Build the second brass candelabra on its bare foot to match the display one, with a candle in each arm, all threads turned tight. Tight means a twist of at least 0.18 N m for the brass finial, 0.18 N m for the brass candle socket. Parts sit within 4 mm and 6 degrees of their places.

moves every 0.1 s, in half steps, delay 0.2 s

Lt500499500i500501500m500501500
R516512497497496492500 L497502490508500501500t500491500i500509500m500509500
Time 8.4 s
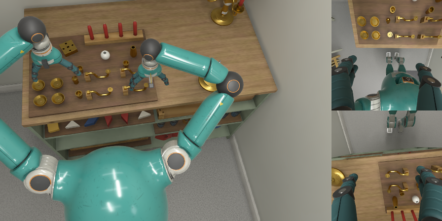C566 R502745387499600500401499484126t500425646i512574647m488574647e573700366 L420713375499600500599501515126t500575645i512426647m488426647e368686331

R543532493491488479500 L494502476522498503500t500488500i500512500m500512500e469512476
R573554487484480467500 L489504457538498506500t500489500i500511500m500511500e452524465
R595570480479474457500 L485506445554498509500t500492500i500511500m500511500e445532456
R604586475477472452500 L486506439563496512500t500493500i500511500m500511500e445536452
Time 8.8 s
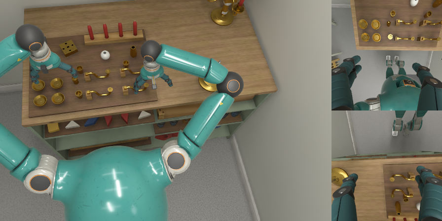C566 R506748386506600497402505480126t500425646i512574647m488574647e573701366 L419713373498600508599500515116t500567646i512434647m488434647e365687329

R600596470479472453500e512526507 L486508439565496512500t500494500i500511500m500511500e453534457
R594604466481474457500e508522506 L487508447555496512500t500494500i500511500m500511500e464526464
R587610461480476463500e501518510 L487508459540498509500t500494500i500511500m500511500e478516471
R575618457482478469500e495530520 L492506475520500505500t500493500i500504500m500504500e489510483
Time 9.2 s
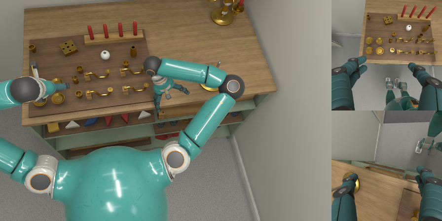C566 R531768379543589485417533456126t500425646i512574647m488574647e577708367 L415714361490583555598500518090t500557646i512449647m488449647e354694320

R563622454486480475500e488544529 L497502490506500502500t500492500i500504500m500504500
R551626451487482481500 Lt500491500i500503500m500503500
R541630447489484487500 Lt500499500i500504500m500504500
R532632444490488493500 Lt500489499i500513499m500513499
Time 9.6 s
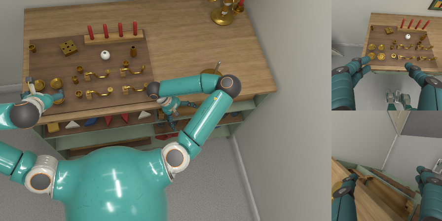C566 R547793369564575483434543439126t500425646i512574647m488574647e576714371 L413715357487574566598500519075t500548646i512456647m488456647e350697315

R524634441492490499500e474590536 L500502500500500500500t500498500i500501500m500501500
R514630443494492504500e478600529 Li500499500m500499500
R506624444496494506500e479604521 Lt500502500i500494500m500494500
R500626442497496510500e477606513
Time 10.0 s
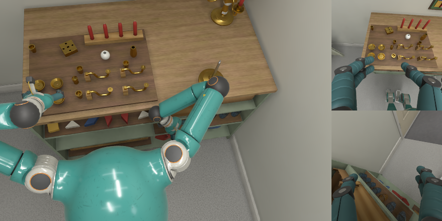C566 R553822356569571483441540430126t500425646i512574647m488574647e571732380 L413715357487574566598500519061t500542646i512463647m488463647e350697315

R498630440497498512500e476606504 Li500498500m500498500
R498630440495498512500 L500500500
R498632440495496512500
R496634438497496514500
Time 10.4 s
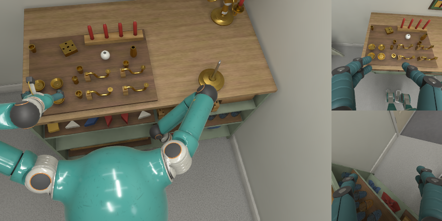C566 R553846345566574483441536428126t500425646i512574647m488574647e566756384 L413715357487574566598500519067t500543646i512459647m488459647e350697315

R496634438497498514500
R498632440497498512500
R498632440495496512500
R496630440495496512500e475590446
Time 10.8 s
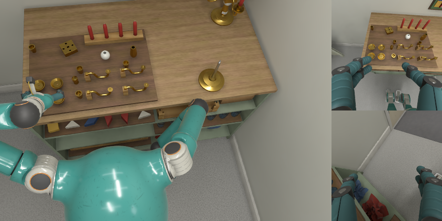C566 R552878330559579482440528425126t500425646i512574647m488574647e561780378 L413715357487574566598500519067t500543646i512459647m488459647e350697315

R496632438495498512500e474588438
R498632438497498514500e483586425
R498634438497496514500e496586406
R498628442497496512500
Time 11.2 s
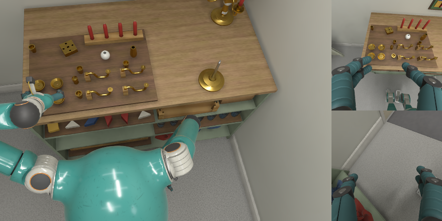C566 R550907316553582480439520423126t500425646i512574647m488574647e555800366 L413715357487574566598500519067t500543646i512459647m488459647e350697315

R500620444497498510500
R499600456497498510500
R500572468497498508500
R501542484
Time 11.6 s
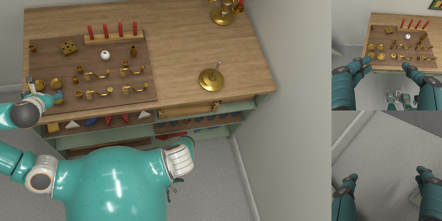C566 R549933303547586479440514421126t500425646i512574647m488574647e551818346 L414715357487574566598500519067t500543646i512459647m488459647e350697315

R501518492
hold
hold
hold
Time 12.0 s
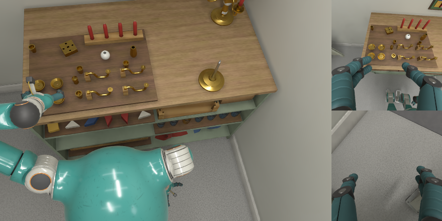C566 R549941300545587479440511421126t500425646i512574647m488574647e546823336 L413715357487574566598500519067t500543646i512459647m488459647e350697315

hold
R500496504 L500496498
R499486508e515484487 L500482496e504494524
R499470510502500500500e524466471 L500464496502500500500e508482537
R501456510e528452468 L502450496e508470533
R499446508502500500500e530448474 L500442496502500500500e512464525
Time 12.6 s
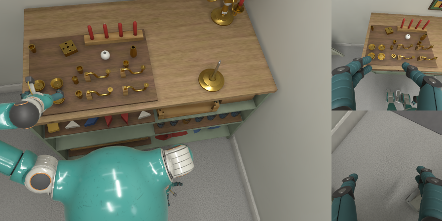C566 R549940301545587479440512421126t500425646i512574647m488574647e548822335 L413713356487574566598500519067t500543646i512459647m488459647e351696317

R500448506e524450473 L500446496e511464517
R498454504e514452471 L500454498e508462504
R500460500e506454468 L500460500502500502500e504462494
R500462498e502456464 L500462500e503464492
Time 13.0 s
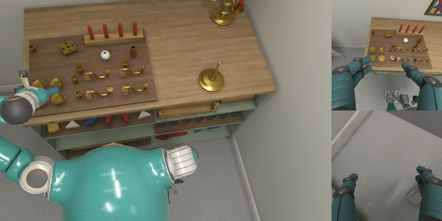C566 R549929303544587480440513421126t500425646i512574647m488574647e554811329 L414701355488573567598500519067t500543646i512459647m488459647e353689323

R503462492e503458458 L500466502500500500500e503470492
R503468486498500500500e495462448 L500474504498500498500e499474486
R503482478496500500500e487474445 L497492510496500500500e497486486
R503494478e492492461 L497504510496500500500
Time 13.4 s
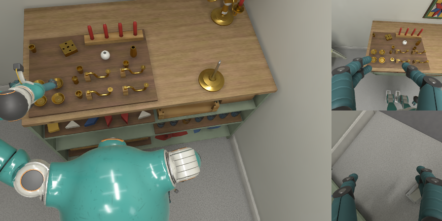C566 R549921303544587481440513421126t500425646i512574647m488574647e555802322 L414693355487573567598500519067t500543646i512459647m488459647e354682321

R501500486 L498508506
R500502500500500500500
hold
hold
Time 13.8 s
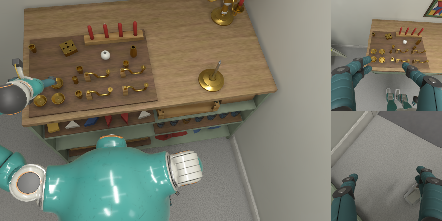C566 R549918299545587479440511421126t500425646i512574647m488574647e553799314 L413693357487575565598500519067t500543646i512459647m488459647e353681320

B500499500
B501496499
L502498500 B502492498
B504488497
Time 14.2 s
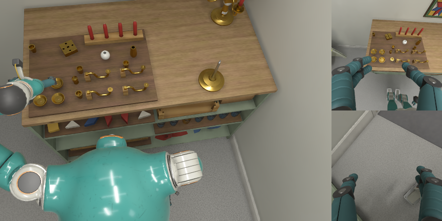C566 R549918300544587479440511421126t500425646i512574647m488574647e553799314 L413692357487575566598500519067t500543646i512459647m488459647e353681320

B505483496
B505479494
B506476493
B507473493
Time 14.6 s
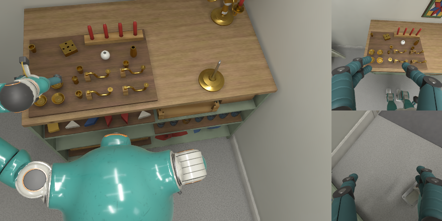C566 R554918301544587478439512421126t500425646i512574647m488574647e558799316 L419692359488574566598500518067t500543646i512459647m488459647e358681323

B508470492
B509467492
B510466491
B510464490
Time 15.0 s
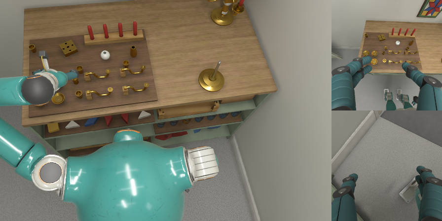C566 R565918304544587478438512423126t500425646i512574647m488574647e569799318 L431692365490574566599500516067t500543646i512459647m488459647e370681330

B510462490
B510461490
B510461490
B510462490
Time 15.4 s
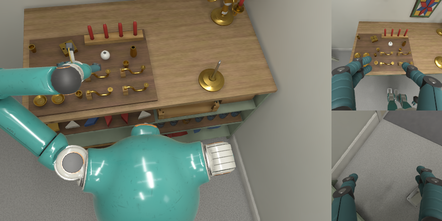C566 R578918308543587476436511424126t500425646i512574647m488574647e585799322 L446692372491574566599500513067t500543646i512459647m488459647e386681339

B510463490
B510464490
B509465491
B509467492
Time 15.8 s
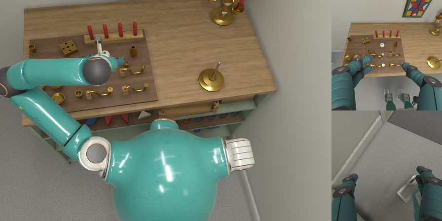C566 R597918312542587475433511426126t500425646i512574647m488574647e602799326 L467692380493574566600500510067t500543646i512459647m488459647e404681349

B508470492
B507472492
B506475493
B506479495
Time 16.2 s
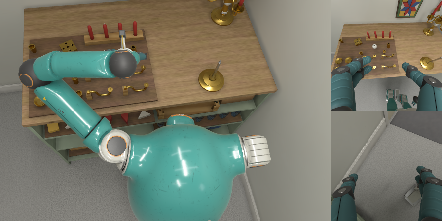C566 R611918314542587474431511428126t500425646i512574647m488574647e617799328 L483692386495574567600500507067t500543646i512459647m488459647e419681356

B505484496
B504488497
B502491498
hold
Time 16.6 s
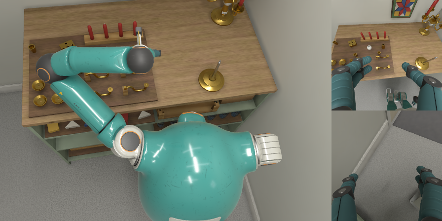C566 R621919316541587473430511429126t500425646i512574647m488574647e626799330 L494692390496574567600500506067t500543646i512459647m488459647e429681361

hold
hold
hold
hold
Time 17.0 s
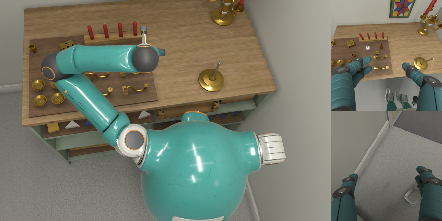C566 R623919316541587473430511430126t500425646i512574647m488574647e629799330 L497692391496574567600500505067t500543646i512459647m488459647e432681362

hold
hold
hold
E503500
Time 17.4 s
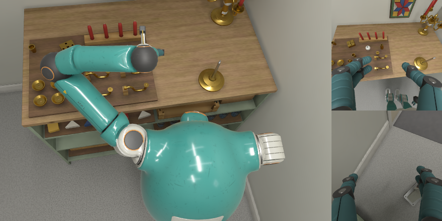C566 R623918316541587473430511430126t500425646i512574647m488574647e629799330 L496692391496574567600500505067t500543646i512459647m488459647e431681362

E521503
E551508
E580512
E595514
E587513
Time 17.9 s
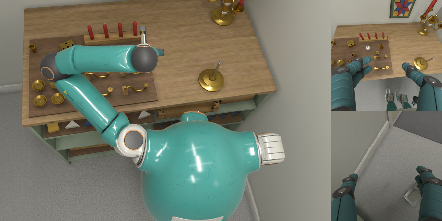C566 R623918316541587473430511430126t500425646i512574647m488574647e629799330 L496692391496574567600500505067t500543646i512459647m488459647e431681362

E559509
hold
hold
hold
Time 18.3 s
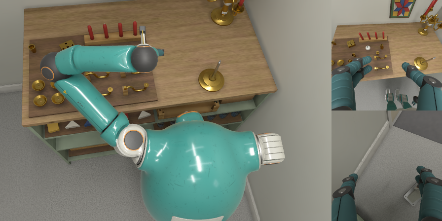C566 R623918316541587473430511430126t500425646i512574647m488574647e629799330 L496692391496574567600500505067t500543646i512459647m488459647e431681362

hold
hold
hold
L512490512500502500500t500497500i500503500m500503500e506490502
L528486527502506501500t500488500i500512500m500512500e514480504
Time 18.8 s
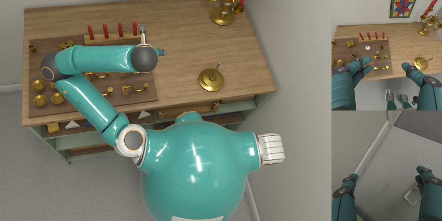C566 R623918316541587473430511430126t500425646i512574647m488574647e629799330 L496692391496574567600500505067t500543646i512459647m488459647e431681362

L551504548506518501500e516492513
L570528565512530498500t500496499i500503499m500503499e513518530
L580554572514538497500t500486497i500511498m500511498
L587570570517544496500t500495499i500503499m500503499
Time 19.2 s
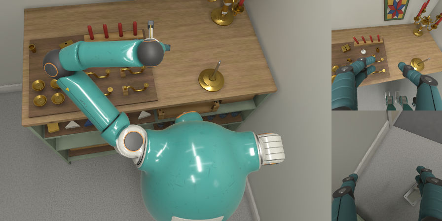C566 R623918316541587473430511430126t500425646i512574647m488574647e629799330 L505692398502573569600501496048t500533646i512468647m488468647e434678363

L588582564517548496500t500487497i500510498m500510498
L585586556516548494500t500504501i500498501m500498501
L583592549515546491500
L584598543515548491500t500507502
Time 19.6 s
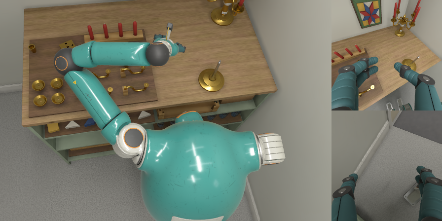C566 R623918316541587473430511430126t500425646i512574647m488574647e628799330 L524706412527564572594501465031t500523643i512475645m488475645e437690373

L583602534516548489500e501598522
L580604528514546488500e502600516
L579610519512548488500e506606511
L578608510513546486500e513602506
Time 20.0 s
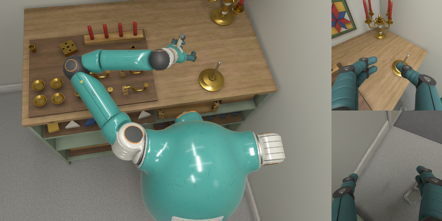C566 R623918316541587473430511430126t500425646i512574647m488574647e628799330 L543727420554555564576500435042t500530645i512471646m488471646e438709380

L576608500510544487500
L573598492509538489500
L559574495506524492500
L544548499502510494500
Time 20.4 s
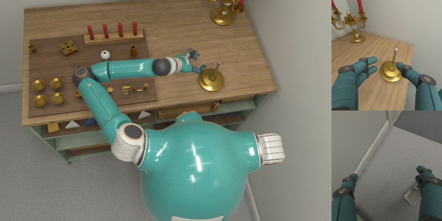C566 R623918316541587473430512430126t500425646i512574647m488574647e629799330 L560749421576545546551500414042t500530645i512471646m488471646e441730382

L523520501501504498500
L508508501
hold
hold
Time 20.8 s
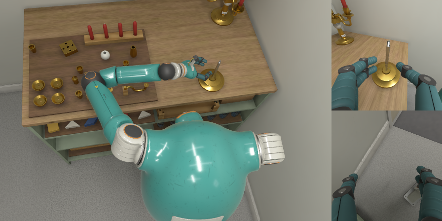C566 R623918316541587473430511430126t500425646i512574647m488574647e629799330 L568758421581542540544500410042t500530645i512471646m488471646e447740384

L522510510t500496500i500504500m500504500
L545522517t500495500i500505500m500505500
L554528521t500495500
L549526523t500495500i500505500m500505500
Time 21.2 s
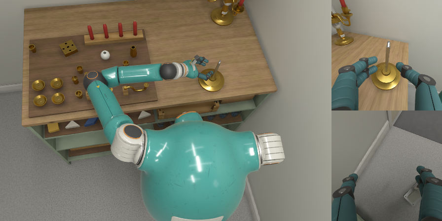C566 R623918316541587473430512430126t500425646i512574647m488574647e629799330 L571760422581542540544500410038t500528645i512473646m488473646e449741384

L538520518t500497499i500502499m500502499
L525512513t500488497i500509498m500509498
L512506507t500497500i500502500m500502500
Lt500492498i500506499m500506499
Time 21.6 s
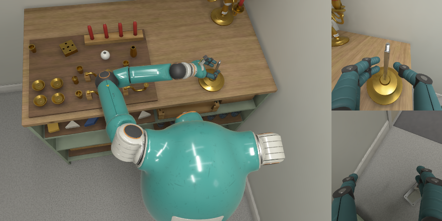C566 R623918316541587473430511430126t500425646i512574647m488574647e629799330 L581765426581542540544500410028t500523645i512478646m488478646e459745388

L500500500t500505501i500498501m500498501
Lt500505501
Lt500500502i500501501m500501501
L500498500t500497501i500503501m500503501
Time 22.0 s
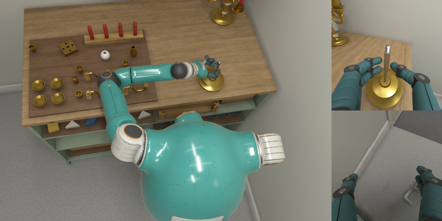C566 R623918316541587473430512430126t500425646i512574647m488574647e629799330 L582765426581542540544500410020t500518644i512481646m488481646e461746388

L499496502i500504500m500504500
Lt500495500i500505500m500505500
L500498500t500495500i500505500m500505500
Lt500495500i500505500m500505500
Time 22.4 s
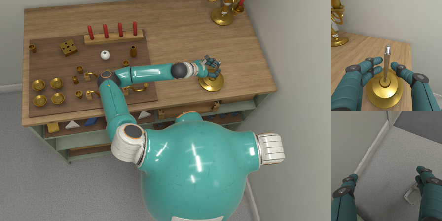C566 R623918316541587473430512430126t500425646i512574647m488574647e629799330 L582764427581542540544500410016t500517645i512483647m488483647e461746388

Lt500495500i500505500m500505500
Lt500499500i500505500m500501500
L500498500i500501500m500501500
L502494501t500488494i500508496m500510496
L502486501t500477488i500516492m500518492e500484504
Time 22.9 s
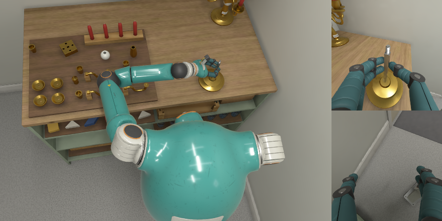C566 R623918316541587473430512430126t500425646i512574647m488574647e629799330 L582764427581542540544500410007t500512646i512489647m488487647e461746388

L502476501t500470482i500522488m500524488
L500466500t500472483
L501466498t500472483i500522488
hold
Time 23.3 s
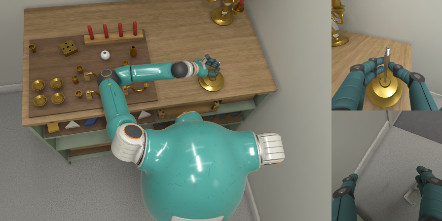C566 R623918316541587473430511430126t500425646i512574647m488574647e629799330 L582764427581544540544500410004t500510645i512490646m488489647e461744389

L497482497
hold
hold
L493472495501486498500
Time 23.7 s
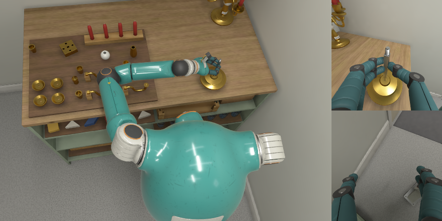C566 R623918316541587473430511430126t500425646i512574647m488574647e629799330 L582760427581543540544500410003t500509645i512490646m488489646e461742390

L485456494501470498500
L474450489500450500500
L461462490499432502500
L455470489500424500500e565510515
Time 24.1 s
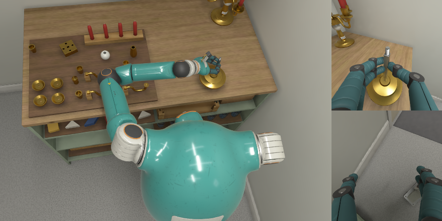C566 R623918316541587473430511430126t500425646i512574647m488574647e629799330 L580756426577543548553500415003t500509645i512490646m488489646e462743390

L452476490500422500500e566446535
L449482491502420501500e578408542
L446484494502414501500e594404534
L452488495502422501500e589424521
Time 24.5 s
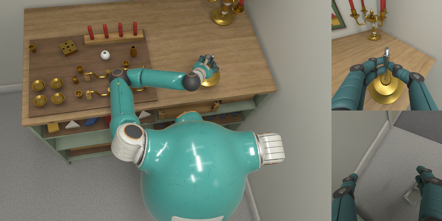C566 R623918316541587473430512430126t500425646i512574647m488574647e629799330 L571752425543545578588500452002t500509645i512489647m488491646e474743393

L463490495502442501500e571396513
L469494495499454502500e559370506
L470488498502456501500e557374494
L468488497502452501500e561392485
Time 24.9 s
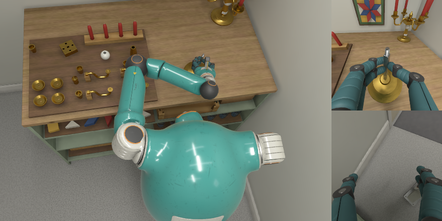C566 R623918316541587473430511430126t500425646i512574647m488574647e629799330 L562751425502545589600500498002t500509645i512489647m488491646e491724398

L458492497499436502500e572402474
L447494497499418502500e581416468
L442494497500410500500e578440466
L444502498500410500500e565468471
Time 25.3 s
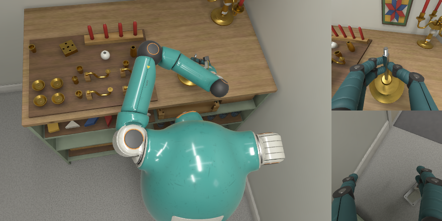C566 R623918316541587473430511430126t500425646i512574647m488574647e629799330 L553752424466547581592501539002t500509645i512489647m488491646e504701395

L451508498500416500500e559486475
L461516500500428500500e552500481
L476524500503450499500e542512488
L487524499503470499500e529514493
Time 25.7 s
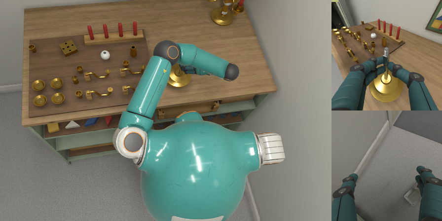C566 R623918316541587473430512430126t500425646i512574647m488574647e628799330 L540754424423548543550502587002t500509645i512489647m488491646e518693389

L496510498502486501500e518508495
Le510504498
hold
hold
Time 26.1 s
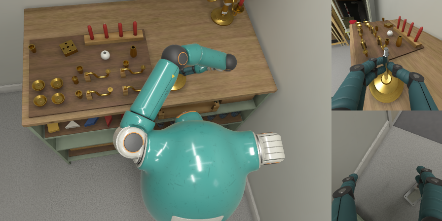C566 R623918316541587473430511430126t500425646i512574647m488574647e629799330 L536760423415548522525501597002t500509645i512489647m488491646e524696387

hold
L501492498
hold
L501490498
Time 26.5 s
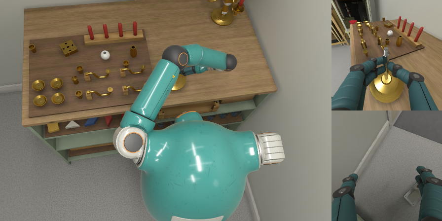C566 R623918316541587473430511430126t500425646i512574647m488574647e629799330 L536760424415548522525501597002t500509645i512489647m488491646e524696387

hold
hold
hold
L504492495496500498500e502492496
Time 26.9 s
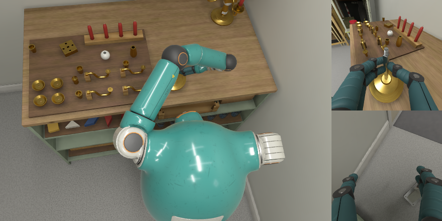C566 R623918316541587473430511430126t500425646i512574647m488574647e629799330 L536760424415548522526501597002t500509645i512489647m488491646e524696387

L505494493493500495500e502488496
L504498495495500496500e507488494
L503504497e511496494
L503502499e514496493
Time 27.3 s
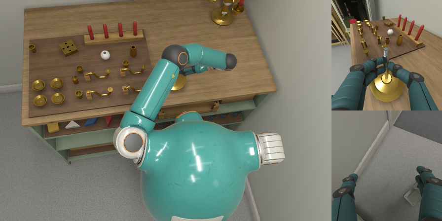C566 R623918316541587473430511430126t500425646i512574647m488574647e629799330 L536760423416550521526503597002t500509645i512489647m488491646e524695387

L501502498e514496493
L502504496e514498493
L503500497e514496493
Le511498496
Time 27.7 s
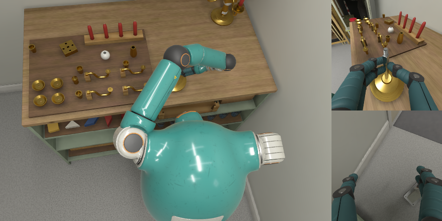C566 R623918316541587473430511430126t500425646i512574647m488574647e629799330 L536763423417551520526504597002t500509645i512489647m488491646e526694386

hold
L502498494
L502498494
L501504494t500479488i500518491m500516492
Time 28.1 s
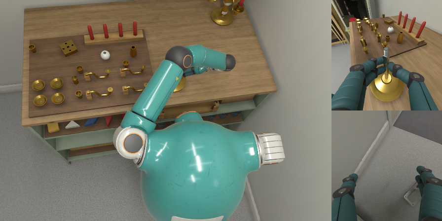C566 R623918316541587473430511430126t500425646i512574647m488574647e629799330 L536763424416551520526504597002t500509645i512489647m488491646e527694385

Lt500493497i500506498m500505498
Lt500501500i500499500m500499500
Lt500501500i500497500m500497500
Lt500502499i500496499m500495500
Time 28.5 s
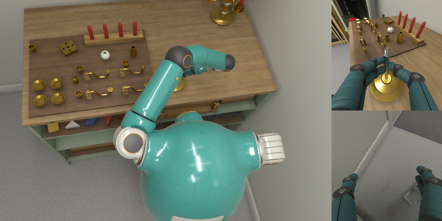C566 R623918316541587473430511430126t500425646i512574647m488574647e629799330 L536763424416551521526503597003t500511645i512489647m488492645e527694385

Lt500502499i500495500m500494501
L502504496t500506499i500493500m500492501
Lt500507499m500493501
Lt500506500
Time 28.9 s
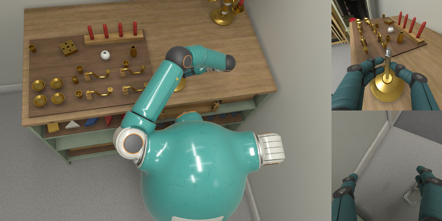C566 R623918316541587473430511430126t500425646i512574647m488574647e628799330 L536763423416551520526503597012t500515645i512485647m488487646e527694385

Lt500502500
Lt500500501
L507496499
L517488496
L529480493
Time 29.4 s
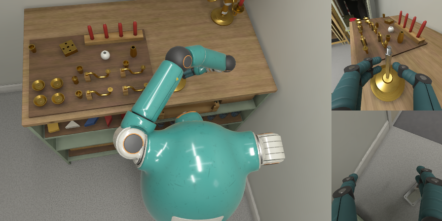C566 R623918316541587473430511430126t500425646i512574647m488574647e629799330 L536764423416551520526504597023t500521645i512480647m488481647e527694385

L534478493e530494480
L524486495e524494484
Le509496493
hold
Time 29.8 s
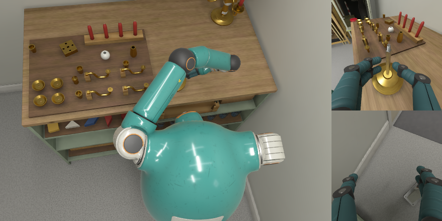C566 R623918316541587473430511430126t500425646i512574647m488574647e629799330 L541761422416551520526504597023t500521646i512480647m488481647e531694382

L499496502500500500500
L500498500
L500496500t500504500i500496500m500495500
L504472502t500512500i500488500m500487500
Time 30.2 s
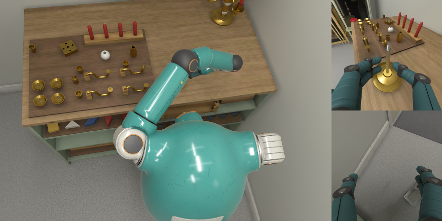C566 R623918316541587473430511430126t500425646i512574647m488574647e629799330 L542760421416551520526504597023t500521646i512480647m488481647e532693381

L503444508501498498500t500513500i500487500m500486500e502464486
L487424520500496496500m500490500e492446483
L465416535500496496500
L443434552501494494500
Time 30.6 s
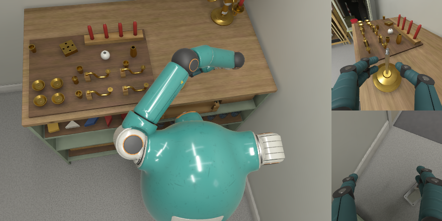C566 R623918316541587473430512430126t500425646i512574647m488574647e629799330 L543754422417551520525504597042t500530646i512471647m488471647e532690380

L427460562501494494500
L418498569501494494500
L413528571501494494500
L415554566502494494500
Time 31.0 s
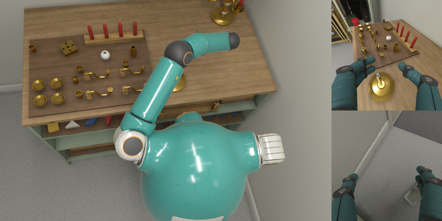C566 R623918316541587473430511430126t500425646i512574647m488574647e629799330 L532741432418555516521503598050t500534646i512467647m488467647e524681381

L419570561502492494500
L424582554501492494500
L429588548501494494500
L436588538502496494500
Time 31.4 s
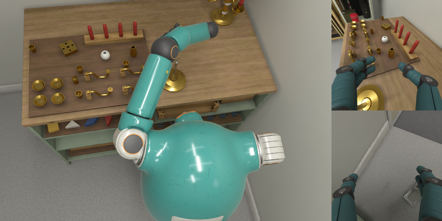C566 R623918316541587473430511430126t500425646i512574647m488574647e629799330 L514751447420559512516502599051t500534646i512467647m488467647e514689389

L441582531502496494500
L453562519e468548514
L467540510501498498500e470532509
L483518504e482516505
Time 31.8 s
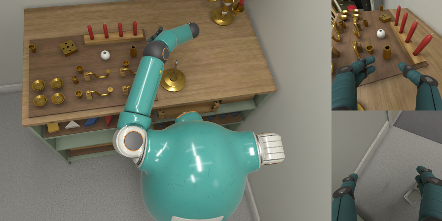C566 R623918316541587473430511430126t500425646i512574647m488574647e629799330 L500769456422562509512501599051t500534646i512467647m488467647e507702395

hold
hold
hold
L500502500
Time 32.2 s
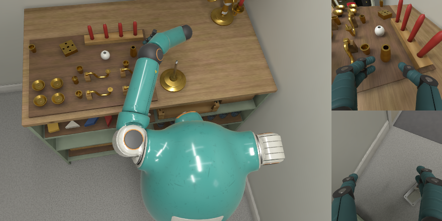C566 R623918316541587473430511430126t500425646i512574647m488574647e629799330 L496775457423563508510500599051t500534646i512467647m488467647e503707396

hold
hold
L501502503
hold
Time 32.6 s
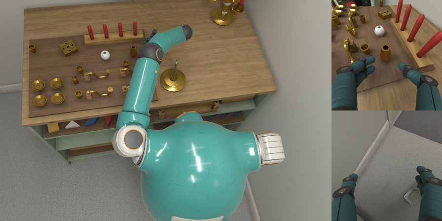C566 R623918316541587473430511430126t500425646i512574647m488574647e629799330 L496775457423563508511500599051t500534646i512467647m488467647e503707396

hold
hold
L477516497
L457532494
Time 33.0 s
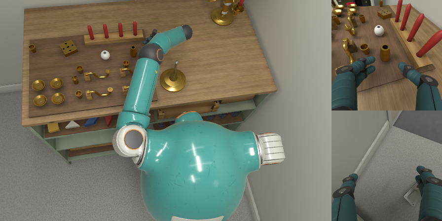C566 R623918316541587473430511430126t500425646i512574647m488574647e629799330 L496775458423563508511500599051t500534646i512467647m488467647e503708396

L449540498e456518507
L454538502e461522505
L462530501e472518503
L475518502
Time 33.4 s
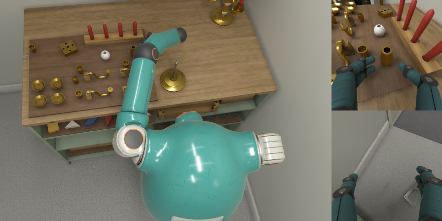C566 R623918316541587473430511430126t500425646i512574647m488574647e629799330 L489781457423563508511500599051t500534646i512467647m488467647e497709397

L487510501
hold
hold
hold
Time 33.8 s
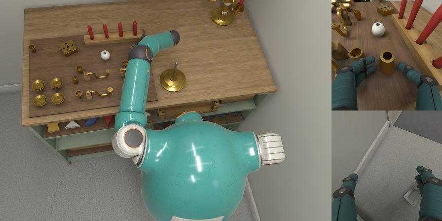C566 R623918316541587473430512430126t500425646i512574647m488574647e629799330 L483785458423563508511500599051t500534646i512467647m488467647e493712398

hold
hold
L502498501
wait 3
L500502500t500495500i500505500m500505500
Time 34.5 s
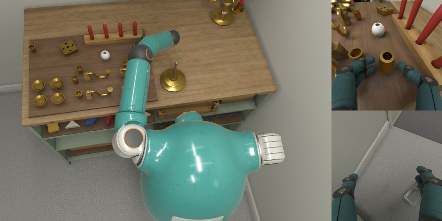C566 R623918316541587473430511430126t500425646i512574647m488574647e629799330 L483785458423563508511500599051t500534646i512467647m488467647e493712398

L502502501
Lt500495500i500505500m500505500
Lt500494500i500505500m500505500
Lt500494500i500505500m500505500
Lt500494500i500505500m500505500
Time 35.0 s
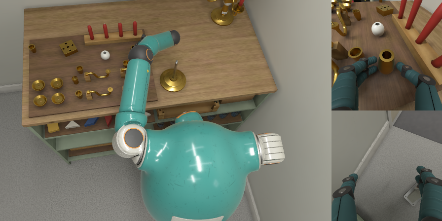C566 R623918316541587473430511430126t500425646i512574647m488574647e629799330 L483785458423563508511500599041t500530646i512471647m488471647e494712398

Lt500494500i500505500m500505500
Lt500499500i500505500m500501500
Lt500494498i500504499m500505499
L500498500t500482493i500513496m500514496
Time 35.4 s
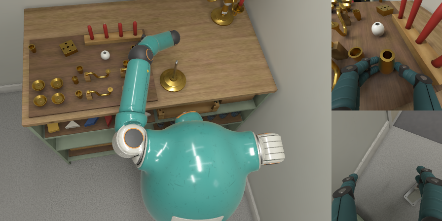C566 R623918316541587473430512430126t500425646i512574647m488574647e629799330 L483785458423563508511500599032t500524646i512476647m488475647e494712398

L500484500t500471487i500521492m500522492
L500468500t500469485i500524491m500524491
L500472500i500525490m500525490
hold
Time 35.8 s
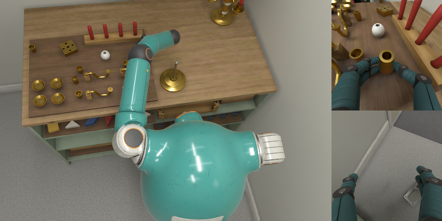C566 R623918316541587473430511430126t500425646i512574647m488574647e629799330 L483783458423563508511500599028t500522645i512477647m488476647e493712398

hold
hold
L508472497500504500500
L518442488500508500500
L541420476500518500500
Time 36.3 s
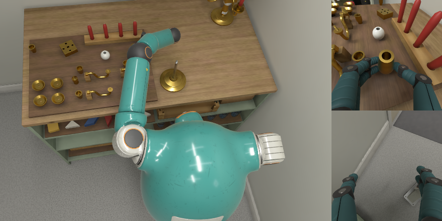C566 R623918316541587473430511430126t500425646i512574647m488574647e629799330 L483781458423563508511500599027t500521645i512477647m488476647e493709398

L560416463499526497500
L574414454499530497500
L580416450498532499500
L583420449498532499500
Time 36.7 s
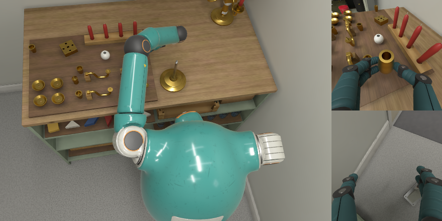C566 R623918316541587473430512430126t500425646i512574647m488574647e629799330 L491766453425564518523500597027t500521645i512477647m488476647e490693395

L586422448499532497500
L587428446499532497500
L587432446498530499500e527442464
L583448449498526499500e531454468
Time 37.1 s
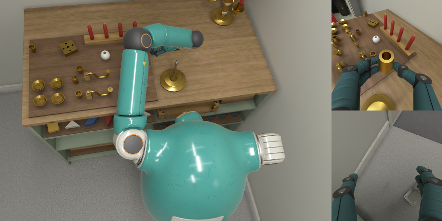C566 R623918316541587473430512430126t500425646i512574647m488574647e629799330 L507751443431564533544500590027t500521645i512477647m488476647e492676388

L571470457498520499500
L548498470498514499500
L524516484
L509518493
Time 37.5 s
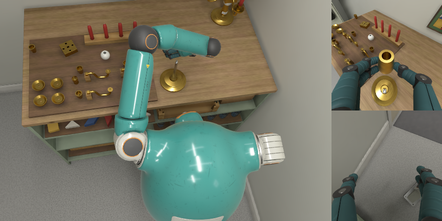C566 R623918316541587473430511430126t500425646i512574647m488574647e629799330 L524739432440565547562500579027t500521645i512477647m488476647e498666381

L505508498500500500500
L503500499
hold
hold
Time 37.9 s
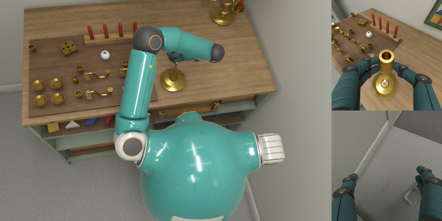C566 R623918316541587473430511430126t500425646i512574647m488574647e629799330 L529741429442565549565501576027t500521645i512477647m488476647e500667381

hold
L508500492
L518502484499500502500
L527502477497500501500
L527504477497500501500
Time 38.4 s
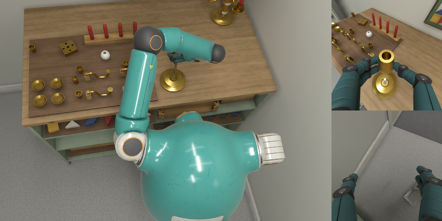C566 R623918316541587473430512430126t500425646i512574647m488574647e629799330 L531741428442565549565501576027t500521645i512477647m488476647e500667381

L515508485
L504510495
L500512500
L500512500t500472487i500526489m500525490
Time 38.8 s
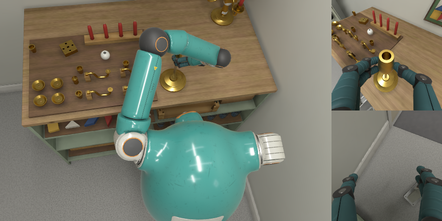C566 R623918316541587473430511430126t500425646i512574647m488574647e629799330 L535742424442566548565502576027t500521645i512477647m488476647e505668381

L500516500
L500522500
L500532500
L501544498
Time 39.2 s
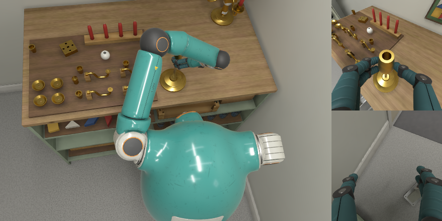C566 R623918316541587473430511430126t500425646i512574647m488574647e629799330 L535746424442566548565502576027t500522645i512477647m488477647e505669382

L501556498
L500564500
L500570500
L500572500e522540514
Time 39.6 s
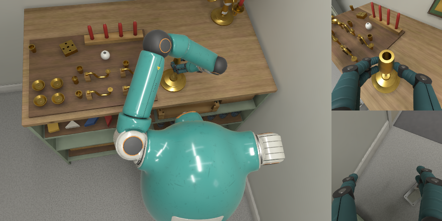C566 R623918316541587473430511430126t500425646i512574647m488574647e629799330 L535756424442566548565502576027t500522645i512477647m488477647e508675384

L501570498
L501566498
L499556497
L500544500
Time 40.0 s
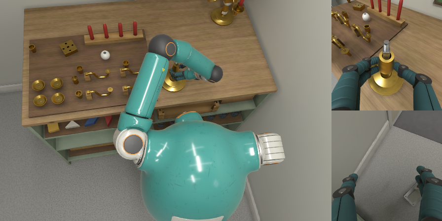C566 R623918316541587473430512430126t500425646i512574647m488574647e629799330 L535771424442565548565502576027t500522645i512477647m488477646e512683387

L500530500
L499518497
L500506500
L500502500
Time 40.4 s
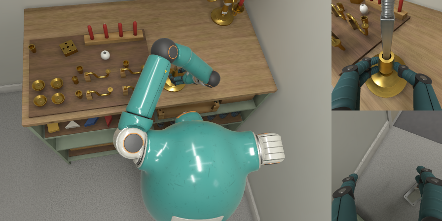C566 R623918316541587473430511430126t500425646i512574647m488574647e629799330 L535780424442566548565502576027t500522645i512477647m488477646e514690389

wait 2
Lt500485495i500513496m500513496
Lt500501500i500501500m500501500
Lt500501500i500499500m500499500
L500500500t500502500i500497500m500497500
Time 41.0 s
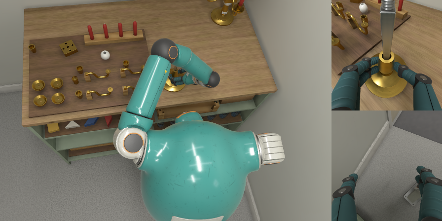C566 R623918316541587473430511430126t500425646i512574647m488574647e629799330 L535781424442566548565502576028t500522645i512477647m488477646e514691390

Lt500502500i500496500m500496500
Lt500508500i500492500m500492500
Lt500508500m500494500
hold
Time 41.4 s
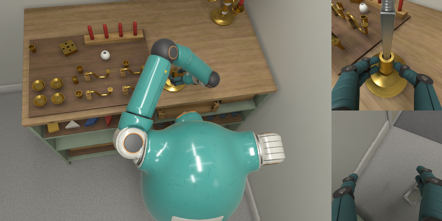C566 R623918316541587473430512430126t500425646i512574647m488574647e629799330 L535780424442566548565502576034t500525645i512474647m488474647e515691390

hold
hold
L503494497
L510486491
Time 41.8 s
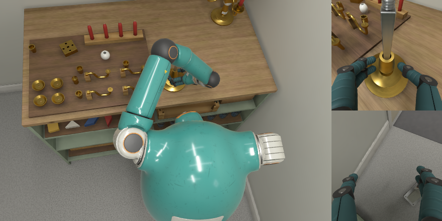C566 R623918316541587473430511430126t500425646i512574647m488574647e629799330 L535781424442566548565502576048t500533645i512468647m488468647e515691390

L521476483
L530468476
L529470478
L516484489
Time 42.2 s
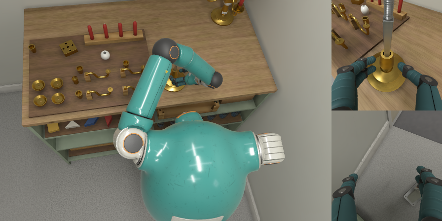C566 R623918316541587473430511430126t500425646i512574647m488574647e629799330 L538777421442566548565502576048t500533645i512468647m488468647e516690389

hold
hold
hold
hold
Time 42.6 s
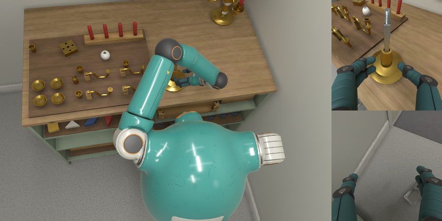C566 R623918316541587473430511430126t500425646i512574647m488574647e629799330 L541774419442566548565502576048t500533645i512468647m488468647e518687387

L498468499t500506500i500494500m500494500
L494432499
L481398503
L466380507
L451374514498498499500
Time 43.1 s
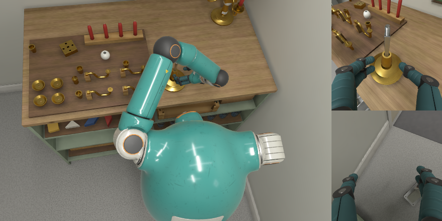C566 R623918316541587473430512430126t500425646i512574647m488574647e629799330 L540767419442566548565502576056t500537645i512464647m488464647e515683386

L439380520497492497500e420428468
L427386527491478490500e419444471
L416392533488462482500
L405412539487450475500
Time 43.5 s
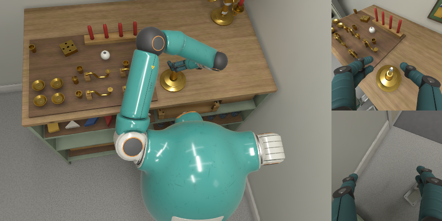C566 R623918316541587473430512430126t500425646i512574647m488574647e629799330 L530741421442567546564502577059t500539645i512462647m488463647e500667381

L392424543489446471500
L381450544490444467500
L373474548495444467500
L370502549497442466500
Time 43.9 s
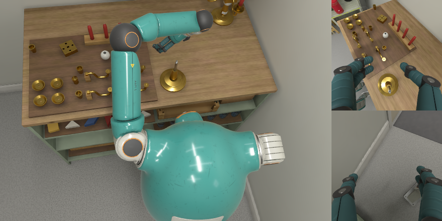C566 R623918316541587473430511430126t500425646i512574647m488574647e629799330 L511722429444581520535502594059t500539645i512462647m488463647e481662378

L373526548501442468500
L379550544505442467500
L385566540510444467500e431546499
L394582535513444469500
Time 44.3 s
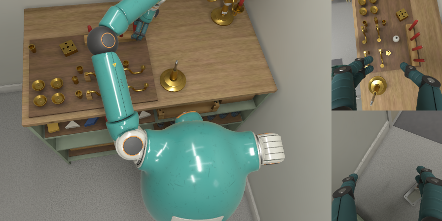C566 R623918316541587473430511430126t500425646i512574647m488574647e629799330 L484721439464593496493501600059t500539645i512462647m488463647e464669379

L404594531517446470500
L416604527517452475500
L426610525514462482500
L437614521508476491500
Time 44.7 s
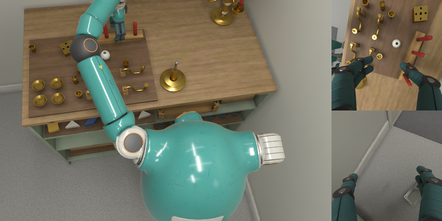C566 R623918316541587473430511430126t500425646i512574647m488574647e629799330 L462738447490599494453500589059t500539645i512462647m488463647e449681378

L450610515504490495500
L469588511
L484560506
L495530502
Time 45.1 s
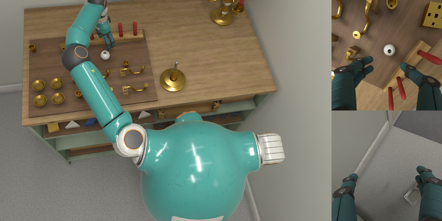C566 R623918316541587473430511430126t500425646i512574647m488574647e629799330 L448762452500600500437500578059t500539645i512462647m488463647e441693379

hold
hold
hold
L500526500
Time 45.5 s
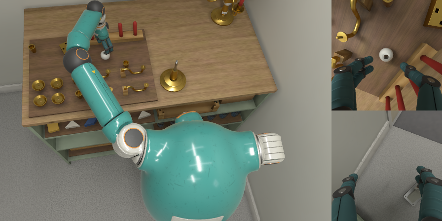C566 R623918316541587473430512430126t500425646i512574647m488574647e629799330 L446771453500600500437500578059t500539645i512462647m488463647e441698380

L498552499
L499564497
L500558500
L500546500
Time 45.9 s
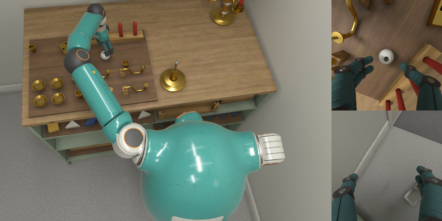C566 R623918316541587473430511430126t500425646i512574647m488574647e629799330 L446776453500600500437500578059t500539645i512462647m488463647e441700381

L500532500e507510505
hold
L500504500
hold
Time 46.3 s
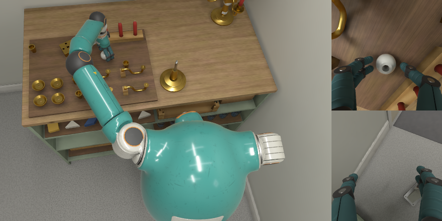C566 R623918316541587473430511430126t500425646i512574647m488574647e629799330 L446785453500600500437500578059t500539645i512462647m488463647e441705382

hold
Lt500496500i500504500m500504500
Lt500495500i500505500m500505500
Lt500495500i500505500m500505500
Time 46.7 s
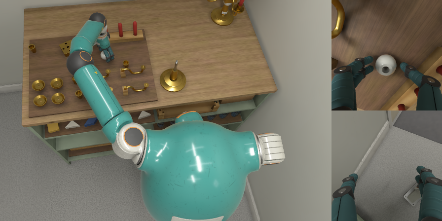C566 R623918316541587473430511430126t500425646i512574647m488574647e628799330 L446787453500600500437500578059t500539645i512462647m488463647e442705382

Lt500495500i500505500m500505500
Lt500495500i500506500m500505500
Lt500495500i500506500m500505500
Lt500495500i500506500m500505500
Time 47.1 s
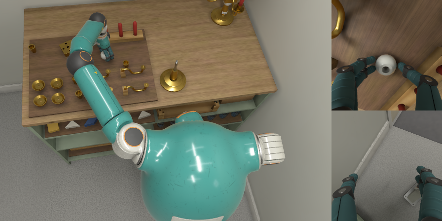C566 R623918316541587473430511430126t500425646i512574647m488574647e628799330 L446787453500600500437500578047t500533646i512468647m488468647e442705382

Lt500495500i500506500m500505500
Lt500494499i500505499m500504499
Lt500482494i500514495m500513496
Lt500472488i500522492m500521493
Lt500469486i500524491m500523492
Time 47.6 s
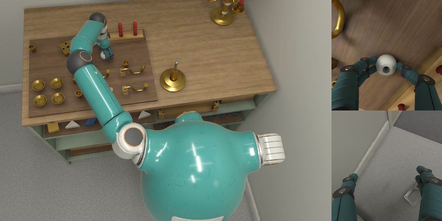C566 R623918316541587473430512430126t500425646i512574647m488574647e628799330 L446787453500600500437500578040t500529646i512472647m488472647e442705382

L500496500t500469487i500525492m500524492
L500482500
L500468500m500525492
L502474501i500525491
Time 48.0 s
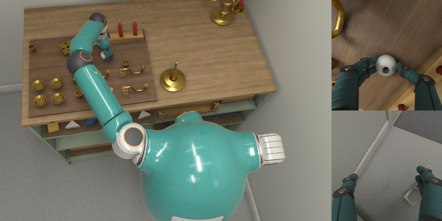C566 R623918316541587473430511430126t500425646i512574647m488574647e628799330 L446787453500600500437500578036t500527645i512474646m488473646e442705382

hold
hold
hold
L515472496500502500500
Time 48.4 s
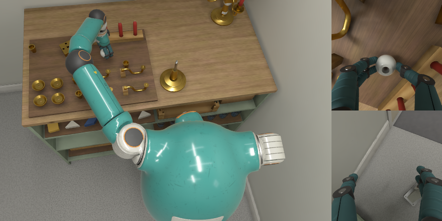C566 R623918316541587473430512430126t500425646i512574647m488574647e628799330 L446782453500600500437500578036t500527645i512474647m488473646e441703381

L535446489500508500500
L567430481500518500500
L594432473500526500500
L611432470498530499500
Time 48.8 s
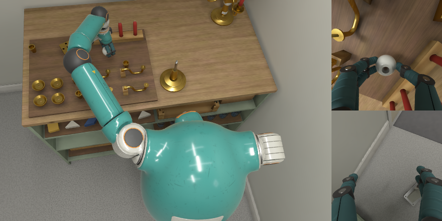C566 R623918316541587473430512430126t500425646i512574647m488574647e628799330 L451775451500600500441500580036t500527645i512474647m488473646e441699380

L616436467498532499500
L618444468498532499500
L618446468499532497500e534460506
L619448466499534497500
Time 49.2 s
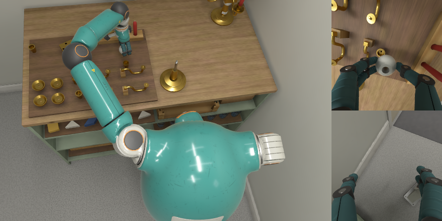C566 R623918316541587473430512430126t500425646i512574647m488574647e628799330 L475761444500600500460500592036t500527645i512474647m488473646e443688378

L622446465498534499500
L622450465498532499500
L621452467498532499500
L621454467499532497500
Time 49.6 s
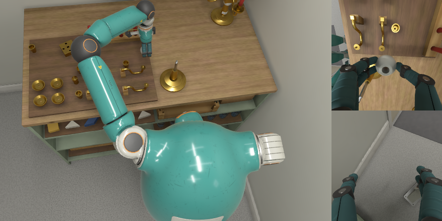C566 R623918316541587473430512430126t500425646i512574647m488574647e628799330 L497751437500600499481501598036t500527645i512474647m488473646e451681380

L621458467499532497500e570474515
L615468467500528500500
L602482470500522500500
L567502481501514498500
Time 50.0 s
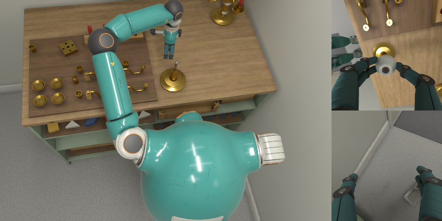C566 R623918316541587473430511430126t500425646i512574647m488574647e629799330 L526741428501600499508501600036t500527645i512474647m488473646e465675383

L534518491
L511516496
L503508499498500499500
hold
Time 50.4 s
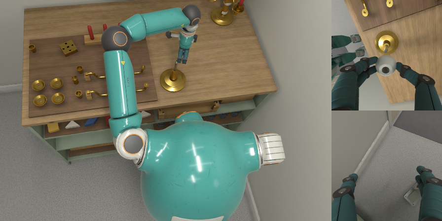C566 R623918316541587473430511430126t500425646i512574647m488574647e629799330 L539742424501600499516501599036t500527645i512474647m488473646e475674385

hold
hold
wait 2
L491502501502500501500
L480504500
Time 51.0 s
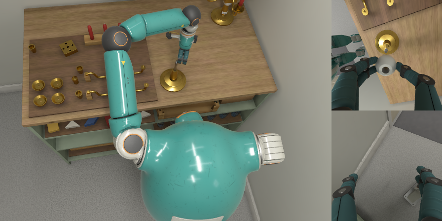C566 R623918316541587473430512430126t500425646i512574647m488574647e629799330 L539742424501600498516502599036t500527645i512474647m488473646e475675386

L473504502
L473506502501500503500
L484508502
L496510500
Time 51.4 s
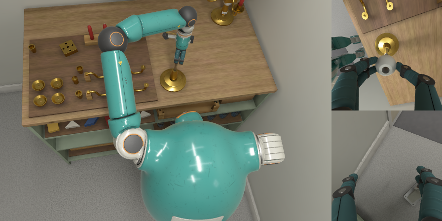C566 R623918316541587473430512430126t500425646i512574647m488574647e629799330 L534743425500600499516501599036t500527645i512474647m488473646e472675385

L500510500
L501512498
L501516498
L502522501
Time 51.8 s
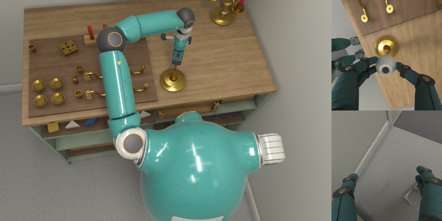C566 R623918316541587473430511430126t500425646i512574647m488574647e629799330 L533745425499600500516501599036t500527645i512474647m488473646e471676385

L502530501
L500538500
L500548500
L500554500e504518511
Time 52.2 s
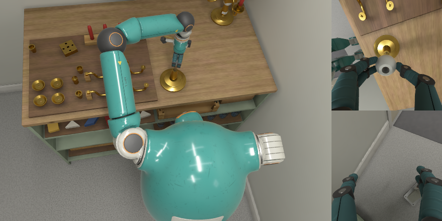C566 R623918316541587473430511430126t500425646i512574647m488574647e629799330 L533751425499600499516501599036t500527645i512474647m488473646e471678386

L500550500e505516509
L500540500
L500528500
L500520500
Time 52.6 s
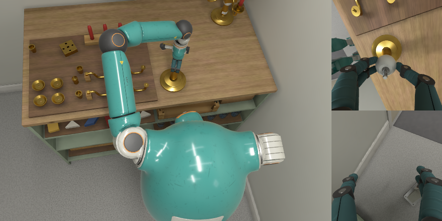C566 R623918316541587473430512430126t500425646i512574647m488574647e629799330 L533761425499600499516501599036t500527645i512473647m488473646e472682388

hold
hold
hold
Lt500485495i500513496m500513496
Lt500499500i500501500m500501500
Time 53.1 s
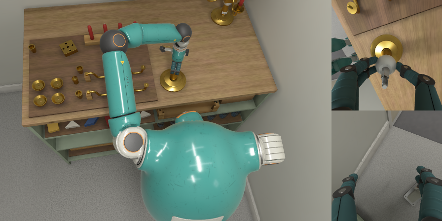C566 R623918316541587473430512430126t500425646i512574647m488574647e628799330 L533765425499600500516501599036t500527645i512473647m488473646e472683389

L500500500t500501500i500499500m500499500
Lt500502500i500497500m500497500
Lt500503500i500497500m500497500
Lt500508500i500492500m500492500
Lm500494500
hold
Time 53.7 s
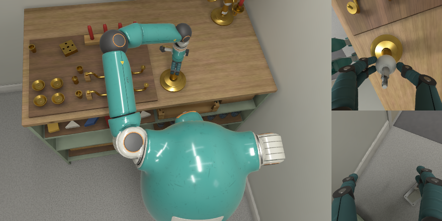C566 R623918316541587473430512430126t500425646i512574647m488574647e628799330 L533765425499600500516501599043t500530645i512470647m488470647e472683389

hold
hold
L500496500
L500486500
L500474500
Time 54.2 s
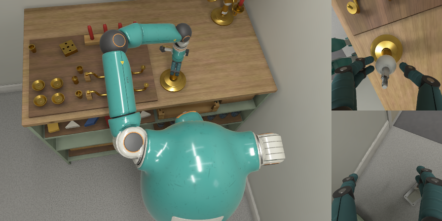C566 R623918316541587473430512430126t500425646i512574647m488574647e628799330 L533765425499600500516501599056t500537645i512464647m488464647e472683389

L500464500
L500468500
L500482500
hold
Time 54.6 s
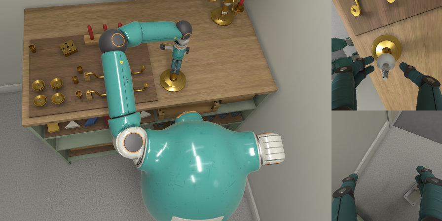C566 R623918316541587473430512430126t500425646i512574647m488574647e628799330 L533761425499600500516501599056t500537645i512464647m488464647e472681388

hold
hold
L483484504t500509500i500492500m500491500
L461470509499504502500t500513500i500487500m500487500
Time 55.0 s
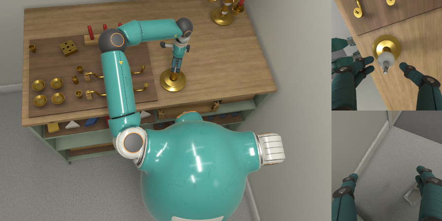C566 R623918316541587473430511430126t500425646i512574647m488574647e628799330 L533758425499600500516501599056t500537645i512464647m488464647e472680388

L426472516502510505500
L395486520502516510500t500506500
L378498521503522512500e438498473
L370506523503526514500e437502470
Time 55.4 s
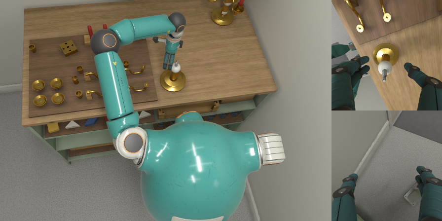C566 R623918316541587473430512430126t500425646i512574647m488574647e628799330 L522753428497600501521500598079t500549645i512452647m488453647e466679385

L370508524504526515500e437506469
L370510524506526516500e438510467
L369514522507526514500e441512466
L369516522507526514500
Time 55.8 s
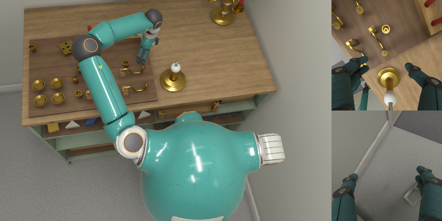C566 R623918316541587473430511430126t500425646i512574647m488574647e629799330 L494754434487599505538500592081t500550645i512451647m488451647e452680380

L370516523509524515500
L370518523509524515500
L370520523510526513500
L368520524510526513500e455518459
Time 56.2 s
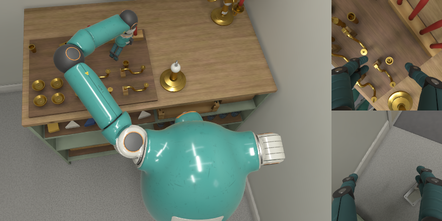C566 R623918316541587473430512430126t500425646i512574647m488574647e629799330 L466757439479597514555500584081t500550645i512451647m488451647e439683372

L370520524510526513500e462516462
L372522523510526511500e465520465
L372526525510526511500
L373526526513526510500
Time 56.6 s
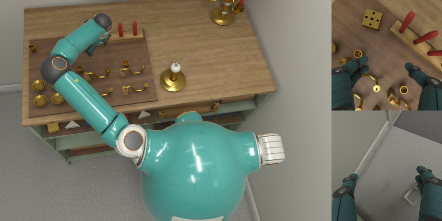C566 R623918316541587473430511430126t500425646i512574647m488574647e628799330 L438761445475594525570500571081t500550645i512451647m488451647e429687364

L377532528511524509500
L390536529509518508500
L422536525507512505500
L456532520
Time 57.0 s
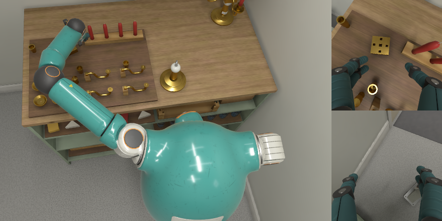C566 R623918316541587473430512430126t500425646i512574647m488574647e629799330 L411768452474590536582500558081t500550645i512451647m488451647e423694359

L482518512502502501500
L496506505
hold
hold
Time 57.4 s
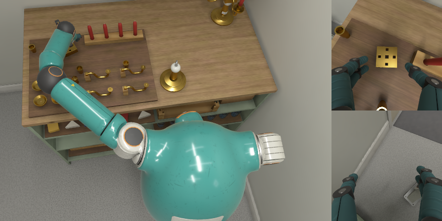C566 R623918316541587473430511430126t500425646i512574647m488574647e629799330 L403773456475589539584500554081t500550645i512451647m488451647e423699361

L497526507
L492552514500498500500
L489562519
L487552520
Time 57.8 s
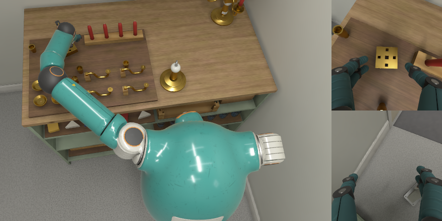C566 R623918316541587473430512430126t500425646i512574647m488574647e629799330 L402777457475588539584500555081t500550645i512451647m488451647e423700362

L488540517
L491528511502500501500
L496514505
L499504502
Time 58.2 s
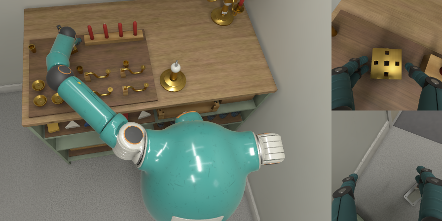C566 R623918316541587473430511430126t500425646i512574647m488574647e629799330 L400786460475589539583500555081t500550645i512451647m488451647e426708368

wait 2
Lt500494500i500504500m500504500
Lt500493500m500505500
Li500504500m500505500
Lt500498500i500505500m500505500
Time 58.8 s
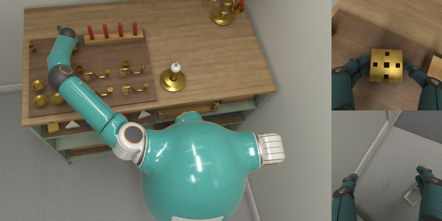C566 R623918316541587473430512430126t500425646i512574647m488574647e629799330 L400788461474588539583500555080t500549645i512451647m488452647e427710369

Lt500498500m500505500
Lt500496500i500505500m500505500
Lt500495500i500505500m500505500
Lt500500501i500505500m500499500
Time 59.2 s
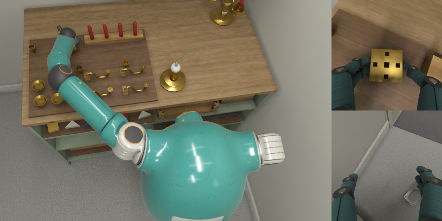C566 R623918316541587473430512430126t500425646i512574647m488574647e629799330 L400788461474588539583500555069t500543645i512457647m488458647e427710369

Lt500495500m500504500
Lt500481497i500513498m500514498
Lt500469492i500521496m500523496
Lt500467490i500525495m500525495
L500498500t500466490i500527494m500527494
L500482500e502484501
L500468500
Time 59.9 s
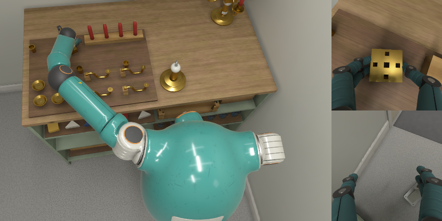C566 R623918316541587473430511430126t500425646i512574647m488574647e629799330 L400788461474588539583500555062t500539645i512460647m488460646e427710369

L500470500
L500486500
L500496500
hold
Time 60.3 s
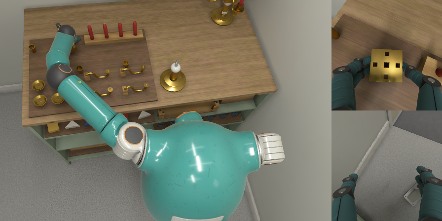C566 R623918316541587473430512430126t500425646i512574647m488574647e629799330 L400784461474588539583500555061t500539645i512460647m488460646e427707369

L503494499
L516474494500502500500
L535454489500506500500
L566442483500514500500
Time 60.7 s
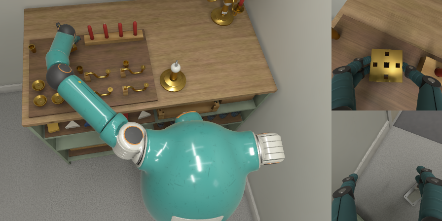C566 R623918316541587473430512430126t500425646i512574647m488574647e629799330 L400783461474588539584500555061t500539645i512460647m488460646e427706369

L595442476500524500500
L612446472500530500500
L616452469500534500500
L617456470501536498500
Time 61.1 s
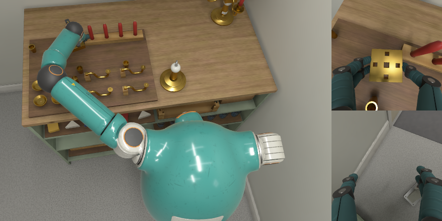C566 R623918316541587473430512430126t500425646i512574647m488574647e629799330 L416771457479588543590500544061t500539645i512460647m488460646e423698362

L618456468499536497500e496476479
L617458470498536499500e502474486
L622458470500536500500e505476493
L619462471501536498500e507482499
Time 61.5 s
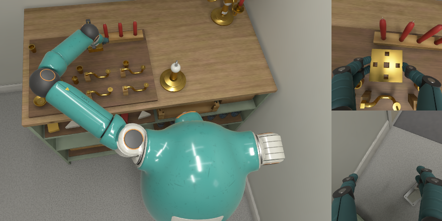C566 R623918316541587473430512430126t500425646i512574647m488574647e629799330 L438763450490588546597500523061t500539645i512460647m488460646e421692355

L617464470499536497500e508484506
L617460470499536497500e515482511
L620464469498534499500e518480519
L622462470500536500500e523478523
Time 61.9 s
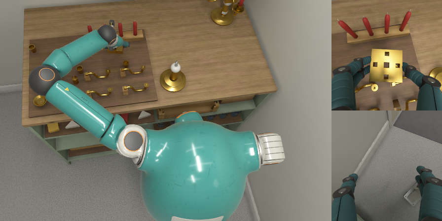C566 R623918316541587473430511430126t500425646i512574647m488574647e629799330 L466754442504588547600500493061t500539645i512460647m488460646e422687354

L619468471500536500500e529480530
L617466470501534498500e531478529
L620466469501534498500e538476534
L620468469501536498500e542478538
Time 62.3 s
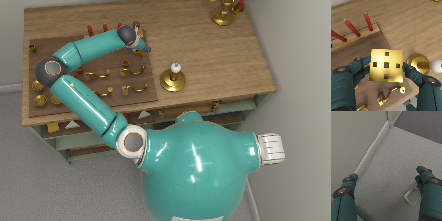C566 R623918316541587473430511430126t500425646i512574647m488574647e629799330 L492747435516588545594500467061t500539645i512460647m488460646e428683359

L619476471499536497500e548480540
L617480472499530497500
L607486474501522498500
L576510480500514500500
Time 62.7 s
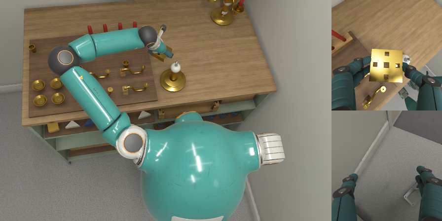C566 R623919316541587473430511430126t500425646i512574647m488574647e629799330 L515742429526588540584499446061t500539645i512460647m488460646e437678367

L542518488
L516514494
L505506498
hold
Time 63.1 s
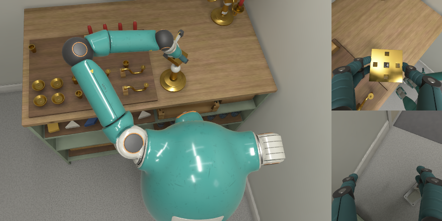C566 R623918316541587473430511430126t500425646i512574647m488574647e628799330 L532743424531588537578499437061t500539645i512460647m488460646e446676374

hold
hold
L499500497499496502500
L501502498499492502500
L503506499501492503500
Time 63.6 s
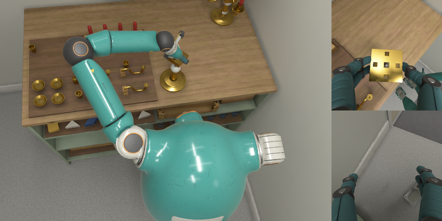C566 R623918316541587473430511430126t500425646i512574647m488574647e628799330 L533744424531588537578499437061t500539645i512460647m488460646e447677375

L501508498
L501512498500500500500
L498512499
L498508499
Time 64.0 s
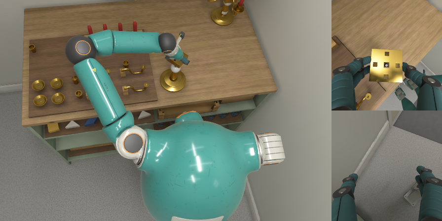C566 R623918316541587473430511430126t500425646i512574647m488574647e628799330 L533745424528588538581500441061t500539645i512460647m488460646e449676375

hold
hold
hold
L500508500e504494500
L500520500e505502504
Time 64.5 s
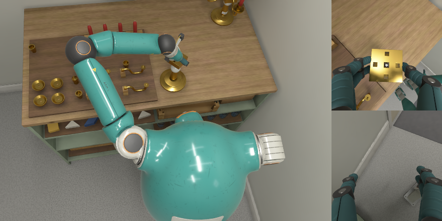C566 R623918316541587473430511430126t500425646i512574647m488574647e628799330 L533747424528588538580500441061t500539645i512460647m488460646e449677376

L501528498e505510509
L501532498
L499530497
L500518500
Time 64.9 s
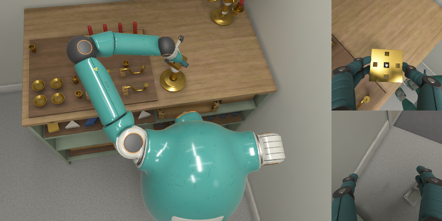C566 R623918316541587473430512430126t500425646i512574647m488574647e628799330 L533751424528588538580500441061t500539645i512460647m488460646e449678377

hold
L500500500
hold
hold
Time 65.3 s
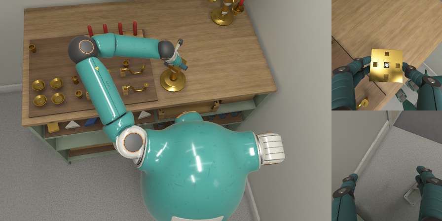C566 R623918316541587473430511430126t500425646i512574647m488574647e628799330 L533755424528588538580500441061t500539645i512460647m488460646e450680378

L500500500t500483497i500514498m500514498
Lt500499500i500500501m500500501
Lt500501500i500499500m500499500
Lt500502500i500497500m500498500
Lt500503500i500497500m500497500
Lt500508500i500493500m500493500
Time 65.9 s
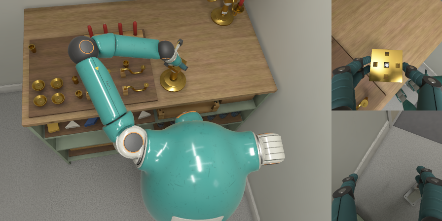C566 R623918316541587473430512430126t500425646i512574647m488574647e628799330 L533756424528588538580500441065t500541645i512459647m488459647e450680378

Li500495500
Lt500505500m500497500
Lt500501500
hold
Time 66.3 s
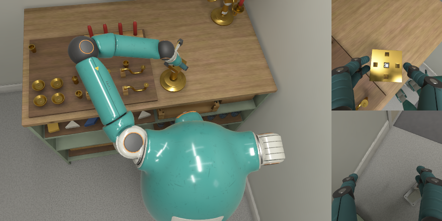C566 R623918316541587473430511430126t500425646i512574647m488574647e628799330 L533756424528588538580500441077t500547645i512453647m488453647e450680378

L498496499
L495488496
L493478491
L491468485
L493470486
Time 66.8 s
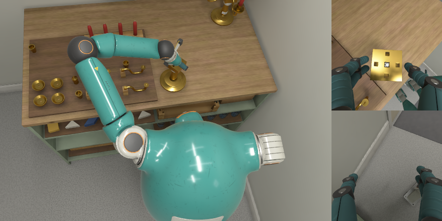C566 R623918316541587473430511430126t500425646i512574647m488574647e628799330 L532755423528588538580500441079t500549645i512453647m488452647e449679377

hold
hold
hold
hold
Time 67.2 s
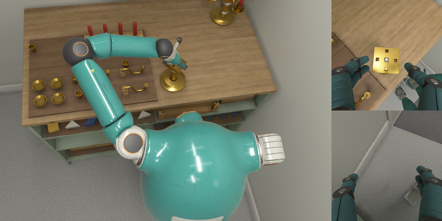C566 R623918316541587473430512430126t500425646i512574647m488574647e628799330 L531749421528588538580500441079t500549645i512453647m488452647e447677375

L483484495500494500500t500496500i500503500m500504500
L460470492497486501500t500488500i500511500m500511500
L429472487494464504500m500511500e469482461
L405488487489440504500t500497500i500502500m500503500e470480459
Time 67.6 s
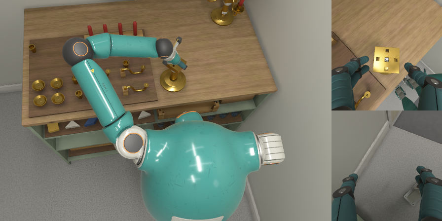C566 R623918316541587473430511430126t500425646i512574647m488574647e628799330 L530748421527588538581500442078t500548645i512453647m488453647e446677374

L392498488487424505500t500487498i500510498m500511498e474486460
L387504490485416504500t500496499i500504499m500503499e477490466
L388510493484412502500t500486497i500512498m500511498
L387512495486410498500t500504501i500499501m500498501
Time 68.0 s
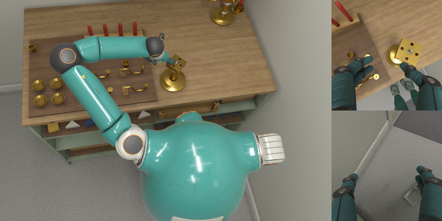C566 R623918316541587473430512430126t500425646i512574647m488574647e628799330 L510745419510591540598499478058t500537645i512462647m488463647e439674365

L385514494485412496500
L383518493485412494500i500495501
L385518494486412492500e472516473
L386518497489412491500e471516470
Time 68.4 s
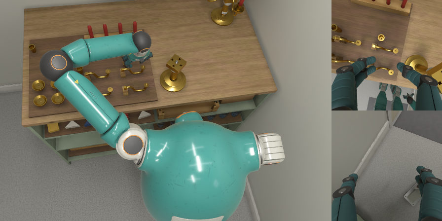C566 R623918316541587473430511430126t500425646i512574647m488574647e629799330 L485747417488595528591499542049t500533645i512467647m488467646e432675359

L384518496491412490500e471520470
L383522493492412488500
L383522493495412487500
L383524493498412488500
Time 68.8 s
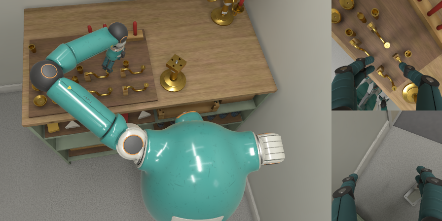C566 R623918316541587473430512430126t500425646i512574647m488574647e629799330 L460751416484598509546499589054t500536645i512465647m488465647e425680353

L385526494501414487500
L386530492504416486500
L392536493505424489500
L401542492506434492500
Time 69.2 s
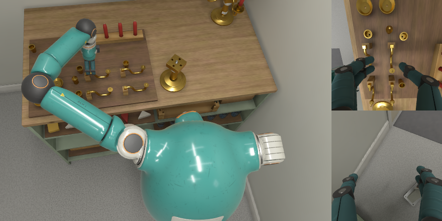C566 R623918316541587473430511430126t500425646i512574647m488574647e628799330 L438756415491600499489500599054t500536645i512464647m488465647e419686345

L433542495504460495500
L464536498503482499500
L487522501
hold
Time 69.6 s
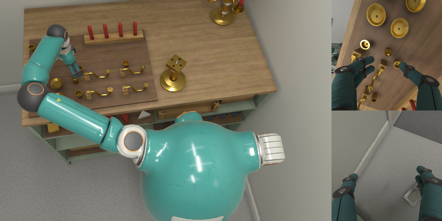C566 R623918316541587473430512430126t500425646i512574647m488574647e628799330 L415765414501600500439501579054t500536645i512464647m488465647e415691341

hold
hold
L503526499t500495500i500505500m500505500
L504552500
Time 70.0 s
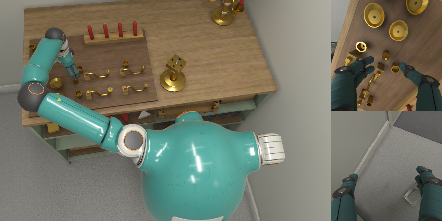C566 R623918316541587473430512430126t500425646i512574647m488574647e628799330 L414768414500600500437500578054t500536645i512464647m488465647e415692341

L504564502t500495500i500505500m500505500
L502558501t500499500i500501500m500501500
L500546500t500493499i500506499m500506499
L501532498t500497500i500503500m500503500
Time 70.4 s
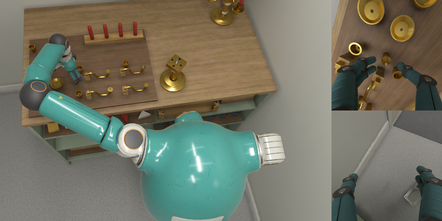C566 R623918316541587473430511430126t500425646i512574647m488574647e628799330 L414778414500600500438500578045t500531646i512469647m488469647e415693344

L501516498t500493499i500506499m500506499
Lt500501500i500501500m500500501
Lm500499500
hold
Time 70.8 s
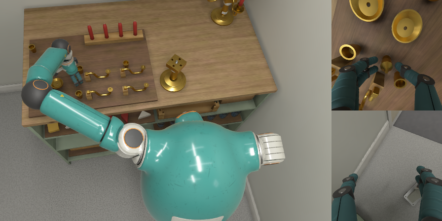C566 R623918316541587473430511430126t500425646i512574647m488574647e628799330 L415784414500600500438500578035t500526645i512474646m488474646e416695346

Lt500496501i500503501m500505500
Lt500496500i500504500m500505500
Lt500495500i500505500m500505500
Lt500495500i500505500m500505500
Lt500495500i500505500m500505500
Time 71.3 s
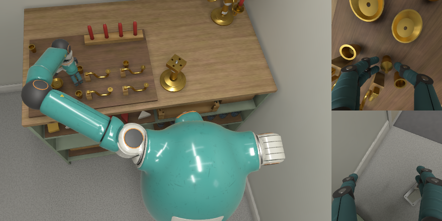C566 R623918316541587473430512430126t500425646i512574647m488574647e628799330 L415784414500600500438500578031t500525645i512476647m488477647e416695346

Lt500495500i500505500m500505500
Lt500495500i500505500m500505500
Lt500501500i500505500m500505500
Lt500495499i500504499m500504499
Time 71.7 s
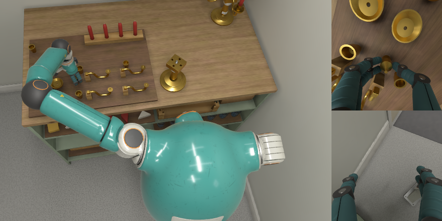C566 R623918316541587473430512430126t500425646i512574647m488574647e628799330 L414784414500600500438500578021t500520646i512481647m488482647e416695346

Lt500483493i500512495m500512495
Lt500472486i500519491m500519491
Lt500470484i500522490m500522490
L500496500t500470484i500522490m500522490
L500482500t500471485
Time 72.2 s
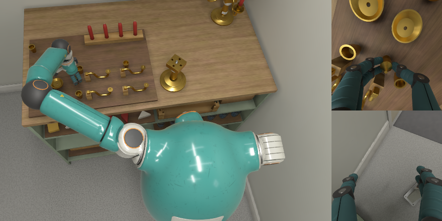C566 R623918316541587473430511430126t500425646i512574647m488574647e628799330 L414784414500600500438500578016t500518645i512484646m488485646e416695346

L499468502i500523490
L501474503
L500490500
hold
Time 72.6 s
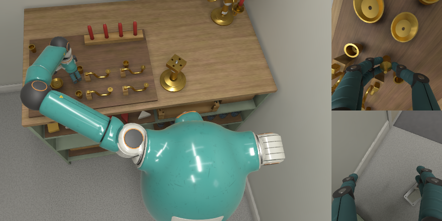C566 R623918316541587473430512430126t500425646i512574647m488574647e628799330 L414781414500600500438500578016t500517645i512484646m488484646e415695345

hold
L510470502500498500500
L524440506500494500500
L546416513500486500500
L568408519498478499500
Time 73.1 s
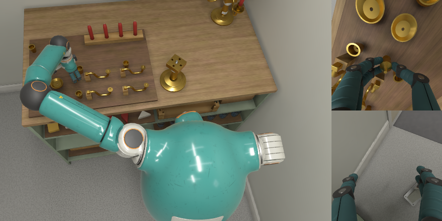C566 R623918316541587473430511430126t500425646i512574647m488574647e628799330 L415778414500600500437500578016t500517645i512484646m488484646e415694344

L587408525498472499500e520468519
L600416526498470499500e526464531
L606428528498470499500e532462538
L611436530499470497500
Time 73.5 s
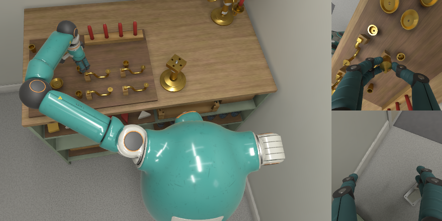C566 R623918316541587473430511430126t500425646i512574647m488574647e628799330 L429759418500600500426500568016t500517645i512484646m488484646e418689345

L615444532499470497500
L619454532498470499500
L619462532498470499500
L623466533501468498500e566464559
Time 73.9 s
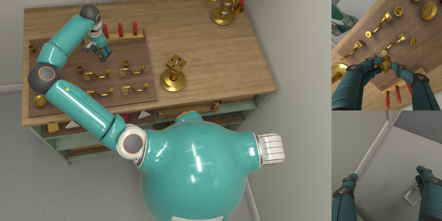C566 R623918316541587473430512430126t500425646i512574647m488574647e628799330 L452745423501600500413501550016t500517645i512484646m488484646e425681354

L625472534501468498500e571466557
L625476532500470500500e580470556
L624484532498470499500e583480555
L625484532501470498500e586482548
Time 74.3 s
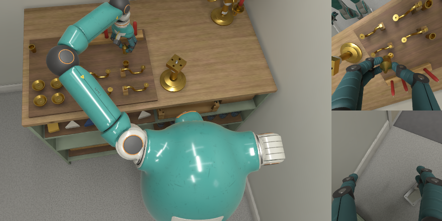C566 R623918316541587473430512430126t500425646i512574647m488574647e628798330 L479737430501600500404501529016t500517645i512484646m488484646e440674366

L626490530501470498500
L627496529501470498500
L622502524501472498500
L610510517500478500500
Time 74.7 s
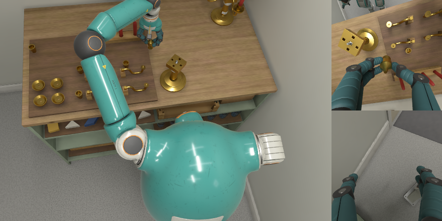C566 R623918316541587473430511430126t500425646i512574647m488574647e629799330 L506734436502600499400502507016t500517645i512484646m488484646e459670377

L580518506500488500500
L545522497501496498500
L517516496501498498500
L503506497
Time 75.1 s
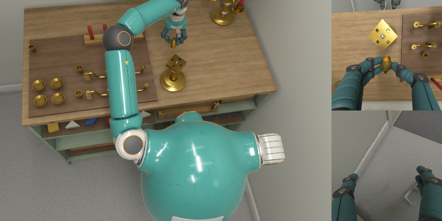C566 R623918316541587473430511430126t500425646i512574647m488574647e629799330 L528736439502600500400502491016t500517645i512484646m488484646e478672384

hold
hold
L501500487
L504502471
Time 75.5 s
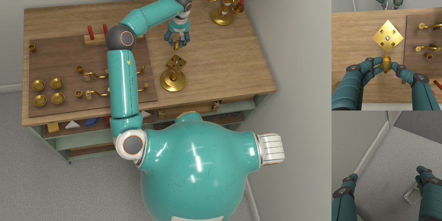C566 R623918316541587473430512430126t500425646i512574647m488574647e629799330 L531739438502600500401502490016t500517645i512484646m488484646e479672385

L506504457
L508506447502500501500
L506506450
L505506459
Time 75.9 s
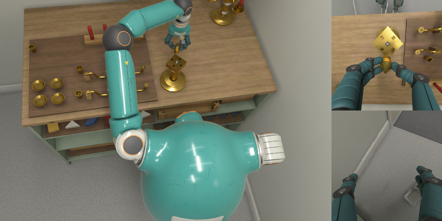C566 R623918316541587473430512430126t500425646i512574647m488574647e629799330 L532740433502600500401502490016t500517645i512484646m488484646e476670383

L502506475
L501508492
L500512500
L500512500
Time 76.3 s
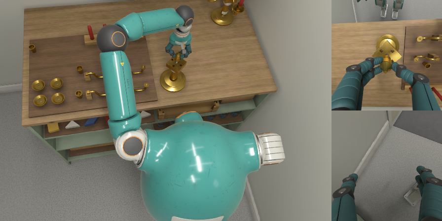C566 R623918316541587473430512430126t500425646i512574647m488574647e629799330 L533741424502600501401502490016t500517645i512484646m488484646e473667380

L500514500
L500514500
L500510500
hold
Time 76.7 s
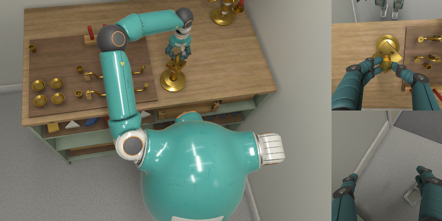C566 R623918316541587473430511430126t500425646i512574647m488574647e629799330 L533744424502600501401502490016t500517645i512484646m488484646e473668381

hold
L502500501500548500500e497506503
L501500503500596500500
L501502503501616498500
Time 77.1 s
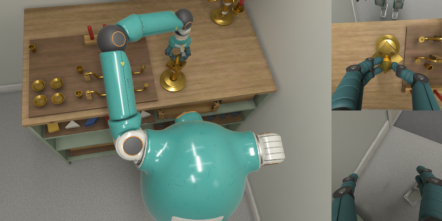C566 R623918316541587473430512430126t500425646i512574647m488574647e629799330 L533745424502600501400502493016t500517645i512484646m488484646e473668381

L501500503501614498500
L501500503500614500500
L501502503500616500500
L502502501500616500500
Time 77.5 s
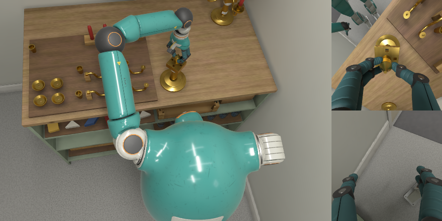C566 R623918316541587473430511430126t500425646i512574647m488574647e628799330 L533745425502600499428503570016t500517645i512484646m488484646e471674384

L502502501500618500500e502520512
L504502502500616500500
L502502501498616499500
L502502501499616497500
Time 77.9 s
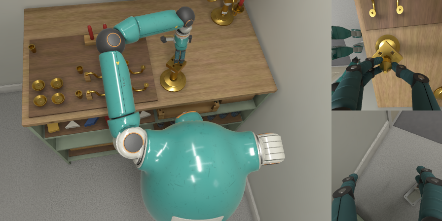C566 R623918316541587473430511430126t500425646i512574647m488574647e629799330 L533745425500600497506503600016t500517645i512484646m488484646e470679387

L503502499501616498500
L503502499501616498500e499514506
L503502499500616500500
L503502499500616500500
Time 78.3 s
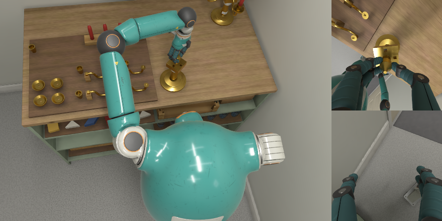C566 R623918316541587473430512430126t500425646i512574647m488574647e629799330 L534745425498600498579503561016t500517645i512484646m488484646e470684389

L501502498500618500500
L501502498501618498500
L501502498499616497500e492512503
L501502498498616499500t500473486i500524489m500523489
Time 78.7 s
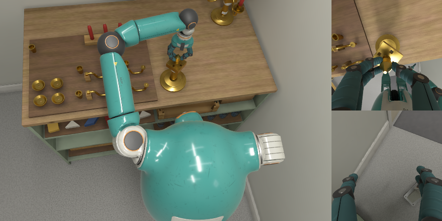C566 R623918316541587473430512430126t500425646i512574647m488574647e629799330 L534745424496600500598504480016t500517645i512484646m488484646e470687390

L501502498500616500500
L500502500501616498500
L500502500499618497500
L500502500498618499500e491514501
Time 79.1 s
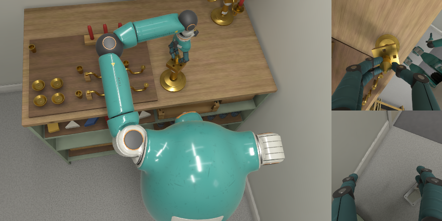C566 R623918316541587473430512430126t500425646i512574647m488574647e629799330 L534745424497600502550504414016t500517645i512484646m488484646e468690391

L500502500500616500500
L500502500501616498500
L500502500499610497500
L500502500500570500500
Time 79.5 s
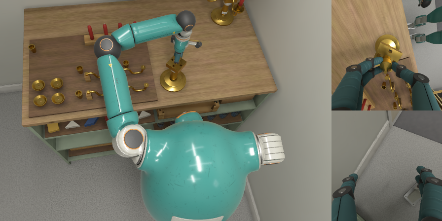C566 R623918316541587473430512430126t500425646i512574647m488574647e629799330 L533745424499600503467503406016t500517645i512484646m488484646e466694391

hold
hold
hold
Lt500485494i500512495m500512495
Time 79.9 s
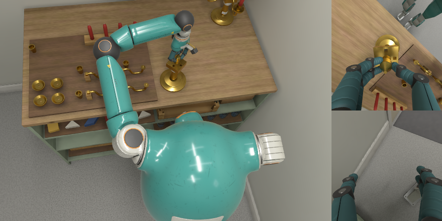C566 R623918316541587473430511430126t500425646i512574647m488574647e629799330 L533745424501600503432503427016t500517645i512484646m488484646e465697392

L503500499500496500500t500501500i500501500m500501500
Lt500502500i500499500m500499500
L503500499500490500500t500502500i500498500m500498500
L502500501500452500500t500502500i500496500m500497500e503488497
L502500501500410500500i500497500m500497500
L502500501500390500500t500501500
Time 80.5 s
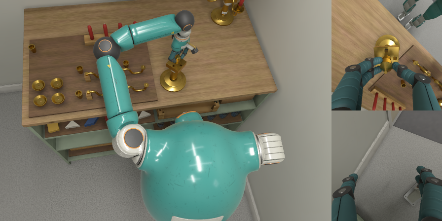C566 R623918316541587473430511430126t500425646i512574647m488574647e629799330 L533745424501600503434503425020t500520645i512482647m488483647e465696392

L502502501499386502500
L502500501500384500500i500499500m500499500e510480498
L502500501500384500500m500499500
L499498502500384500500t500501500i500499500m500499500
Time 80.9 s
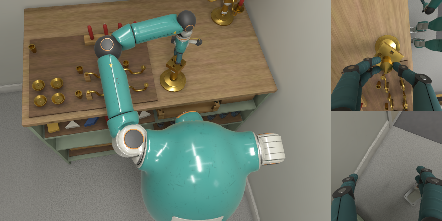C566 R623918316541587473430512430126t500425646i512574647m488574647e629799330 L534745424498600503502503400025t500522645i512479647m488480647e467693392

L501498503500386500500m500499500
L501500503499386502500t500501500
L502500501499384502500e509480495
L499500502502384501500
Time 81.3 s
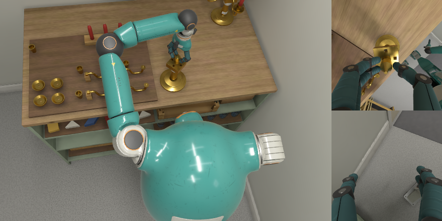C566 R623918316541587473430512430126t500425646i512574647m488574647e629799330 L534745424497600501577503436026t500522645i512479647m488479647e468690391

L499500502502384501500
L499500502500384500500
L499500502500384500500e503482493
L497500501500386500500
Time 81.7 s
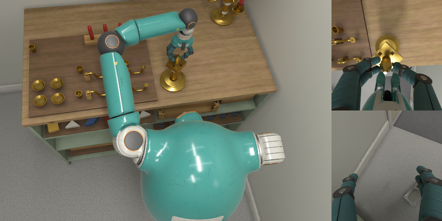C566 R623918316541587473430512430126t500425646i512574647m488574647e629799330 L534745425496600499599504516027t500523645i512478647m488478647e470686390

L499498502500386500500
L497502501499384502500
L499500502499384502500e502478490
L498500499500386500500
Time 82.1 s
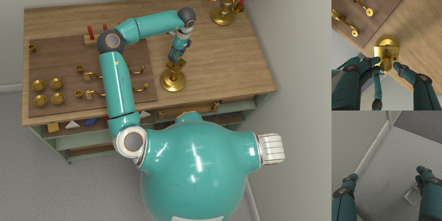C566 R623918316541587473430512430126t500425646i512574647m488574647e629799330 L534745425499600497553503584027t500523645i512478647m488478647e470683388

L498500499500386500500
L498500499500384500500e504472486
L498500499500384500500
L499498497500386500500
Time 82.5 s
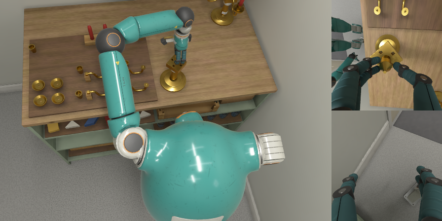C566 R623918316541587473430512430126t500425646i512574647m488574647e629799330 L533745425501600497472503596027t500523645i512478647m488478647e470678386

L501498498500384500500
L501500498499384502500
L501500498499394502500
L500500500500432500500
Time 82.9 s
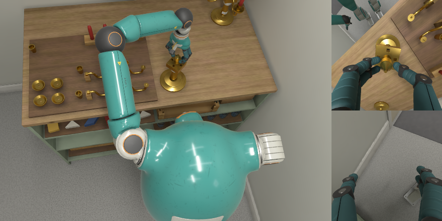C566 R623918316541587473430512430126t500425646i512574647m488574647e629799330 L533745425503600500409503542027t500523645i512478647m488478647e471672383

hold
L498500499500496500500
hold
L500500500
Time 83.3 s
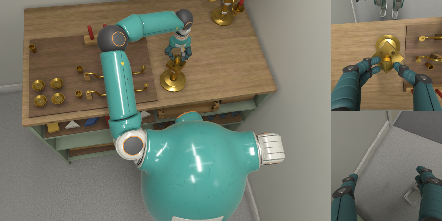C566 R623918316541587473430512430126t500425646i512574647m488574647e629799330 L533745425502600501400502492027t500523645i512478647m488478647e473669381

Lt500496500i500504500m500504500
Li500505500m500505500
L497500501t500496500i500505500m500505500
Lt500501500i500505500m500505500
L498500499i500501500m500505500
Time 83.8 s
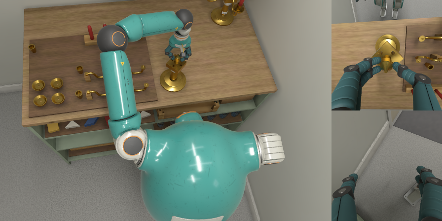C566 R623918316541587473430511430126t500425646i512574647m488574647e629799330 L533745424502600501400502491022t500520645i512481647m488481647e473669381

Lt500494498i500505498m500504498
Lt500482493i500514494m500512494
Lt500472487i500522490m500520490
Li500522490m500521491
Lt500478489i500520491m500518492
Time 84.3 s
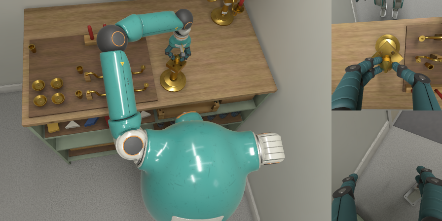C566 R623918316541587473430511430126t500425646i512574647m488574647e629799330 L533745424502600501400502492018t500518645i512483647m488484646e473669381

L500498500500508500500t500481492i500518493m500516494
L500498500500548500500
L499500502500590500500m500515494e490518509
L499500502500610500500
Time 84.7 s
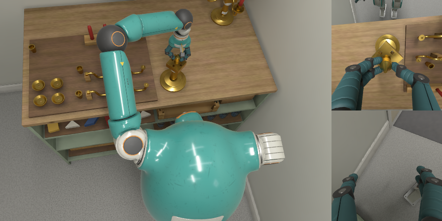C566 R623918316541587473430511430126t500425646i512574647m488574647e629799330 L533745425502600501400502498016t500517645i512483646m488485646e473669381

L499500502500616500500
L500500500498616499500t500478489i500520491m500518492
L498500499498616499500t500480490i500519492m500517493
L498500499500616500500t500477488i500521491m500519492
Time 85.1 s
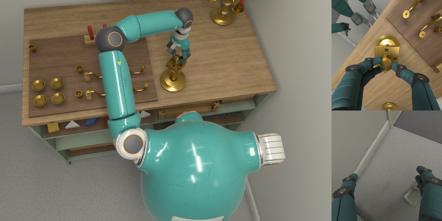C566 R623918316541587473430512430126t500425646i512574647m488574647e628799330 L533745425502600499422502563016t500517645i512483647m488485646e471674384

L498500499501618498500t500474487i500524490m500521491
L498500499501616498500t500473486i500525489m500522490e499516508
L497500501500614500500
L497500501500616500500
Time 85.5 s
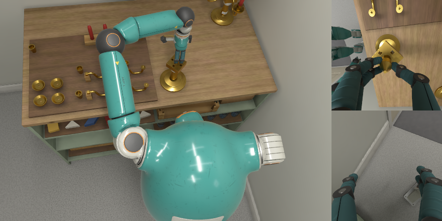C566 R623918316541587473430511430126t500425646i512574647m488574647e628799330 L534745425501600497507503600016t500517645i512483647m488485646e470680387

L497500501500616500500
L496500500500616500500
L496500500503616499500
L497500501501616498500e494512504
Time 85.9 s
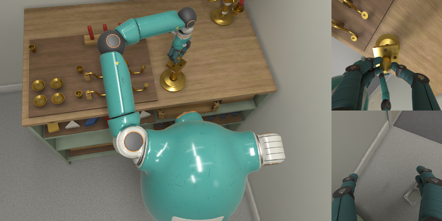C566 R623918316541587473430511430126t500425646i512574647m488574647e629799330 L534745424498600497580504560016t500517645i512483646m488485646e470684389

L497500503500616500500
L497500503500616500500
L497500503501616498500
L497500503501616498500e491512501
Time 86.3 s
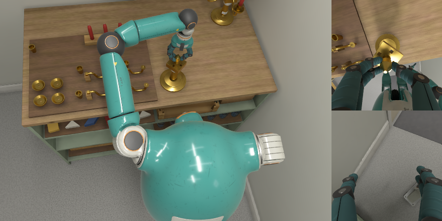C566 R623918316541587473430511430126t500425646i512574647m488574647e629799330 L534745424496600499598504480016t500517645i512483646m488485646e469688390

L497500503501616498500
L498500504501616498500
L498500504500616500500
L499500502500616500500
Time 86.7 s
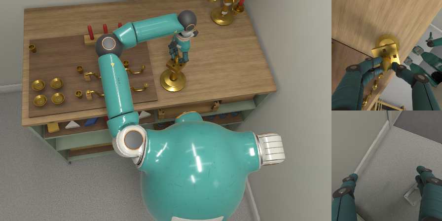C566 R623918316541587473430512430126t500425646i512574647m488574647e628799330 L533745424497600502548503413016t500517645i512483646m488486646e467691391

L499500502501616498500e491512501
L499500502501616498500
L499500502500608500500
L499500502500570500500t500475487i500522490m500519492
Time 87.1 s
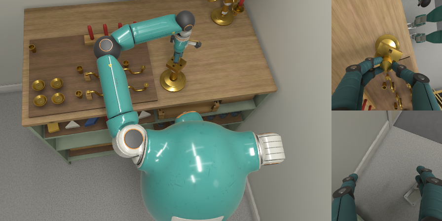C566 R623918316541587473430512430126t500425646i512574647m488574647e628799330 L533745424500600503467503406016t500517645i512483646m488486646e465694391

L500500500500526500500t500478489i500520491m500516493
Lt500481491i500517493m500514495
hold
Lt500485494i500514495m500511496
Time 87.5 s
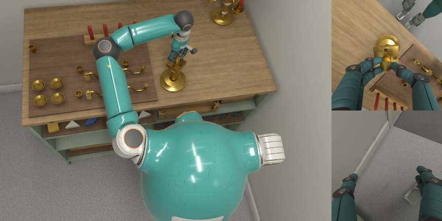C566 R623918316541587473430511430126t500425646i512574647m488574647e628799330 L533745424501600503431503427016t500517645i512483647m488485646e464697392

Lt500495498i500505498m500504498
L500500500500498500500t500501500i500499500m500499500
Lt500502500i500498500m500498500
L500500500500490500500t500503500i500497500m500497500
L503500499500452500500
L504500500500410500500i500498500m500498500e509484499
L504500500500388500500m500497500
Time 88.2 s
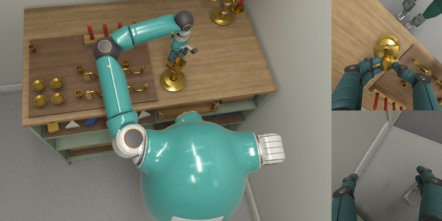C566 R623918316541587473430511430126t500425646i512574647m488574647e628799330 L533745424501600503434503425022t500520645i512480647m488483646e464696392

L502500501500384500500
L502500501500386500500
L502500501499384502500e511478496
L502500501500384500500
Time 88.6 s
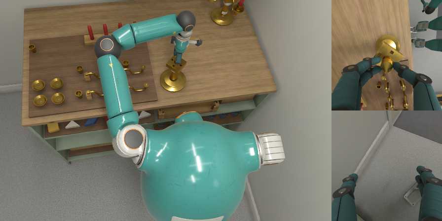C566 R623918316541587473430511430126t500425646i512574647m488574647e629799330 L533746424499600503491503400025t500522645i512478647m488480646e466693391

L502498501500384500500t500501500
L499500502500384500500m500499500
L501500503500384500500
L501500503499384502500
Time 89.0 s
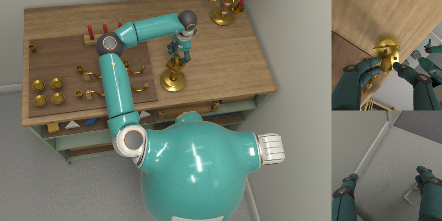C566 R623918316541587473430511430126t500425646i512574647m488574647e629799330 L534745424497600501576503435026t500522645i512478647m488479646e468690391

L500500500499384502500e507480494
L499500502500384500500
L499498502502384501500
L497500501499384502500
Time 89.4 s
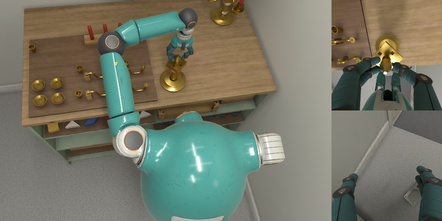C566 R623918316541587473430511430126t500425646i512574647m488574647e629799330 L534746425496600498599504515027t500523645i512478647m488478646e470687390

L497500501500386500500e502476490
L497500501500384500500
L500498500500384500500
L500502500499384502500
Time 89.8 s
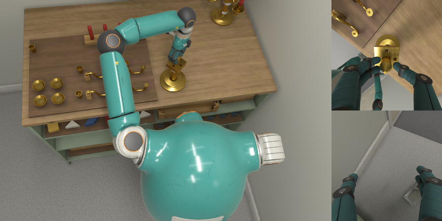C566 R623918316541587473430512430126t500425646i512574647m488574647e629799330 L533746425499600497554504584027t500523645i512478647m488478646e470683389

L498500499499384502500
L498500499500384500500
L498500499500384500500
L498500499499384502500e508472486
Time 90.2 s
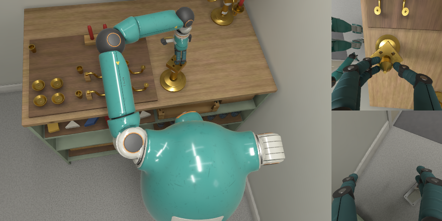C566 R623918316541587473430511430126t500425646i512574647m488574647e629799330 L533746425501600497472503596027t500523645i512478647m488478646e470678386

L498498499499384502500
L501498498500384500500
L501500498500392500500
L500500500500432500500
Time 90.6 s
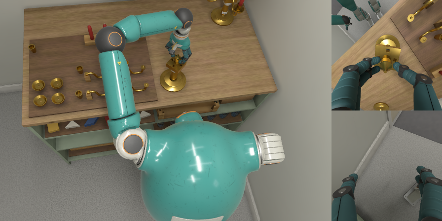C566 R623918316541587473430511430126t500425646i512574647m488574647e629799330 L533746425502600499409502542027t500523645i512478647m488478646e471673383

L500500500
L500500500500496500500
hold
Lt500497501i500505500m500504500
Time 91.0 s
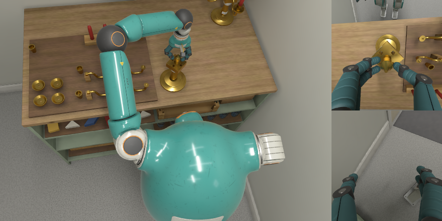C566 R623918316541587473430512430126t500425646i512574647m488574647e629799330 L533745425503600501400503491027t500523645i512478647m488478646e473669381

L498500499t500496501m500505500
L496500498t500496500i500506500
Lt500494500i500501500m500505500
Lt500499499m500502500
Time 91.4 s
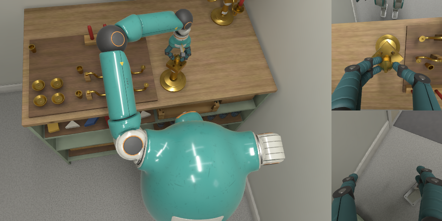C566 R623918316541587473430511430126t500425646i512574647m488574647e629799330 L533745424503600501400503491022t500520646i512481647m488482646e472669381

Lt500489496i500511496m500508497
Lt500480491i500518493m500515494
Lt500479490i500519492m500517493
Li500519493
Lt500480491
L498500499500508500500
L500500500500548500500
L499500502500590500500e493518510
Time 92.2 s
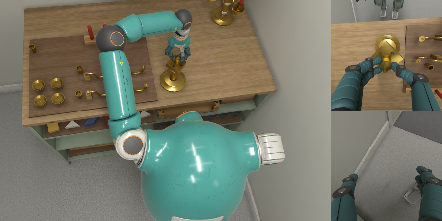C566 R623918316541587473430511430126t500425646i512574647m488574647e629799330 L533746424503600501400503491016t500517645i512482647m488484646e472669381

L499500502500612500500t500477489i500521491m500518492
L500500500500616500500t500475487i500523490m500520491
L498500499500616500500t500472485i500526489m500522490
L498500499500614500500i500525489
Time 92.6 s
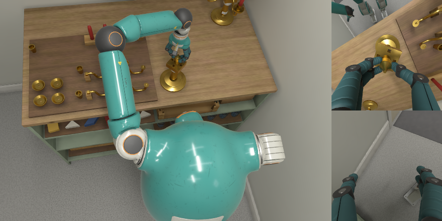C566 R623918316541587473430512430126t500425646i512574647m488574647e629799330 L533746425503600499410503544016t500517645i512482647m488484646e471673383

L498500499500616500500
L498500499500616500500
L498500499500616500500e499518508
L496500498500616500500
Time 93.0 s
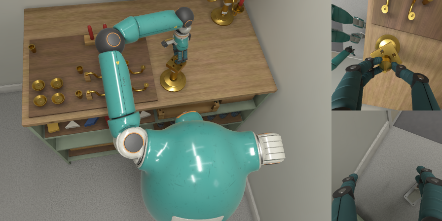C566 R623918316541587473430511430126t500425646i512574647m488574647e629799330 L533746425501600497475503597016t500516645i512483647m488484646e470679387

L496500498500616500500
L496500500500616500500
L496500500501616498500e498514506
L496500500501616498500
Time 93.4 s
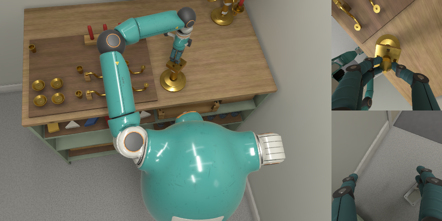C566 R623918316541587473430511430126t500425646i512574647m488574647e629799330 L534746425498600497556504583016t500517645i512483647m488485646e470683389

L496500500500618500500
L496500500500616500500
L496500500500614500500
L495500502501616498500e490512502
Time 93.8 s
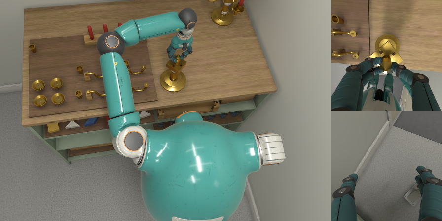C566 R623918316541587473430512430126t500425646i512574647m488574647e628799330 L534746424497600498599503511016t500517645i512483647m488485646e469687390

L495500502501616498500
L495500502501616498500
L495500502500616500500
L497500503500616500500
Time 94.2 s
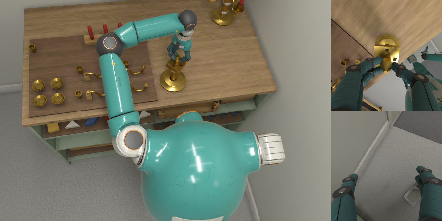C566 R623918316541587473430511430126t500425646i512574647m488574647e629799330 L533746424497600501574503432016t500517645i512483646m488485646e468690391

L497500503500616500500e491512501
L497500503501618498500
L497500503501618498500
L497500503500608500500
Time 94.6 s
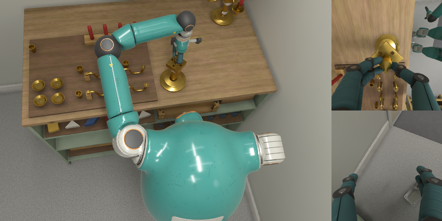C566 R623918316541587473430512430126t500425646i512574647m488574647e629799330 L533746424498600503498503400016t500517645i512483647m488485646e466694391

L499500502500568500500
hold
L500500500500504500500t500474487i500523490m500520491
Lt500480491i500518493m500515494
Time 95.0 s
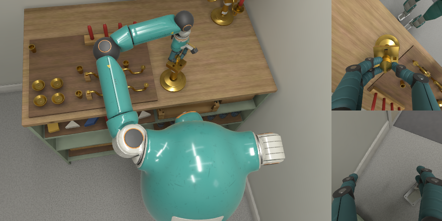C566 R623918316541587473430511430126t500425646i512574647m488574647e629799330 L533746424501600503432503426016t500517645i512483647m488485646e464697392

Lt500485494i500514495m500511496
L500500500500498500500t500495498i500505499m500504499
Lt500501500i500499500m500499500
L500500500500498500500t500502500i500498500m500498500
L500500500500490500500t500502500i500497500m500497500
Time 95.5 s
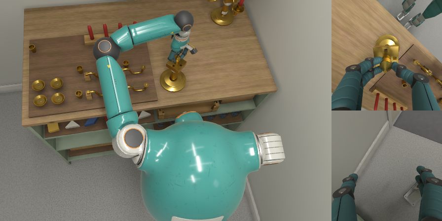C566 R623918316541587473430511430126t500425646i512574647m488574647e629799330 L533746424501600503432503427018t500518645i512482647m488484646e464697392

L501500498500452500500t500502500i500497500e504490500
L503500497499410502500t500502500m500498500
L504500500499390502500
L504500500500384500500m500498500e510480498
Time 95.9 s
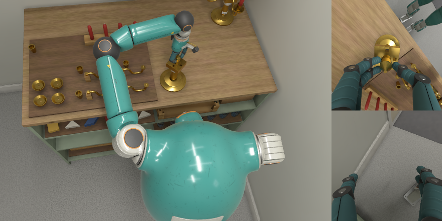C566 R623918316541587473430511430126t500425646i512574647m488574647e629799330 L533746424500600503451503413024t500521645i512479647m488481646e464696392

L502500501500384500500t500501500
L500500500500384500500t500501500
L502500501500384500500t500501500m500499500
L502500501499384502500
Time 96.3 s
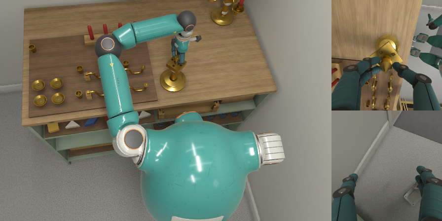C566 R623918316541587473430511430126t500425646i512574647m488574647e629799330 L533746424498600502533503406026t500522645i512478647m488479646e467692391

L502500501499384502500e511480496
L499500502502386501500
L499500502502384501500
L499500502500384500500
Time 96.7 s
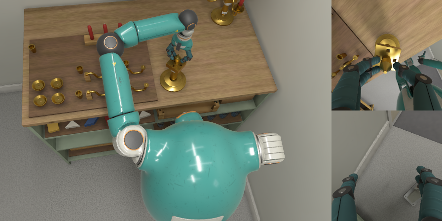C566 R623918316541587473430512430126t500425646i512574647m488574647e629799330 L534746424496600500593503463027t500523645i512478647m488478646e469690391

L501500503500384500500
L499500502499384502500e506478492
L499500502499384502500
L499498502500386500500
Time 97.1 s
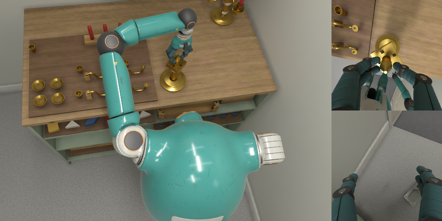C566 R623918316541587473430512430126t500425646i512574647m488574647e629799330 L534746424497600498589503546027t500523645i512478647m488478646e469686390

L497502501500386500500
L497500501500386500500
L498498499500384500500e500476489
L498500499499384502500
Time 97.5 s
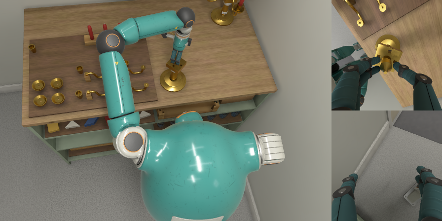C566 R623918316541587473430511430126t500425646i512574647m488574647e628799330 L533746425500600497524503597027t500523645i512478647m488478646e470682388

L498500499499384502500
L500500500500386500500
L498500499500384500500e507468483
L499498497500384500500
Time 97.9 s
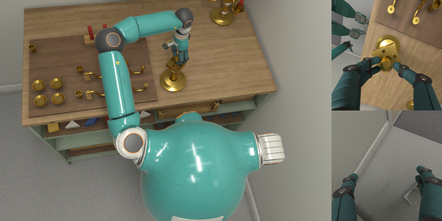C566 R623918316541587473430512430126t500425646i512574647m488574647e629799330 L533746425502600498443503582027t500523645i512478647m488478646e470678386

L501498498499386502500
L501500498499392502500
L500500500500430500500
hold
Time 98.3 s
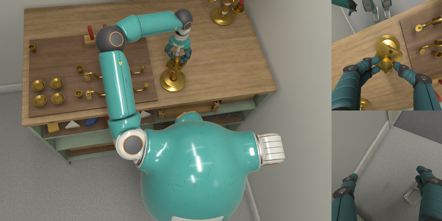C566 R623918316541587473430512430126t500425646i512574647m488574647e629799330 L533746424502600500401502512027t500523645i512478647m488478646e472671383

hold
hold
L498500499t500496500i500505499m500504500
L497500501t500495500i500506499m500505500
Li500506500
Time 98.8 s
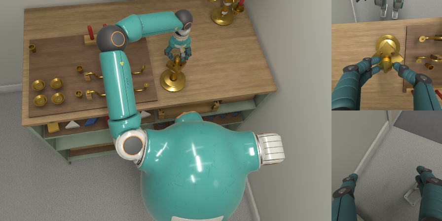C566 R623918316541587473430511430126t500425646i512574647m488574647e629799330 L533746424503600501400503491027t500523645i512478647m488478646e473669381

Lt500495500i500501500m500505500
Lt500495499i500504499m500504499
Lt500484493i500513495m500512495
Lt500479490i500518493m500516493
hold
Lt500479490i500518493m500516494
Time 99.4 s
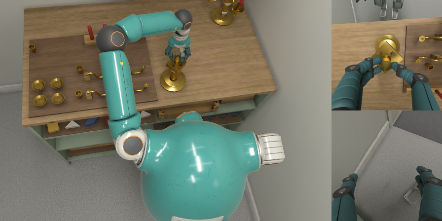C566 R623918316541587473430511430126t500425646i512574647m488574647e629799330 L533746424503600501400503492017t500517645i512482647m488483646e472669381

L500500500500508500500
L500500500500546500500
L499500502500590500500
L499500502500612500500
L500500500500614500500
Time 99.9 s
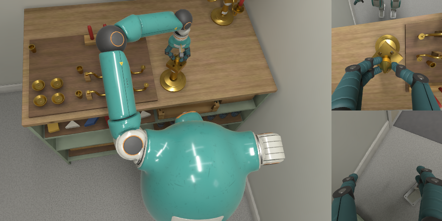C566 R623918316541587473430512430126t500425646i512574647m488574647e629799330 L533746424503600501400502506016t500517645i512483646m488484646e472670382

L500500500500616500500
L500500500501616498500t500477489i500520492m500518493e495522511
L500500500501616498500t500474487i500522491m500521492
L498500499500616500500t500472484i500524489m500523490
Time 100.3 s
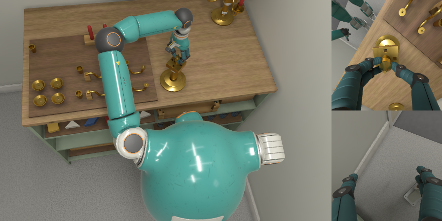C566 R623918316541587473430511430126t500425646i512574647m488574647e629799330 L533746425502600498437503578016t500517645i512483646m488484646e470677385

L498500499500616500500
L498500499500616500500
L498500499500616500500t500472485e501514507
L496500498500616500500
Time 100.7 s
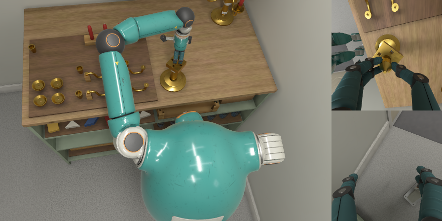C566 R623918316541587473430511430126t500425646i512574647m488574647e629799330 L533746425500600497507503600016t500516645i512483646m488484646e469682388

L496500498502616501500
L496500498500616500500
L496500498500616500500
L496500500501616498500e493512501
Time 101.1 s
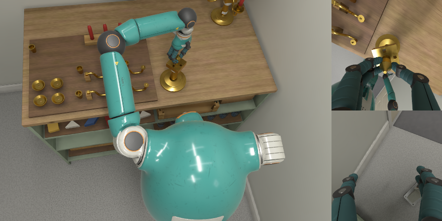C566 R623918316541587473430511430126t500425646i512574647m488574647e629799330 L534746424497600498586504551016t500517645i512483646m488484646e470686390

L496500500501616498500
L496500500500616500500
L496500500500614500500
L496500500501616498500
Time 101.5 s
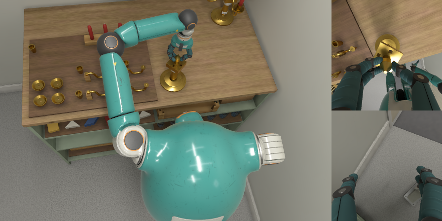C566 R623918316541587473430512430126t500425646i512574647m488574647e628799330 L534746424497600500595503468016t500517645i512483646m488484646e469689391

L495500502501616498500e488512502
L495500502500616500500
L495500502500616500500
L497500503500616500500
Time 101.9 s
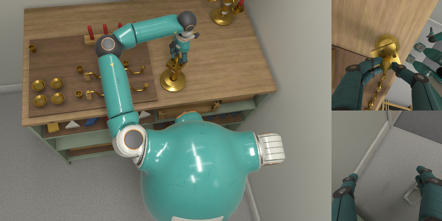C566 R623918316541587473430511430126t500425646i512574647m488574647e629799330 L533746424498600502539503408016t500517645i512483646m488484646e467692391

L497500503500616500500e491512501
L497500501500610500500
L497500501500570500500
Lt500474486i500522491m500520491
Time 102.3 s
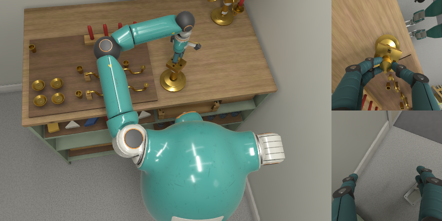C566 R623918316541587473430511430126t500425646i512574647m488574647e629799330 L533746424500600503456503410016t500517645i512483646m488484646e465696392

Lt500479491i500517494m500515494
Lt500477489i500519492m500517493
Lt500481491i500516494m500514494
Lt500493497i500506498m500505498
L499500502500496500500t500501500i500499500m500499500
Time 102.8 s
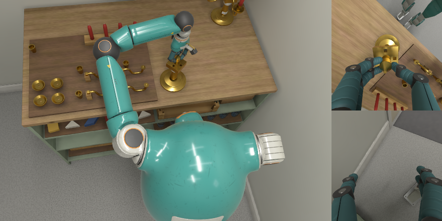C566 R623918316541587473430512430126t500425646i512574647m488574647e629799330 L533746424501600503431503428016t500517645i512483646m488484646e464697392

Lt500502500i500498500m500498500
L500500500500490500500t500503500i500497500m500497500
L502500501500452500500i500497500
L503500499500412500500t500502500m500498500
L504500500500390500500m500498500e510482498
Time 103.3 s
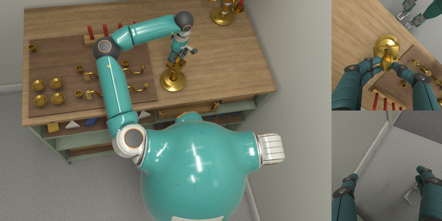C566 R623918316541587473430512430126t500425646i512574647m488574647e629799330 L533746424501600503434503425022t500520645i512480647m488481646e464697392

L504500500500384500500
L502500501500384500500t500501500
L502502501500384500500
L502500501500384500500e511480496
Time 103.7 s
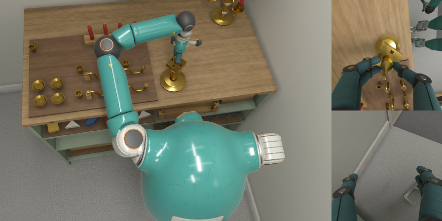C566 R623918316541587473430512430126t500425646i512574647m488574647e629799330 L533746424498600503501503400026t500522645i512478647m488479646e466694392

L502500501499384502500
L502498501499386502500
L501502503500386500500t500501500m500499500
L499500502500384500500
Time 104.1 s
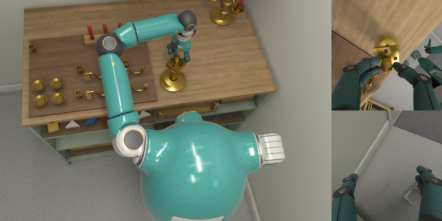C566 R623918316541587473430512430126t500425646i512574647m488574647e628798330 L533746424496600501577503436027t500522645i512478647m488479646e468690391

L499498502500384500500e504480495
L499498502501384503500
L499500502501382503500
L499498502500384500500
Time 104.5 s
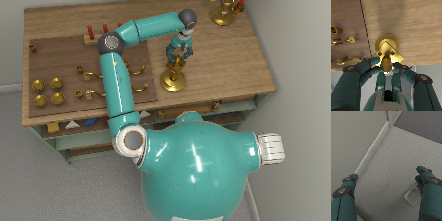C566 R623918316541587473430511430126t500425646i512574647m488574647e629799330 L534746425497600498599503514028t500523645i512478647m488478646e469687390

L497500501500384500500
L497500501500384500500e500478489
L498500499500386500500
L498498499500386500500
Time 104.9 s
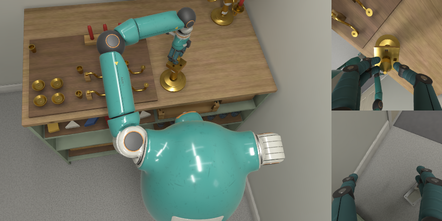C566 R623918316541587473430512430126t500425646i512574647m488574647e629799330 L533746425499600497554503584028t500523645i512478647m488478646e470684389

L498504499499384502500
L500500500499384502500
L498500499500384500500e506468485
L499498497500384500500
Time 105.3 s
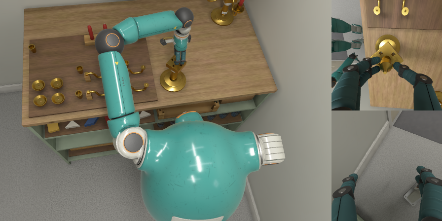C566 R623918316541587473430511430126t500425646i512574647m488574647e628799330 L533746425501600497483503598028t500523645i512478647m488478646e469679387

L499498497500386500500
L499498497499386502500
L498500499499394502500
L500500500500432500500
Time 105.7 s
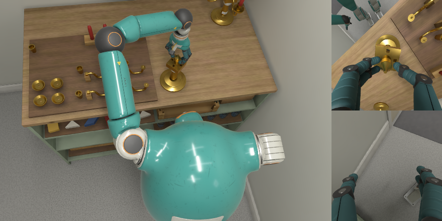C566 R623918316541587473430511430126t500425646i512574647m488574647e629799330 L533746425503600499414503551028t500523645i512478647m488478646e471673383

L500500500500474500500
hold
L500500500500500500500
hold
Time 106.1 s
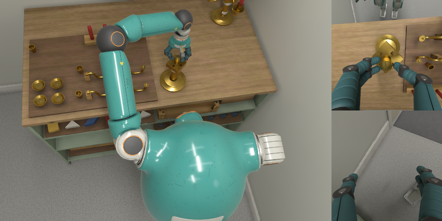C566 R623918316541587473430512430126t500425646i512574647m488574647e629799330 L533746424502600501400502492028t500523645i512478647m488478646e472670382

Lt500496500i500504500m500504500
Li500505500m500505500
Lt500496500i500505500
Lt500496500i500505500m500505500
Lt500501500i500500499m500505500
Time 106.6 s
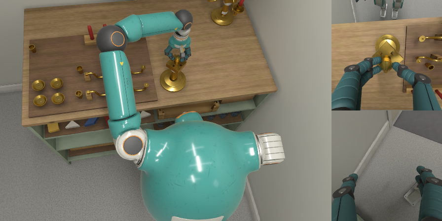C566 R623918316541587473430511430126t500425646i512574647m488574647e629799330 L533746424502600501400502492022t500520645i512481647m488481646e472670382

Lt500495498i500505498m500503499
Lt500483493i500514495m500511495
Lt500477490i500518493m500516493
L500500500500508500500t500479491
L500500500500546500500
L499500502500588500500i500518493
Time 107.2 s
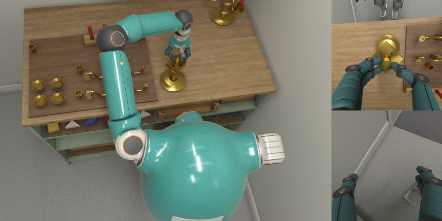C566 R623918316541587473430511430126t500425646i512574647m488574647e629799330 L533746424502600501400502492017t500517645i512483646m488484646e472670382

L499500502500608500500
L500500500501612498500
L500500500501612498500
L500500500500614500500e499522513
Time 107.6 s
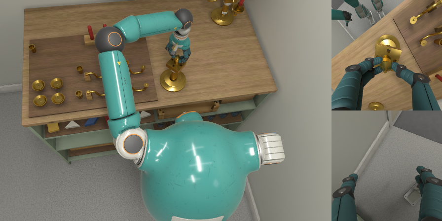C566 R623918316541587473430511430126t500425646i512574647m488574647e629799330 L533746425502600499415502553017t500517645i512483646m488484646e470674384

L500500500500614500500t500478489i500520492m500517493
L500500500500614500500t500475487i500522491m500519492
L500500500500614500500t500472485i500524489m500522490
L500500500500614500500
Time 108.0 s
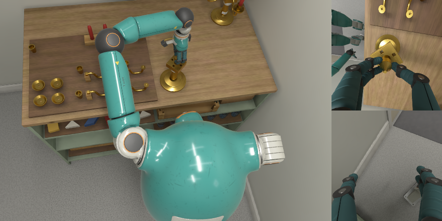C566 R623918316541587473430511430126t500425646i512574647m488574647e629799330 L533746425501600497471503596017t500517645i512483646m488484646e469679387

L498500499500612500500e501516507
L498500499500612500500
L497500501501612498500
L497500501501612498500
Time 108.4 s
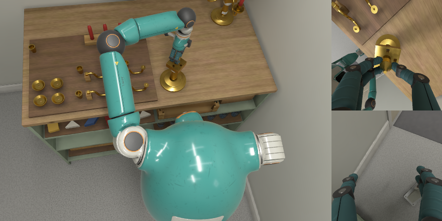C566 R623918316541587473430512430126t500425646i512574647m488574647e629799330 L534746425499600497552504585016t500517645i512483646m488485646e470684389

L497500501500614500500e498512504
L497500501500606500500
L497500501500566500500
L497500503500524500500
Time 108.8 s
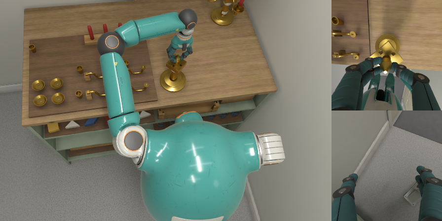C566 R623918316541587473430512430126t500425646i512574647m488574647e629799330 L534746424496600498600504509016t500517645i512483646m488485646e469688390

hold
hold
L497500503501536498500
L497500503501572498500
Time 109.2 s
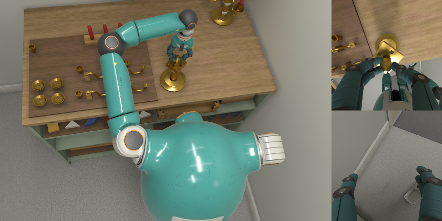C566 R623918316541587473430511430126t500425646i512574647m488574647e628799330 L534746424496600499599504489016t500517645i512483646m488485646e469689391

L497500503500588500500
L495500502500590500500
L495500502501590498500e491506501
L495500502501590498500
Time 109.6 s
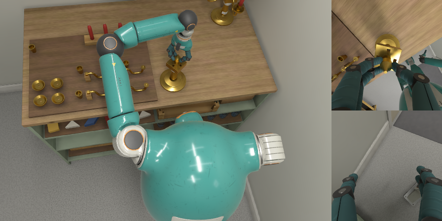C566 R623918316541587473430511430126t500425646i512574647m488574647e628799330 L534746424496600500582503443016t500517645i512483646m488485646e468691391

L495500502500590500500
L494500504500590500500
L496500505500590500500
L494500504501586498500
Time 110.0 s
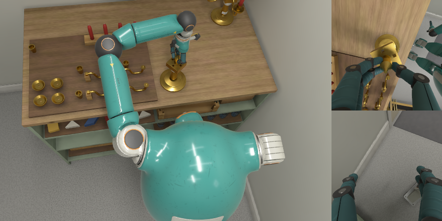C566 R623918316541587473430511430126t500425646i512574647m488574647e629799330 L533746424498600502530503404016t500517645i512483646m488486646e467693392

L496500505501556498500i500523490m500519491
hold
L501500503502506501500i500525489m500516492
hold
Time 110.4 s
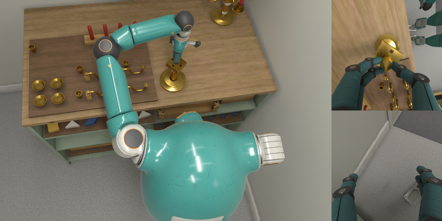C566 R623918316541587473430512430126t500425646i512574647m488574647e629799330 L532746424500600502483502401015t500517645i512483646m488488645e465696392

hold
Lt500478490i500519493m500512495
Lt500492497i500507498m500504498
Lt500501500i500499500m500499500
Lt500502500i500498500m500498500
Lt500503500i500497500m500497500
Lt500503500i500496500m500496500
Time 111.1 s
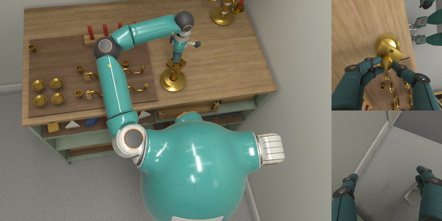C566 R623918316541587473430512430126t500425646i512574647m488574647e629799330 L532746424499600503481503402018t500520645i512481647m488487645e465696392

Lt500507500i500494500m500488501
Lt500507500
Lt500504500m500492501
hold
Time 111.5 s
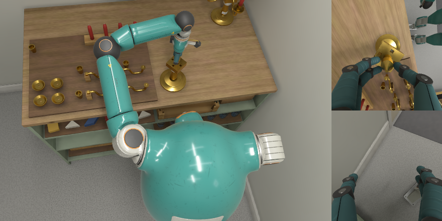C566 R623918316541587473430511430126t500425646i512574647m488574647e629799330 L533746425499600503481503402030t500525645i512476647m488480646e465696392

L500498500t500499500
L500488500e503486497
L500472500
L501454498
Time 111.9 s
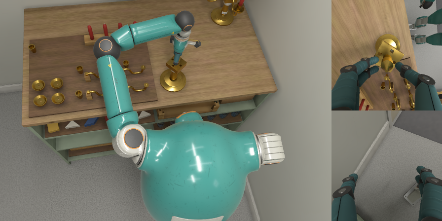C566 R623918316541587473430511430126t500425646i512574647m488574647e629799330 L533746425499600503481503402036t500527645i512474647m488475647e465696392

L501446498
L500462500
hold
hold
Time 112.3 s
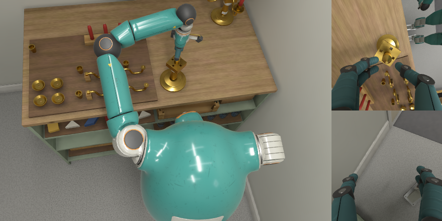C566 R623918316541587473430512430126t500425646i512574647m488574647e629799330 L533738424499600503481503402035t500527645i512474647m488474647e466691391

L500500500
L498496499500498500500t500496500i500504500m500504500
L491484496500488500500t500497499i500503499m500503499
L483472493498474499500t500487496i500510497m500510497
L471480485499452497500t500498500i500502500m500502500
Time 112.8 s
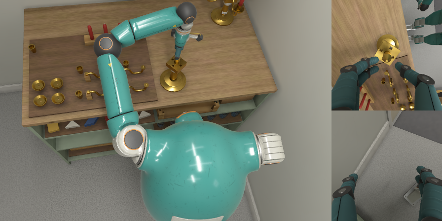C566 R623918316541587473430511430126t500425646i512574647m488574647e629799330 L532736424499600503481503402034t500526645i512475647m488475647e466690390

L462496482500432496500t500491497i500508498m500508498
L454510480501420494500t500504502i500497501m500497501
L452516479501412494500t500504502i500497501m500497501e444492469
L455520478501408494500i500496502e445490465
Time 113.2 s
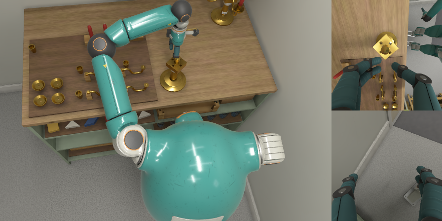C566 R623918316541587473430512430126t500425646i512574647m488574647e629799330 L527732422500600503514503401020t500519644i512481645m488481645e460687387

L457520479502408494500m500498501
L457522479504408495500
L457524479506408496500
L457524479505408498500
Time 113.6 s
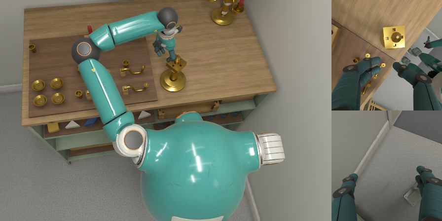C566 R623918316541587473430512430126t500425646i512574647m488574647e629799330 L517736417503600506572502431027t500522645i512478647m488479646e449686381

L459524480505408498500e470490469
L459526480506408501500
L460526481506408501500
L460528481506408502500
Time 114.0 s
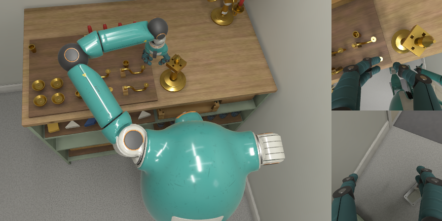C566 R623918316541587473430512430126t500425646i512574647m488574647e629799330 L507741413500599511600501492027t500522645i512478647m488478646e440685374

L460528483506408502500
L460530483505408504500e493496491
L461530483504408506500e498494495
L463530484503406508500
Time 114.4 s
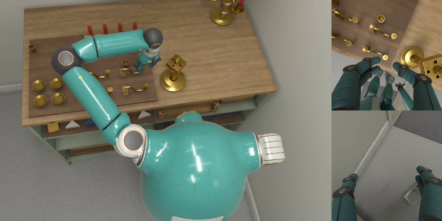C566 R623918316541587473430511430126t500425646i512574647m488574647e629799330 L498747410490599513582501557027t500522645i512478647m488478646e436685370

L463534484503406508500
L464538487501412507500
L468538488501420507500
L475538492500440504500
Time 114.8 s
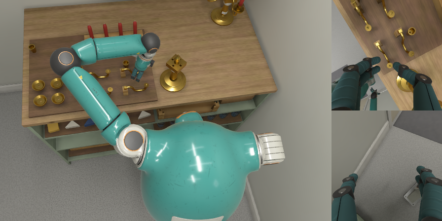C566 R623918316541587473430511430126t500425646i512574647m488574647e629799330 L491753407480598507536501593027t500522645i512478647m488478646e436685370

L483536495500462504500
L490522498499484502500
L496508498500496500500
hold
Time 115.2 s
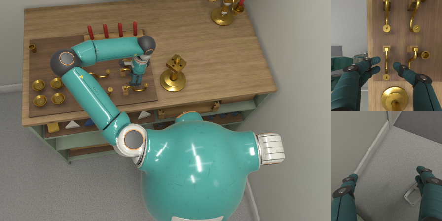C566 R623918316541587473430511430126t500425646i512574647m488574647e629799330 L484762404475597496483500599027t500522645i512478647m488478646e435688371

hold
L491524501e498504499
L483550499500502500500e494512499
L482560497
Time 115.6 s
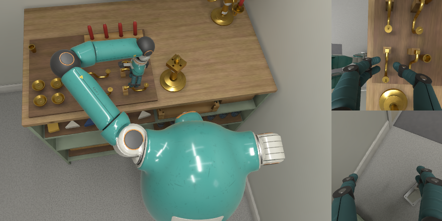C566 R623918316541587473430512430126t500425646i512574647m488574647e629799330 L484763404475597495481500598027t500522645i512478647m488478646e435689371

L484558497
L487542499
L492530499
L496516498
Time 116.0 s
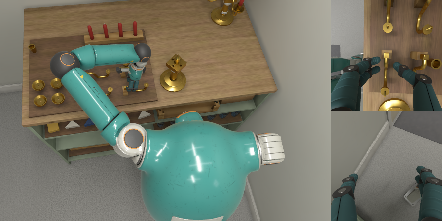C566 R623918316541587473430511430126t500425646i512574647m488574647e629799330 L480774404475597495482500598027t500522645i512478647m488478646e433693372

hold
hold
hold
L501500498t500495500i500505500m500505500
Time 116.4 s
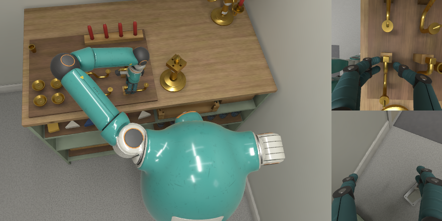C566 R623918316541587473430512430126t500425646i512574647m488574647e629799330 L479778404475597495482500598027t500522645i512478647m488478646e433695372

L501502498
Lt500495500i500506500m500505500
Lt500495500i500506500m500505500
Lt500495500i500506500m500505500
Lt500495500i500506500m500505500
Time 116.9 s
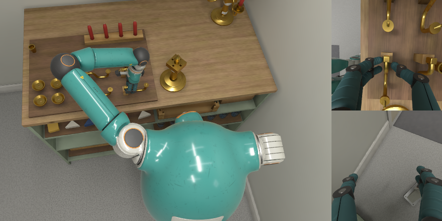C566 R623918316541587473430512430126t500425646i512574647m488574647e629799330 L479779403475597496482500598017t500517645i512484647m488483646e433695372

Lt500495500i500501499m500505500
Lt500500499m500505500
Lt500498499i500503499m500501500
Lt500488495i500513496m500509496
L500490500t500477489i500520492m500517492
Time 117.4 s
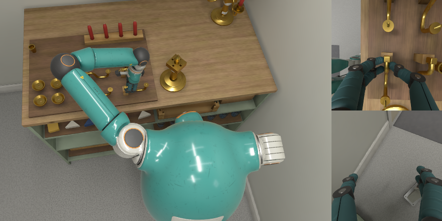C566 R623918316541587473430511430126t500425646i512574647m488574647e629799330 L479779403475597495482500598009t500514646i512486647m488488647e433695372

L499478502t500471483i500525488m500523488
L501462503
L500456500i500525488
L500468500
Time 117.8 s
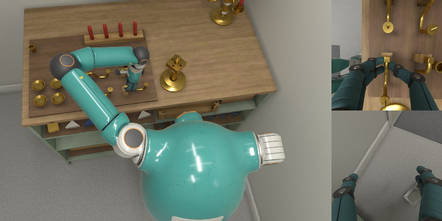C566 R623918316541587473430511430126t500425646i512574647m488574647e629799330 L479776403475597495482500598005t500511645i512488647m488489646e433694371

L500488500
hold
hold
L510478513500498500500
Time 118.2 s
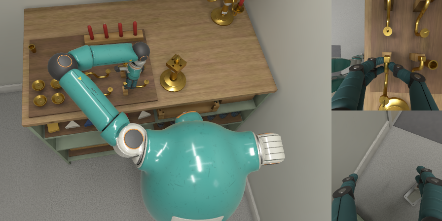C566 R623918316541587473430512430126t500425646i512574647m488574647e629799330 L479771403475597495482500598005t500511645i512488647m488489646e432692370

L520458530501492498500
L540450554499484497500
L558450573498474495500
L572450581498470495500e576486557
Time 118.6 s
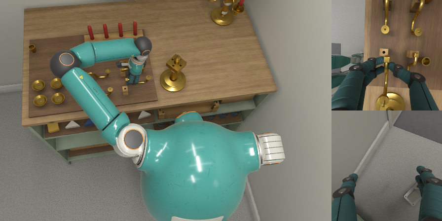C566 R623918316541587473430512430126t500425646i512574647m488574647e629799330 L482765408476597495478500598005t500511645i512488647m488489646e434690371

L579452580498468495500e585484554
L586456574500468496500
L590454569501466494500
L595456563501466494500
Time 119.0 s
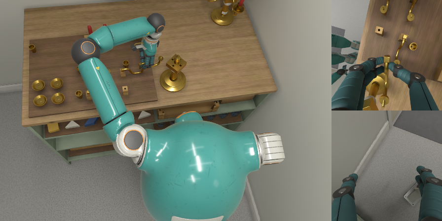C566 R623918316541587473430511430126t500425646i512574647m488574647e629799330 L498755424481597487457504590005t500511645i512488647m488489646e450688382

L599456554501468494500
L604456536502468494500
L605460519502468494500
L595474497502474494500t500474485m500523488
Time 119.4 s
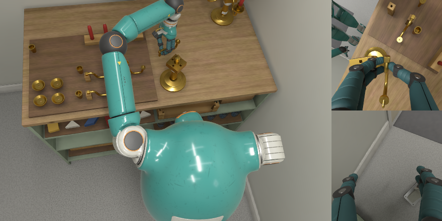C566 R623918316541587473430511430126t500425646i512574647m488574647e629799330 L520745435489598483437506577005t500511645i512488647m488489646e471687391

L573492482502480496500
L544510480502488496500
L520522485
L506520492
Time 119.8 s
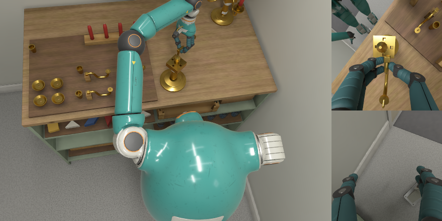C566 R623918316541587473430511430126t500425646i512574647m488574647e629799330 L538741434495598483424507565005t500511645i512488647m488489646e486687392

hold
L500500500500498500500
hold
hold
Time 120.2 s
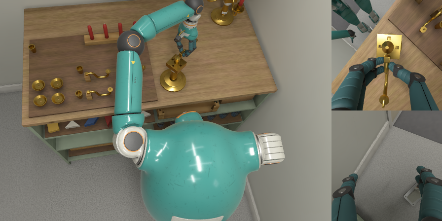C566 R623918316541587473430511430126t500425646i512574647m488574647e629799330 L540744432496598483424508564005t500511645i512488647m488489646e486687393

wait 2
L500502500501502498500
L500504500
L500506500m500524487
L500510500500502500500
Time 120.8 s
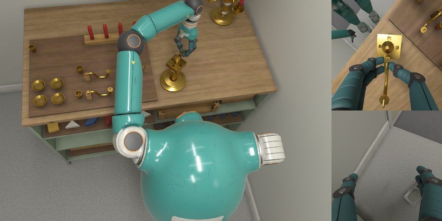C566 R623918316541587473430511430126t500425646i512574647m488574647e629799330 L540744432496598483424508564005t500511645i512488647m488489646e485688393

L500514500
L500514500
L500508500
hold
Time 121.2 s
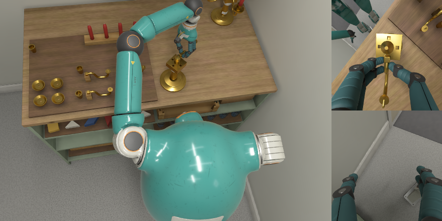C566 R623918316541587473430511430126t500425646i512574647m488574647e629799330 L540747432496598483424508565005t500511645i512488647m488489646e485689393

hold
L500510500
L500520500
L500522500
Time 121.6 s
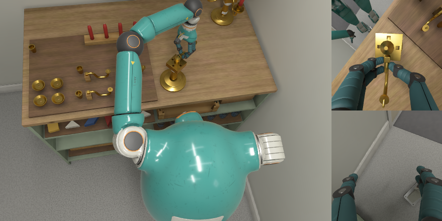C566 R623918316541587473430512430126t500425646i512574647m488574647e629799330 L540748432496598483424508565005t500511645i512488647m488489646e485689393

L500516500
L500508500
hold
L500504500
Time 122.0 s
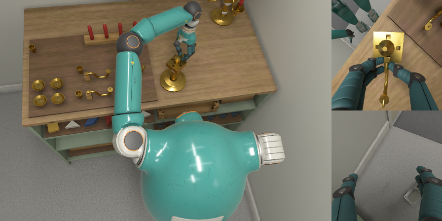C566 R623918316541587473430512430126t500425646i512574647m488574647e629799330 L540752432496598483424508565005t500511645i512488647m488489646e485691394

hold
Lt500480490i500519492m500519491
Lt500493497i500507498m500507497
Lt500501500i500499500m500499500
Lt500502500i500498500m500498500
Lt500504500i500498499m500498499
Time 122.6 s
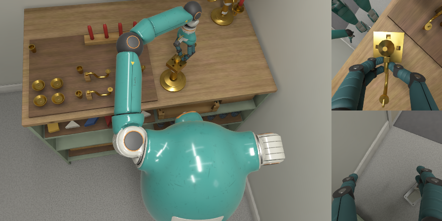C566 R623918316541587473430511430126t500425646i512574647m488574647e629799330 L540752432496598483424508565006t500511645i512487647m488489647e485691394

Lt500505500i500497499m500497499
Lt500510501i500494499m500493499
Lt500511502i500495500m500494500
Lt500512502i500497500
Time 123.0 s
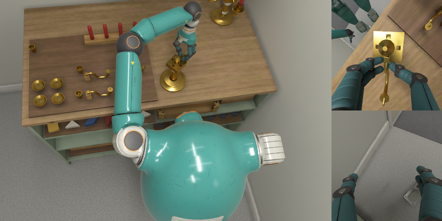C566 R623918316541587473430511430126t500425646i512574647m488574647e629799330 L540752432496599483424508565011t500513644i512484647m488486646e485691394

Lt500511502
Lt500510502
L497496501
L497486501t500507503
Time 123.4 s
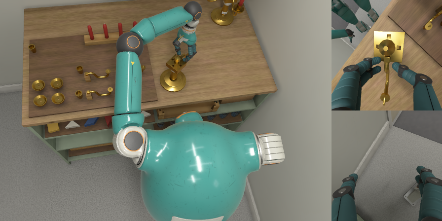C566 R623918316541587473430512430126t500425646i512574647m488574647e629799330 L540752432496599483424508565024t500521644i512480647m488480646e485691394

L500470500t500504502
L500462500t500496500
L500474500t500493499
hold
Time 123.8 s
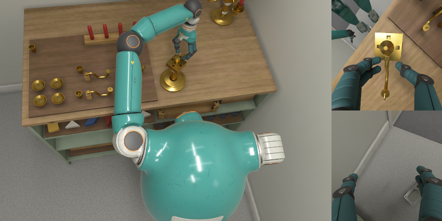C566 R623918316541587473430512430126t500425646i512574647m488574647e629799330 L540747432496599483424508565032t500529647i512480647m488480646e485690393

hold
hold
L496470498t500501500i500499500m500499500
L489438500500504500500t500501500
L478404499499510502500
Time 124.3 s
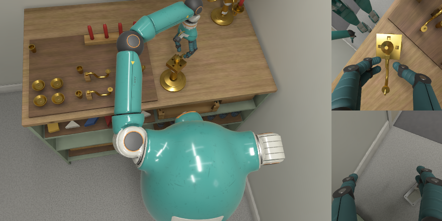C566 R623918316541587473430512430126t500425646i512574647m488574647e629799330 L540745432496598483424508565025t500522646i512480647m488480646e485688393

L468390499498516504500m500499500
L457384499500518504500
L447386497500520504500e506438466
L433394495500522504500e503432462
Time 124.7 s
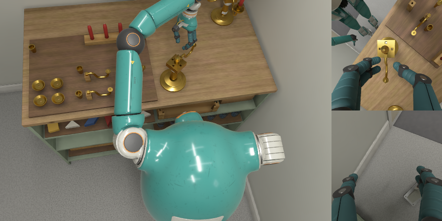C566 R623918316541587473430512430126t500425646i512574647m488574647e629799330 L535727432494598483429508570027t500523646i512479647m488479646e486681390

L420404494500522504500e492436457
L408438495500518504500e474450465
L404474496500518504500e449468472
L405520494500518504500e424490478
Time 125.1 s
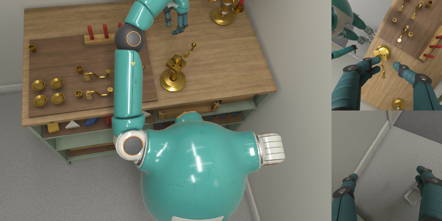C566 R623918316541587473430512430126t500425646i512574647m488574647e629799330 L521704431489598485440506580027t500523646i512479647m488478646e485667382

L407556495500518504500e412504482
L417588495500520504500
L433604495500522504500
L443616495500520504500
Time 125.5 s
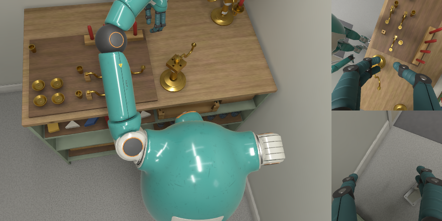C566 R623918316541587473430512430126t500425646i512574647m488574647e628799330 L501706431484598487451504587027t500523646i512479647m488478646e470664377

L451618496502520505500
L459620495503522503500
L465622496501520503500
L469618495501518503500
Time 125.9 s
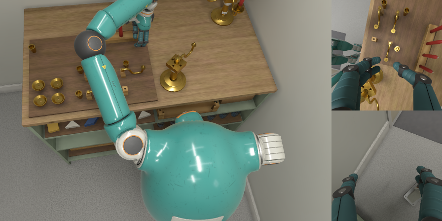C566 R623918316541587473430511430126t500425646i512574647m488574647e628799330 L489727430480597489463502593027t500523646i512479647m488478646e456671376

L476610496501514503500
L482582497502508501500
L488556497502504501500
L494526499
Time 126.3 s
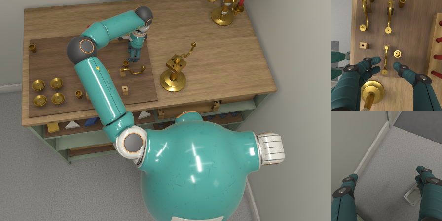C566 R623918316541587473430511430126t500425646i512574647m488574647e628799330 L481755430476597494478500598027t500523646i512479647m488478646e448680378

L498510499
hold
hold
L491524496500502500500
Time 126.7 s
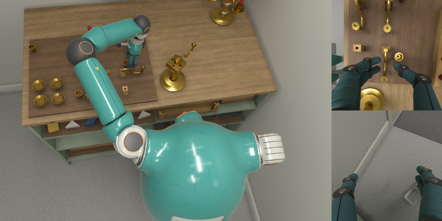C566 R623918316541587473430512430126t500425646i512574647m488574647e628799330 L479763429475597495480500598027t500523646i512479647m488478646e447683378

L482548492500504500500
L480562491498504499500
L485556496
L488544497
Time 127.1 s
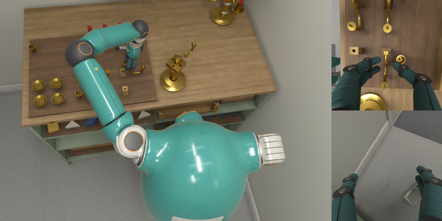C566 R623918316541587473430511430126t500425646i512574647m488574647e628799330 L477770429475597496482500598027t500523646i512479647m488478646e446686379

L493530497
L496516498
hold
hold
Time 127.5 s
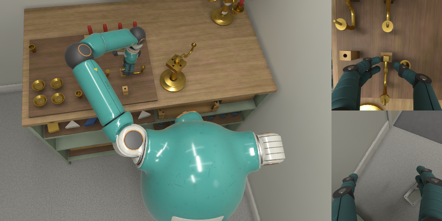C566 R623918316541587473430512430126t500425646i512574647m488574647e628799330 L474778428475597495482500598027t500523646i512479647m488478646e444690380

hold
Lt500494500i500505500m500504500
hold
Lt500494500i500505500m500504500
Lt500494500i500505500m500504500
Lt500494500i500505500m500504500
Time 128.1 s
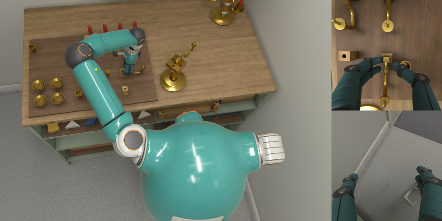C566 R623918316541587473430512430126t500425646i512574647m488574647e628799330 L474779428475597495482500598020t500519646i512482647m488481646e444690380

Lt500494500i500505500m500504500
Lt500494499i500500499m500505500
Lt500499499i500500499
Lt500498499i500502499m500499500
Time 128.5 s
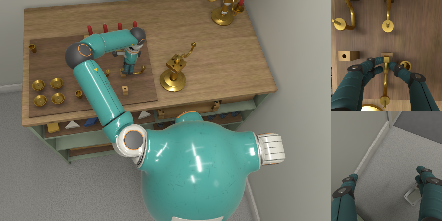C566 R623918316541587473430512430126t500425646i512574647m488574647e628799330 L474778428475597495482500598010t500513646i512485647m488485646e444690380

Lt500488495i500512497m500508497
Lt500477488i500520492m500516492
Lt500470482i500525488m500523489
L500494500
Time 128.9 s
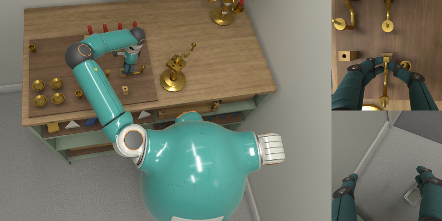C566 R623918316541587473430511430126t500425646i512574647m488574647e628799330 L474778428475597495482500598007t500511646i512486647m488487646e444690380

L501484498m500521490
L500468500e501478492
L500456500
L500460500
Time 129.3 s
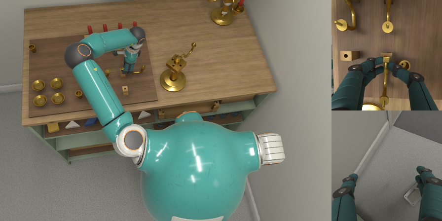C566 R623918316541587473430511430126t500425646i512574647m488574647e628799330 L474776428475597495482500598005t500510645i512486647m488488646e444690379

L500478500
hold
hold
hold
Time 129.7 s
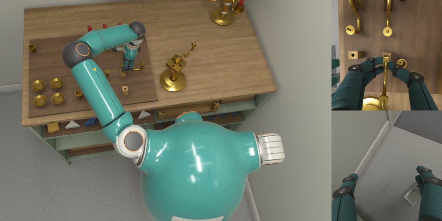C566 R623918316541587473430512430126t500425646i512574647m488574647e629799330 L474770428475597495482500598005t500510645i512487646m488488646e444686377

L511474485500506500500
L526448465501512498500
L552434444500526496500
L577434428498538495500
L601436432498542495500
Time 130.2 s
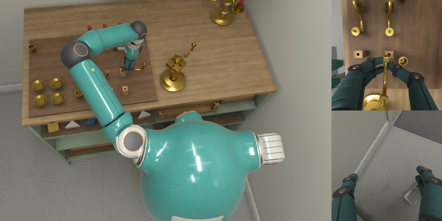C566 R623918316541587473430512430126t500425646i512574647m488574647e629799330 L477765425475597497487500599005t500509645i512487646m488488646e443683375

L613440444498544495500e540458504
L622448465496544494500e559464519
L627450483496544494500e574472530
L629452503497544492500e586476533
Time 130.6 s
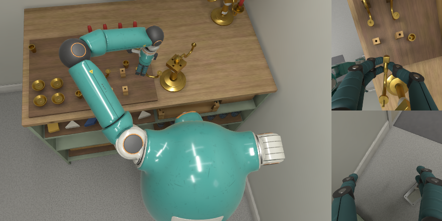C566 R623918316541587473430512430126t500425646i512574647m488574647e629799330 L493753412478598502512501599005t500509645i512487646m488488646e446674372

L628464520496546494500
L621474542496542494500
L606490552496536494500
L574512545497526497500
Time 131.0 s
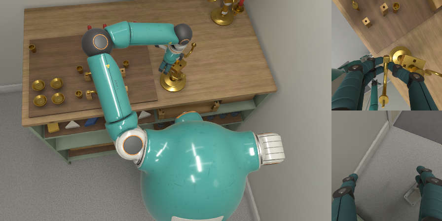C566 R623918316541587473430511430126t500425646i512574647m488574647e629799330 L523742410484598507548502588005t500509645i512487646m488488646e465670379

L537524529501512498500t500473483m500522489
L513518514501504498500
L502508505
hold
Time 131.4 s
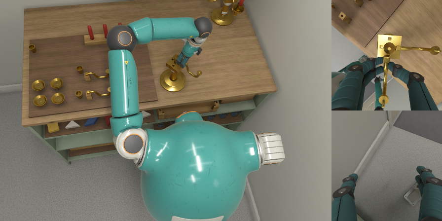C566 R623918316541587473430511430126t500425646i512574647m488574647e629799330 L541743418487599507564503577005t500509645i512487646m488488646e480674386

hold
hold
hold
hold
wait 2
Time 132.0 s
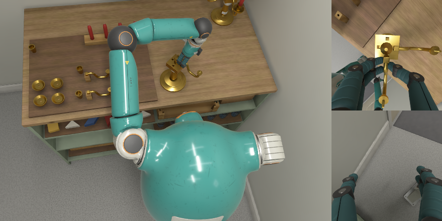C566 R623918316541587473430512430126t500425646i512574647m488574647e629799330 L541744419487599507565503576005t500509645i512486646m488488646e480675386

L501502498499498502500
L501506498500498504500
L503508499
L502510501
L500512500
L498514499
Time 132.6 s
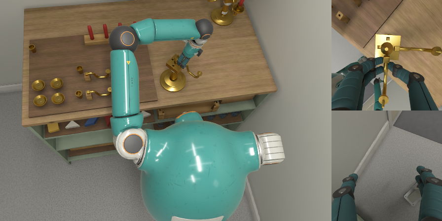C566 R623918316541587473430511430126t500425646i512574647m488574647e629799330 L541745419485599507564504577005t500509645i512486646m488488646e481675387

L500508500
hold
hold
hold
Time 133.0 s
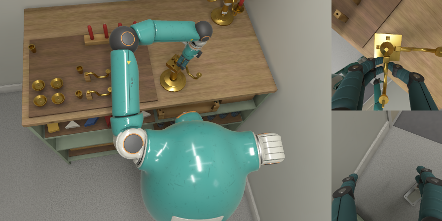C566 R623918316541587473430511430126t500425646i512574647m488574647e629799330 L541748419485599507564504577005t500509645i512486646m488488646e481676387

L500510500
L500522500
L500524500
L500516500
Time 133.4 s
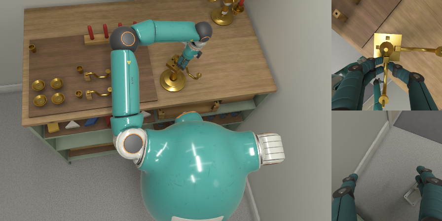C566 R623918316541587473430512430126t500425646i512574647m488574647e629799330 L541749419485599507564504577005t500509645i512486646m488488646e481677388

hold
Lt500473484m500523488
L500502500
hold
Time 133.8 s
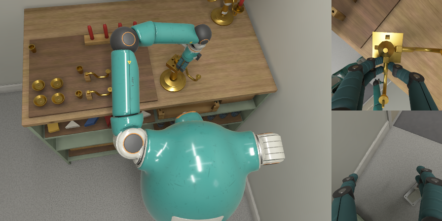C566 R623918316541587473430512430126t500425646i512574647m488574647e629799330 L541752419485599508564504577005t500509645i512486646m488488646e481678388

L500504500t500479489i500519492m500518492
Lt500493497i500507498m500506498
Lt500501500i500499500m500499500
Lt500502500i500498500m500498500
Lt500503500i500497500m500497500
Lt500505500i500497499m500497499
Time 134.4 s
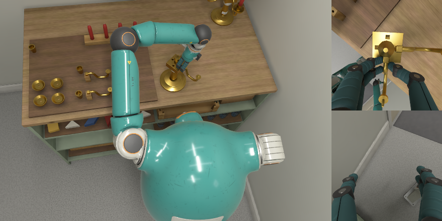C566 R623918316541587473430512430126t500425646i512574647m488574647e629799330 L541752419485599508564504577007t500510645i512485647m488486647e481678388

Lt500511501i500494500m500494500
L498502499t500513501i500496500m500496500
Lt500513502i500499500
Lt500511502
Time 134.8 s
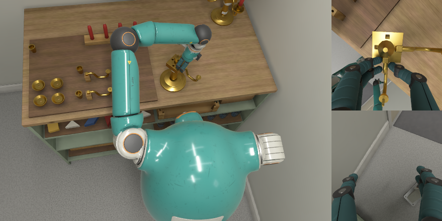C566 R623918316541587473430511430126t500425646i512574647m488574647e629799330 L541752419485599507564504577012t500512644i512482647m488483646e481678388

L501500503t500510502
L501494503
L499484502
L500470500t500499501
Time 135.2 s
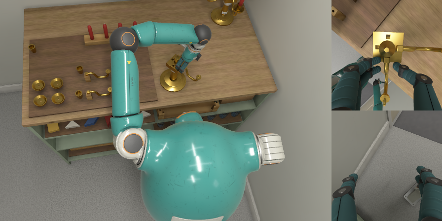C566 R623918316541587473430512430126t500425646i512574647m488574647e629799330 L541752418485599508564504577025t500522645i512479647m488480646e481678388

L500462500t500495500
L500474500t500494500
hold
hold
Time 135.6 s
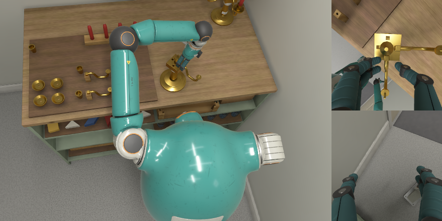C566 R623918316541587473430512430126t500425646i512574647m488574647e629799330 L541746419485599507564504577029t500526646i512480647m488480646e481676387

hold
L493470497500496500500t500501500i500499500m500499500e497480488
L480438496500494500500
L455412489502486501500m500499500
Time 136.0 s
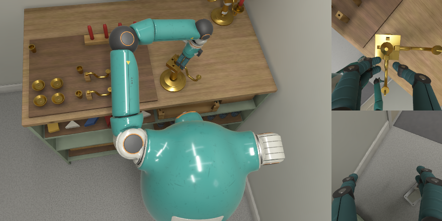C566 R623918316541587473430511430126t500425646i512574647m488574647e629799330 L541745419485599507564504577025t500522646i512480647m488480646e481676387

L429410483501478503500
L406420477503474503500
L388446471501474503500
L376474468501472503500e402490445
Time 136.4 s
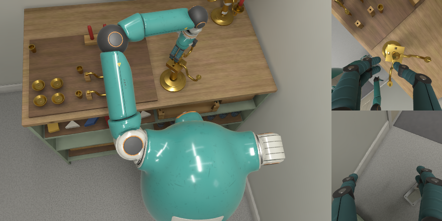C566 R623918316541587473430512430126t500425646i512574647m488574647e629799330 L529727416484598507554503584027t500523646i512479647m488479646e473668380

L375502468501472503500e401502442
L375524468503472503500e406514444
L376538468502472505500e409524443
L383550469500472504500e415532444
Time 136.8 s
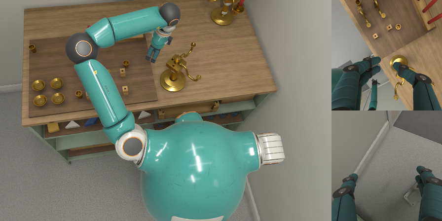C566 R623918316541587473430511430126t500425646i512574647m488574647e629799330 L503723410481598505535502594027t500523646i512479647m488479646e453665369

L386562471500472504500e421542446
L388566471500472504500e428544445
L390570472500472504500e435546444
L392572473501472503500e443546441
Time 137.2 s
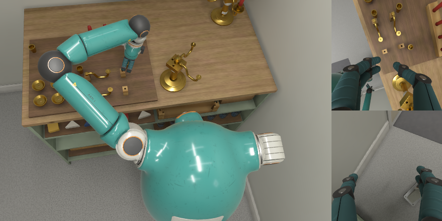C566 R623918316541587473430511430126t500425646i512574647m488574647e629799330 L477734404478598502515501599027t500523646i512479647m488479646e434672357

L396578475500472504500
L402576475502476505500
L412574477501480503500
L435562483501488503500
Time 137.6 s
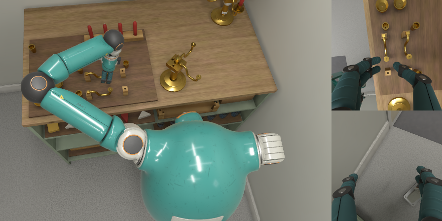C566 R623918316541587473430511430126t500425646i512574647m488574647e629799330 L457749399476597498497501600027t500523646i512479647m488479646e421682345

L462546492501494503500
L484524497
hold
hold
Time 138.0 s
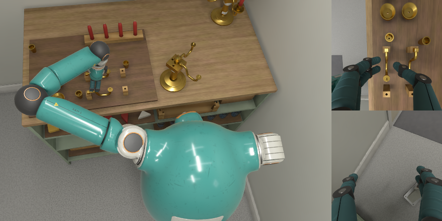C566 R623918316541587473430512430126t500425646i512574647m488574647e629799330 L442763396475597496486500599027t500523646i512479647m488479646e415689338

hold
hold
L502500501
hold
L502500501
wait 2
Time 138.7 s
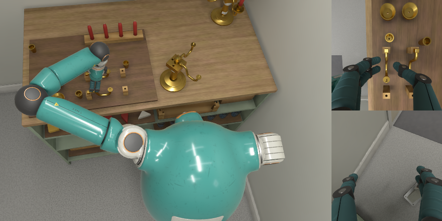C566 R623918316541587473430511430126t500425646i512574647m488574647e629799330 L442763396475597497486500599027t500523646i512479647m488479646e415689338

hold
L491526501500496500500
L483552499500492500500
L479562498
L482556497500498500500
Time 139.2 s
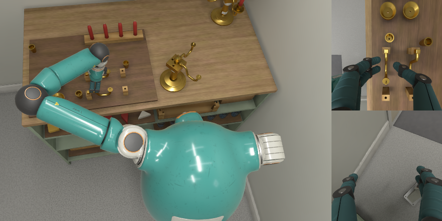C566 R623918316541587473430512430126t500425646i512574647m488574647e629799330 L441765396475597497485500599027t500523646i512479647m488479646e415690338

L488546497500498500500
L493532497e503500508
L496516498
hold
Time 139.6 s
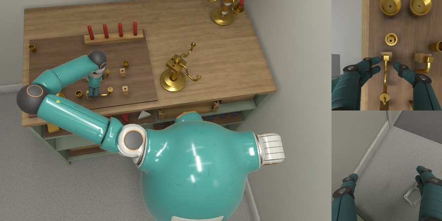C566 R623918316541587473430511430126t500425646i512574647m488574647e629799330 L438778396475597495482500598027t500523646i512479647m488479646e415692340

hold
L500500500
Lt500495499i500504500m500504500
Lt500494499i500505500m500505500
Lt500494500i500505500
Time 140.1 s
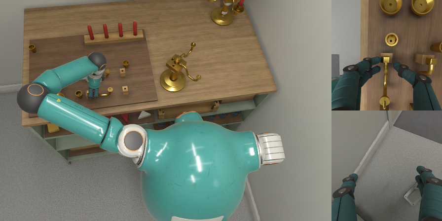C566 R623918316541587473430511430126t500425646i512574647m488574647e629799330 L437779395475597495482500598027t500523646i512479647m488479646e415692341

Lt500495500i500505500m500505500
Lt500496500i500505500m500505500
Lt500495500i500505500m500505500
Lt500495500i500500499m500505500
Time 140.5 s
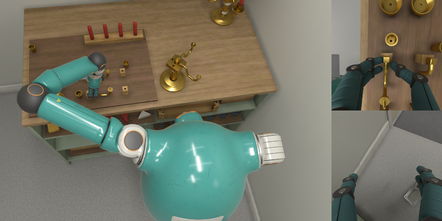C566 R623918316541587473430511430126t500425646i512574647m488574647e629799330 L437779395475597495482500598014t500516645i512484647m488485647e415692341

Lt500495500i500500499m500505500
Lt500495498i500507498m500504498
Lt500484492i500516494m500513494
Lt500475485i500524490m500521489
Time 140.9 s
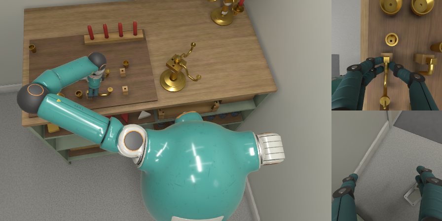C566 R623918316541587473430511430126t500425646i512574647m488574647e629799330 L437779395475597495482500598009t500512646i512485647m488487647e415692341

Lt500473482i500524488m500523488
L500498500t500472483i500525489
L500488500m500522489
L500476500i500524489
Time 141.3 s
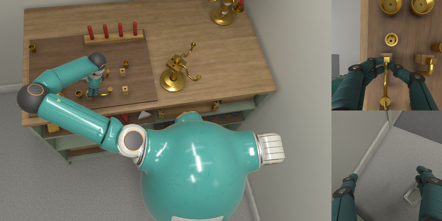C566 R623918316541587473430511430126t500425646i512574647m488574647e629799330 L437779395475597495482500598005t500511645i512487646m488489646e415692341

L502462501
L499456502
L499470502
L500488500
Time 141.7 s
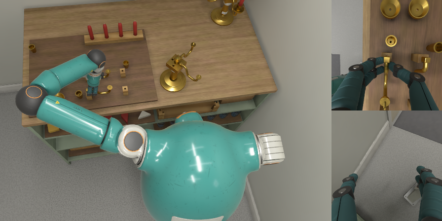C566 R623918316541587473430512430126t500425646i512574647m488574647e629799330 L437773395475597495482500598005t500511645i512488647m488489646e415691339

hold
hold
L515476506501514498500
L531452513501530498500
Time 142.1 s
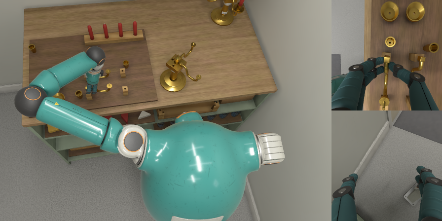C566 R623918316541587473430511430126t500425646i512574647m488574647e629799330 L437770395475597495482500598005t500511645i512488647m488489646e414691338

L547448518501552498500
L556458522498572499500
L561466524498588499500
L567468527499596497500e512482514
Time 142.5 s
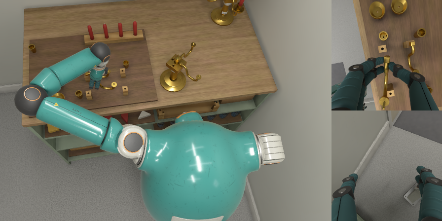C566 R623918316541587473430512430126t500425646i512574647m488574647e629799330 L445762398475597503510500599005t500511645i512488647m488489646e415689338

L567472527499596497500e512482514
L567472527498596499500e511484516
L566476529498596499500e513488521
L568474529501596498500e515488522
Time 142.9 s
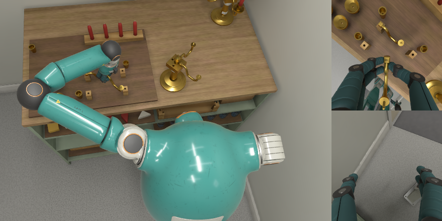C566 R623918316541587473430511430126t500425646i512574647m488574647e629799330 L459756404482597516572501570005t500510645i512488647m488489646e417686341

L566476529498596499500e514488523
L566476529498598499500e516490529
L567476531500598500500e521488533
L567478531500596500500
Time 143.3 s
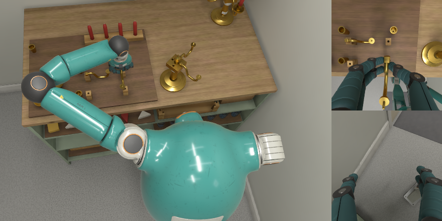C566 R623918316541587473430511430126t500425646i512574647m488574647e629799330 L474750410497597522600502505005t500510645i512488647m488489646e420683346

L567480531500598500500
L567478531500598500500
L569480532502598501500
L569482532502596501500e545496558
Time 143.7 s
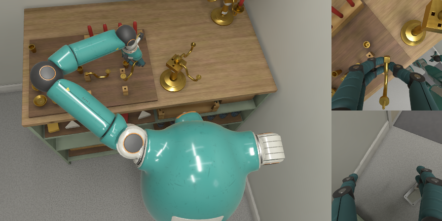C566 R623918316541587473430511430126t500425646i512574647m488574647e629799330 L489746416512598519579502439005t500510645i512488647m488489646e426681354

L569482532502596501500
L569482532502598501500
L571488533501598503500
L571488533504596502500e573512568
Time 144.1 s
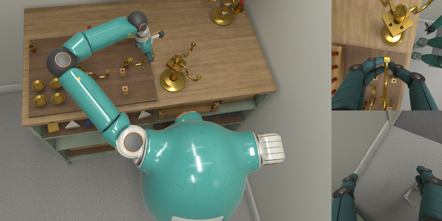C566 R623918316541587473430512430126t500425646i512574647m488574647e629799330 L504742422521598507519503402005t500510645i512487647m488489646e435681366

L575494532504590502500e580510563
L570500530503578499500
L553516523502554501500
L532526516502526501500
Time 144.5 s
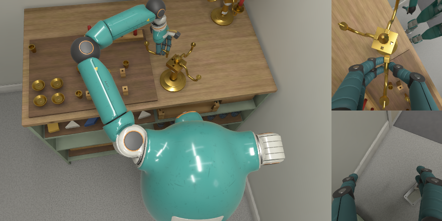C566 R623918316541587473430511430126t500425646i512574647m488574647e629799330 L520740428520598494453504412005t500510645i512488647m488489646e450684381

L515518506503510499500
L506508502
hold
hold
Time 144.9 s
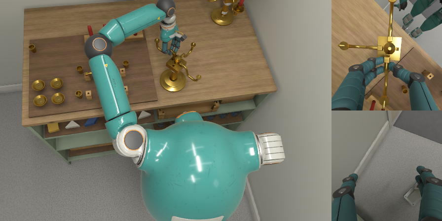C566 R623918316541587473430511430126t500425646i512574647m488574647e629799330 L526744431518598491437504422005t500510645i512487647m488489646e459688387

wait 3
L498498499
L498498499499500502500
hold
hold
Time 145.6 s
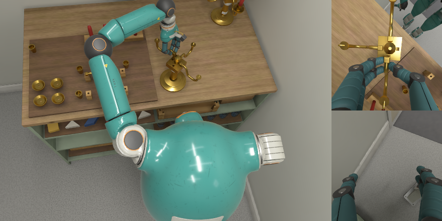C566 R623918316541587473430511430126t500425646i512574647m488574647e629799330 L526744431519598491437505422005t500510645i512487647m488489646e459688387

hold
L497502497504502500500
L497506492509502499500
L498508495
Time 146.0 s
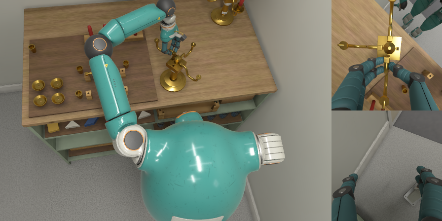C566 R623918316541587473430511430126t500425646i512574647m488574647e629799330 L526744431518598491437504422005t500510645i512487647m488489646e459688387

L499510497503500499500
L499514502
L499514502
L500508500
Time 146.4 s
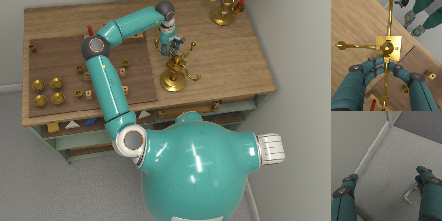C566 R623918316541587473430512430126t500425646i512574647m488574647e629799330 L526746430518598494437508423005t500510645i512487647m488489646e457688386

hold
hold
L500500500
hold
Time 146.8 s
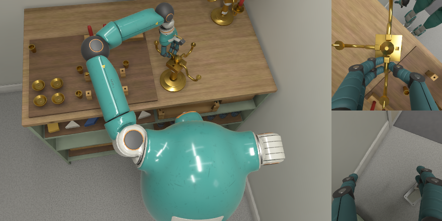C566 R623918316541587473430511430126t500425646i512574647m488574647e629799330 L526748430519598494437508423005t500510645i512487647m488489646e457689386

hold
L500510500
L500520500
L500522500
L500516500
hold
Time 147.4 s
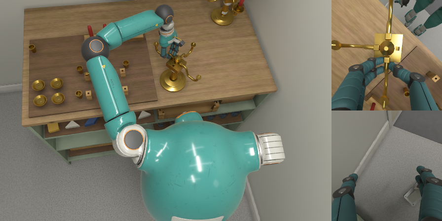C566 R623918316541587473430511430126t500425646i512574647m488574647e629799330 L526751430519598494437508423005t500510645i512487647m488489646e456690387

hold
L500502500
hold
Lt500479489i500519492m500518492
Lt500493497i500507498m500506498
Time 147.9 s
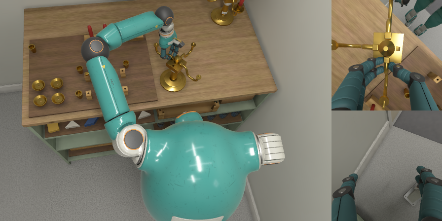C566 R623918316541587473430512430126t500425646i512574647m488574647e629799330 L526752430519598494437508423005t500510645i512487647m488489646e456691387

Lt500501500i500499500m500499500
Lt500502500i500498500m500498500
Lt500504500i500498499m500498499
Lt500505500i500497499m500497499
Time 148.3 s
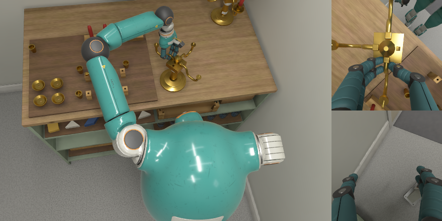C566 R623918316541587473430511430126t500425646i512574647m488574647e629799330 L526752430519598494437508423007t500511645i512486647m488487647e456691387

Lt500509501i500494500m500494500
Lt500511501i500496500
Lt500511502
Lt500509502
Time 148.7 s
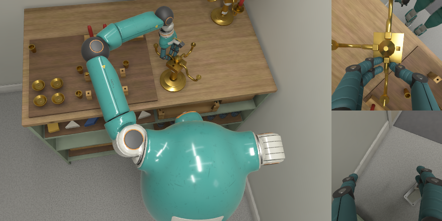C566 R623918316541587473430511430126t500425646i512574647m488574647e629799330 L526752430519598495437508423014t500515644i512482647m488484646e456691387

Lt500507502
L500494500t500506502
L500484500
L500470500t500502501e502480494
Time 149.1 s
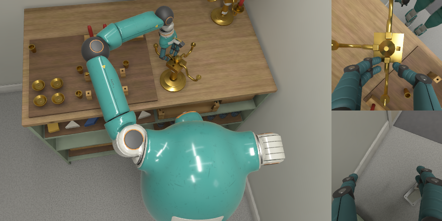C566 R623918316541587473430511430126t500425646i512574647m488574647e629799330 L526752431519598495437508423024t500521645i512480647m488480647e456691387

L500462500t500497500
L500474500t500495499
hold
hold
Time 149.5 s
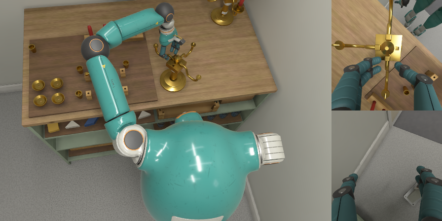C566 R623918316541587473430511430126t500425646i512574647m488574647e629799330 L526747430518598494437508423028t500525646i512480647m488480647e457688386

hold
hold
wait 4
L486484498500490500500t500501500i500499500m500498500
L469468495500476500500
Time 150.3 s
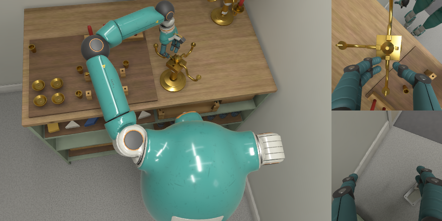C566 R623918316541587473430512430126t500425646i512574647m488574647e629799330 L526745430519598495437508423024t500522645i512480647m488480647e457688386

L451470492498452499500i500499500
L439488491497430501500i500499500
L430498490498414499500e443478449
L430504490496408498500e447478447
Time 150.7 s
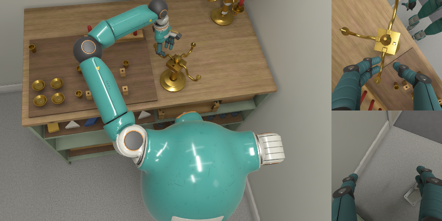C566 R623918316541587473430512430126t500425646i512574647m488574647e629799330 L518741430519598499459507409026t500522646i512479647m488479647e452685382

L430506490496404498500
L430510490496404498500
L429510489499402497500
L430512490499404497500e467490455
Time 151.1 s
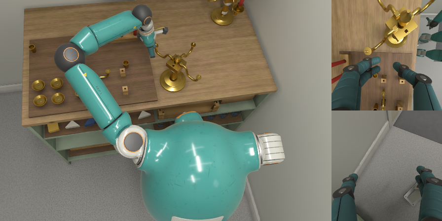C566 R623918316541587473430512430126t500425646i512574647m488574647e629799330 L505741428518598509516506402027t500522646i512479647m488478647e440681372

L432512490499404497500e475490463
L434512491499404497500e479494467
L432518490498402499500e482498471
L432514490500404500500
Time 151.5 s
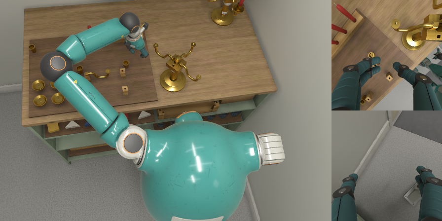C566 R623918316541587473430512430126t500425646i512574647m488574647e628799330 L488744426509598520583504444027t500522646i512478647m488478647e432679362

L431516492500402500500
L433514493503402499500
L433516493503402499500
L434520491502404501500e497498492
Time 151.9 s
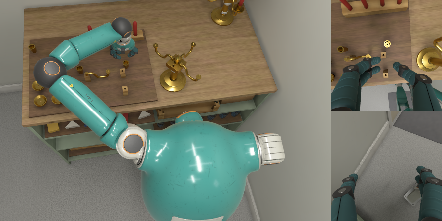C566 R623918316541587473430511430126t500425646i512574647m488574647e629799330 L473747425494598521599503512027t500522646i512478647m488478647e428680357

L433520493502404501500e500500500
L433518493502402501500e499504502
L431524492502402501500e501502503
L433526493501404503500e502506510
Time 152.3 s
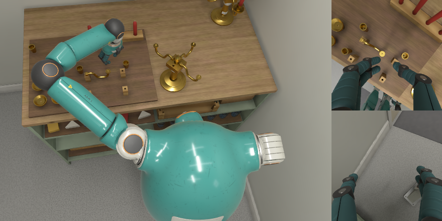C566 R623918316541587473430512430126t500425646i512574647m488574647e628799330 L458751424482597515567501574027t500522646i512478647m488478647e427680355

L435528494501408503500e502510512
L438534493501416503500
L450538496501440503500
L465538496501468503500
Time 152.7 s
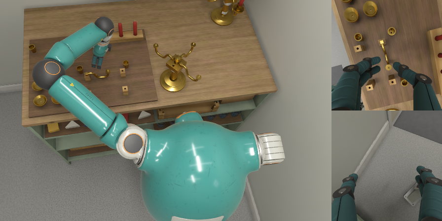C566 R623918316541587473430511430126t500425646i512574647m488574647e629799330 L443757422476597500503501600027t500522646i512478647m488478647e427682356

L484524497502486501500
hold
L500500500
hold
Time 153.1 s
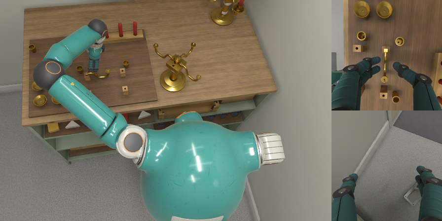C566 R623918316541587473430512430126t500425646i512574647m488574647e629799330 L437763421475597495481500598027t500522646i512478647m488478647e426684357

L498504499
L491526496
L484548491
L482560490
L485556494
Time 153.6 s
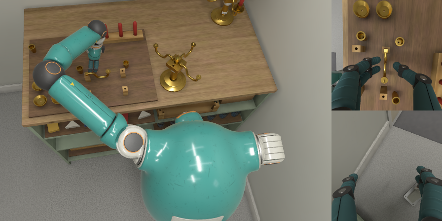C566 R623918316541587473430512430126t500425646i512574647m488574647e629799330 L436765421475597496481500598027t500522646i512478647m488478647e425685357

L488544497
L492530499
L496516498
hold
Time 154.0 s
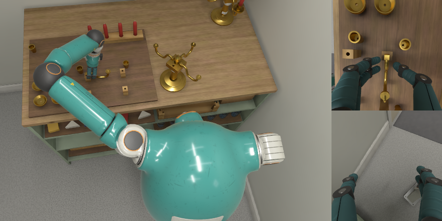C566 R623918316541587473430511430126t500425646i512574647m488574647e629799330 L433777420475597495481500598027t500522646i512478647m488478647e424689358

hold
hold
L501500503t500495500i500505500m500505500
L503498503
Lt500495500i500505500m500505500
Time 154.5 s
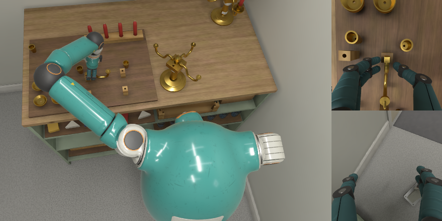C566 R623918316541587473430512430126t500425646i512574647m488574647e629799330 L433779420475597495481500598027t500522646i512478647m488478647e424690359

Lt500495500i500505500m500506500
Lt500495500i500505500m500505500
Lt500495500i500505500m500506500
Lt500495500i500501500m500506500
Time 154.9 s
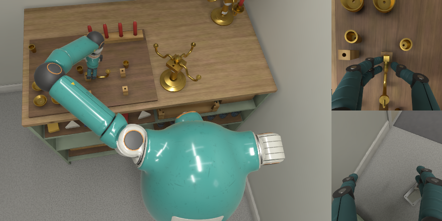C566 R623918316541587473430512430126t500425646i512574647m488574647e629799330 L433778420475597496481500598016t500517646i512484647m488484647e424690359

L499500502t500495500m500501500
Lt500490495i500510496m500509496
Lt500480488i500520491m500518491
L500492500t500473482i500526487m500525486
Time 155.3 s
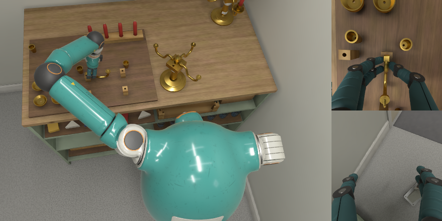C566 R623918316541587473430512430126t500425646i512574647m488574647e629799330 L433778420475597496481500598009t500512646i512485647m488487648e424690359

L500478500m500524488e505484498
L499462502t500474484e503482493
L499454502
L500470500
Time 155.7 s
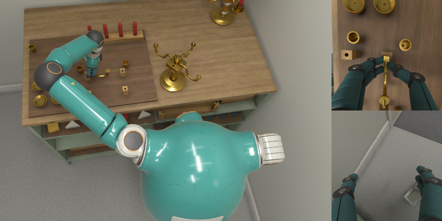C566 R623918316541587473430512430126t500425646i512574647m488574647e629799330 L433776420475597495481500598005t500510644i512487646m488488646e425689359

L500488500
L500498500
hold
L503494499500502500500
L515474500500508500500
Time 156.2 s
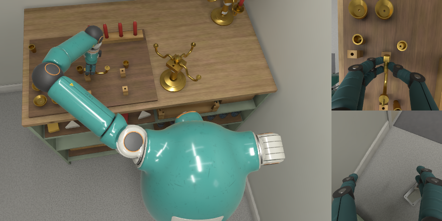C566 R623918316541587473430511430126t500425646i512574647m488574647e628799330 L433770420475597495481500598005t500510644i512487646m488488647e424687357

L535452500498520499500
L568442499499548497500
L595444497497574497500
L610450497497588497500e514476502
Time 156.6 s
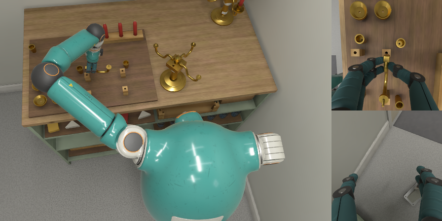C566 R623918316541587473430512430126t500425646i512574647m488574647e629799330 L436765420475597497488500599005t500510644i512487646m488488647e425685356

L616456498495592496500e518474508
L617458496495594496500e522476514
L617462496495594496500e526478520
L616464498496592498500e534478528
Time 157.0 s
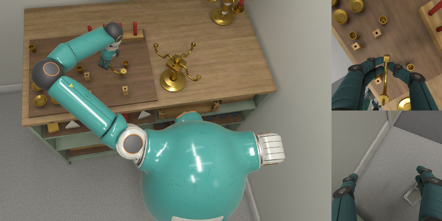C566 R623918316541587473430511430126t500425646i512574647m488574647e629799330 L459754419479597509547502588005t500510644i512487646m488488647e427680356

L618466499496592498500e535480530
L618468499496594498500e541482535
L618468499496594500500e546484539
L616472498495592502500e553486544
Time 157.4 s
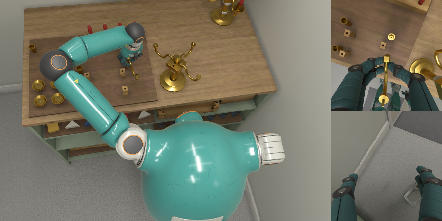C566 R623918316541587473430511430126t500425646i512574647m488574647e629799330 L484747418489598517593504538005t500510644i512487646m488488647e434675361

L618478499497592503500e558492547
L616484500497584501500t500475485m500525487e560498548
L603496499497570501500e559502545
L570512500500546500500e544508534
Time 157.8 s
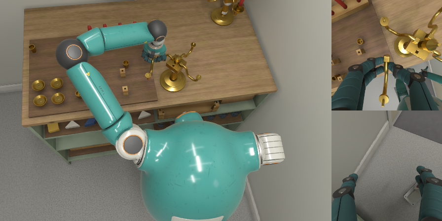C566 R623918316541587473430511430126t500425646i512574647m488574647e629799330 L510741417499598518595506470005t500510644i512487646m488488647e446672370

L538524499500520500500e524506519
L515518500501506498500e510508511
L504508500e507504505
L500504500
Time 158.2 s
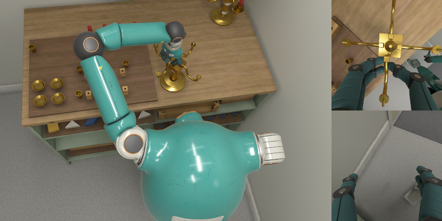C566 R623918316541587473430512430126t500425646i512574647m488574647e629799330 L526743417504599517578507438005t500510644i512487646m488488647e456673377

L500498500500500500500
hold
hold
hold
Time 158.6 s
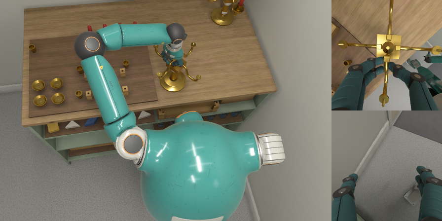C566 R623918316541587473430512430126t500425646i512574647m488574647e628798330 L527744417505598517578507438005t500510644i512487646m488488647e456674378

hold
L501502498501500503500
L503506497500500504500
L503508497500500504500
L502510501
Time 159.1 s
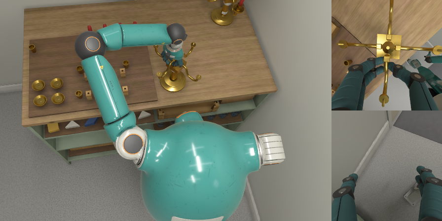C566 R623918316541587473430512430126t500425646i512574647m488574647e628798330 L527744416504598517578508438005t500510644i512487646m488488647e456673378

L500514500
L500514500
L500508500
hold
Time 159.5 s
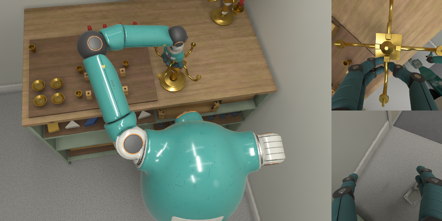C566 R623918316541587473430512430126t500425646i512574647m488574647e628798330 L527746416503598517578509438005t500510644i512487646m488488647e458674379

hold
hold
L500512500
L500522500
L500522500
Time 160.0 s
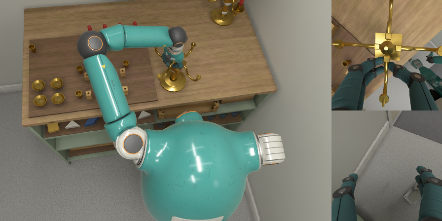C566 R623918316541587473430512430126t500425646i512574647m488574647e628798330 L527748416503598517578509438005t500510644i512487646m488488647e458674379

L500514500
L501508498
hold
hold
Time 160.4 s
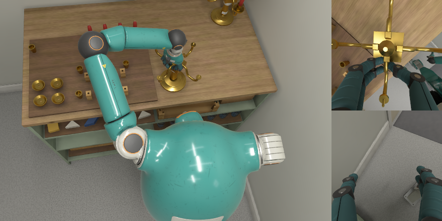C566 R623918316541587473430511430126t500425646i512574647m488574647e628799330 L527752416503598517578509438005t500510644i512487646m488488647e458676380

Lt500487494i500513495m500513494
Lt500501500i500501500m500501500
Lt500501500i500499500m500499500
L500502500t500502500i500498500m500497500
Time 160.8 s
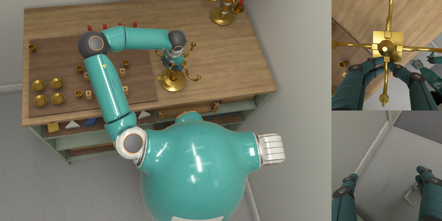C566 R623918316541587473430512430126t500425646i512574647m488574647e628798330 L527752416503598517578509438006t500510644i512487647m488488647e458676381

Lt500503500i500497500m500497500
Lt500508500i500494499m500494499
Lt500510501i500494499
Lt500511502i500497500
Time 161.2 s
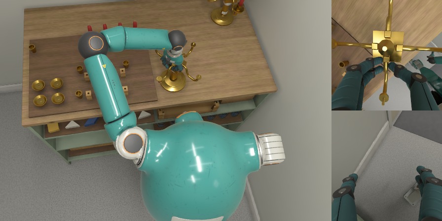C566 R623918316541587473430511430126t500425646i512574647m488574647e628799330 L527752416503598517578509438011t500512644i512483647m488485647e458676381

Lt500509502m500498500
Lt500508502
L500498500t500508502i500501500
L500490500
L500476500t500505502
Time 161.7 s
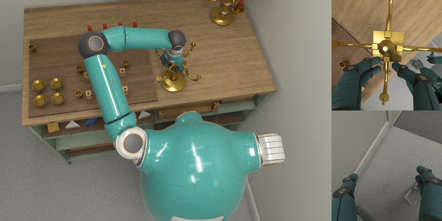C566 R623918316541587473430512430126t500425646i512574647m488574647e628798330 L527752416503598517578509438023t500520644i512479647m488480646e458676380

L502462501t500498500
L500466500t500495499
L500484500t500495499
hold
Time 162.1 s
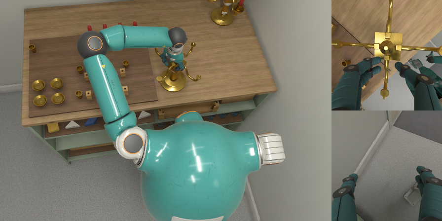C566 R623918316541587473430512430126t500425646i512574647m488574647e628799330 L527747416503598517578509438029t500526646i512480647m488480646e457675379

hold
L485486500500498500500t500504500i500495500m500495500
L462474497500496500500t500513500i500487500m500486500e471490477
L429476493498488499500t500520500i500479500m500479500e448490460
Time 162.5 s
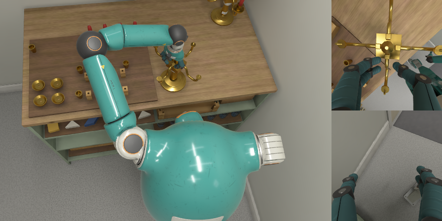C566 R623918316541587473430512430126t500425646i512574647m488574647e628799330 L527745416503598517578509438025t500522645i512480647m488480646e457674379

L399490491496478500500t500518500i500482500m500482500
L380498490496468500500
L372508488496460500500
L372512488496458500500e432518436
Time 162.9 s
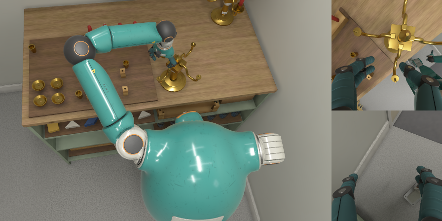C566 R623918316541587473430512430126t500425646i512574647m488574647e629799330 L513741415501599516583508445060t500539646i512462647m488462647e447673372

L375514487496458500500
L375516487496458500500m500499500
L374518489496458500500
L370520489494458499500
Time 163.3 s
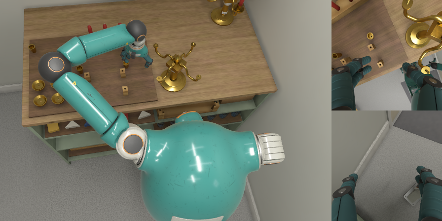C566 R623918316541587473430511430126t500425646i512574647m488574647e629799330 L485743413498599513596506472069t500544646i512458647m488458646e430678358

L372518488496458500500
L372520488496458498500e470522443
L374520489496460498500
L374522489496460498500
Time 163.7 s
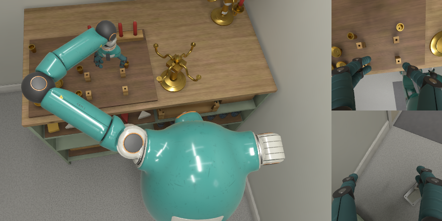C566 R623918316541587473430512430126t500425646i512574647m488574647e629799330 L458747412495600508600505503069t500544646i512458647m488457646e419685345

L374524489496458498500
L372524488496458498500
L374522489498458499500
L374524489499458497500
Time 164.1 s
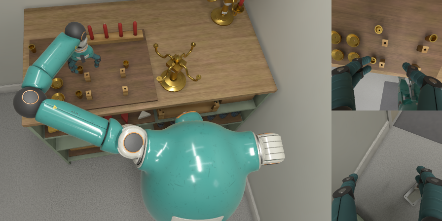C566 R623918316541587473430511430126t500425646i512574647m488574647e629799330 L431752410496600504594503533070t500544646i512458647m488457646e414690335

L374526489499458497500
L375530487499460497500
L377532488499460497500e505504528
L382538491498466499500
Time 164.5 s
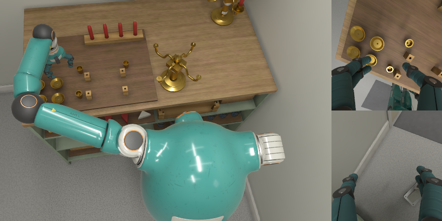C566 R623918316541587473430511430126t500425646i512574647m488574647e629799330 L404757408498600501580501560070t500544646i512458647m488457646e413693333

L395540492500474500500
L425542492500484500500
L456536496501492503500
L483522499
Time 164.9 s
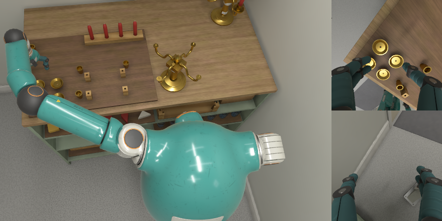C566 R623918316541587473430511430126t500425646i512574647m488574647e628799330 L379765406501600499562500578070t500544646i512458647m488457646e414695342

hold
hold
hold
L501526498
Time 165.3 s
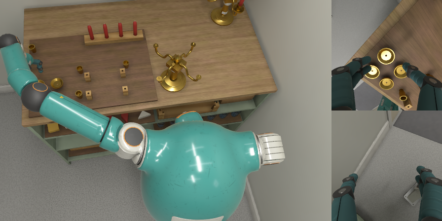C566 R623918316541587473430512430126t500425646i512574647m488574647e628799330 L373770406500600500559500580070t500544646i512458647m488457646e415698345

L502552494
L502564496
L501558498
L500546500
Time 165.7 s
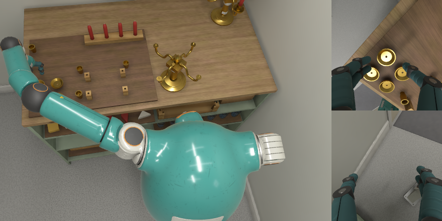C566 R623918316541587473430512430126t500425646i512574647m488574647e628799330 L373776405500600500559500580070t500544646i512458647m488457646e414700345

L502532501
L500516500
hold
hold
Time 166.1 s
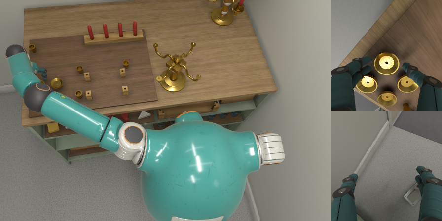C566 R623918316541587473430511430126t500425646i512574647m488574647e628799330 L374785405500600500559500580070t500544646i512458647m488457646e414703347

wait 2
Lt500496500i500504500m500504500
Lt500495500i500505500m500505500
Lt500495500i500505500m500505500
Lt500495500i500505500m500505500
Lt500495500i500505500m500505500
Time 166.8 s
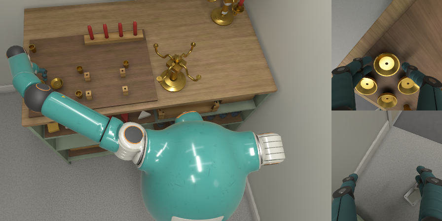C566 R623918316541587473430512430126t500425646i512574647m488574647e628799330 L374786405500600500559500580064t500541646i512460647m488460646e414703347

Lt500495500i500505500m500505500
Lt500495500i500505500m500505500
Lt500495500i500505500m500505500
Lt500496499i500503499m500502499
Lt500488497i500509498m500508498
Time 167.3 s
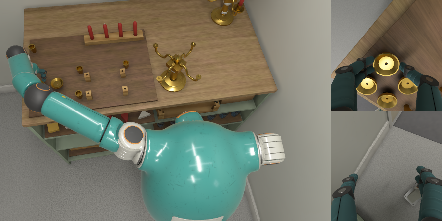C566 R623918316541587473430512430126t500425646i512574647m488574647e628799330 L374786405500600500559500580051t500535646i512467647m488467647e414703347

Lt500479494i500515496m500515497
Lt500477493i500517496m500517496
L500496500i500518496m500518496
L502482501
L502470501
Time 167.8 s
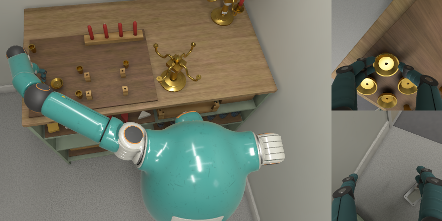C566 R623918316541587473430512430126t500425646i512574647m488574647e628799330 L373786405500600500559500580048t500533645i512468646m488467646e414703347

L500476500
L498490499
hold
L500500500
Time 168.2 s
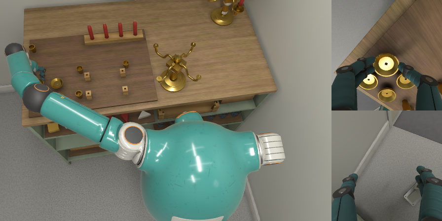C566 R623918316541587473430512430126t500425646i512574647m488574647e628799330 L374782405500600500559500580048t500533645i512468646m488467646e414702346

L500498500
L500488500
L500478500
L500476500
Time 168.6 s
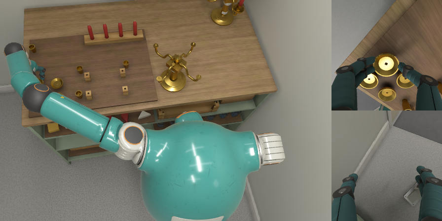C566 R623918316541587473430512430126t500425646i512574647m488574647e628799330 L374782405500600500559500580048t500533645i512468646m488467646e414702346

L500480500
hold
hold
hold
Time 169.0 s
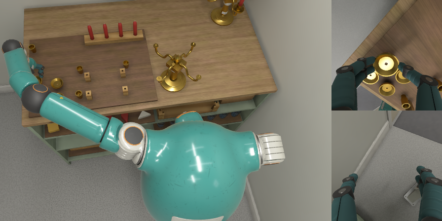C566 R623918316541587473430512430126t500425646i512574647m488574647e628799330 L374777405500600500559500580048t500533645i512468646m488467646e414700345

B501498503
B506492511
B512484522
B518476531
B521472536
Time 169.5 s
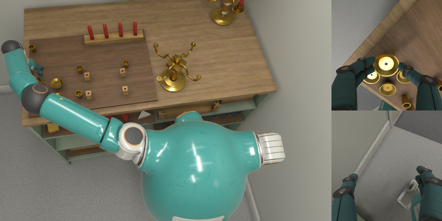C566 R624918318542587474431512429126t500425646i512574647m488574647e629799332 L373777403500600500558500581048t500533645i512468646m488467646e415700344

B522471538
L500500500 B520474535
B516480528
L498500499 B510487518
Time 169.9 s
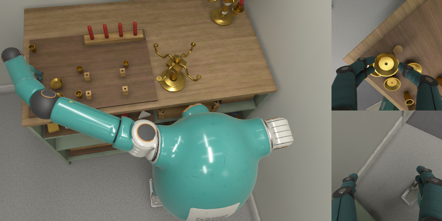C566 R634918335544587478438511422126t500425646i512574647m488574647e637799349 L376777394500600500550500587048t500533645i512468646m488467646e422700339

hold
hold
hold
hold
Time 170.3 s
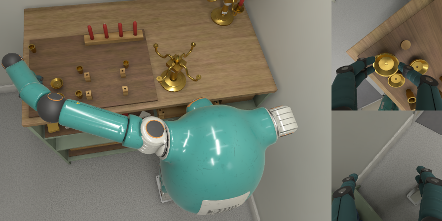C566 R638919345545587480443511419126t500425646i512574647m488574647e641799359 L377777389500600500545500590048t500533645i512468646m488467646e427700336

hold
hold
hold
L520478506500502500500
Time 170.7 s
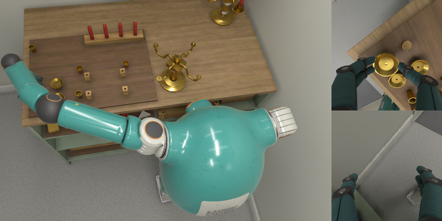C566 R638918344545587481443511419126t500425646i512574647m488574647e641799358 L377777389500600500545500589048t500533645i512468646m488467646e427700336

L545456515500504500500
L578442527500514500500
L604444535498522499500
L622446539499530497500
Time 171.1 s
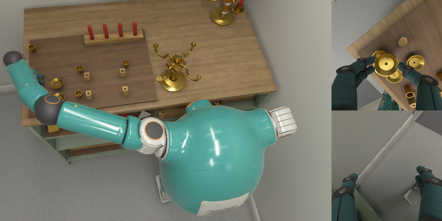C566 R638918344545587481443512419126t500425646i512574647m488574647e641799359 L381772390500600500546500589048t500533645i512468646m488467646e427697333

L624452540499534497500
L626454542498536499500
L626456542498536499500
L629458541499536497500e510478525
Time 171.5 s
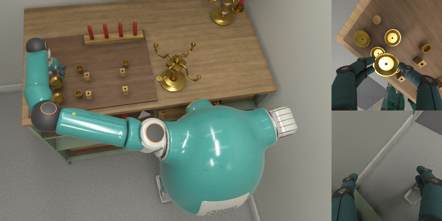C566 R638918344545587481443512419126t500425646i512574647m488574647e641799359 L406761398500600500563500577048t500533645i512468646m488467646e427693327

L629460541499536497500
L629460541498534499500
L629462541498536499500
L629464541498536499500
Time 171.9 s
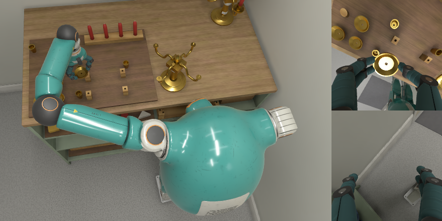C566 R638918344545587481443511419126t500425646i512574647m488574647e641799359 L433752406499600499581501558048t500533645i512468646m488467646e429689331

L630464542499536497500e534466572
L630468542499534497500
L630468542498536499500
L630472542498536499500
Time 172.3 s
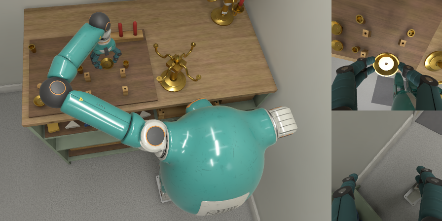C566 R638918344545587481443512419126t500425646i512574647m488574647e641799359 L461744414499600498594502535048t500533645i512468646m488467646e434684345

L629472544498534499500e565470583
L632476543500536500500
L630480542500536500500
L632484543499536497500
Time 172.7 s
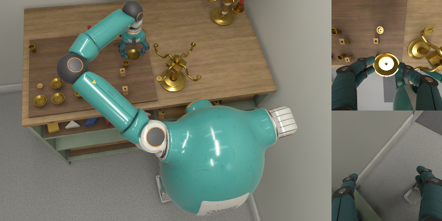C566 R638918344545587481443511419126t500425646i512574647m488574647e641799358 L489737422498600497600502509048t500533645i512468646m488467646e447677363

L631488545501536498500e593492573
L629496544500534500500e604494568
L630502542500534500500
L627516543500530500500
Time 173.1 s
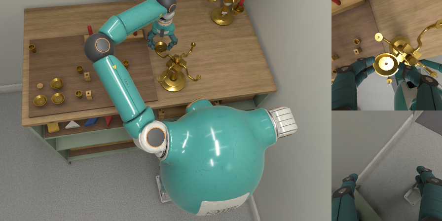C566 R638918344545587480443511419126t500425646i512574647m488574647e641799358 L517734431497600497598502482048t500533645i512468646m488467646e466675380

L614528541500522500500
L582536532501514498500
L543534521
L515522510
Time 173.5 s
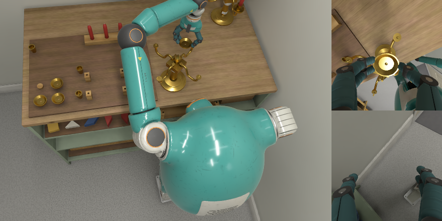C566 R638918344545587481443511419126t500425646i512574647m488574647e641799359 L542736438496600497593502462048t500533645i512468646m488467646e490678392

L503510502
hold
hold
L505502515502500501500
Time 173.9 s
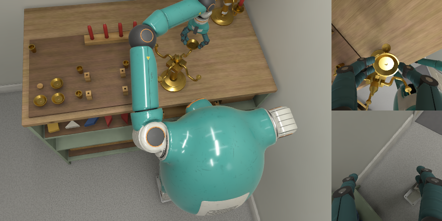C566 R638918344545587481443512419126t500425646i512574647m488574647e641799359 L551742442497600497591502459048t500533645i512468646m488467646e495682395

L509504527
L514506533501500503500
L514506533
L510508521
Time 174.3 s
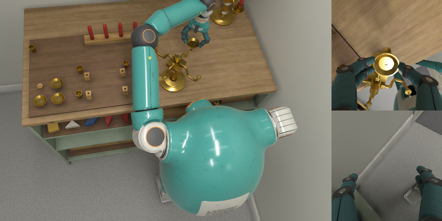C566 R638918344545587481443512419126t500425646i512574647m488574647e641799359 L551742444496600498591502459048t500533645i512468646m488467646e498683396

L502510508
L497512501
L498514499
L500510500
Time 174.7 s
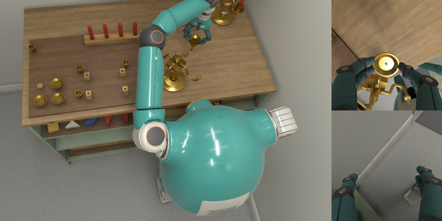C566 R638918344545587481443511419126t500425646i512574647m488574647e641799359 L554744449495600498591503459048t500533645i512468646m488467646e504686397

hold
hold
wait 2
L500506500
L501512498
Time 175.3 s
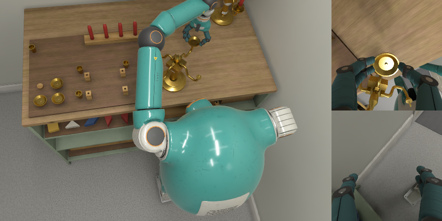C566 R638918344545587481443512419126t500425646i512574647m488574647e641799359 L554746449495600498591503459048t500533645i512468646m488467646e503687397

L498512499
L500508500
L500504500
hold
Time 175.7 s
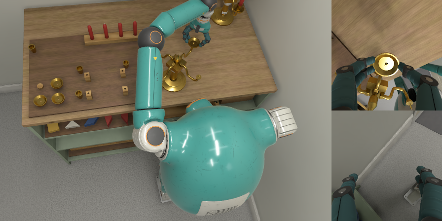C566 R638918344545587481443511419126t500425646i512574647m488574647e641799359 L553748449495600498591503459048t500533645i512468646m488467646e503687398

hold
Lt500489498i500509499m500509499
Lt500499500i500501500m500501500
Lt500502500i500499500m500499500
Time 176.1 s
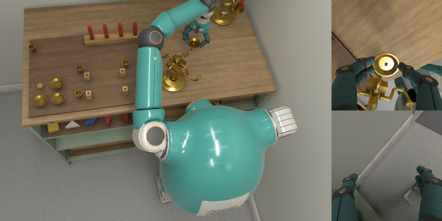C566 R638918344545587481443512419126t500425646i512574647m488574647e641799359 L553748449495600498591503459048t500533645i512468646m488467646e502688398

Lt500503500i500497500m500497500
Lt500503500i500496500m500496500
Lt500507500i500492500m500493500
Li500494500
hold
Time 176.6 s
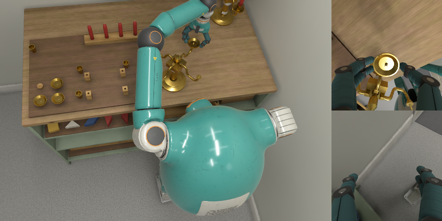C566 R638918344545587481443511419126t500425646i512574647m488574647e641799359 L553748449495600498591503459056t500537645i512464647m488464646e502688398

Li500498500
hold
L500496500
L500488500
L502474501
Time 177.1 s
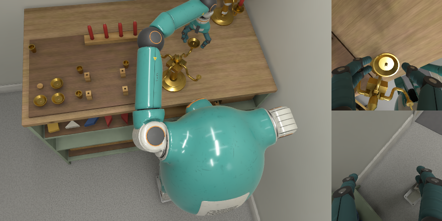C566 R638918344545587481443511419126t500425646i512574647m488574647e641799359 L553748449495600498591503459066t500542645i512459647m488459646e502688398

L502464501
L503468499
hold
L500496500
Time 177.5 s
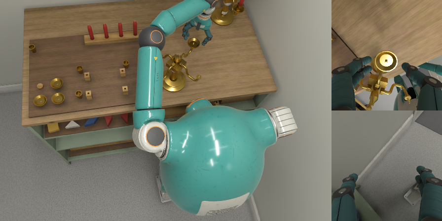C566 R638918344545587481443512419126t500425646i512574647m488574647e641799359 L554743449496600498591503459066t500542645i512459647m488459646e503686397

Le502492497
hold
hold
hold
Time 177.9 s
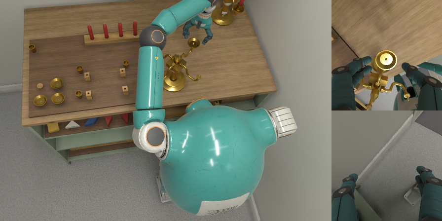C566 R638918344545587480443511419126t500425646i512574647m488574647e641799359 L554741449495600498591503459066t500542645i512459647m488459646e504684397

L483488494t500502500i500498500m500498500
L460476484500496500500
L424476470500486500500
L396490458500476500500
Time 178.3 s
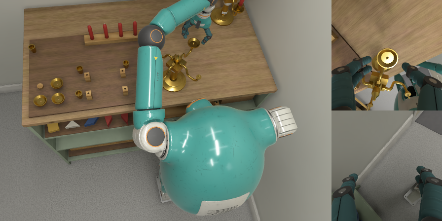C566 R638918344545587481443511419126t500425646i512574647m488574647e641799359 L552740448495600498591504459068t500543645i512458647m488458646e503683396

L377504451501468498500
L373512446501462498500e377486443
L373516446498458499500e390488435
L375516447498458499500
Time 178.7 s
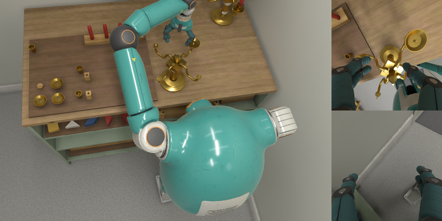C566 R638918344545587481443512419126t500425646i512574647m488574647e641799359 L529739440496600499597503477070t500544645i512457647m488457646e481678389

L375518447498458499500
L373522446500458500500
L374522448500458500500e422510418
L374522448500458500500e432512415
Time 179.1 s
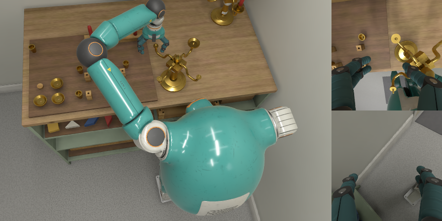C566 R638918344545587481443512419126t500425646i512574647m488574647e641799359 L502742429498600498600502509070t500544645i512457647m488457646e457677375

L376520448500460500500
L375522447500460500500
L373526446499458502500
L374526448499458502500
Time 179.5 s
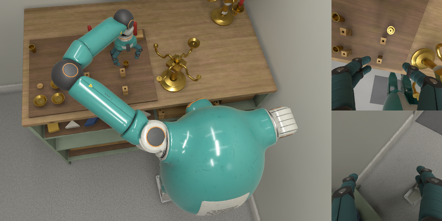C566 R638918344545587481443512419126t500425646i512574647m488574647e640798358 L474747418500600498592501539070t500544645i512457647m488457646e441680356

L375524450502458501500
L376526448502460501500
L376528448502460501500
L374530448500458500500
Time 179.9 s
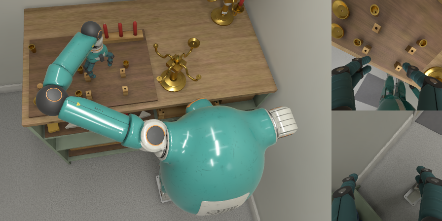C566 R638918344545587481443512419126t500425646i512574647m488574647e640798358 L447752407500600499576500565070t500544645i512457647m488457646e431687337

L376532448500458500500
L378534449501460503500
L384538451501466503500
L394544457501472503500
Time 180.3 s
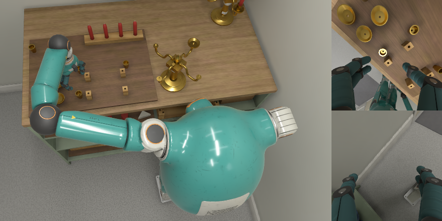C566 R638918344545587481443512419126t500425646i512574647m488574647e640798358 L420759397501600499552500585070t500544645i512457647m488457646e428692324

L423544469501484503500
L455540480501492503500
L483524493
L496508499500500500500
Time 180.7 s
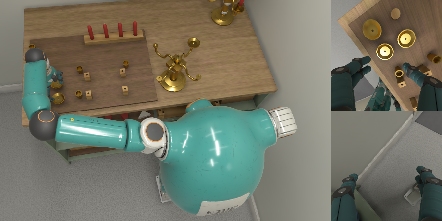C566 R638918344545587481443512419126t500425646i512574647m488574647e640798358 L400768389500600500537500593070t500544645i512457647m488457646e427695321

hold
hold
L502526501
L499552502
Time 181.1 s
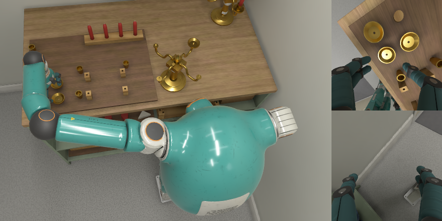C566 R638918344545587481443512419126t500425646i512574647m488574647e640798358 L399770389500600500536500593070t500544645i512457647m488457646e427695321

L499564502
L499558502
L500546500
L501530498
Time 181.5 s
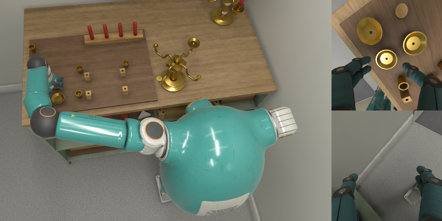C566 R638918344545587481443511419126t500425646i512574647m488574647e640798358 L399781389500600500536500593070t500544645i512457647m488457646e426697324

L501516498
hold
hold
hold
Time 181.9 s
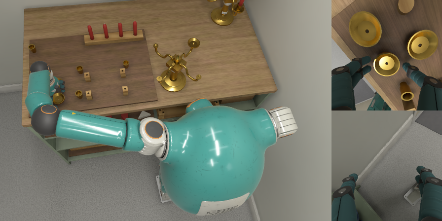C566 R638918344545587481443512419126t500425646i512574647m488574647e640798358 L399787389500600500536500593070t500544645i512457647m488457646e426698326

hold
hold
L499498502
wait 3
Lt500495500i500505500m500505500
hold
Lt500495500i500505500m500505500
Lt500495500i500505500m500505500
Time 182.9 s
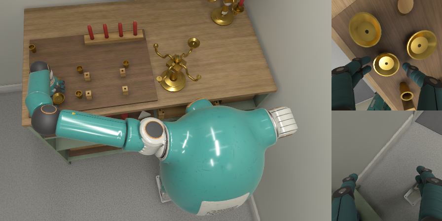C566 R638918344545587481443512419126t500425646i512574647m488574647e640798358 L399786389500600500536500593069t500543645i512458647m488458646e426698326

Lt500495500i500505500m500505500
Lt500495500i500505500m500505500
Lt500495500i500505500m500505500
Lt500499500i500505500m500505500
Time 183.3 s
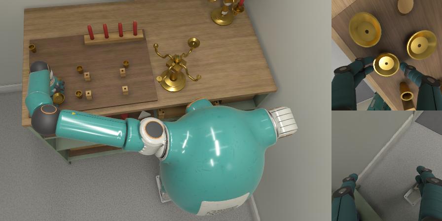C566 R638918344545587481443512419126t500425646i512574647m488574647e640798358 L399786389500600500536500593056t500537645i512464647m488464646e426698326

Lt500496500i500503500m500503500
Lt500487497i500509498m500508498
Lt500478495i500514497m500514497
Lt500477493i500516496m500516496
L500490500t500477493i500518495m500517496
L500474500
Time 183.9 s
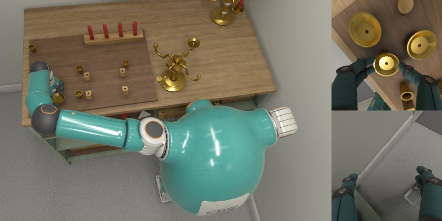C566 R638918344545587481443512419126t500425646i512574647m488574647e640798358 L399786389500600500536500593049t500533645i512467647m488468646e426698326

L500470500t500478494i500519496m500518496
L500484500
L500496500
hold
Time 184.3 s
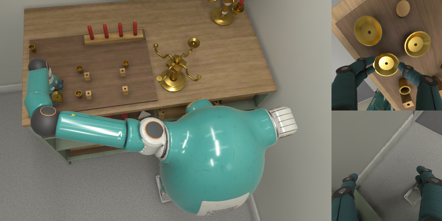C566 R638918344545587481443512419126t500425646i512574647m488574647e640798358 L399782389500600500536500593048t500533645i512467646m488468646e426697324

hold
L518474502500504500500
L540448505500508500500
L570434505500518500500
L595434507498532499500
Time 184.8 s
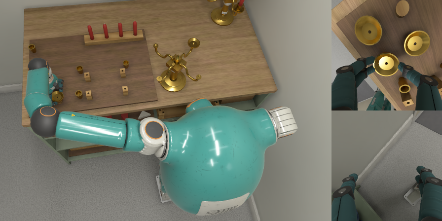C566 R638918344545587480443511419126t500425646i512574647m488574647e640799358 L400780389500600500537500593048t500533645i512467647m488468646e426697323

L613436510498542499500
L619442511500546500500
L620448509500548500500
L622452508498548499500
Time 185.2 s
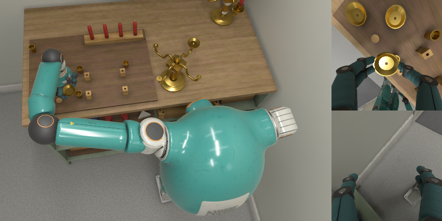C566 R638918344545587481443512419126t500425646i512574647m488574647e640798358 L419766390500600500556500583048t500533645i512467647m488468646e427694317

L626454508498548499500
L627458511498548499500
L625462510498546499500e508478553
L627462511498546499500e512470563
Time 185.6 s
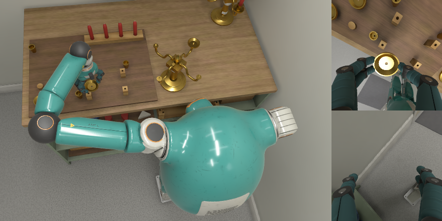C566 R638918344545587481443512419126t500425646i512574647m488574647e640798358 L445755391498600500581501558048t500533645i512467647m488468646e427693319

L628462509500548500500e518466571
L628466509498548499500
L625468510498548499500
L628470509500548500500
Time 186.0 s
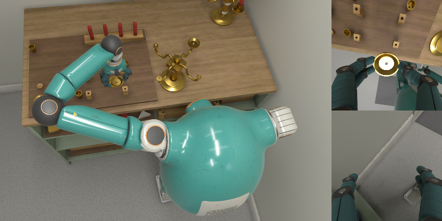C566 R638918344545587480443511419126t500425646i512574647m488574647e641799359 L472747393497600500596503526048t500533645i512467647m488468646e430687332

L629472510500548500500e554458597
L629476510500546500500e565458595
L629478510501548498500e579462595
L629484510499548497500e584470591
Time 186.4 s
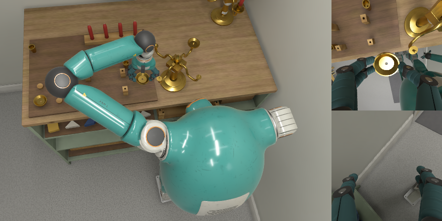C566 R638918344545587481443512419126t500425646i512574647m488574647e640799358 L499741394496600500600504491048t500533645i512467647m488468646e439679352

L629486510501548498500
L630490513500546500500
L625500513500538500500
L614514512501530498500e598496559
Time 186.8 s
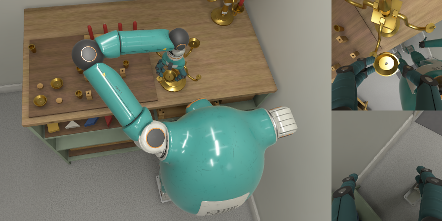C566 R638918344545587480443511419126t500425646i512574647m488574647e641799358 L527737396496600502590504457048t500533645i512467647m488468646e458672371

L581524512501518498500
L547526509501508498500
L517520506
L503508502
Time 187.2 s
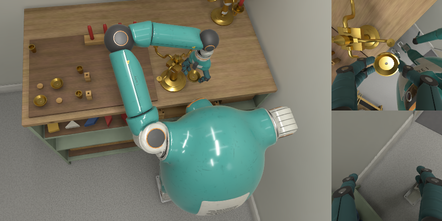C566 R638918345545587481443512419126t500425646i512574647m488574647e640798358 L551739398496600503578505437048t500533645i512467647m488468646e479671384

hold
L500500500
hold
hold
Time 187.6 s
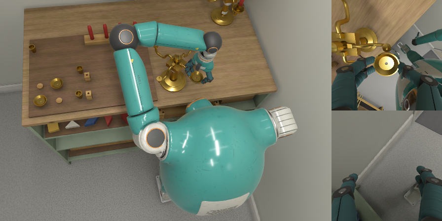C566 R638918344545587481443512419126t500425646i512574647m488574647e640798358 L553742398497600503577504437048t500533645i512467647m488468646e482672386

L508502510
L516506523502500501500
L522508529501500503500
L522506529501500503500
L514508519
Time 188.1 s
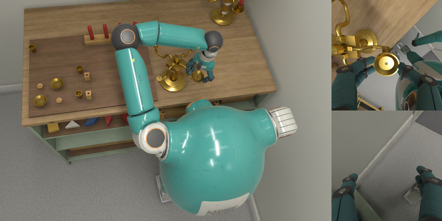C566 R638918344545587481443512419126t500425646i512574647m488574647e640798358 L555742401497600503577505437048t500533645i512467647m488468646e484673387

L503510507
L497514501
L498514499
L500510500
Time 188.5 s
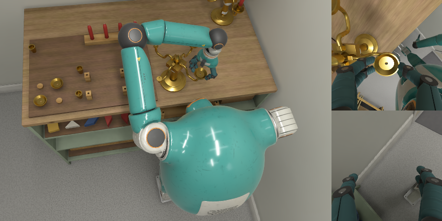C566 R638918344545587481443511419126t500425646i512574647m488574647e640798358 L558744405495600503577506437048t500533645i512467647m488468646e488674389

hold
hold
hold
L500506500
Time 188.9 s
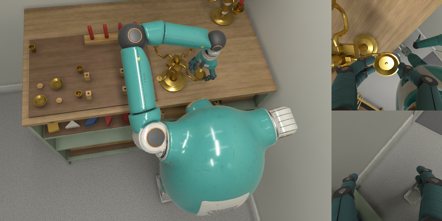C566 R638918344545587481443512419126t500425646i512574647m488574647e640798358 L558746405496600503577506437048t500533645i512467647m488468646e487675390

L500512500
L500512500
L500508500
L500504500
hold
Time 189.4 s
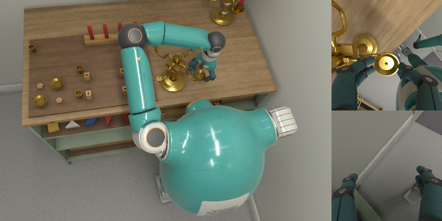C566 R638918344545587481443512419126t500425646i512574647m488574647e640798358 L558748405496600503577506437048t500533645i512467647m488468646e488676390

hold
Lt500479494i500518496m500517496
Lt500490498i500509499m500508499
Lt500501500i500500501m500500501
Lt500502500i500498500m500498500
Lt500502500i500497500m500497500
Lt500503500i500496500m500496500
Lt500508500i500493500m500493500
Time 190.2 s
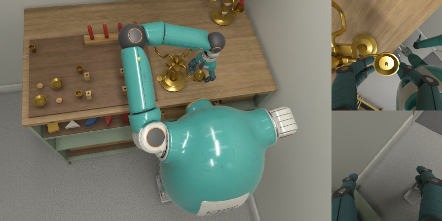C566 R638918344545587481443512419126t500425646i512574647m488574647e640798358 L558749405496600503577506437053t500535645i512465647m488466647e488676391

Lt500507500i500495500
hold
hold
hold
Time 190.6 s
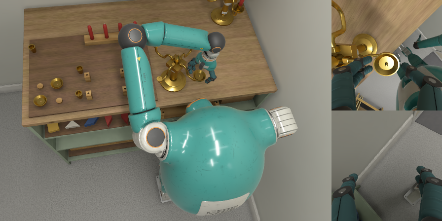C566 R638918344545587481443512419126t500425646i512574647m488574647e640798358 L558749405496600503577506437064t500541645i512460647m488460647e488676391

L500496500
L500486500
L500474500
L503464499e503478488
L503470499
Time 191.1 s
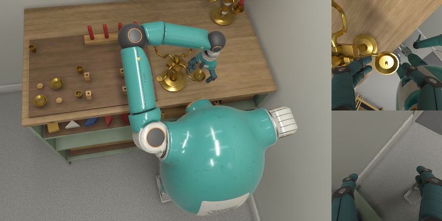C566 R638918344545587481443511419126t500425646i512574647m488574647e640798358 L558747405496600503577506437067t500543645i512459647m488459647e487676390

L500484500
hold
hold
L498498499i500499499m500499500
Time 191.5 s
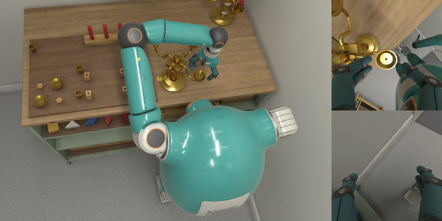C566 R638918344545587481443511419126t500425646i512574647m488574647e640798358 L558742404496600503577506437067t500543645i512459647m488459647e488673388

L484486499500498500500t500501501i500498500m500498500
L460476500500494500500t500501500i500498500
L421480501500484500500t500501500
L390492500498474499500
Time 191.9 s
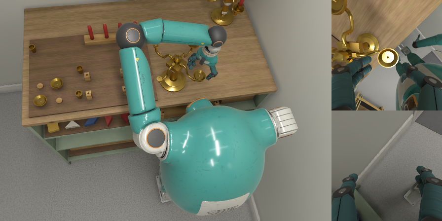C566 R638918344545587481443511419126t500425646i512574647m488574647e640798358 L556740404496600503578506438068t500543646i512458647m488458647e486672388

L371504500498464499500e394506443
L366510501500456500500e396508432
L366514501500452500500e401518428
L366520501497452501500e411526428
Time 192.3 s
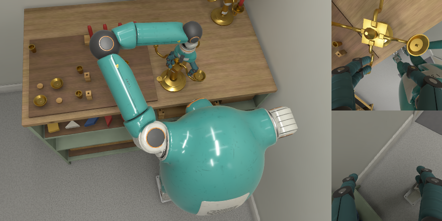C566 R638918344545587481443512419126t500425646i512574647m488574647e640798358 L532739405496600502590505456070t500544645i512457647m488457647e467673379

L365518502500452500500e420526421
L363520501500450500500e429526418
L366522501500452500500
L367518502500452500500
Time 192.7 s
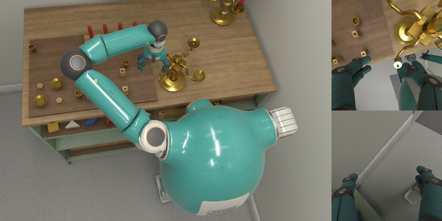C566 R638918345545587481443512419126t500425646i512574647m488574647e640798358 L506742406497600501599504486070t500544645i512457647m488457647e447677363

L366524501500452500500
L366524501500452500500
L367524499500452500500
L366526501500452500500e482518450
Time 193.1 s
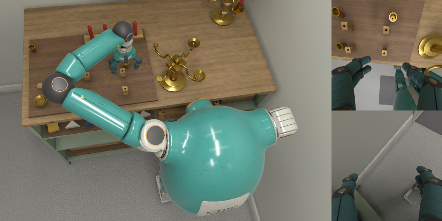C566 R638918344545587481443512419126t500425646i512574647m488574647e640798358 L474747407498600499596502527070t500544645i512457647m488457647e434684346

L365526502502452501500e487514461
L366526503502452501500e491512473
L367528499500452500500
L366528501502452501500
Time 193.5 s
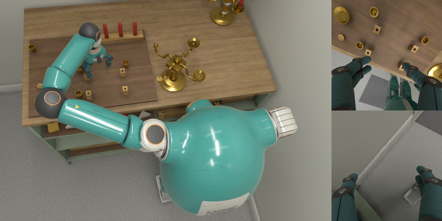C566 R638918344545587481443511419126t500425646i512574647m488574647e640798358 L445753408499600499581501559070t500544645i512457647m488457647e430689336

L369532500502452501500
L370534501502454501500
L375540502501460503500
L386546502501468503500
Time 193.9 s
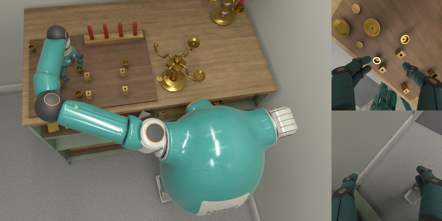C566 R638918344545587481443512419126t500425646i512574647m488574647e640798358 L416759408501600499554500584070t500544645i512457647m488457647e429692335

L421546501502482501500
L456540502502492501500
L483524501
L496508502
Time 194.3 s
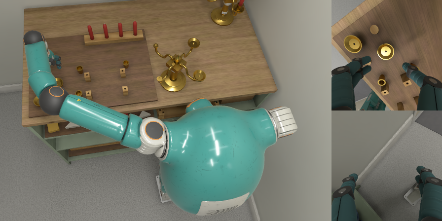C566 R638918344545587480443511419126t500425646i512574647m488574647e640798358 L395768409501600500537500593070t500544645i512457647m488457647e429698342

hold
hold
L502526501e502500504
L503552499
L502562501
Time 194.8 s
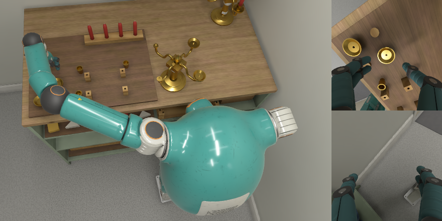C566 R638918344545587481443512419126t500425646i512574647m488574647e640798358 L394770409500600500536500593070t500544645i512457647m488457647e429699344

L500558500
L500546500
L500530500
L500516500
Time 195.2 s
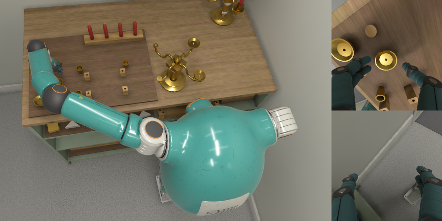C566 R638918344545587481443511419126t500425646i512574647m488574647e640799358 L394782409500600500536500593070t500544645i512457647m488457647e429703346

hold
hold
hold
Lt500495500i500505500m500505500
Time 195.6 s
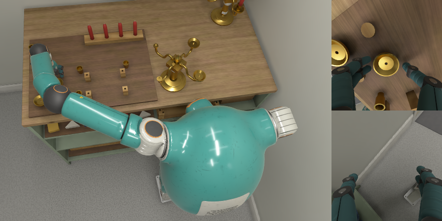C566 R638918344545587481443512419126t500425646i512574647m488574647e640798358 L394787409500600500536500593070t500544645i512457647m488457647e429705347

hold
Lt500495500m500505500
Lt500495500i500505500m500505500
Lt500495500i500505500m500505500
Lt500495500i500505500m500505500
Lt500495500i500505500m500505500
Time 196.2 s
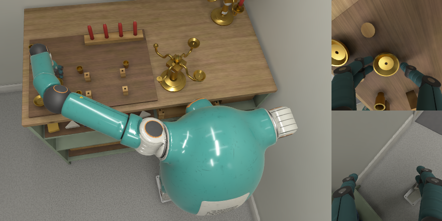C566 R638918344545587481443512419126t500425646i512574647m488574647e640798358 L394786409500600500536500593059t500538645i512462647m488462647e429704347

Lt500499500i500505500m500505500
Lt500496499i500503499m500503499
Lt500487497i500509498m500509498
Lt500478494i500515496m500514496
Lt500477493i500517496m500516496
L500490500t500477494i500518496m500517497
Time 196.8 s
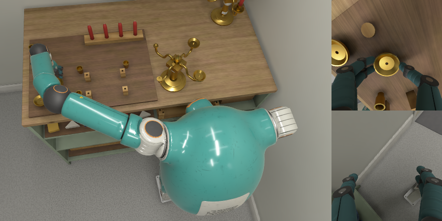C566 R638918344545587481443511419126t500425646i512574647m488574647e640799358 L394786409500600500536500593050t500534645i512467647m488467646e429704347

L500474500
L500470500m500517496
L500484500
L500496500
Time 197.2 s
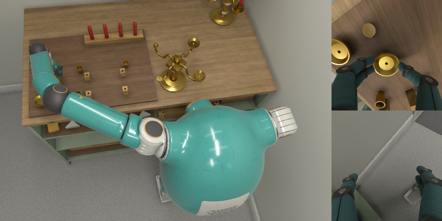C566 R638918344545587481443512419126t500425646i512574647m488574647e640799358 L394784409500600500536500593048t500533645i512467647m488468647e429704346

hold
hold
L518474505500504500500
L541448510500508500500
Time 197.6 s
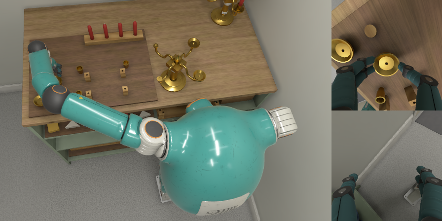C566 R638918344545587481443512419126t500425646i512574647m488574647e640799358 L394782409500600500536500593048t500533645i512467647m488468646e429703346

L574434518500518500500
L603436522499528497500
L618442524499534497500
L624446526499536497500e507470500
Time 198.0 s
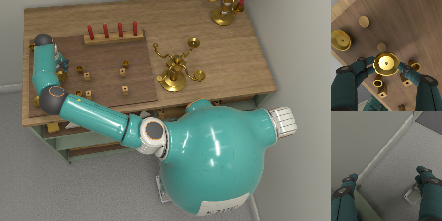C566 R638918344545587481443512419126t500425646i512574647m488574647e640798358 L406771411500600500545500589048t500533645i512467647m488469646e429698342

L626450527499538497500e511472509
L625452529499538497500e513476520
L626454527499536497500
L627454528501536496500
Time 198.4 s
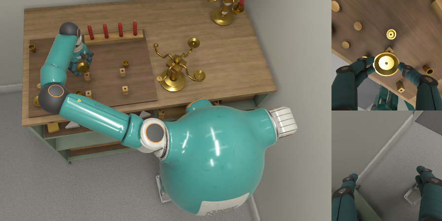C566 R638918344545587481443512419126t500425646i512574647m488574647e640799358 L432760416501600500568499574048t500533645i512467647m488469646e430692341

L627456528501538496500
L626458527499538497500
L629458529499538497500e537472560
L629460529499538497500e546470566
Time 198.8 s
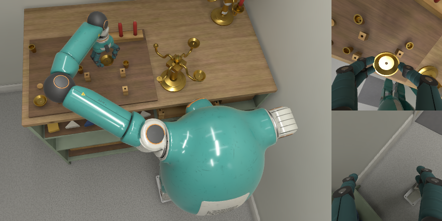C566 R638918344545587481443511419126t500425646i512574647m488574647e640798358 L456751421502600500583498556048t500533645i512467647m488469646e434688349

L628462531499536497500e552474570
L625466532499536497500e557480570
L624476533499532497500e563486572
L617484533499528497500e567490570
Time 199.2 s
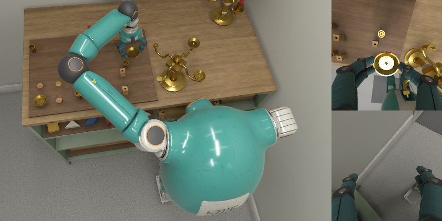C566 R638918344545587481443511419126t500425646i512574647m488574647e640798358 L487742427503600498596497527048t500533645i512467647m488469646e444682363

L581502529498518499500
L543518521
L517516511
L504508505
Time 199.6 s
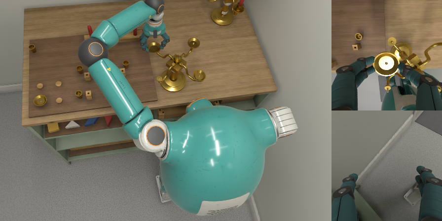C566 R638918344545587480443511419126t500425646i512574647m488574647e640799358 L508740433503600496599497510048t500533645i512467647m488469646e457680377

L502502501503500499500
L500500500
hold
hold
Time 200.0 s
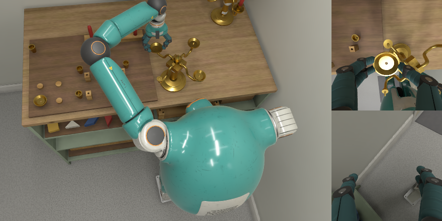C566 R638918344545587481443512419126t500425646i512574647m488574647e640799359 L510742434504600497599497510048t500533645i512467647m488469646e459681379

L499500509
L499502521
L498504532501500503500
L498504537502500504500
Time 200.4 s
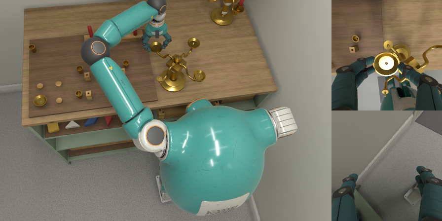C566 R638918344545587481443512419126t500425646i512574647m488574647e640799358 L509742435504600497599497510048t500533645i512467647m488469646e459681379

L498504537
L497504529502500501500
L499506516
L501508506
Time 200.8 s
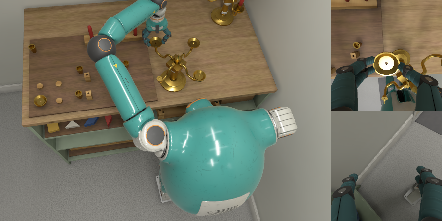C566 R638918344545587481443511419126t500425646i512574647m488574647e640799358 L509743443502600498599498510048t500533645i512467647m488469646e463683383

L500512500
L501514498
L500510500
hold
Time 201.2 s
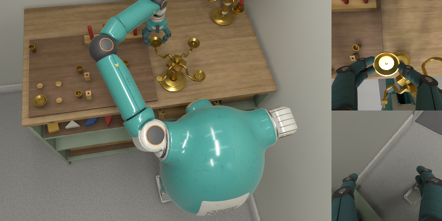C566 R638918344545587481443511419126t500425646i512574647m488574647e640799358 L509745444502600499599498510048t500533645i512467647m488469646e464684384

hold
hold
hold
hold
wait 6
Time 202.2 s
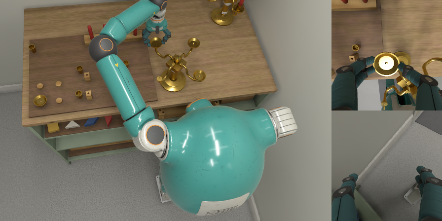C566 R638918344545587481443512419126t500425646i512574647m488574647e640799358 L509746444502600499599498510048t500533645i512467647m488469646e464685384

hold
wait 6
L500506500
L500512500
L500514500
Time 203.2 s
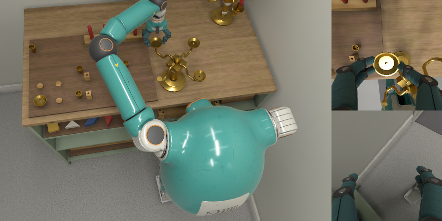C566 R638918344545587481443512419126t500425646i512574647m488574647e640799358 L509746444502600499599498510048t500533645i512467647m488469646e464685384

L501510498
hold
L500500500
hold
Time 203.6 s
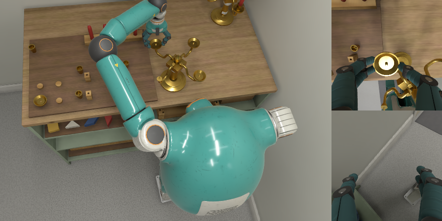C566 R638918344545587481443511419126t500425646i512574647m488574647e640799358 L509748444502600499599498510048t500533645i512467647m488469646e464686385

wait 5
L500500500
Lt500484496i500513497m500511498
Lt500495499i500504499m500503499
Lt500501500i500499500m500499500
Lt500502500i500498500m500498500
Lt500503500i500497500m500497500
Lt500504500i500496500m500495500
Lt500508500i500493500m500492500
Lt500506500i500495500m500494500
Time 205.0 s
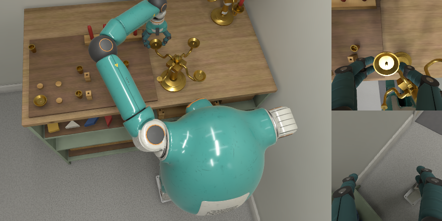C566 R638918344545587481443512419126t500425646i512574647m488574647e640799358 L509748444502600499599498510053t500535645i512465647m488466646e463686385

hold
hold
L500498500
L500490500
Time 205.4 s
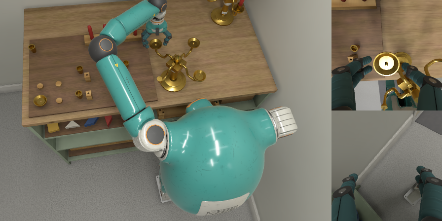C566 R638918344545587481443512419126t500425646i512574647m488574647e640799358 L509748444502600499599498510066t500542645i512459647m488459646e463686385

L500480500
L500468500
L500464500
L499476502
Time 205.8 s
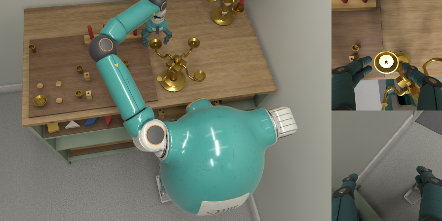C566 R638918344545587481443512419126t500425646i512574647m488574647e640799358 L509745444502600499599498510066t500542645i512459647m488459646e464685384

hold
hold
hold
L486486493500498500500t500502500i500498500m500498500e493488488
L466474483500494500500e479482474
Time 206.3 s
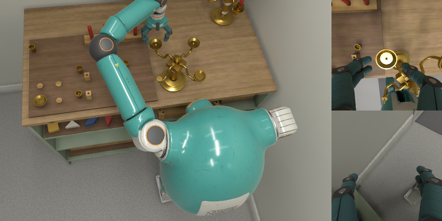C566 R638918344545587481443512419126t500425646i512574647m488574647e640799358 L509741444502600499599498510066t500542645i512459647m488459646e464683384

L433478468500482500500e454484453
L405496455500470500500
L389504447500458500500
L384512443499450502500
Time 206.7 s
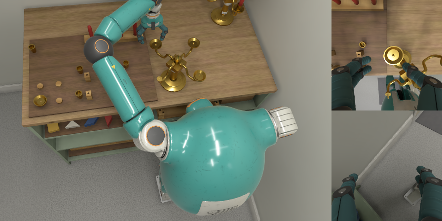C566 R638918344545587481443511419126t500425646i512574647m488574647e640798358 L501738441502600499599498516069t500544645i512457647m488458646e459681379

L382518442499448502500
L383520445499448502500
L381522444499446502500e451512418
L384524443499446502500e460512419
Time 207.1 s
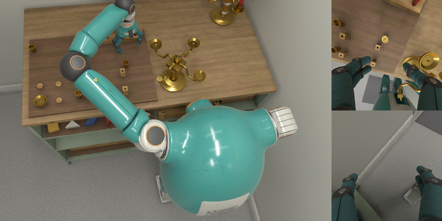C566 R638918344545587481443511419126t500425646i512574647m488574647e640798358 L477740429502600500587499549070t500544645i512457647m488458646e443682362

L384524443500448500500e467518423
L382526442499448502500e470520428
L381528444499446502500e478518435
L386524444499446502500e482518440
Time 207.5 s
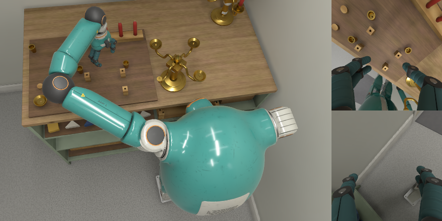C566 R638918344545587481443512419126t500425646i512574647m488574647e640798358 L451745418502600501562498579070t500544645i512457647m488458646e434685345

L383526445499448502500
L384530443499448502500
L384532443499448502500
L386532444499446502500
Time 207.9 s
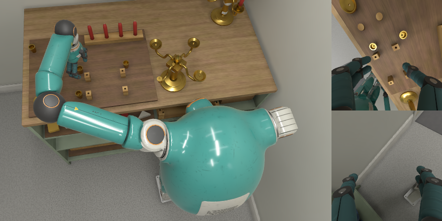C566 R638918344545587481443512419126t500425646i512574647m488574647e640798358 L426751407501600500526499596070t500544645i512457647m488458646e429690332

L387534446499448502500
L386536444499448502500
L392542449501456503500
L405546455501464503500
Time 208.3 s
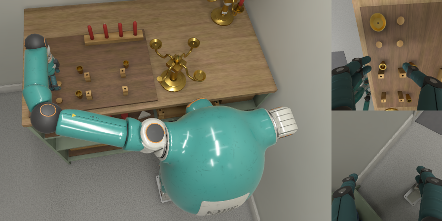C566 R638918344545587481443511419126t500425646i512574647m488574647e640798358 L401758395501600500487500599070t500544645i512457647m488458646e427693325

L434546469499478502500
L463540483499490502500e502506518
L486522496
L496506499
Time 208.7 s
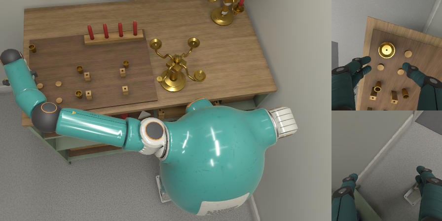C566 R638918344545587481443512419126t500425646i512574647m488574647e640798358 L381767386501600500461500592070t500544645i512457647m488458646e426697328

hold
hold
L502526501
L502552501
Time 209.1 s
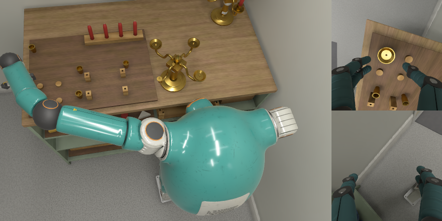C566 R638918344545587481443511419126t500425646i512574647m488574647e640798358 L379770385500600500460500591070t500544645i512457647m488458646e427697330

L501564498
L501558498
L500546500
L500532500
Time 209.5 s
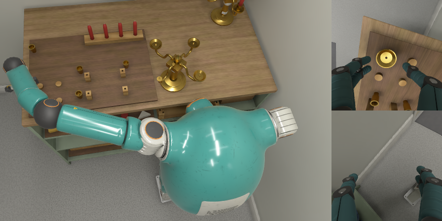C566 R638918344545587481443511419126t500425646i512574647m488574647e640798358 L379778386500600500460500592070t500544645i512457647m488458646e426699331

L500516500
hold
hold
hold
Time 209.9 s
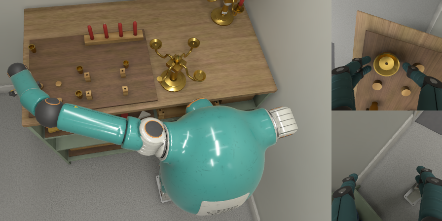C566 R638918344545587481443511419126t500425646i512574647m488574647e640798358 L379787385500600500460500592070t500544645i512457647m488458646e426702333

Lt500495500i500505500m500505500
hold
Lt500495500i500505500m500505500
Lt500495500i500505500m500505500
Lt500495500i500505500m500505500
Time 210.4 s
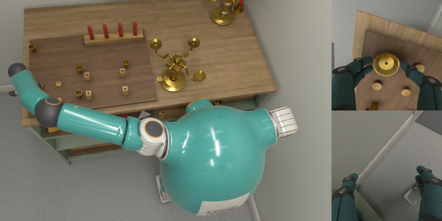C566 R638918344545587481443512419126t500425646i512574647m488574647e640798358 L379787385500600500460500592063t500541645i512460647m488461646e426702333

Lt500495500i500505500m500505500
Lt500495500i500505500m500505500
Lt500500501i500505500m500505500
Lt500496500i500503500m500503500
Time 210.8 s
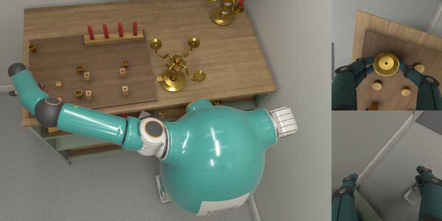C566 R638918344545587481443512419126t500425646i512574647m488574647e640798358 L379787385500600500460500592052t500535645i512466647m488466646e426702333

Lt500487497i500508498m500508498
Lt500478494i500514497m500513497
Lt500477493i500516496m500515496
L500490500t500477493i500518496m500517496
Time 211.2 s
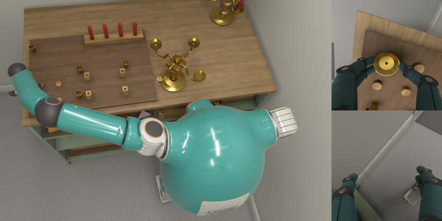C566 R638918344545587481443512419126t500425646i512574647m488574647e640798358 L379787385500600500460500592049t500534645i512467647m488468646e426702333

L500474500
L500470500t500478494
hold
L500496500
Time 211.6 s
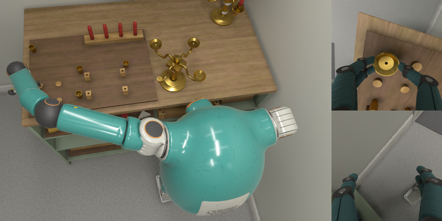C566 R638918344545587481443512419126t500425646i512574647m488574647e640798358 L379783386500600500460500592048t500533645i512467646m488468646e426701333

hold
hold
L521476501500504500500
L544450502500510500500
L578438505500526500500
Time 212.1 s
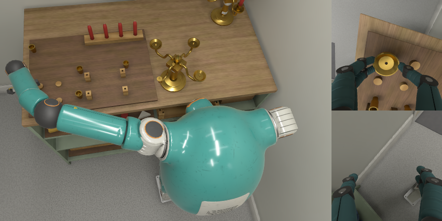C566 R638918344545587481443512419126t500425646i512574647m488574647e640798358 L379782385500600500460500592048t500533645i512467646m488468646e426700332

L608440506500542500500
L626444508500552500500
L629450508500554500500
L630454509501556498500
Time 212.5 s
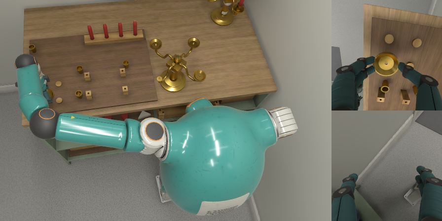C566 R638918344545587481443512419126t500425646i512574647m488574647e640798358 L395770386499600500477500597048t500533645i512467646m488468646e427695320

L632456507501558498500
L633456508501560498500
L633458508500558500500
L633460508498558499500
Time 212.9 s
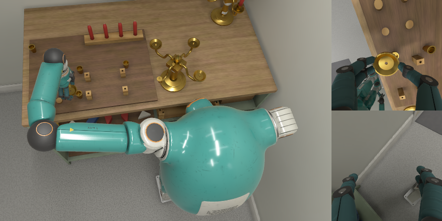C566 R638918344545587481443512419126t500425646i512574647m488574647e640798358 L422760387498600502518499598048t500533645i512467646m488468646e428694312

L633462508499558497500
L635462509499558497500
L636462508501558498500e508474560
L638464509501558498500e512464573
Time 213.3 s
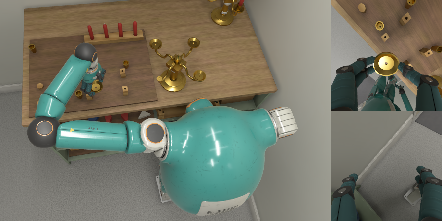C566 R638918344545587481443512419126t500425646i512574647m488574647e640798358 L450751388498600503558499582048t500533645i512467646m488468646e428692315

L639462510501558498500e520454582
L638466509499558497500
L634470511499556497500
L630480513501550496500
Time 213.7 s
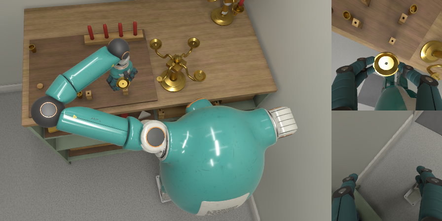C566 R638918344545587481443512419126t500425646i512574647m488574647e640798358 L476744389499600504584499555048t500533645i512467646m488468646e431685330

L620488514502540497500e557460595
L588504515501526498500e548470572
L550518511
L521518509499502497500
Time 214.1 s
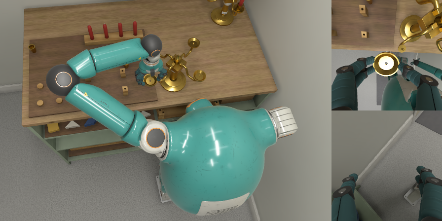C566 R638918344545587481443512419126t500425646i512574647m488574647e640798358 L504739390501600504598498519048t500533645i512467646m488468646e441675351

L507506504
hold
hold
hold
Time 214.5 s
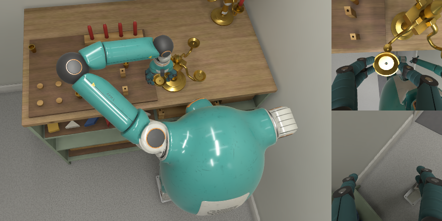C566 R638918344545587481443512419126t500425646i512574647m488574647e640798358 L514741392502600504599498510048t500533645i512467646m488468646e446674358

L497502512
L498506525
L498508532499500502500
L497508534501500503500
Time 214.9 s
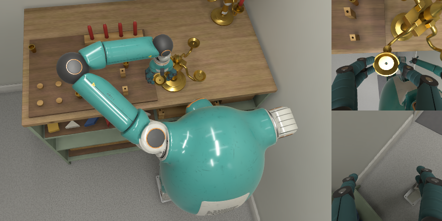C566 R638918344545587481443512419126t500425646i512574647m488574647e640798358 L514742394502600504599497511048t500533645i512467646m488468646e446674358

L497508522
L500510507
L502514501
L500514500
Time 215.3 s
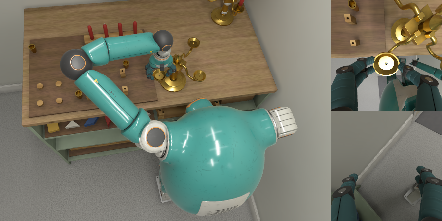C566 R638918344545587481443511419126t500425646i512574647m488574647e640798358 L514744400501600504599499511048t500533645i512467646m488468646e447676362

L500510500
hold
hold
hold
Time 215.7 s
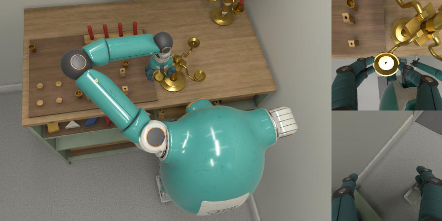C566 R638918344545587481443511419126t500425646i512574647m488574647e640798358 L514746400501600504599499511048t500533645i512467646m488468646e447676363

L500506500
L500512500
L500512500
L500508500
L500504500
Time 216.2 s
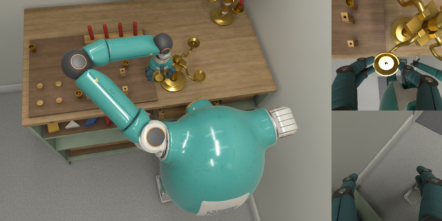C566 R638918344545587481443512419126t500425646i512574647m488574647e640798358 L514748400501600504599499511048t500533645i512467646m488468646e447677363

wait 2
Lt500489498i500510499m500509499
Lt500499500i500501500m500501500
Lt500501500i500499500m500499500
Lt500502500i500497500m500497500
Lt500503500i500496500m500496500
Lt500507500i500493500m500492500
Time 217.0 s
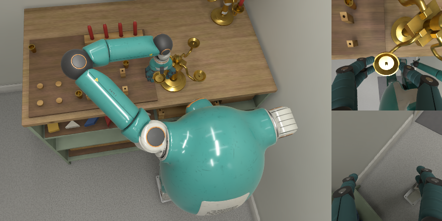C566 R638918344545587481443512419126t500425646i512574647m488574647e640798358 L514749400501600504599499511052t500535645i512466647m488467647e447678364

Lt500507500
hold
Lm500498500
hold
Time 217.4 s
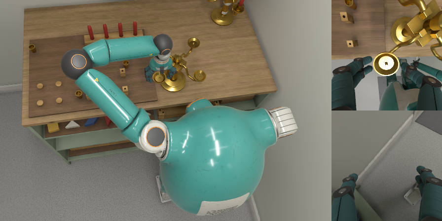C566 R638918344545587481443512419126t500425646i512574647m488574647e640798358 L514749400501600504599499511065t500541645i512459647m488460647e447677364

L500496500
L500488500
L500474500
L501464498
L499470497
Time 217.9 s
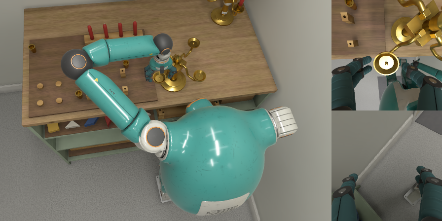C566 R638918344545587481443512419126t500425646i512574647m488574647e640798358 L514747400501600505599499511067t500543645i512459647m488459647e447677363

L501484498e503486492
L500496500e502492497
hold
hold
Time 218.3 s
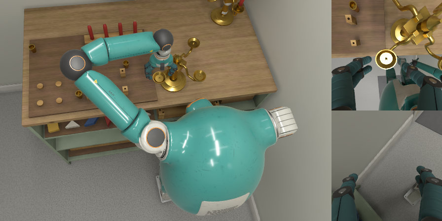C566 R638918344545587481443512419126t500425646i512574647m488574647e640798358 L514742399501600505599498511067t500543645i512459647m488459647e447675362

hold
L493484507500492500500t500496500i500504500m500504500
L483472515500480500500t500494500
L474480526500462500500t500497500i500503500m500503500
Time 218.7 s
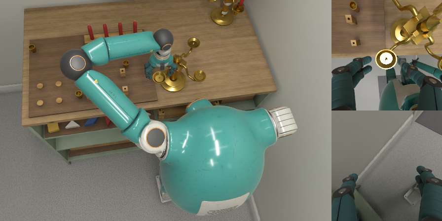C566 R638918344545587481443512419126t500425646i512574647m488574647e641799359 L514742399501600505599498511067t500543645i512459647m488459647e448675361

L463498535497444501500t500494499i500505499m500505499
L455512543497428501500t500501500i500501500m500501500e498502499
L452520548497416501500t500501500e499502502
L451524549500412500500e499506504
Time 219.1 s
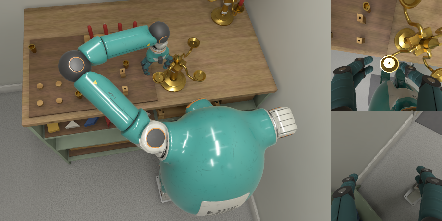C566 R638918344545587481443512419126t500425646i512574647m488574647e641799359 L508738405500600504593499537058t500538645i512463647m488463646e447674360

L449530548500412500500e499510509
L450530546500410500500e501510510
L452532548498410499500e503510514
L453530546498410499500e505508515
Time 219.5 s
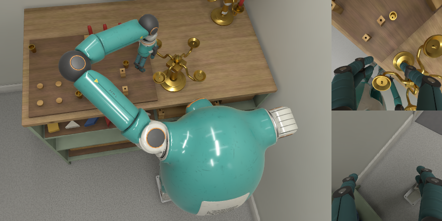C566 R638918344545587481443511419126t500425646i512574647m488574647e640798358 L498743415499600502553499585058t500538645i512463647m488463647e447676361

L453534546498412499500
L454536544500412500500
L454536544500412500500
L455540543500410500500
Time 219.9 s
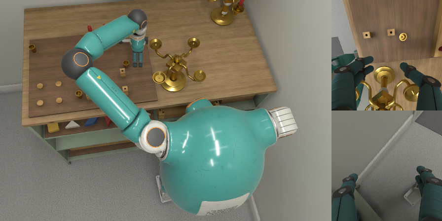C566 R638918344545587480443511419126t500425646i512574647m488574647e640799358 L488750425499600500488500599058t500538645i512463647m488463647e447678364

L455540543500412500500e510512521
L459544538502416501500
L466546530502424501500
L478550519500448500500
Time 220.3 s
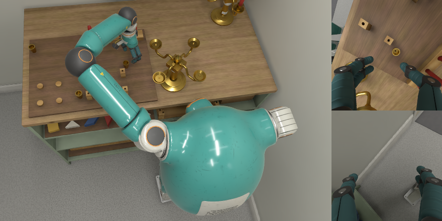C566 R638918344545587481443512419126t500425646i512574647m488574647e640798358 L479758435500600499430501571058t500538645i512463647m488463647e449682369

L487542513501470498500
L494526506
L499508502502498501500
hold
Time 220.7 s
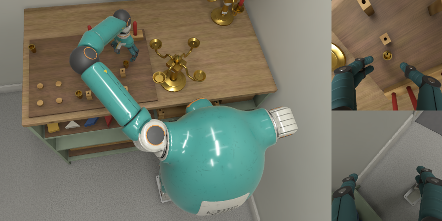C566 R638918344545587480443511419126t500425646i512574647m488574647e640798358 L474767440500600499408500539058t500538645i512463647m488463647e450686373

L503498499500500500500
L500504500t500496500i500504500m500504500
L499526502t500495500i500505500m500505500
L497550501i500505500m500505500
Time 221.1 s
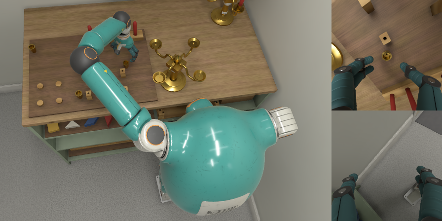C566 R638918344545587481443512419126t500425646i512574647m488574647e640798358 L473769440500600500407500536058t500538645i512463647m488463647e450686373

L498562499t500495500i500505500m500505500
L500558500t500498500i500502500m500502500
L500544500t500491499i500508499m500507499
L500530500t500498500i500503500m500502500
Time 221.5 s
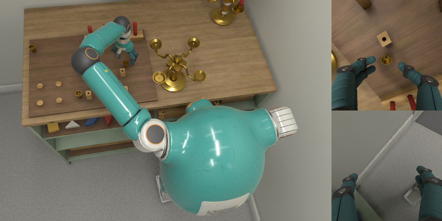C566 R638918344545587481443511419126t500425646i512574647m488574647e640798358 L473776440500600500407500536050t500534645i512467647m488467647e450690375

L500516500t500491498i500508498m500507498
Lt500502501i500498500m500499500
Lt500503501
hold
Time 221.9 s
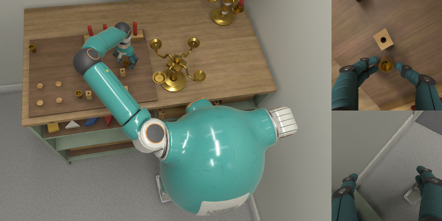C566 R638918344545587481443512419126t500425646i512574647m488574647e640798358 L473785440500600500407500536039t500528645i512473647m488472646e450694377

Lt500496500i500504500m500503500
Lt500495500m500504500
Lt500495500
Lt500495500i500504500m500504500
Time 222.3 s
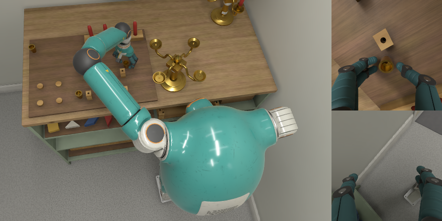C566 R638918344545587481443512419126t500425646i512574647m488574647e640798358 L473785440500600500407500536040t500529645i512472646m488472646e450694377

Lt500495500i500504500m500504500
Lt500495500i500504500
Lt500495500i500504500m500504500
Lt500501500i500499500
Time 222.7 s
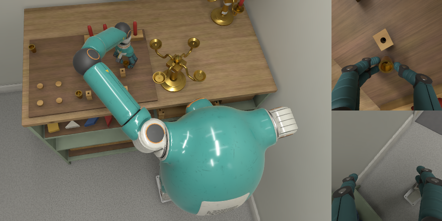C566 R638918344545587481443512419126t500425646i512574647m488574647e640798358 L473785440500600500407500536028t500522645i512478646m488477646e450694377

Lt500501500i500499500m500504501
Lt500498499i500501500m500499500
Lt500486495i500510497m500507497
Lt500477491i500516495m500514495
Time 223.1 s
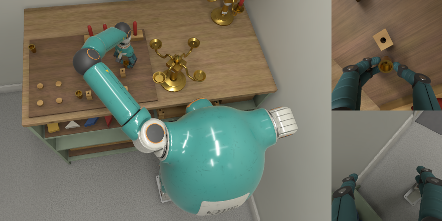C566 R638918344545587481443512419126t500425646i512574647m488574647e640798358 L473785440500600500407500536025t500522646i512478647m488480646e450694377

L500498500t500481492
L500482500t500480491i500517494m500516494
L500468500i500518493
L500474500t500480491m500517494
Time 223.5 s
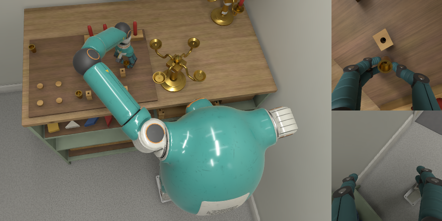C566 R638918344545587481443511419126t500425646i512574647m488574647e640798358 L473785440500600500407500536020t500517645i512480646m488481646e450694377

Lt500478490i500519493m500518493e504488501
Lt500475488i500521492m500520492
Lt500473486i500523491m500522491
L502492501
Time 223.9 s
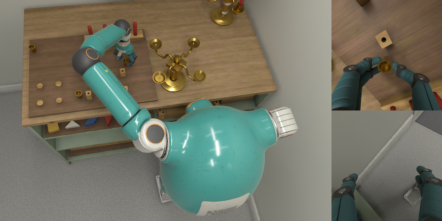C566 R638918344545587481443512419126t500425646i512574647m488574647e640798358 L473780440500600500407500536020t500517645i512480646m488481646e450691376

L506468502500498500500
L512436503500494500500
L526404505500484500500
L541386507497476501500
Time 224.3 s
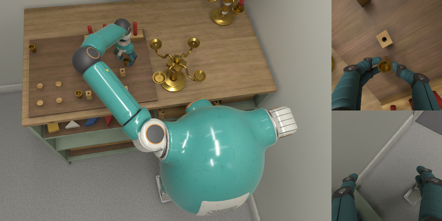C566 R638918344545587481443512419126t500425646i512574647m488574647e641799358 L474778440500600500407500536019t500517645i512480646m488481646e451690376

L556380510497474501500
L568382513497474501500
L578390515498472499500
L589402517498470499500
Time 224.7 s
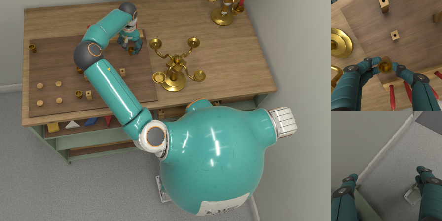C566 R638918344545587481443512419126t500425646i512574647m488574647e640798358 L480758441500600500403500524019t500517645i512480646m488481646e455680374

L599416520499472502500e576458523
L613430521499472502500e587464528
L622450522498472499500e592478534
L628468524498472499500
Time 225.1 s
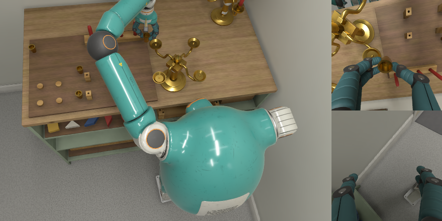C566 R638918344545587481443512419126t500425646i512574647m488574647e640799358 L500734445500600499400500500019t500517645i512480646m488481646e468670378

L628488524498472499500
L631510523498472499500
L623530521500474500500
L609542516500478500500
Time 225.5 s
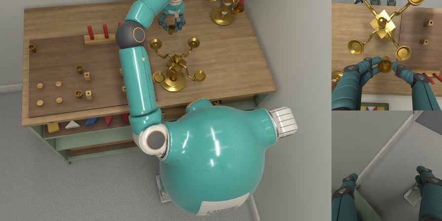C566 R638918344545587481443512419126t500425646i512574647m488574647e640798358 L524726448500600498402500482019t500517645i512480646m488481646e490668386

L570546510501488498500
L534540503501494498500
L512524500
L504510501
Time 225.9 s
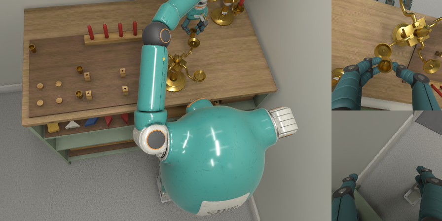C566 R638918344545587480443511419126t500425646i512574647m488574647e640798358 L550734452501600497406500465019t500517645i512480646m488481646e507674392

hold
Li500524490
L498500499
hold
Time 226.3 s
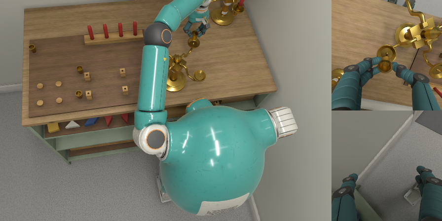C566 R638918344545587481443512419126t500425646i512574647m488574647e640798358 L552738452501600497407500463019t500517645i512480646m488481646e508675392

hold
L504504491
L506510483502500501500
L504512486
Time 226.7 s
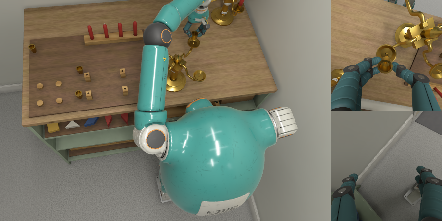C566 R638918344545587481443512419126t500425646i512574647m488574647e640798358 L551738452501600497407500463019t500517645i512480646m488481646e508675392

L502510494
L500512500
L500512500
L500512500
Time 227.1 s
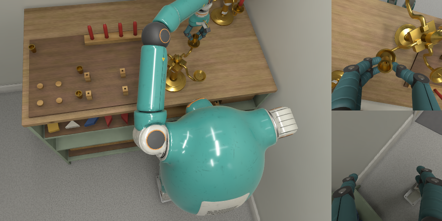C566 R638918344545587481443512419126t500425646i512574647m488574647e640798358 L552740449501600498407500464019t500517645i512480646m488481646e506674391

L498510499
L498508499
hold
hold
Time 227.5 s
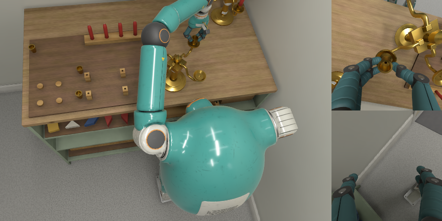C566 R638918344545587481443512419126t500425646i512574647m488574647e640798358 L552742449501600498407500463019t500517645i512480646m488481646e506675392

L499502502498548499500
L499502504497596498500
L499502504496614495500
L502502504496616495500
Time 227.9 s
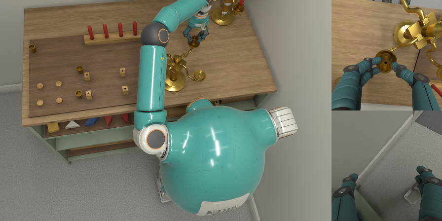C566 R638918344545587481443511419126t500425646i512574647m488574647e640798358 L552743449501600497401500486019t500517644i512480646m488481646e505676392

L502502504498616496500
L503502502498616496500
L503502502496618495500
L503502502496616495500
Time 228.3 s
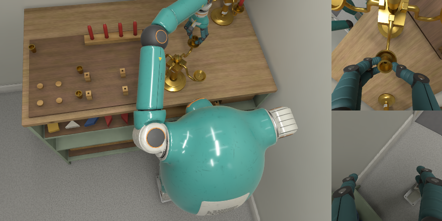C566 R638918344545587481443511419126t500425646i512574647m488574647e640798358 L553743450500600494424504565019t500517644i512480646m488481646e505682395

L504502501498616496500
L506502499498616496500e512508503
L506502499496616495500
L506502499496616495500
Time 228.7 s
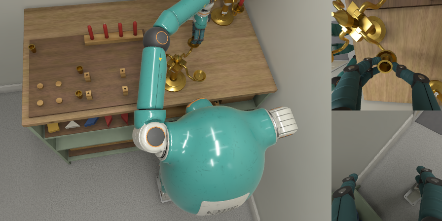C566 R638918344545587481443511419126t500425646i512574647m488574647e640798358 L553743450497600492489508599019t500517644i512480646m488481646e507686397

L504502498496616495500
L502502497498616496500t500474487m500522490
L502502497499618494500
L501502496496616495500
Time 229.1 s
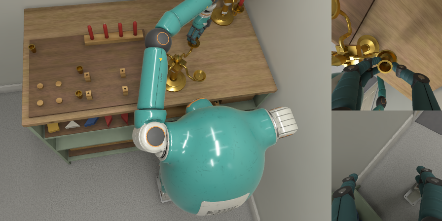C566 R638918344545587481443511419126t500425646i512574647m488574647e640798358 L554743450493599493575510566019t500517644i512480646m488481646e509688398

L501502496496616495500
L501502496496616495500
L499500494496616495500
L498500496496616495500
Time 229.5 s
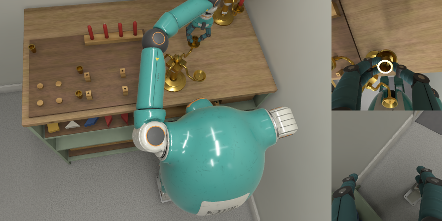C566 R638918344545587481443511419126t500425646i512574647m488574647e640798358 L554743449492600497599508487019t500517645i512480646m488482646e506689398

L497502498496618495500e478502500
L495502497496616495500
L495500497496616495500
L494500498496618495500
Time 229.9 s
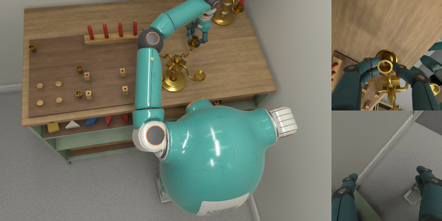C566 R638918344545587480443511419126t500425646i512574647m488574647e640798358 L554743448494600500555503417019t500517645i512480646m488482646e502691399

L494502501496616495500
L494502501496608495500
L497502501498570496500
L498502499
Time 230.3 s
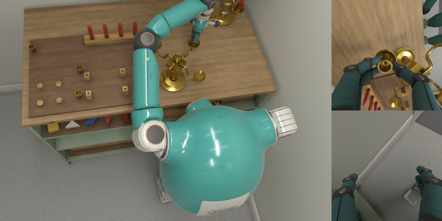C566 R638918344545587481443512419126t500425646i512574647m488574647e640799359 L553743448497600501484500401019t500517645i512480646m488482646e498693399

L498502499500504500500
hold
Lt500480492i500519493m500517494
L498502499500496500500t500493498i500507498m500506498
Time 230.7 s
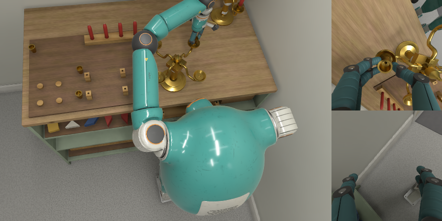C566 R638918344545587481443512419126t500425646i512574647m488574647e640799358 L553743448499600500454500411019t500517644i512480646m488482646e497694399

L499500497t500501500i500499500m500499500
Lt500502500i500498500m500498500
L500500500501490503500t500503500i500498500m500498500
L503500502501450503500t500503500i500498500m500498500
L505500503502408504500
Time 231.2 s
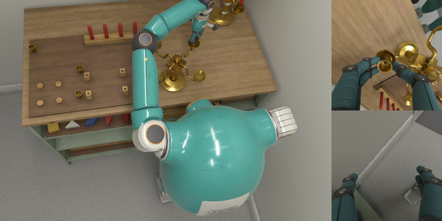C566 R638918344545587481443511419126t500425646i512574647m488574647e640799358 L553743448499600500455500410023t500519645i512478646m488479646e497694399

L505500503504390505500
L503500502504386505500i500501500e517482497
L502500501504384505500m500501500
L502500501504384505500
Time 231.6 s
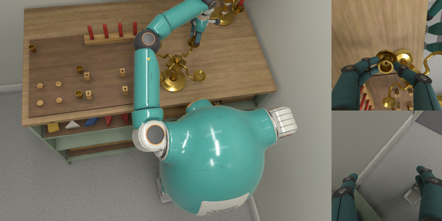C566 R638918344545587481443512419126t500425646i512574647m488574647e640799358 L553743449496600501510501400028t500522645i512476647m488477646e500693399

L502500501504386505500
L501500503504384505500t500502500m500499500
L501500503504384505500i500499500
L501500503504384505500t500502500
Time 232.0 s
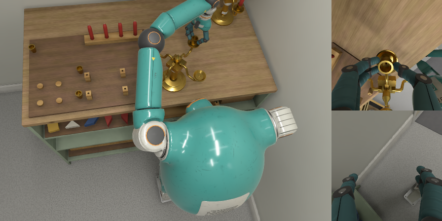C566 R638918344545587481443512419126t500425646i512574647m488574647e641799359 L553743449492600499581506442028t500522645i512477646m488478646e503690399

L502500501504384505500t500502500m500499500
L499500502504384505500
L499500502504386505500
L499502502504384505500m500499500e506490494
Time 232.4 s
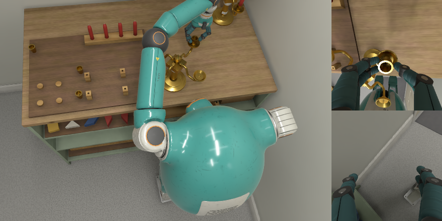C566 R638918344545587481443512419126t500425646i512574647m488574647e641799359 L554743449492600495597509523031t500524645i512476646m488477646e507689398

L499500502504384505500
L497498501504386505500
L497502501502384504500
L497500501505384503500
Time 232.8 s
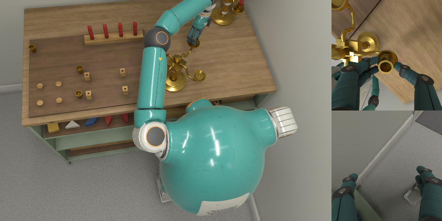C566 R638918345545587481443512419126t500425646i512574647m488574647e640798358 L553743450494600492546510588032t500525645i512476647m488476646e508687397

L498500499504386505500
L498500499502386504500
L498500499502384504500e497476491
L498500499504384505500
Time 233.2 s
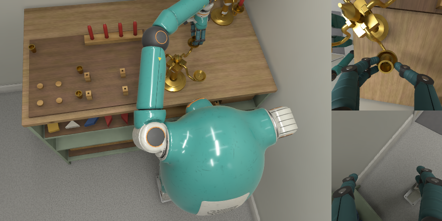C566 R638918344545587481443512419126t500425646i512574647m488574647e640798358 L553743450498600492464506593032t500525645i512476647m488476646e506685397

L499498497504384505500
L499500497504384505500
L498500499502382504500
L500500500502392504500
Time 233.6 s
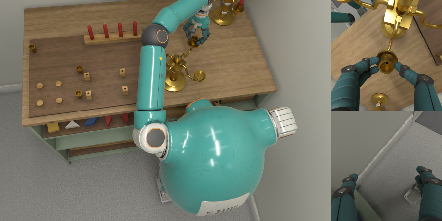C566 R638918344545587481443512419126t500425646i512574647m488574647e640798358 L553743449501600495406502535032t500525645i512476647m488476646e505680394

L500500500502432504500
L501500498502474501500
hold
hold
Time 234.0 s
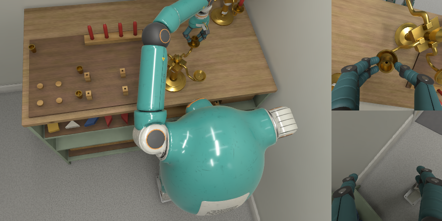C566 R638918344545587481443512419126t500425646i512574647m488574647e640798358 L553743449500600498407499464032t500525645i512476647m488476646e507675392

L499500502t500497500i500504500m500503500
L496500502t500496500i500505500m500504500
Lm500504500
Lt500496500i500505500m500504500
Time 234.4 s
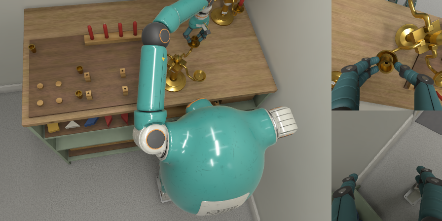C566 R638918344545587481443512419126t500425646i512574647m488574647e640798358 L553743449501600498407500462031t500525645i512477646m488476646e506675392

Lt500496501i500499500m500504501
Lt500499501m500504501
Lt500501500m500505500
L500500500t500489496i500511497m500508497
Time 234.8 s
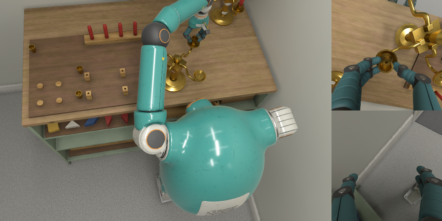C566 R638918344545587481443512419126t500425646i512574647m488574647e640798358 L552743449501600498407500463024t500521645i512479647m488480646e506675392

Lt500480491i500518494m500515494
Li500516495m500513494
Lt500479490i500516494m500515493
L500500500500508500500m500515494
L500500500498548499500t500480491
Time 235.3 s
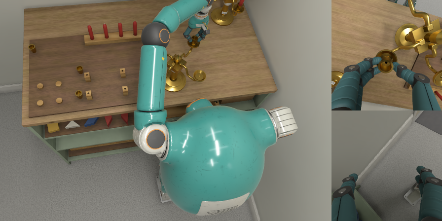C566 R638918344545587481443511419126t500425646i512574647m488574647e640798358 L552743449500600498407500463020t500519645i512481646m488483646e506675392

L499498502498590496500
L499500502496610495500
L499500502496614495500
L502500501496616495500
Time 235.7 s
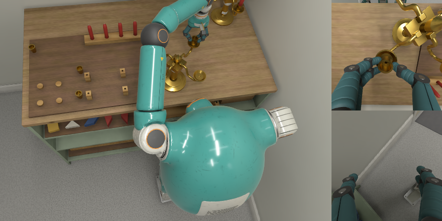C566 R638918344545587481443511419126t500425646i512574647m488574647e640798358 L552743449501600497400501496019t500518645i512481646m488483646e505677393

L500500500498618496500t500477489i500519493m500517493
L500502500498616496500
L500502500498616496500t500476488i500520492m500519492
L500502500496616495500t500473486i500522491m500521491e511512505
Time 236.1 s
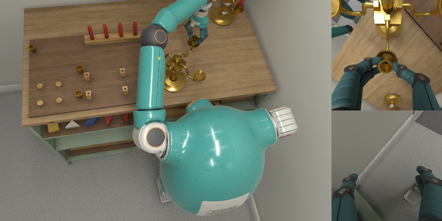C566 R638918344545587481443511419126t500425646i512574647m488574647e640798358 L553743450500600493431505572019t500518645i512481646m488483646e505683396

L501500498495616497500t500472485i500523490m500522490
L501500498498616496500t500472486
L501502498498616496500
L499500497498616496500
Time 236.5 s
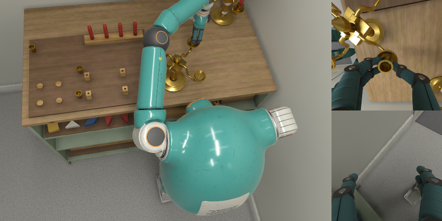C566 R638918344545587481443512419126t500425646i512574647m488574647e640798358 L553743450496600491509509599019t500518644i512481646m488483646e507686397

L501500498496616495500
L499500497496618495500
L499500497496616495500
L499500497496614495500
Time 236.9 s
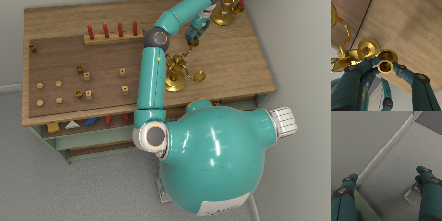C566 R638918344545587481443511419126t500425646i512574647m488574647e640798358 L553743450493600494581510558019t500518644i512481646m488483646e507688398

L500500500496616495500
L500500500498616496500
L500500500498616496500
L500500500496616495500e484502499
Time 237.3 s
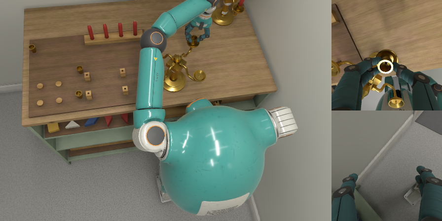C566 R638918344545587481443512419126t500425646i512574647m488574647e640798358 L553743449492600497597507476019t500518644i512481646m488483646e504690399

L500500500496616495500
L499498502496618495500
L499500502496616495500
L499500502496616495500
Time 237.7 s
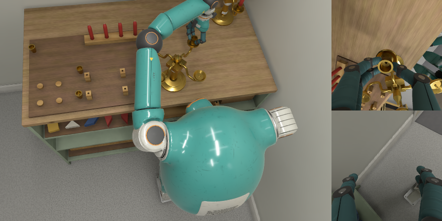C566 R638918344545587481443512419126t500425646i512574647m488574647e640798358 L553743449494600500546503411019t500518644i512481646m488483646e501691399

L499498502496608495500
L502500501498568496500
L502500501
L502498501500504500500
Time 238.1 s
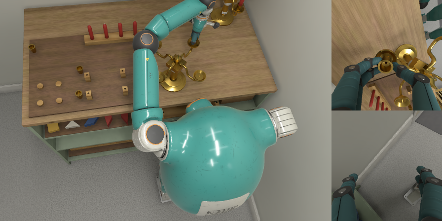C566 R638918344545587481443512419126t500425646i512574647m488574647e640798358 L552743449498600501464500407019t500518644i512481646m488483646e498694399

hold
hold
L502500501500498500500t500479490i500518493m500517493
L502500501500496500500t500493497i500506498m500506498
Lt500501500i500499500m500499500
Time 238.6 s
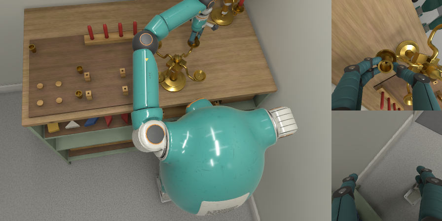C566 R638918344545587481443512419126t500425646i512574647m488574647e640798358 L552743449498600500454499411019t500518645i512481646m488483646e498694400

L500500500500492500500t500502500i500498500m500498500
L503500499501452503500t500502500i500497500m500497500
L504500501502410504500t500503500i500496500m500496500
L504500501504388505500
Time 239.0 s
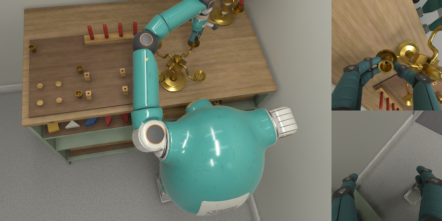C566 R638918344545587481443512419126t500425646i512574647m488574647e640798358 L552743449498600500457500410023t500521645i512480646m488482646e498694400

L503500499504384505500i500499500e514482497
L502500501504384505500m500498500
L502498501504384505500t500501500i500499500m500498500
L502500501504384505500
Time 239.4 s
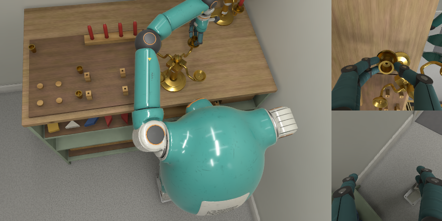C566 R638918344545587480443511419126t500425646i512574647m488574647e640799358 L553743449495600501530502405029t500524645i512476646m488478646e500692399

L500500500504384505500t500501500
L499500502502384504500t500501500
L501500503502384504500
L501500503504386505500
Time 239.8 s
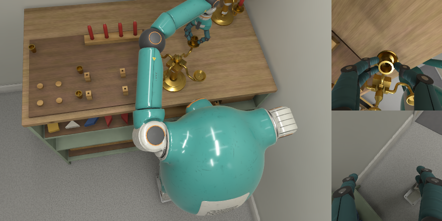C566 R638918344545587481443512419126t500425646i512574647m488574647e641799359 L553743449492600499587506450031t500524645i512476646m488476646e504690399

L499500502504384505500
L499500502504384505500e509488494
L499500502504384505500
L499498502504384505500
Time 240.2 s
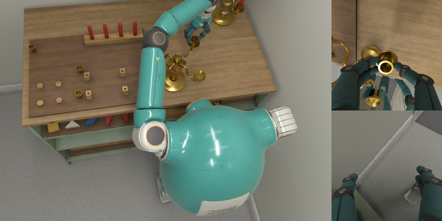C566 R638918344545587481443512419126t500425646i512574647m488574647e641799359 L553743450493600494590509543032t500525645i512475646m488476646e506689398

L497502501502386504500
L497500501504384505500
L498500499504384505500
L498500499502384504500
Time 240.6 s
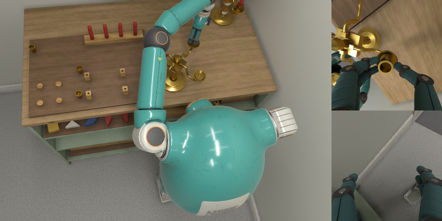C566 R638918344545587481443511419126t500425646i512574647m488574647e640798358 L553743450495600492537509593032t500525645i512475646m488476646e507687397

L497498501502384504500
L498498499504382505500
L499500497504384505500e498472489
L499500497502386504500
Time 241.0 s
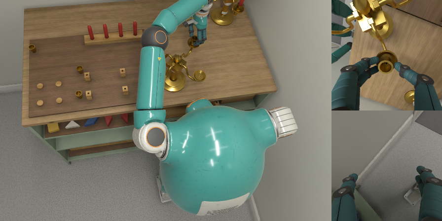C566 R638918344545587481443512419126t500425646i512574647m488574647e640798358 L553743450499600493445506583032t500525645i512475646m488476646e506684396

L500500500502384504500
L500500500502384504500
L499500497504392505500
L499498497502432504500
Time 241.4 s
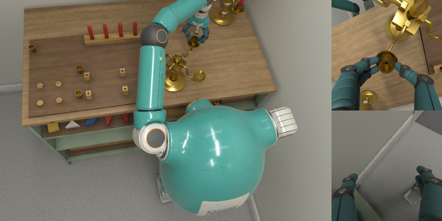C566 R638918344545587481443512419126t500425646i512574647m488574647e640798358 L553743450501600496401501513032t500525645i512475646m488476646e505679394

L500498500502474501500
hold
hold
Lt500497500i500504500m500504500
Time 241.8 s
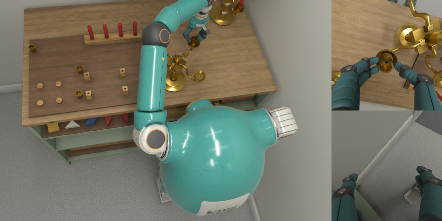C566 R638918344545587481443512419126t500425646i512574647m488574647e640798358 L553743449500600498408500462032t500525645i512475646m488476646e506675392

L499500497t500496500
Li500504500m500504500
Lt500496500i500504500m500504500
L499500502t500496500i500504500m500505500
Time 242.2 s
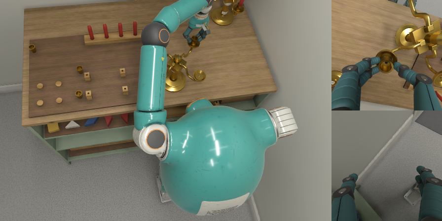C566 R638918344545587481443512419126t500425646i512574647m488574647e640798358 L552743449500600499408500462026t500522645i512478646m488479646e506675392

Lt500499500i500501500m500499500
Lt500490496i500508497m500508497
Lt500479491i500516494m500516494
Lt500472485i500523490m500523490
Lt500473486
Lt500473486i500523491m500522491
L500498500498508499500
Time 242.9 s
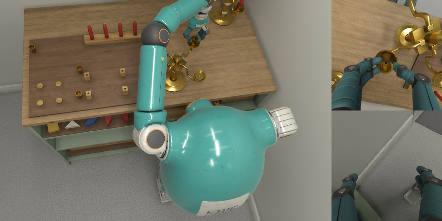C566 R638918344545587481443512419126t500425646i512574647m488574647e640798358 L552743449500600498408500462019t500518644i512481646m488482646e506675392

L500498500497548498500
L499500502498590496500
L499500502498610496500
L499500502498616496500
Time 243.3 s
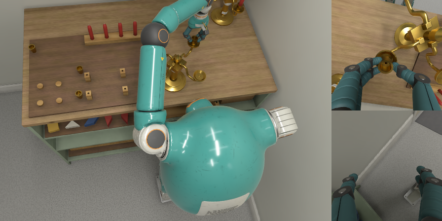C566 R638918344545587481443512419126t500425646i512574647m488574647e640798358 L552743449501600497403500476019t500518644i512482646m488482646e505677393

L501500503496618495500
L502500501496616495500
L502502501498616496500
L500500500498616496500
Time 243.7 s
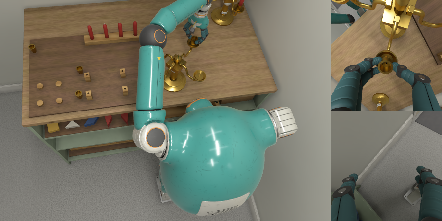C566 R638918344545587481443512419126t500425646i512574647m488574647e640798358 L552743450501600494417504556019t500518644i512482646m488482646e504682396

L500500500498616496500e511510505
L501502498496616495500
L501502498496618495500
L501502498496618495500
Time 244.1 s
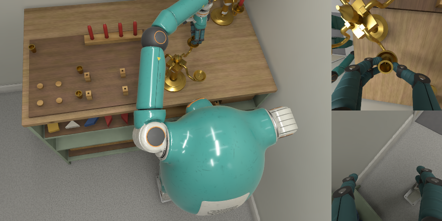C566 R638918344545587481443512419126t500425646i512574647m488574647e640798358 L553743450497600492487508599019t500518644i512482646m488482646e506686397

L499500497498618496500
L499500497498618496500
L499502497498616496500
L499502497496616495500
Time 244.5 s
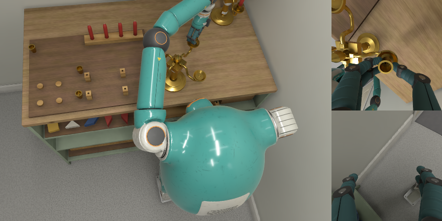C566 R638918344545587480443511419126t500425646i512574647m488574647e640798358 L553743450494600493567509574019t500518644i512482646m488483646e507688398

L499500497496616495500
L499500497496618495500
L499500497498616496500
L498500499498616496500
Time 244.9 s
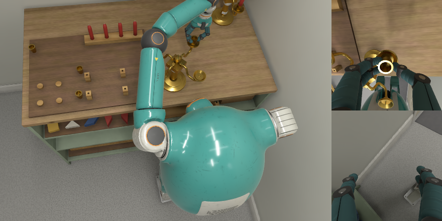C566 R638918344545587481443511419126t500425646i512574647m488574647e640798358 L553743449492600496600508498019t500518644i512482646m488483646e505690398

L498500499496618495500e483502501
L498500499496618495500
L497500501496616495500
L497500501496616495500
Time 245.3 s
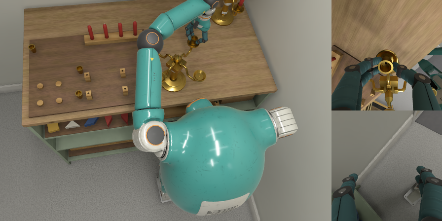C566 R638918344545587481443512419126t500425646i512574647m488574647e640798358 L553743449493600500563504423019t500518644i512482646m488482646e502691399

L497500501496616495500
L497500501498610496500
L500500500498568496500
L500500500498526499500
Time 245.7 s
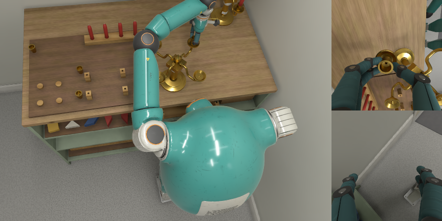C566 R638918344545587481443512419126t500425646i512574647m488574647e641799359 L552743449497600501483500401019t500518644i512482646m488483646e498694399

hold
hold
L500500500500496500500t500479491i500518493m500517494
Lt500493497i500506498m500506498
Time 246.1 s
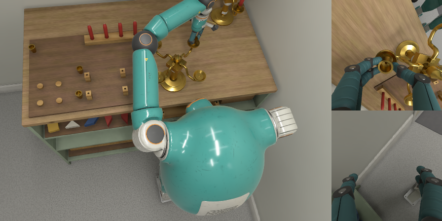C566 R638918344545587481443512419126t500425646i512574647m488574647e640799359 L552743449499600500454500411019t500518644i512482646m488482646e497695400

Lt500501500i500499500m500499500
L500500500500490500500t500502500i500498500m500498500
L502500501501452503500t500503500i500497500m500497500
L502500501502410504500i500497500m500497500
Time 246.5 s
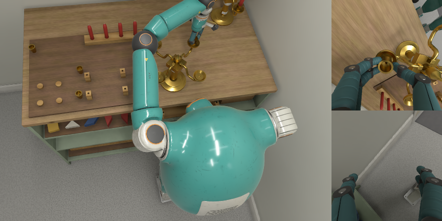C566 R638918344545587481443512419126t500425646i512574647m488574647e640799358 L552743449499600500455500411021t500520644i512481646m488481646e497695400

L503500499504388505500t500502500
L503500499504384505500e515482495
L502500501504384505500
L502500501504384505500t500501500i500499500m500499500
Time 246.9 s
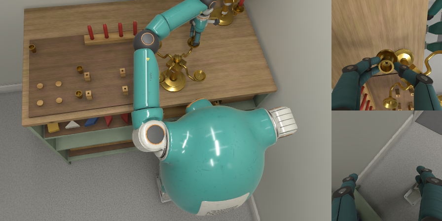C566 R638918344545587481443512419126t500425646i512574647m488574647e640799358 L553743449496600501509501400028t500523645i512478646m488478646e499693399

L502502501502384504500
L501500503502384504500m500499500
L501498503504384505500t500501501i500499500m500499500
L502500501504384505500
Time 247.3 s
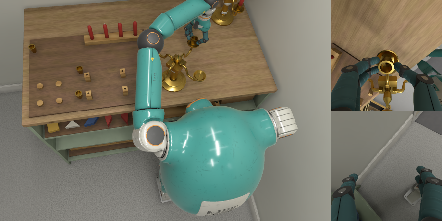C566 R638918344545587481443511419126t500425646i512574647m488574647e640798358 L553744449493600499574505433030t500524645i512477646m488477646e503691399

L499500502504384505500
L499500502504386505500t500501500
L499500502504386505500
L499500502502384504500e508488495
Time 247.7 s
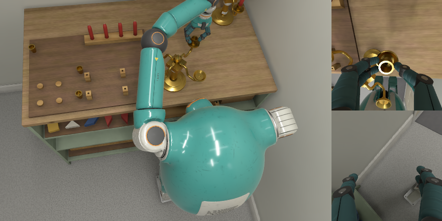C566 R638918344545587481443512419126t500425646i512574647m488574647e640798358 L553743449492600496599508513032t500525645i512476647m488476646e506690398

L499500502502384504500
L499500502504384505500
L497502501504384505500
L497498501504384505500
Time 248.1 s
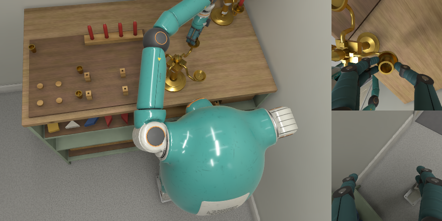C566 R638918344545587481443512419126t500425646i512574647m488574647e640798358 L553743450495600492546509588033t500526645i512476647m488476646e507688398

L497498501502384504500
L498500499502384504500
L499500497504384505500
L499500497504384505500
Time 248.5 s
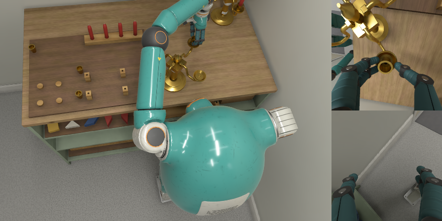C566 R638918344545587481443511419126t500425646i512574647m488574647e640798358 L552743450498600492463506593033t500526645i512476647m488476646e506685397

L498500499502384504500e500472488
L498500499502384504500
L499498497504384505500
L501498498502394504500
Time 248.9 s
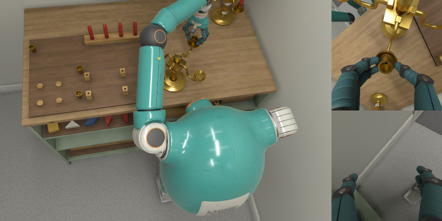C566 R638918344545587481443511419126t500425646i512574647m488574647e640798358 L552744450501600495406502534033t500526645i512476647m488476646e505681395

L500500500501432503500
L500502500502474501500
hold
L500498500500500500500
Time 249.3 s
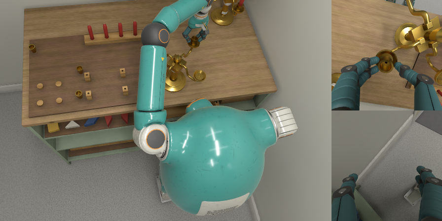C566 R638918344545587481443512419126t500425646i512574647m488574647e640798358 L552743449500600498407500464033t500526645i512476647m488476646e506676393

hold
hold
hold
hold
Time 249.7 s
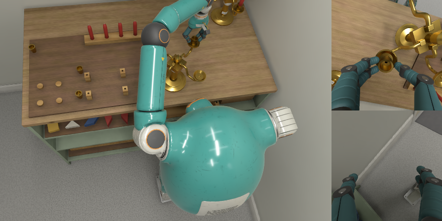C566 R638918344545587481443512419126t500425646i512574647m488574647e640798358 L552743449500600498408500461033t500526645i512476647m488476646e506676392

L501502498
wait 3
L497500501t500495500i500505500m500505500
hold
Lt500495500i500505500
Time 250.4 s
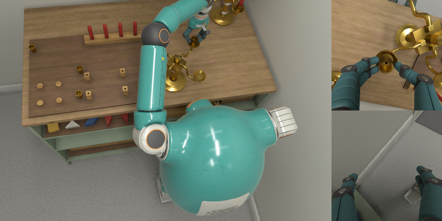C566 R638918344545587481443512419126t500425646i512574647m488574647e640798358 L552743449500600498408500462032t500526645i512476647m488476646e506676392

Lt500495500i500501500m500505500
Lt500498500m500505500
Lt500495499i500505499m500504499
Lt500484493i500515495m500512495
Lt500479490i500519493m500516493
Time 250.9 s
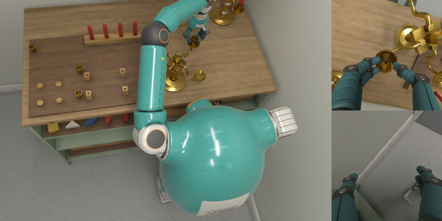C566 R638918344545587481443512419126t500425646i512574647m488574647e640798358 L552743449500600498408500462023t500520646i512479647m488481647e506676392

Li500517494
L500500500500508500500t500479491i500518494m500516494
L499500502498548499500
L499500502498590496500t500478490i500519493m500517494
L499500502496612495500
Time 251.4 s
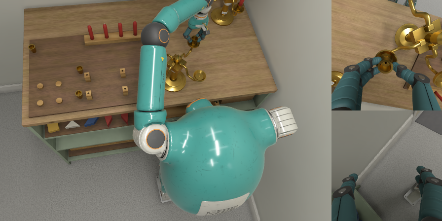C566 R638918344545587481443512419126t500425646i512574647m488574647e640798358 L552744449500600498407500463019t500518645i512481646m488483646e506676392

L499500502496616495500t500477489i500520492m500518493
L499500502498618496500t500476488i500521491m500519492
L500500500498618496500t500474487i500523491m500521491
L500502500498616496500t500472485i500524490m500523490
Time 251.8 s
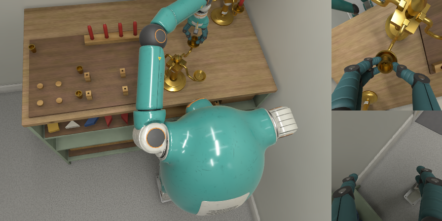C566 R638918344545587481443511419126t500425646i512574647m488574647e640798358 L552744450501600495407503536019t500518645i512481646m488483646e504681395

L500502500495618497500
L501502498495616497500
L501502498496616495500t500472486
L499502497498616496500
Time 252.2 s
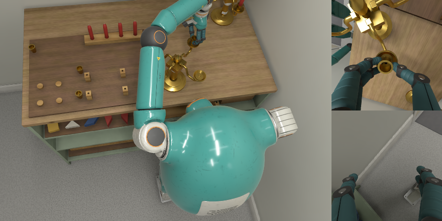C566 R638918344545587481443511419126t500425646i512574647m488574647e640798358 L552744450498600492466507594019t500518644i512481646m488483646e506686397

L499500497498618496500
L499500497496616495500e502502501
L499502497496616495500
L499502497498616496500
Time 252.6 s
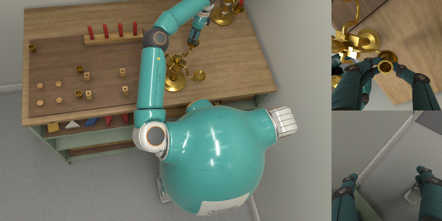C566 R638918344545587481443511419126t500425646i512574647m488574647e640798358 L553743450494600493549509586019t500518645i512481646m488483646e507689398

L499502497498616496500
L499500497496616495500
L498500499496618495500
L498500499496618495500
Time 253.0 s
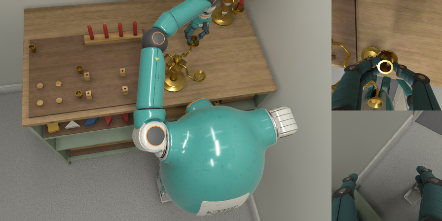C566 R638918344545587481443512419126t500425646i512574647m488574647e640798358 L553744450492600496598509519019t500518645i512481646m488483646e505689398

L498500499496616495500
L498500499496616495500
L500500500496616495500
L499500502498616496500
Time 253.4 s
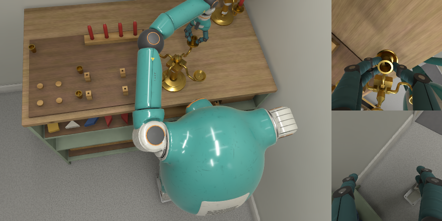C566 R638918344545587481443512419126t500425646i512574647m488574647e640798358 L553744449493600499578505438019t500518645i512481646m488483646e502691399

L499500502496616495500
L499500502496616495500e488506500
L499500502496608495500
L499500502498570496500
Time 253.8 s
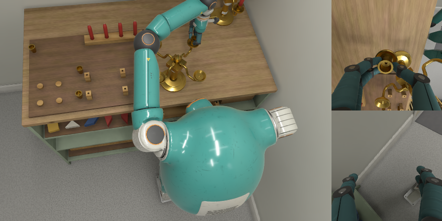C566 R638918344545587481443512419126t500425646i512574647m488574647e640798358 L552744449496600501504501400019t500518645i512481646m488483646e499694399

L500500500499526497500
hold
hold
L502500501499498502500t500478490i500519493m500517493
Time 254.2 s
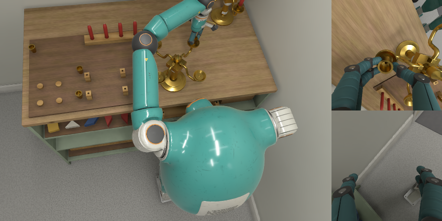C566 R638918344545587481443512419126t500425646i512574647m488574647e640798358 L552744449499600500454500411019t500518645i512481646m488483646e497695400

L502500501499496502500t500492497i500507498m500506498
Lt500501500i500499500m500499500
L500500500502492501500t500502500i500498500m500498500
L501500498503454502500t500502500i500497500m500497500
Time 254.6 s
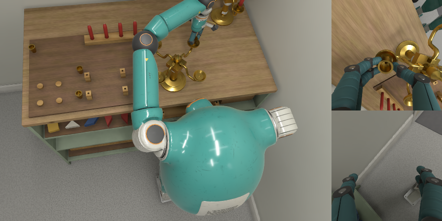C566 R638918344545587481443512419126t500425646i512574647m488574647e640798358 L552744449498600500455499411020t500519645i512481646m488483646e498695400

L504500498502410504500t500503500i500496500m500497500
L504500501502388504500m500497500
L503500499504384505500
L502500501504384505500t500501500m500498500
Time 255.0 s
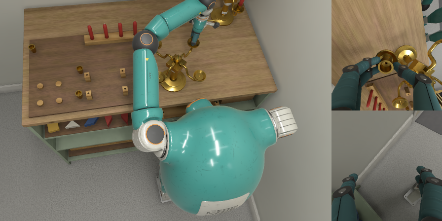C566 R638918344545587481443512419126t500425646i512574647m488574647e640798358 L552744449497600501478500403025t500521645i512478647m488480646e498694399

L502500501504386505500t500501500m500498500
L502500501504384505500t500502500e518486498
L502500501504384505500
L501500503504384505500
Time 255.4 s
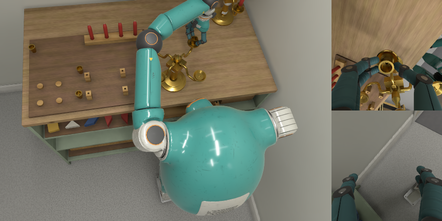C566 R638918344545587481443512419126t500425646i512574647m488574647e640798358 L553744449494600500558504419030t500524645i512476647m488477646e502692399

L499500502502384504500
L499500502504384505500
L499500502504384505500
L499500502504384505500
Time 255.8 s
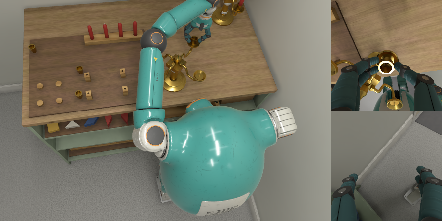C566 R638918344545587481443511419126t500425646i512574647m488574647e641799359 L553744449492600496600508501032t500525645i512476647m488476646e505690399

L499500502504384505500
L499500502504384505500e503486495
L499500502504386505500
L499498502504384505500
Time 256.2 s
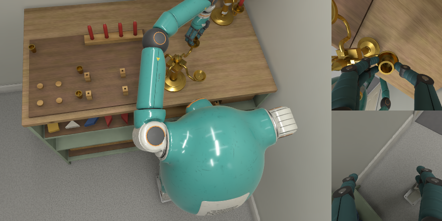C566 R638918344545587481443512419126t500425646i512574647m488574647e641799359 L553744450493600493571510569032t500525645i512476647m488476646e507689398

L498500499502386504500
L498500499504384505500
L497500501504384505500
L498498499504384505500
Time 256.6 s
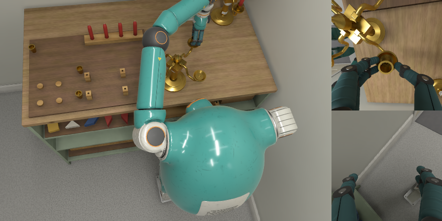C566 R638918344545587481443511419126t500425646i512574647m488574647e641799359 L553744450497600492484508598032t500525645i512476647m488476646e506686397

L498500499502384504500
L499500497504384505500
L499500497504384505500
L499500497504386505500e505470484
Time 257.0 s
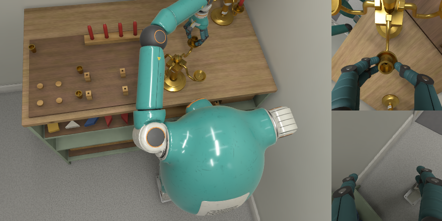C566 R638918344545587481443512419126t500425646i512574647m488574647e641799359 L552744450500600494415503553032t500525645i512476647m488476646e504683396

L501500498503392502500
L501498498502432501500
hold
L499500502500496500500
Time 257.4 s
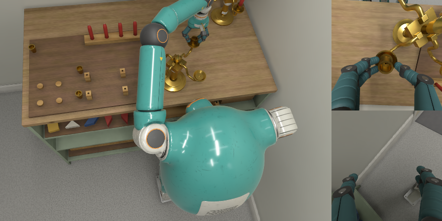C566 R638918344545587481443512419126t500425646i512574647m488574647e640798359 L552744449501600498404500473032t500525645i512476647m488476646e505677393

hold
hold
L499500502t500497500i500504500m500504500
Lt500496500i500505500
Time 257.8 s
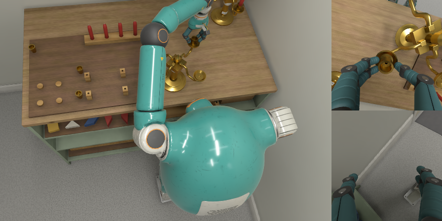C566 R638918344545587481443511419126t500425646i512574647m488574647e640799358 L552744449501600498408500462032t500525645i512476647m488476646e505676393

L497500501t500496500i500505500m500505500
Lt500496500i500505500m500505500
Lt500496500i500501500m500505500
L500500500t500501500i500501499m500501500
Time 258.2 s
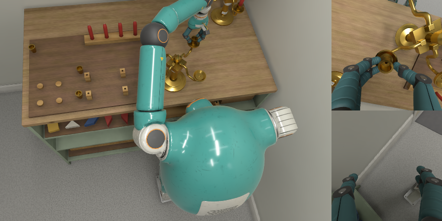C566 R638918344545587481443511419126t500425646i512574647m488574647e640798358 L552744449501600498407500462025t500522645i512479647m488480646e505676393

Lt500490496i500510496m500508497
Lt500479490i500519493m500517493
Lt500475488i500521492m500519492
Li500521492
Lt500476489m500518493
L500498500500508500500t500475488m500519492
L499500502498546499500i500522491
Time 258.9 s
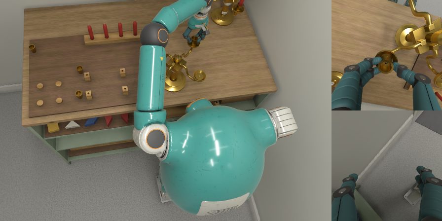C566 R638918344545587481443511419126t500425646i512574647m488574647e640799358 L552744449501600498407500462020t500519644i512481646m488483646e505676393

L499500502498586496500t500474488
L499500502498606496500t500474487i500523491m500520492
L499500502498610496500
L502500501498610496500m500521491
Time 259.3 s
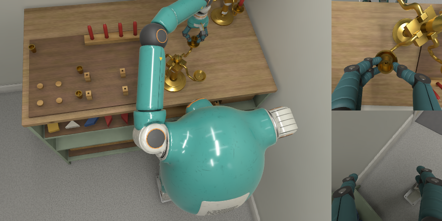C566 R638918344545587481443512419126t500425646i512574647m488574647e640798358 L552744450501600497401500484019t500519644i512481646m488483646e504679394

L502500501497610498500
L500500500497612498500
L500502500496612495500
L500502500496610495500
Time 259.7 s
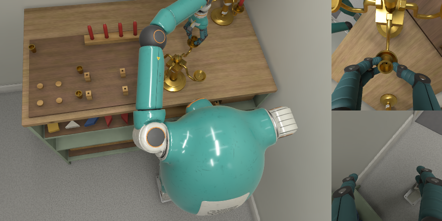C566 R638918344545587481443512419126t500425646i512574647m488574647e640798358 L552744450500600494426504567019t500518644i512481646m488483646e504684396

L501502498498612496500
L501502498498610496500
L501500498496610495500e508504503
L501500498496612495500
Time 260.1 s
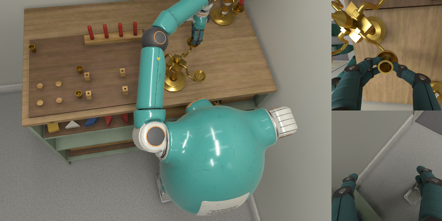C566 R638918344545587481443511419126t500425646i512574647m488574647e640798358 L553744450497600492499508600019t500519644i512481646m488483646e506688398

L501500498498602496500
L500500500498564499500
L498500499500524500500
hold
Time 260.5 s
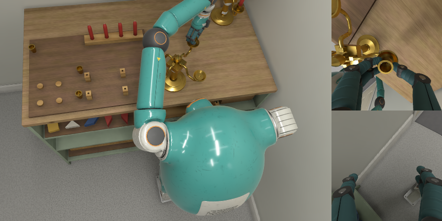C566 R638918344545587481443511419126t500425646i512574647m488574647e640799358 L553744450493600493570510570019t500518644i512481646m488483646e507689398

hold
L500500500498536499500
L498500499498574496500
L499502497498588496500
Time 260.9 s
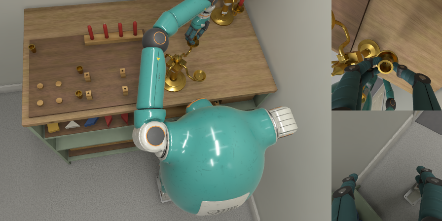C566 R638918344545587481443511419126t500425646i512574647m488574647e640799359 L553744450493600494577510562019t500518644i512481646m488483646e506689398

L498500499497588498500
L498500499497590498500
L498500499498590496500
L497500501498590496500
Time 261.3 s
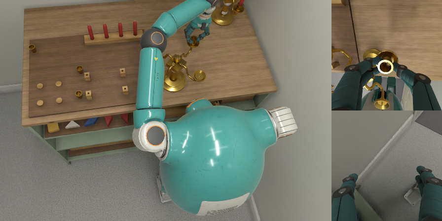C566 R638918344545587481443512419126t500425646i512574647m488574647e640799359 L553744449492600496598508517019t500518644i512481646m488483646e505690399

L496500502498590496500t500474487i500524489
L496500502498590496500
L497500505498586496500i500525489m500517492
L499500504498554499500
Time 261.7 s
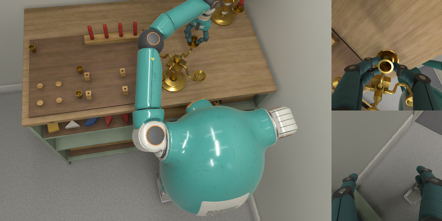C566 R638918344545587481443512419126t500425646i512574647m488574647e640799358 L553744449492600498588506453019t500518644i512481647m488485646e502692399

L501498506500522500500t500473487m500514494
hold
hold
Lt500479490i500520492m500510495
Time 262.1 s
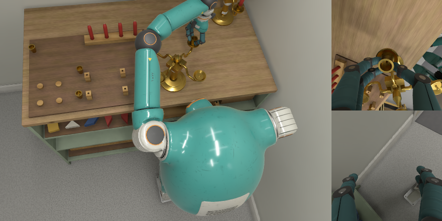C566 R638918344545587481443512419126t500425646i512574647m488574647e640799359 L552744449493600499556503417017t500519644i512480647m488488645e500693399

Lt500493497i500507498m500503498
Lt500501500i500499500m500499500
Lt500502500i500498500m500498500
Lt500502500i500497500m500496500
Lt500502500i500496500m500496500
Lt500507500i500494500m500487500
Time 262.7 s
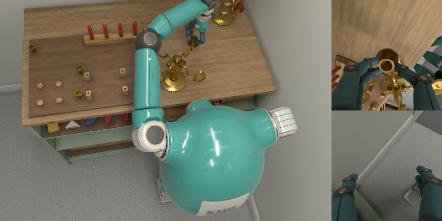C566 R638918344545587481443512419126t500425646i512574647m488574647e640799359 L552744449493600500556503417022t500522645i512479647m488486645e500693399

Lt500508501i500495500m500488501
Lt500506501m500491501
Lt500501501
Lt500499500
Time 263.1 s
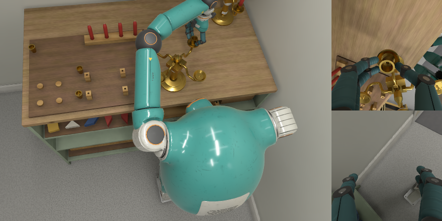C566 R638918344545587481443512419126t500425646i512574647m488574647e640799359 L552744449494600500555504417036t500528645i512474647m488476646e501692399

L501492498
L503482499
L502468501
L502464501
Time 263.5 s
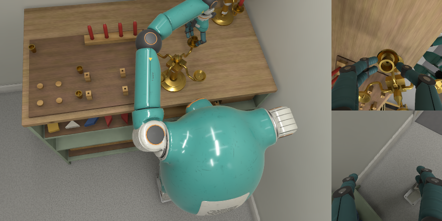C566 R638918344545587481443511419126t500425646i512574647m488574647e640799359 L552743449493600500555504417040t500529646i512472647m488472646e501692399

L500474500
hold
L500500500
hold
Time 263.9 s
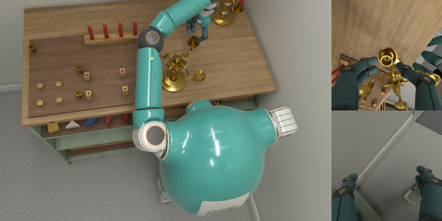C566 R638918344545587481443512419126t500425646i512574647m488574647e640799359 L553737449494600500555504417040t500529645i512472647m488472646e502689398

L498498499t500501500i500498500m500498500
L486486493500498500500
L467476485500492500500e463478488
L435482472501476498500t500501500
L406496458499460497500
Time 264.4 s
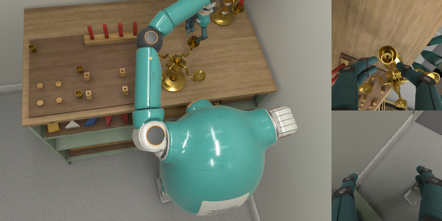C566 R638918344545587481443511419126t500425646i512574647m488574647e640799358 L551735448494600500556504418042t500530645i512471647m488471646e501689398

L387508450498446499500
L382514447498436499500
L382520447498432499500
L382524447498430499500e392500432
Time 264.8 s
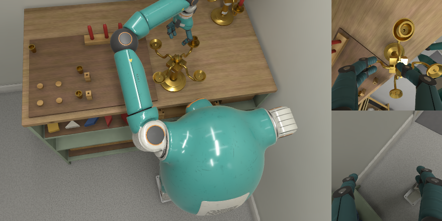C566 R638918344545587481443512419126t500425646i512574647m488574647e640799359 L530735440495600499580503440043t500531645i512470647m488470646e480685393

L382526447500430500500e402498424
L384526448501432498500e409504419
L384528448500432500500e417510415
L382526447500430500500e424510407
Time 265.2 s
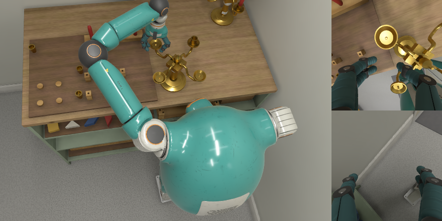C566 R638918344545587481443512419126t500425646i512574647m488574647e640798359 L507739430497600497598502481043t500531645i512470647m488470646e456685379

L382528447500430500500e434512407
L382532447500432500500e443516405
L384530448502432501500e453514404
L384530448502432501500e461514405
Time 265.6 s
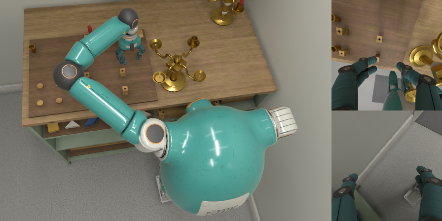C566 R638918344545587480443511419126t500425646i512574647m488574647e640799358 L479746418500600497593501538043t500531645i512470647m488470646e439688360

L384534448500430500500e470516411
L384534448502432501500
L385536449501432503500
L388540448501434503500
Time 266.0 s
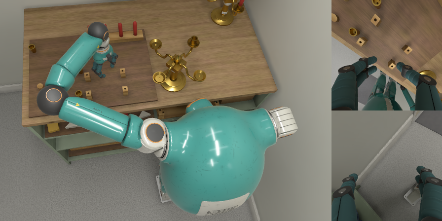C566 R638918344545587481443512419126t500425646i512574647m488574647e640798358 L453753407501600499562500579043t500531645i512470647m488470646e430691339

L393544452501442503500
L404550456502452501500
L433548471500472500500
L463540483499488502500
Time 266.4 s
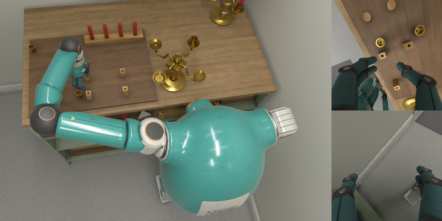C566 R638918344545587481443512419126t500425646i512574647m488574647e640798358 L430762397500600500520500598043t500531645i512470647m488470646e427694324

L487524494
hold
hold
hold
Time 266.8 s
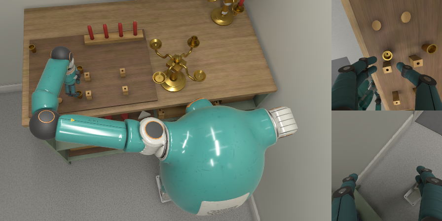C566 R638918344545587481443511419126t500425646i512574647m488574647e640798358 L422769394500600500511500599043t500531645i512470647m488470646e427695321

hold
hold
L501498503
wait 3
L497528501
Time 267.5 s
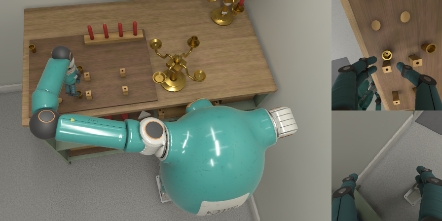C566 R638918344545587481443512419126t500425646i512574647m488574647e640798358 L422769395500600500511500599043t500531645i512470647m488470646e427695321

L494554501
L494564501
L497558501
L500546500
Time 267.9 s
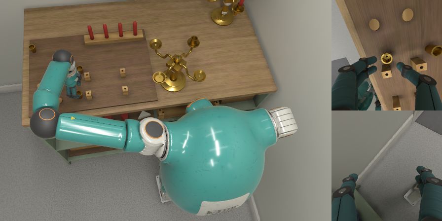C566 R638918344545587481443511419126t500425646i512574647m488574647e640798358 L422776395500600500511500599043t500531645i512470647m488470646e426696323

L500530500
L500516500
hold
hold
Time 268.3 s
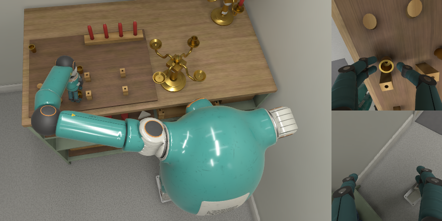C566 R638918344545587481443511419126t500425646i512574647m488574647e640798358 L422785395500600500511500599043t500531645i512470647m488470646e426698326

hold
hold
hold
L498500499
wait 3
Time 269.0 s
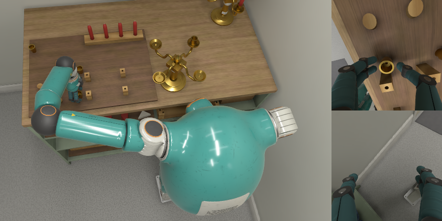C566 R638918344545587481443512419126t500425646i512574647m488574647e640798358 L421785395500600500511500599043t500531645i512470647m488470646e426699326

L502500501t500495500i500506500m500505500
L502498501
L502498501t500495500
Lt500495500i500506500m500504500
Lt500495500i500506500m500504500
Lt500495500i500506500m500504500
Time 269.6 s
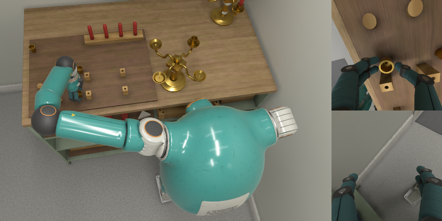C566 R638918344545587481443512419126t500425646i512574647m488574647e640798358 L422785395500600500511500599034t500526645i512476647m488475646e426699326

Lt500495500i500506500m500504500
Lt500501500i500501500m500504501
Lm500504500
L500498500t500501499m500505500
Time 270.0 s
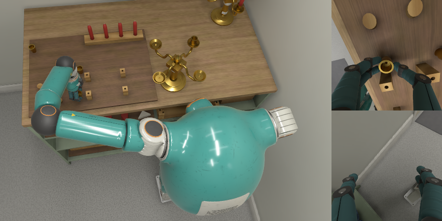C566 R638918344545587481443512419126t500425646i512574647m488574647e640798358 L422785395500600500511500599025t500522646i512480647m488479646e426699326

L500484500t500497499i500503499m500501499
L500470500t500485495i500511496m500508497
L500474500t500476491i500518493m500515494
Lt500475489i500519492m500518493
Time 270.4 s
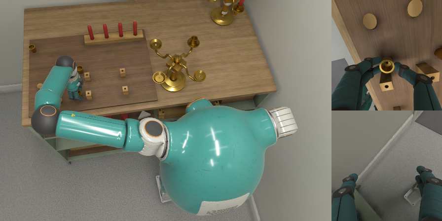C566 R638918344545587481443511419126t500425646i512574647m488574647e640798358 L422785395500600500511500599025t500524646i512481647m488482647e426698325

Li500520492m500519493
Lt500475488i500523491m500521492
L502494501t500472486i500525489m500523490
L508468503
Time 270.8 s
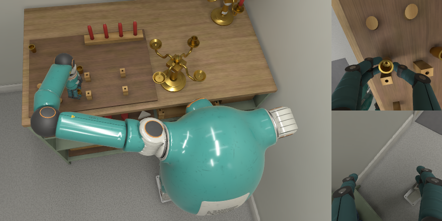C566 R638918344545587481443512419126t500425646i512574647m488574647e640798358 L422781395500600500511500599020t500520645i512482646m488482646e426698324

L517436504
L531404504
L544384505
L555376507
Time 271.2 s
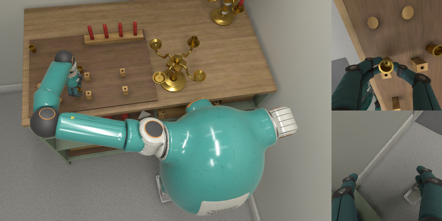C566 R638918344545587481443512419126t500425646i512574647m488574647e640798358 L423774395500600500511500599020t500519645i512483646m488483646e426696323

L561378509499498497500
L567382510499494497500e509476515
L573386509500488500500
L581388512499478502500
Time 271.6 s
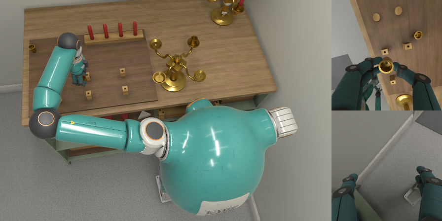C566 R638918344545587481443512419126t500425646i512574647m488574647e640798358 L433752396500600500511500599020t500519645i512483646m488483646e427693321

L585394513497468501500
L592398512498460499500
L597404513500456500500
L603412515499456502500
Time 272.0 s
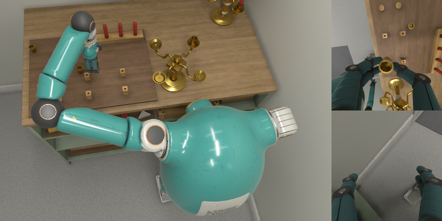C566 R638918344545587481443512419126t500425646i512574647m488574647e640798358 L451725398499600500495500600020t500519645i512483646m488483646e430687329

L607420515497456501500e543446566
L616430516498456499500e551442564
L623440516498456499500e557442559
L626456515498456499500
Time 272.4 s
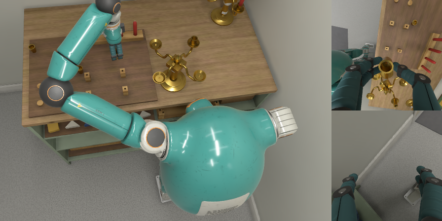C566 R638918344545587481443511419126t500425646i512574647m488574647e640798358 L473705400498600499464500593020t500519645i512483646m488483646e437677343

L628470517499456502500
L632488517499456502500
L632504517498456499500
L631524516498456499500e580468550
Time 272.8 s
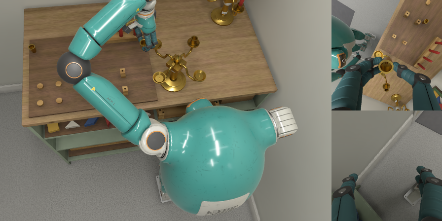C566 R638918344545587481443511419126t500425646i512574647m488574647e640798358 L500695403498600498436500577020t500519645i512483646m488483646e451665356

L626542515498456499500e579474544
L617560514500458500500
L610576515500462500500
L599592512501470498500
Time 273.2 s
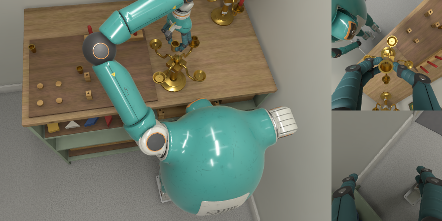C566 R638918344545587480443511419126t500425646i512574647m488574647e640799358 L528700406498600496415500553019t500519645i512483646m488483646e469658367

L587602509499480497500
L571608508499490497500
L556608506
L537586502
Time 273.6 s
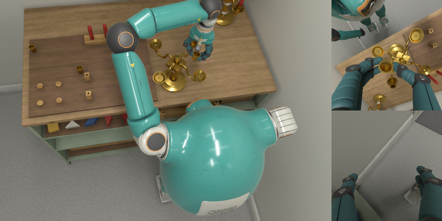C566 R638918344545587481443511419126t500425646i512574647m488574647e640799359 L550718407499600496405500532019t500519645i512483646m488483646e483659376

L517558499
L504528501
L500510500t500475489i500522491m500521491
L500502500t500481492i500517493m500516493
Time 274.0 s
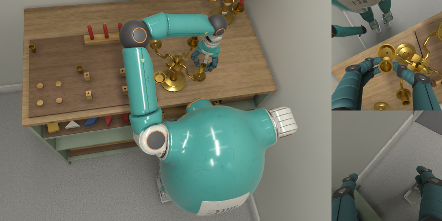C566 R638918344545587481443511419126t500425646i512574647m488574647e640799359 L559737408499600496405501531019t500519645i512483646m488483646e490665384

hold
hold
Lm500516494
L499500497
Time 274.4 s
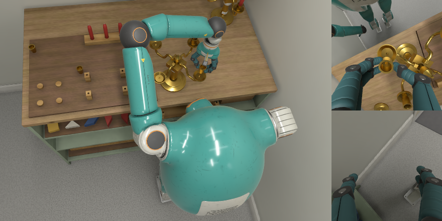C566 R638918344545587481443512419126t500425646i512574647m488574647e640799359 L559738408500600496405501531019t500519645i512483646m488483646e490665384

L499502487503500502500
L496506476505500503500
L498510482505500503500
L499512494
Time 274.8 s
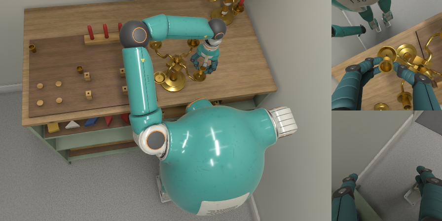C566 R638918344545587481443511419126t500425646i512574647m488574647e640799359 L558739406499600498405500531019t500520645i512483646m488483646e490665384

L500512500t500480491i500518492m500517493
L500512500t500477490i500521492m500519492
L500512500t500474488i500523490m500522491
L500512500t500473487m500523490
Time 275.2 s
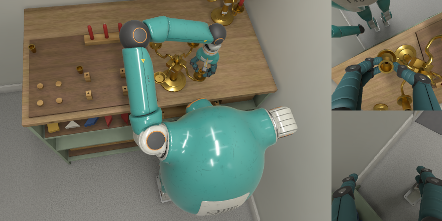C566 R638918344545587481443511419126t500425646i512574647m488574647e640799358 L558741405498600499405498531019t500520645i512483646m488483646e490664383

Li500524489
Lm500522490
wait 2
L500502500496546502500
L500502500495594504500
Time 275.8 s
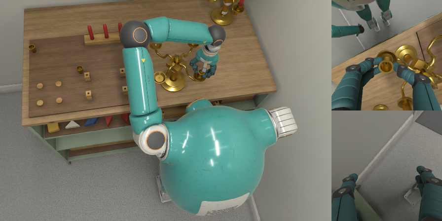C566 R638918344545587481443512419126t500425646i512574647m488574647e640799359 L558743405498600499405498531019t500519645i512483646m488483646e490665384

L502502501495614504500e500530522
L502502501495614504500
L502502501495616504500
L500502500495616504500
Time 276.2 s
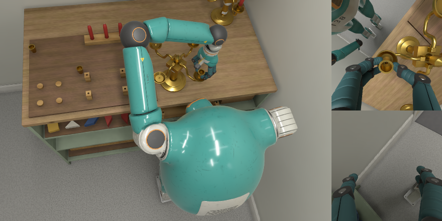C566 R638918344545587481443511419126t500425646i512574647m488574647e640799358 L558743405495600498434498575019t500519645i512483646m488483646e490669387

L500502500497616505500
L500502500497614505500e501522513
L500502500495614504500
L500502500495614504500
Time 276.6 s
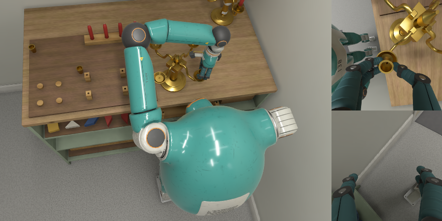C566 R638918344545587481443511419126t500425646i512574647m488574647e640798358 L558743405490600501513500599019t500519645i512483646m488483646e491676391

L500502500495614504500
L498502499495614504500e493520507
L498504499495616504500
L498502499497614505500
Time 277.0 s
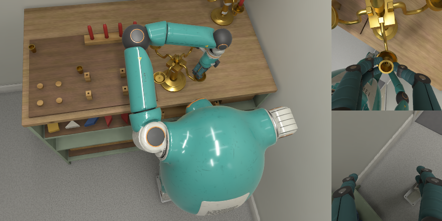C566 R638918344545587481443511419126t500425646i512574647m488574647e640798358 L558743405490599506582505557019t500519645i512483646m488483646e490681393

L498502499495614504500
L498502499495614504500
L498502499495614504500e485522505
L498502499495616504500
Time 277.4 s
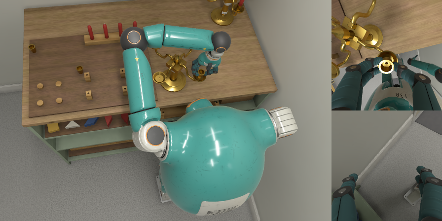C566 R638918344545587481443511419126t500425646i512574647m488574647e640798358 L558743405492599510597510476019t500519645i512483646m488483646e488686395

L497502501495616504500
L497502501495614504500
L499502502495614504500
L499502502495614504500
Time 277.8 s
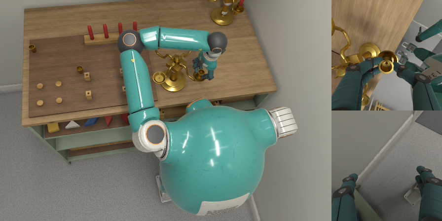C566 R638918344545587481443512419126t500425646i512574647m488574647e640798358 L558743404497599510546510412019t500519645i512483646m488483646e485691396

L499502502495614504500e495522504
L499502502495614504500
L499502502495616504500
L499502502495608504500
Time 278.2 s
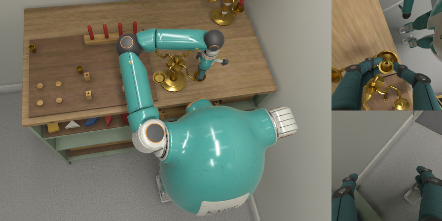C566 R638918344545587481443512419126t500425646i512574647m488574647e640798358 L558743405501600507475507403019t500519645i512483646m488483646e483697397

L500502500498568503500
L500502500499524502500
L500502500500504500500
hold
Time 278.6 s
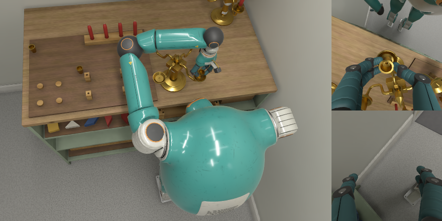C566 R638918344545587481443511419126t500425646i512574647m488574647e640798358 L558743405501600503413502452019t500519645i512483646m488483646e484701399

Lt500479491i500518492m500517493
L500500500500498500500t500493498i500506498m500506498
L500500500500496500500t500501500i500499500m500499500
Lt500502500i500498500m500498500
L500502500500490500500t500503500i500497500m500497500
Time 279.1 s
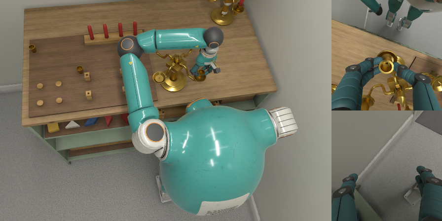C566 R638918344545587481443512419126t500425646i512574647m488574647e640798358 L558743405501600503412502453020t500520645i512483646m488483646e484701399

L498502499501452498500t500503500i500497500m500497500
L498500499505410496500i500497500m500497500
L501498498505390496500t500501500e495470492
L501500498505386496500i500497500m500498500
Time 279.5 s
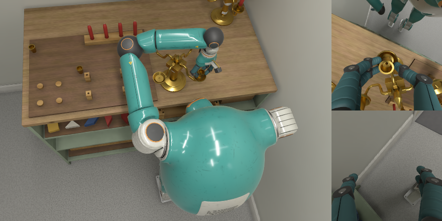C566 R638918344545587481443511419126t500425646i512574647m488574647e640798358 L558743405501600503420503440027t500524645i512480646m488480646e484701398

L501500498505384496500m500498500
L501500498505384496500t500501500
L503500499505386496500i500499500
L503500499505384496500
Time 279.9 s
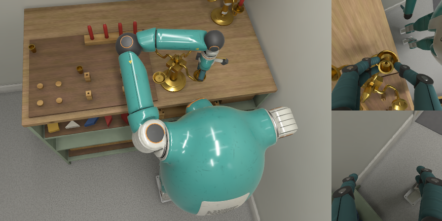C566 R638918344545587481443512419126t500425646i512574647m488574647e640798358 L558743404500600508490508401030t500525645i512477646m488477646e484695397

L503500499505384496500e512468493
L502500501505386496500m500499500
L501500503505386496500
L502500501506386494500
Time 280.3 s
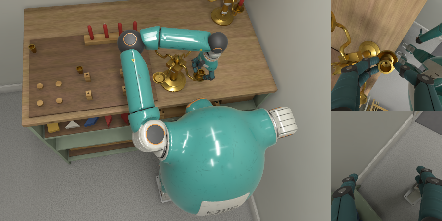C566 R638918344545587481443511419126t500425646i512574647m488574647e640798358 L558743404495599510568511427032t500525645i512476646m488476646e486689396

L502500501506384494500
L501500503505384496500e513472492
L501500503505384496500
L501498503505386496500
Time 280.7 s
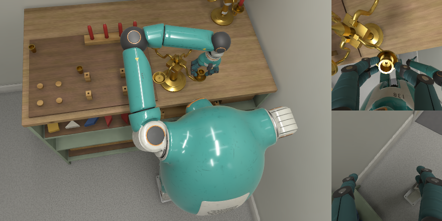C566 R638918344545587481443512419126t500425646i512574647m488574647e640798358 L558743405491599509600509503033t500525645i512476646m488475646e489684394

L499498502505386496500
L499500502505386496500
L499500502505386496500e503472485
L499500502506386494500
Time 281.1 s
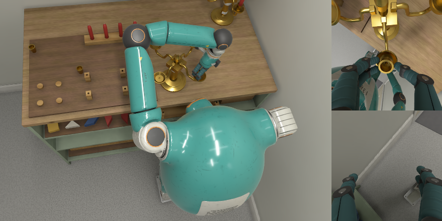C566 R638918344545587481443512419126t500425646i512574647m488574647e641799359 L558743405489599504564504577033t500525645i512476646m488475646e491679393

L497498501505384496500
L497500501503386495500
L497500501505386496500
L498500499505386496500
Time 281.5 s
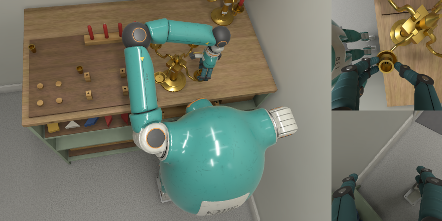C566 R638918344545587481443512419126t500425646i512574647m488574647e640798358 L558743405491600500485499599033t500525645i512476646m488475646e491673389

L498500499505384496500e502464475
L498500499505392496500
L500498500502432497500
L500500500501474498500
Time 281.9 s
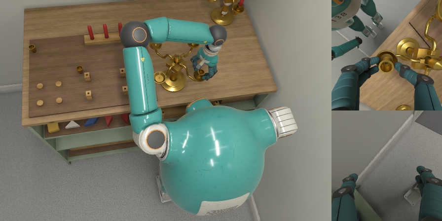C566 R638918344545587481443511419126t500425646i512574647m488574647e640798358 L558743405496600498416498554033t500525645i512476646m488475646e490667385

L499500502500496500500
L500500500
Lt500497500i500504500m500503500
L498500499t500496500i500505500m500504500
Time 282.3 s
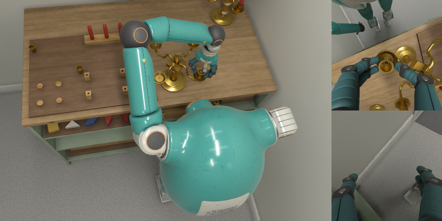C566 R638918344545587481443512419126t500425646i512574647m488574647e640798358 L558743405498600499403498526033t500525645i512476646m488475646e490664383

L497500501t500496500
Lt500496500i500505500m500504500
L499500502t500496500i500501500m500504500
Lt500496501m500504501
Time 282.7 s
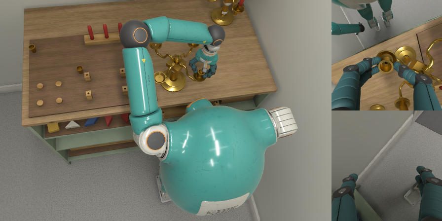C566 R638918344545587481443512419126t500425646i512574647m488574647e640798358 L558743405498600499404498526027t500523645i512479647m488478646e490664383

Lt500496499i500505499m500503500
Lt500486494i500514495m500511496
Lt500479490i500519493m500517493
Lt500480491
Lt500480491i500519493m500516494
hold
L500500500500508500500
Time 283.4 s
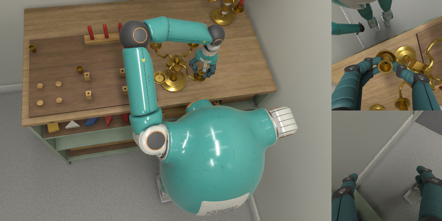C566 R638918344545587481443512419126t500425646i512574647m488574647e640798358 L557743405498600499404498527019t500518645i512481646m488482646e490664383

L500500500499548502500
L502500501496590502500
L502500501495610504500
L502500501495614504500
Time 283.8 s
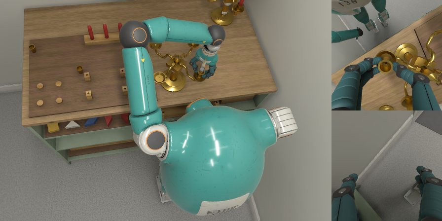C566 R638918344545587481443512419126t500425646i512574647m488574647e640798358 L557743405497600499408498540019t500518645i512481646m488482646e490665384

L502500501497614505500
L502500501497616505500
L502500501495616504500e506520513
L500500500495616504500
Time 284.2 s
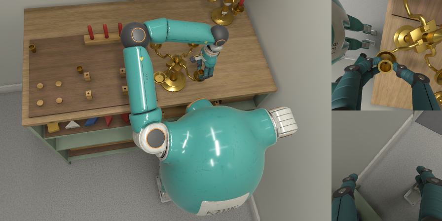C566 R638918344545587481443511419126t500425646i512574647m488574647e640798358 L558743405492600500477499597019t500518645i512481646m488482646e490673389

L501500498497616505500t500479490i500520493m500518493
L499502497497614505500t500476488i500522492m500520492
L500502500495614504500t500473486i500524490m500522491
L498502499495614504500t500476488i500521491m500519492
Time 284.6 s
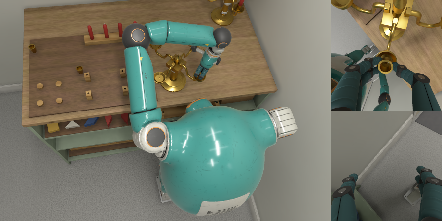C566 R638918344545587481443512419126t500425646i512574647m488574647e640798358 L558743405489599504558503581019t500518645i512481647m488482646e490677392

L498502499495614504500t500473486i500523490m500522491
L497500501497616505500t500472485i500525489m500523490e491520506
L497500501495616504500
L496500499495616504500m500522490
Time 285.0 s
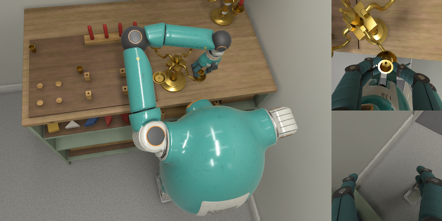C566 R638918344545587481443512419126t500425646i512574647m488574647e640798358 L559743405491599508599508511019t500518645i512482647m488482646e489683394

L496502499495616504500
L496502499497614505500e485522505
L494500501497614505500
L494500501495614504500
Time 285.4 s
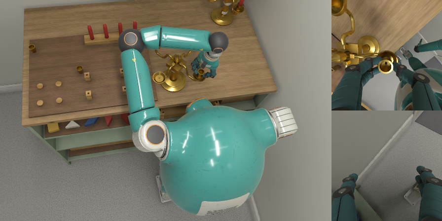C566 R638918344545587481443511419126t500425646i512574647m488574647e640798358 L558743404496599511572510432019t500518645i512482647m488482646e486689396

L496500502494616506500
L496500502495616504500
L496500502495614504500e493522503
L498500503495614504500
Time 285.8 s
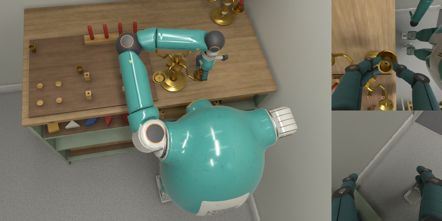C566 R638918344545587481443511419126t500425646i512574647m488574647e641799359 L558743404500600508497508400019t500518645i512482647m488482646e484694397

L498500503497616505500
L499502502495608504500t500474487i500523491m500521491
L499500502498568503500i500523490
L500500500499526502500
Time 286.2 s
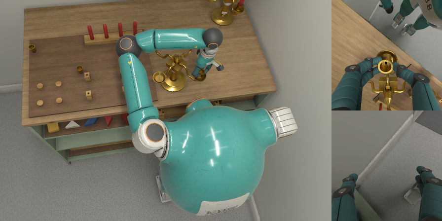C566 R638918344545587481443512419126t500425646i512574647m488574647e640798358 L557743405502600504424504436019t500518645i512482647m488482646e483700398

Lt500480491i500518493m500516494
hold
Lt500485494i500514496m500512496
L500498500500498500500t500495499i500505499m500504499
L500498500500496500500t500501500i500499500m500499500
Lt500502500i500498500m500498500
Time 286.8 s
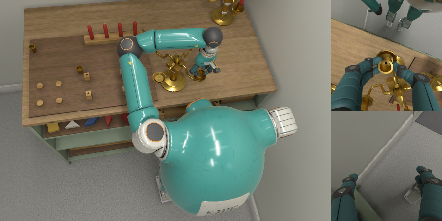C566 R638918344545587481443512419126t500425646i512574647m488574647e640798358 L557743405501600502412502453019t500518645i512482647m488482646e484702399

L500500500501492498500t500502499i500497499m500497499
L500500500504454498500t500503499i500496499m500497499
L500500500504410498500t500503500m500497500e494476494
L500500500505390496500t500502500m500498500
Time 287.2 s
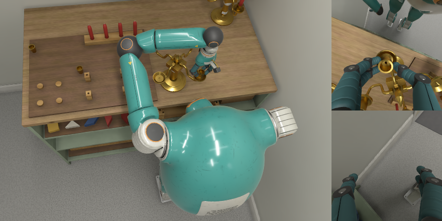C566 R638918344545587481443512419126t500425646i512574647m488574647e640798358 L557743405501600502414502449025t500521645i512479647m488479647e484701399

L501500498505386496500t500502500
L503500499505384496500t500502500m500499500
L503500499503386495500
L503500499503386495500
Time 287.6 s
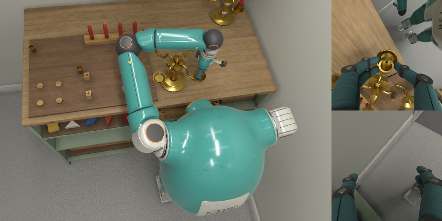C566 R638918344545587481443511419126t500425646i512574647m488574647e640799359 L558743405501600507470507405030t500524645i512476646m488477646e483696397

L501500498505386496500e510468492
L503500499505384496500
L502498501505384496500
L501500503505384496500
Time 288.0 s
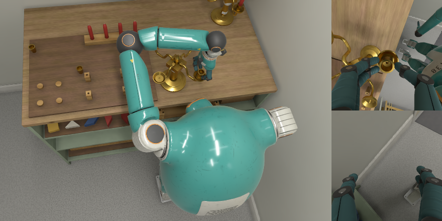C566 R638918344545587481443512419126t500425646i512574647m488574647e640799358 L558743405497599510551510415032t500525645i512476646m488476646e485691396

L501500503505386496500
L502500501505386496500e514472493
L502500501505386496500
L502498501505386496500
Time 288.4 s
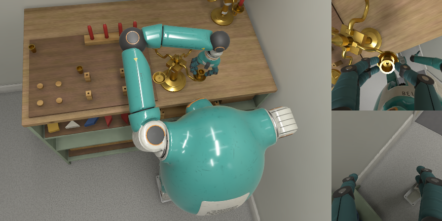C566 R638918344545587481443511419126t500425646i512574647m488574647e640798358 L558743405492599509598509482032t500525645i512476646m488476646e488685395

L501498503505384496500
L498500503505384496500
L499502502505386496500e504472486
L499500502505386496500
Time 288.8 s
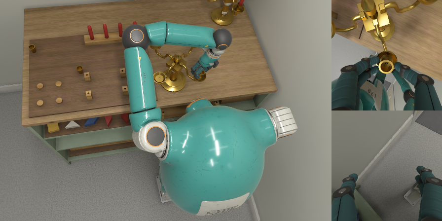C566 R638918344545587481443512419126t500425646i512574647m488574647e641799359 L558743405489599505578505562032t500525645i512476646m488476646e490680393

L499498502505386496500
L497500501505386496500
L497498501505386496500
L498500499505386496500
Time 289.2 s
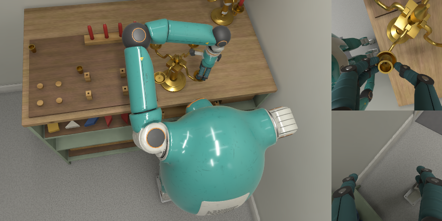C566 R638918344545587481443512419126t500425646i512574647m488574647e640798358 L558743405491600500505500600032t500525645i512476646m488476646e491675390

L498500499505386496500
L498500499505386496500e498468477
L498500499503394495500
L498498499502432497500
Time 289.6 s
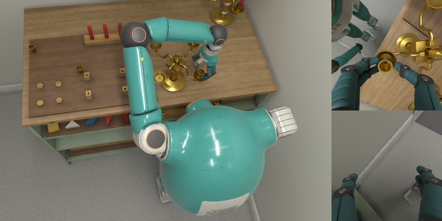C566 R638918344545587481443512419126t500425646i512574647m488574647e640798358 L558743405494600498436498577032t500525645i512476646m488476646e490669387

hold
hold
L499502502500500500500
hold
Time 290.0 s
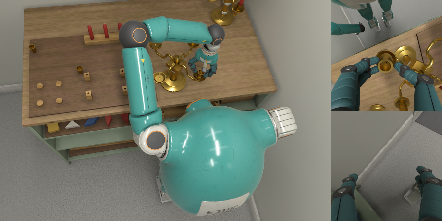C566 R638918344545587481443512419126t500425646i512574647m488574647e640799359 L557742405498600499404499526032t500525645i512476646m488476646e490665383

L500500500t500497500i500503500m500503500
Li500504500m500504500
Lt500496501
Lt500497500i500504500m500504500
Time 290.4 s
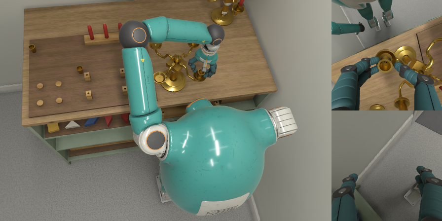C566 R638918344545587481443512419126t500425646i512574647m488574647e640799359 L557743405498600499404499526031t500525645i512476646m488477646e490665383

Lt500496500i500499500m500504500
Lt500495500m500501500
Lt500495499i500505499m500503499
Lt500485494i500514496m500512496
L500500500500508500500t500480490i500518494m500518493
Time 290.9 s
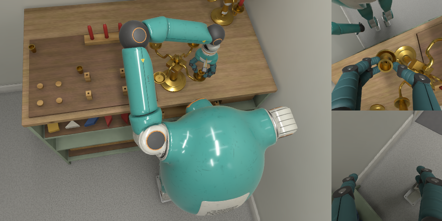C566 R638918344545587481443512419126t500425646i512574647m488574647e640799359 L557743405498600499404499526024t500520646i512478647m488480647e490665383

L502500501499548502500
L502500501497590505500t500479490i500518493m500518493
L502500501495610504500t500479490e504526519
L502500501495614504500t500478490i500519493
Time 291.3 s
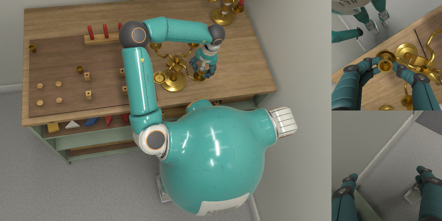C566 R638918344545587481443512419126t500425646i512574647m488574647e640799359 L557743405497600499408498540020t500518645i512480646m488482646e489666384

L502500501495614504500m500519493
L503502499495616504500t500477489
L503500499497614505500i500520493
L500500500497614505500t500475488i500521492m500521492
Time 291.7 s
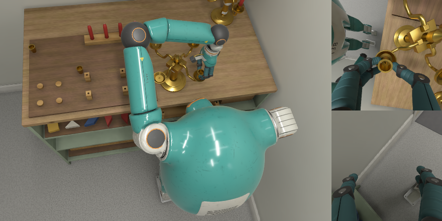C566 R638918344545587481443511419126t500425646i512574647m488574647e640798358 L558743405492600499477499597020t500518645i512480646m488482646e490672389

L500500500495616504500i500522492
L498502499495616504500t500473486i500523491m500523491e496520509
L498502499495616504500
L498502499497614505500
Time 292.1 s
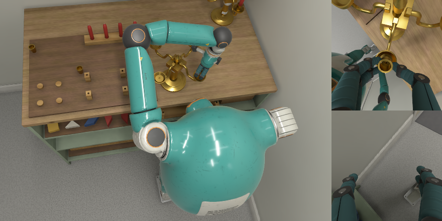C566 R638918344545587481443511419126t500425646i512574647m488574647e640798358 L559743405489599503558503581019t500518645i512481646m488482646e491678392

L497502501495614504500
L496502499495614504500
L496502499495614504500
L494502501495614504500e483520503
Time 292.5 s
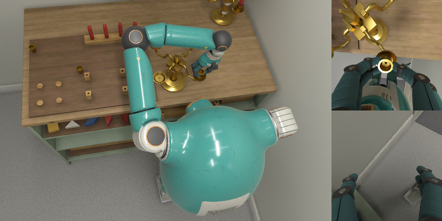C566 R638918344545587481443512419126t500425646i512574647m488574647e640798358 L559743405490599508598508520019t500518645i512481646m488483646e489683394

L494502501495616504500
L494502501497614505500
L494502501495616504500
L496500502495616504500
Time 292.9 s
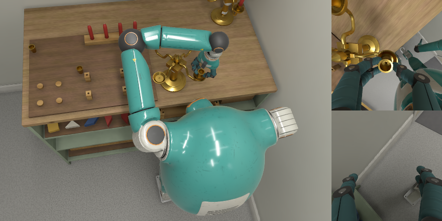C566 R638918344545587481443512419126t500425646i512574647m488574647e640798358 L558743404495599510580510441019t500518645i512481646m488483646e486688395

L496502502495614504500
L496502502495614504500
L496502502495614504500e492520505
L498500503495616504500
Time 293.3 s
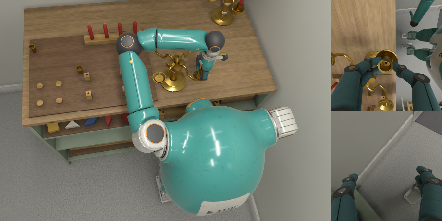C566 R638918344545587481443511419126t500425646i512574647m488574647e640798358 L558743404500600508498508400019t500518645i512481646m488483646e484695397

L498500503495616504500
L498500503495606504500
L499500502498568503500
L500502500500526500500
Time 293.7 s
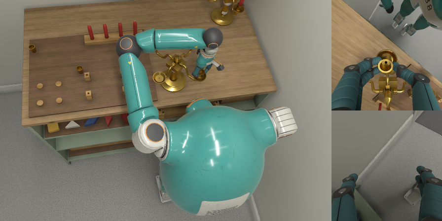C566 R638918344545587481443512419126t500425646i512574647m488574647e640799359 L557743405501600504424503435019t500518645i512481646m488483646e483700398

hold
L500500500
Lt500479490i500517494m500517493
L500500500499498502500t500492497i500506498m500506498
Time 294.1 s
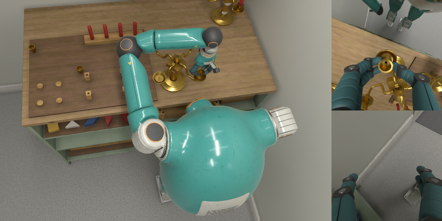C566 R638918344545587481443512419126t500425646i512574647m488574647e640798359 L557743405502600503412503452019t500518645i512481646m488483646e483702399

L500500500500496500500t500501500i500499500m500499500
Lt500502500i500498500m500498500
L500500500500492500500t500503500i500497500m500497500
L501500498501454498500t500503500i500497500m500497500
L502500497504410498500i500497500
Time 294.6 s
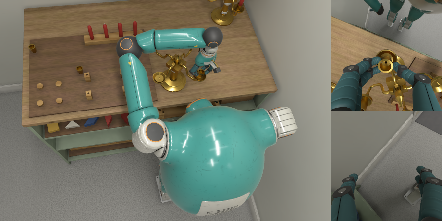C566 R638918344545587481443512419126t500425646i512574647m488574647e640799358 L557743405501600503413503450023t500520645i512479646m488481646e483701399

L502500497505390496500t500502500i500499500m500497500e498470492
L501500498505386496500t500502500
L501498498505386496500
L503500499505386496500t500502500
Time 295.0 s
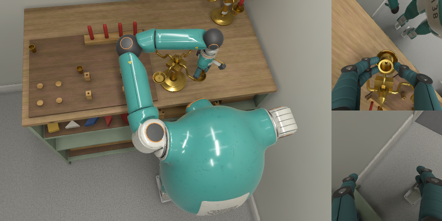C566 R638918344545587481443512419126t500425646i512574647m488574647e640798358 L558743405501600506451506413029t500523645i512476647m488477646e483698398

L503500499505384496500
L503500499505386496500
L503500499506384494500e512470493
L502500501506386494500
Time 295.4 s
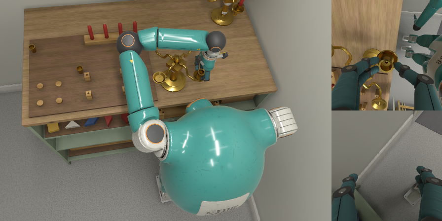C566 R638918344545587481443511419126t500425646i512574647m488574647e640798358 L558743404498599510532510406032t500525645i512476647m488476646e485692396

L501500503503386495500
L502500501503386495500
L502500501505384496500e514472493
L501500503505386496500
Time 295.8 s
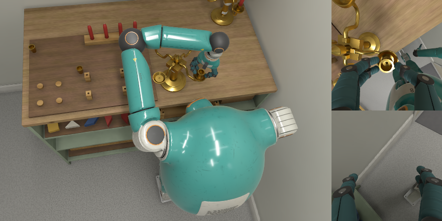C566 R638918344545587481443512419126t500425646i512574647m488574647e640798358 L558743405493599510592510462033t500526645i512476647m488476646e487687395

L499500502505386496500
L499498502505386496500
L499498502505386496500e508472488
L499500502505386496500
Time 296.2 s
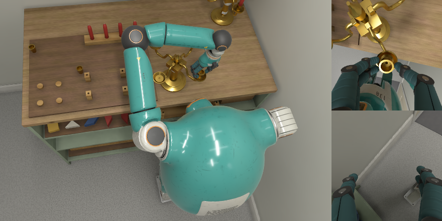C566 R638918344545587481443511419126t500425646i512574647m488574647e640799358 L558743405490599507594507534033t500526645i512476647m488476646e490681394

L499500502505386496500
L499498502505386496500
L499500502505386496500
L497500501505384496500e500470481
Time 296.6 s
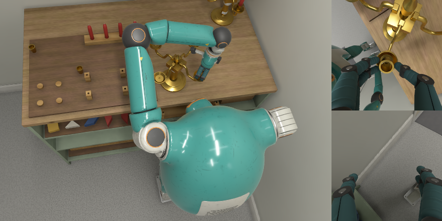C566 R638918344545587481443511419126t500425646i512574647m488574647e641799359 L558743405490599502526501597033t500526645i512476647m488476646e491676391

L497500501503386495500
L498498499505386496500
L498502499505386496500
L498500499505394496500
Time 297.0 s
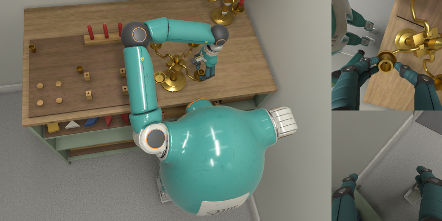C566 R638918344545587481443512419126t500425646i512574647m488574647e640798359 L558743405493600499454498589033t500526645i512476647m488476646e490670387

L498498499502432497500
L500500500501476498500
hold
L500500500
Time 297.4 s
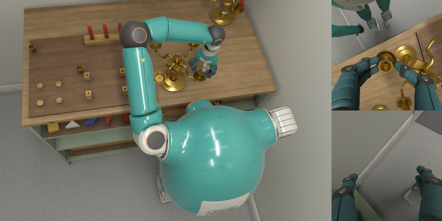C566 R638918344545587481443512419126t500425646i512574647m488574647e640798358 L558743405498600499404498528033t500526645i512476647m488476646e490665383

Lt500497500i500504500m500504500
Lt500496500i500505500
L499500502i500505500m500504500
L498500503t500496500i500505500m500505500
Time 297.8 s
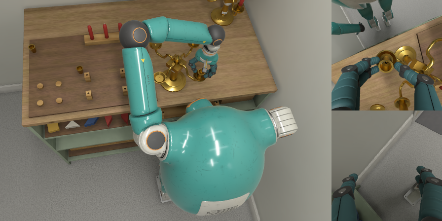C566 R638918344545587481443512419126t500425646i512574647m488574647e640798358 L558743405498600499404499526030t500524645i512478647m488478646e490665383

Lt500496500i500500499
Lt500501501i500501500m500501500
Lt500490497i500510497m500509497
Lt500480491i500519493m500517493
Lt500473486i500524490m500523490
Lt500473486i500524490
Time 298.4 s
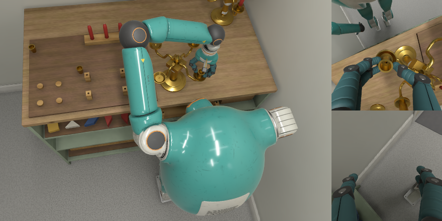C566 R638918344545587481443512419126t500425646i512574647m488574647e640798358 L558743405498600499404499527022t500519645i512480647m488481646e490665383

Lt500473486i500525490m500523491
hold
L500500500500508500500m500522491
L500500500499546502500
L502500501497590505500t500475488i500523491m500520492
L502500501495612504500t500481492i500519493m500516494
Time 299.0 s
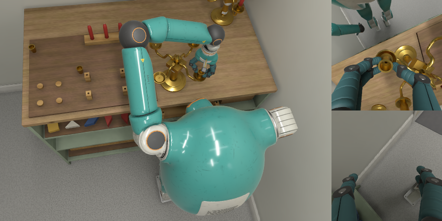C566 R638918344545587481443512419126t500425646i512574647m488574647e640798358 L557743405498600499405499532020t500519644i512481646m488482646e490665384

L502500501495614504500m500515494e505524518
L502500501497614505500
L502500501497616505500t500480491m500517494
L500500500495616504500t500481492i500518494m500516495
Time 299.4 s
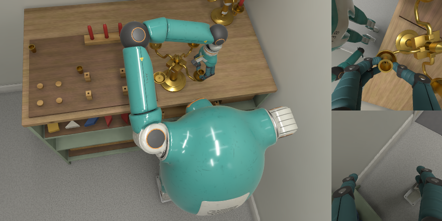C566 R638918344545587481443511419126t500425646i512574647m488574647e640798358 L558743405493600499458498591020t500519645i512481646m488482646e490671388

L500500500495614504500
L500500500497614505500t500478490i500521492m500518493
L500502500497616505500t500475488i500523491m500521492
L498502499495614504500t500473486i500525489m500523490
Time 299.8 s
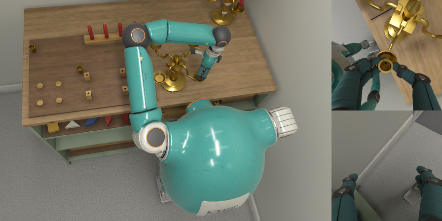C566 R638918344545587481443512419126t500425646i512574647m488574647e640798358 L558743405490599502540502592021t500519645i512481647m488482646e490677391

L498502499495614504500e493518507
L498502499497616505500
L497500501497616505500i500524490m500522491
L496500499495614504500
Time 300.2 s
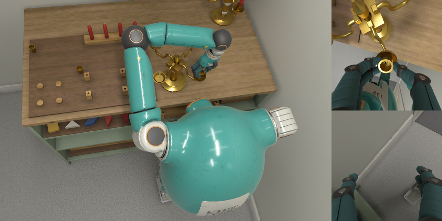C566 R638918344545587480443511419126t500425646i512574647m488574647e640799358 L558743405490599506591507541020t500519645i512482646m488482646e490682394

L496500499495614504500
L497502501495614504500
L497502501495616504500e486522503
L496500499495616504500
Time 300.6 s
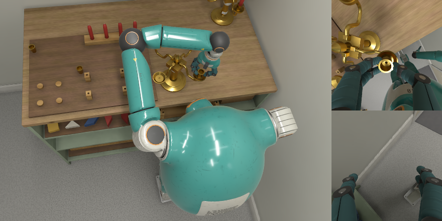C566 R638918344545587481443512419126t500425646i512574647m488574647e640799359 L558743405494599510586510449020t500519644i512482646m488482646e487687396

L494500501495614504500
L496502502495614504500
L498500503497616505500
L499500502497616505500
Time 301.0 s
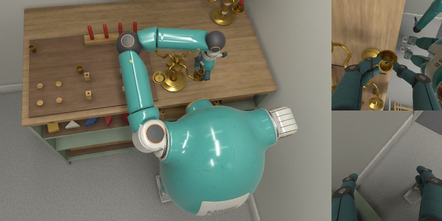C566 R638918344545587481443512419126t500425646i512574647m488574647e640798358 L558743405499600509518509402020t500519645i512481646m488483646e484693396

L499500502495616504500
L499500502495614504500e499518504
L499500502495608504500
L499500502496570502500
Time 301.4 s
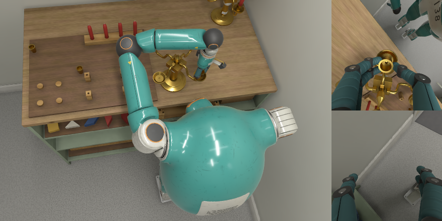C566 R638918344545587481443511419126t500425646i512574647m488574647e640798358 L558743405502600505438505421020t500519644i512481646m488482646e483699398

hold
hold
L500498500502500501500
Lt500479491i500519493m500516494
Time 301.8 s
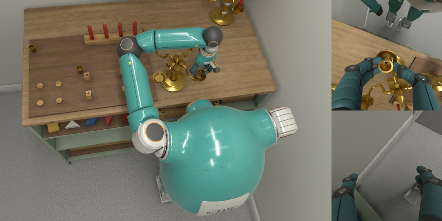C566 R638918344545587481443512419126t500425646i512574647m488574647e640798358 L557743405501600502412502453020t500519644i512481646m488482646e484702399

L500498500500498500500t500493497i500507498m500506498
Lt500501500i500499500m500499500
L500498500500498500500t500502500i500498500m500498500
L500498500500490500500t500502500i500497500m500497500
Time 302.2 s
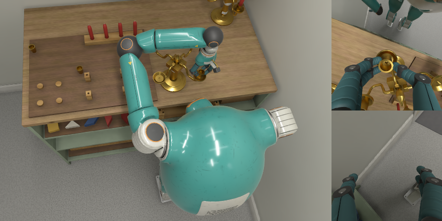C566 R638918344545587481443512419126t500425646i512574647m488574647e640798358 L558743405501600502412502452022t500520645i512481647m488482646e484701399

L501498498503452499500t500502500i500497500m500497500
L502500497504412498500t500502500
L502500497505392496500t500501500i500497500m500498500
L501500498505386496500t500501500i500498500m500498500
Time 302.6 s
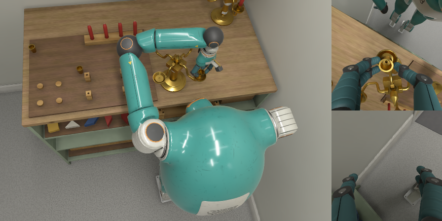C566 R638918344545587481443512419126t500425646i512574647m488574647e640798358 L558742405501600504426503432028t500523645i512478647m488478647e484700398

L501500498505384496500t500501501
L503500499506384494500e504468493
L503500499506384494500t500501500
L503500499505386496500t500501500
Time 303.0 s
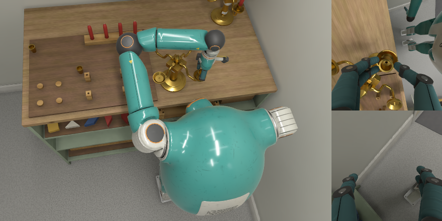C566 R638918344545587481443511419126t500425646i512574647m488574647e640798358 L558743405499600509501509400031t500524645i512475647m488476647e484696397

L502500501503386495500
L502500501503386495500
L502500501505384496500e515468491
L502500501505384496500
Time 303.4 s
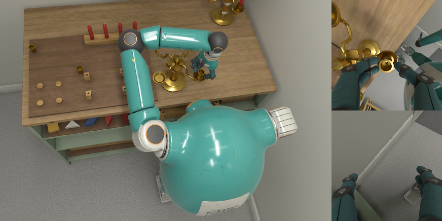C566 R638918344545587481443512419126t500425646i512574647m488574647e641799359 L558743405495599510575510435032t500525646i512475647m488476647e486690396

L502498501505386496500
L501500503505386496500
L501500503505386496500
L501500503505384496500
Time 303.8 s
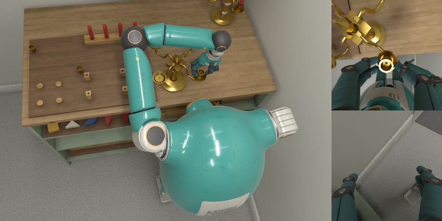C566 R638918344545587481443511419126t500425646i512574647m488574647e640798358 L559742405491599508599508513033t500525646i512475647m488476647e489684394

L499500502505384496500e508472488
L499498502505384496500
L499498502505384496500
L499500502505386496500
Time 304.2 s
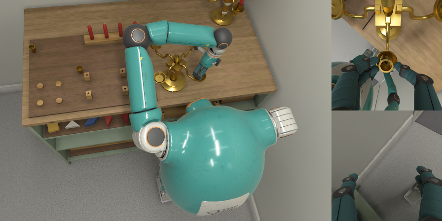C566 R638918344545587481443511419126t500425646i512574647m488574647e640798358 L558743405489599504555503583033t500525646i512475647m488476647e491679392

L497500501505386496500
L497500501505386496500e496470481
L497500501505386496500
L498498499505386496500
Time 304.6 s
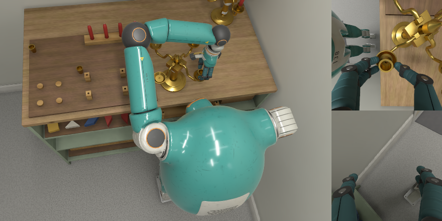C566 R638918344545587481443512419126t500425646i512574647m488574647e640798358 L558742405492600499474499597033t500525646i512475647m488476647e491674390

L498500499505384496500
L498500499505392496500
L498500499502432497500
L500500500501476498500
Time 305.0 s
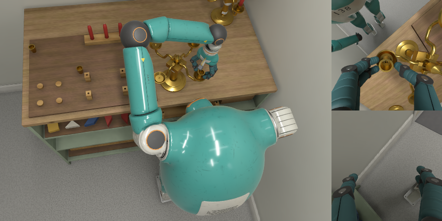C566 R638918344545587481443511419126t500425646i512574647m488574647e640798358 L558742405496600499411498545033t500525646i512475647m488476647e490667385

hold
L500500500
Lt500496500i500505500m500504500
L497500501t500495500i500506500m500505500
L497502501t500495500i500506500m500505500
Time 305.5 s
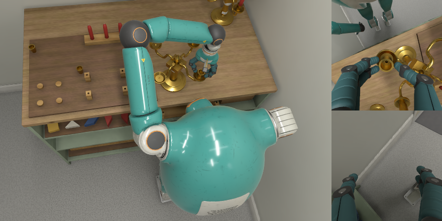C566 R638918344545587481443511419126t500425646i512574647m488574647e640798358 L558742405498600499404498526033t500525646i512475647m488476647e490665383

Lt500495500i500503500m500505500
Lt500499500i500503499m500501500
Lt500488495i500511496m500509497
Lt500477489i500520492m500518493
Lt500471484i500525489m500524489
Lt500474487i500523490m500521491
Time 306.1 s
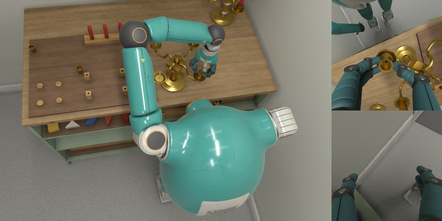C566 R638918344545587481443512419126t500425646i512574647m488574647e640798358 L558743405498600499404498527022t500519645i512480647m488481647e490665383

Lt500481491i500518493m500515494
L500500500500508500500t500481492
L500500500499548502500
L500500500495592504500
L501502503495616504500
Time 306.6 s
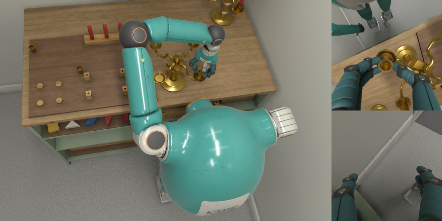C566 R638918344545587481443512419126t500425646i512574647m488574647e640798358 L558743405498600499406498533020t500519645i512480646m488482646e490665384

L501502503495620504500e506528520
L502502501497620505500t500479491i500519493m500516494
L500502500497620505500t500477489i500522492m500518493
L500502500495622504500t500474487i500524491m500520492
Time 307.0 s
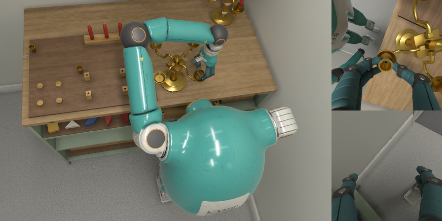C566 R638918344545587480443511419126t500425646i512574647m488574647e640798358 L558743405493600499460499592021t500519645i512480646m488482646e490671388

L499502502495620504500t500473486i500525490m500522491
L499502502497620505500
L497502501497620505500e498522511
L497502501497620505500
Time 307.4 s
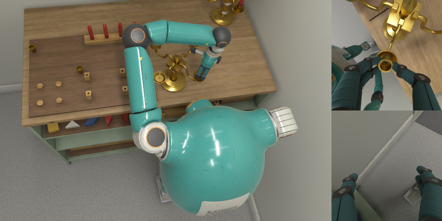C566 R638918344545587481443512419126t500425646i512574647m488574647e640798358 L558743405490599503547502588020t500518644i512480646m488482646e490677392

L497502501497620505500
L496502499495620504500
L496502499495614504500e487520506
L496502502498570503500
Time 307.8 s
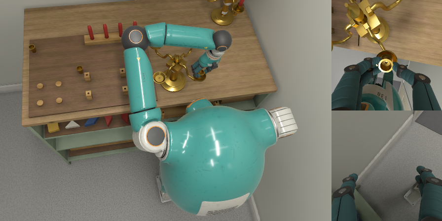C566 R638918344545587481443512419126t500425646i512574647m488574647e640798358 L559743405491599508598508520020t500519644i512481646m488482646e489683394

L498502503499524502500
L496502502500504500500
hold
hold
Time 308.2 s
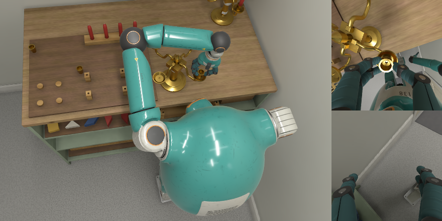C566 R638918344545587481443511419126t500425646i512574647m488574647e641799359 L559743405493599509597509477020t500519644i512481646m488483646e488685395

L496502502499536502500
L496502502498572503500
L496502502498588503500
L495502504498590503500
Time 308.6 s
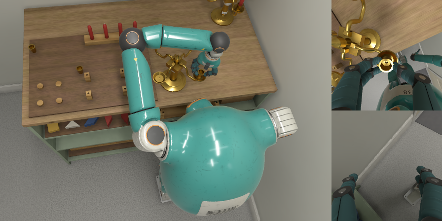C566 R638918344545587481443512419126t500425646i512574647m488574647e641799359 L558743404494599510591510460020t500519644i512481646m488483646e487686395

L495500504495590504500
L493502503495588504500
L495502504498590503500e490516501
L495502504498590503500
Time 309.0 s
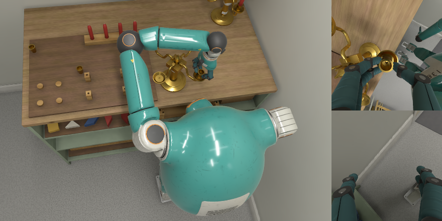C566 R638918344545587481443512419126t500425646i512574647m488574647e641799359 L558743405497599510555510417020t500519644i512481646m488483646e485691396

L497502505496590502500t500472486m500519492
L498502503496586502500
L498502503499554502500
L501502503
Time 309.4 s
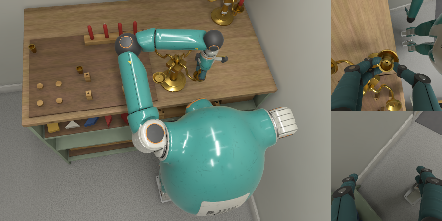C566 R638918344545587481443512419126t500425646i512574647m488574647e640798358 L557743405501600507485507401019t500519644i512481646m488485645e483695397

L501502503500506500500m500516493
hold
hold
hold
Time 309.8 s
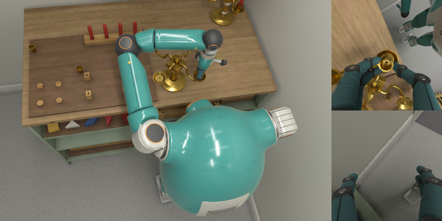C566 R638918344545587481443512419126t500425646i512574647m488574647e640798358 L557743405501600507469507405019t500519644i512481647m488485645e482697397

Lt500481492i500517494m500511496
Lt500495499i500504499m500503499
Lt500501500i500499500m500499500
Lt500502500i500498500m500498500
Lt500503500i500498500m500496500
Lt500505499i500495499m500492500
Lt500508500i500493500m500489501
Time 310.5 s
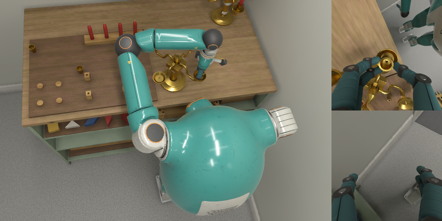C566 R638918344545587481443512419126t500425646i512574647m488574647e640798358 L557743405501600507469507405023t500521645i512478647m488484645e482697397

Lt500505501i500495500
Lt500503501
hold
L501496498
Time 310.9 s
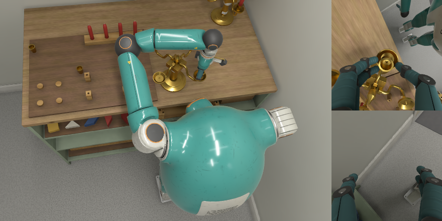C566 R638918344545587481443512419126t500425646i512574647m488574647e640798358 L557743405501600507468507405038t500528645i512472647m488475646e482697397

L501488498
L501478498
L498468499
L498466499
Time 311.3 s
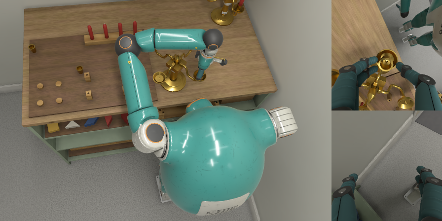C566 R638918344545587481443512419126t500425646i512574647m488574647e640798358 L557742405501600507468507405039t500529646i512472647m488473646e483697397

L501480498
L500494500
hold
hold
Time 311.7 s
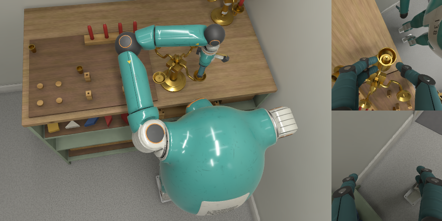C566 R638918344545587481443512419126t500425646i512574647m488574647e640798358 L557736405502600507468507405039t500529646i512472647m488473646e483694396

L484486502500496500500t500502500i500498500m500498500
L463474505500490500500
L429480511499474502500i500499500
L399498515499456502500e415496461
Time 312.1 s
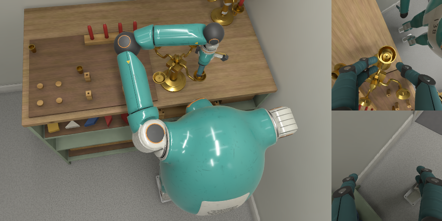C566 R638918344545587481443511419126t500425646i512574647m488574647e640798358 L555734405501600507470507405041t500530646i512471647m488472646e482693396

L379510517497438501500
L372516517497426501500
L373520519497420501500
L371524521497418501500
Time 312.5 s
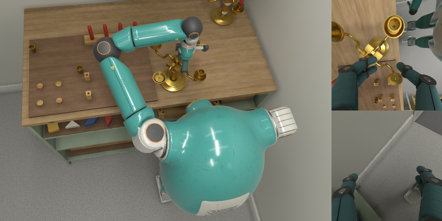C566 R638918344545587480443511419126t500425646i512574647m488574647e640799359 L533734409499600506506506400043t500531646i512471647m488471646e466692389

L373526519497420501500
L373528519498420499500e434508426
L374528521500422500500
L374528521500420500500
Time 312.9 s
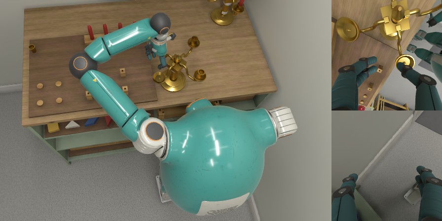C566 R638918344545587481443512419126t500425646i512574647m488574647e641799359 L506739413497600502562504422043t500531646i512471647m488471646e447696375

L375530519498420499500
L374532521498422499500
L371532521500420500500
L375534519500420500500
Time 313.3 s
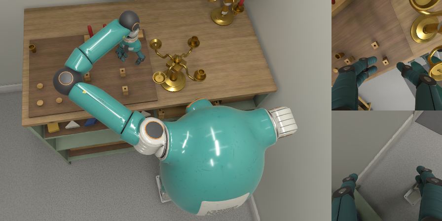C566 R638918344545587481443512419126t500425646i512574647m488574647e640799359 L479745418498600500595502470043t500531646i512471647m488471646e436698360

L375534519502422501500e486506470
L374536521502422501500e491506480
L375536519502422501500
L378542518500422500500
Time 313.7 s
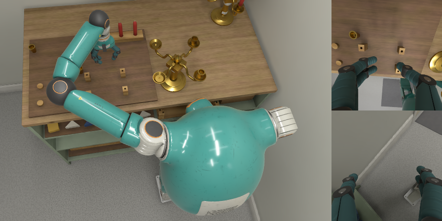C566 R638918344545587481443512419126t500425646i512574647m488574647e640798358 L451753423499600499596501529043t500531646i512471647m488471646e431701352

L385548518503432499500
L398552514502446501500
L429548511502468501500
L462540506502486501500
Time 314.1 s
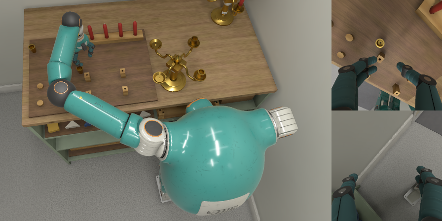C566 R638918344545587480443511419126t500425646i512574647m488574647e640798358 L426762428501600500567500574043t500531646i512471647m488471646e431705353

L486524503
hold
hold
hold
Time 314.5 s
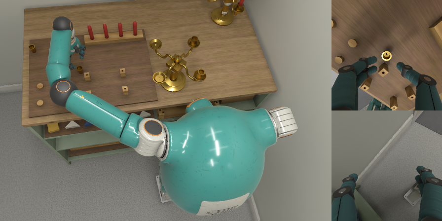C566 R638918344545587481443512419126t500425646i512574647m488574647e640798358 L418769429501600500559499581043t500531646i512471647m488471646e431709355

L499526502
L499552502
L499564502
L499556502
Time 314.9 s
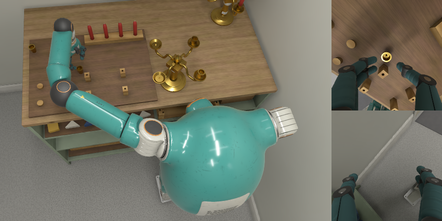C566 R638918344545587481443512419126t500425646i512574647m488574647e640798358 L418773429500600500559500581043t500531646i512471647m488471646e431709355

L500544500
L501532498
L501516498
L500506500
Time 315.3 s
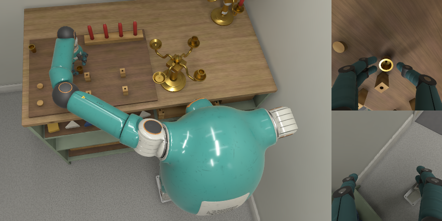C566 R638918344545587481443511419126t500425646i512574647m488574647e640798358 L418784429501600500559499581043t500531646i512471647m488471646e431715356

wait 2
Lt500496500i500505500m500504500
Lt500495500m500505500
Lt500495500i500505500
Lt500495500i500506500m500505500
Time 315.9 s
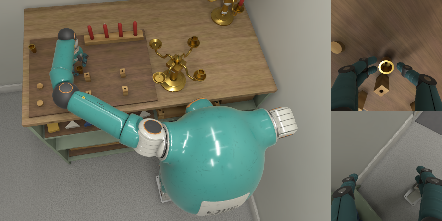C566 R638918344545587481443512419126t500425646i512574647m488574647e640798358 L418785429500600500559499581042t500530646i512471647m488471646e431715356

Lt500495500i500505500m500505500
Lt500495500i500505500m500505500
Lt500495500i500506500m500505500
Lt500499500i500506500m500505500
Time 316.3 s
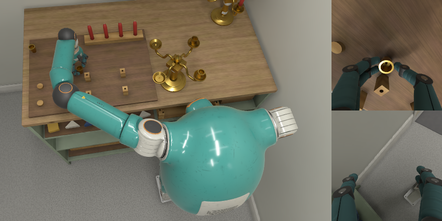C566 R638918344545587481443512419126t500425646i512574647m488574647e640798358 L418785429500600500559499581028t500523646i512478647m488477646e431715356

Lt500494498i500504498m500504499
Lt500482493i500512495m500512496
Lt500472486i500519491m500519492
Lt500470484i500522490m500522490
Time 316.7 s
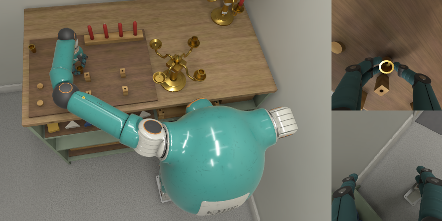C566 R638918344545587481443512419126t500425646i512574647m488574647e640798358 L418785429500600500559499581024t500522646i512482647m488481647e431715356

L500496500t500471485i500523490m500523490
L500482500t500472486
L500468500
L500476500
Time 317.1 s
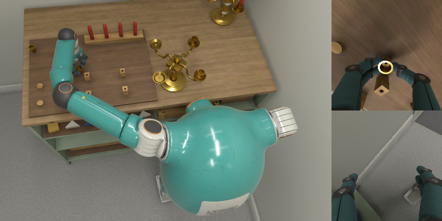C566 R638918344545587481443512419126t500425646i512574647m488574647e640798358 L418785429500600500559499581019t500518644i512482646m488481646e431715356

L500492500
hold
hold
L512474503500492500500
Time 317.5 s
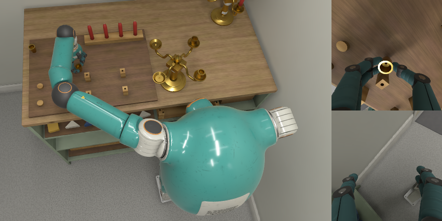C566 R638918344545587481443512419126t500425646i512574647m488574647e640798358 L418781429500600500559500581019t500518644i512482646m488481646e431714356

L529448507499480502500
L552436512499458502500
L573438517497436501500e510464511
L587440521497420501500e513466520
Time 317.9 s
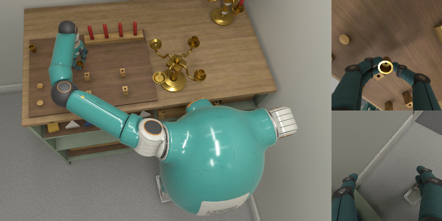C566 R638918344545587481443512419126t500425646i512574647m488574647e640798358 L421775430500600500554500584019t500518644i512482646m488481646e431711356

L593442522497414501500
L596444525497410501500
L599446524497408501500
L599450524496408499500
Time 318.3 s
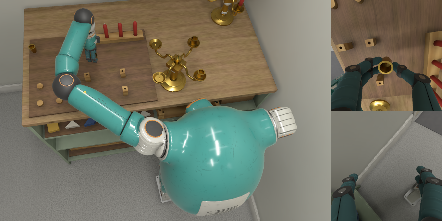C566 R638918344545587480443511419126t500425646i512574647m488574647e641799359 L441761434499600499494501600019t500518644i512482646m488481646e434705359

L597452523497410498500
L599452524497410498500
L599452524497410498500
L601452525498410499500t500473487i500524490m500524490
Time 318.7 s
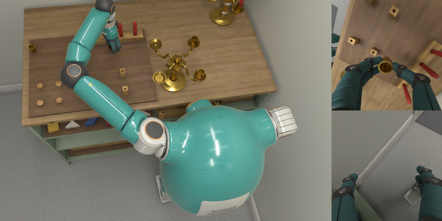C566 R638918344545587481443512419126t500425646i512574647m488574647e641799359 L462750438501600497434503575019t500518644i512482646m488481646e440701368

L602456523498410499500e546468540
L602458523497410498500
L603460522498410496500
L597474520499422497500
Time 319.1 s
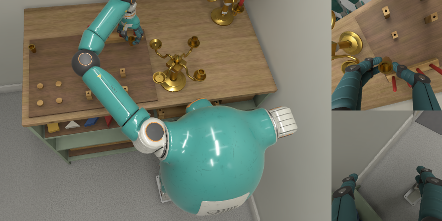C566 R638918344545587481443512419126t500425646i512574647m488574647e640799359 L484740443504600497402504519019t500518644i512482646m488481646e449695377

L589484517499436497500
L562504512499462497500
L534518506500482500500
L512516500
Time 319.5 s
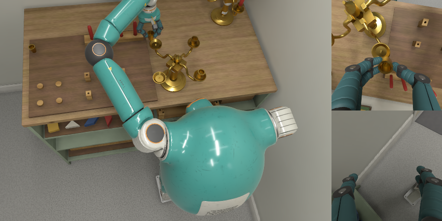C566 R638918344545587481443511419126t500425646i512574647m488574647e640799358 L502735446507600499405506471019t500518644i512482646m488482646e460690384

L503506499
L500502500501500498500
hold
hold
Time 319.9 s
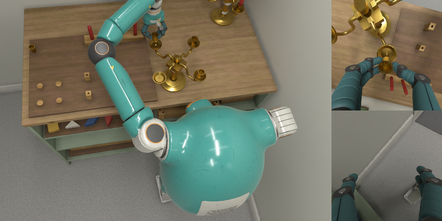C566 R638918344545587481443512419126t500425646i512574647m488574647e640798359 L507738447507600499407506463019t500518644i512482646m488482646e462691386

L500498500
L501500498
L505502489499500502500
L509506482
L506510487501500503500
L502512494
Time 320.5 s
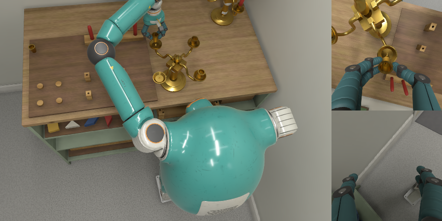C566 R638918344545587481443512419126t500425646i512574647m488574647e640798358 L507738446507600499407506463019t500518644i512482646m488482646e461691385

L500512500
L500510500
L500512500
L500512500
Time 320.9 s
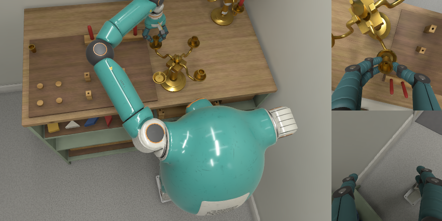C566 R638918344545587481443512419126t500425646i512574647m488574647e640798358 L508741444505600500407505463019t500518644i512482646m488482646e460692385

L500508500m500524489
hold
hold
L499502502501548498500
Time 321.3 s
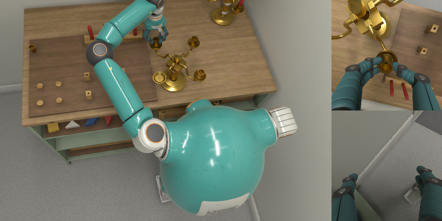C566 R638918344545587481443512419126t500425646i512574647m488574647e640798358 L508743444506600500407505463019t500518644i512482646m488482646e460693385

L499502502502596497500
L499502502503614495500
L501502503505616496500
L501502503505616496500
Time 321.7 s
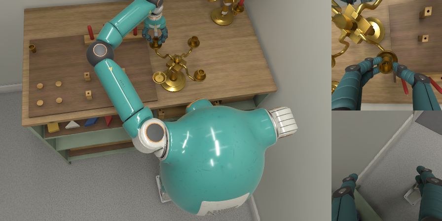C566 R638918344545587481443511419126t500425646i512574647m488574647e640798358 L508743444507600498400507507019t500518644i512482646m488482646e460694386

L502500501504618498500
L502502501505616496500
L503502502505618496500
L502502501505616496500
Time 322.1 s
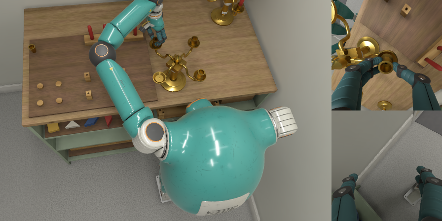C566 R638918344545587481443511419126t500425646i512574647m488574647e640799358 L508743445506600495440508579019t500518644i512483646m488482646e461697388

L503502499503616495500
L503502499502616497500
L503500499505616496500e508500505
L503500499505618496500
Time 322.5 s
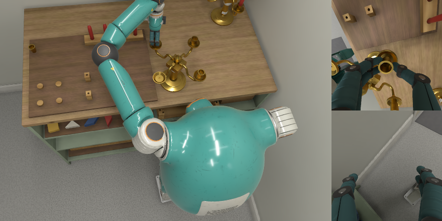C566 R638918344545587481443511419126t500425646i512574647m488574647e640798358 L508743445504600493521506598019t500518644i512483646m488482646e463700389

L504502498505616496500
L501502498505616496500
L502502497503618495500e498488496
L502502497502616497500
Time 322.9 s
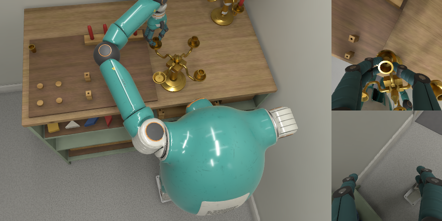C566 R638918344545587481443511419126t500425646i512574647m488574647e640798358 L509743445501600493582503558019t500518644i512483646m488482646e464701390

L501500498505618496500
L499502497505618496500
L499502497503618495500
L499502497503616495500
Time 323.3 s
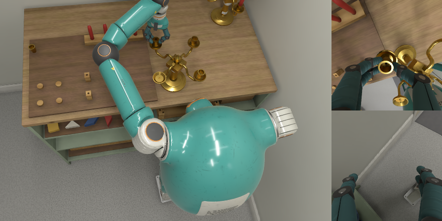C566 R638918344545587481443511419126t500425646i512574647m488574647e640798358 L509743444499600497594500465019t500519644i512483646m488482646e464700389

L498502499503616495500
L498502499505616496500
L498502499505616496500
L498502499504616498500e492504495
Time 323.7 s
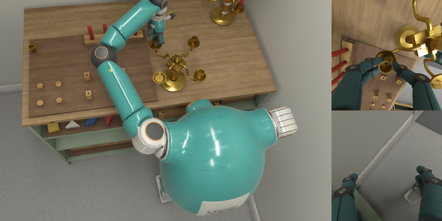C566 R638918344545587481443512419126t500425646i512574647m488574647e640798358 L509743444500600499535499406019t500519644i512483646m488482646e462702389

L497502501502610497500
L498500499501570498500
L500502500501526498500
L500502500
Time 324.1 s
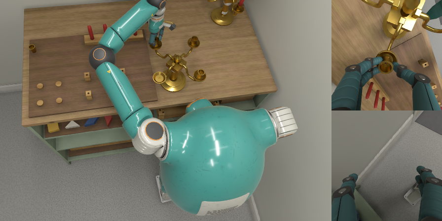C566 R638918344545587481443511419126t500425646i512574647m488574647e640798358 L508743444503600500458502409019t500519644i512483646m488482646e460703388

hold
Lt500480492i500518493m500519492
L500500500500498500500t500493498i500506498m500507498
L500500500500496500500t500501500i500499500m500499500
Lt500502500i500498500m500498500
L500502500499490502500t500503500i500497500m500497500
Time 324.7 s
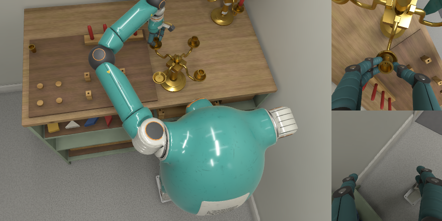C566 R638918344545587481443512419126t500425646i512574647m488574647e640798358 L508743444503600501453502412020t500519645i512482646m488482646e460704388

L500502500498450503500i500497500m500497500
L502500501498406503500t500502500i500497500
L502498501498386503500i500497500m500498500
L502498501495382504500t500501500
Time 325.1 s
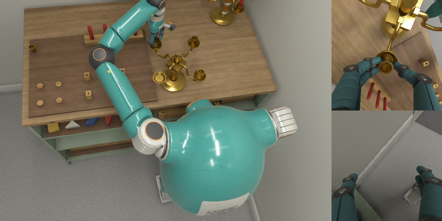C566 R638918344545587481443511419126t500425646i512574647m488574647e640798358 L508743444502600500468501405027t500523645i512479646m488478646e460703388

L502500501495382504500t500501500i500498500m500499500
L502502501495380504500t500502500
L502500501497382505500
L502500501497380505500e508484503
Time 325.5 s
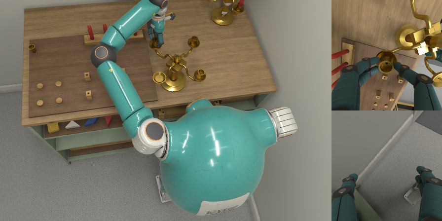C566 R638918344545587481443512419126t500425646i512574647m488574647e640798358 L509743444500600499551499414030t500524645i512476647m488476646e462702389

L501500503497380505500
L499500502495382504500
L499498502496382502500
L499502502497382505500
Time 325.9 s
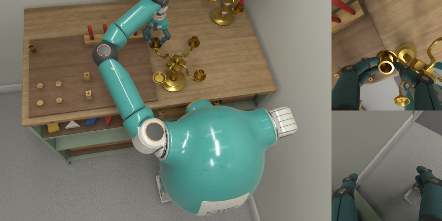C566 R638918344545587480443511419126t500425646i512574647m488574647e640799359 L509743444499600496599501484033t500526645i512476647m488476646e463699389

L499500502497380505500
L499500502497382505500
L497500501495380504500
L497500501495382504500
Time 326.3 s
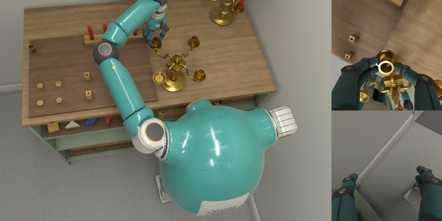C566 R638918344545587481443512419126t500425646i512574647m488574647e640799359 L509743445501600493575504566033t500526645i512476647m488476646e464698389

L497500501497382505500
L498500499497380505500e493482488
L498500499495380504500
L498498499496380502500
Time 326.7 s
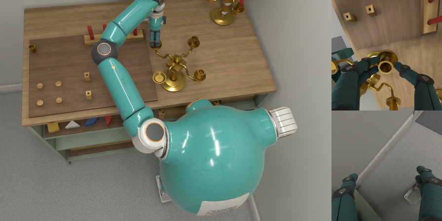C566 R638918344545587481443512419126t500425646i512574647m488574647e640799359 L508743445504600493497507600033t500526645i512476647m488476646e463696388

L498504499495380504500
L499500497495382504500
L499500497497382505500
L501498498497382505500
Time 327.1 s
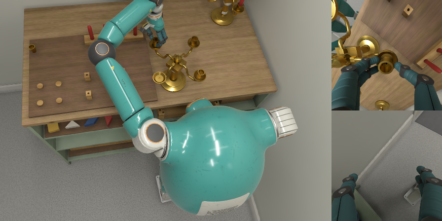C566 R638918344545587480443511419126t500425646i512574647m488574647e640798358 L508743444507600496421508561033t500526645i512476647m488476646e461693386

L501500498495382504500
L501500498496390502500
L500500500498428503500
L500500500499474502500
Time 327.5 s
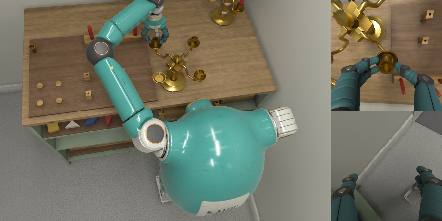C566 R638918344545587481443512419126t500425646i512574647m488574647e640798358 L508743444506600499402505479033t500526645i512476647m488476646e461690384

L500500500500496500500
hold
Lt500497500i500504500m500504500
Lt500496500i500505500m500505500
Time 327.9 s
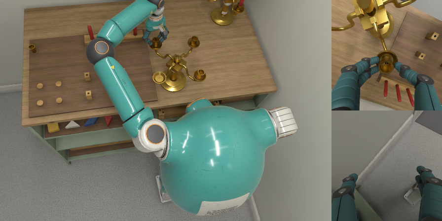C566 R638918344545587481443512419126t500425646i512574647m488574647e640798358 L508743444505600500414504449033t500526645i512476647m488476646e461688384

L497500501t500496500i500505500
Lt500496500i500505500m500505500
Lt500496500i500501500m500505500
L499500502t500501500m500502500
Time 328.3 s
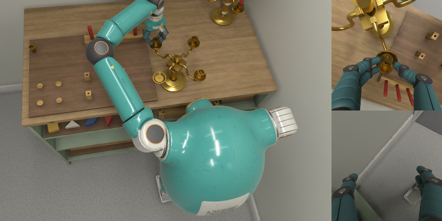C566 R638918344545587481443512419126t500425646i512574647m488574647e640798358 L508743444505600500414504450025t500522645i512479647m488480647e461688384

Lt500490496i500509497m500508497
Lt500480491i500518493m500516493
Lt500479491
Lt500478490i500519492m500517493
Lt500476488i500521491m500519492
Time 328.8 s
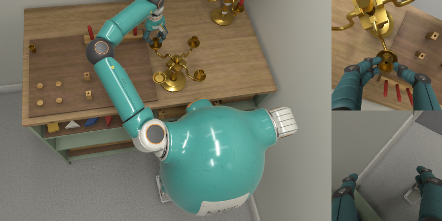C566 R638918344545587481443511419126t500425646i512574647m488574647e640798358 L508743444505600500414504450020t500519644i512481646m488483646e461689384

Lt500473486i500524490m500521491
L500498500500508500500
L499498502501548498500t500474487e500500500
L499500502502592497500
L499500502505614496500t500477489i500522491m500519492
L499500502505618496500i500521492m500518493
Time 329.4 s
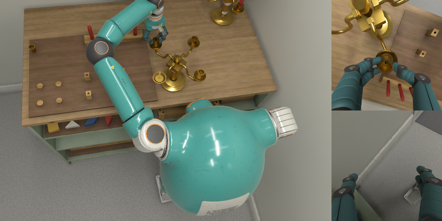C566 R638918344545587481443511419126t500425646i512574647m488574647e640798358 L508743444505600500411504455019t500518644i512481646m488483646e461689384

L499500502503620495500t500482493i500517494m500514495
L499500502503620495500t500479491i500519493m500517494
L499500502505618496500t500481492i500519493m500516494
L499500502505620496500t500482492i500518493m500515494
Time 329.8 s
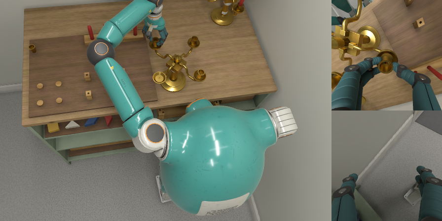C566 R638918344545587481443512419126t500425646i512574647m488574647e640798359 L508743445507600496411508546019t500518644i512481646m488483646e461693386

L499500502505620496500t500480491i500520492m500518493
L499500502505620496500t500477489i500522491m500520492
L499500502505620496500t500474487i500525489m500522490e508504505
L499500502505618496500
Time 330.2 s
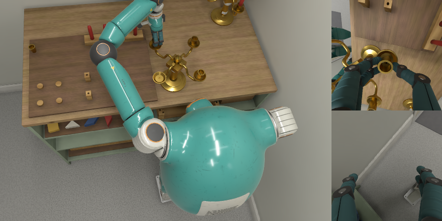C566 R638918344545587481443512419126t500425646i512574647m488574647e640798359 L508743445506600493478508597019t500518644i512481646m488483646e462696388

L497498501505618496500
L497500501505618496500
L497500501505618496500
L496500502505620496500
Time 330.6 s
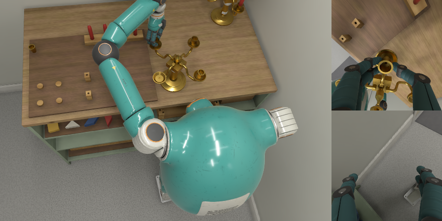C566 R638918344545587481443512419126t500425646i512574647m488574647e640798358 L509743444503600493552505585019t500518644i512481646m488483646e464698389

L496498502505620496500
L496498499505618496500
L494500501505618496500
L494500501505620496500
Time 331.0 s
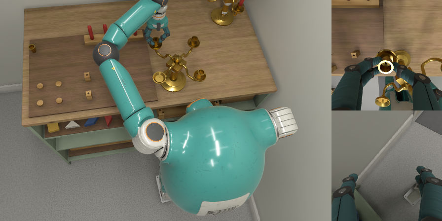C566 R638918344545587481443511419126t500425646i512574647m488574647e640798358 L509743444500600495600500503019t500518644i512482646m488483646e464700390

L496498499505618496500
L496498499505618496500i500523490e490500493
L496500502505618496500
L496500502505620496500
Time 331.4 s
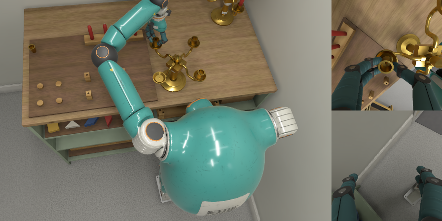C566 R638918344545587481443512419126t500425646i512574647m488574647e640798358 L509743444499600498566499425019t500519644i512482646m488484646e462702389

L496500502505620496500
L497500501505610496500
L497498501502570497500
L497500501500528500500
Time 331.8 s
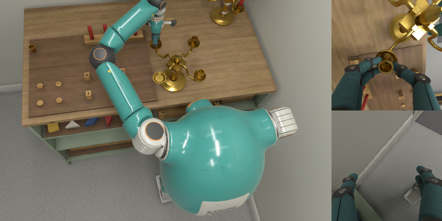C566 R638918344545587481443512419126t500425646i512574647m488574647e640798358 L508743444502600501485501401019t500518644i512482646m488484646e460703388

Lt500476489i500521491m500518492
Lt500474487i500523490m500520491
Lt500480491i500518493m500516494
L500498500500496500500t500493497i500506498m500506498
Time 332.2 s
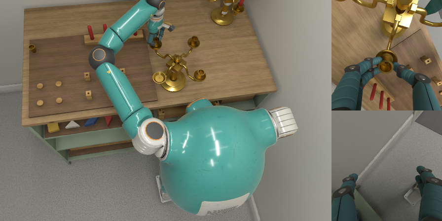C566 R638918344545587481443512419126t500425646i512574647m488574647e640798358 L508743444503600501455502411019t500518644i512482646m488484646e460704388

Lt500501500i500499500m500499500
L500500500500496500500t500502500i500498500m500498500
L500500500500490500500t500502500i500497500m500497500
L503500499499450502500t500503500i500497500m500497500
L506500499496408502500
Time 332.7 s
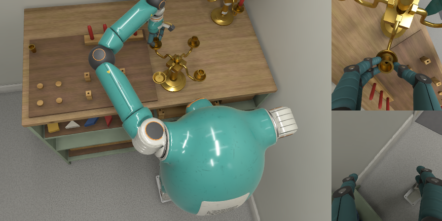C566 R638918344545587481443512419126t500425646i512574647m488574647e640798358 L508743444503600501456502410023t500521645i512480646m488482646e460704388

L506500499495388504500t500501500i500498500m500497500
L503500499495382504500t500501500m500497500
L502500501497380505500
L500500500497382505500i500499500m500498500
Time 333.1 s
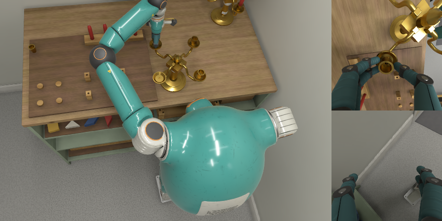C566 R638918344545587481443512419126t500425646i512574647m488574647e640798358 L509743444501600500511500401029t500524645i512477646m488479646e461703388

L502500501495382504500t500501501e508484503
L502500501495380504500
L501500503497380505500
L501498503497382505500
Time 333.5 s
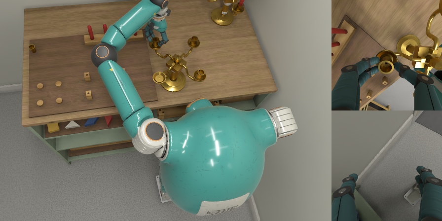C566 R638918344545587481443511419126t500425646i512574647m488574647e640798358 L509743444499600497583499445031t500524645i512476647m488476646e463700389

L499500502497382505500
L499502502495382504500
L499500502497382505500
L499498502497380505500
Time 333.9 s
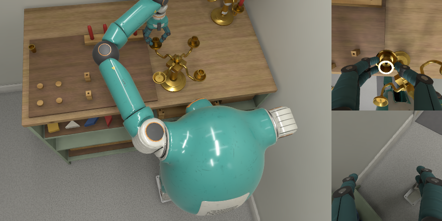C566 R638918344545587481443512419126t500425646i512574647m488574647e640799359 L509743444500600494596502529032t500525646i512476647m488476646e464699389

L497498501497380505500
L497500501495382504500
L497500501496380502500
L498500499497380505500e492482487
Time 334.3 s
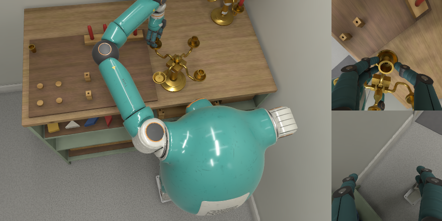C566 R638918344545587481443512419126t500425646i512574647m488574647e640799359 L509743444502600493539506592032t500525646i512476647m488476646e464697389

L497500498497382505500
L498500499495382504500
L498502499495382504500
L499500497495380504500
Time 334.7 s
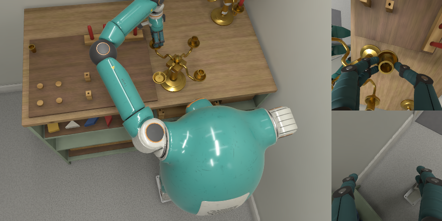C566 R638918344545587481443512419126t500425646i512574647m488574647e640798359 L508743444506600495454507589032t500525646i512476647m488476646e462694387

L499498497497380505500
L501498498497382505500
L501500498495382504500
L501500498496388502500
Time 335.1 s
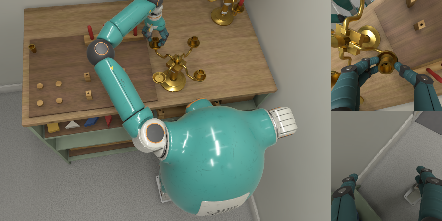C566 R638918344545587481443511419126t500425646i512574647m488574647e640798358 L508743444506600498402507521032t500525646i512476647m488476646e461692385

L500500500499428502500
L500500500
hold
hold
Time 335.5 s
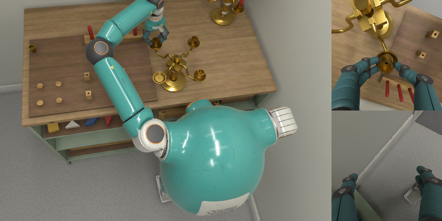C566 R638918344545587481443512419126t500425646i512574647m488574647e640798358 L508743444505600500413505450032t500525646i512476647m488476646e461689384

L497498501t500496500i500504500m500504500
Lt500495500i500505500
Lt500495500i500505500m500504500
L499500502t500495500i500505500m500504500
Lt500497500i500500499m500504500
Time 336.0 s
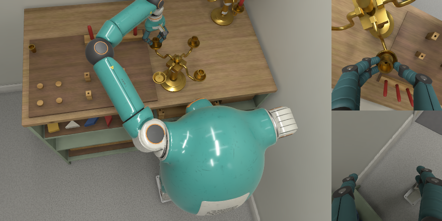C566 R638918344545587481443512419126t500425646i512574647m488574647e640798358 L508743444505600500414504449027t500522646i512478647m488478646e460689384

Lt500500499m500505500
L500500500t500493498i500506499m500504499
Lt500482493i500515496m500511496
Lt500477490i500519494m500515494
L500500500500508500500m500515494
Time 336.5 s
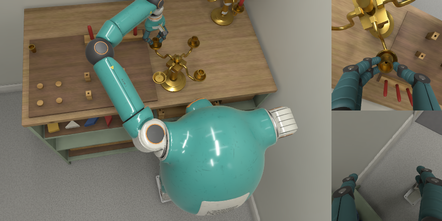C566 R638918344545587481443512419126t500425646i512574647m488574647e640798358 L508743444505600500414504449022t500519646i512480647m488482647e460689384

L499500502501548498500m500516493
L499500502502592497500m500516494e501508506
L499500502503614495500i500518493
L499500502505618496500
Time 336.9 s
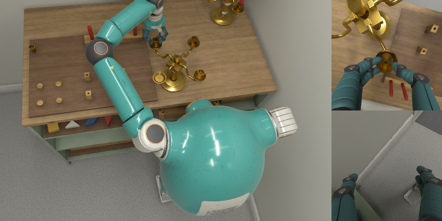C566 R638918344545587481443511419126t500425646i512574647m488574647e640798358 L508743444506600499404505471019t500518645i512481647m488482646e460689384

L499500502505620496500
L501500503505620496500
L502500501505620496500
L500500500505618496500
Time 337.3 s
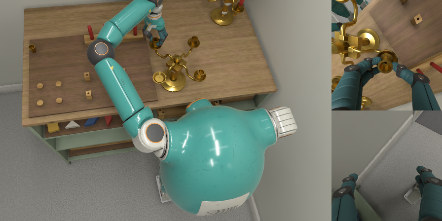C566 R638918344545587481443511419126t500425646i512574647m488574647e641799359 L508743445507600496411508545019t500518645i512481646m488482646e461693386

L500500500505618496500
L500500500505620496500
L499500502504620498500t500476488i500521492m500518492
L499500502504620498500t500474487i500523491m500521491e510504507
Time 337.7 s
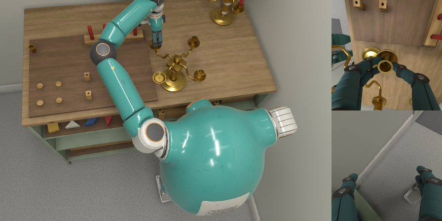C566 R638918344545587481443511419126t500425646i512574647m488574647e641799359 L508743445505600494489507599019t500518645i512481646m488482646e462696388

L499500502505620496500t500471485i500525490m500523490
L497498501503620495500
L497500501503620495500
L497500501505618496500
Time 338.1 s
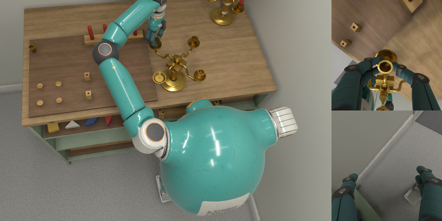C566 R638918344545587481443512419126t500425646i512574647m488574647e640798358 L509743444502600493561504579019t500517645i512481646m488482646e464698389

L497500501505620496500
L496498499505618496500
L494498501505618496500
L494500501505618496500
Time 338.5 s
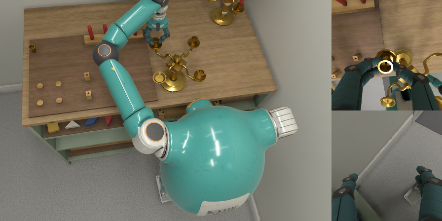C566 R638918344545587481443512419126t500425646i512574647m488574647e640798358 L509743444499600495600501492019t500518645i512481646m488483646e464700390

L494500501505618496500
L494500501505620496500e492500495
L494498501503620495500
L494498501503618495500
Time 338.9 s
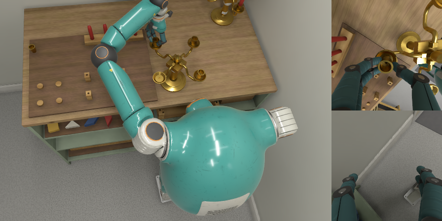C566 R638918344545587481443512419126t500425646i512574647m488574647e640798358 L509743444500600499558499418018t500518645i512481646m488483646e462702389

L496500502505618496500
L496500502505612496500
L497500501504572498500
L497500501500528500500
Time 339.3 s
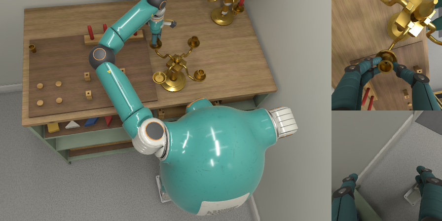C566 R638918344545587481443511419126t500425646i512574647m488574647e640798358 L508743444502600501475501403018t500518645i512481646m488483646e460703388

hold
hold
L499500502500496500500t500478490i500518493m500517493
Lt500492497i500507498m500506498
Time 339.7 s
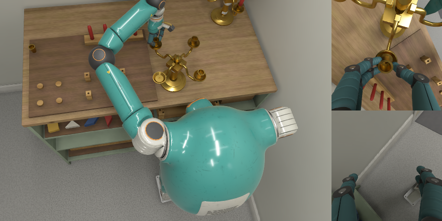C566 R638918344545587481443511419126t500425646i512574647m488574647e640798358 L508743444503600500454502411018t500518645i512481646m488483646e460704388

Lt500501500i500499500m500499500
L500500500500490500500t500502500i500498500m500498500
L503500499499450502500t500502500i500497500m500497500
L506500499497406505500t500503500i500496500m500496500
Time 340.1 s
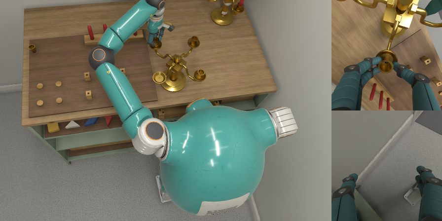C566 R638918344545587481443512419126t500425646i512574647m488574647e640798358 L508743444503600501456502410022t500520645i512480647m488481646e460704388

L507500500495386504500t500505500i500496500m500496500
L504500501495384504500i500498500m500497500
L502498501497382505500m500498500
L502498501497380505500
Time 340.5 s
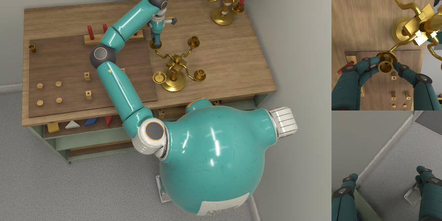C566 R638918344545587481443511419126t500425646i512574647m488574647e640798358 L509743444501600500521499402031t500524646i512476647m488477646e461703388

L502500501497380505500e506486502
L502500501495380504500
L499500502495382504500
L499500502497382505500
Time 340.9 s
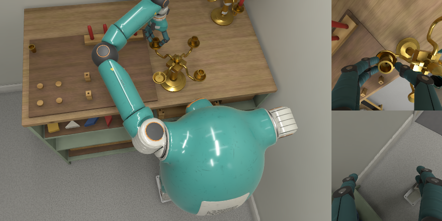C566 R638918344545587480443511419126t500425646i512574647m488574647e640798358 L509743444498600497589500454033t500526646i512475647m488476647e463701389

L499500502497380505500
L499500502497380505500
L499500502497382505500
L499500502497382505500
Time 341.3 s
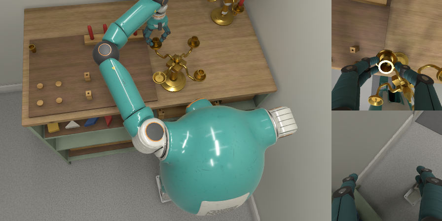C566 R638918344545587481443512419126t500425646i512574647m488574647e641799359 L509743444500600494592503539033t500526646i512475647m488476647e464699390

L499500502498380503500
L497500501497382505500e494486491
L497500501495382504500
L498498499495380504500
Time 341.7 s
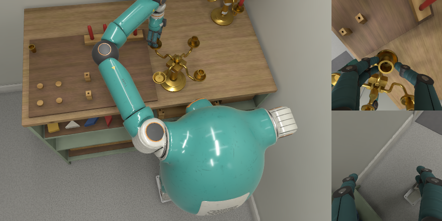C566 R638918344545587481443512419126t500425646i512574647m488574647e640799359 L509743445503600493539505592033t500526646i512475647m488476647e464698389

L498500499495380504500
L498500499497382505500
L498500499497382505500
L499500497495382504500
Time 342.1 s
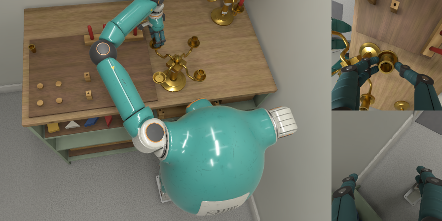C566 R638918344545587481443512419126t500425646i512574647m488574647e641799359 L508743445506600494445508583033t500526646i512475647m488476647e462695387

L499500497496382502500e496478488
L499500497497382505500
L501498498497382505500
L501502498495388504500
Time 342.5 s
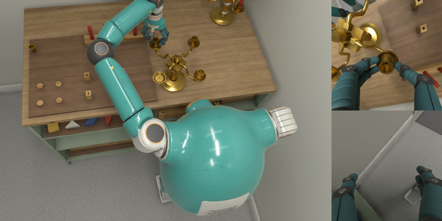C566 R638918344545587481443512419126t500425646i512574647m488574647e640798358 L508744444507600497403507522033t500526646i512475647m488476647e461692385

L500500500497430501500
L500500500500474500500
hold
hold
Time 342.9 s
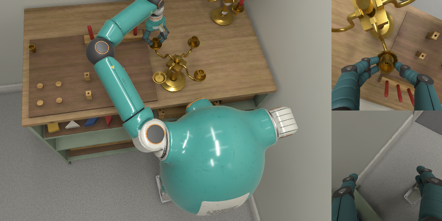C566 R638918344545587481443511419126t500425646i512574647m488574647e640798358 L508743444505600500414505450033t500526646i512475647m488476647e461688384

L497498501t500496500i500505500m500504500
L496498502t500495500m500505500
Lt500495500i500505500m500505500
Lt500495500i500501500m500505500
Lt500495500m500505500
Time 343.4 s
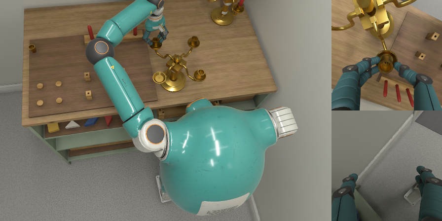C566 R638918344545587481443512419126t500425646i512574647m488574647e640798358 L508743444505600500414504449028t500523646i512478647m488478647e461688384

Lt500500499m500502500
Lt500489496i500510497m500508497
Lt500478490i500519493m500517493
Lt500470484i500525489m500523489
L498498499500508500500t500471485i500524490m500522490
L499498502501548498500m500522490
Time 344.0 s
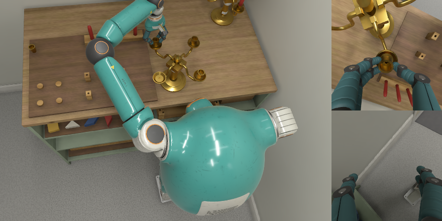C566 R638918344545587481443512419126t500425646i512574647m488574647e640798358 L508743444505600500414504449021t500519645i512480647m488482646e461688384

L499498502504592498500i500524490
L499500502505614496500
L499500502503620495500
L499500502503620495500
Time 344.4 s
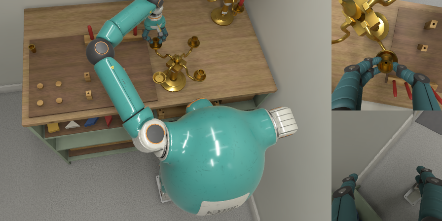C566 R638918344545587481443511419126t500425646i512574647m488574647e640798358 L508743444506600499402506481019t500518645i512481646m488483646e461690384

L499500502505620496500
L501498503505620496500
L501498503505620496500
L499500502505620496500
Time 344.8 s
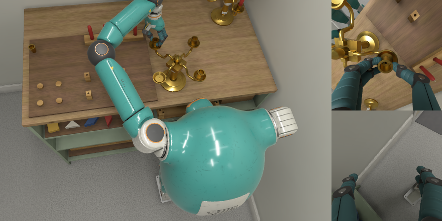C566 R638918344545587481443511419126t500425646i512574647m488574647e640798358 L508743444507600496423508563019t500518645i512481646m488483646e461694386

L499500502505618496500
L499498502505618496500e507502507
L499498502505620496500
L497498501505620496500
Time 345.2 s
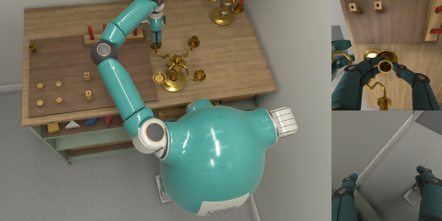C566 R638918344545587481443512419126t500425646i512574647m488574647e640798358 L509743445505600493500507600019t500518645i512481646m488483646e463697388

L497498501505620496500
L497498501505618496500
L497498501504620498500
L494498501504620498500
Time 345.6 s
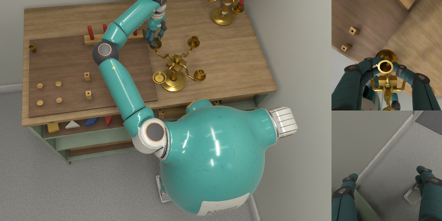C566 R638918344545587481443512419126t500425646i512574647m488574647e640798359 L509743444501600493577503564019t500518645i512481646m488483646e464698389

L494498501505620496500
L494498501505620496500
L494498501505618496500
L494498501503618495500
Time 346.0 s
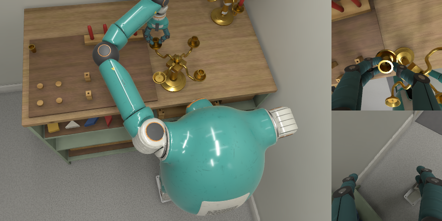C566 R638918344545587481443512419126t500425646i512574647m488574647e640798359 L509743444499600495600501492019t500518645i512481646m488483646e463700389

L494500501503620495500e492502495
L494498501505620496500
L496498499505618496500
L496500502505618496500
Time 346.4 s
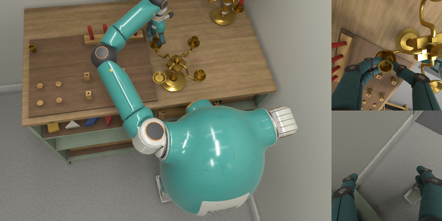C566 R638918344545587481443512419126t500425646i512574647m488574647e640798358 L509744444500600499548499412019t500518645i512481646m488483646e461702389

L496500502503612495500
L497498501502572497500
hold
hold
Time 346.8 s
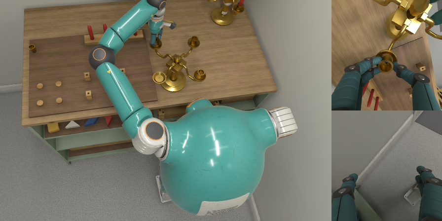C566 R638918344545587481443511419126t500425646i512574647m488574647e640798358 L508743444503600501466501406019t500518645i512481646m488483646e460704388

hold
Lt500485494i500513496m500512496
L499500502500496500500t500500501i500501500m500501500
Lt500501500i500499500m500499500
L500500500499490502500t500502500i500497500m500497500
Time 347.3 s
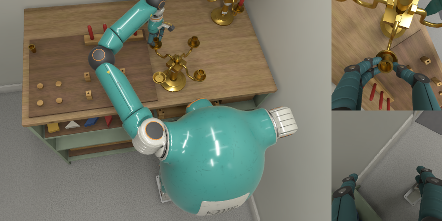C566 R638918344545587481443511419126t500425646i512574647m488574647e640798358 L508743444503600501455502411019t500518645i512481646m488483646e460704388

L503500499498452503500t500503499i500496500m500496500
L506500499498408503500
L506500499497386505500t500502499
L503500499495382504500
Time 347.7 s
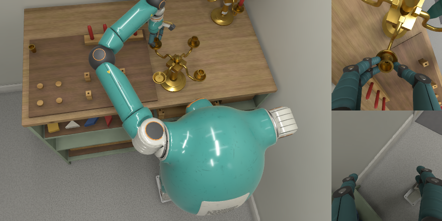C566 R638918344545587481443512419126t500425646i512574647m488574647e640798358 L508743444502600500470501405026t500522645i512478647m488480646e460704388

L502500501495380504500t500501501m500498500
L502500501497380505500t500502501m500498500e508484503
L502500501497380505500m500498500
L502498501497380505500
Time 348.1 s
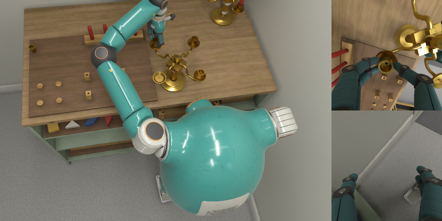C566 R638918344545587481443511419126t500425646i512574647m488574647e640798358 L509743444500600499553499415030t500524645i512476647m488478647e462702389

L501498503495380504500
L499500502496382502500
L499500502497382505500
L499500502497380505500
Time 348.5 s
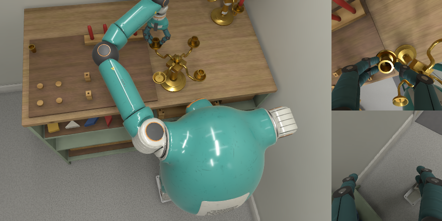C566 R638918344545587481443511419126t500425646i512574647m488574647e641799359 L509743444499600495599501487032t500525645i512476647m488476647e464700390

L499500502497378505500
L497500501497380505500
L497500501495380504500
L497500501495380504500e495486492
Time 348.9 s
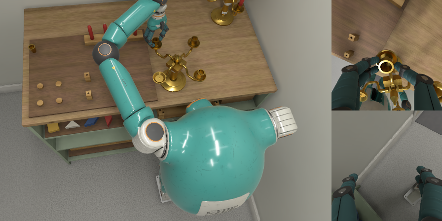C566 R638918344545587481443511419126t500425646i512574647m488574647e641799359 L509743444501600493573504568032t500525645i512476647m488476647e464698389

L497500501497380505500
L498498499497380505500
L498500499495380504500
L498500499495380504500
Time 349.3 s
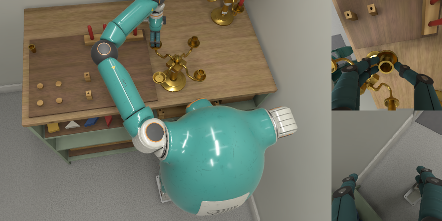C566 R638918344545587481443512419126t500425646i512574647m488574647e640798359 L508743445504600493494507600032t500525645i512476647m488476647e463696388

L501500498497380505500
L499500497497380505500
L499500497495380504500
L501500498496388502500
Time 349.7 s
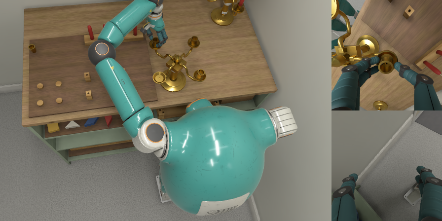C566 R638918344545587481443511419126t500425646i512574647m488574647e640799359 L508743444506600496419508558032t500525645i512476647m488476647e461694386

L500500500499430502500e500484493
L500500500499472502500
hold
L500502500
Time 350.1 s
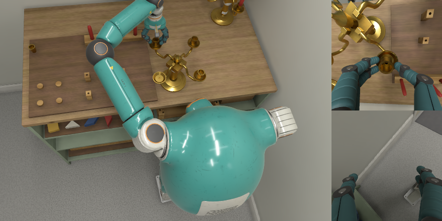C566 R638918344545587481443512419126t500425646i512574647m488574647e640798358 L508744444506600499401506488032t500525645i512476647m488476647e460691384

Lt500496500i500505500m500504500
L497498501t500495500i500506500m500505500
Lt500495500i500506500m500505500
L499500502t500495500i500503500m500505500
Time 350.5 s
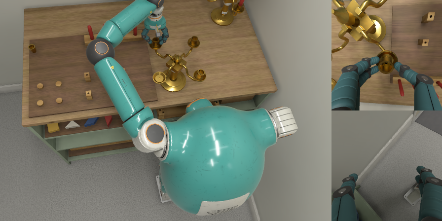C566 R638918344545587481443511419126t500425646i512574647m488574647e640798358 L508743444506600498401506486031t500524645i512477647m488476647e461690384

Lt500495498i500505498m500504499
Lt500484493i500514494m500512495
Lt500474487i500523490m500521491
Lt500471485i500525489m500523490
Lt500477489i500520492m500518493
Lt500481492i500518494m500515495
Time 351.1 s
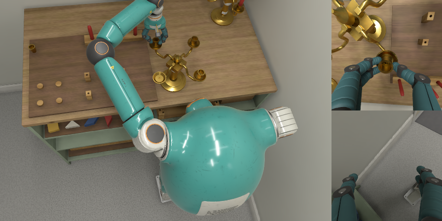C566 R638918344545587481443512419126t500425646i512574647m488574647e640798358 L508743444506600498401506486021t500519645i512481646m488481646e461690385

L499500502501508498500
L499500502501544498500
L499500502504584498500
L499500502505604496500
L499500502503610495500
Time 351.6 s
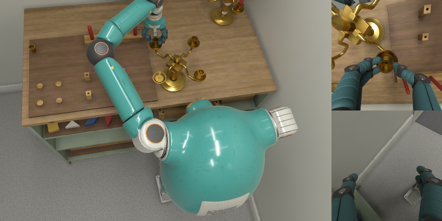C566 R638918344545587481443512419126t500425646i512574647m488574647e640798358 L508743444506600498401506508021t500519645i512481647m488481646e461691385

L499500502504610498500
L501500503504610498500t500478490i500521492m500518493
L501500503505610496500t500476488i500523490m500520492
L499500502505610496500t500473486i500525489m500522490
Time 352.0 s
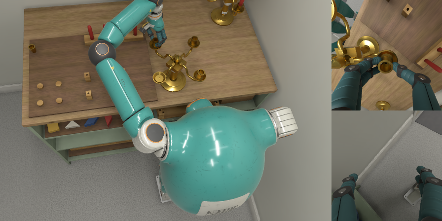C566 R638918344545587481443512419126t500425646i512574647m488574647e640798358 L508743445506600495437508577021t500519645i512480647m488481646e461694387

L500500500504608498500
L500500500504608498500
L499498502503610495500
L499498502503602495500
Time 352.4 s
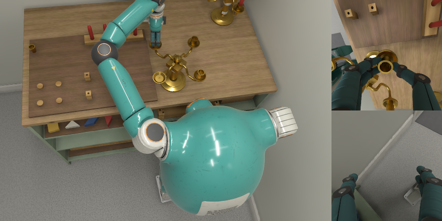C566 R638918344545587481443512419126t500425646i512574647m488574647e640798358 L509744445504600493502507600020t500518644i512481647m488482646e463697388

L497500501504564498500
L497498501502524501500
hold
L496500502500500500500
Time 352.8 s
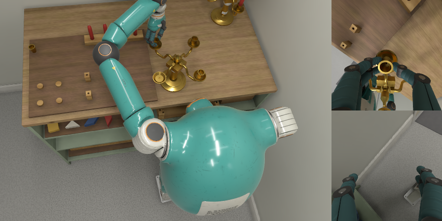C566 R638918344545587481443512419126t500425646i512574647m488574647e640798358 L509744444502600493565504576020t500518644i512481646m488482646e464699389

hold
L496498502500504500500
L497498501501536498500e500494500
L497500501504570498500
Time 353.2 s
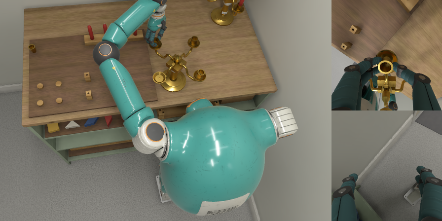C566 R638918344545587481443512419126t500425646i512574647m488574647e640798358 L509744444501600493566505575020t500518644i512481646m488482646e464699389

L497500501504586498500
L497498501502588497500
L497500501502588497500
L496500499504590498500
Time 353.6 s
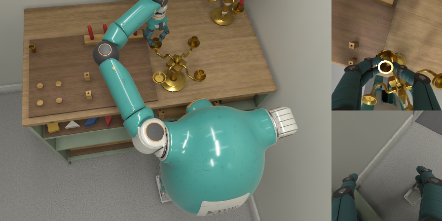C566 R638918344545587481443512419126t500425646i512574647m488574647e640799359 L509744444499600494594503534020t500518644i512481646m488482646e464699390

L496498499505592496500
L496500499502592497500
L496500499502590497500
L496500499502584497500m500519492
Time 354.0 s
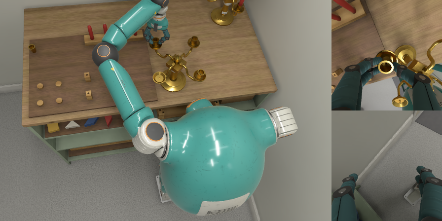C566 R638918344545587481443512419126t500425646i512574647m488574647e640798359 L509744444499600497595500469019t500519644i512482646m488483646e463700389

L496500499501554498500
hold
L497500501500506500500m500516493
hold
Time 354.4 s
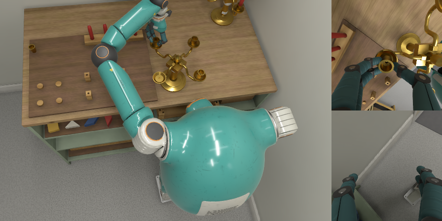C566 R638918344545587481443511419126t500425646i512574647m488574647e640798359 L509743444499600498571499429018t500519644i512481646m488485645e462702389

hold
Lt500479491i500519493m500512495
Lt500493497i500507498m500504498
Lt500501500i500499500m500499500
Lt500502500i500498500m500498500
Lt500502500i500497500m500496500
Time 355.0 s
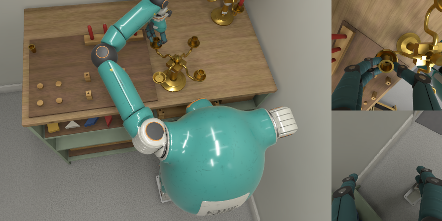C566 R638918344545587481443511419126t500425646i512574647m488574647e640799358 L509743444499600498570499429019t500520645i512481646m488485645e462702389

Lt500503500i500496500m500496500
Lt500507500i500493500m500490501
Lm500491501
Lt500504500
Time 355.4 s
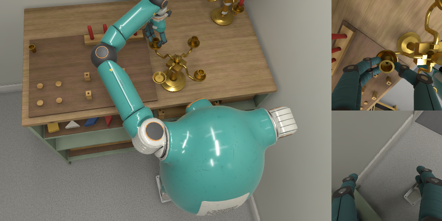C566 R638918344545587481443511419126t500425646i512574647m488574647e640799359 L508744444499600498570499428027t500524645i512478646m488481645e462702389

Li500498500
hold
L500492500
L500480500
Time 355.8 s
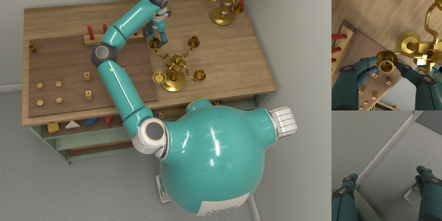C566 R638918344545587481443512419126t500425646i512574647m488574647e640798359 L508744444499600498570499428039t500529645i512473646m488473646e462702389

L500468500e506468494
L502464501e507458493
L500474500e506470494
hold
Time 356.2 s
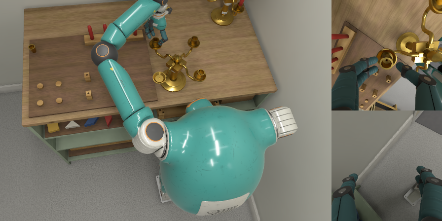C566 R638918344545587481443512419126t500425646i512574647m488574647e640798358 L508739444499600498570499428040t500529645i512472646m488473646e463699389

hold
L499502502
L500498500
L500488500
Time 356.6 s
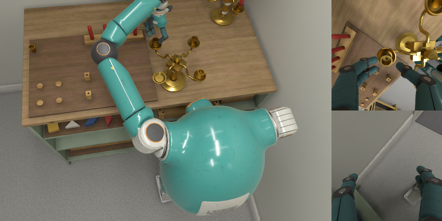C566 R638918344545587481443511419126t500425646i512574647m488574647e640798358 L508737444499600498570499428040t500529645i512472646m488473646e463695388

L500478500
L500476500
L500480500e504482498
L500488500e502484497
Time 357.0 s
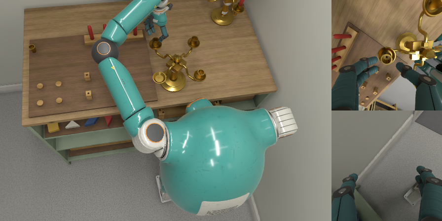C566 R638918344545587481443512419126t500425646i512574647m488574647e640798358 L508734444499600498570499428040t500529645i512472646m488473646e464694388

hold
hold
hold
hold
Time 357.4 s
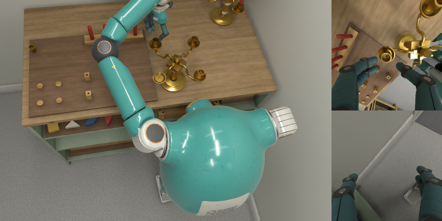C566 R638918344545587481443512419126t500425646i512574647m488574647e640799359 L508731444499600498570499428040t500529645i512472646m488473646e465691387

hold
B500501500
B499503499
B499506497
B498509495
B498513494
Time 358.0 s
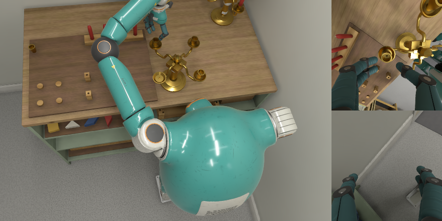C566 R637918344545587480443511419126t500425646i512574647m488574647e640798358 L508732444499600498569499428040t500529645i512472646m488473646e464691387

B497516492
B497519491
B497521490
B496524489
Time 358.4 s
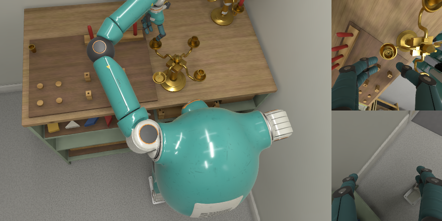C566 R632918340545587479441511420126t500425646i512574647m488574647e636798355 L505732443499600498568499427040t500529645i512472646m488473646e460691387

B495527487
B495529486
B495531485
B495533484
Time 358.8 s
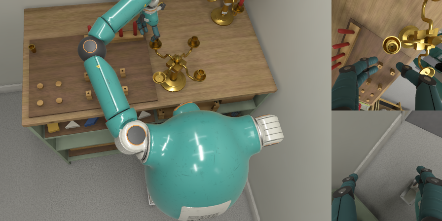C566 R622918334544587478438511422126t500425646i512574647m488574647e627799349 L499732441499600498565499424040t500529645i512472646m488473646e453691387

B494535483
B494536483
B494538482
B494539482
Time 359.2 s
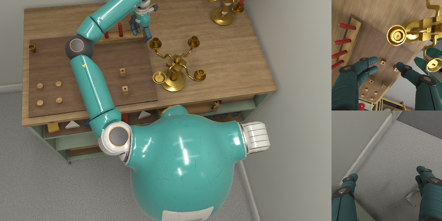C566 R609918326543587476435511425126t500425646i512574647m488574647e615799341 L491732439499600498562499421040t500529645i512472646m488473646e443691388

B494539482
B494540481
B494540481
B493540481
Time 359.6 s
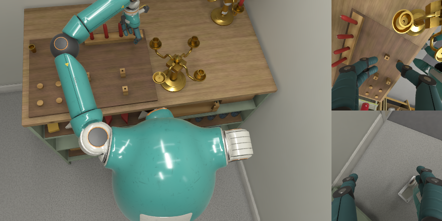C566 R595918319542587474431512428126t500425646i512574647m488574647e600799333 L483732438499600498558499418040t500529645i512472646m488473646e431691389

B493540481
B494539481
B494538482
B494537482
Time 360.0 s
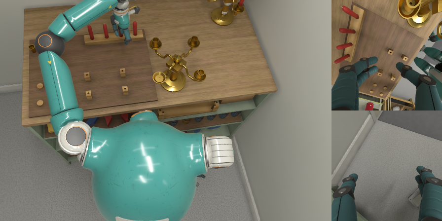C566 R576918311540587471427512433126t500425646i512574647m488574647e584799325 L472731436499600498552499415040t500529645i512472646m488473646e418691390

B494535483
L500500500 B495533484
B495532485
B495530486
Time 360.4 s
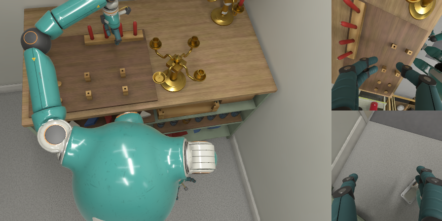C566 R561918305539587469423512437126t500425646i512574647m488574647e569799319 L463731436499600498548499412040t500529645i512472646m488473646e407691393

B495528487
B496526488
B496522489
B497519490
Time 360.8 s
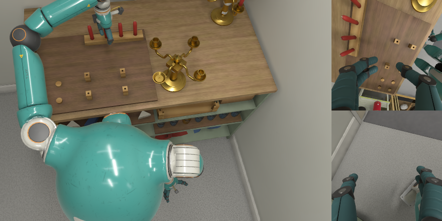C566 R548918301537587468421512440126t500425646i512574647m488574647e556799314 L455732436499600498544499410040t500529645i512472646m488473646e398691395

B497517492
B498514494
B498511495
B499508496
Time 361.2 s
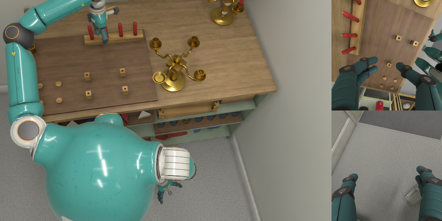C566 R540918299536587467419512442126t500425646i512574647m488574647e548799311 L451732436498600498542499409040t500529645i512472646m488473646e391691397

hold
B500501499
hold
hold
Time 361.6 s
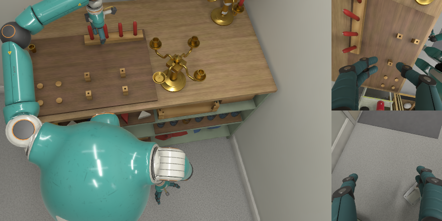C566 R537918298536587466419512443126t500425646i512574647m488574647e544799310 L449732436499600498541499409040t500529645i512472646m488473646e389691398

hold
hold
E486500
E459500
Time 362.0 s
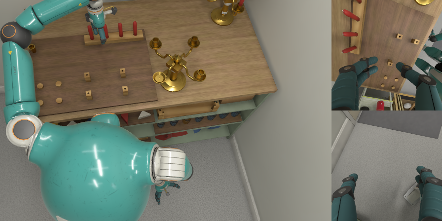C566 R537918298536587466418512443126t500425646i512574647m488574647e544798310 L450732436498600498541499409040t500529645i512472646m488473646e389691398

E425500
E397500
E383500
E388500
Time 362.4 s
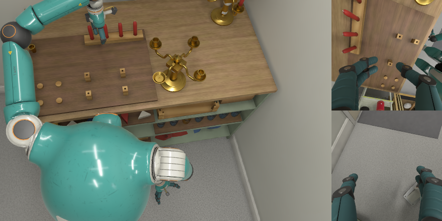C566 R537918298536587466418512443126t500425646i512574647m488574647e544798310 L450732436498600498541499409040t500529645i512472646m488473646e389691398

E411500
E445500
hold
hold
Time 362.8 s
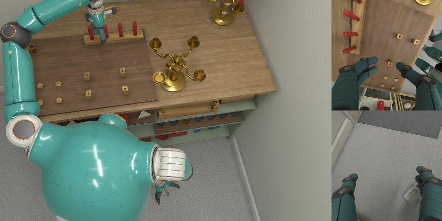C566 R537918298536587466418512443126t500425646i512574647m488574647e544798310 L450732436498600498541499409040t500529645i512472646m488473646e389691398

hold
hold
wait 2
L486486503500494500500
L470476507500486500500e483478489
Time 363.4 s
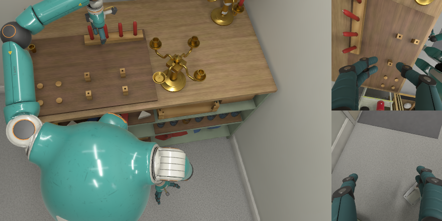C566 R537918298536587466418512443126t500425646i512574647m488574647e544799310 L450732436498600498541499409040t500529645i512472646m488473646e389691398

L446484512500462500500e463474481
L425502516500440500500e447488480
L412514518500422500500e438502480
L412520518500412500500e443506480
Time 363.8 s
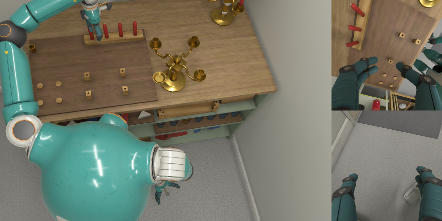C566 R537918298536587466418511443126t500425646i512574647m488574647e544799310 L443728438499600498553499415040t500529645i512472646m488473646e385688396

L412526518500408500500e443508477
L414528517501408502500e447508475
L415532519501408502500e453510479
L415532519500408500500e455510478
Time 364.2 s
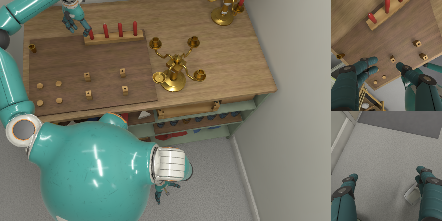C566 R537918298536587466419512443126t500425646i512574647m488574647e544798310 L425732442500600498593499462040t500529645i512472646m488473646e372689391

L412534518500406500500
L414530517501406502500
L417530518501408502500
L417534518501408502500
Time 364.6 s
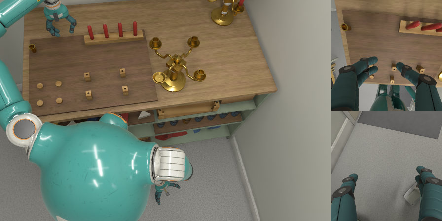C566 R537918298536587466418511443126t500425646i512574647m488574647e544799310 L406740446501600499595499530040t500529645i512472646m488473646e362691387

L414536517498408501500
L416536516498408501500
L419538517501408502500
L417540518501406502500
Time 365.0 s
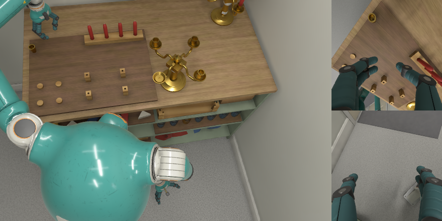C566 R537918298536587466418512443126t500425646i512574647m488574647e544799310 L388747450501600500555500584040t500529645i512472646m488473646e355694383

L419540517501408502500
L421542516499408503500
L425548516499416503500
L431552515500426500500
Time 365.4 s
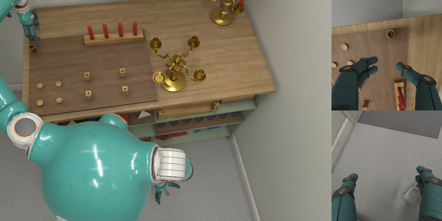C566 R537918298536587466418512443126t500425646i512574647m488574647e544799310 L371755454501600500489500599040t500529645i512472646m488473646e352698382

L450550512500450500500
L471542506501476502500
L490526503501492502500
hold
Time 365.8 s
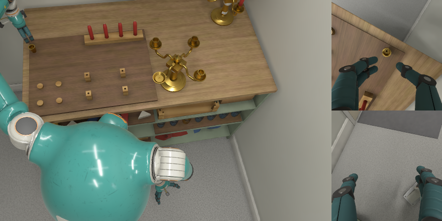C566 R537918298536587466418511443126t500425646i512574647m488574647e544799310 L357766458501600499440501580040t500529645i512472646m488473646e352703383

hold
hold
hold
L502526495
L504552491
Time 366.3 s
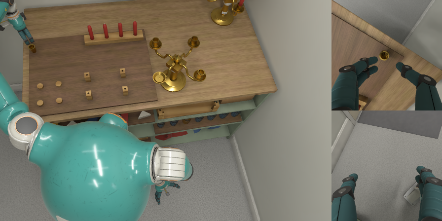C566 R537918298536587466418512443126t500425646i512574647m488574647e544799310 L355769458500600500437500578040t500529645i512472646m488473646e352705384

L504562491
L503556496
L501546497
L500532500
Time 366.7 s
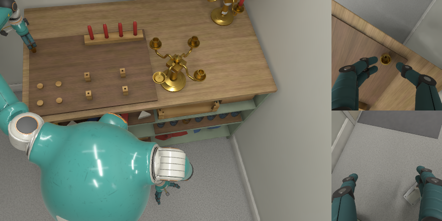C566 R537918298536587466418511443126t500425646i512574647m488574647e544799310 L356778457500600500437500578040t500529645i512472646m488473646e351708383

L500516500
hold
hold
hold
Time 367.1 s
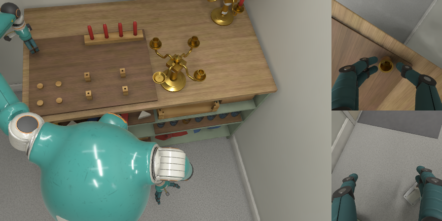C566 R537918298536587466418511443126t500425646i512574647m488574647e544799310 L356785457500600500437500578040t500529645i512472646m488473646e351711384

Lt500496500i500505500m500504500
hold
Lt500496500i500505500
Lt500496500i500505500m500504500
Lt500496500i500505500m500504500
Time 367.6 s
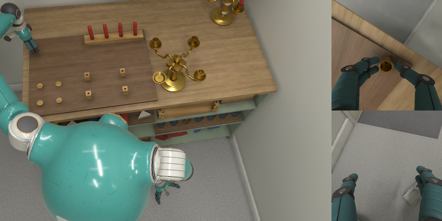C566 R537918298536587466418512443126t500425646i512574647m488574647e544799310 L356785457500600500437500578033t500526645i512476646m488476646e351711384

Lt500496500i500505500
Lt500496500i500505500m500504500
Lt500501501i500499500m500504501
hold
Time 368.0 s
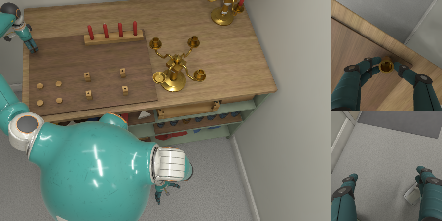C566 R537918298536587466418512443126t500425646i512574647m488574647e544799310 L356785457500600500437500578025t500522645i512480647m488480646e351711384

Lt500494498i500506498m500503499
Lt500482493i500515495m500510496
Lt500480492i500515495m500511495
L500490500t500480492i500516495m500513495
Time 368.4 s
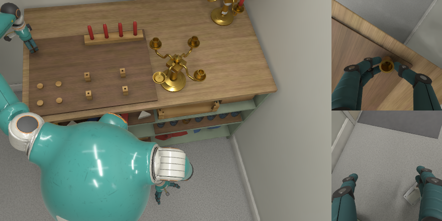C566 R537918298536587466418511443126t500425646i512574647m488574647e544799310 L356785457500600500437500578023t500522645i512481646m488482647e351711384

L500474500t500480492i500517494m500514495
L500470500
L500482500
Le503492501
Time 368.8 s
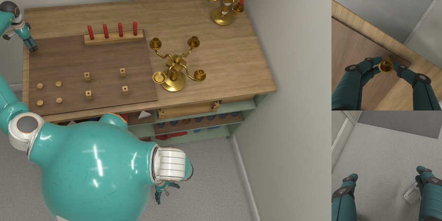C566 R537918298536587466418511443126t500425646i512574647m488574647e544799310 L356783457500600500437500578020t500520645i512482647m488482646e351710383

Lt500478490i500519492m500516493
Lt500475488i500522491m500519492
Lt500473486i500524490m500521491
hold
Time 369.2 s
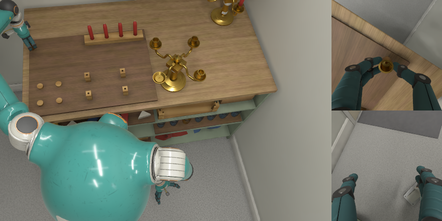C566 R537918298536587466418512443126t500425646i512574647m488574647e544798310 L356780457500600500437500578020t500520645i512482646m488483646e351708383

L504496500
L520478494
L543456487500498500500
L576444477499496498500
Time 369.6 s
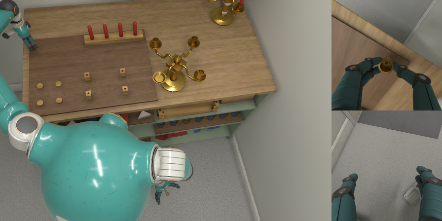C566 R537918298536587466418511443126t500425646i512574647m488574647e544799310 L357780456500600500437500578019t500519644i512482646m488483646e351708383

L605444469499492498500
L620450463499490498500
L628454460499488498500
L628456460499488498500e522470511
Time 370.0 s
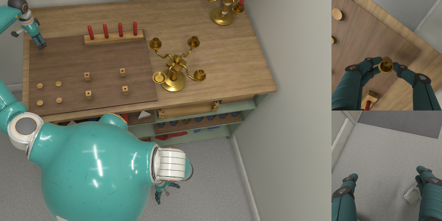C566 R537918298536587466419512443126t500425646i512574647m488574647e544798310 L374768451500600500434500575019t500519644i512482646m488483646e350702381

L627460462497488499500e531470518
L628462461496488497500e539472523
L628462461498488496500e543478527
L628462460499486498500e549480529
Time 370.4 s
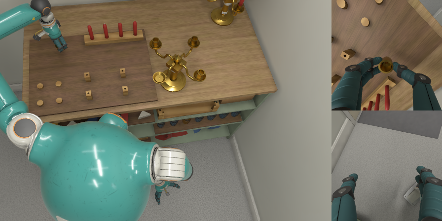C566 R537918298536587466419512443126t500425646i512574647m488574647e544798310 L398760443500600500429500570019t500519644i512482646m488483646e354695382

L628464460499486498500e559478533
L628464461499488498500e568476533
L628466461499488498500e576474531
L628466460499488498500
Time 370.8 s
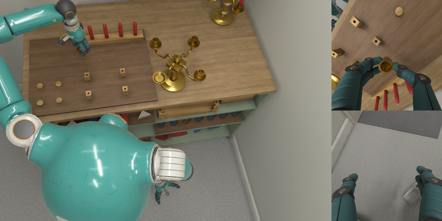C566 R537918298536587466418512443126t500425646i512574647m488574647e544799310 L425752433502600500422501563019t500519644i512482646m488483646e365690388

L629466459499488498500
L628468460498488496500
L629468461498488496500
L630468461499488498500
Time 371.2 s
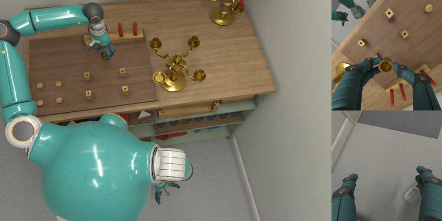C566 R537918298536587466418511443126t500425646i512574647m488574647e544798310 L456744423502600499416502555019t500519644i512482646m488483646e383685394

L630470461499488498500
L629474459499488498500
L628476460499488498500
L628482460501490497500
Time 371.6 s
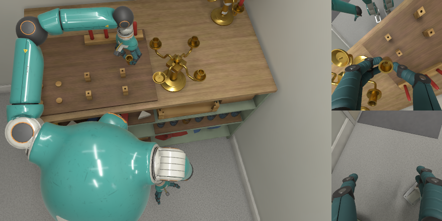C566 R537918298536587466418511443126t500425646i512574647m488574647e544798310 L484738414504600499412504547019t500519644i512482646m488483646e406681396

L620490461501492497500
L586508470
L551518481502498499500
L519516493
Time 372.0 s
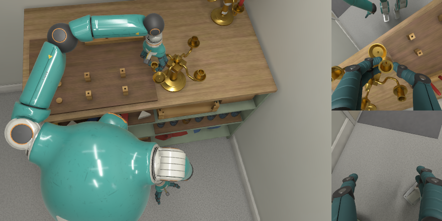C566 R537918298536587466418511443126t500425646i512574647m488574647e544798310 L510735404504600499409505541019t500519644i512482646m488483646e431681390

L505506497
hold
Lt500474487i500524489m500521490
hold
hold
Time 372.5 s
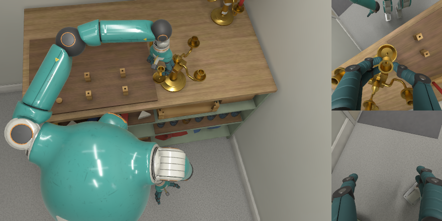C566 R537918298536587466418512443126t500425646i512574647m488574647e544798310 L514738402505600499409504540019t500519644i512482646m488483646e438682388

L495504489499500498500
L492510479
L492512484501500497500
L497512495
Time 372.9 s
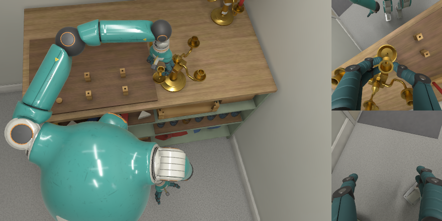C566 R537918298536587466418511443126t500425646i512574647m488574647e544798310 L514738402505600499409505540019t500519644i512482646m488483646e437682389

L500512500
L501512502
L500512500
L500512500
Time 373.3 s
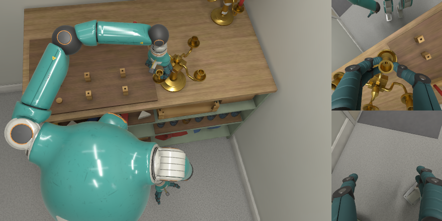C566 R537918298536587466418512443126t500425646i512574647m488574647e544798310 L513741400506600500409506540019t500519644i512482646m488483646e435682390

hold
hold
L500502500501548502500
L501502502502594504500
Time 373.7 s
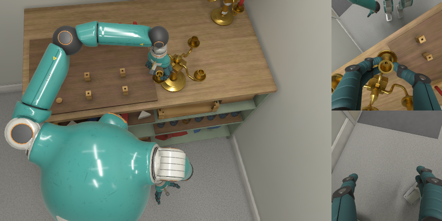C566 R537918298536587466418512443126t500425646i512574647m488574647e544798310 L513743400506600500409506540019t500519644i512482646m488483645e435683390

L503502501503612505500
L502502499505616504500
L502502499505616504500
L502502499503616505500
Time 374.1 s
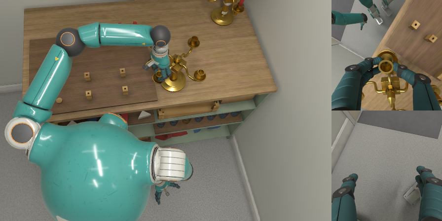C566 R537918298536587466418511443126t500425646i512574647m488574647e544798310 L513743400503600498443503582019t500519644i512482646m488483645e437686390

L501502497503616505500
L501502497502616504500
L501502497502616504500
L501502497503618505500
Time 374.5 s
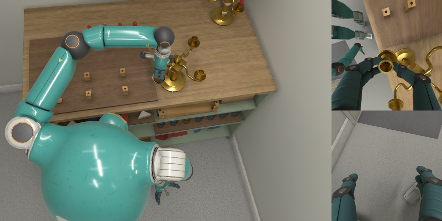C566 R537918298536587466418511443126t500425646i512574647m488574647e544798310 L513743400498600500524500597019t500519644i512482646m488483645e440690390

L500502496505616504500
L498502496505616504500
L498502496503616505500
L498502496503616505500
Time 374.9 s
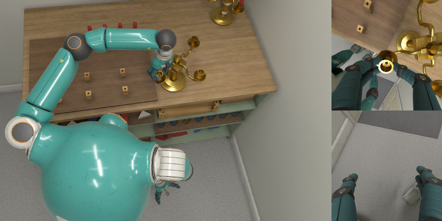C566 R537918298536587466418511443126t500425646i512574647m488574647e544798310 L514743399496600505589501546019t500519644i512482646m488483645e441691390

L496502497503616505500t500475488m500521491
L496502497503614505500
L497502499503616505500
L497502499502618504500
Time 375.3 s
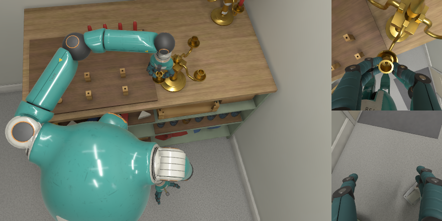C566 R537918298536587466418511443126t500425646i512574647m488574647e544798310 L513743399499600510593505463019t500519644i512482646m488483645e439693392

L497502499502616504500
L496502500503616505500
L497502499503616505500
L498502501503616505500
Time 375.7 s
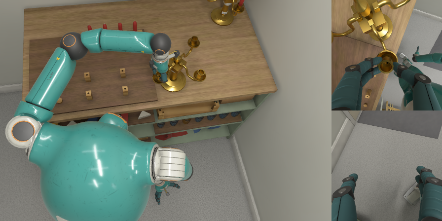C566 R537918298536587466418511443126t500425646i512574647m488574647e544798310 L513743399504599510533508406019t500519644i512482646m488483645e436695394

L498502501504616503500
L498502501504616503500
L499502503503616505500
L499502503503608505500
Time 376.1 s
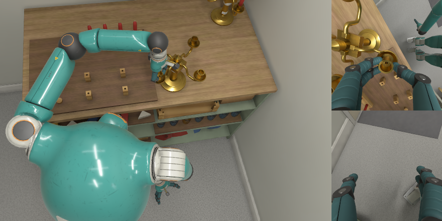C566 R537918298536587466418511443126t500425646i512574647m488574647e544798310 L513743399508599507450510414019t500519644i512482646m488483645e434698395

L499502503501568502500
L500502500500526500500
hold
L500502500
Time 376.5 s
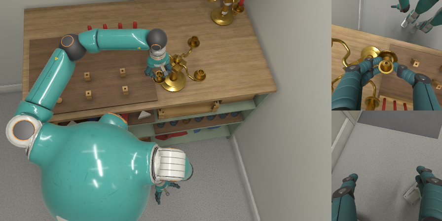C566 R537918298536587466418512443126t500425646i512574647m488574647e544798310 L513743399509600503406509467019t500519644i512482646m488483645e434700396

Lt500481492i500519492m500516493
L500502500500496500500t500493498i500507498m500506498
L500502500500494500500t500501500i500499500m500499500
Lt500502500i500498500m500498500
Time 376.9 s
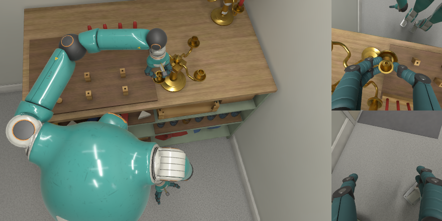C566 R537918298536587466418512443126t500425646i512574647m488574647e544798310 L513743399509600503405509470020t500519644i512482646m488483645e434700396

L500502500500490500500t500503500i500497500m500497500
L500502500499452498500
L499500498498408496500
L499500498496386497500t500499500
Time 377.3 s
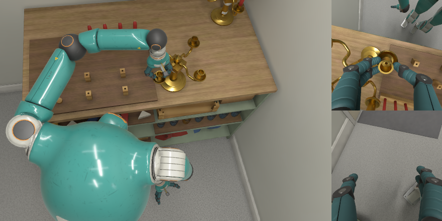C566 R537918298536587466418511443126t500425646i512574647m488574647e544798310 L513743399509600503408509462026t500523645i512479647m488479646e434700396

L501500497496382497500t500499500
L504500498497382495500
L504500498497384495500
L502498499495384496500t500501500i500498500m500499500
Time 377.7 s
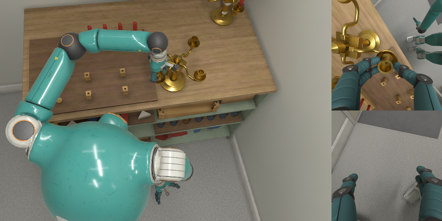C566 R537918298536587466418512443126t500425646i512574647m488574647e544798310 L513743399507599508466510407027t500522645i512478647m488479646e435698395

L503498501496382497500t500502500m500498500
L503500501498382496500
L503500501497382495500
L501500502497382495500t500501501m500499501
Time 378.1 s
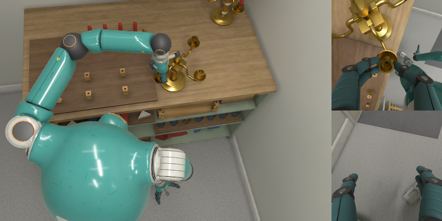C566 R537918298536587466418512443126t500425646i512574647m488574647e544798310 L513743399502599510549508413029t500524645i512476647m488478646e437695393

L501500502495380496500m500499501
L501500502496382497500t500501501
L501500502498382496500
L499500503497384495500e504488495
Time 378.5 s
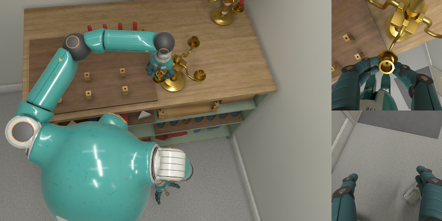C566 R537918298536587466418512443126t500425646i512574647m488574647e544798310 L513743399498600508598503482032t500525645i512476647m488476647e440693392

L499500503497382495500
L499500503495382496500
L499500503495382496500
L497500504498382496500
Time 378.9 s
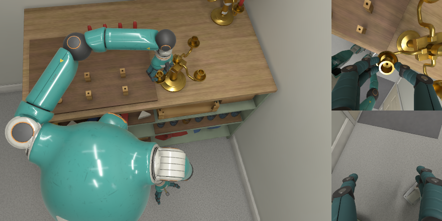C566 R537918298536587466418512443126t500425646i512574647m488574647e544798310 L513743400497600504578500563032t500525646i512476647m488476647e441691390

L498500501498382496500
L497500499495382496500
L498500501495384496500
L498500501497382495500
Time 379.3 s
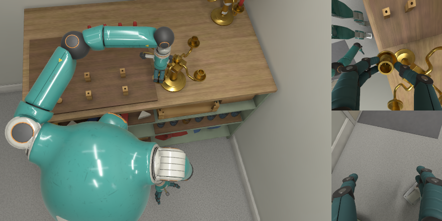C566 R537918298536587466418512443126t500425646i512574647m488574647e544798310 L513743400499600499502501600032t500525646i512476647m488476647e440689390

L499500498497384495500
L496500497495382496500
L497498499496390497500
L500500500497430499500
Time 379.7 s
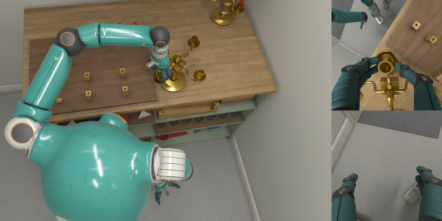C566 R537918298536587466418512443126t500425646i512574647m488574647e544798310 L513743400505600499425504567032t500525646i512476647m488476647e436686391

L500500500499474498500
hold
L500500500500500500500
Lt500495500i500504500m500505500
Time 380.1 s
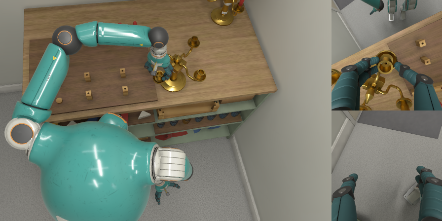C566 R537918298536587466418512443126t500425646i512574647m488574647e544798310 L513743400506600500405506530032t500525646i512476647m488476647e435683390

L500498500t500494500i500505500
Lt500494500i500505500m500505500
L501498502t500494500i500505500m500506500
Lt500494498i500505499m500505499
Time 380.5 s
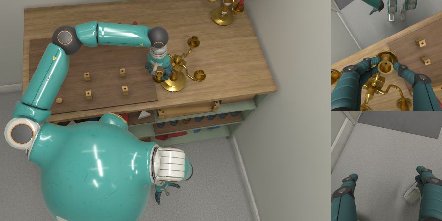C566 R537918298536587466418511443126t500425646i512574647m488574647e544798310 L513743400506600500405506530025t500521646i512479647m488479647e435683390

Lt500483492i500513495m500513495
Lt500473486i500521491m500521491
Lt500471484i500523489m500523489
Lt500471485i500524490m500524490
hold
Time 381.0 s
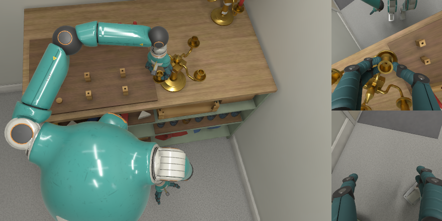C566 R537918298536587466418511443126t500425646i512574647m488574647e544798310 L513743400506600500405506530020t500518645i512481646m488481647e435683390

L500498500500508500500
L500498500501548502500m500524490
L500500500502592504500
L500500500503614505500
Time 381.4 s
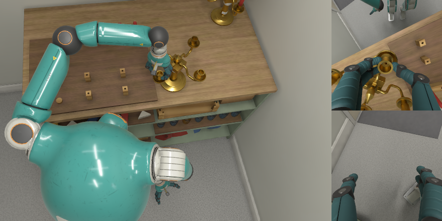C566 R537918298536587466418512443126t500425646i512574647m488574647e544798310 L513743400506600500405506532019t500518645i512481646m488482646e435683390

L502498499505618504500
L502498499505618504500
L501500497503618505500
L501500497503620505500
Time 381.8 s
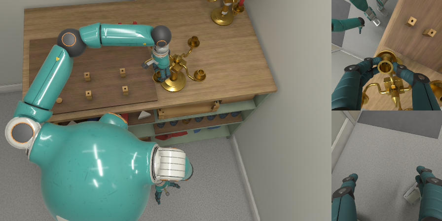C566 R537918298536587466418511443126t500425646i512574647m488574647e544798310 L513743400502600498453502588019t500518645i512481646m488482646e438687391

L501500497502618504500
L500498496502620504500
L500500496505620504500
L500500496505620504500
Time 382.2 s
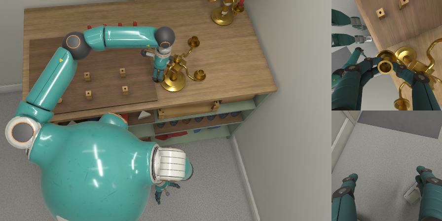C566 R537918298536587466418511443126t500425646i512574647m488574647e544798310 L513743400498600500537500593019t500518645i512481646m488482646e441691390

L500498496505618504500
L498498496503618505500
L498500496503618505500
L496500497502618504500
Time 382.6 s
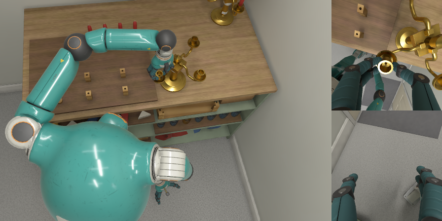C566 R537918298536587466418511443126t500425646i512574647m488574647e544798310 L514743400497600506595501531019t500518645i512482646m488482646e441692391

L496500497504618503500
L496500497505618504500
L497500499505618504500
L497500499502620504500
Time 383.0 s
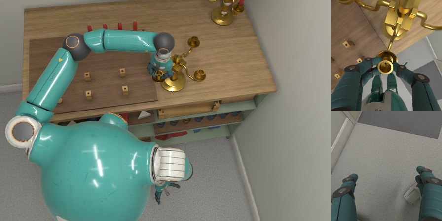C566 R537918298536587466418511443126t500425646i512574647m488574647e544798310 L513743399500600509585505447019t500518645i512481646m488482646e439694392

L497498499502618504500
L498500501503618505500
L498500501505618504500
L498500501504618503500
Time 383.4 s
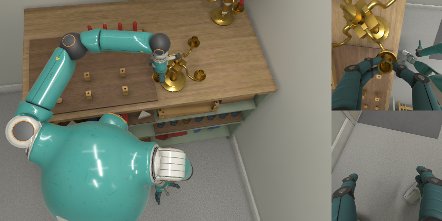C566 R537918298536587466418511443126t500425646i512574647m488574647e544798310 L513743399504599510524509403019t500518645i512481646m488482646e436696394

L499500503502618504500
L499500503503618505500
L501500502505610504500
L501500502503572501500
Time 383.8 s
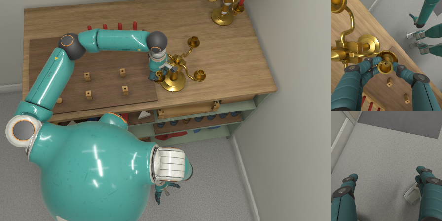C566 R537918298536587466418511443126t500425646i512574647m488574647e544798310 L513743399508599507442510419019t500518645i512481646m488482646e434699396

L500500500500528500500
hold
hold
L500498500500498500500t500478490i500518493m500518493
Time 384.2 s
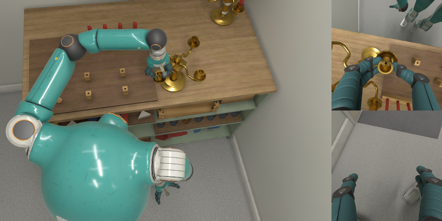C566 R537918298536587466418511443126t500425646i512574647m488574647e544798310 L513743400509600503405509470019t500518645i512481646m488482646e434700396

L500500500500496500500t500492497i500506498m500506498
Lt500501500i500499500m500499500
L500500500500490500500t500502500i500498500m500498500
L500500500499452498500t500503500i500497500m500497500
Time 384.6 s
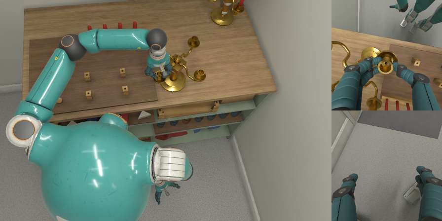C566 R537918298536587466418512443126t500425646i512574647m488574647e544798310 L513743399509600503405509469021t500519645i512481646m488481647e434700396

L502500499498408496500t500503500i500496500m500496500
L503500496496388497500t500504500i500496500m500496500
L503498496496382497500i500498500
L502498499497382495500m500499500
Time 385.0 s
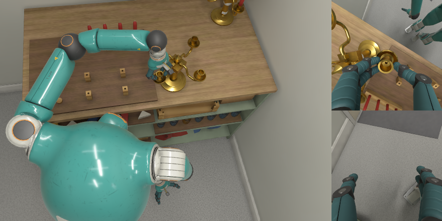C566 R537918298536587466418512443126t500425646i512574647m488574647e544798310 L513743399509599505422510439027t500522645i512477647m488478647e434699396

L502500499497382495500t500501500
L502500499495384496500
L502500499495382496500
L503500501498380496500
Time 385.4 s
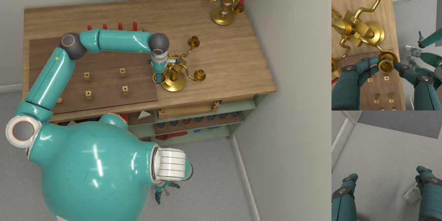C566 R537918298536587466418512443126t500425646i512574647m488574647e544798310 L513743399505599510507509401033t500525645i512475647m488476647e436696395

L503500501498382496500
L503500501497384495500
L501500502495382496500
L501500502495382496500
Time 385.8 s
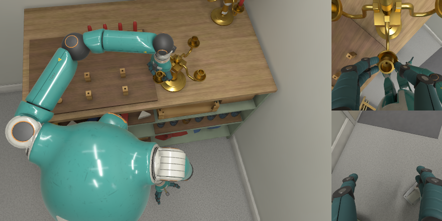C566 R537918298536587466418512443126t500425646i512574647m488574647e544798310 L514743399500599510581506442033t500525645i512475647m488476647e439694392

L501500502498382496500
L499500503498382496500
L499498503495382496500
L499500503495382496500e498486496
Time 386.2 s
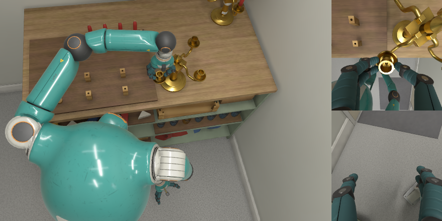C566 R537918298536587466418511443126t500425646i512574647m488574647e544798310 L514743399497600506597502524033t500525645i512475647m488476647e441693391

L499500503497380495500
L499498503498382496500
L496498502496382497500
L498500501495382496500
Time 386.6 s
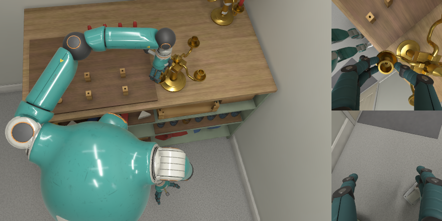C566 R537918298536587466418511443126t500425646i512574647m488574647e544799310 L514743400498600501544500590033t500525645i512475647m488476647e441690390

L497500499497382495500
L497500499497382495500
L497500499495382496500
L497500499495384496500
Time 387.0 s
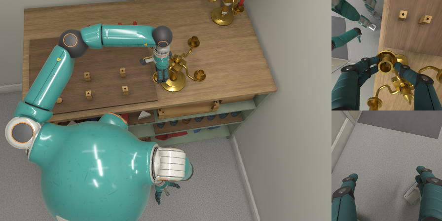C566 R537918298536587466418512443126t500425646i512574647m488574647e544799310 L513743400502600499460502592033t500525645i512475647m488476647e438688391

L499498498496392497500
L499500498497430499500
L500500500499474498500
hold
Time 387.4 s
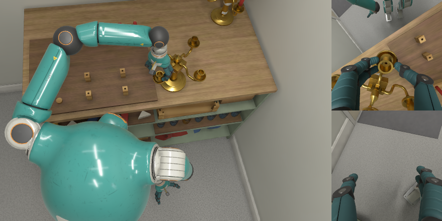C566 R537918298536587466418512443126t500425646i512574647m488574647e544799310 L513743400506600499406506535033t500525645i512475647m488476647e435683390

hold
Lt500496500i500504500m500505500
Lt500495500i500505500m500506500
Li500505500
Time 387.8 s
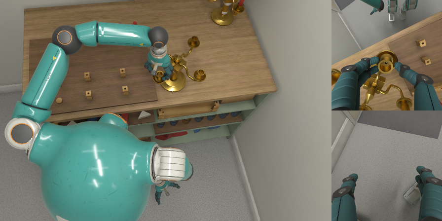C566 R537918298536587466418511443126t500425646i512574647m488574647e544799310 L513743400507600500405507530033t500525645i512475647m488476647e435683390

Lt500495500i500505500m500506500
Lt500499500i500501500m500501500
Lt500489496i500508497m500509497
Lt500478490i500517493m500517493
Lt500471484i500523490m500524489
L500500500501508502500t500472486
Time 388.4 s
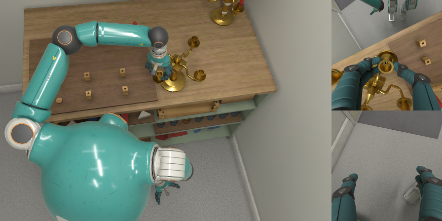C566 R537918298536587466418511443126t500425646i512574647m488574647e544799310 L513743400507600500405507530023t500520645i512480647m488481647e435683390

L500500500502548504500i500523491m500524490
L500500500502592504500t500473486
L500500500504612503500
L500500500505616504500
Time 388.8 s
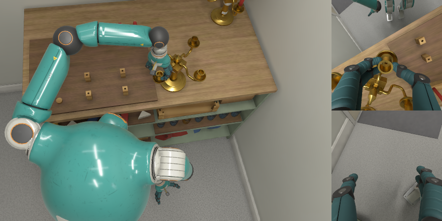C566 R537918298536587466418512443126t500425646i512574647m488574647e544799310 L513743400505600499410505544019t500518644i512482646m488482646e435684390

L502498499505618504500
L502500499503620505500
L499500498503618505500
L499500498505620504500
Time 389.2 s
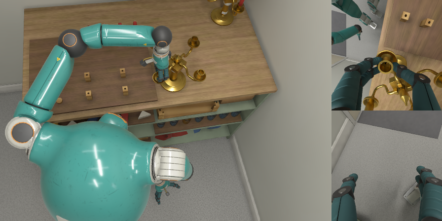C566 R537918298536587466418511443126t500425646i512574647m488574647e544799311 L513743400501600499473502596019t500518644i512482646m488482646e438688391

L499500498505620504500
L500500496503618505500
L498500496503618505500
L499500498505618504500
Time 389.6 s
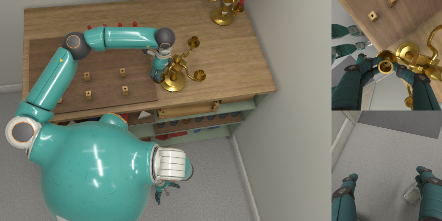C566 R537918298536587466418511443126t500425646i512574647m488574647e544799311 L513743400497600502556500583019t500518644i512482646m488482646e441691391

L499500498504618503500
L499500498502618504500
L497500499503618505500
L497500499505620504500
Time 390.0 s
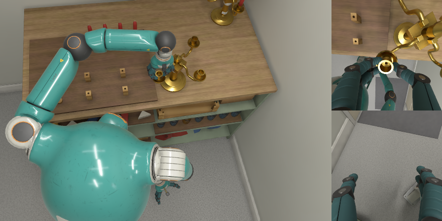C566 R537918298536587466418512443126t500425646i512574647m488574647e544799310 L513743400497600507599502510019t500518644i512482646m488483646e441692391

L497500499504618503500
L500500500502618504500
L500500500503620505500
L500500500505618504500
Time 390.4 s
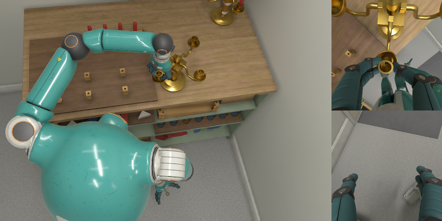C566 R537918298536587466418511443126t500425646i512574647m488574647e544799310 L513743400501599510572506431019t500518644i512482646m488483646e438694393

L498502501504618503500
L499502503502618504500
L501500502503618505500
L501500502505620504500
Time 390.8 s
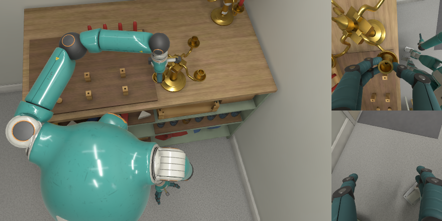C566 R537918298536587466418512443126t500425646i512574647m488574647e544799310 L513743399506599509493510401019t500518644i512482646m488483646e435697395

L501502502505618504500
L499502503502610504500
L501500502501570502500
L501500502501526502500
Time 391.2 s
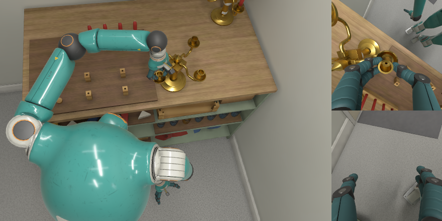C566 R537918298536587466418512443126t500425646i512574647m488574647e544799310 L513743399508599505419510442019t500518644i512482646m488483646e434699396

hold
hold
L500502500500498500500t500479491i500517494m500518493
L500502500500496500500t500493497i500506498m500506498
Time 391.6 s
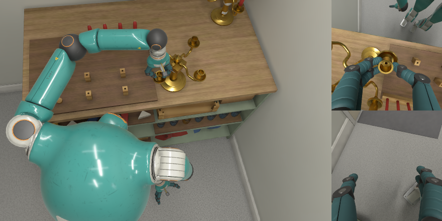C566 R537918298536587466418512443126t500425646i512574647m488574647e544799310 L513743400508600503405509470019t500518644i512482646m488483646e434700396

Lt500501500i500499500m500499500
L500500500500490500500t500502500i500498500m500498500
L500500500499452498500t500502500i500497500m500497500
L503500501496408497500t500503500i500497500m500497500
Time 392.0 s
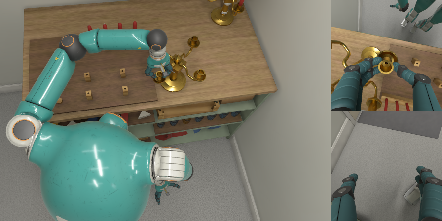C566 R537918298536587466418512443126t500425646i512574647m488574647e544799310 L513743400508600503406509468022t500520645i512481646m488482646e434700396

L504500498495388496500i500497500
L503500496497382495500i500498500
L502500499498382496500m500498500
L502500499495382496500m500498500
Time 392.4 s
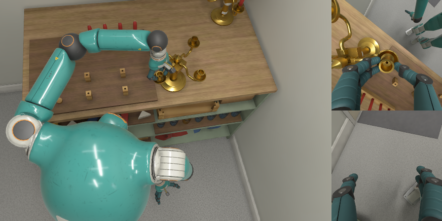C566 R537918298536587466418511443126t500425646i512574647m488574647e544799310 L513744400508599506437510423028t500524645i512478646m488478647e435699396

L504500498495384496500t500501500
L503500501498382496500i500499500
L503500501498382496500m500499500
L503498501497382495500t500501501
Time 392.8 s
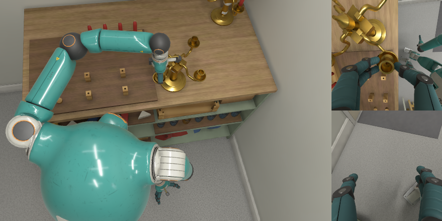C566 R537918298536587466418512443126t500425646i512574647m488574647e544799310 L514744399504599510519509402030t500524645i512477646m488476647e437696394

L501500502495382496500
L501500502495382496500
L501500502498382496500
L501500502498382496500
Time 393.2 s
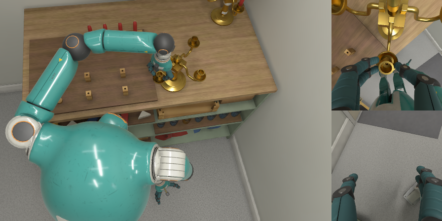C566 R537918298536587466418512443126t500425646i512574647m488574647e544799310 L514743400499600509587505451033t500525646i512476646m488476647e440694392

L499500503497384495500
L499500503497384495500
L499500503495382496500
L498498501495384496500
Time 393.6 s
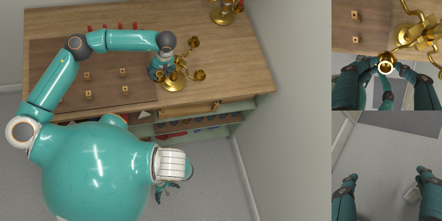C566 R537918298536587466418512443126t500425646i512574647m488574647e544799310 L514743400497600505594501535033t500526646i512476646m488476647e442693391

L499498503498382496500
L498500501498382496500
L498500501495382496500
L496500502495382496500e484482499
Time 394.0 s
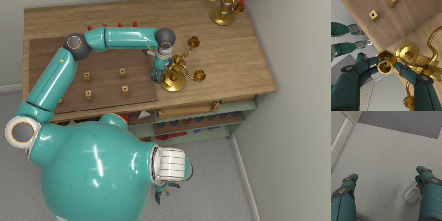C566 R537918298536587466418511443126t500425646i512574647m488574647e544799310 L514743400498600501545500589033t500526646i512476646m488476647e441691390

L497500499495382496500
L497498499497382495500
L497502499495382496500
L499500498496390497500
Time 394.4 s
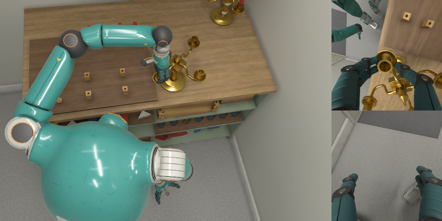C566 R537918298536587466419512443126t500425646i512574647m488574647e544798310 L513743400503600498450503587033t500526646i512476646m488476647e438687390

L499500498497430499500
L500500500499474498500
hold
L500500500
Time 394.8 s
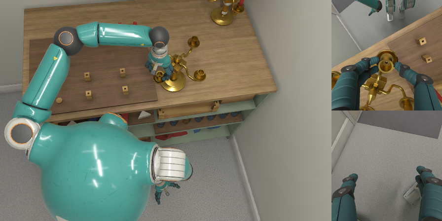C566 R537918298536587466418512443126t500425646i512574647m488574647e544798310 L513743400506600500405506532033t500526646i512476646m488476647e435684390

Lt500495500i500504500m500504500
L499500498t500494500i500505500m500505500
Lt500494500m500505500
L497500499t500494500i500505500m500505500
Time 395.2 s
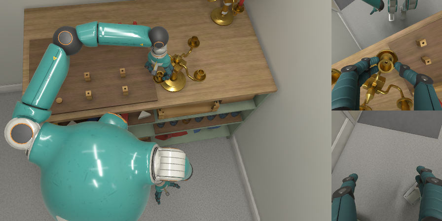C566 R537918298536587466418512443126t500425646i512574647m488574647e544798310 L513743400507600500405507530033t500525646i512476646m488476647e435684390

Lt500499500i500499500m500505500
Lt500494498i500504499m500504499
Lt500483492i500513495m500513495
Lt500477489i500518493m500517493
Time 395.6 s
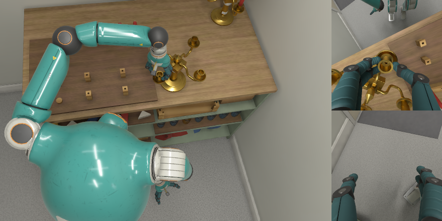C566 R537918298536587466418512443126t500425646i512574647m488574647e544798310 L513743400507600500405507530021t500519646i512480646m488481647e434684390

hold
Li500517494m500517493
L500498500501508502500t500479491
L500498500501548502500
L502500499502592504500
L502500499505614504500t500478490i500518494m500518493
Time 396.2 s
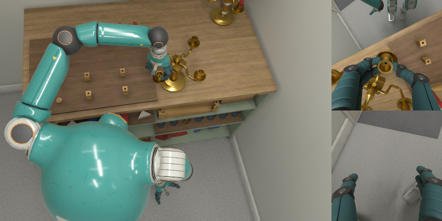C566 R537918298536587466418512443126t500425646i512574647m488574647e544798310 L513744400506600500406506532019t500518645i512480646m488482646e435684390

L502498499505618504500t500475488i500520493m500520492
L502498499503618505500t500472485i500522491m500522490
L501500497503618505500t500471485i500523491m500523490
L501500497505618504500
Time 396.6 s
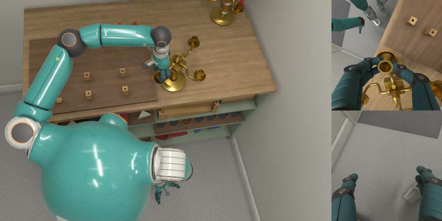C566 R537918298536587466418511443126t500425646i512574647m488574647e544798310 L513744400503600499444503583019t500518645i512481646m488482646e438688391

L501500497504618503500
L500500496503620505500
L498498496503620505500
L498498496505620504500
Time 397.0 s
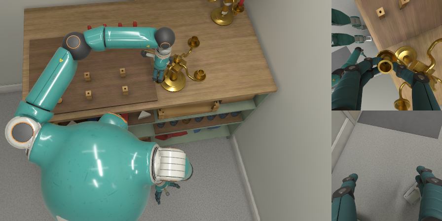C566 R537918298536587466418511443126t500425646i512574647m488574647e544798310 L514744400498600501537500593019t500518645i512481646m488482646e441691390

L498500496504618503500
L498500496503618505500
L498500496503618505500
L498500496505618504500
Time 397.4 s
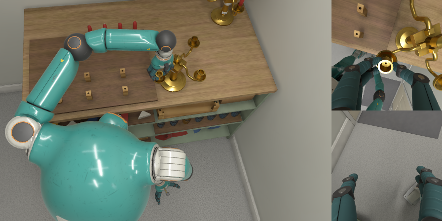C566 R537918298536587466418511443126t500425646i512574647m488574647e544798310 L514744400497600506595501531019t500518645i512481646m488483646e441692391

L497500499504618503500
L497500499502618504500
L497500499503618505500
L499500498505618504500t500476489i500519493m500519492
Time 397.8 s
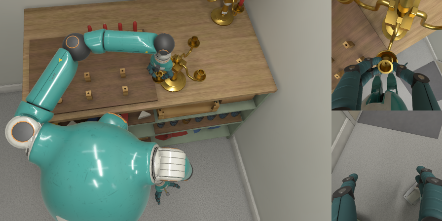C566 R537918298536587466418512443126t500425646i512574647m488574647e544798310 L513744399500600510585505448019t500518645i512481646m488482646e439694392

L498500501504618503500t500479491i500516494m500516494
L498500501502618504500
L499500503503620505500
L499500503505620504500
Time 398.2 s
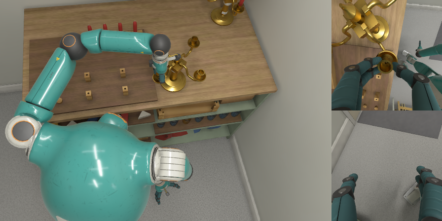C566 R537918298536587466418511443126t500425646i512574647m488574647e544798310 L513744399504599510525509404019t500518645i512481646m488482646e436696394

L499500503505616504500
L499500503505618504500t500476489i500518493m500518493
L499500503502612504500t500479491i500516494m500516494
L501500502501570502500
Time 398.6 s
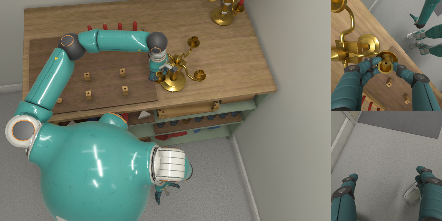C566 R537918298536587466418511443126t500425646i512574647m488574647e544798310 L513744399508599507442510419019t500518645i512481646m488482646e434699396

L500500500501526502500
hold
hold
L500500500500498500500t500484494i500512496m500512496
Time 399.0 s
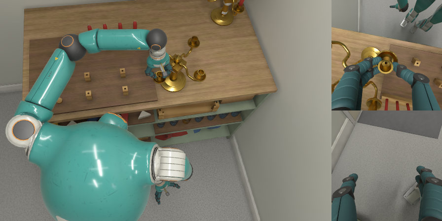C566 R537918298536587466418512443126t500425646i512574647m488574647e544798310 L513744400509600503405509470019t500518645i512481646m488482646e434700396

L500500500500496500500t500494498i500504499m500504499
Lt500501500i500499500m500499500
L500500500500492500500t500502500i500498500m500498500
L502500499499454498500t500503500i500497500m500497500
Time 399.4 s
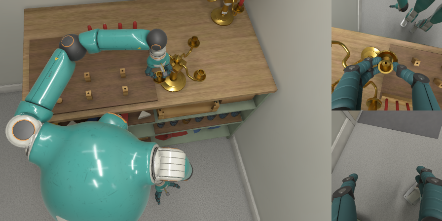C566 R537918298536587466418512443126t500425646i512574647m488574647e544798310 L513744400508600503406509468020t500519645i512481646m488482647e434700396

L502500499498412496500t500504500i500496500m500496500
L502500499497390495500t500505500i500496500m500496500
L502500499495386496500i500498500
L502500499495386496500t500502500
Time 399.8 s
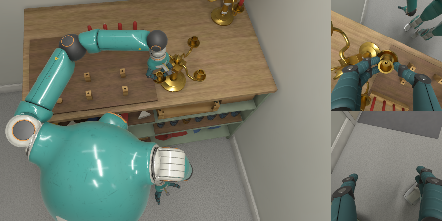C566 R537918298536587466418512443126t500425646i512574647m488574647e544798310 L513744400508600505421510440027t500522646i512477647m488479647e434699396

L502500499496386497500
L502500499498386496500
L502500499498386496500
L502500499497386495500
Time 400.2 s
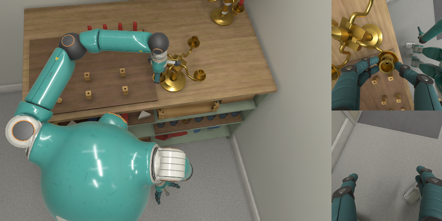C566 R537918298536587466418512443126t500425646i512574647m488574647e544798310 L513744399506599509493509401033t500526646i512475647m488476647e436697394

L503500501497386495500
L503500501495388496500
L503500501495386496500
L501500502496386497500
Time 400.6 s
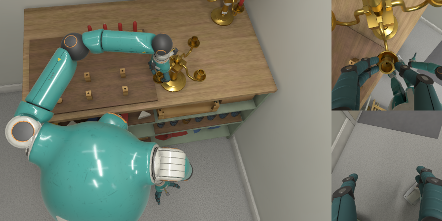C566 R537918298536587466418512443126t500425646i512574647m488574647e544798310 L513744399501599510569507428033t500526646i512475647m488476647e438695393

L499500503498386496500
L499500503498386496500
L499498503497386495500
L501500502495386496500
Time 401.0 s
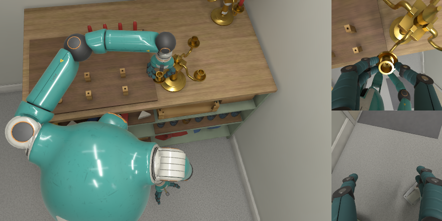C566 R537918298536587466418511443126t500425646i512574647m488574647e544798310 L514744400497600507600503503033t500526646i512475647m488476647e441693391

L499500503496386497500
L498500501496386497500
L498498501497386495500
L498500501497386495500
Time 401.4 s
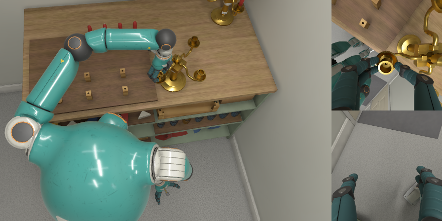C566 R537918298536587466418512443126t500425646i512574647m488574647e544798310 L514744400497600502572501569033t500526646i512475647m488476647e441692390

L498500501498386496500
L498500501496386497500
L497500499495386496500
L497500499497386495500
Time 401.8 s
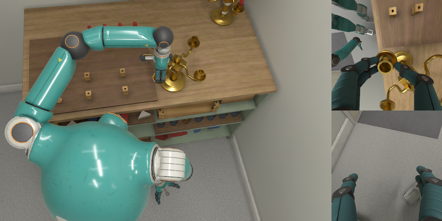C566 R537918298536587466418512443126t500425646i512574647m488574647e544798310 L513744400500600499497501600033t500526646i512475647m488476647e439690391

L497500499498394496500
L499498498496432497500
hold
L500500500500496500500
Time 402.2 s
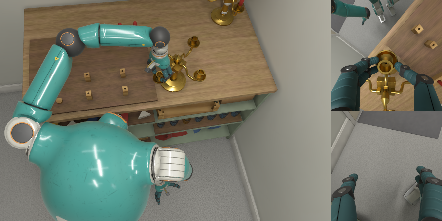C566 R537918298536587466418512443126t500425646i512574647m488574647e544798310 L513744400505600499418504558033t500526646i512475647m488476647e436687391

hold
L500500500
Lt500495500i500504500m500505500
Lt500494500i500505500
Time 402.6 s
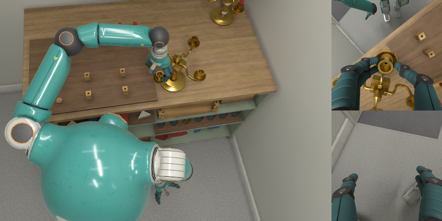C566 R537918298536587466418512443126t500425646i512574647m488574647e544798310 L513744400506600499413505548033t500526646i512475647m488476647e435686391

Lt500494500i500505500m500506500
Lt500494500i500505500m500506500
Lt500499500i500505500m500501500
Lt500493497i500504498m500505498
Lt500482492i500513495m500514494
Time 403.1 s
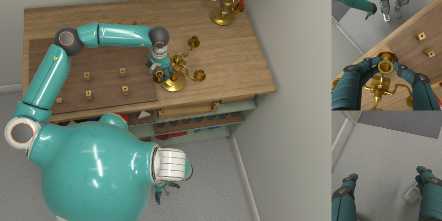C566 R537918298536587466418512443126t500425646i512574647m488574647e544798310 L513744400506600499413505548024t500521646i512479647m488480647e435686391

Lt500473486i500520491m500521491
L500500500500508500500t500474487i500519492
L501500502501548502500t500475488
L503500501502590504500
L503500501504612503500
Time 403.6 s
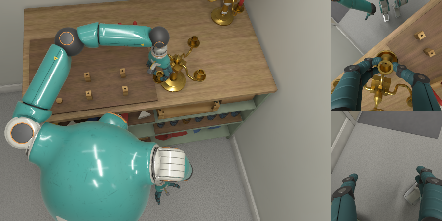C566 R537918298536587466418512443126t500425646i512574647m488574647e544798310 L513744400505600499416505554019t500518645i512481646m488482646e435686391

L503500501505616504500
L502500499505616504500
L502500499503616505500t500474487i500520492m500521491
L502500499503616505500
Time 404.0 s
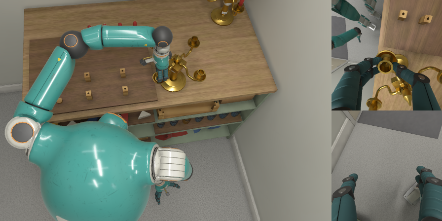C566 R537918298536587466418512443126t500425646i512574647m488574647e544798310 L513744400500600499481501598019t500518645i512481646m488482646e438690391

L501500497505618504500
L501500497504616503500
L501500497502616504500t500473486i500521491m500522491
L501500497503616505500t500472486i500522491m500523491
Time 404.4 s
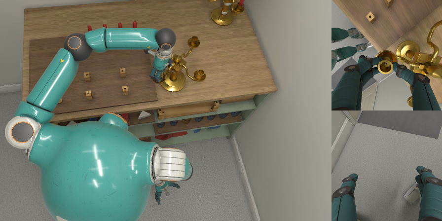C566 R537918298536587466418511443126t500425646i512574647m488574647e544798310 L514744400497600502561500579019t500518645i512482646m488482646e441692390

L499500498505608504500
L499500498503568501500
L500500500500526500500
hold
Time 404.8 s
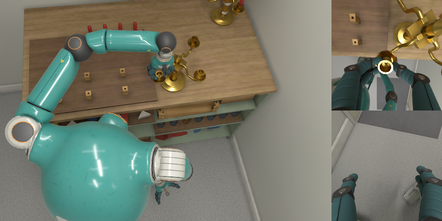C566 R537918298536587466418512443126t500425646i512574647m488574647e544798310 L514744400497600507599502512019t500518645i512482646m488482646e441693391

L500500500
hold
L498500501500506500500
L500500500501536502500
L499500498502570504500
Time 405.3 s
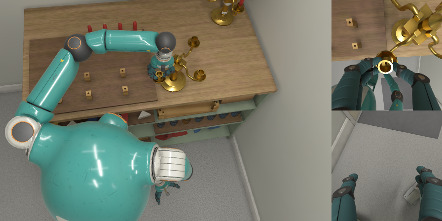C566 R537918298536587466418511443126t500425646i512574647m488574647e544798310 L514744400497600507600503507019t500518645i512482646m488482646e441694391

L498500496504586503500
L499500498504590503500
L499500498502590504500
L499500498502590504500
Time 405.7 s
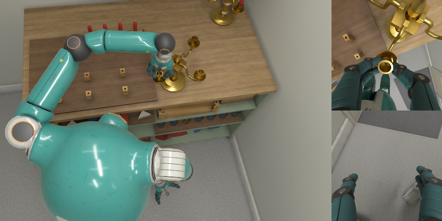C566 R537918298536587466418511443126t500425646i512574647m488574647e544798310 L514744399498600509594505465019t500518645i512482646m488482646e440694392

L497500499502590504500
L497500499502588504500
L499500498501590502500
L499500498501586502500
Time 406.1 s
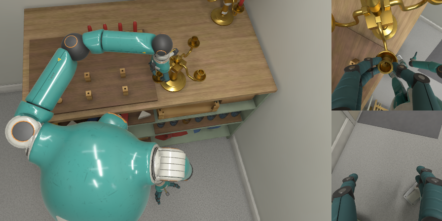C566 R537918298536587466418512443126t500425646i512574647m488574647e544798310 L513744399502599511553508415019t500518645i512481646m488482646e438695393

L499502498501556502500
L501502497
L503502496500506500500
hold
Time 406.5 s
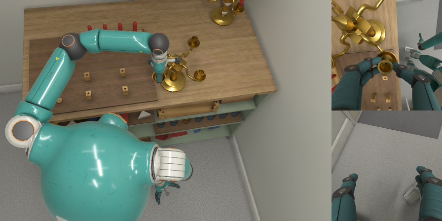C566 R537918298536587466419512443126t500425646i512574647m488574647e544798310 L513744399505599510501510400019t500518645i512481646m488482646e435697395

hold
Lt500480491i500517494m500517494
Lt500494498i500505499m500505499
Lt500501500i500499500m500499500
Lt500502500i500498500m500498500
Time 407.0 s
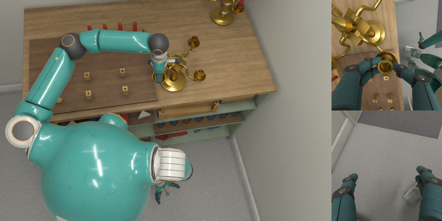C566 R537918298536587466418512443126t500425646i512574647m488574647e544798310 L513744399506599510499510400019t500518645i512481646m488482646e435697395

Lt500502500i500497500m500496500
Lt500503500i500496500m500494500
Lt500508500i500493500m500491500
Li500495500m500493500
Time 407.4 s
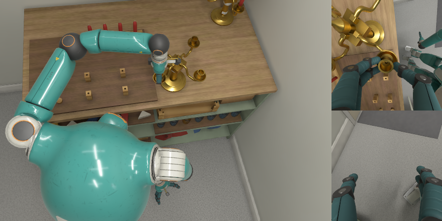C566 R537918298536587466418511443126t500425646i512574647m488574647e544798310 L513744399506599510498510400025t500522645i512478647m488480646e436697395

Lt500505500m500496500
hold
L500498500
L500490500
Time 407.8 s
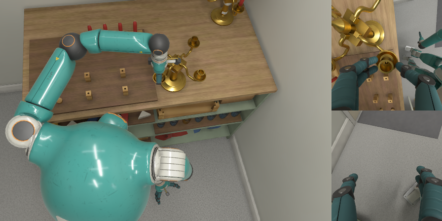C566 R537918298536587466418512443126t500425646i512574647m488574647e544798310 L513744399506599509498510400040t500529645i512472647m488472647e436697395

L499480498
L498468496
L498464496
L497478499
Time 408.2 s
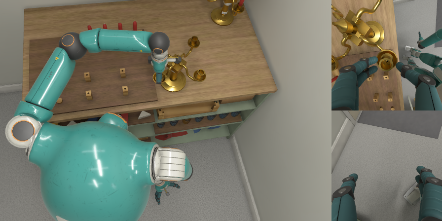C566 R537918298536587466418512443126t500425646i512574647m488574647e544798310 L513741399506599509498510400040t500529645i512472647m488472647e436696394

hold
L500500500
hold
hold
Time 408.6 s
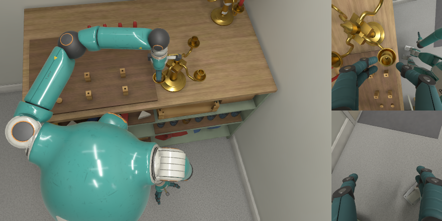C566 R537918298536587466418511443126t500425646i512574647m488574647e544798310 L513737399506599509498509400040t500529645i512472647m488472647e436693394

L498498501
L492484511499496498500
L479474524501488493500
L457486551503470479500
L437510575505452466500
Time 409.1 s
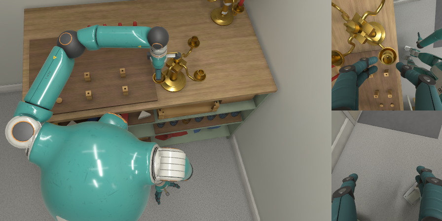C566 R537918298536587466418511443126t500425646i512574647m488574647e544798310 L512735400507599509500509400040t500529645i512472647m488472647e435693394

L423530591509436457500
L419542593516428452500
L421552592523424452500
L423558591529422456500
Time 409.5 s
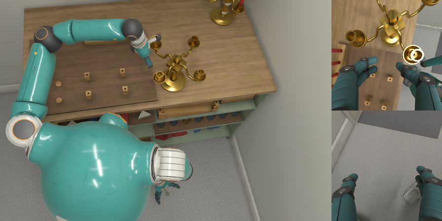C566 R537918298536587466418511443126t500425646i512574647m488574647e544798310 L499737417527594521540509409040t500529645i512472647m488472647e414697400

L428560588536424461500
L429566590542422467500
L436568591547422474500
L440570593551422481500
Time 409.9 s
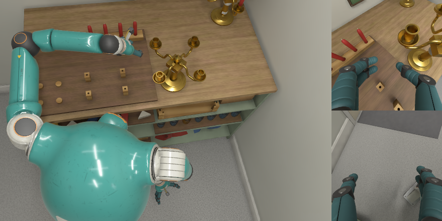C566 R537918298536587466418512443126t500425646i512574647m488574647e544798310 L485748435534577554581506441040t500529645i512472647m488472647e390707402

L448572592550428488500e561574509
L456568585546436494500e581542508
L468550570533456499500e572512506
L482522552518478500500e546492501
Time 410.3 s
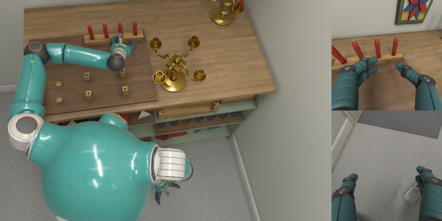C566 R537918298536587466418511443126t500425646i512574647m488574647e544798310 L472762456505549587600502493040t500529645i512472647m488472647e395723403

L489510528e522492500
L496506509501496502500e509498500
hold
hold
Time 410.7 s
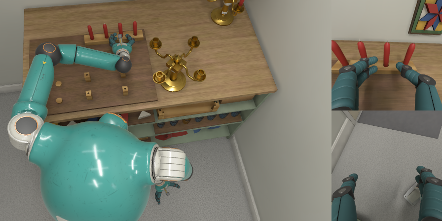C566 R537918298536587466418512443126t500425646i512574647m488574647e544798310 L467769467487534593599499515040t500529645i512472647m488472647e405724403

hold
hold
L497506524t500498500i500502500m500502500e507486501
L491512549t500491498i500508499m500507499e517474503
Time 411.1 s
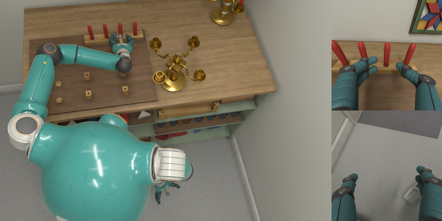C566 R537918298536587466418512443126t500425646i512574647m488574647e544798310 L467769467486534593599500515040t500529645i512472647m488472647e405724403

L490514559t500497499i500503499m500502499e521476501
L491516552t500489497i500509498m500508498e520486499
L491512540t500502501i500498500m500499500e515492499
L495512530m500498501e513496500
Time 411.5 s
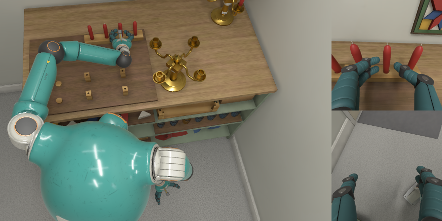C566 R537918298536587466418512443126t500425646i512574647m488574647e544799310 L465772477485534593599500515030t500524644i512477646m488476646e408720403

Li500496501
L500500504
hold
hold
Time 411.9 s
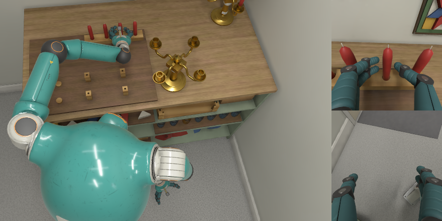C566 R537918298536587466418511443126t500425646i512574647m488574647e544799310 L465774482486534593599500515033t500525645i512476646m488475646e411719403

hold
hold
hold
L502502499
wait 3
Lt500496500i500504500m500504500
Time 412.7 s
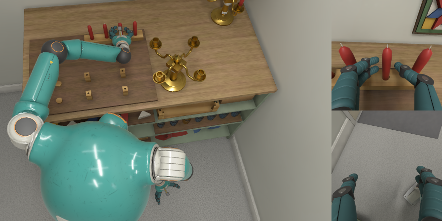C566 R537918298536587466418512443126t500425646i512574647m488574647e544799310 L465774482486534593599500515033t500526645i512475646m488475646e412719403

L498498501e502488499
Lt500496500i500504500m500505500e504486500
Lt500496500i500504500m500504500
Lt500496500i500504500m500504500
Lt500496500i500504500m500504500
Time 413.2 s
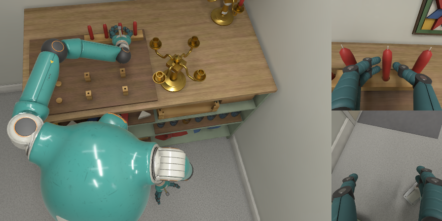C566 R537918298536587466418511443126t500425646i512574647m488574647e544799310 L465773482486534593599500515025t500521645i512479646m488479646e412718403

Lt500496500i500504500m500504500
Lt500496500i500504500m500504500
Lt500501500i500500501m500505500
L500498500t500497499i500502499m500502499
L500488500t500492497i500506498m500505498
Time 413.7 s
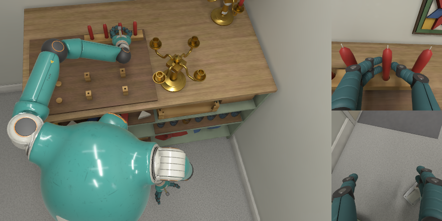C566 R537918298536587466418512443126t500425646i512574647m488574647e544799310 L465773482486534593599500515017t500517646i512483647m488483647e412718403

L500474500t500486494i500509496m500508496e499474498
L500458500e496462497
L500452500t500487495i500510497m500509497
L500470500
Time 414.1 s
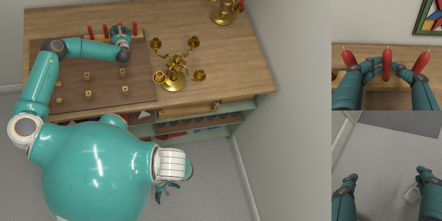C566 R537918298536587466418512443126t500425646i512574647m488574647e544799310 L465772482486534593599500515015t500517645i512484646m488484646e412715403

L500488500
Lm500510497
hold
L500494500
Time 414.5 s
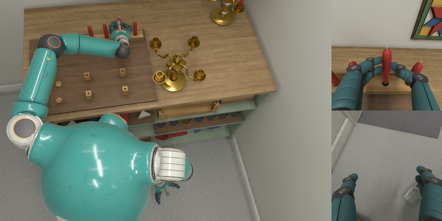C566 R537918298536587466418511443126t500425646i512574647m488574647e544798310 L465764482486534593599500515014t500516645i512484647m488484646e411710403

L506472499500502500500
L516444496499506498500
L535418489497514499500
L552404483496522500500
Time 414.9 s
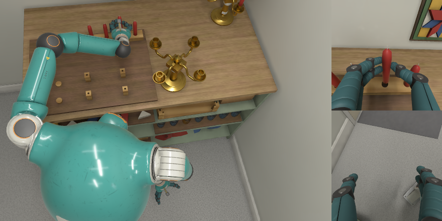C566 R537918298536587466418511443126t500425646i512574647m488574647e544799310 L466760482487534593599500514014t500516645i512484647m488485646e411709403

L570402478496526500500
L581410474496528500500
L591420472496530500500e521450485
L597428471496530500500
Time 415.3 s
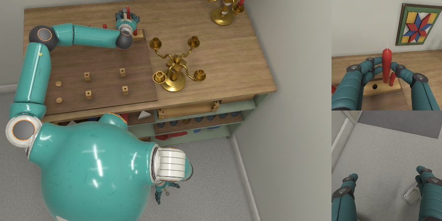C566 R537918298536587466419512443126t500425646i512574647m488574647e544798310 L478741478502537593600500498014t500516645i512484647m488485646e409697401

L603436468496530500500
L607448468496528500500
L611454466498528501500
L614460464498530501500
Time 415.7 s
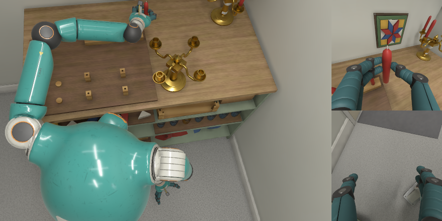C566 R537918298536587466418511443126t500425646i512574647m488574647e544798310 L499726470521540589597500477014t500516645i512484647m488485646e415689398

L614468464496530502500
L612476465496528502500
L617484465496528502500
L618488462496528502500
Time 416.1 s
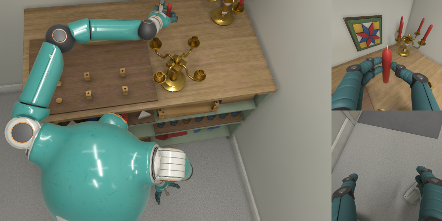C566 R537918298536587466418512443126t500425646i512574647m488574647e544798310 L524718462539543581590501457014t500516645i512484647m488485646e427687394

L610498464498526501500
L597506466498522501500
L564520476
L531524486500504500500
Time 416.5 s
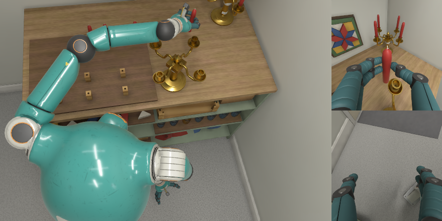C566 R537918298536587466418512443126t500425646i512574647m488574647e544798310 L548717454553546571580501440014t500516645i512484647m488485646e444691388

L511518495
L502508499
hold
hold
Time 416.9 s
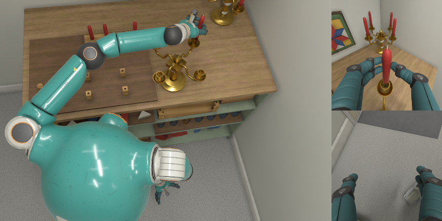C566 R537918298536587466418511443126t500425646i512574647m488574647e544798310 L555721451555546569578501437014t500516645i512484647m488485646e452695385

hold
hold
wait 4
L491500491503500501500
L485502483504502503500
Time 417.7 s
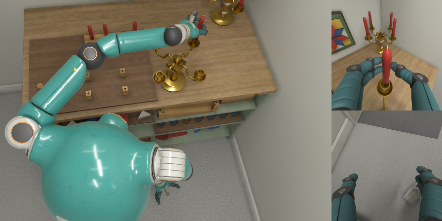C566 R537918298536587466418512443126t500425646i512574647m488574647e544798310 L555721451555546569578501437014t500516645i512484647m488485646e452696385

L486506487
L496510493
L502512499
L502512499
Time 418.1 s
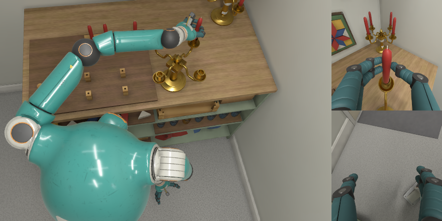C566 R537918298536587466419512443126t500425646i512574647m488574647e544798310 L552722448556546570577503436014t500516645i512484647m488485646e448694387

L500518500
L499528498e501504502
L499532498
L499534498
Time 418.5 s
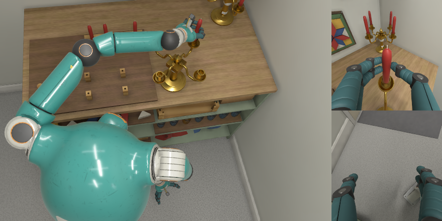C566 R537918298536587466418512443126t500425646i512574647m488574647e544798310 L553724448556545570577503436014t500516645i512484647m488485646e448694387

hold
hold
hold
L503500501
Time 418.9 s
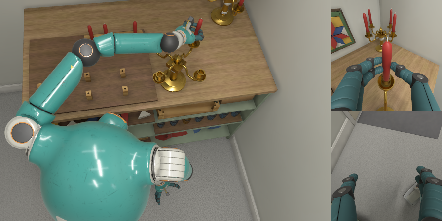C566 R537918298536587466418511443126t500425646i512574647m488574647e544798310 L552727448556545570577503436014t500515645i512484647m488486646e448695387

L503486501
L503476501
L504466503
L507474510499498498500
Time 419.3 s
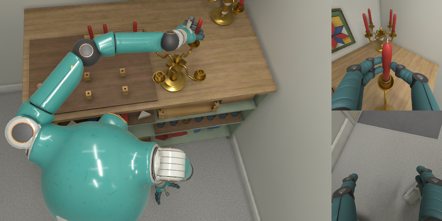C566 R537918298536587466418511443126t500425646i512574647m488574647e544799310 L553725448555546569577503436014t500515645i512484647m488485646e448694387

L513490516496498497500
L509500513
hold
hold
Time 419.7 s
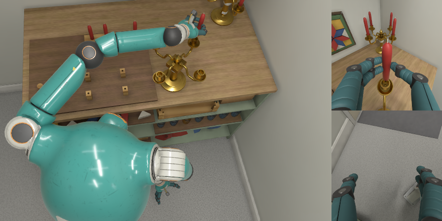C566 R537918298536587466418512443126t500425646i512574647m488574647e544798310 L555721450555546569578501437014t500515645i512484647m488485646e451694385

hold
L492506488503500501500
L486510480504500503500
L487512484
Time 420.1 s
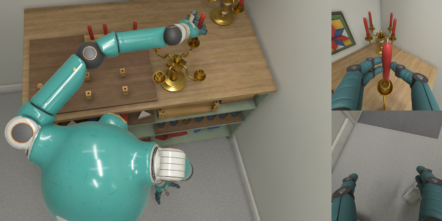C566 R537918298536587466418512443126t500425646i512574647m488574647e544798310 L554721450555546569578501437014t500515645i512484647m488485646e452695385

L495512494
L499514498
L500514500
L500518500
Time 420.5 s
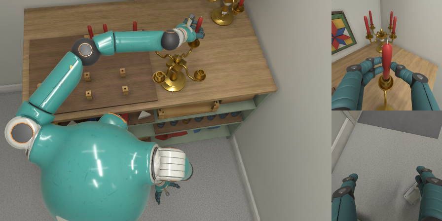C566 R537918298536587466418512443126t500425646i512574647m488574647e544798310 L552723448555546570578503437013t500515645i512484647m488486646e448693386

L500522500
L500522500t500489496i500511496
L500516500
hold
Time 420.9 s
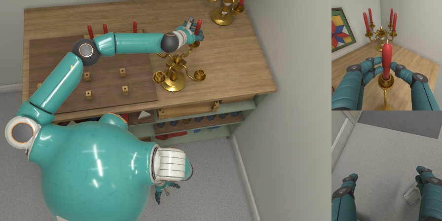C566 R537918298536587466418512443126t500425646i512574647m488574647e544798310 L552727448555546570578503437013t500515645i512484647m488486646e448694387

L499504498
hold
hold
Lt500492497i500508497m500506498
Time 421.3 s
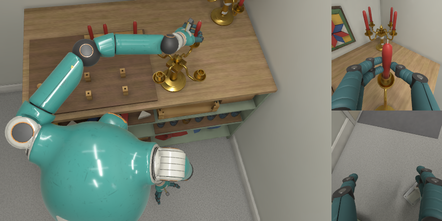C566 R537918298536587466418512443126t500425646i512574647m488574647e544798310 L552729447555546570578503437013t500515645i512484647m488486646e448695387

Lt500497499i500503499m500502499
Lt500501500i500499500m500499500
Lt500502500i500498500m500498500
Lt500503500i500497500m500497500
Lt500504500i500496500m500496500
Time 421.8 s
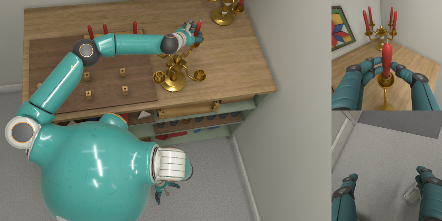C566 R537918298536587466418512443126t500425646i512574647m488574647e544798310 L552729448555546570578503437015t500517645i512483647m488485646e448695388

Lt500506500i500494500m500493500
hold
Li500497499
hold
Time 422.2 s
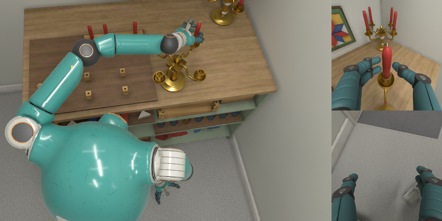C566 R537918298536587466418512443126t500425646i512574647m488574647e544798310 L552729448555546570578503437024t500521645i512479647m488481646e448695388

Lt500501500m500499500
L494494492
L486488480
L476478470
L472476463
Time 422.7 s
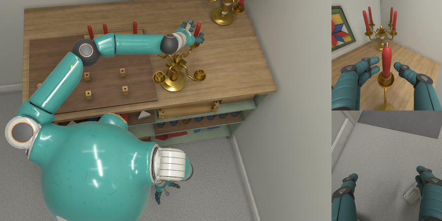C566 R537918298536587466418511443126t500425646i512574647m488574647e544798310 L552729447555546570578503437031t500524645i512476646m488477646e447695388

L480482474
hold
hold
hold
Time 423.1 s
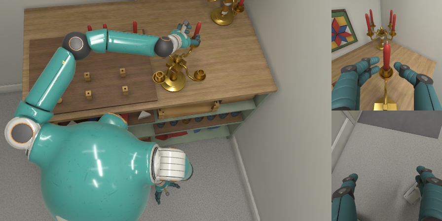C566 R537918298536587466419512443126t500425646i512574647m488574647e544798310 L547724441555545570578503437031t500525645i512476646m488477646e441689389

hold
hold
L479484497
L451470496500496500500
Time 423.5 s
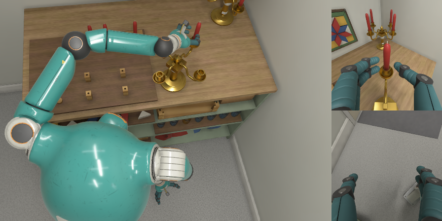C566 R537918298536587466418512443126t500425646i512574647m488574647e544798310 L547724441555546570578503437031t500525645i512476646m488477646e441688389

L415466510500488500500
L389480525498480501500e420464511
L376496539498476501500
L375510541497474499500
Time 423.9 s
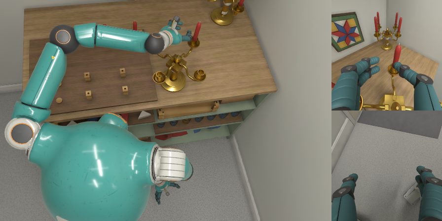C566 R537918298536587466419512443126t500425646i512574647m488574647e544798310 L537719441552545572580503440031t500525645i512476646m488477646e432684391

L377534545497474499500
L384552546498474501500
L397572546498474501500e452526516
L409590542499474498500e463538516
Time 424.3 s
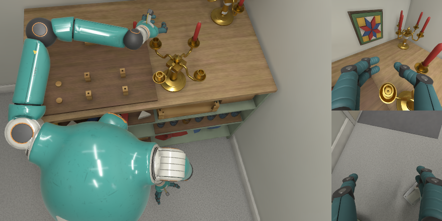C566 R537918298536587466418511443126t500425646i512574647m488574647e544798310 L507723452537546581591502458031t500525645i512476646m488477646e414681395

L423606539499474498500e479554520
L437608539500476500500e495562521
L450620539498476501500e510570520
L462614540500478500500
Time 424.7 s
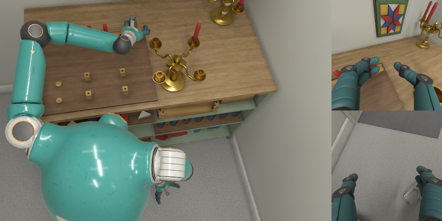C566 R537918298536587466419512443126t500425646i512574647m488574647e544798310 L490739460523546586596500474031t500525645i512476646m488477646e406689399

L480582535500486500500
L488560529
L495526516500498500500
hold
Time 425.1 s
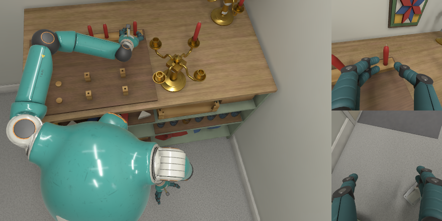C566 R537918298536587466418511443126t500425646i512574647m488574647e544798310 L481764470510547588599500488031t500525645i512476646m488477646e408704402

hold
hold
hold
L503510519
L505518536
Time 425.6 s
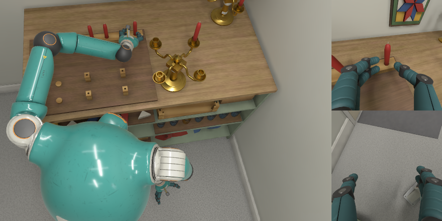C566 R537918298536587466418512443126t500425646i512574647m488574647e544798310 L480766471510547588599500489031t500525645i512476646m488477646e409707403

L507524544
L507524544
L504522538
L503518532
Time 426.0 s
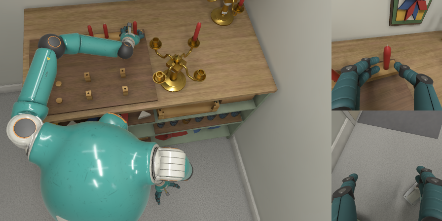C566 R537918298536587466418511443126t500425646i512574647m488574647e544798310 L482769479509547588599500489031t500525645i512476646m488477646e412710403

L502514526
L501510520
L501506511
hold
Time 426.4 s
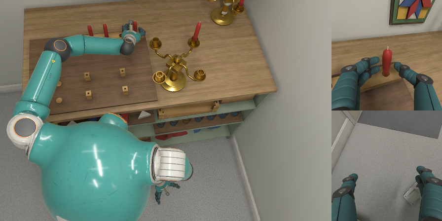C566 R537918298536587466418511443126t500425646i512574647m488574647e544798310 L482773485510547588599500489031t500525645i512476646m488477646e416715403

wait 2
L499498498t500495500i500504500m500504500
L498496496
Lt500495500i500504500m500504500
Lt500495500i500504500m500504500
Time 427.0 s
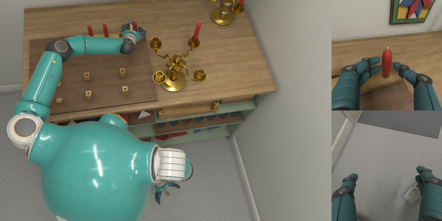C566 R537918298536587466418512443126t500425646i512574647m488574647e544798310 L483773486510547588599500489027t500522645i512478646m488478646e416716403

L500500500t500495500i500504500m500504500
Lt500495500i500504500m500504500
Lt500495500i500504500m500504500
L500498500t500501500i500499500m500501500
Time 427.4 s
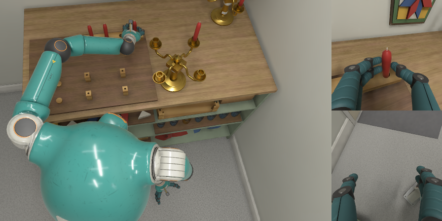C566 R537918298536587466418512443126t500425646i512574647m488574647e544798310 L482773486510547588599500489017t500517646i512482646m488483646e416716403

L500488500t500495498i500503499m500503499
L500476500t500490495i500507497m500506497
L500460500t500486494i500510497m500509497
L501452502i500510497m500509497e497464499
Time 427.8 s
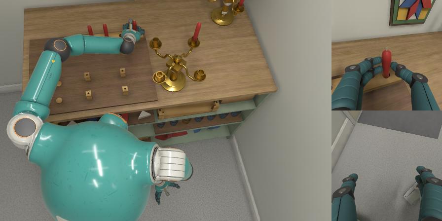C566 R537918298536587466418511443126t500425646i512574647m488574647e544798310 L482771486510547588599500489015t500516646i512482646m488484647e416715403

L501464502
hold
hold
hold
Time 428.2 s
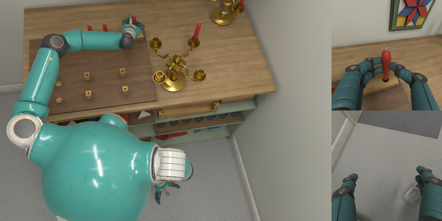C566 R537918298536587466418511443126t500425646i512574647m488574647e544799310 L482764486510547588599500489013t500514645i512483646m488485646e415709402

L509468491
L521438480500502500500
L541414461500504500500
L557410444501508502500
L571408432501510502500
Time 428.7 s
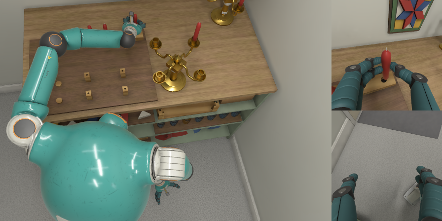C566 R537918298536587466418512443126t500425646i512574647m488574647e544799311 L484757484510547588599500488013t500514645i512483646m488485646e415705402

L579416426499510503500
L583426422499510503500
L587432415501510502500e553452473
L587440415501510502500e558456468
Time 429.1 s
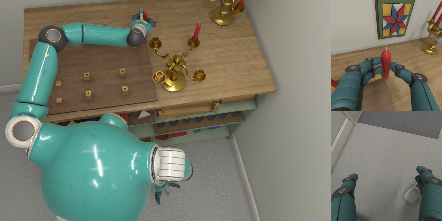C566 R537918298536587466418512443126t500425646i512574647m488574647e544799310 L498739470515547587598502482013t500514645i512483646m488485646e419693399

L591444413501510502500
L592448413501510502500
L592458413501510502500
L597462408501510502500
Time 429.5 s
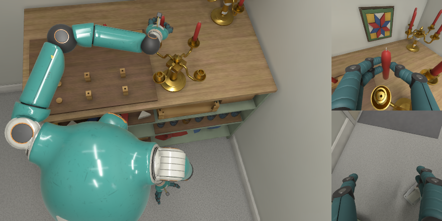C566 R537918298536587466419512443126t500425646i512574647m488574647e544798310 L517725451521547586597503475013t500514645i512483646m488485646e431684392

L595468409501510502500
L594474407501512502500
L594482407501510502500
L594496407501510502500
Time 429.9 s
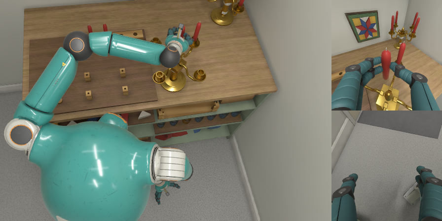C566 R537918298536587466418511443126t500425646i512574647m488574647e544798310 L537717431527547584594505468013t500514645i512483646m488485646e447681382

L584510414501508502500
L559524439
L529530465502502499500
L509522487t500489496
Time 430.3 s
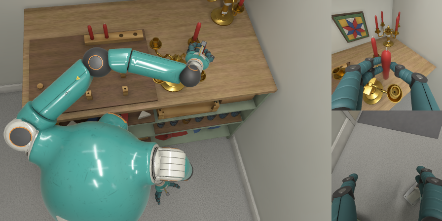C566 R537918298536587466418512443126t500425646i512574647m488574647e544798310 L556716410531547582592507461013t500514645i512483646m488485646e463683368

L503510496500502500500
hold
hold
L500500500
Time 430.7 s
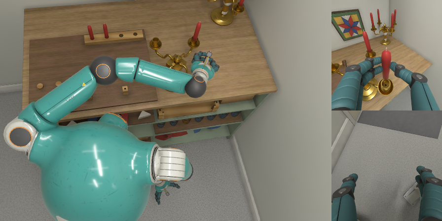C566 R537918298536587466418511443126t500425646i512574647m488574647e544798310 L560720406532546583592507461013t500514645i512483646m488485646e467686365

hold
L499500498
L493504486
L487506475497500499500
L490508480
L496512493
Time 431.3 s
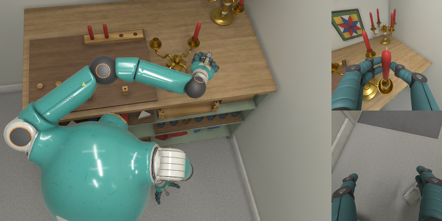C566 R537918298536587466418512443126t500425646i512574647m488574647e544798310 L560721405532547582591507460013t500514645i512483646m488485646e466685365

L500514500
L500514500
L500516500
L500520500
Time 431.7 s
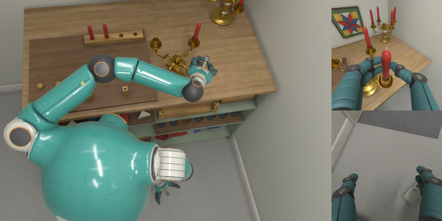C566 R537918298536587466418512443126t500425646i512574647m488574647e544798310 L558723402533547582591506460013t500514645i512483646m488485646e466685366

L500522500
L498518501
hold
L500502500
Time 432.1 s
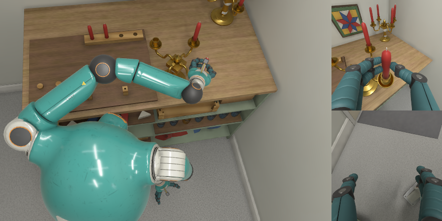C566 R537918298536587466418511443126t500425646i512574647m488574647e544798310 L558727402533547582591506460013t500514645i512483646m488485646e466687367

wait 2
L500502500t500494498i500505498m500505498
Lt500499500i500500501m500501500
Lt500501500i500498500m500498500
Lt500503500i500497500m500497500
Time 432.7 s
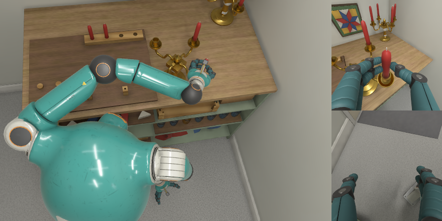C566 R537918298536587466418512443126t500425646i512574647m488574647e544798310 L558728402533547582591506460014t500515645i512483646m488485646e466687367

Lt500504500i500496500m500496500
Lt500508500i500494500m500494500
Li500496500
Li500498500
hold
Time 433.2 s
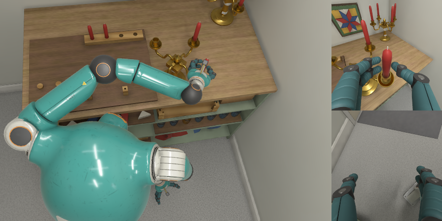C566 R537918298536587466418511443126t500425646i512574647m488574647e544798310 L558728402533548582591506460024t500520646i512478647m488480646e466687367

Lm500499500
L497496495
L495490485
L489482470
L485476458
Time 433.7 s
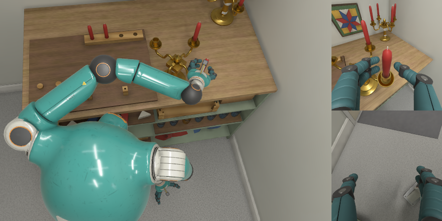C566 R537918298536587466418511443126t500425646i512574647m488574647e544798310 L558728402533547582591506460031t500524646i512476647m488477646e466687367

L485478463
L493490481
L498498496
hold
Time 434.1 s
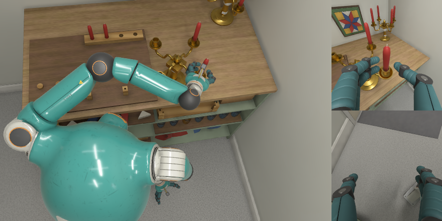C566 R537918298536587466419512443126t500425646i512574647m488574647e544798310 L555724394533547582591506460031t500524646i512476647m488477646e465682366

hold
L484488499500498500500t500502500i500499500m500498500
L464480505500496500500
L437486526500488500500
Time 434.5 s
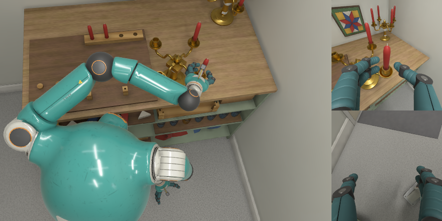C566 R537918298536587466418511443126t500425646i512574647m488574647e544798310 L554723394533547582591506460031t500524646i512476647m488477646e464682366

L414502546499480498500
L402516563499474498500
L397522571499468498500
L396528573500464500500
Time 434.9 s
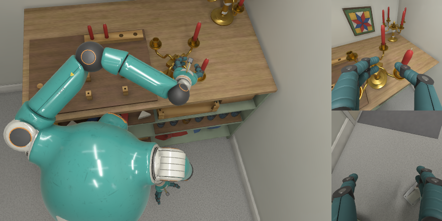C566 R537918298536587466418512443126t500425646i512574647m488574647e544798310 L540721401525547585595505470034t500526646i512475647m488475646e457678372

L397530575500464500500
L400534576500466500500
L401536575499466498500
L401542575499464498500
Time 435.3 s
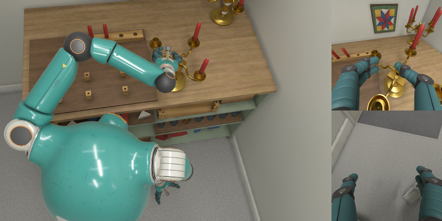C566 R537918298536587466418511443126t500425646i512574647m488574647e544798310 L517727417503547588600504494034t500526646i512475647m488475646e446678381

L403542574500464500500
L404546576500464500500
L406550575502466499500
L407554572502466499500
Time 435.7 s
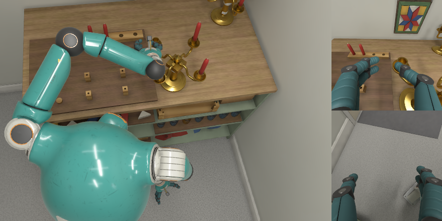C566 R537918298536587466418511443126t500425646i512574647m488574647e544798310 L496736434481547586598503520034t500526646i512475647m488475646e437683389

L408556571501466497500
L413560571501468497500
L415566570502468499500
L420570568500470500500
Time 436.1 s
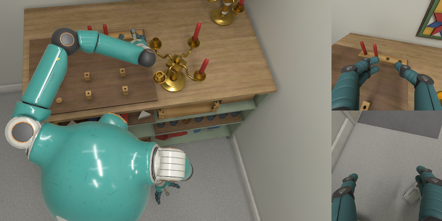C566 R537918298536587466418511443126t500425646i512574647m488574647e544798310 L476748450461547579590501544034t500526646i512475647m488475646e430692395

L428566561500476500500
L446552548502486499500
L465534533502494499500
L483516515
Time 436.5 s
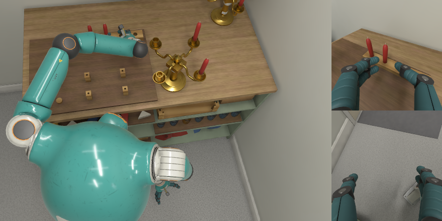C566 R537918298536587466418511443126t500425646i512574647m488574647e544798310 L461761463447547570580501560034t500526646i512475647m488475646e427704399

L496506505
hold
hold
hold
hold
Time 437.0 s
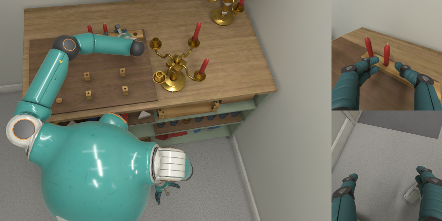C566 R537918298536587466418512443126t500425646i512574647m488574647e544798310 L456765468445547569578500562034t500526646i512475647m488475646e426707400

L502498499
hold
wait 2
L488512513
L477522525
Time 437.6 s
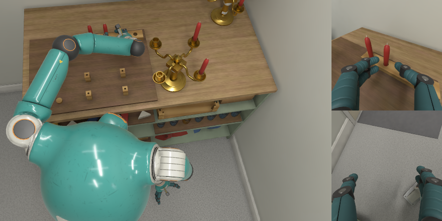C566 R537918298536587466418512443126t500425646i512574647m488574647e544798310 L456765468445547569578500562034t500526646i512475647m488475646e426707400

L472526532
L472524532
L474522529
L478520527
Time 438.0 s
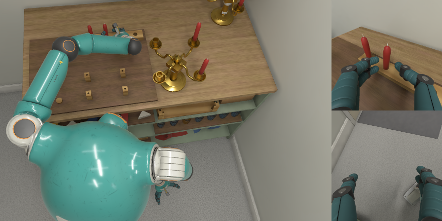C566 R537918298536587466418511443126t500425646i512574647m488574647e544798310 L452769473445547569578500562034t500526646i512475647m488475646e424710401

L482514523
L488512515
L493504508
hold
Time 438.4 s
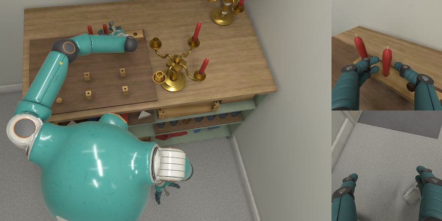C566 R537918298536587466418511443126t500425646i512574647m488574647e544798310 L447773478445547569578500563034t500526646i512475647m488475646e423714401

L500500500
hold
Lt500495500i500505500m500504500
Lm500505500
L501498497t500495500i500505500
Lt500495500i500506500m500505500
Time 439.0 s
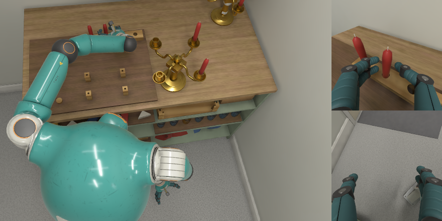C566 R537918298536587466418512443126t500425646i512574647m488574647e544798310 L447774479445547569578500562033t500525646i512476647m488475646e423715401

L500498500t500495500i500505500m500505500
Lt500495500i500506500m500505500
Lt500495500i500506500m500505500
Lt500500499i500501500m500505500
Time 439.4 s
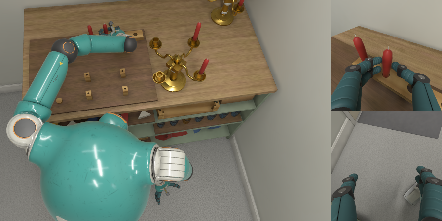C566 R537918298536587466418512443126t500425646i512574647m488574647e544798310 L447774479445547569578500562021t500520646i512482647m488481646e423714401

Lt500500499i500500499m500502500
Lt500493498i500506498m500503499
L500498500t500487496i500509497m500505498
L500488500t500484494i500512496m500509496
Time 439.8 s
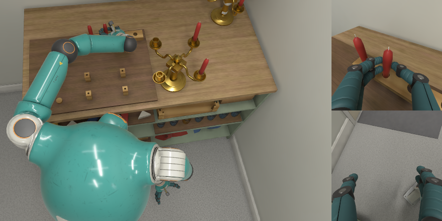C566 R537918298536587466418512443126t500425646i512574647m488574647e544798310 L447773479445547569578500562017t500518646i512484647m488485647e423714401

L500474500t500486494
L500458500i500513495m500510496
L500452500t500487495
L500466500
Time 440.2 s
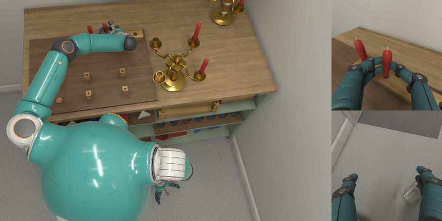C566 R537918298536587466418511443126t500425646i512574647m488574647e544798310 L447771479445547569578500562013t500515645i512485647m488485646e422712401

hold
hold
hold
L509474495
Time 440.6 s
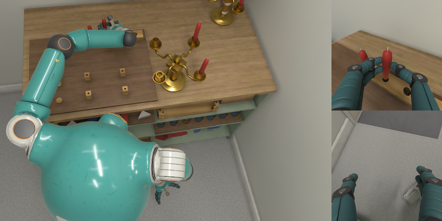C566 R537918298536587466418512443126t500425646i512574647m488574647e544798310 L447764479445547569578500562013t500516645i512485647m488485646e421708401

L522446491500502500500
L545426479499508498500
L566422466498512496500
L582420458498512496500
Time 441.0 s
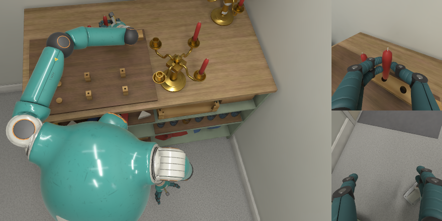C566 R537918298536587466419512443126t500425646i512574647m488574647e544798310 L450757477446547570579500561013t500516645i512485647m488485646e421705401

L587424455497512499500
L589428455497514499500
L592428455498514496500
L592432455498514496500
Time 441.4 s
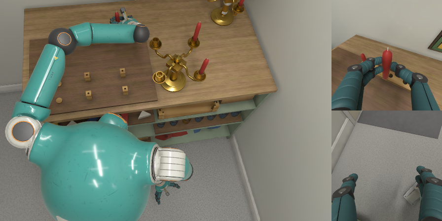C566 R537918298536587466418511443126t500425646i512574647m488574647e544798310 L468740468454549574585499553013t500516645i512485647m488485646e427694397

L593434453496514497500
L594436452496514497500
L596440451499514498500
L589456455499512498500
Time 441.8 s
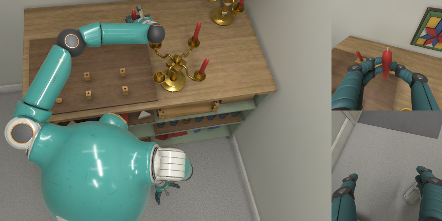C566 R537918298536587466418512443126t500425646i512574647m488574647e544798310 L487726458463552577590499544013t500516645i512485647m488485646e437687391

L576476459499508498500
L551498472499506498500
L526516485
L509516495
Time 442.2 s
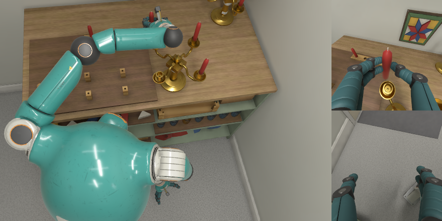C566 R537918298536587466418512443126t500425646i512574647m488574647e544798310 L503718449469553579592498538013t500516645i512485647m488485646e450685382

L504508498
hold
hold
hold
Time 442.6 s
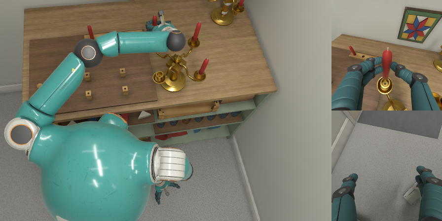C566 R537918298536587466418511443126t500425646i512574647m488574647e544798310 L507720446470553579593498537013t500516645i512485647m488485646e452687381

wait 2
L506502486
L511506474501500502500
L510510479
L504512494
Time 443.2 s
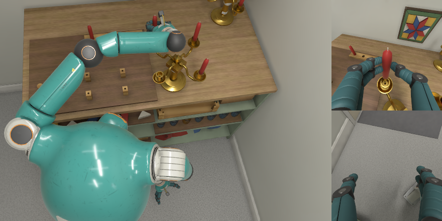C566 R537918298536587466418512443126t500425646i512574647m488574647e544798310 L507721445470553579593498537013t500516645i512485647m488485646e452686381

L500512500
L500512500
L500516500
L500522500
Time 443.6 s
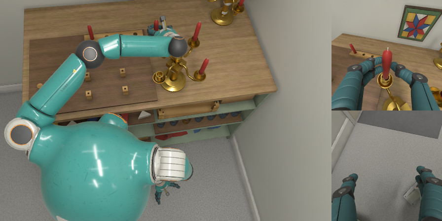C566 R537918298536587466418512443126t500425646i512574647m488574647e544798310 L509723443470553579593498537013t500516645i512485647m488485646e453687380

L500522500
L500516500
L502508499
hold
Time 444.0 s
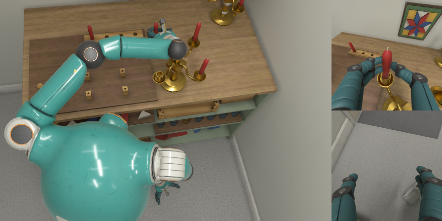C566 R537918298536587466418511443126t500425646i512574647m488574647e544798310 L509727443470553579593498537013t500516645i512485647m488485646e453689381

hold
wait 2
Lt500491497i500509497m500508497
Lt500497499i500503499m500503499
Lt500501500i500499500m500499500
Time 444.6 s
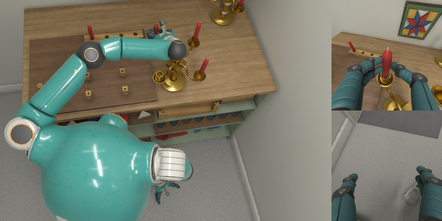C566 R537918298536587466418512443126t500425646i512574647m488574647e544798310 L509728443470553579593498537013t500516645i512485647m488485646e454689381

Lt500502500i500498500m500498500
Lt500503500i500497500m500497500
Lt500504500i500496500m500496500
Lt500506500i500493500m500493500
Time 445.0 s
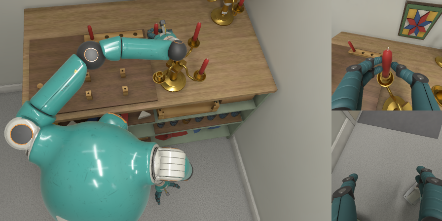C566 R537918298536587466418511443126t500425646i512574647m488574647e544798310 L509728443470553579593498537018t500518646i512483647m488483647e454689381

hold
Li500497500
hold
hold
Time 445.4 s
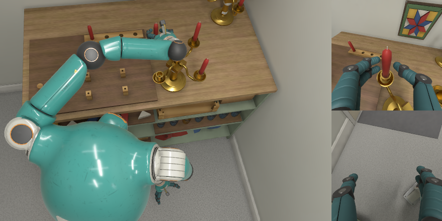C566 R537918298536587466418511443126t500425646i512574647m488574647e544798310 L509728443470553579593498537030t500524646i512477647m488477647e454690381

L503494489
L509486478
L514476466
L516472461
L512480471
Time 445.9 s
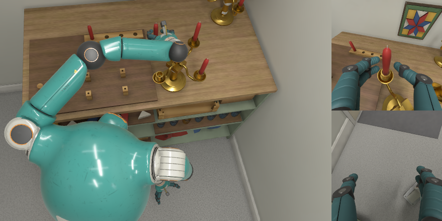C566 R537918298536587466418512443126t500425646i512574647m488574647e544798310 L510726440470553579593498536031t500524646i512477647m488476647e454688380

hold
hold
hold
hold
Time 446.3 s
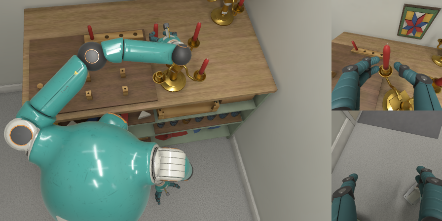C566 R537918298536587466418512443126t500425646i512574647m488574647e544798310 L512723435470553579593498536031t500524646i512477647m488476647e456686378

hold
L494470496500498500500t500502500i500498500m500499500
L482442496500496500500
L455432505503490501500
L428448521505486504500e457458508
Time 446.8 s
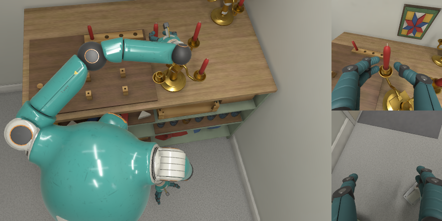C566 R537918298536587466418511443126t500425646i512574647m488574647e544799310 L511721435469553579593498537031t500525646i512476647m488476647e455685378

L403478538505482504500e441458517
L389510547506478504500e438476527
L388546548507476505500e443492529
L396566546505478506500e454506528
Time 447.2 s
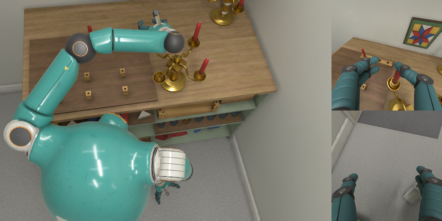C566 R537918298536587466418512443126t500425646i512574647m488574647e544798310 L497710439461550578589499545034t500526646i512475647m488475647e447676379

L406584544505478506500e465528533
L411590541505478506500
L417602540505478506500
L421606538505478506500
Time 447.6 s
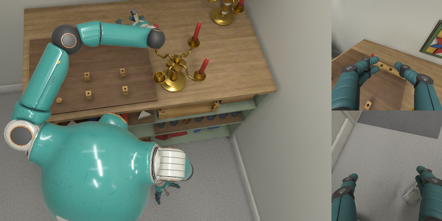C566 R537918298536587466418512443126t500425646i512574647m488574647e544798310 L475722449447544572580499559034t500526646i512475647m488475647e436677386

L429608536505478506500
L431610535505478506500
L434608534505480506500
L439602534503482505500
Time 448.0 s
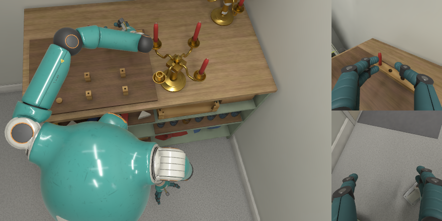C566 R537918298536587466418511443126t500425646i512574647m488574647e544798310 L457745458434539564570500572034t500526646i512475647m488475647e433691394

L449574528502488504500
L465546520
L481520512
L493508504500500500500
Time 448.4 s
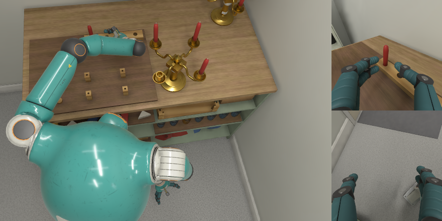C566 R537918298536587466418511443126t500425646i512574647m488574647e544799310 L444766465425535556559500580034t500526646i512475647m488475647e433709398

hold
hold
L480510514
L458518528
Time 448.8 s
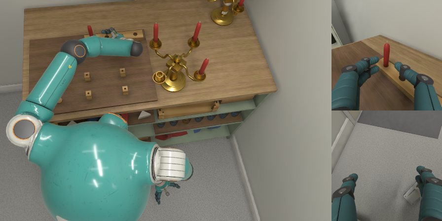C566 R537918298536587466418512443126t500425646i512574647m488574647e544798310 L442768467424534555559500581034t500526646i512475647m488475647e432711398

L447524534
L454522533
L465516524
L477510516
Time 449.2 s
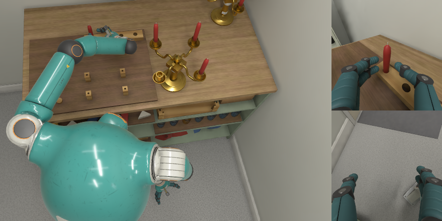C566 R537918298536587466418511443126t500425646i512574647m488574647e544799310 L434772473424534555559500581034t500526646i512475647m488475647e429713400

L487504509
hold
hold
hold
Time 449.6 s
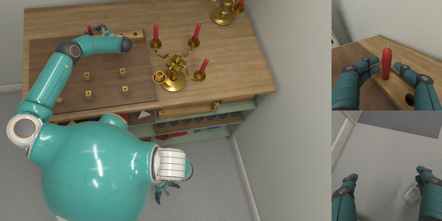C566 R537918298536587466418511443126t500425646i512574647m488574647e544798310 L429774476424534555559500581034t500526646i512475647m488475647e426715400

Lt500494500i500507500m500505500
hold
Lt500494500i500507499m500505500
Lt500494500i500507499m500505500
Lt500494500i500506500m500505500
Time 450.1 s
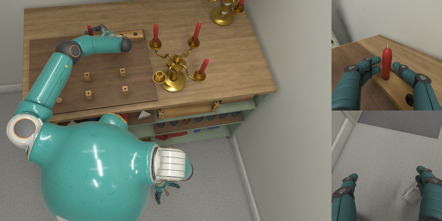C566 R537918298536587466418512443126t500425646i512574647m488574647e544798310 L429774476424534555559500581025t500521646i512480647m488479647e426715401

Lt500494500i500505500m500505500
Lt500499500i500500499m500505500
Lt500496498i500504498m500502499
Lt500491496i500508497m500505498
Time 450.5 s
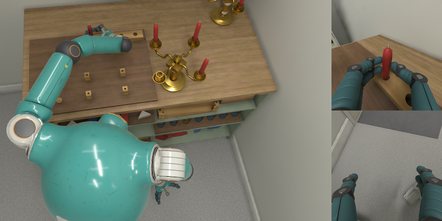C566 R537918298536587466418512443126t500425646i512574647m488574647e544798310 L429774476424534556559500581016t500517647i512484648m488483647e426715401

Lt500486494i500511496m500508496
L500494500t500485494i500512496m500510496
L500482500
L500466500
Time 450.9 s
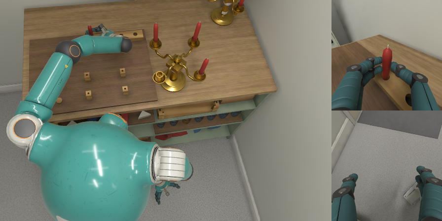C566 R537918298536587466418511443126t500425646i512574647m488574647e544798310 L429774476424534556559500581014t500516645i512484647m488484646e426715401

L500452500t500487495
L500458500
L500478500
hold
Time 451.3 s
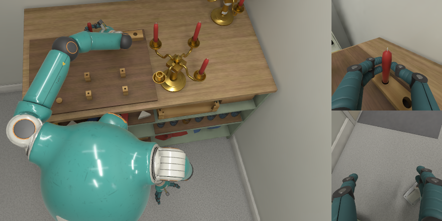C566 R537918298536587466418512443126t500425646i512574647m488574647e544798310 L429766476424534556559500581014t500515645i512485647m488484646e425710401

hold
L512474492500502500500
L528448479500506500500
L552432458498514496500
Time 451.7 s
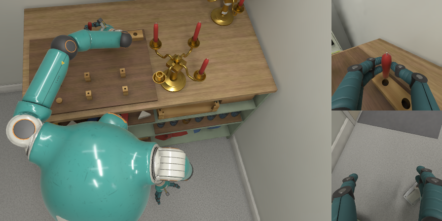C566 R537918298536587466418511443126t500425646i512574647m488574647e544799310 L429764476424534556559500581013t500515645i512486646m488484646e424708401

L575432439495522496500
L585434430495526494500
L588440426495528494500
L591442427495528494500e514434470
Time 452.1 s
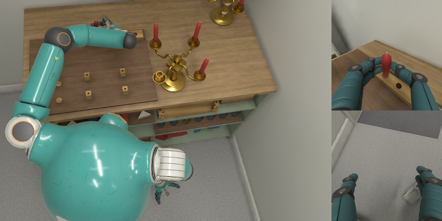C566 R537918298536587466419512443126t500425646i512574647m488574647e544798310 L442750465433537564569500572013t500515645i512486646m488484646e423695398

L592444426495528494500e518440469
L594446425493528495500e522448469
L592448424493528495500
L592448424493528495500
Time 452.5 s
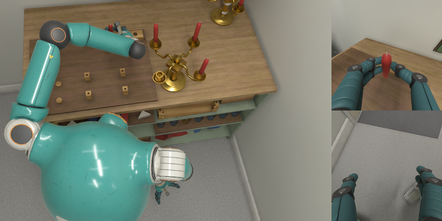C566 R537918298536587466419512443126t500425646i512574647m488574647e544798310 L459739451448542574581499558013t500515645i512486646m488484646e425680392

L592450426494528496500
L596450424494530496500
L595452422492530497500
L595456422492530497500
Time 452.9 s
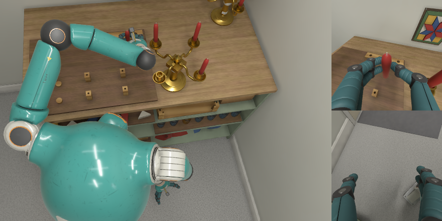C566 R537918298536587466418512443126t500425646i512574647m488574647e544798310 L479729435465547581592499540013t500515645i512486646m488484646e430671385

L593460423492528497500
L592468424494526496500
L584480430495522498500
L559500448497514499500
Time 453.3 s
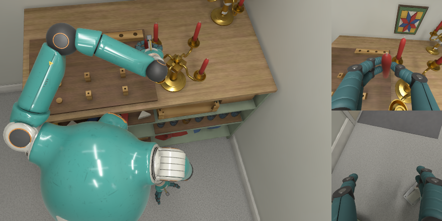C566 R537918298536587466418512443126t500425646i512574647m488574647e544798310 L502718415487553584599499516013t500515645i512486646m488484646e438666378

L533516468
L513518486
L504508495
hold
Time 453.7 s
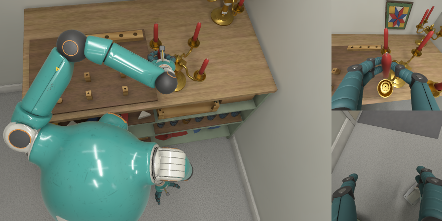C566 R537918298536587466418511443126t500425646i512574647m488574647e544798310 L513719405494554584600499508013t500515645i512486646m488484646e446666372

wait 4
L498500501
hold
hold
hold
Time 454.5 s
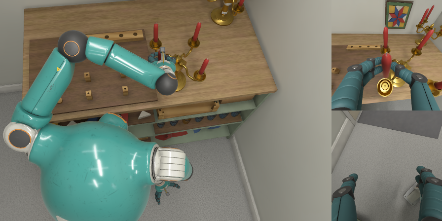C566 R537918298536587466418512443126t500425646i512574647m488574647e544798310 L513719405494554584600499508013t500515645i512486646m488484646e446667372

L501502488498500501500e501492493
L502504477496500500500
L503506467496500502500
L503506467496500502500
L503508480
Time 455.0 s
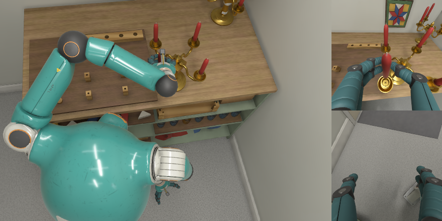C566 R537918298536587466418512443126t500425646i512574647m488574647e544798310 L513720402494556583600499508013t500515645i512486646m488484646e447666371

L502510495
L500512500
L500512500i500509497m500511496
L500518500
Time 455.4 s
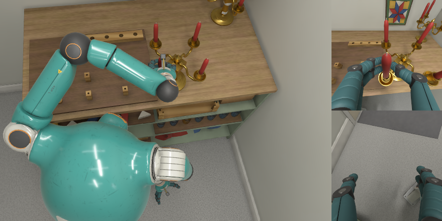C566 R537918298536587466418512443126t500425646i512574647m488574647e544798310 L513722398493557582600500508013t500515645i512486646m488484646e448666370

L501522502
L501520502
L500516500
L500510500
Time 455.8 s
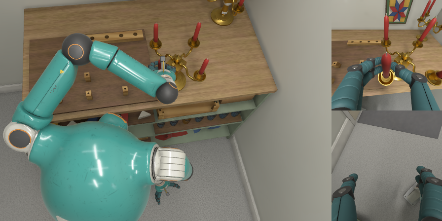C566 R537918298536587466418512443126t500425646i512574647m488574647e544798310 L513725398493557582600500508013t500515645i512486647m488484646e449668371

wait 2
Lt500494497i500505498m500506498
Lt500501500i500501500m500501500
Lt500501500i500498500m500498500
Lt500502500i500497500m500497500
Lt500503500i500496500m500496500
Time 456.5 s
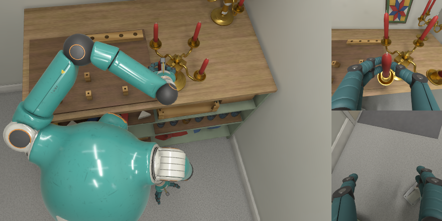C566 R537918298536587466418512443126t500425646i512574647m488574647e544798310 L513728398493557582600500508014t500516645i512486647m488484646e450669371

Lt500508500i500492500m500492500
Lm500494500
Lt500504500i500495500m500497500
hold
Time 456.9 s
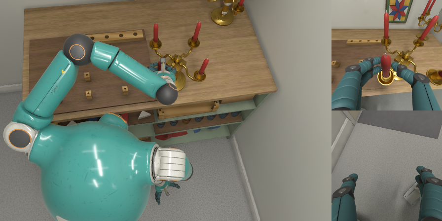C566 R537918298536587466418511443126t500425646i512574647m488574647e544799310 L513728398493557582600500508023t500520646i512481647m488479646e450669371

hold
L500492491
L502480474
L504468460
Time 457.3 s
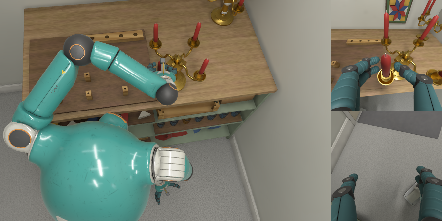C566 R537918298536587466418511443126t500425646i512574647m488574647e544798310 L513728398493557582600500508031t500524646i512476647m488476646e450669371

L506462454
L506454454
L507442452
L506434450
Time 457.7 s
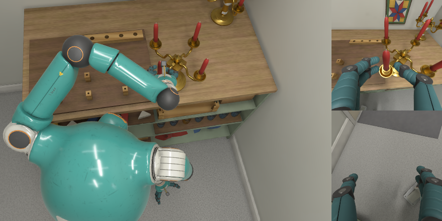C566 R537918298536587466418512443126t500425646i512574647m488574647e544798310 L514721390494557582600500508031t500524646i512476647m488476646e451665367

L504430451
L503440458
L502456470
L502474481
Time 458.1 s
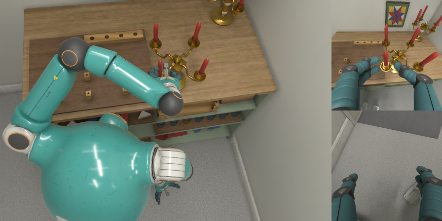C566 R537918298536587466419512443126t500425646i512574647m488574647e544798310 L515707379494557582600500508031t500524646i512476647m488476646e451659360

hold
hold
hold
hold
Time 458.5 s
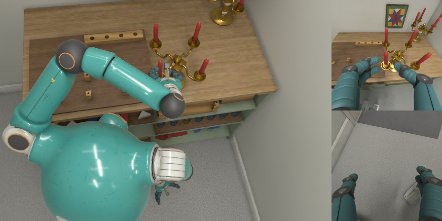C566 R537918298536587466418511443126t500425646i512574647m488574647e544798310 L515702376493557582600500508031t500524646i512476647m488476646e451657356

hold
hold
hold
hold
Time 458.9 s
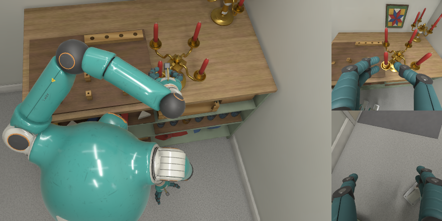C566 R537918298536587466418511443126t500425646i512574647m488574647e544798310 L515702376493557582600500508031t500524646i512476647m488476646e451657356

hold
hold
hold
hold
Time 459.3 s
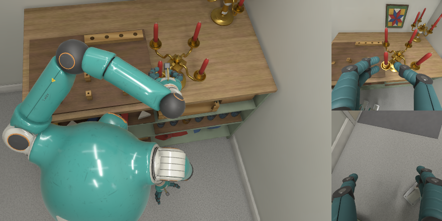C566 R537918298536587466418512443126t500425646i512574647m488574647e544798310 L515702376493557582600500508031t500524646i512476647m488476646e451657356

done
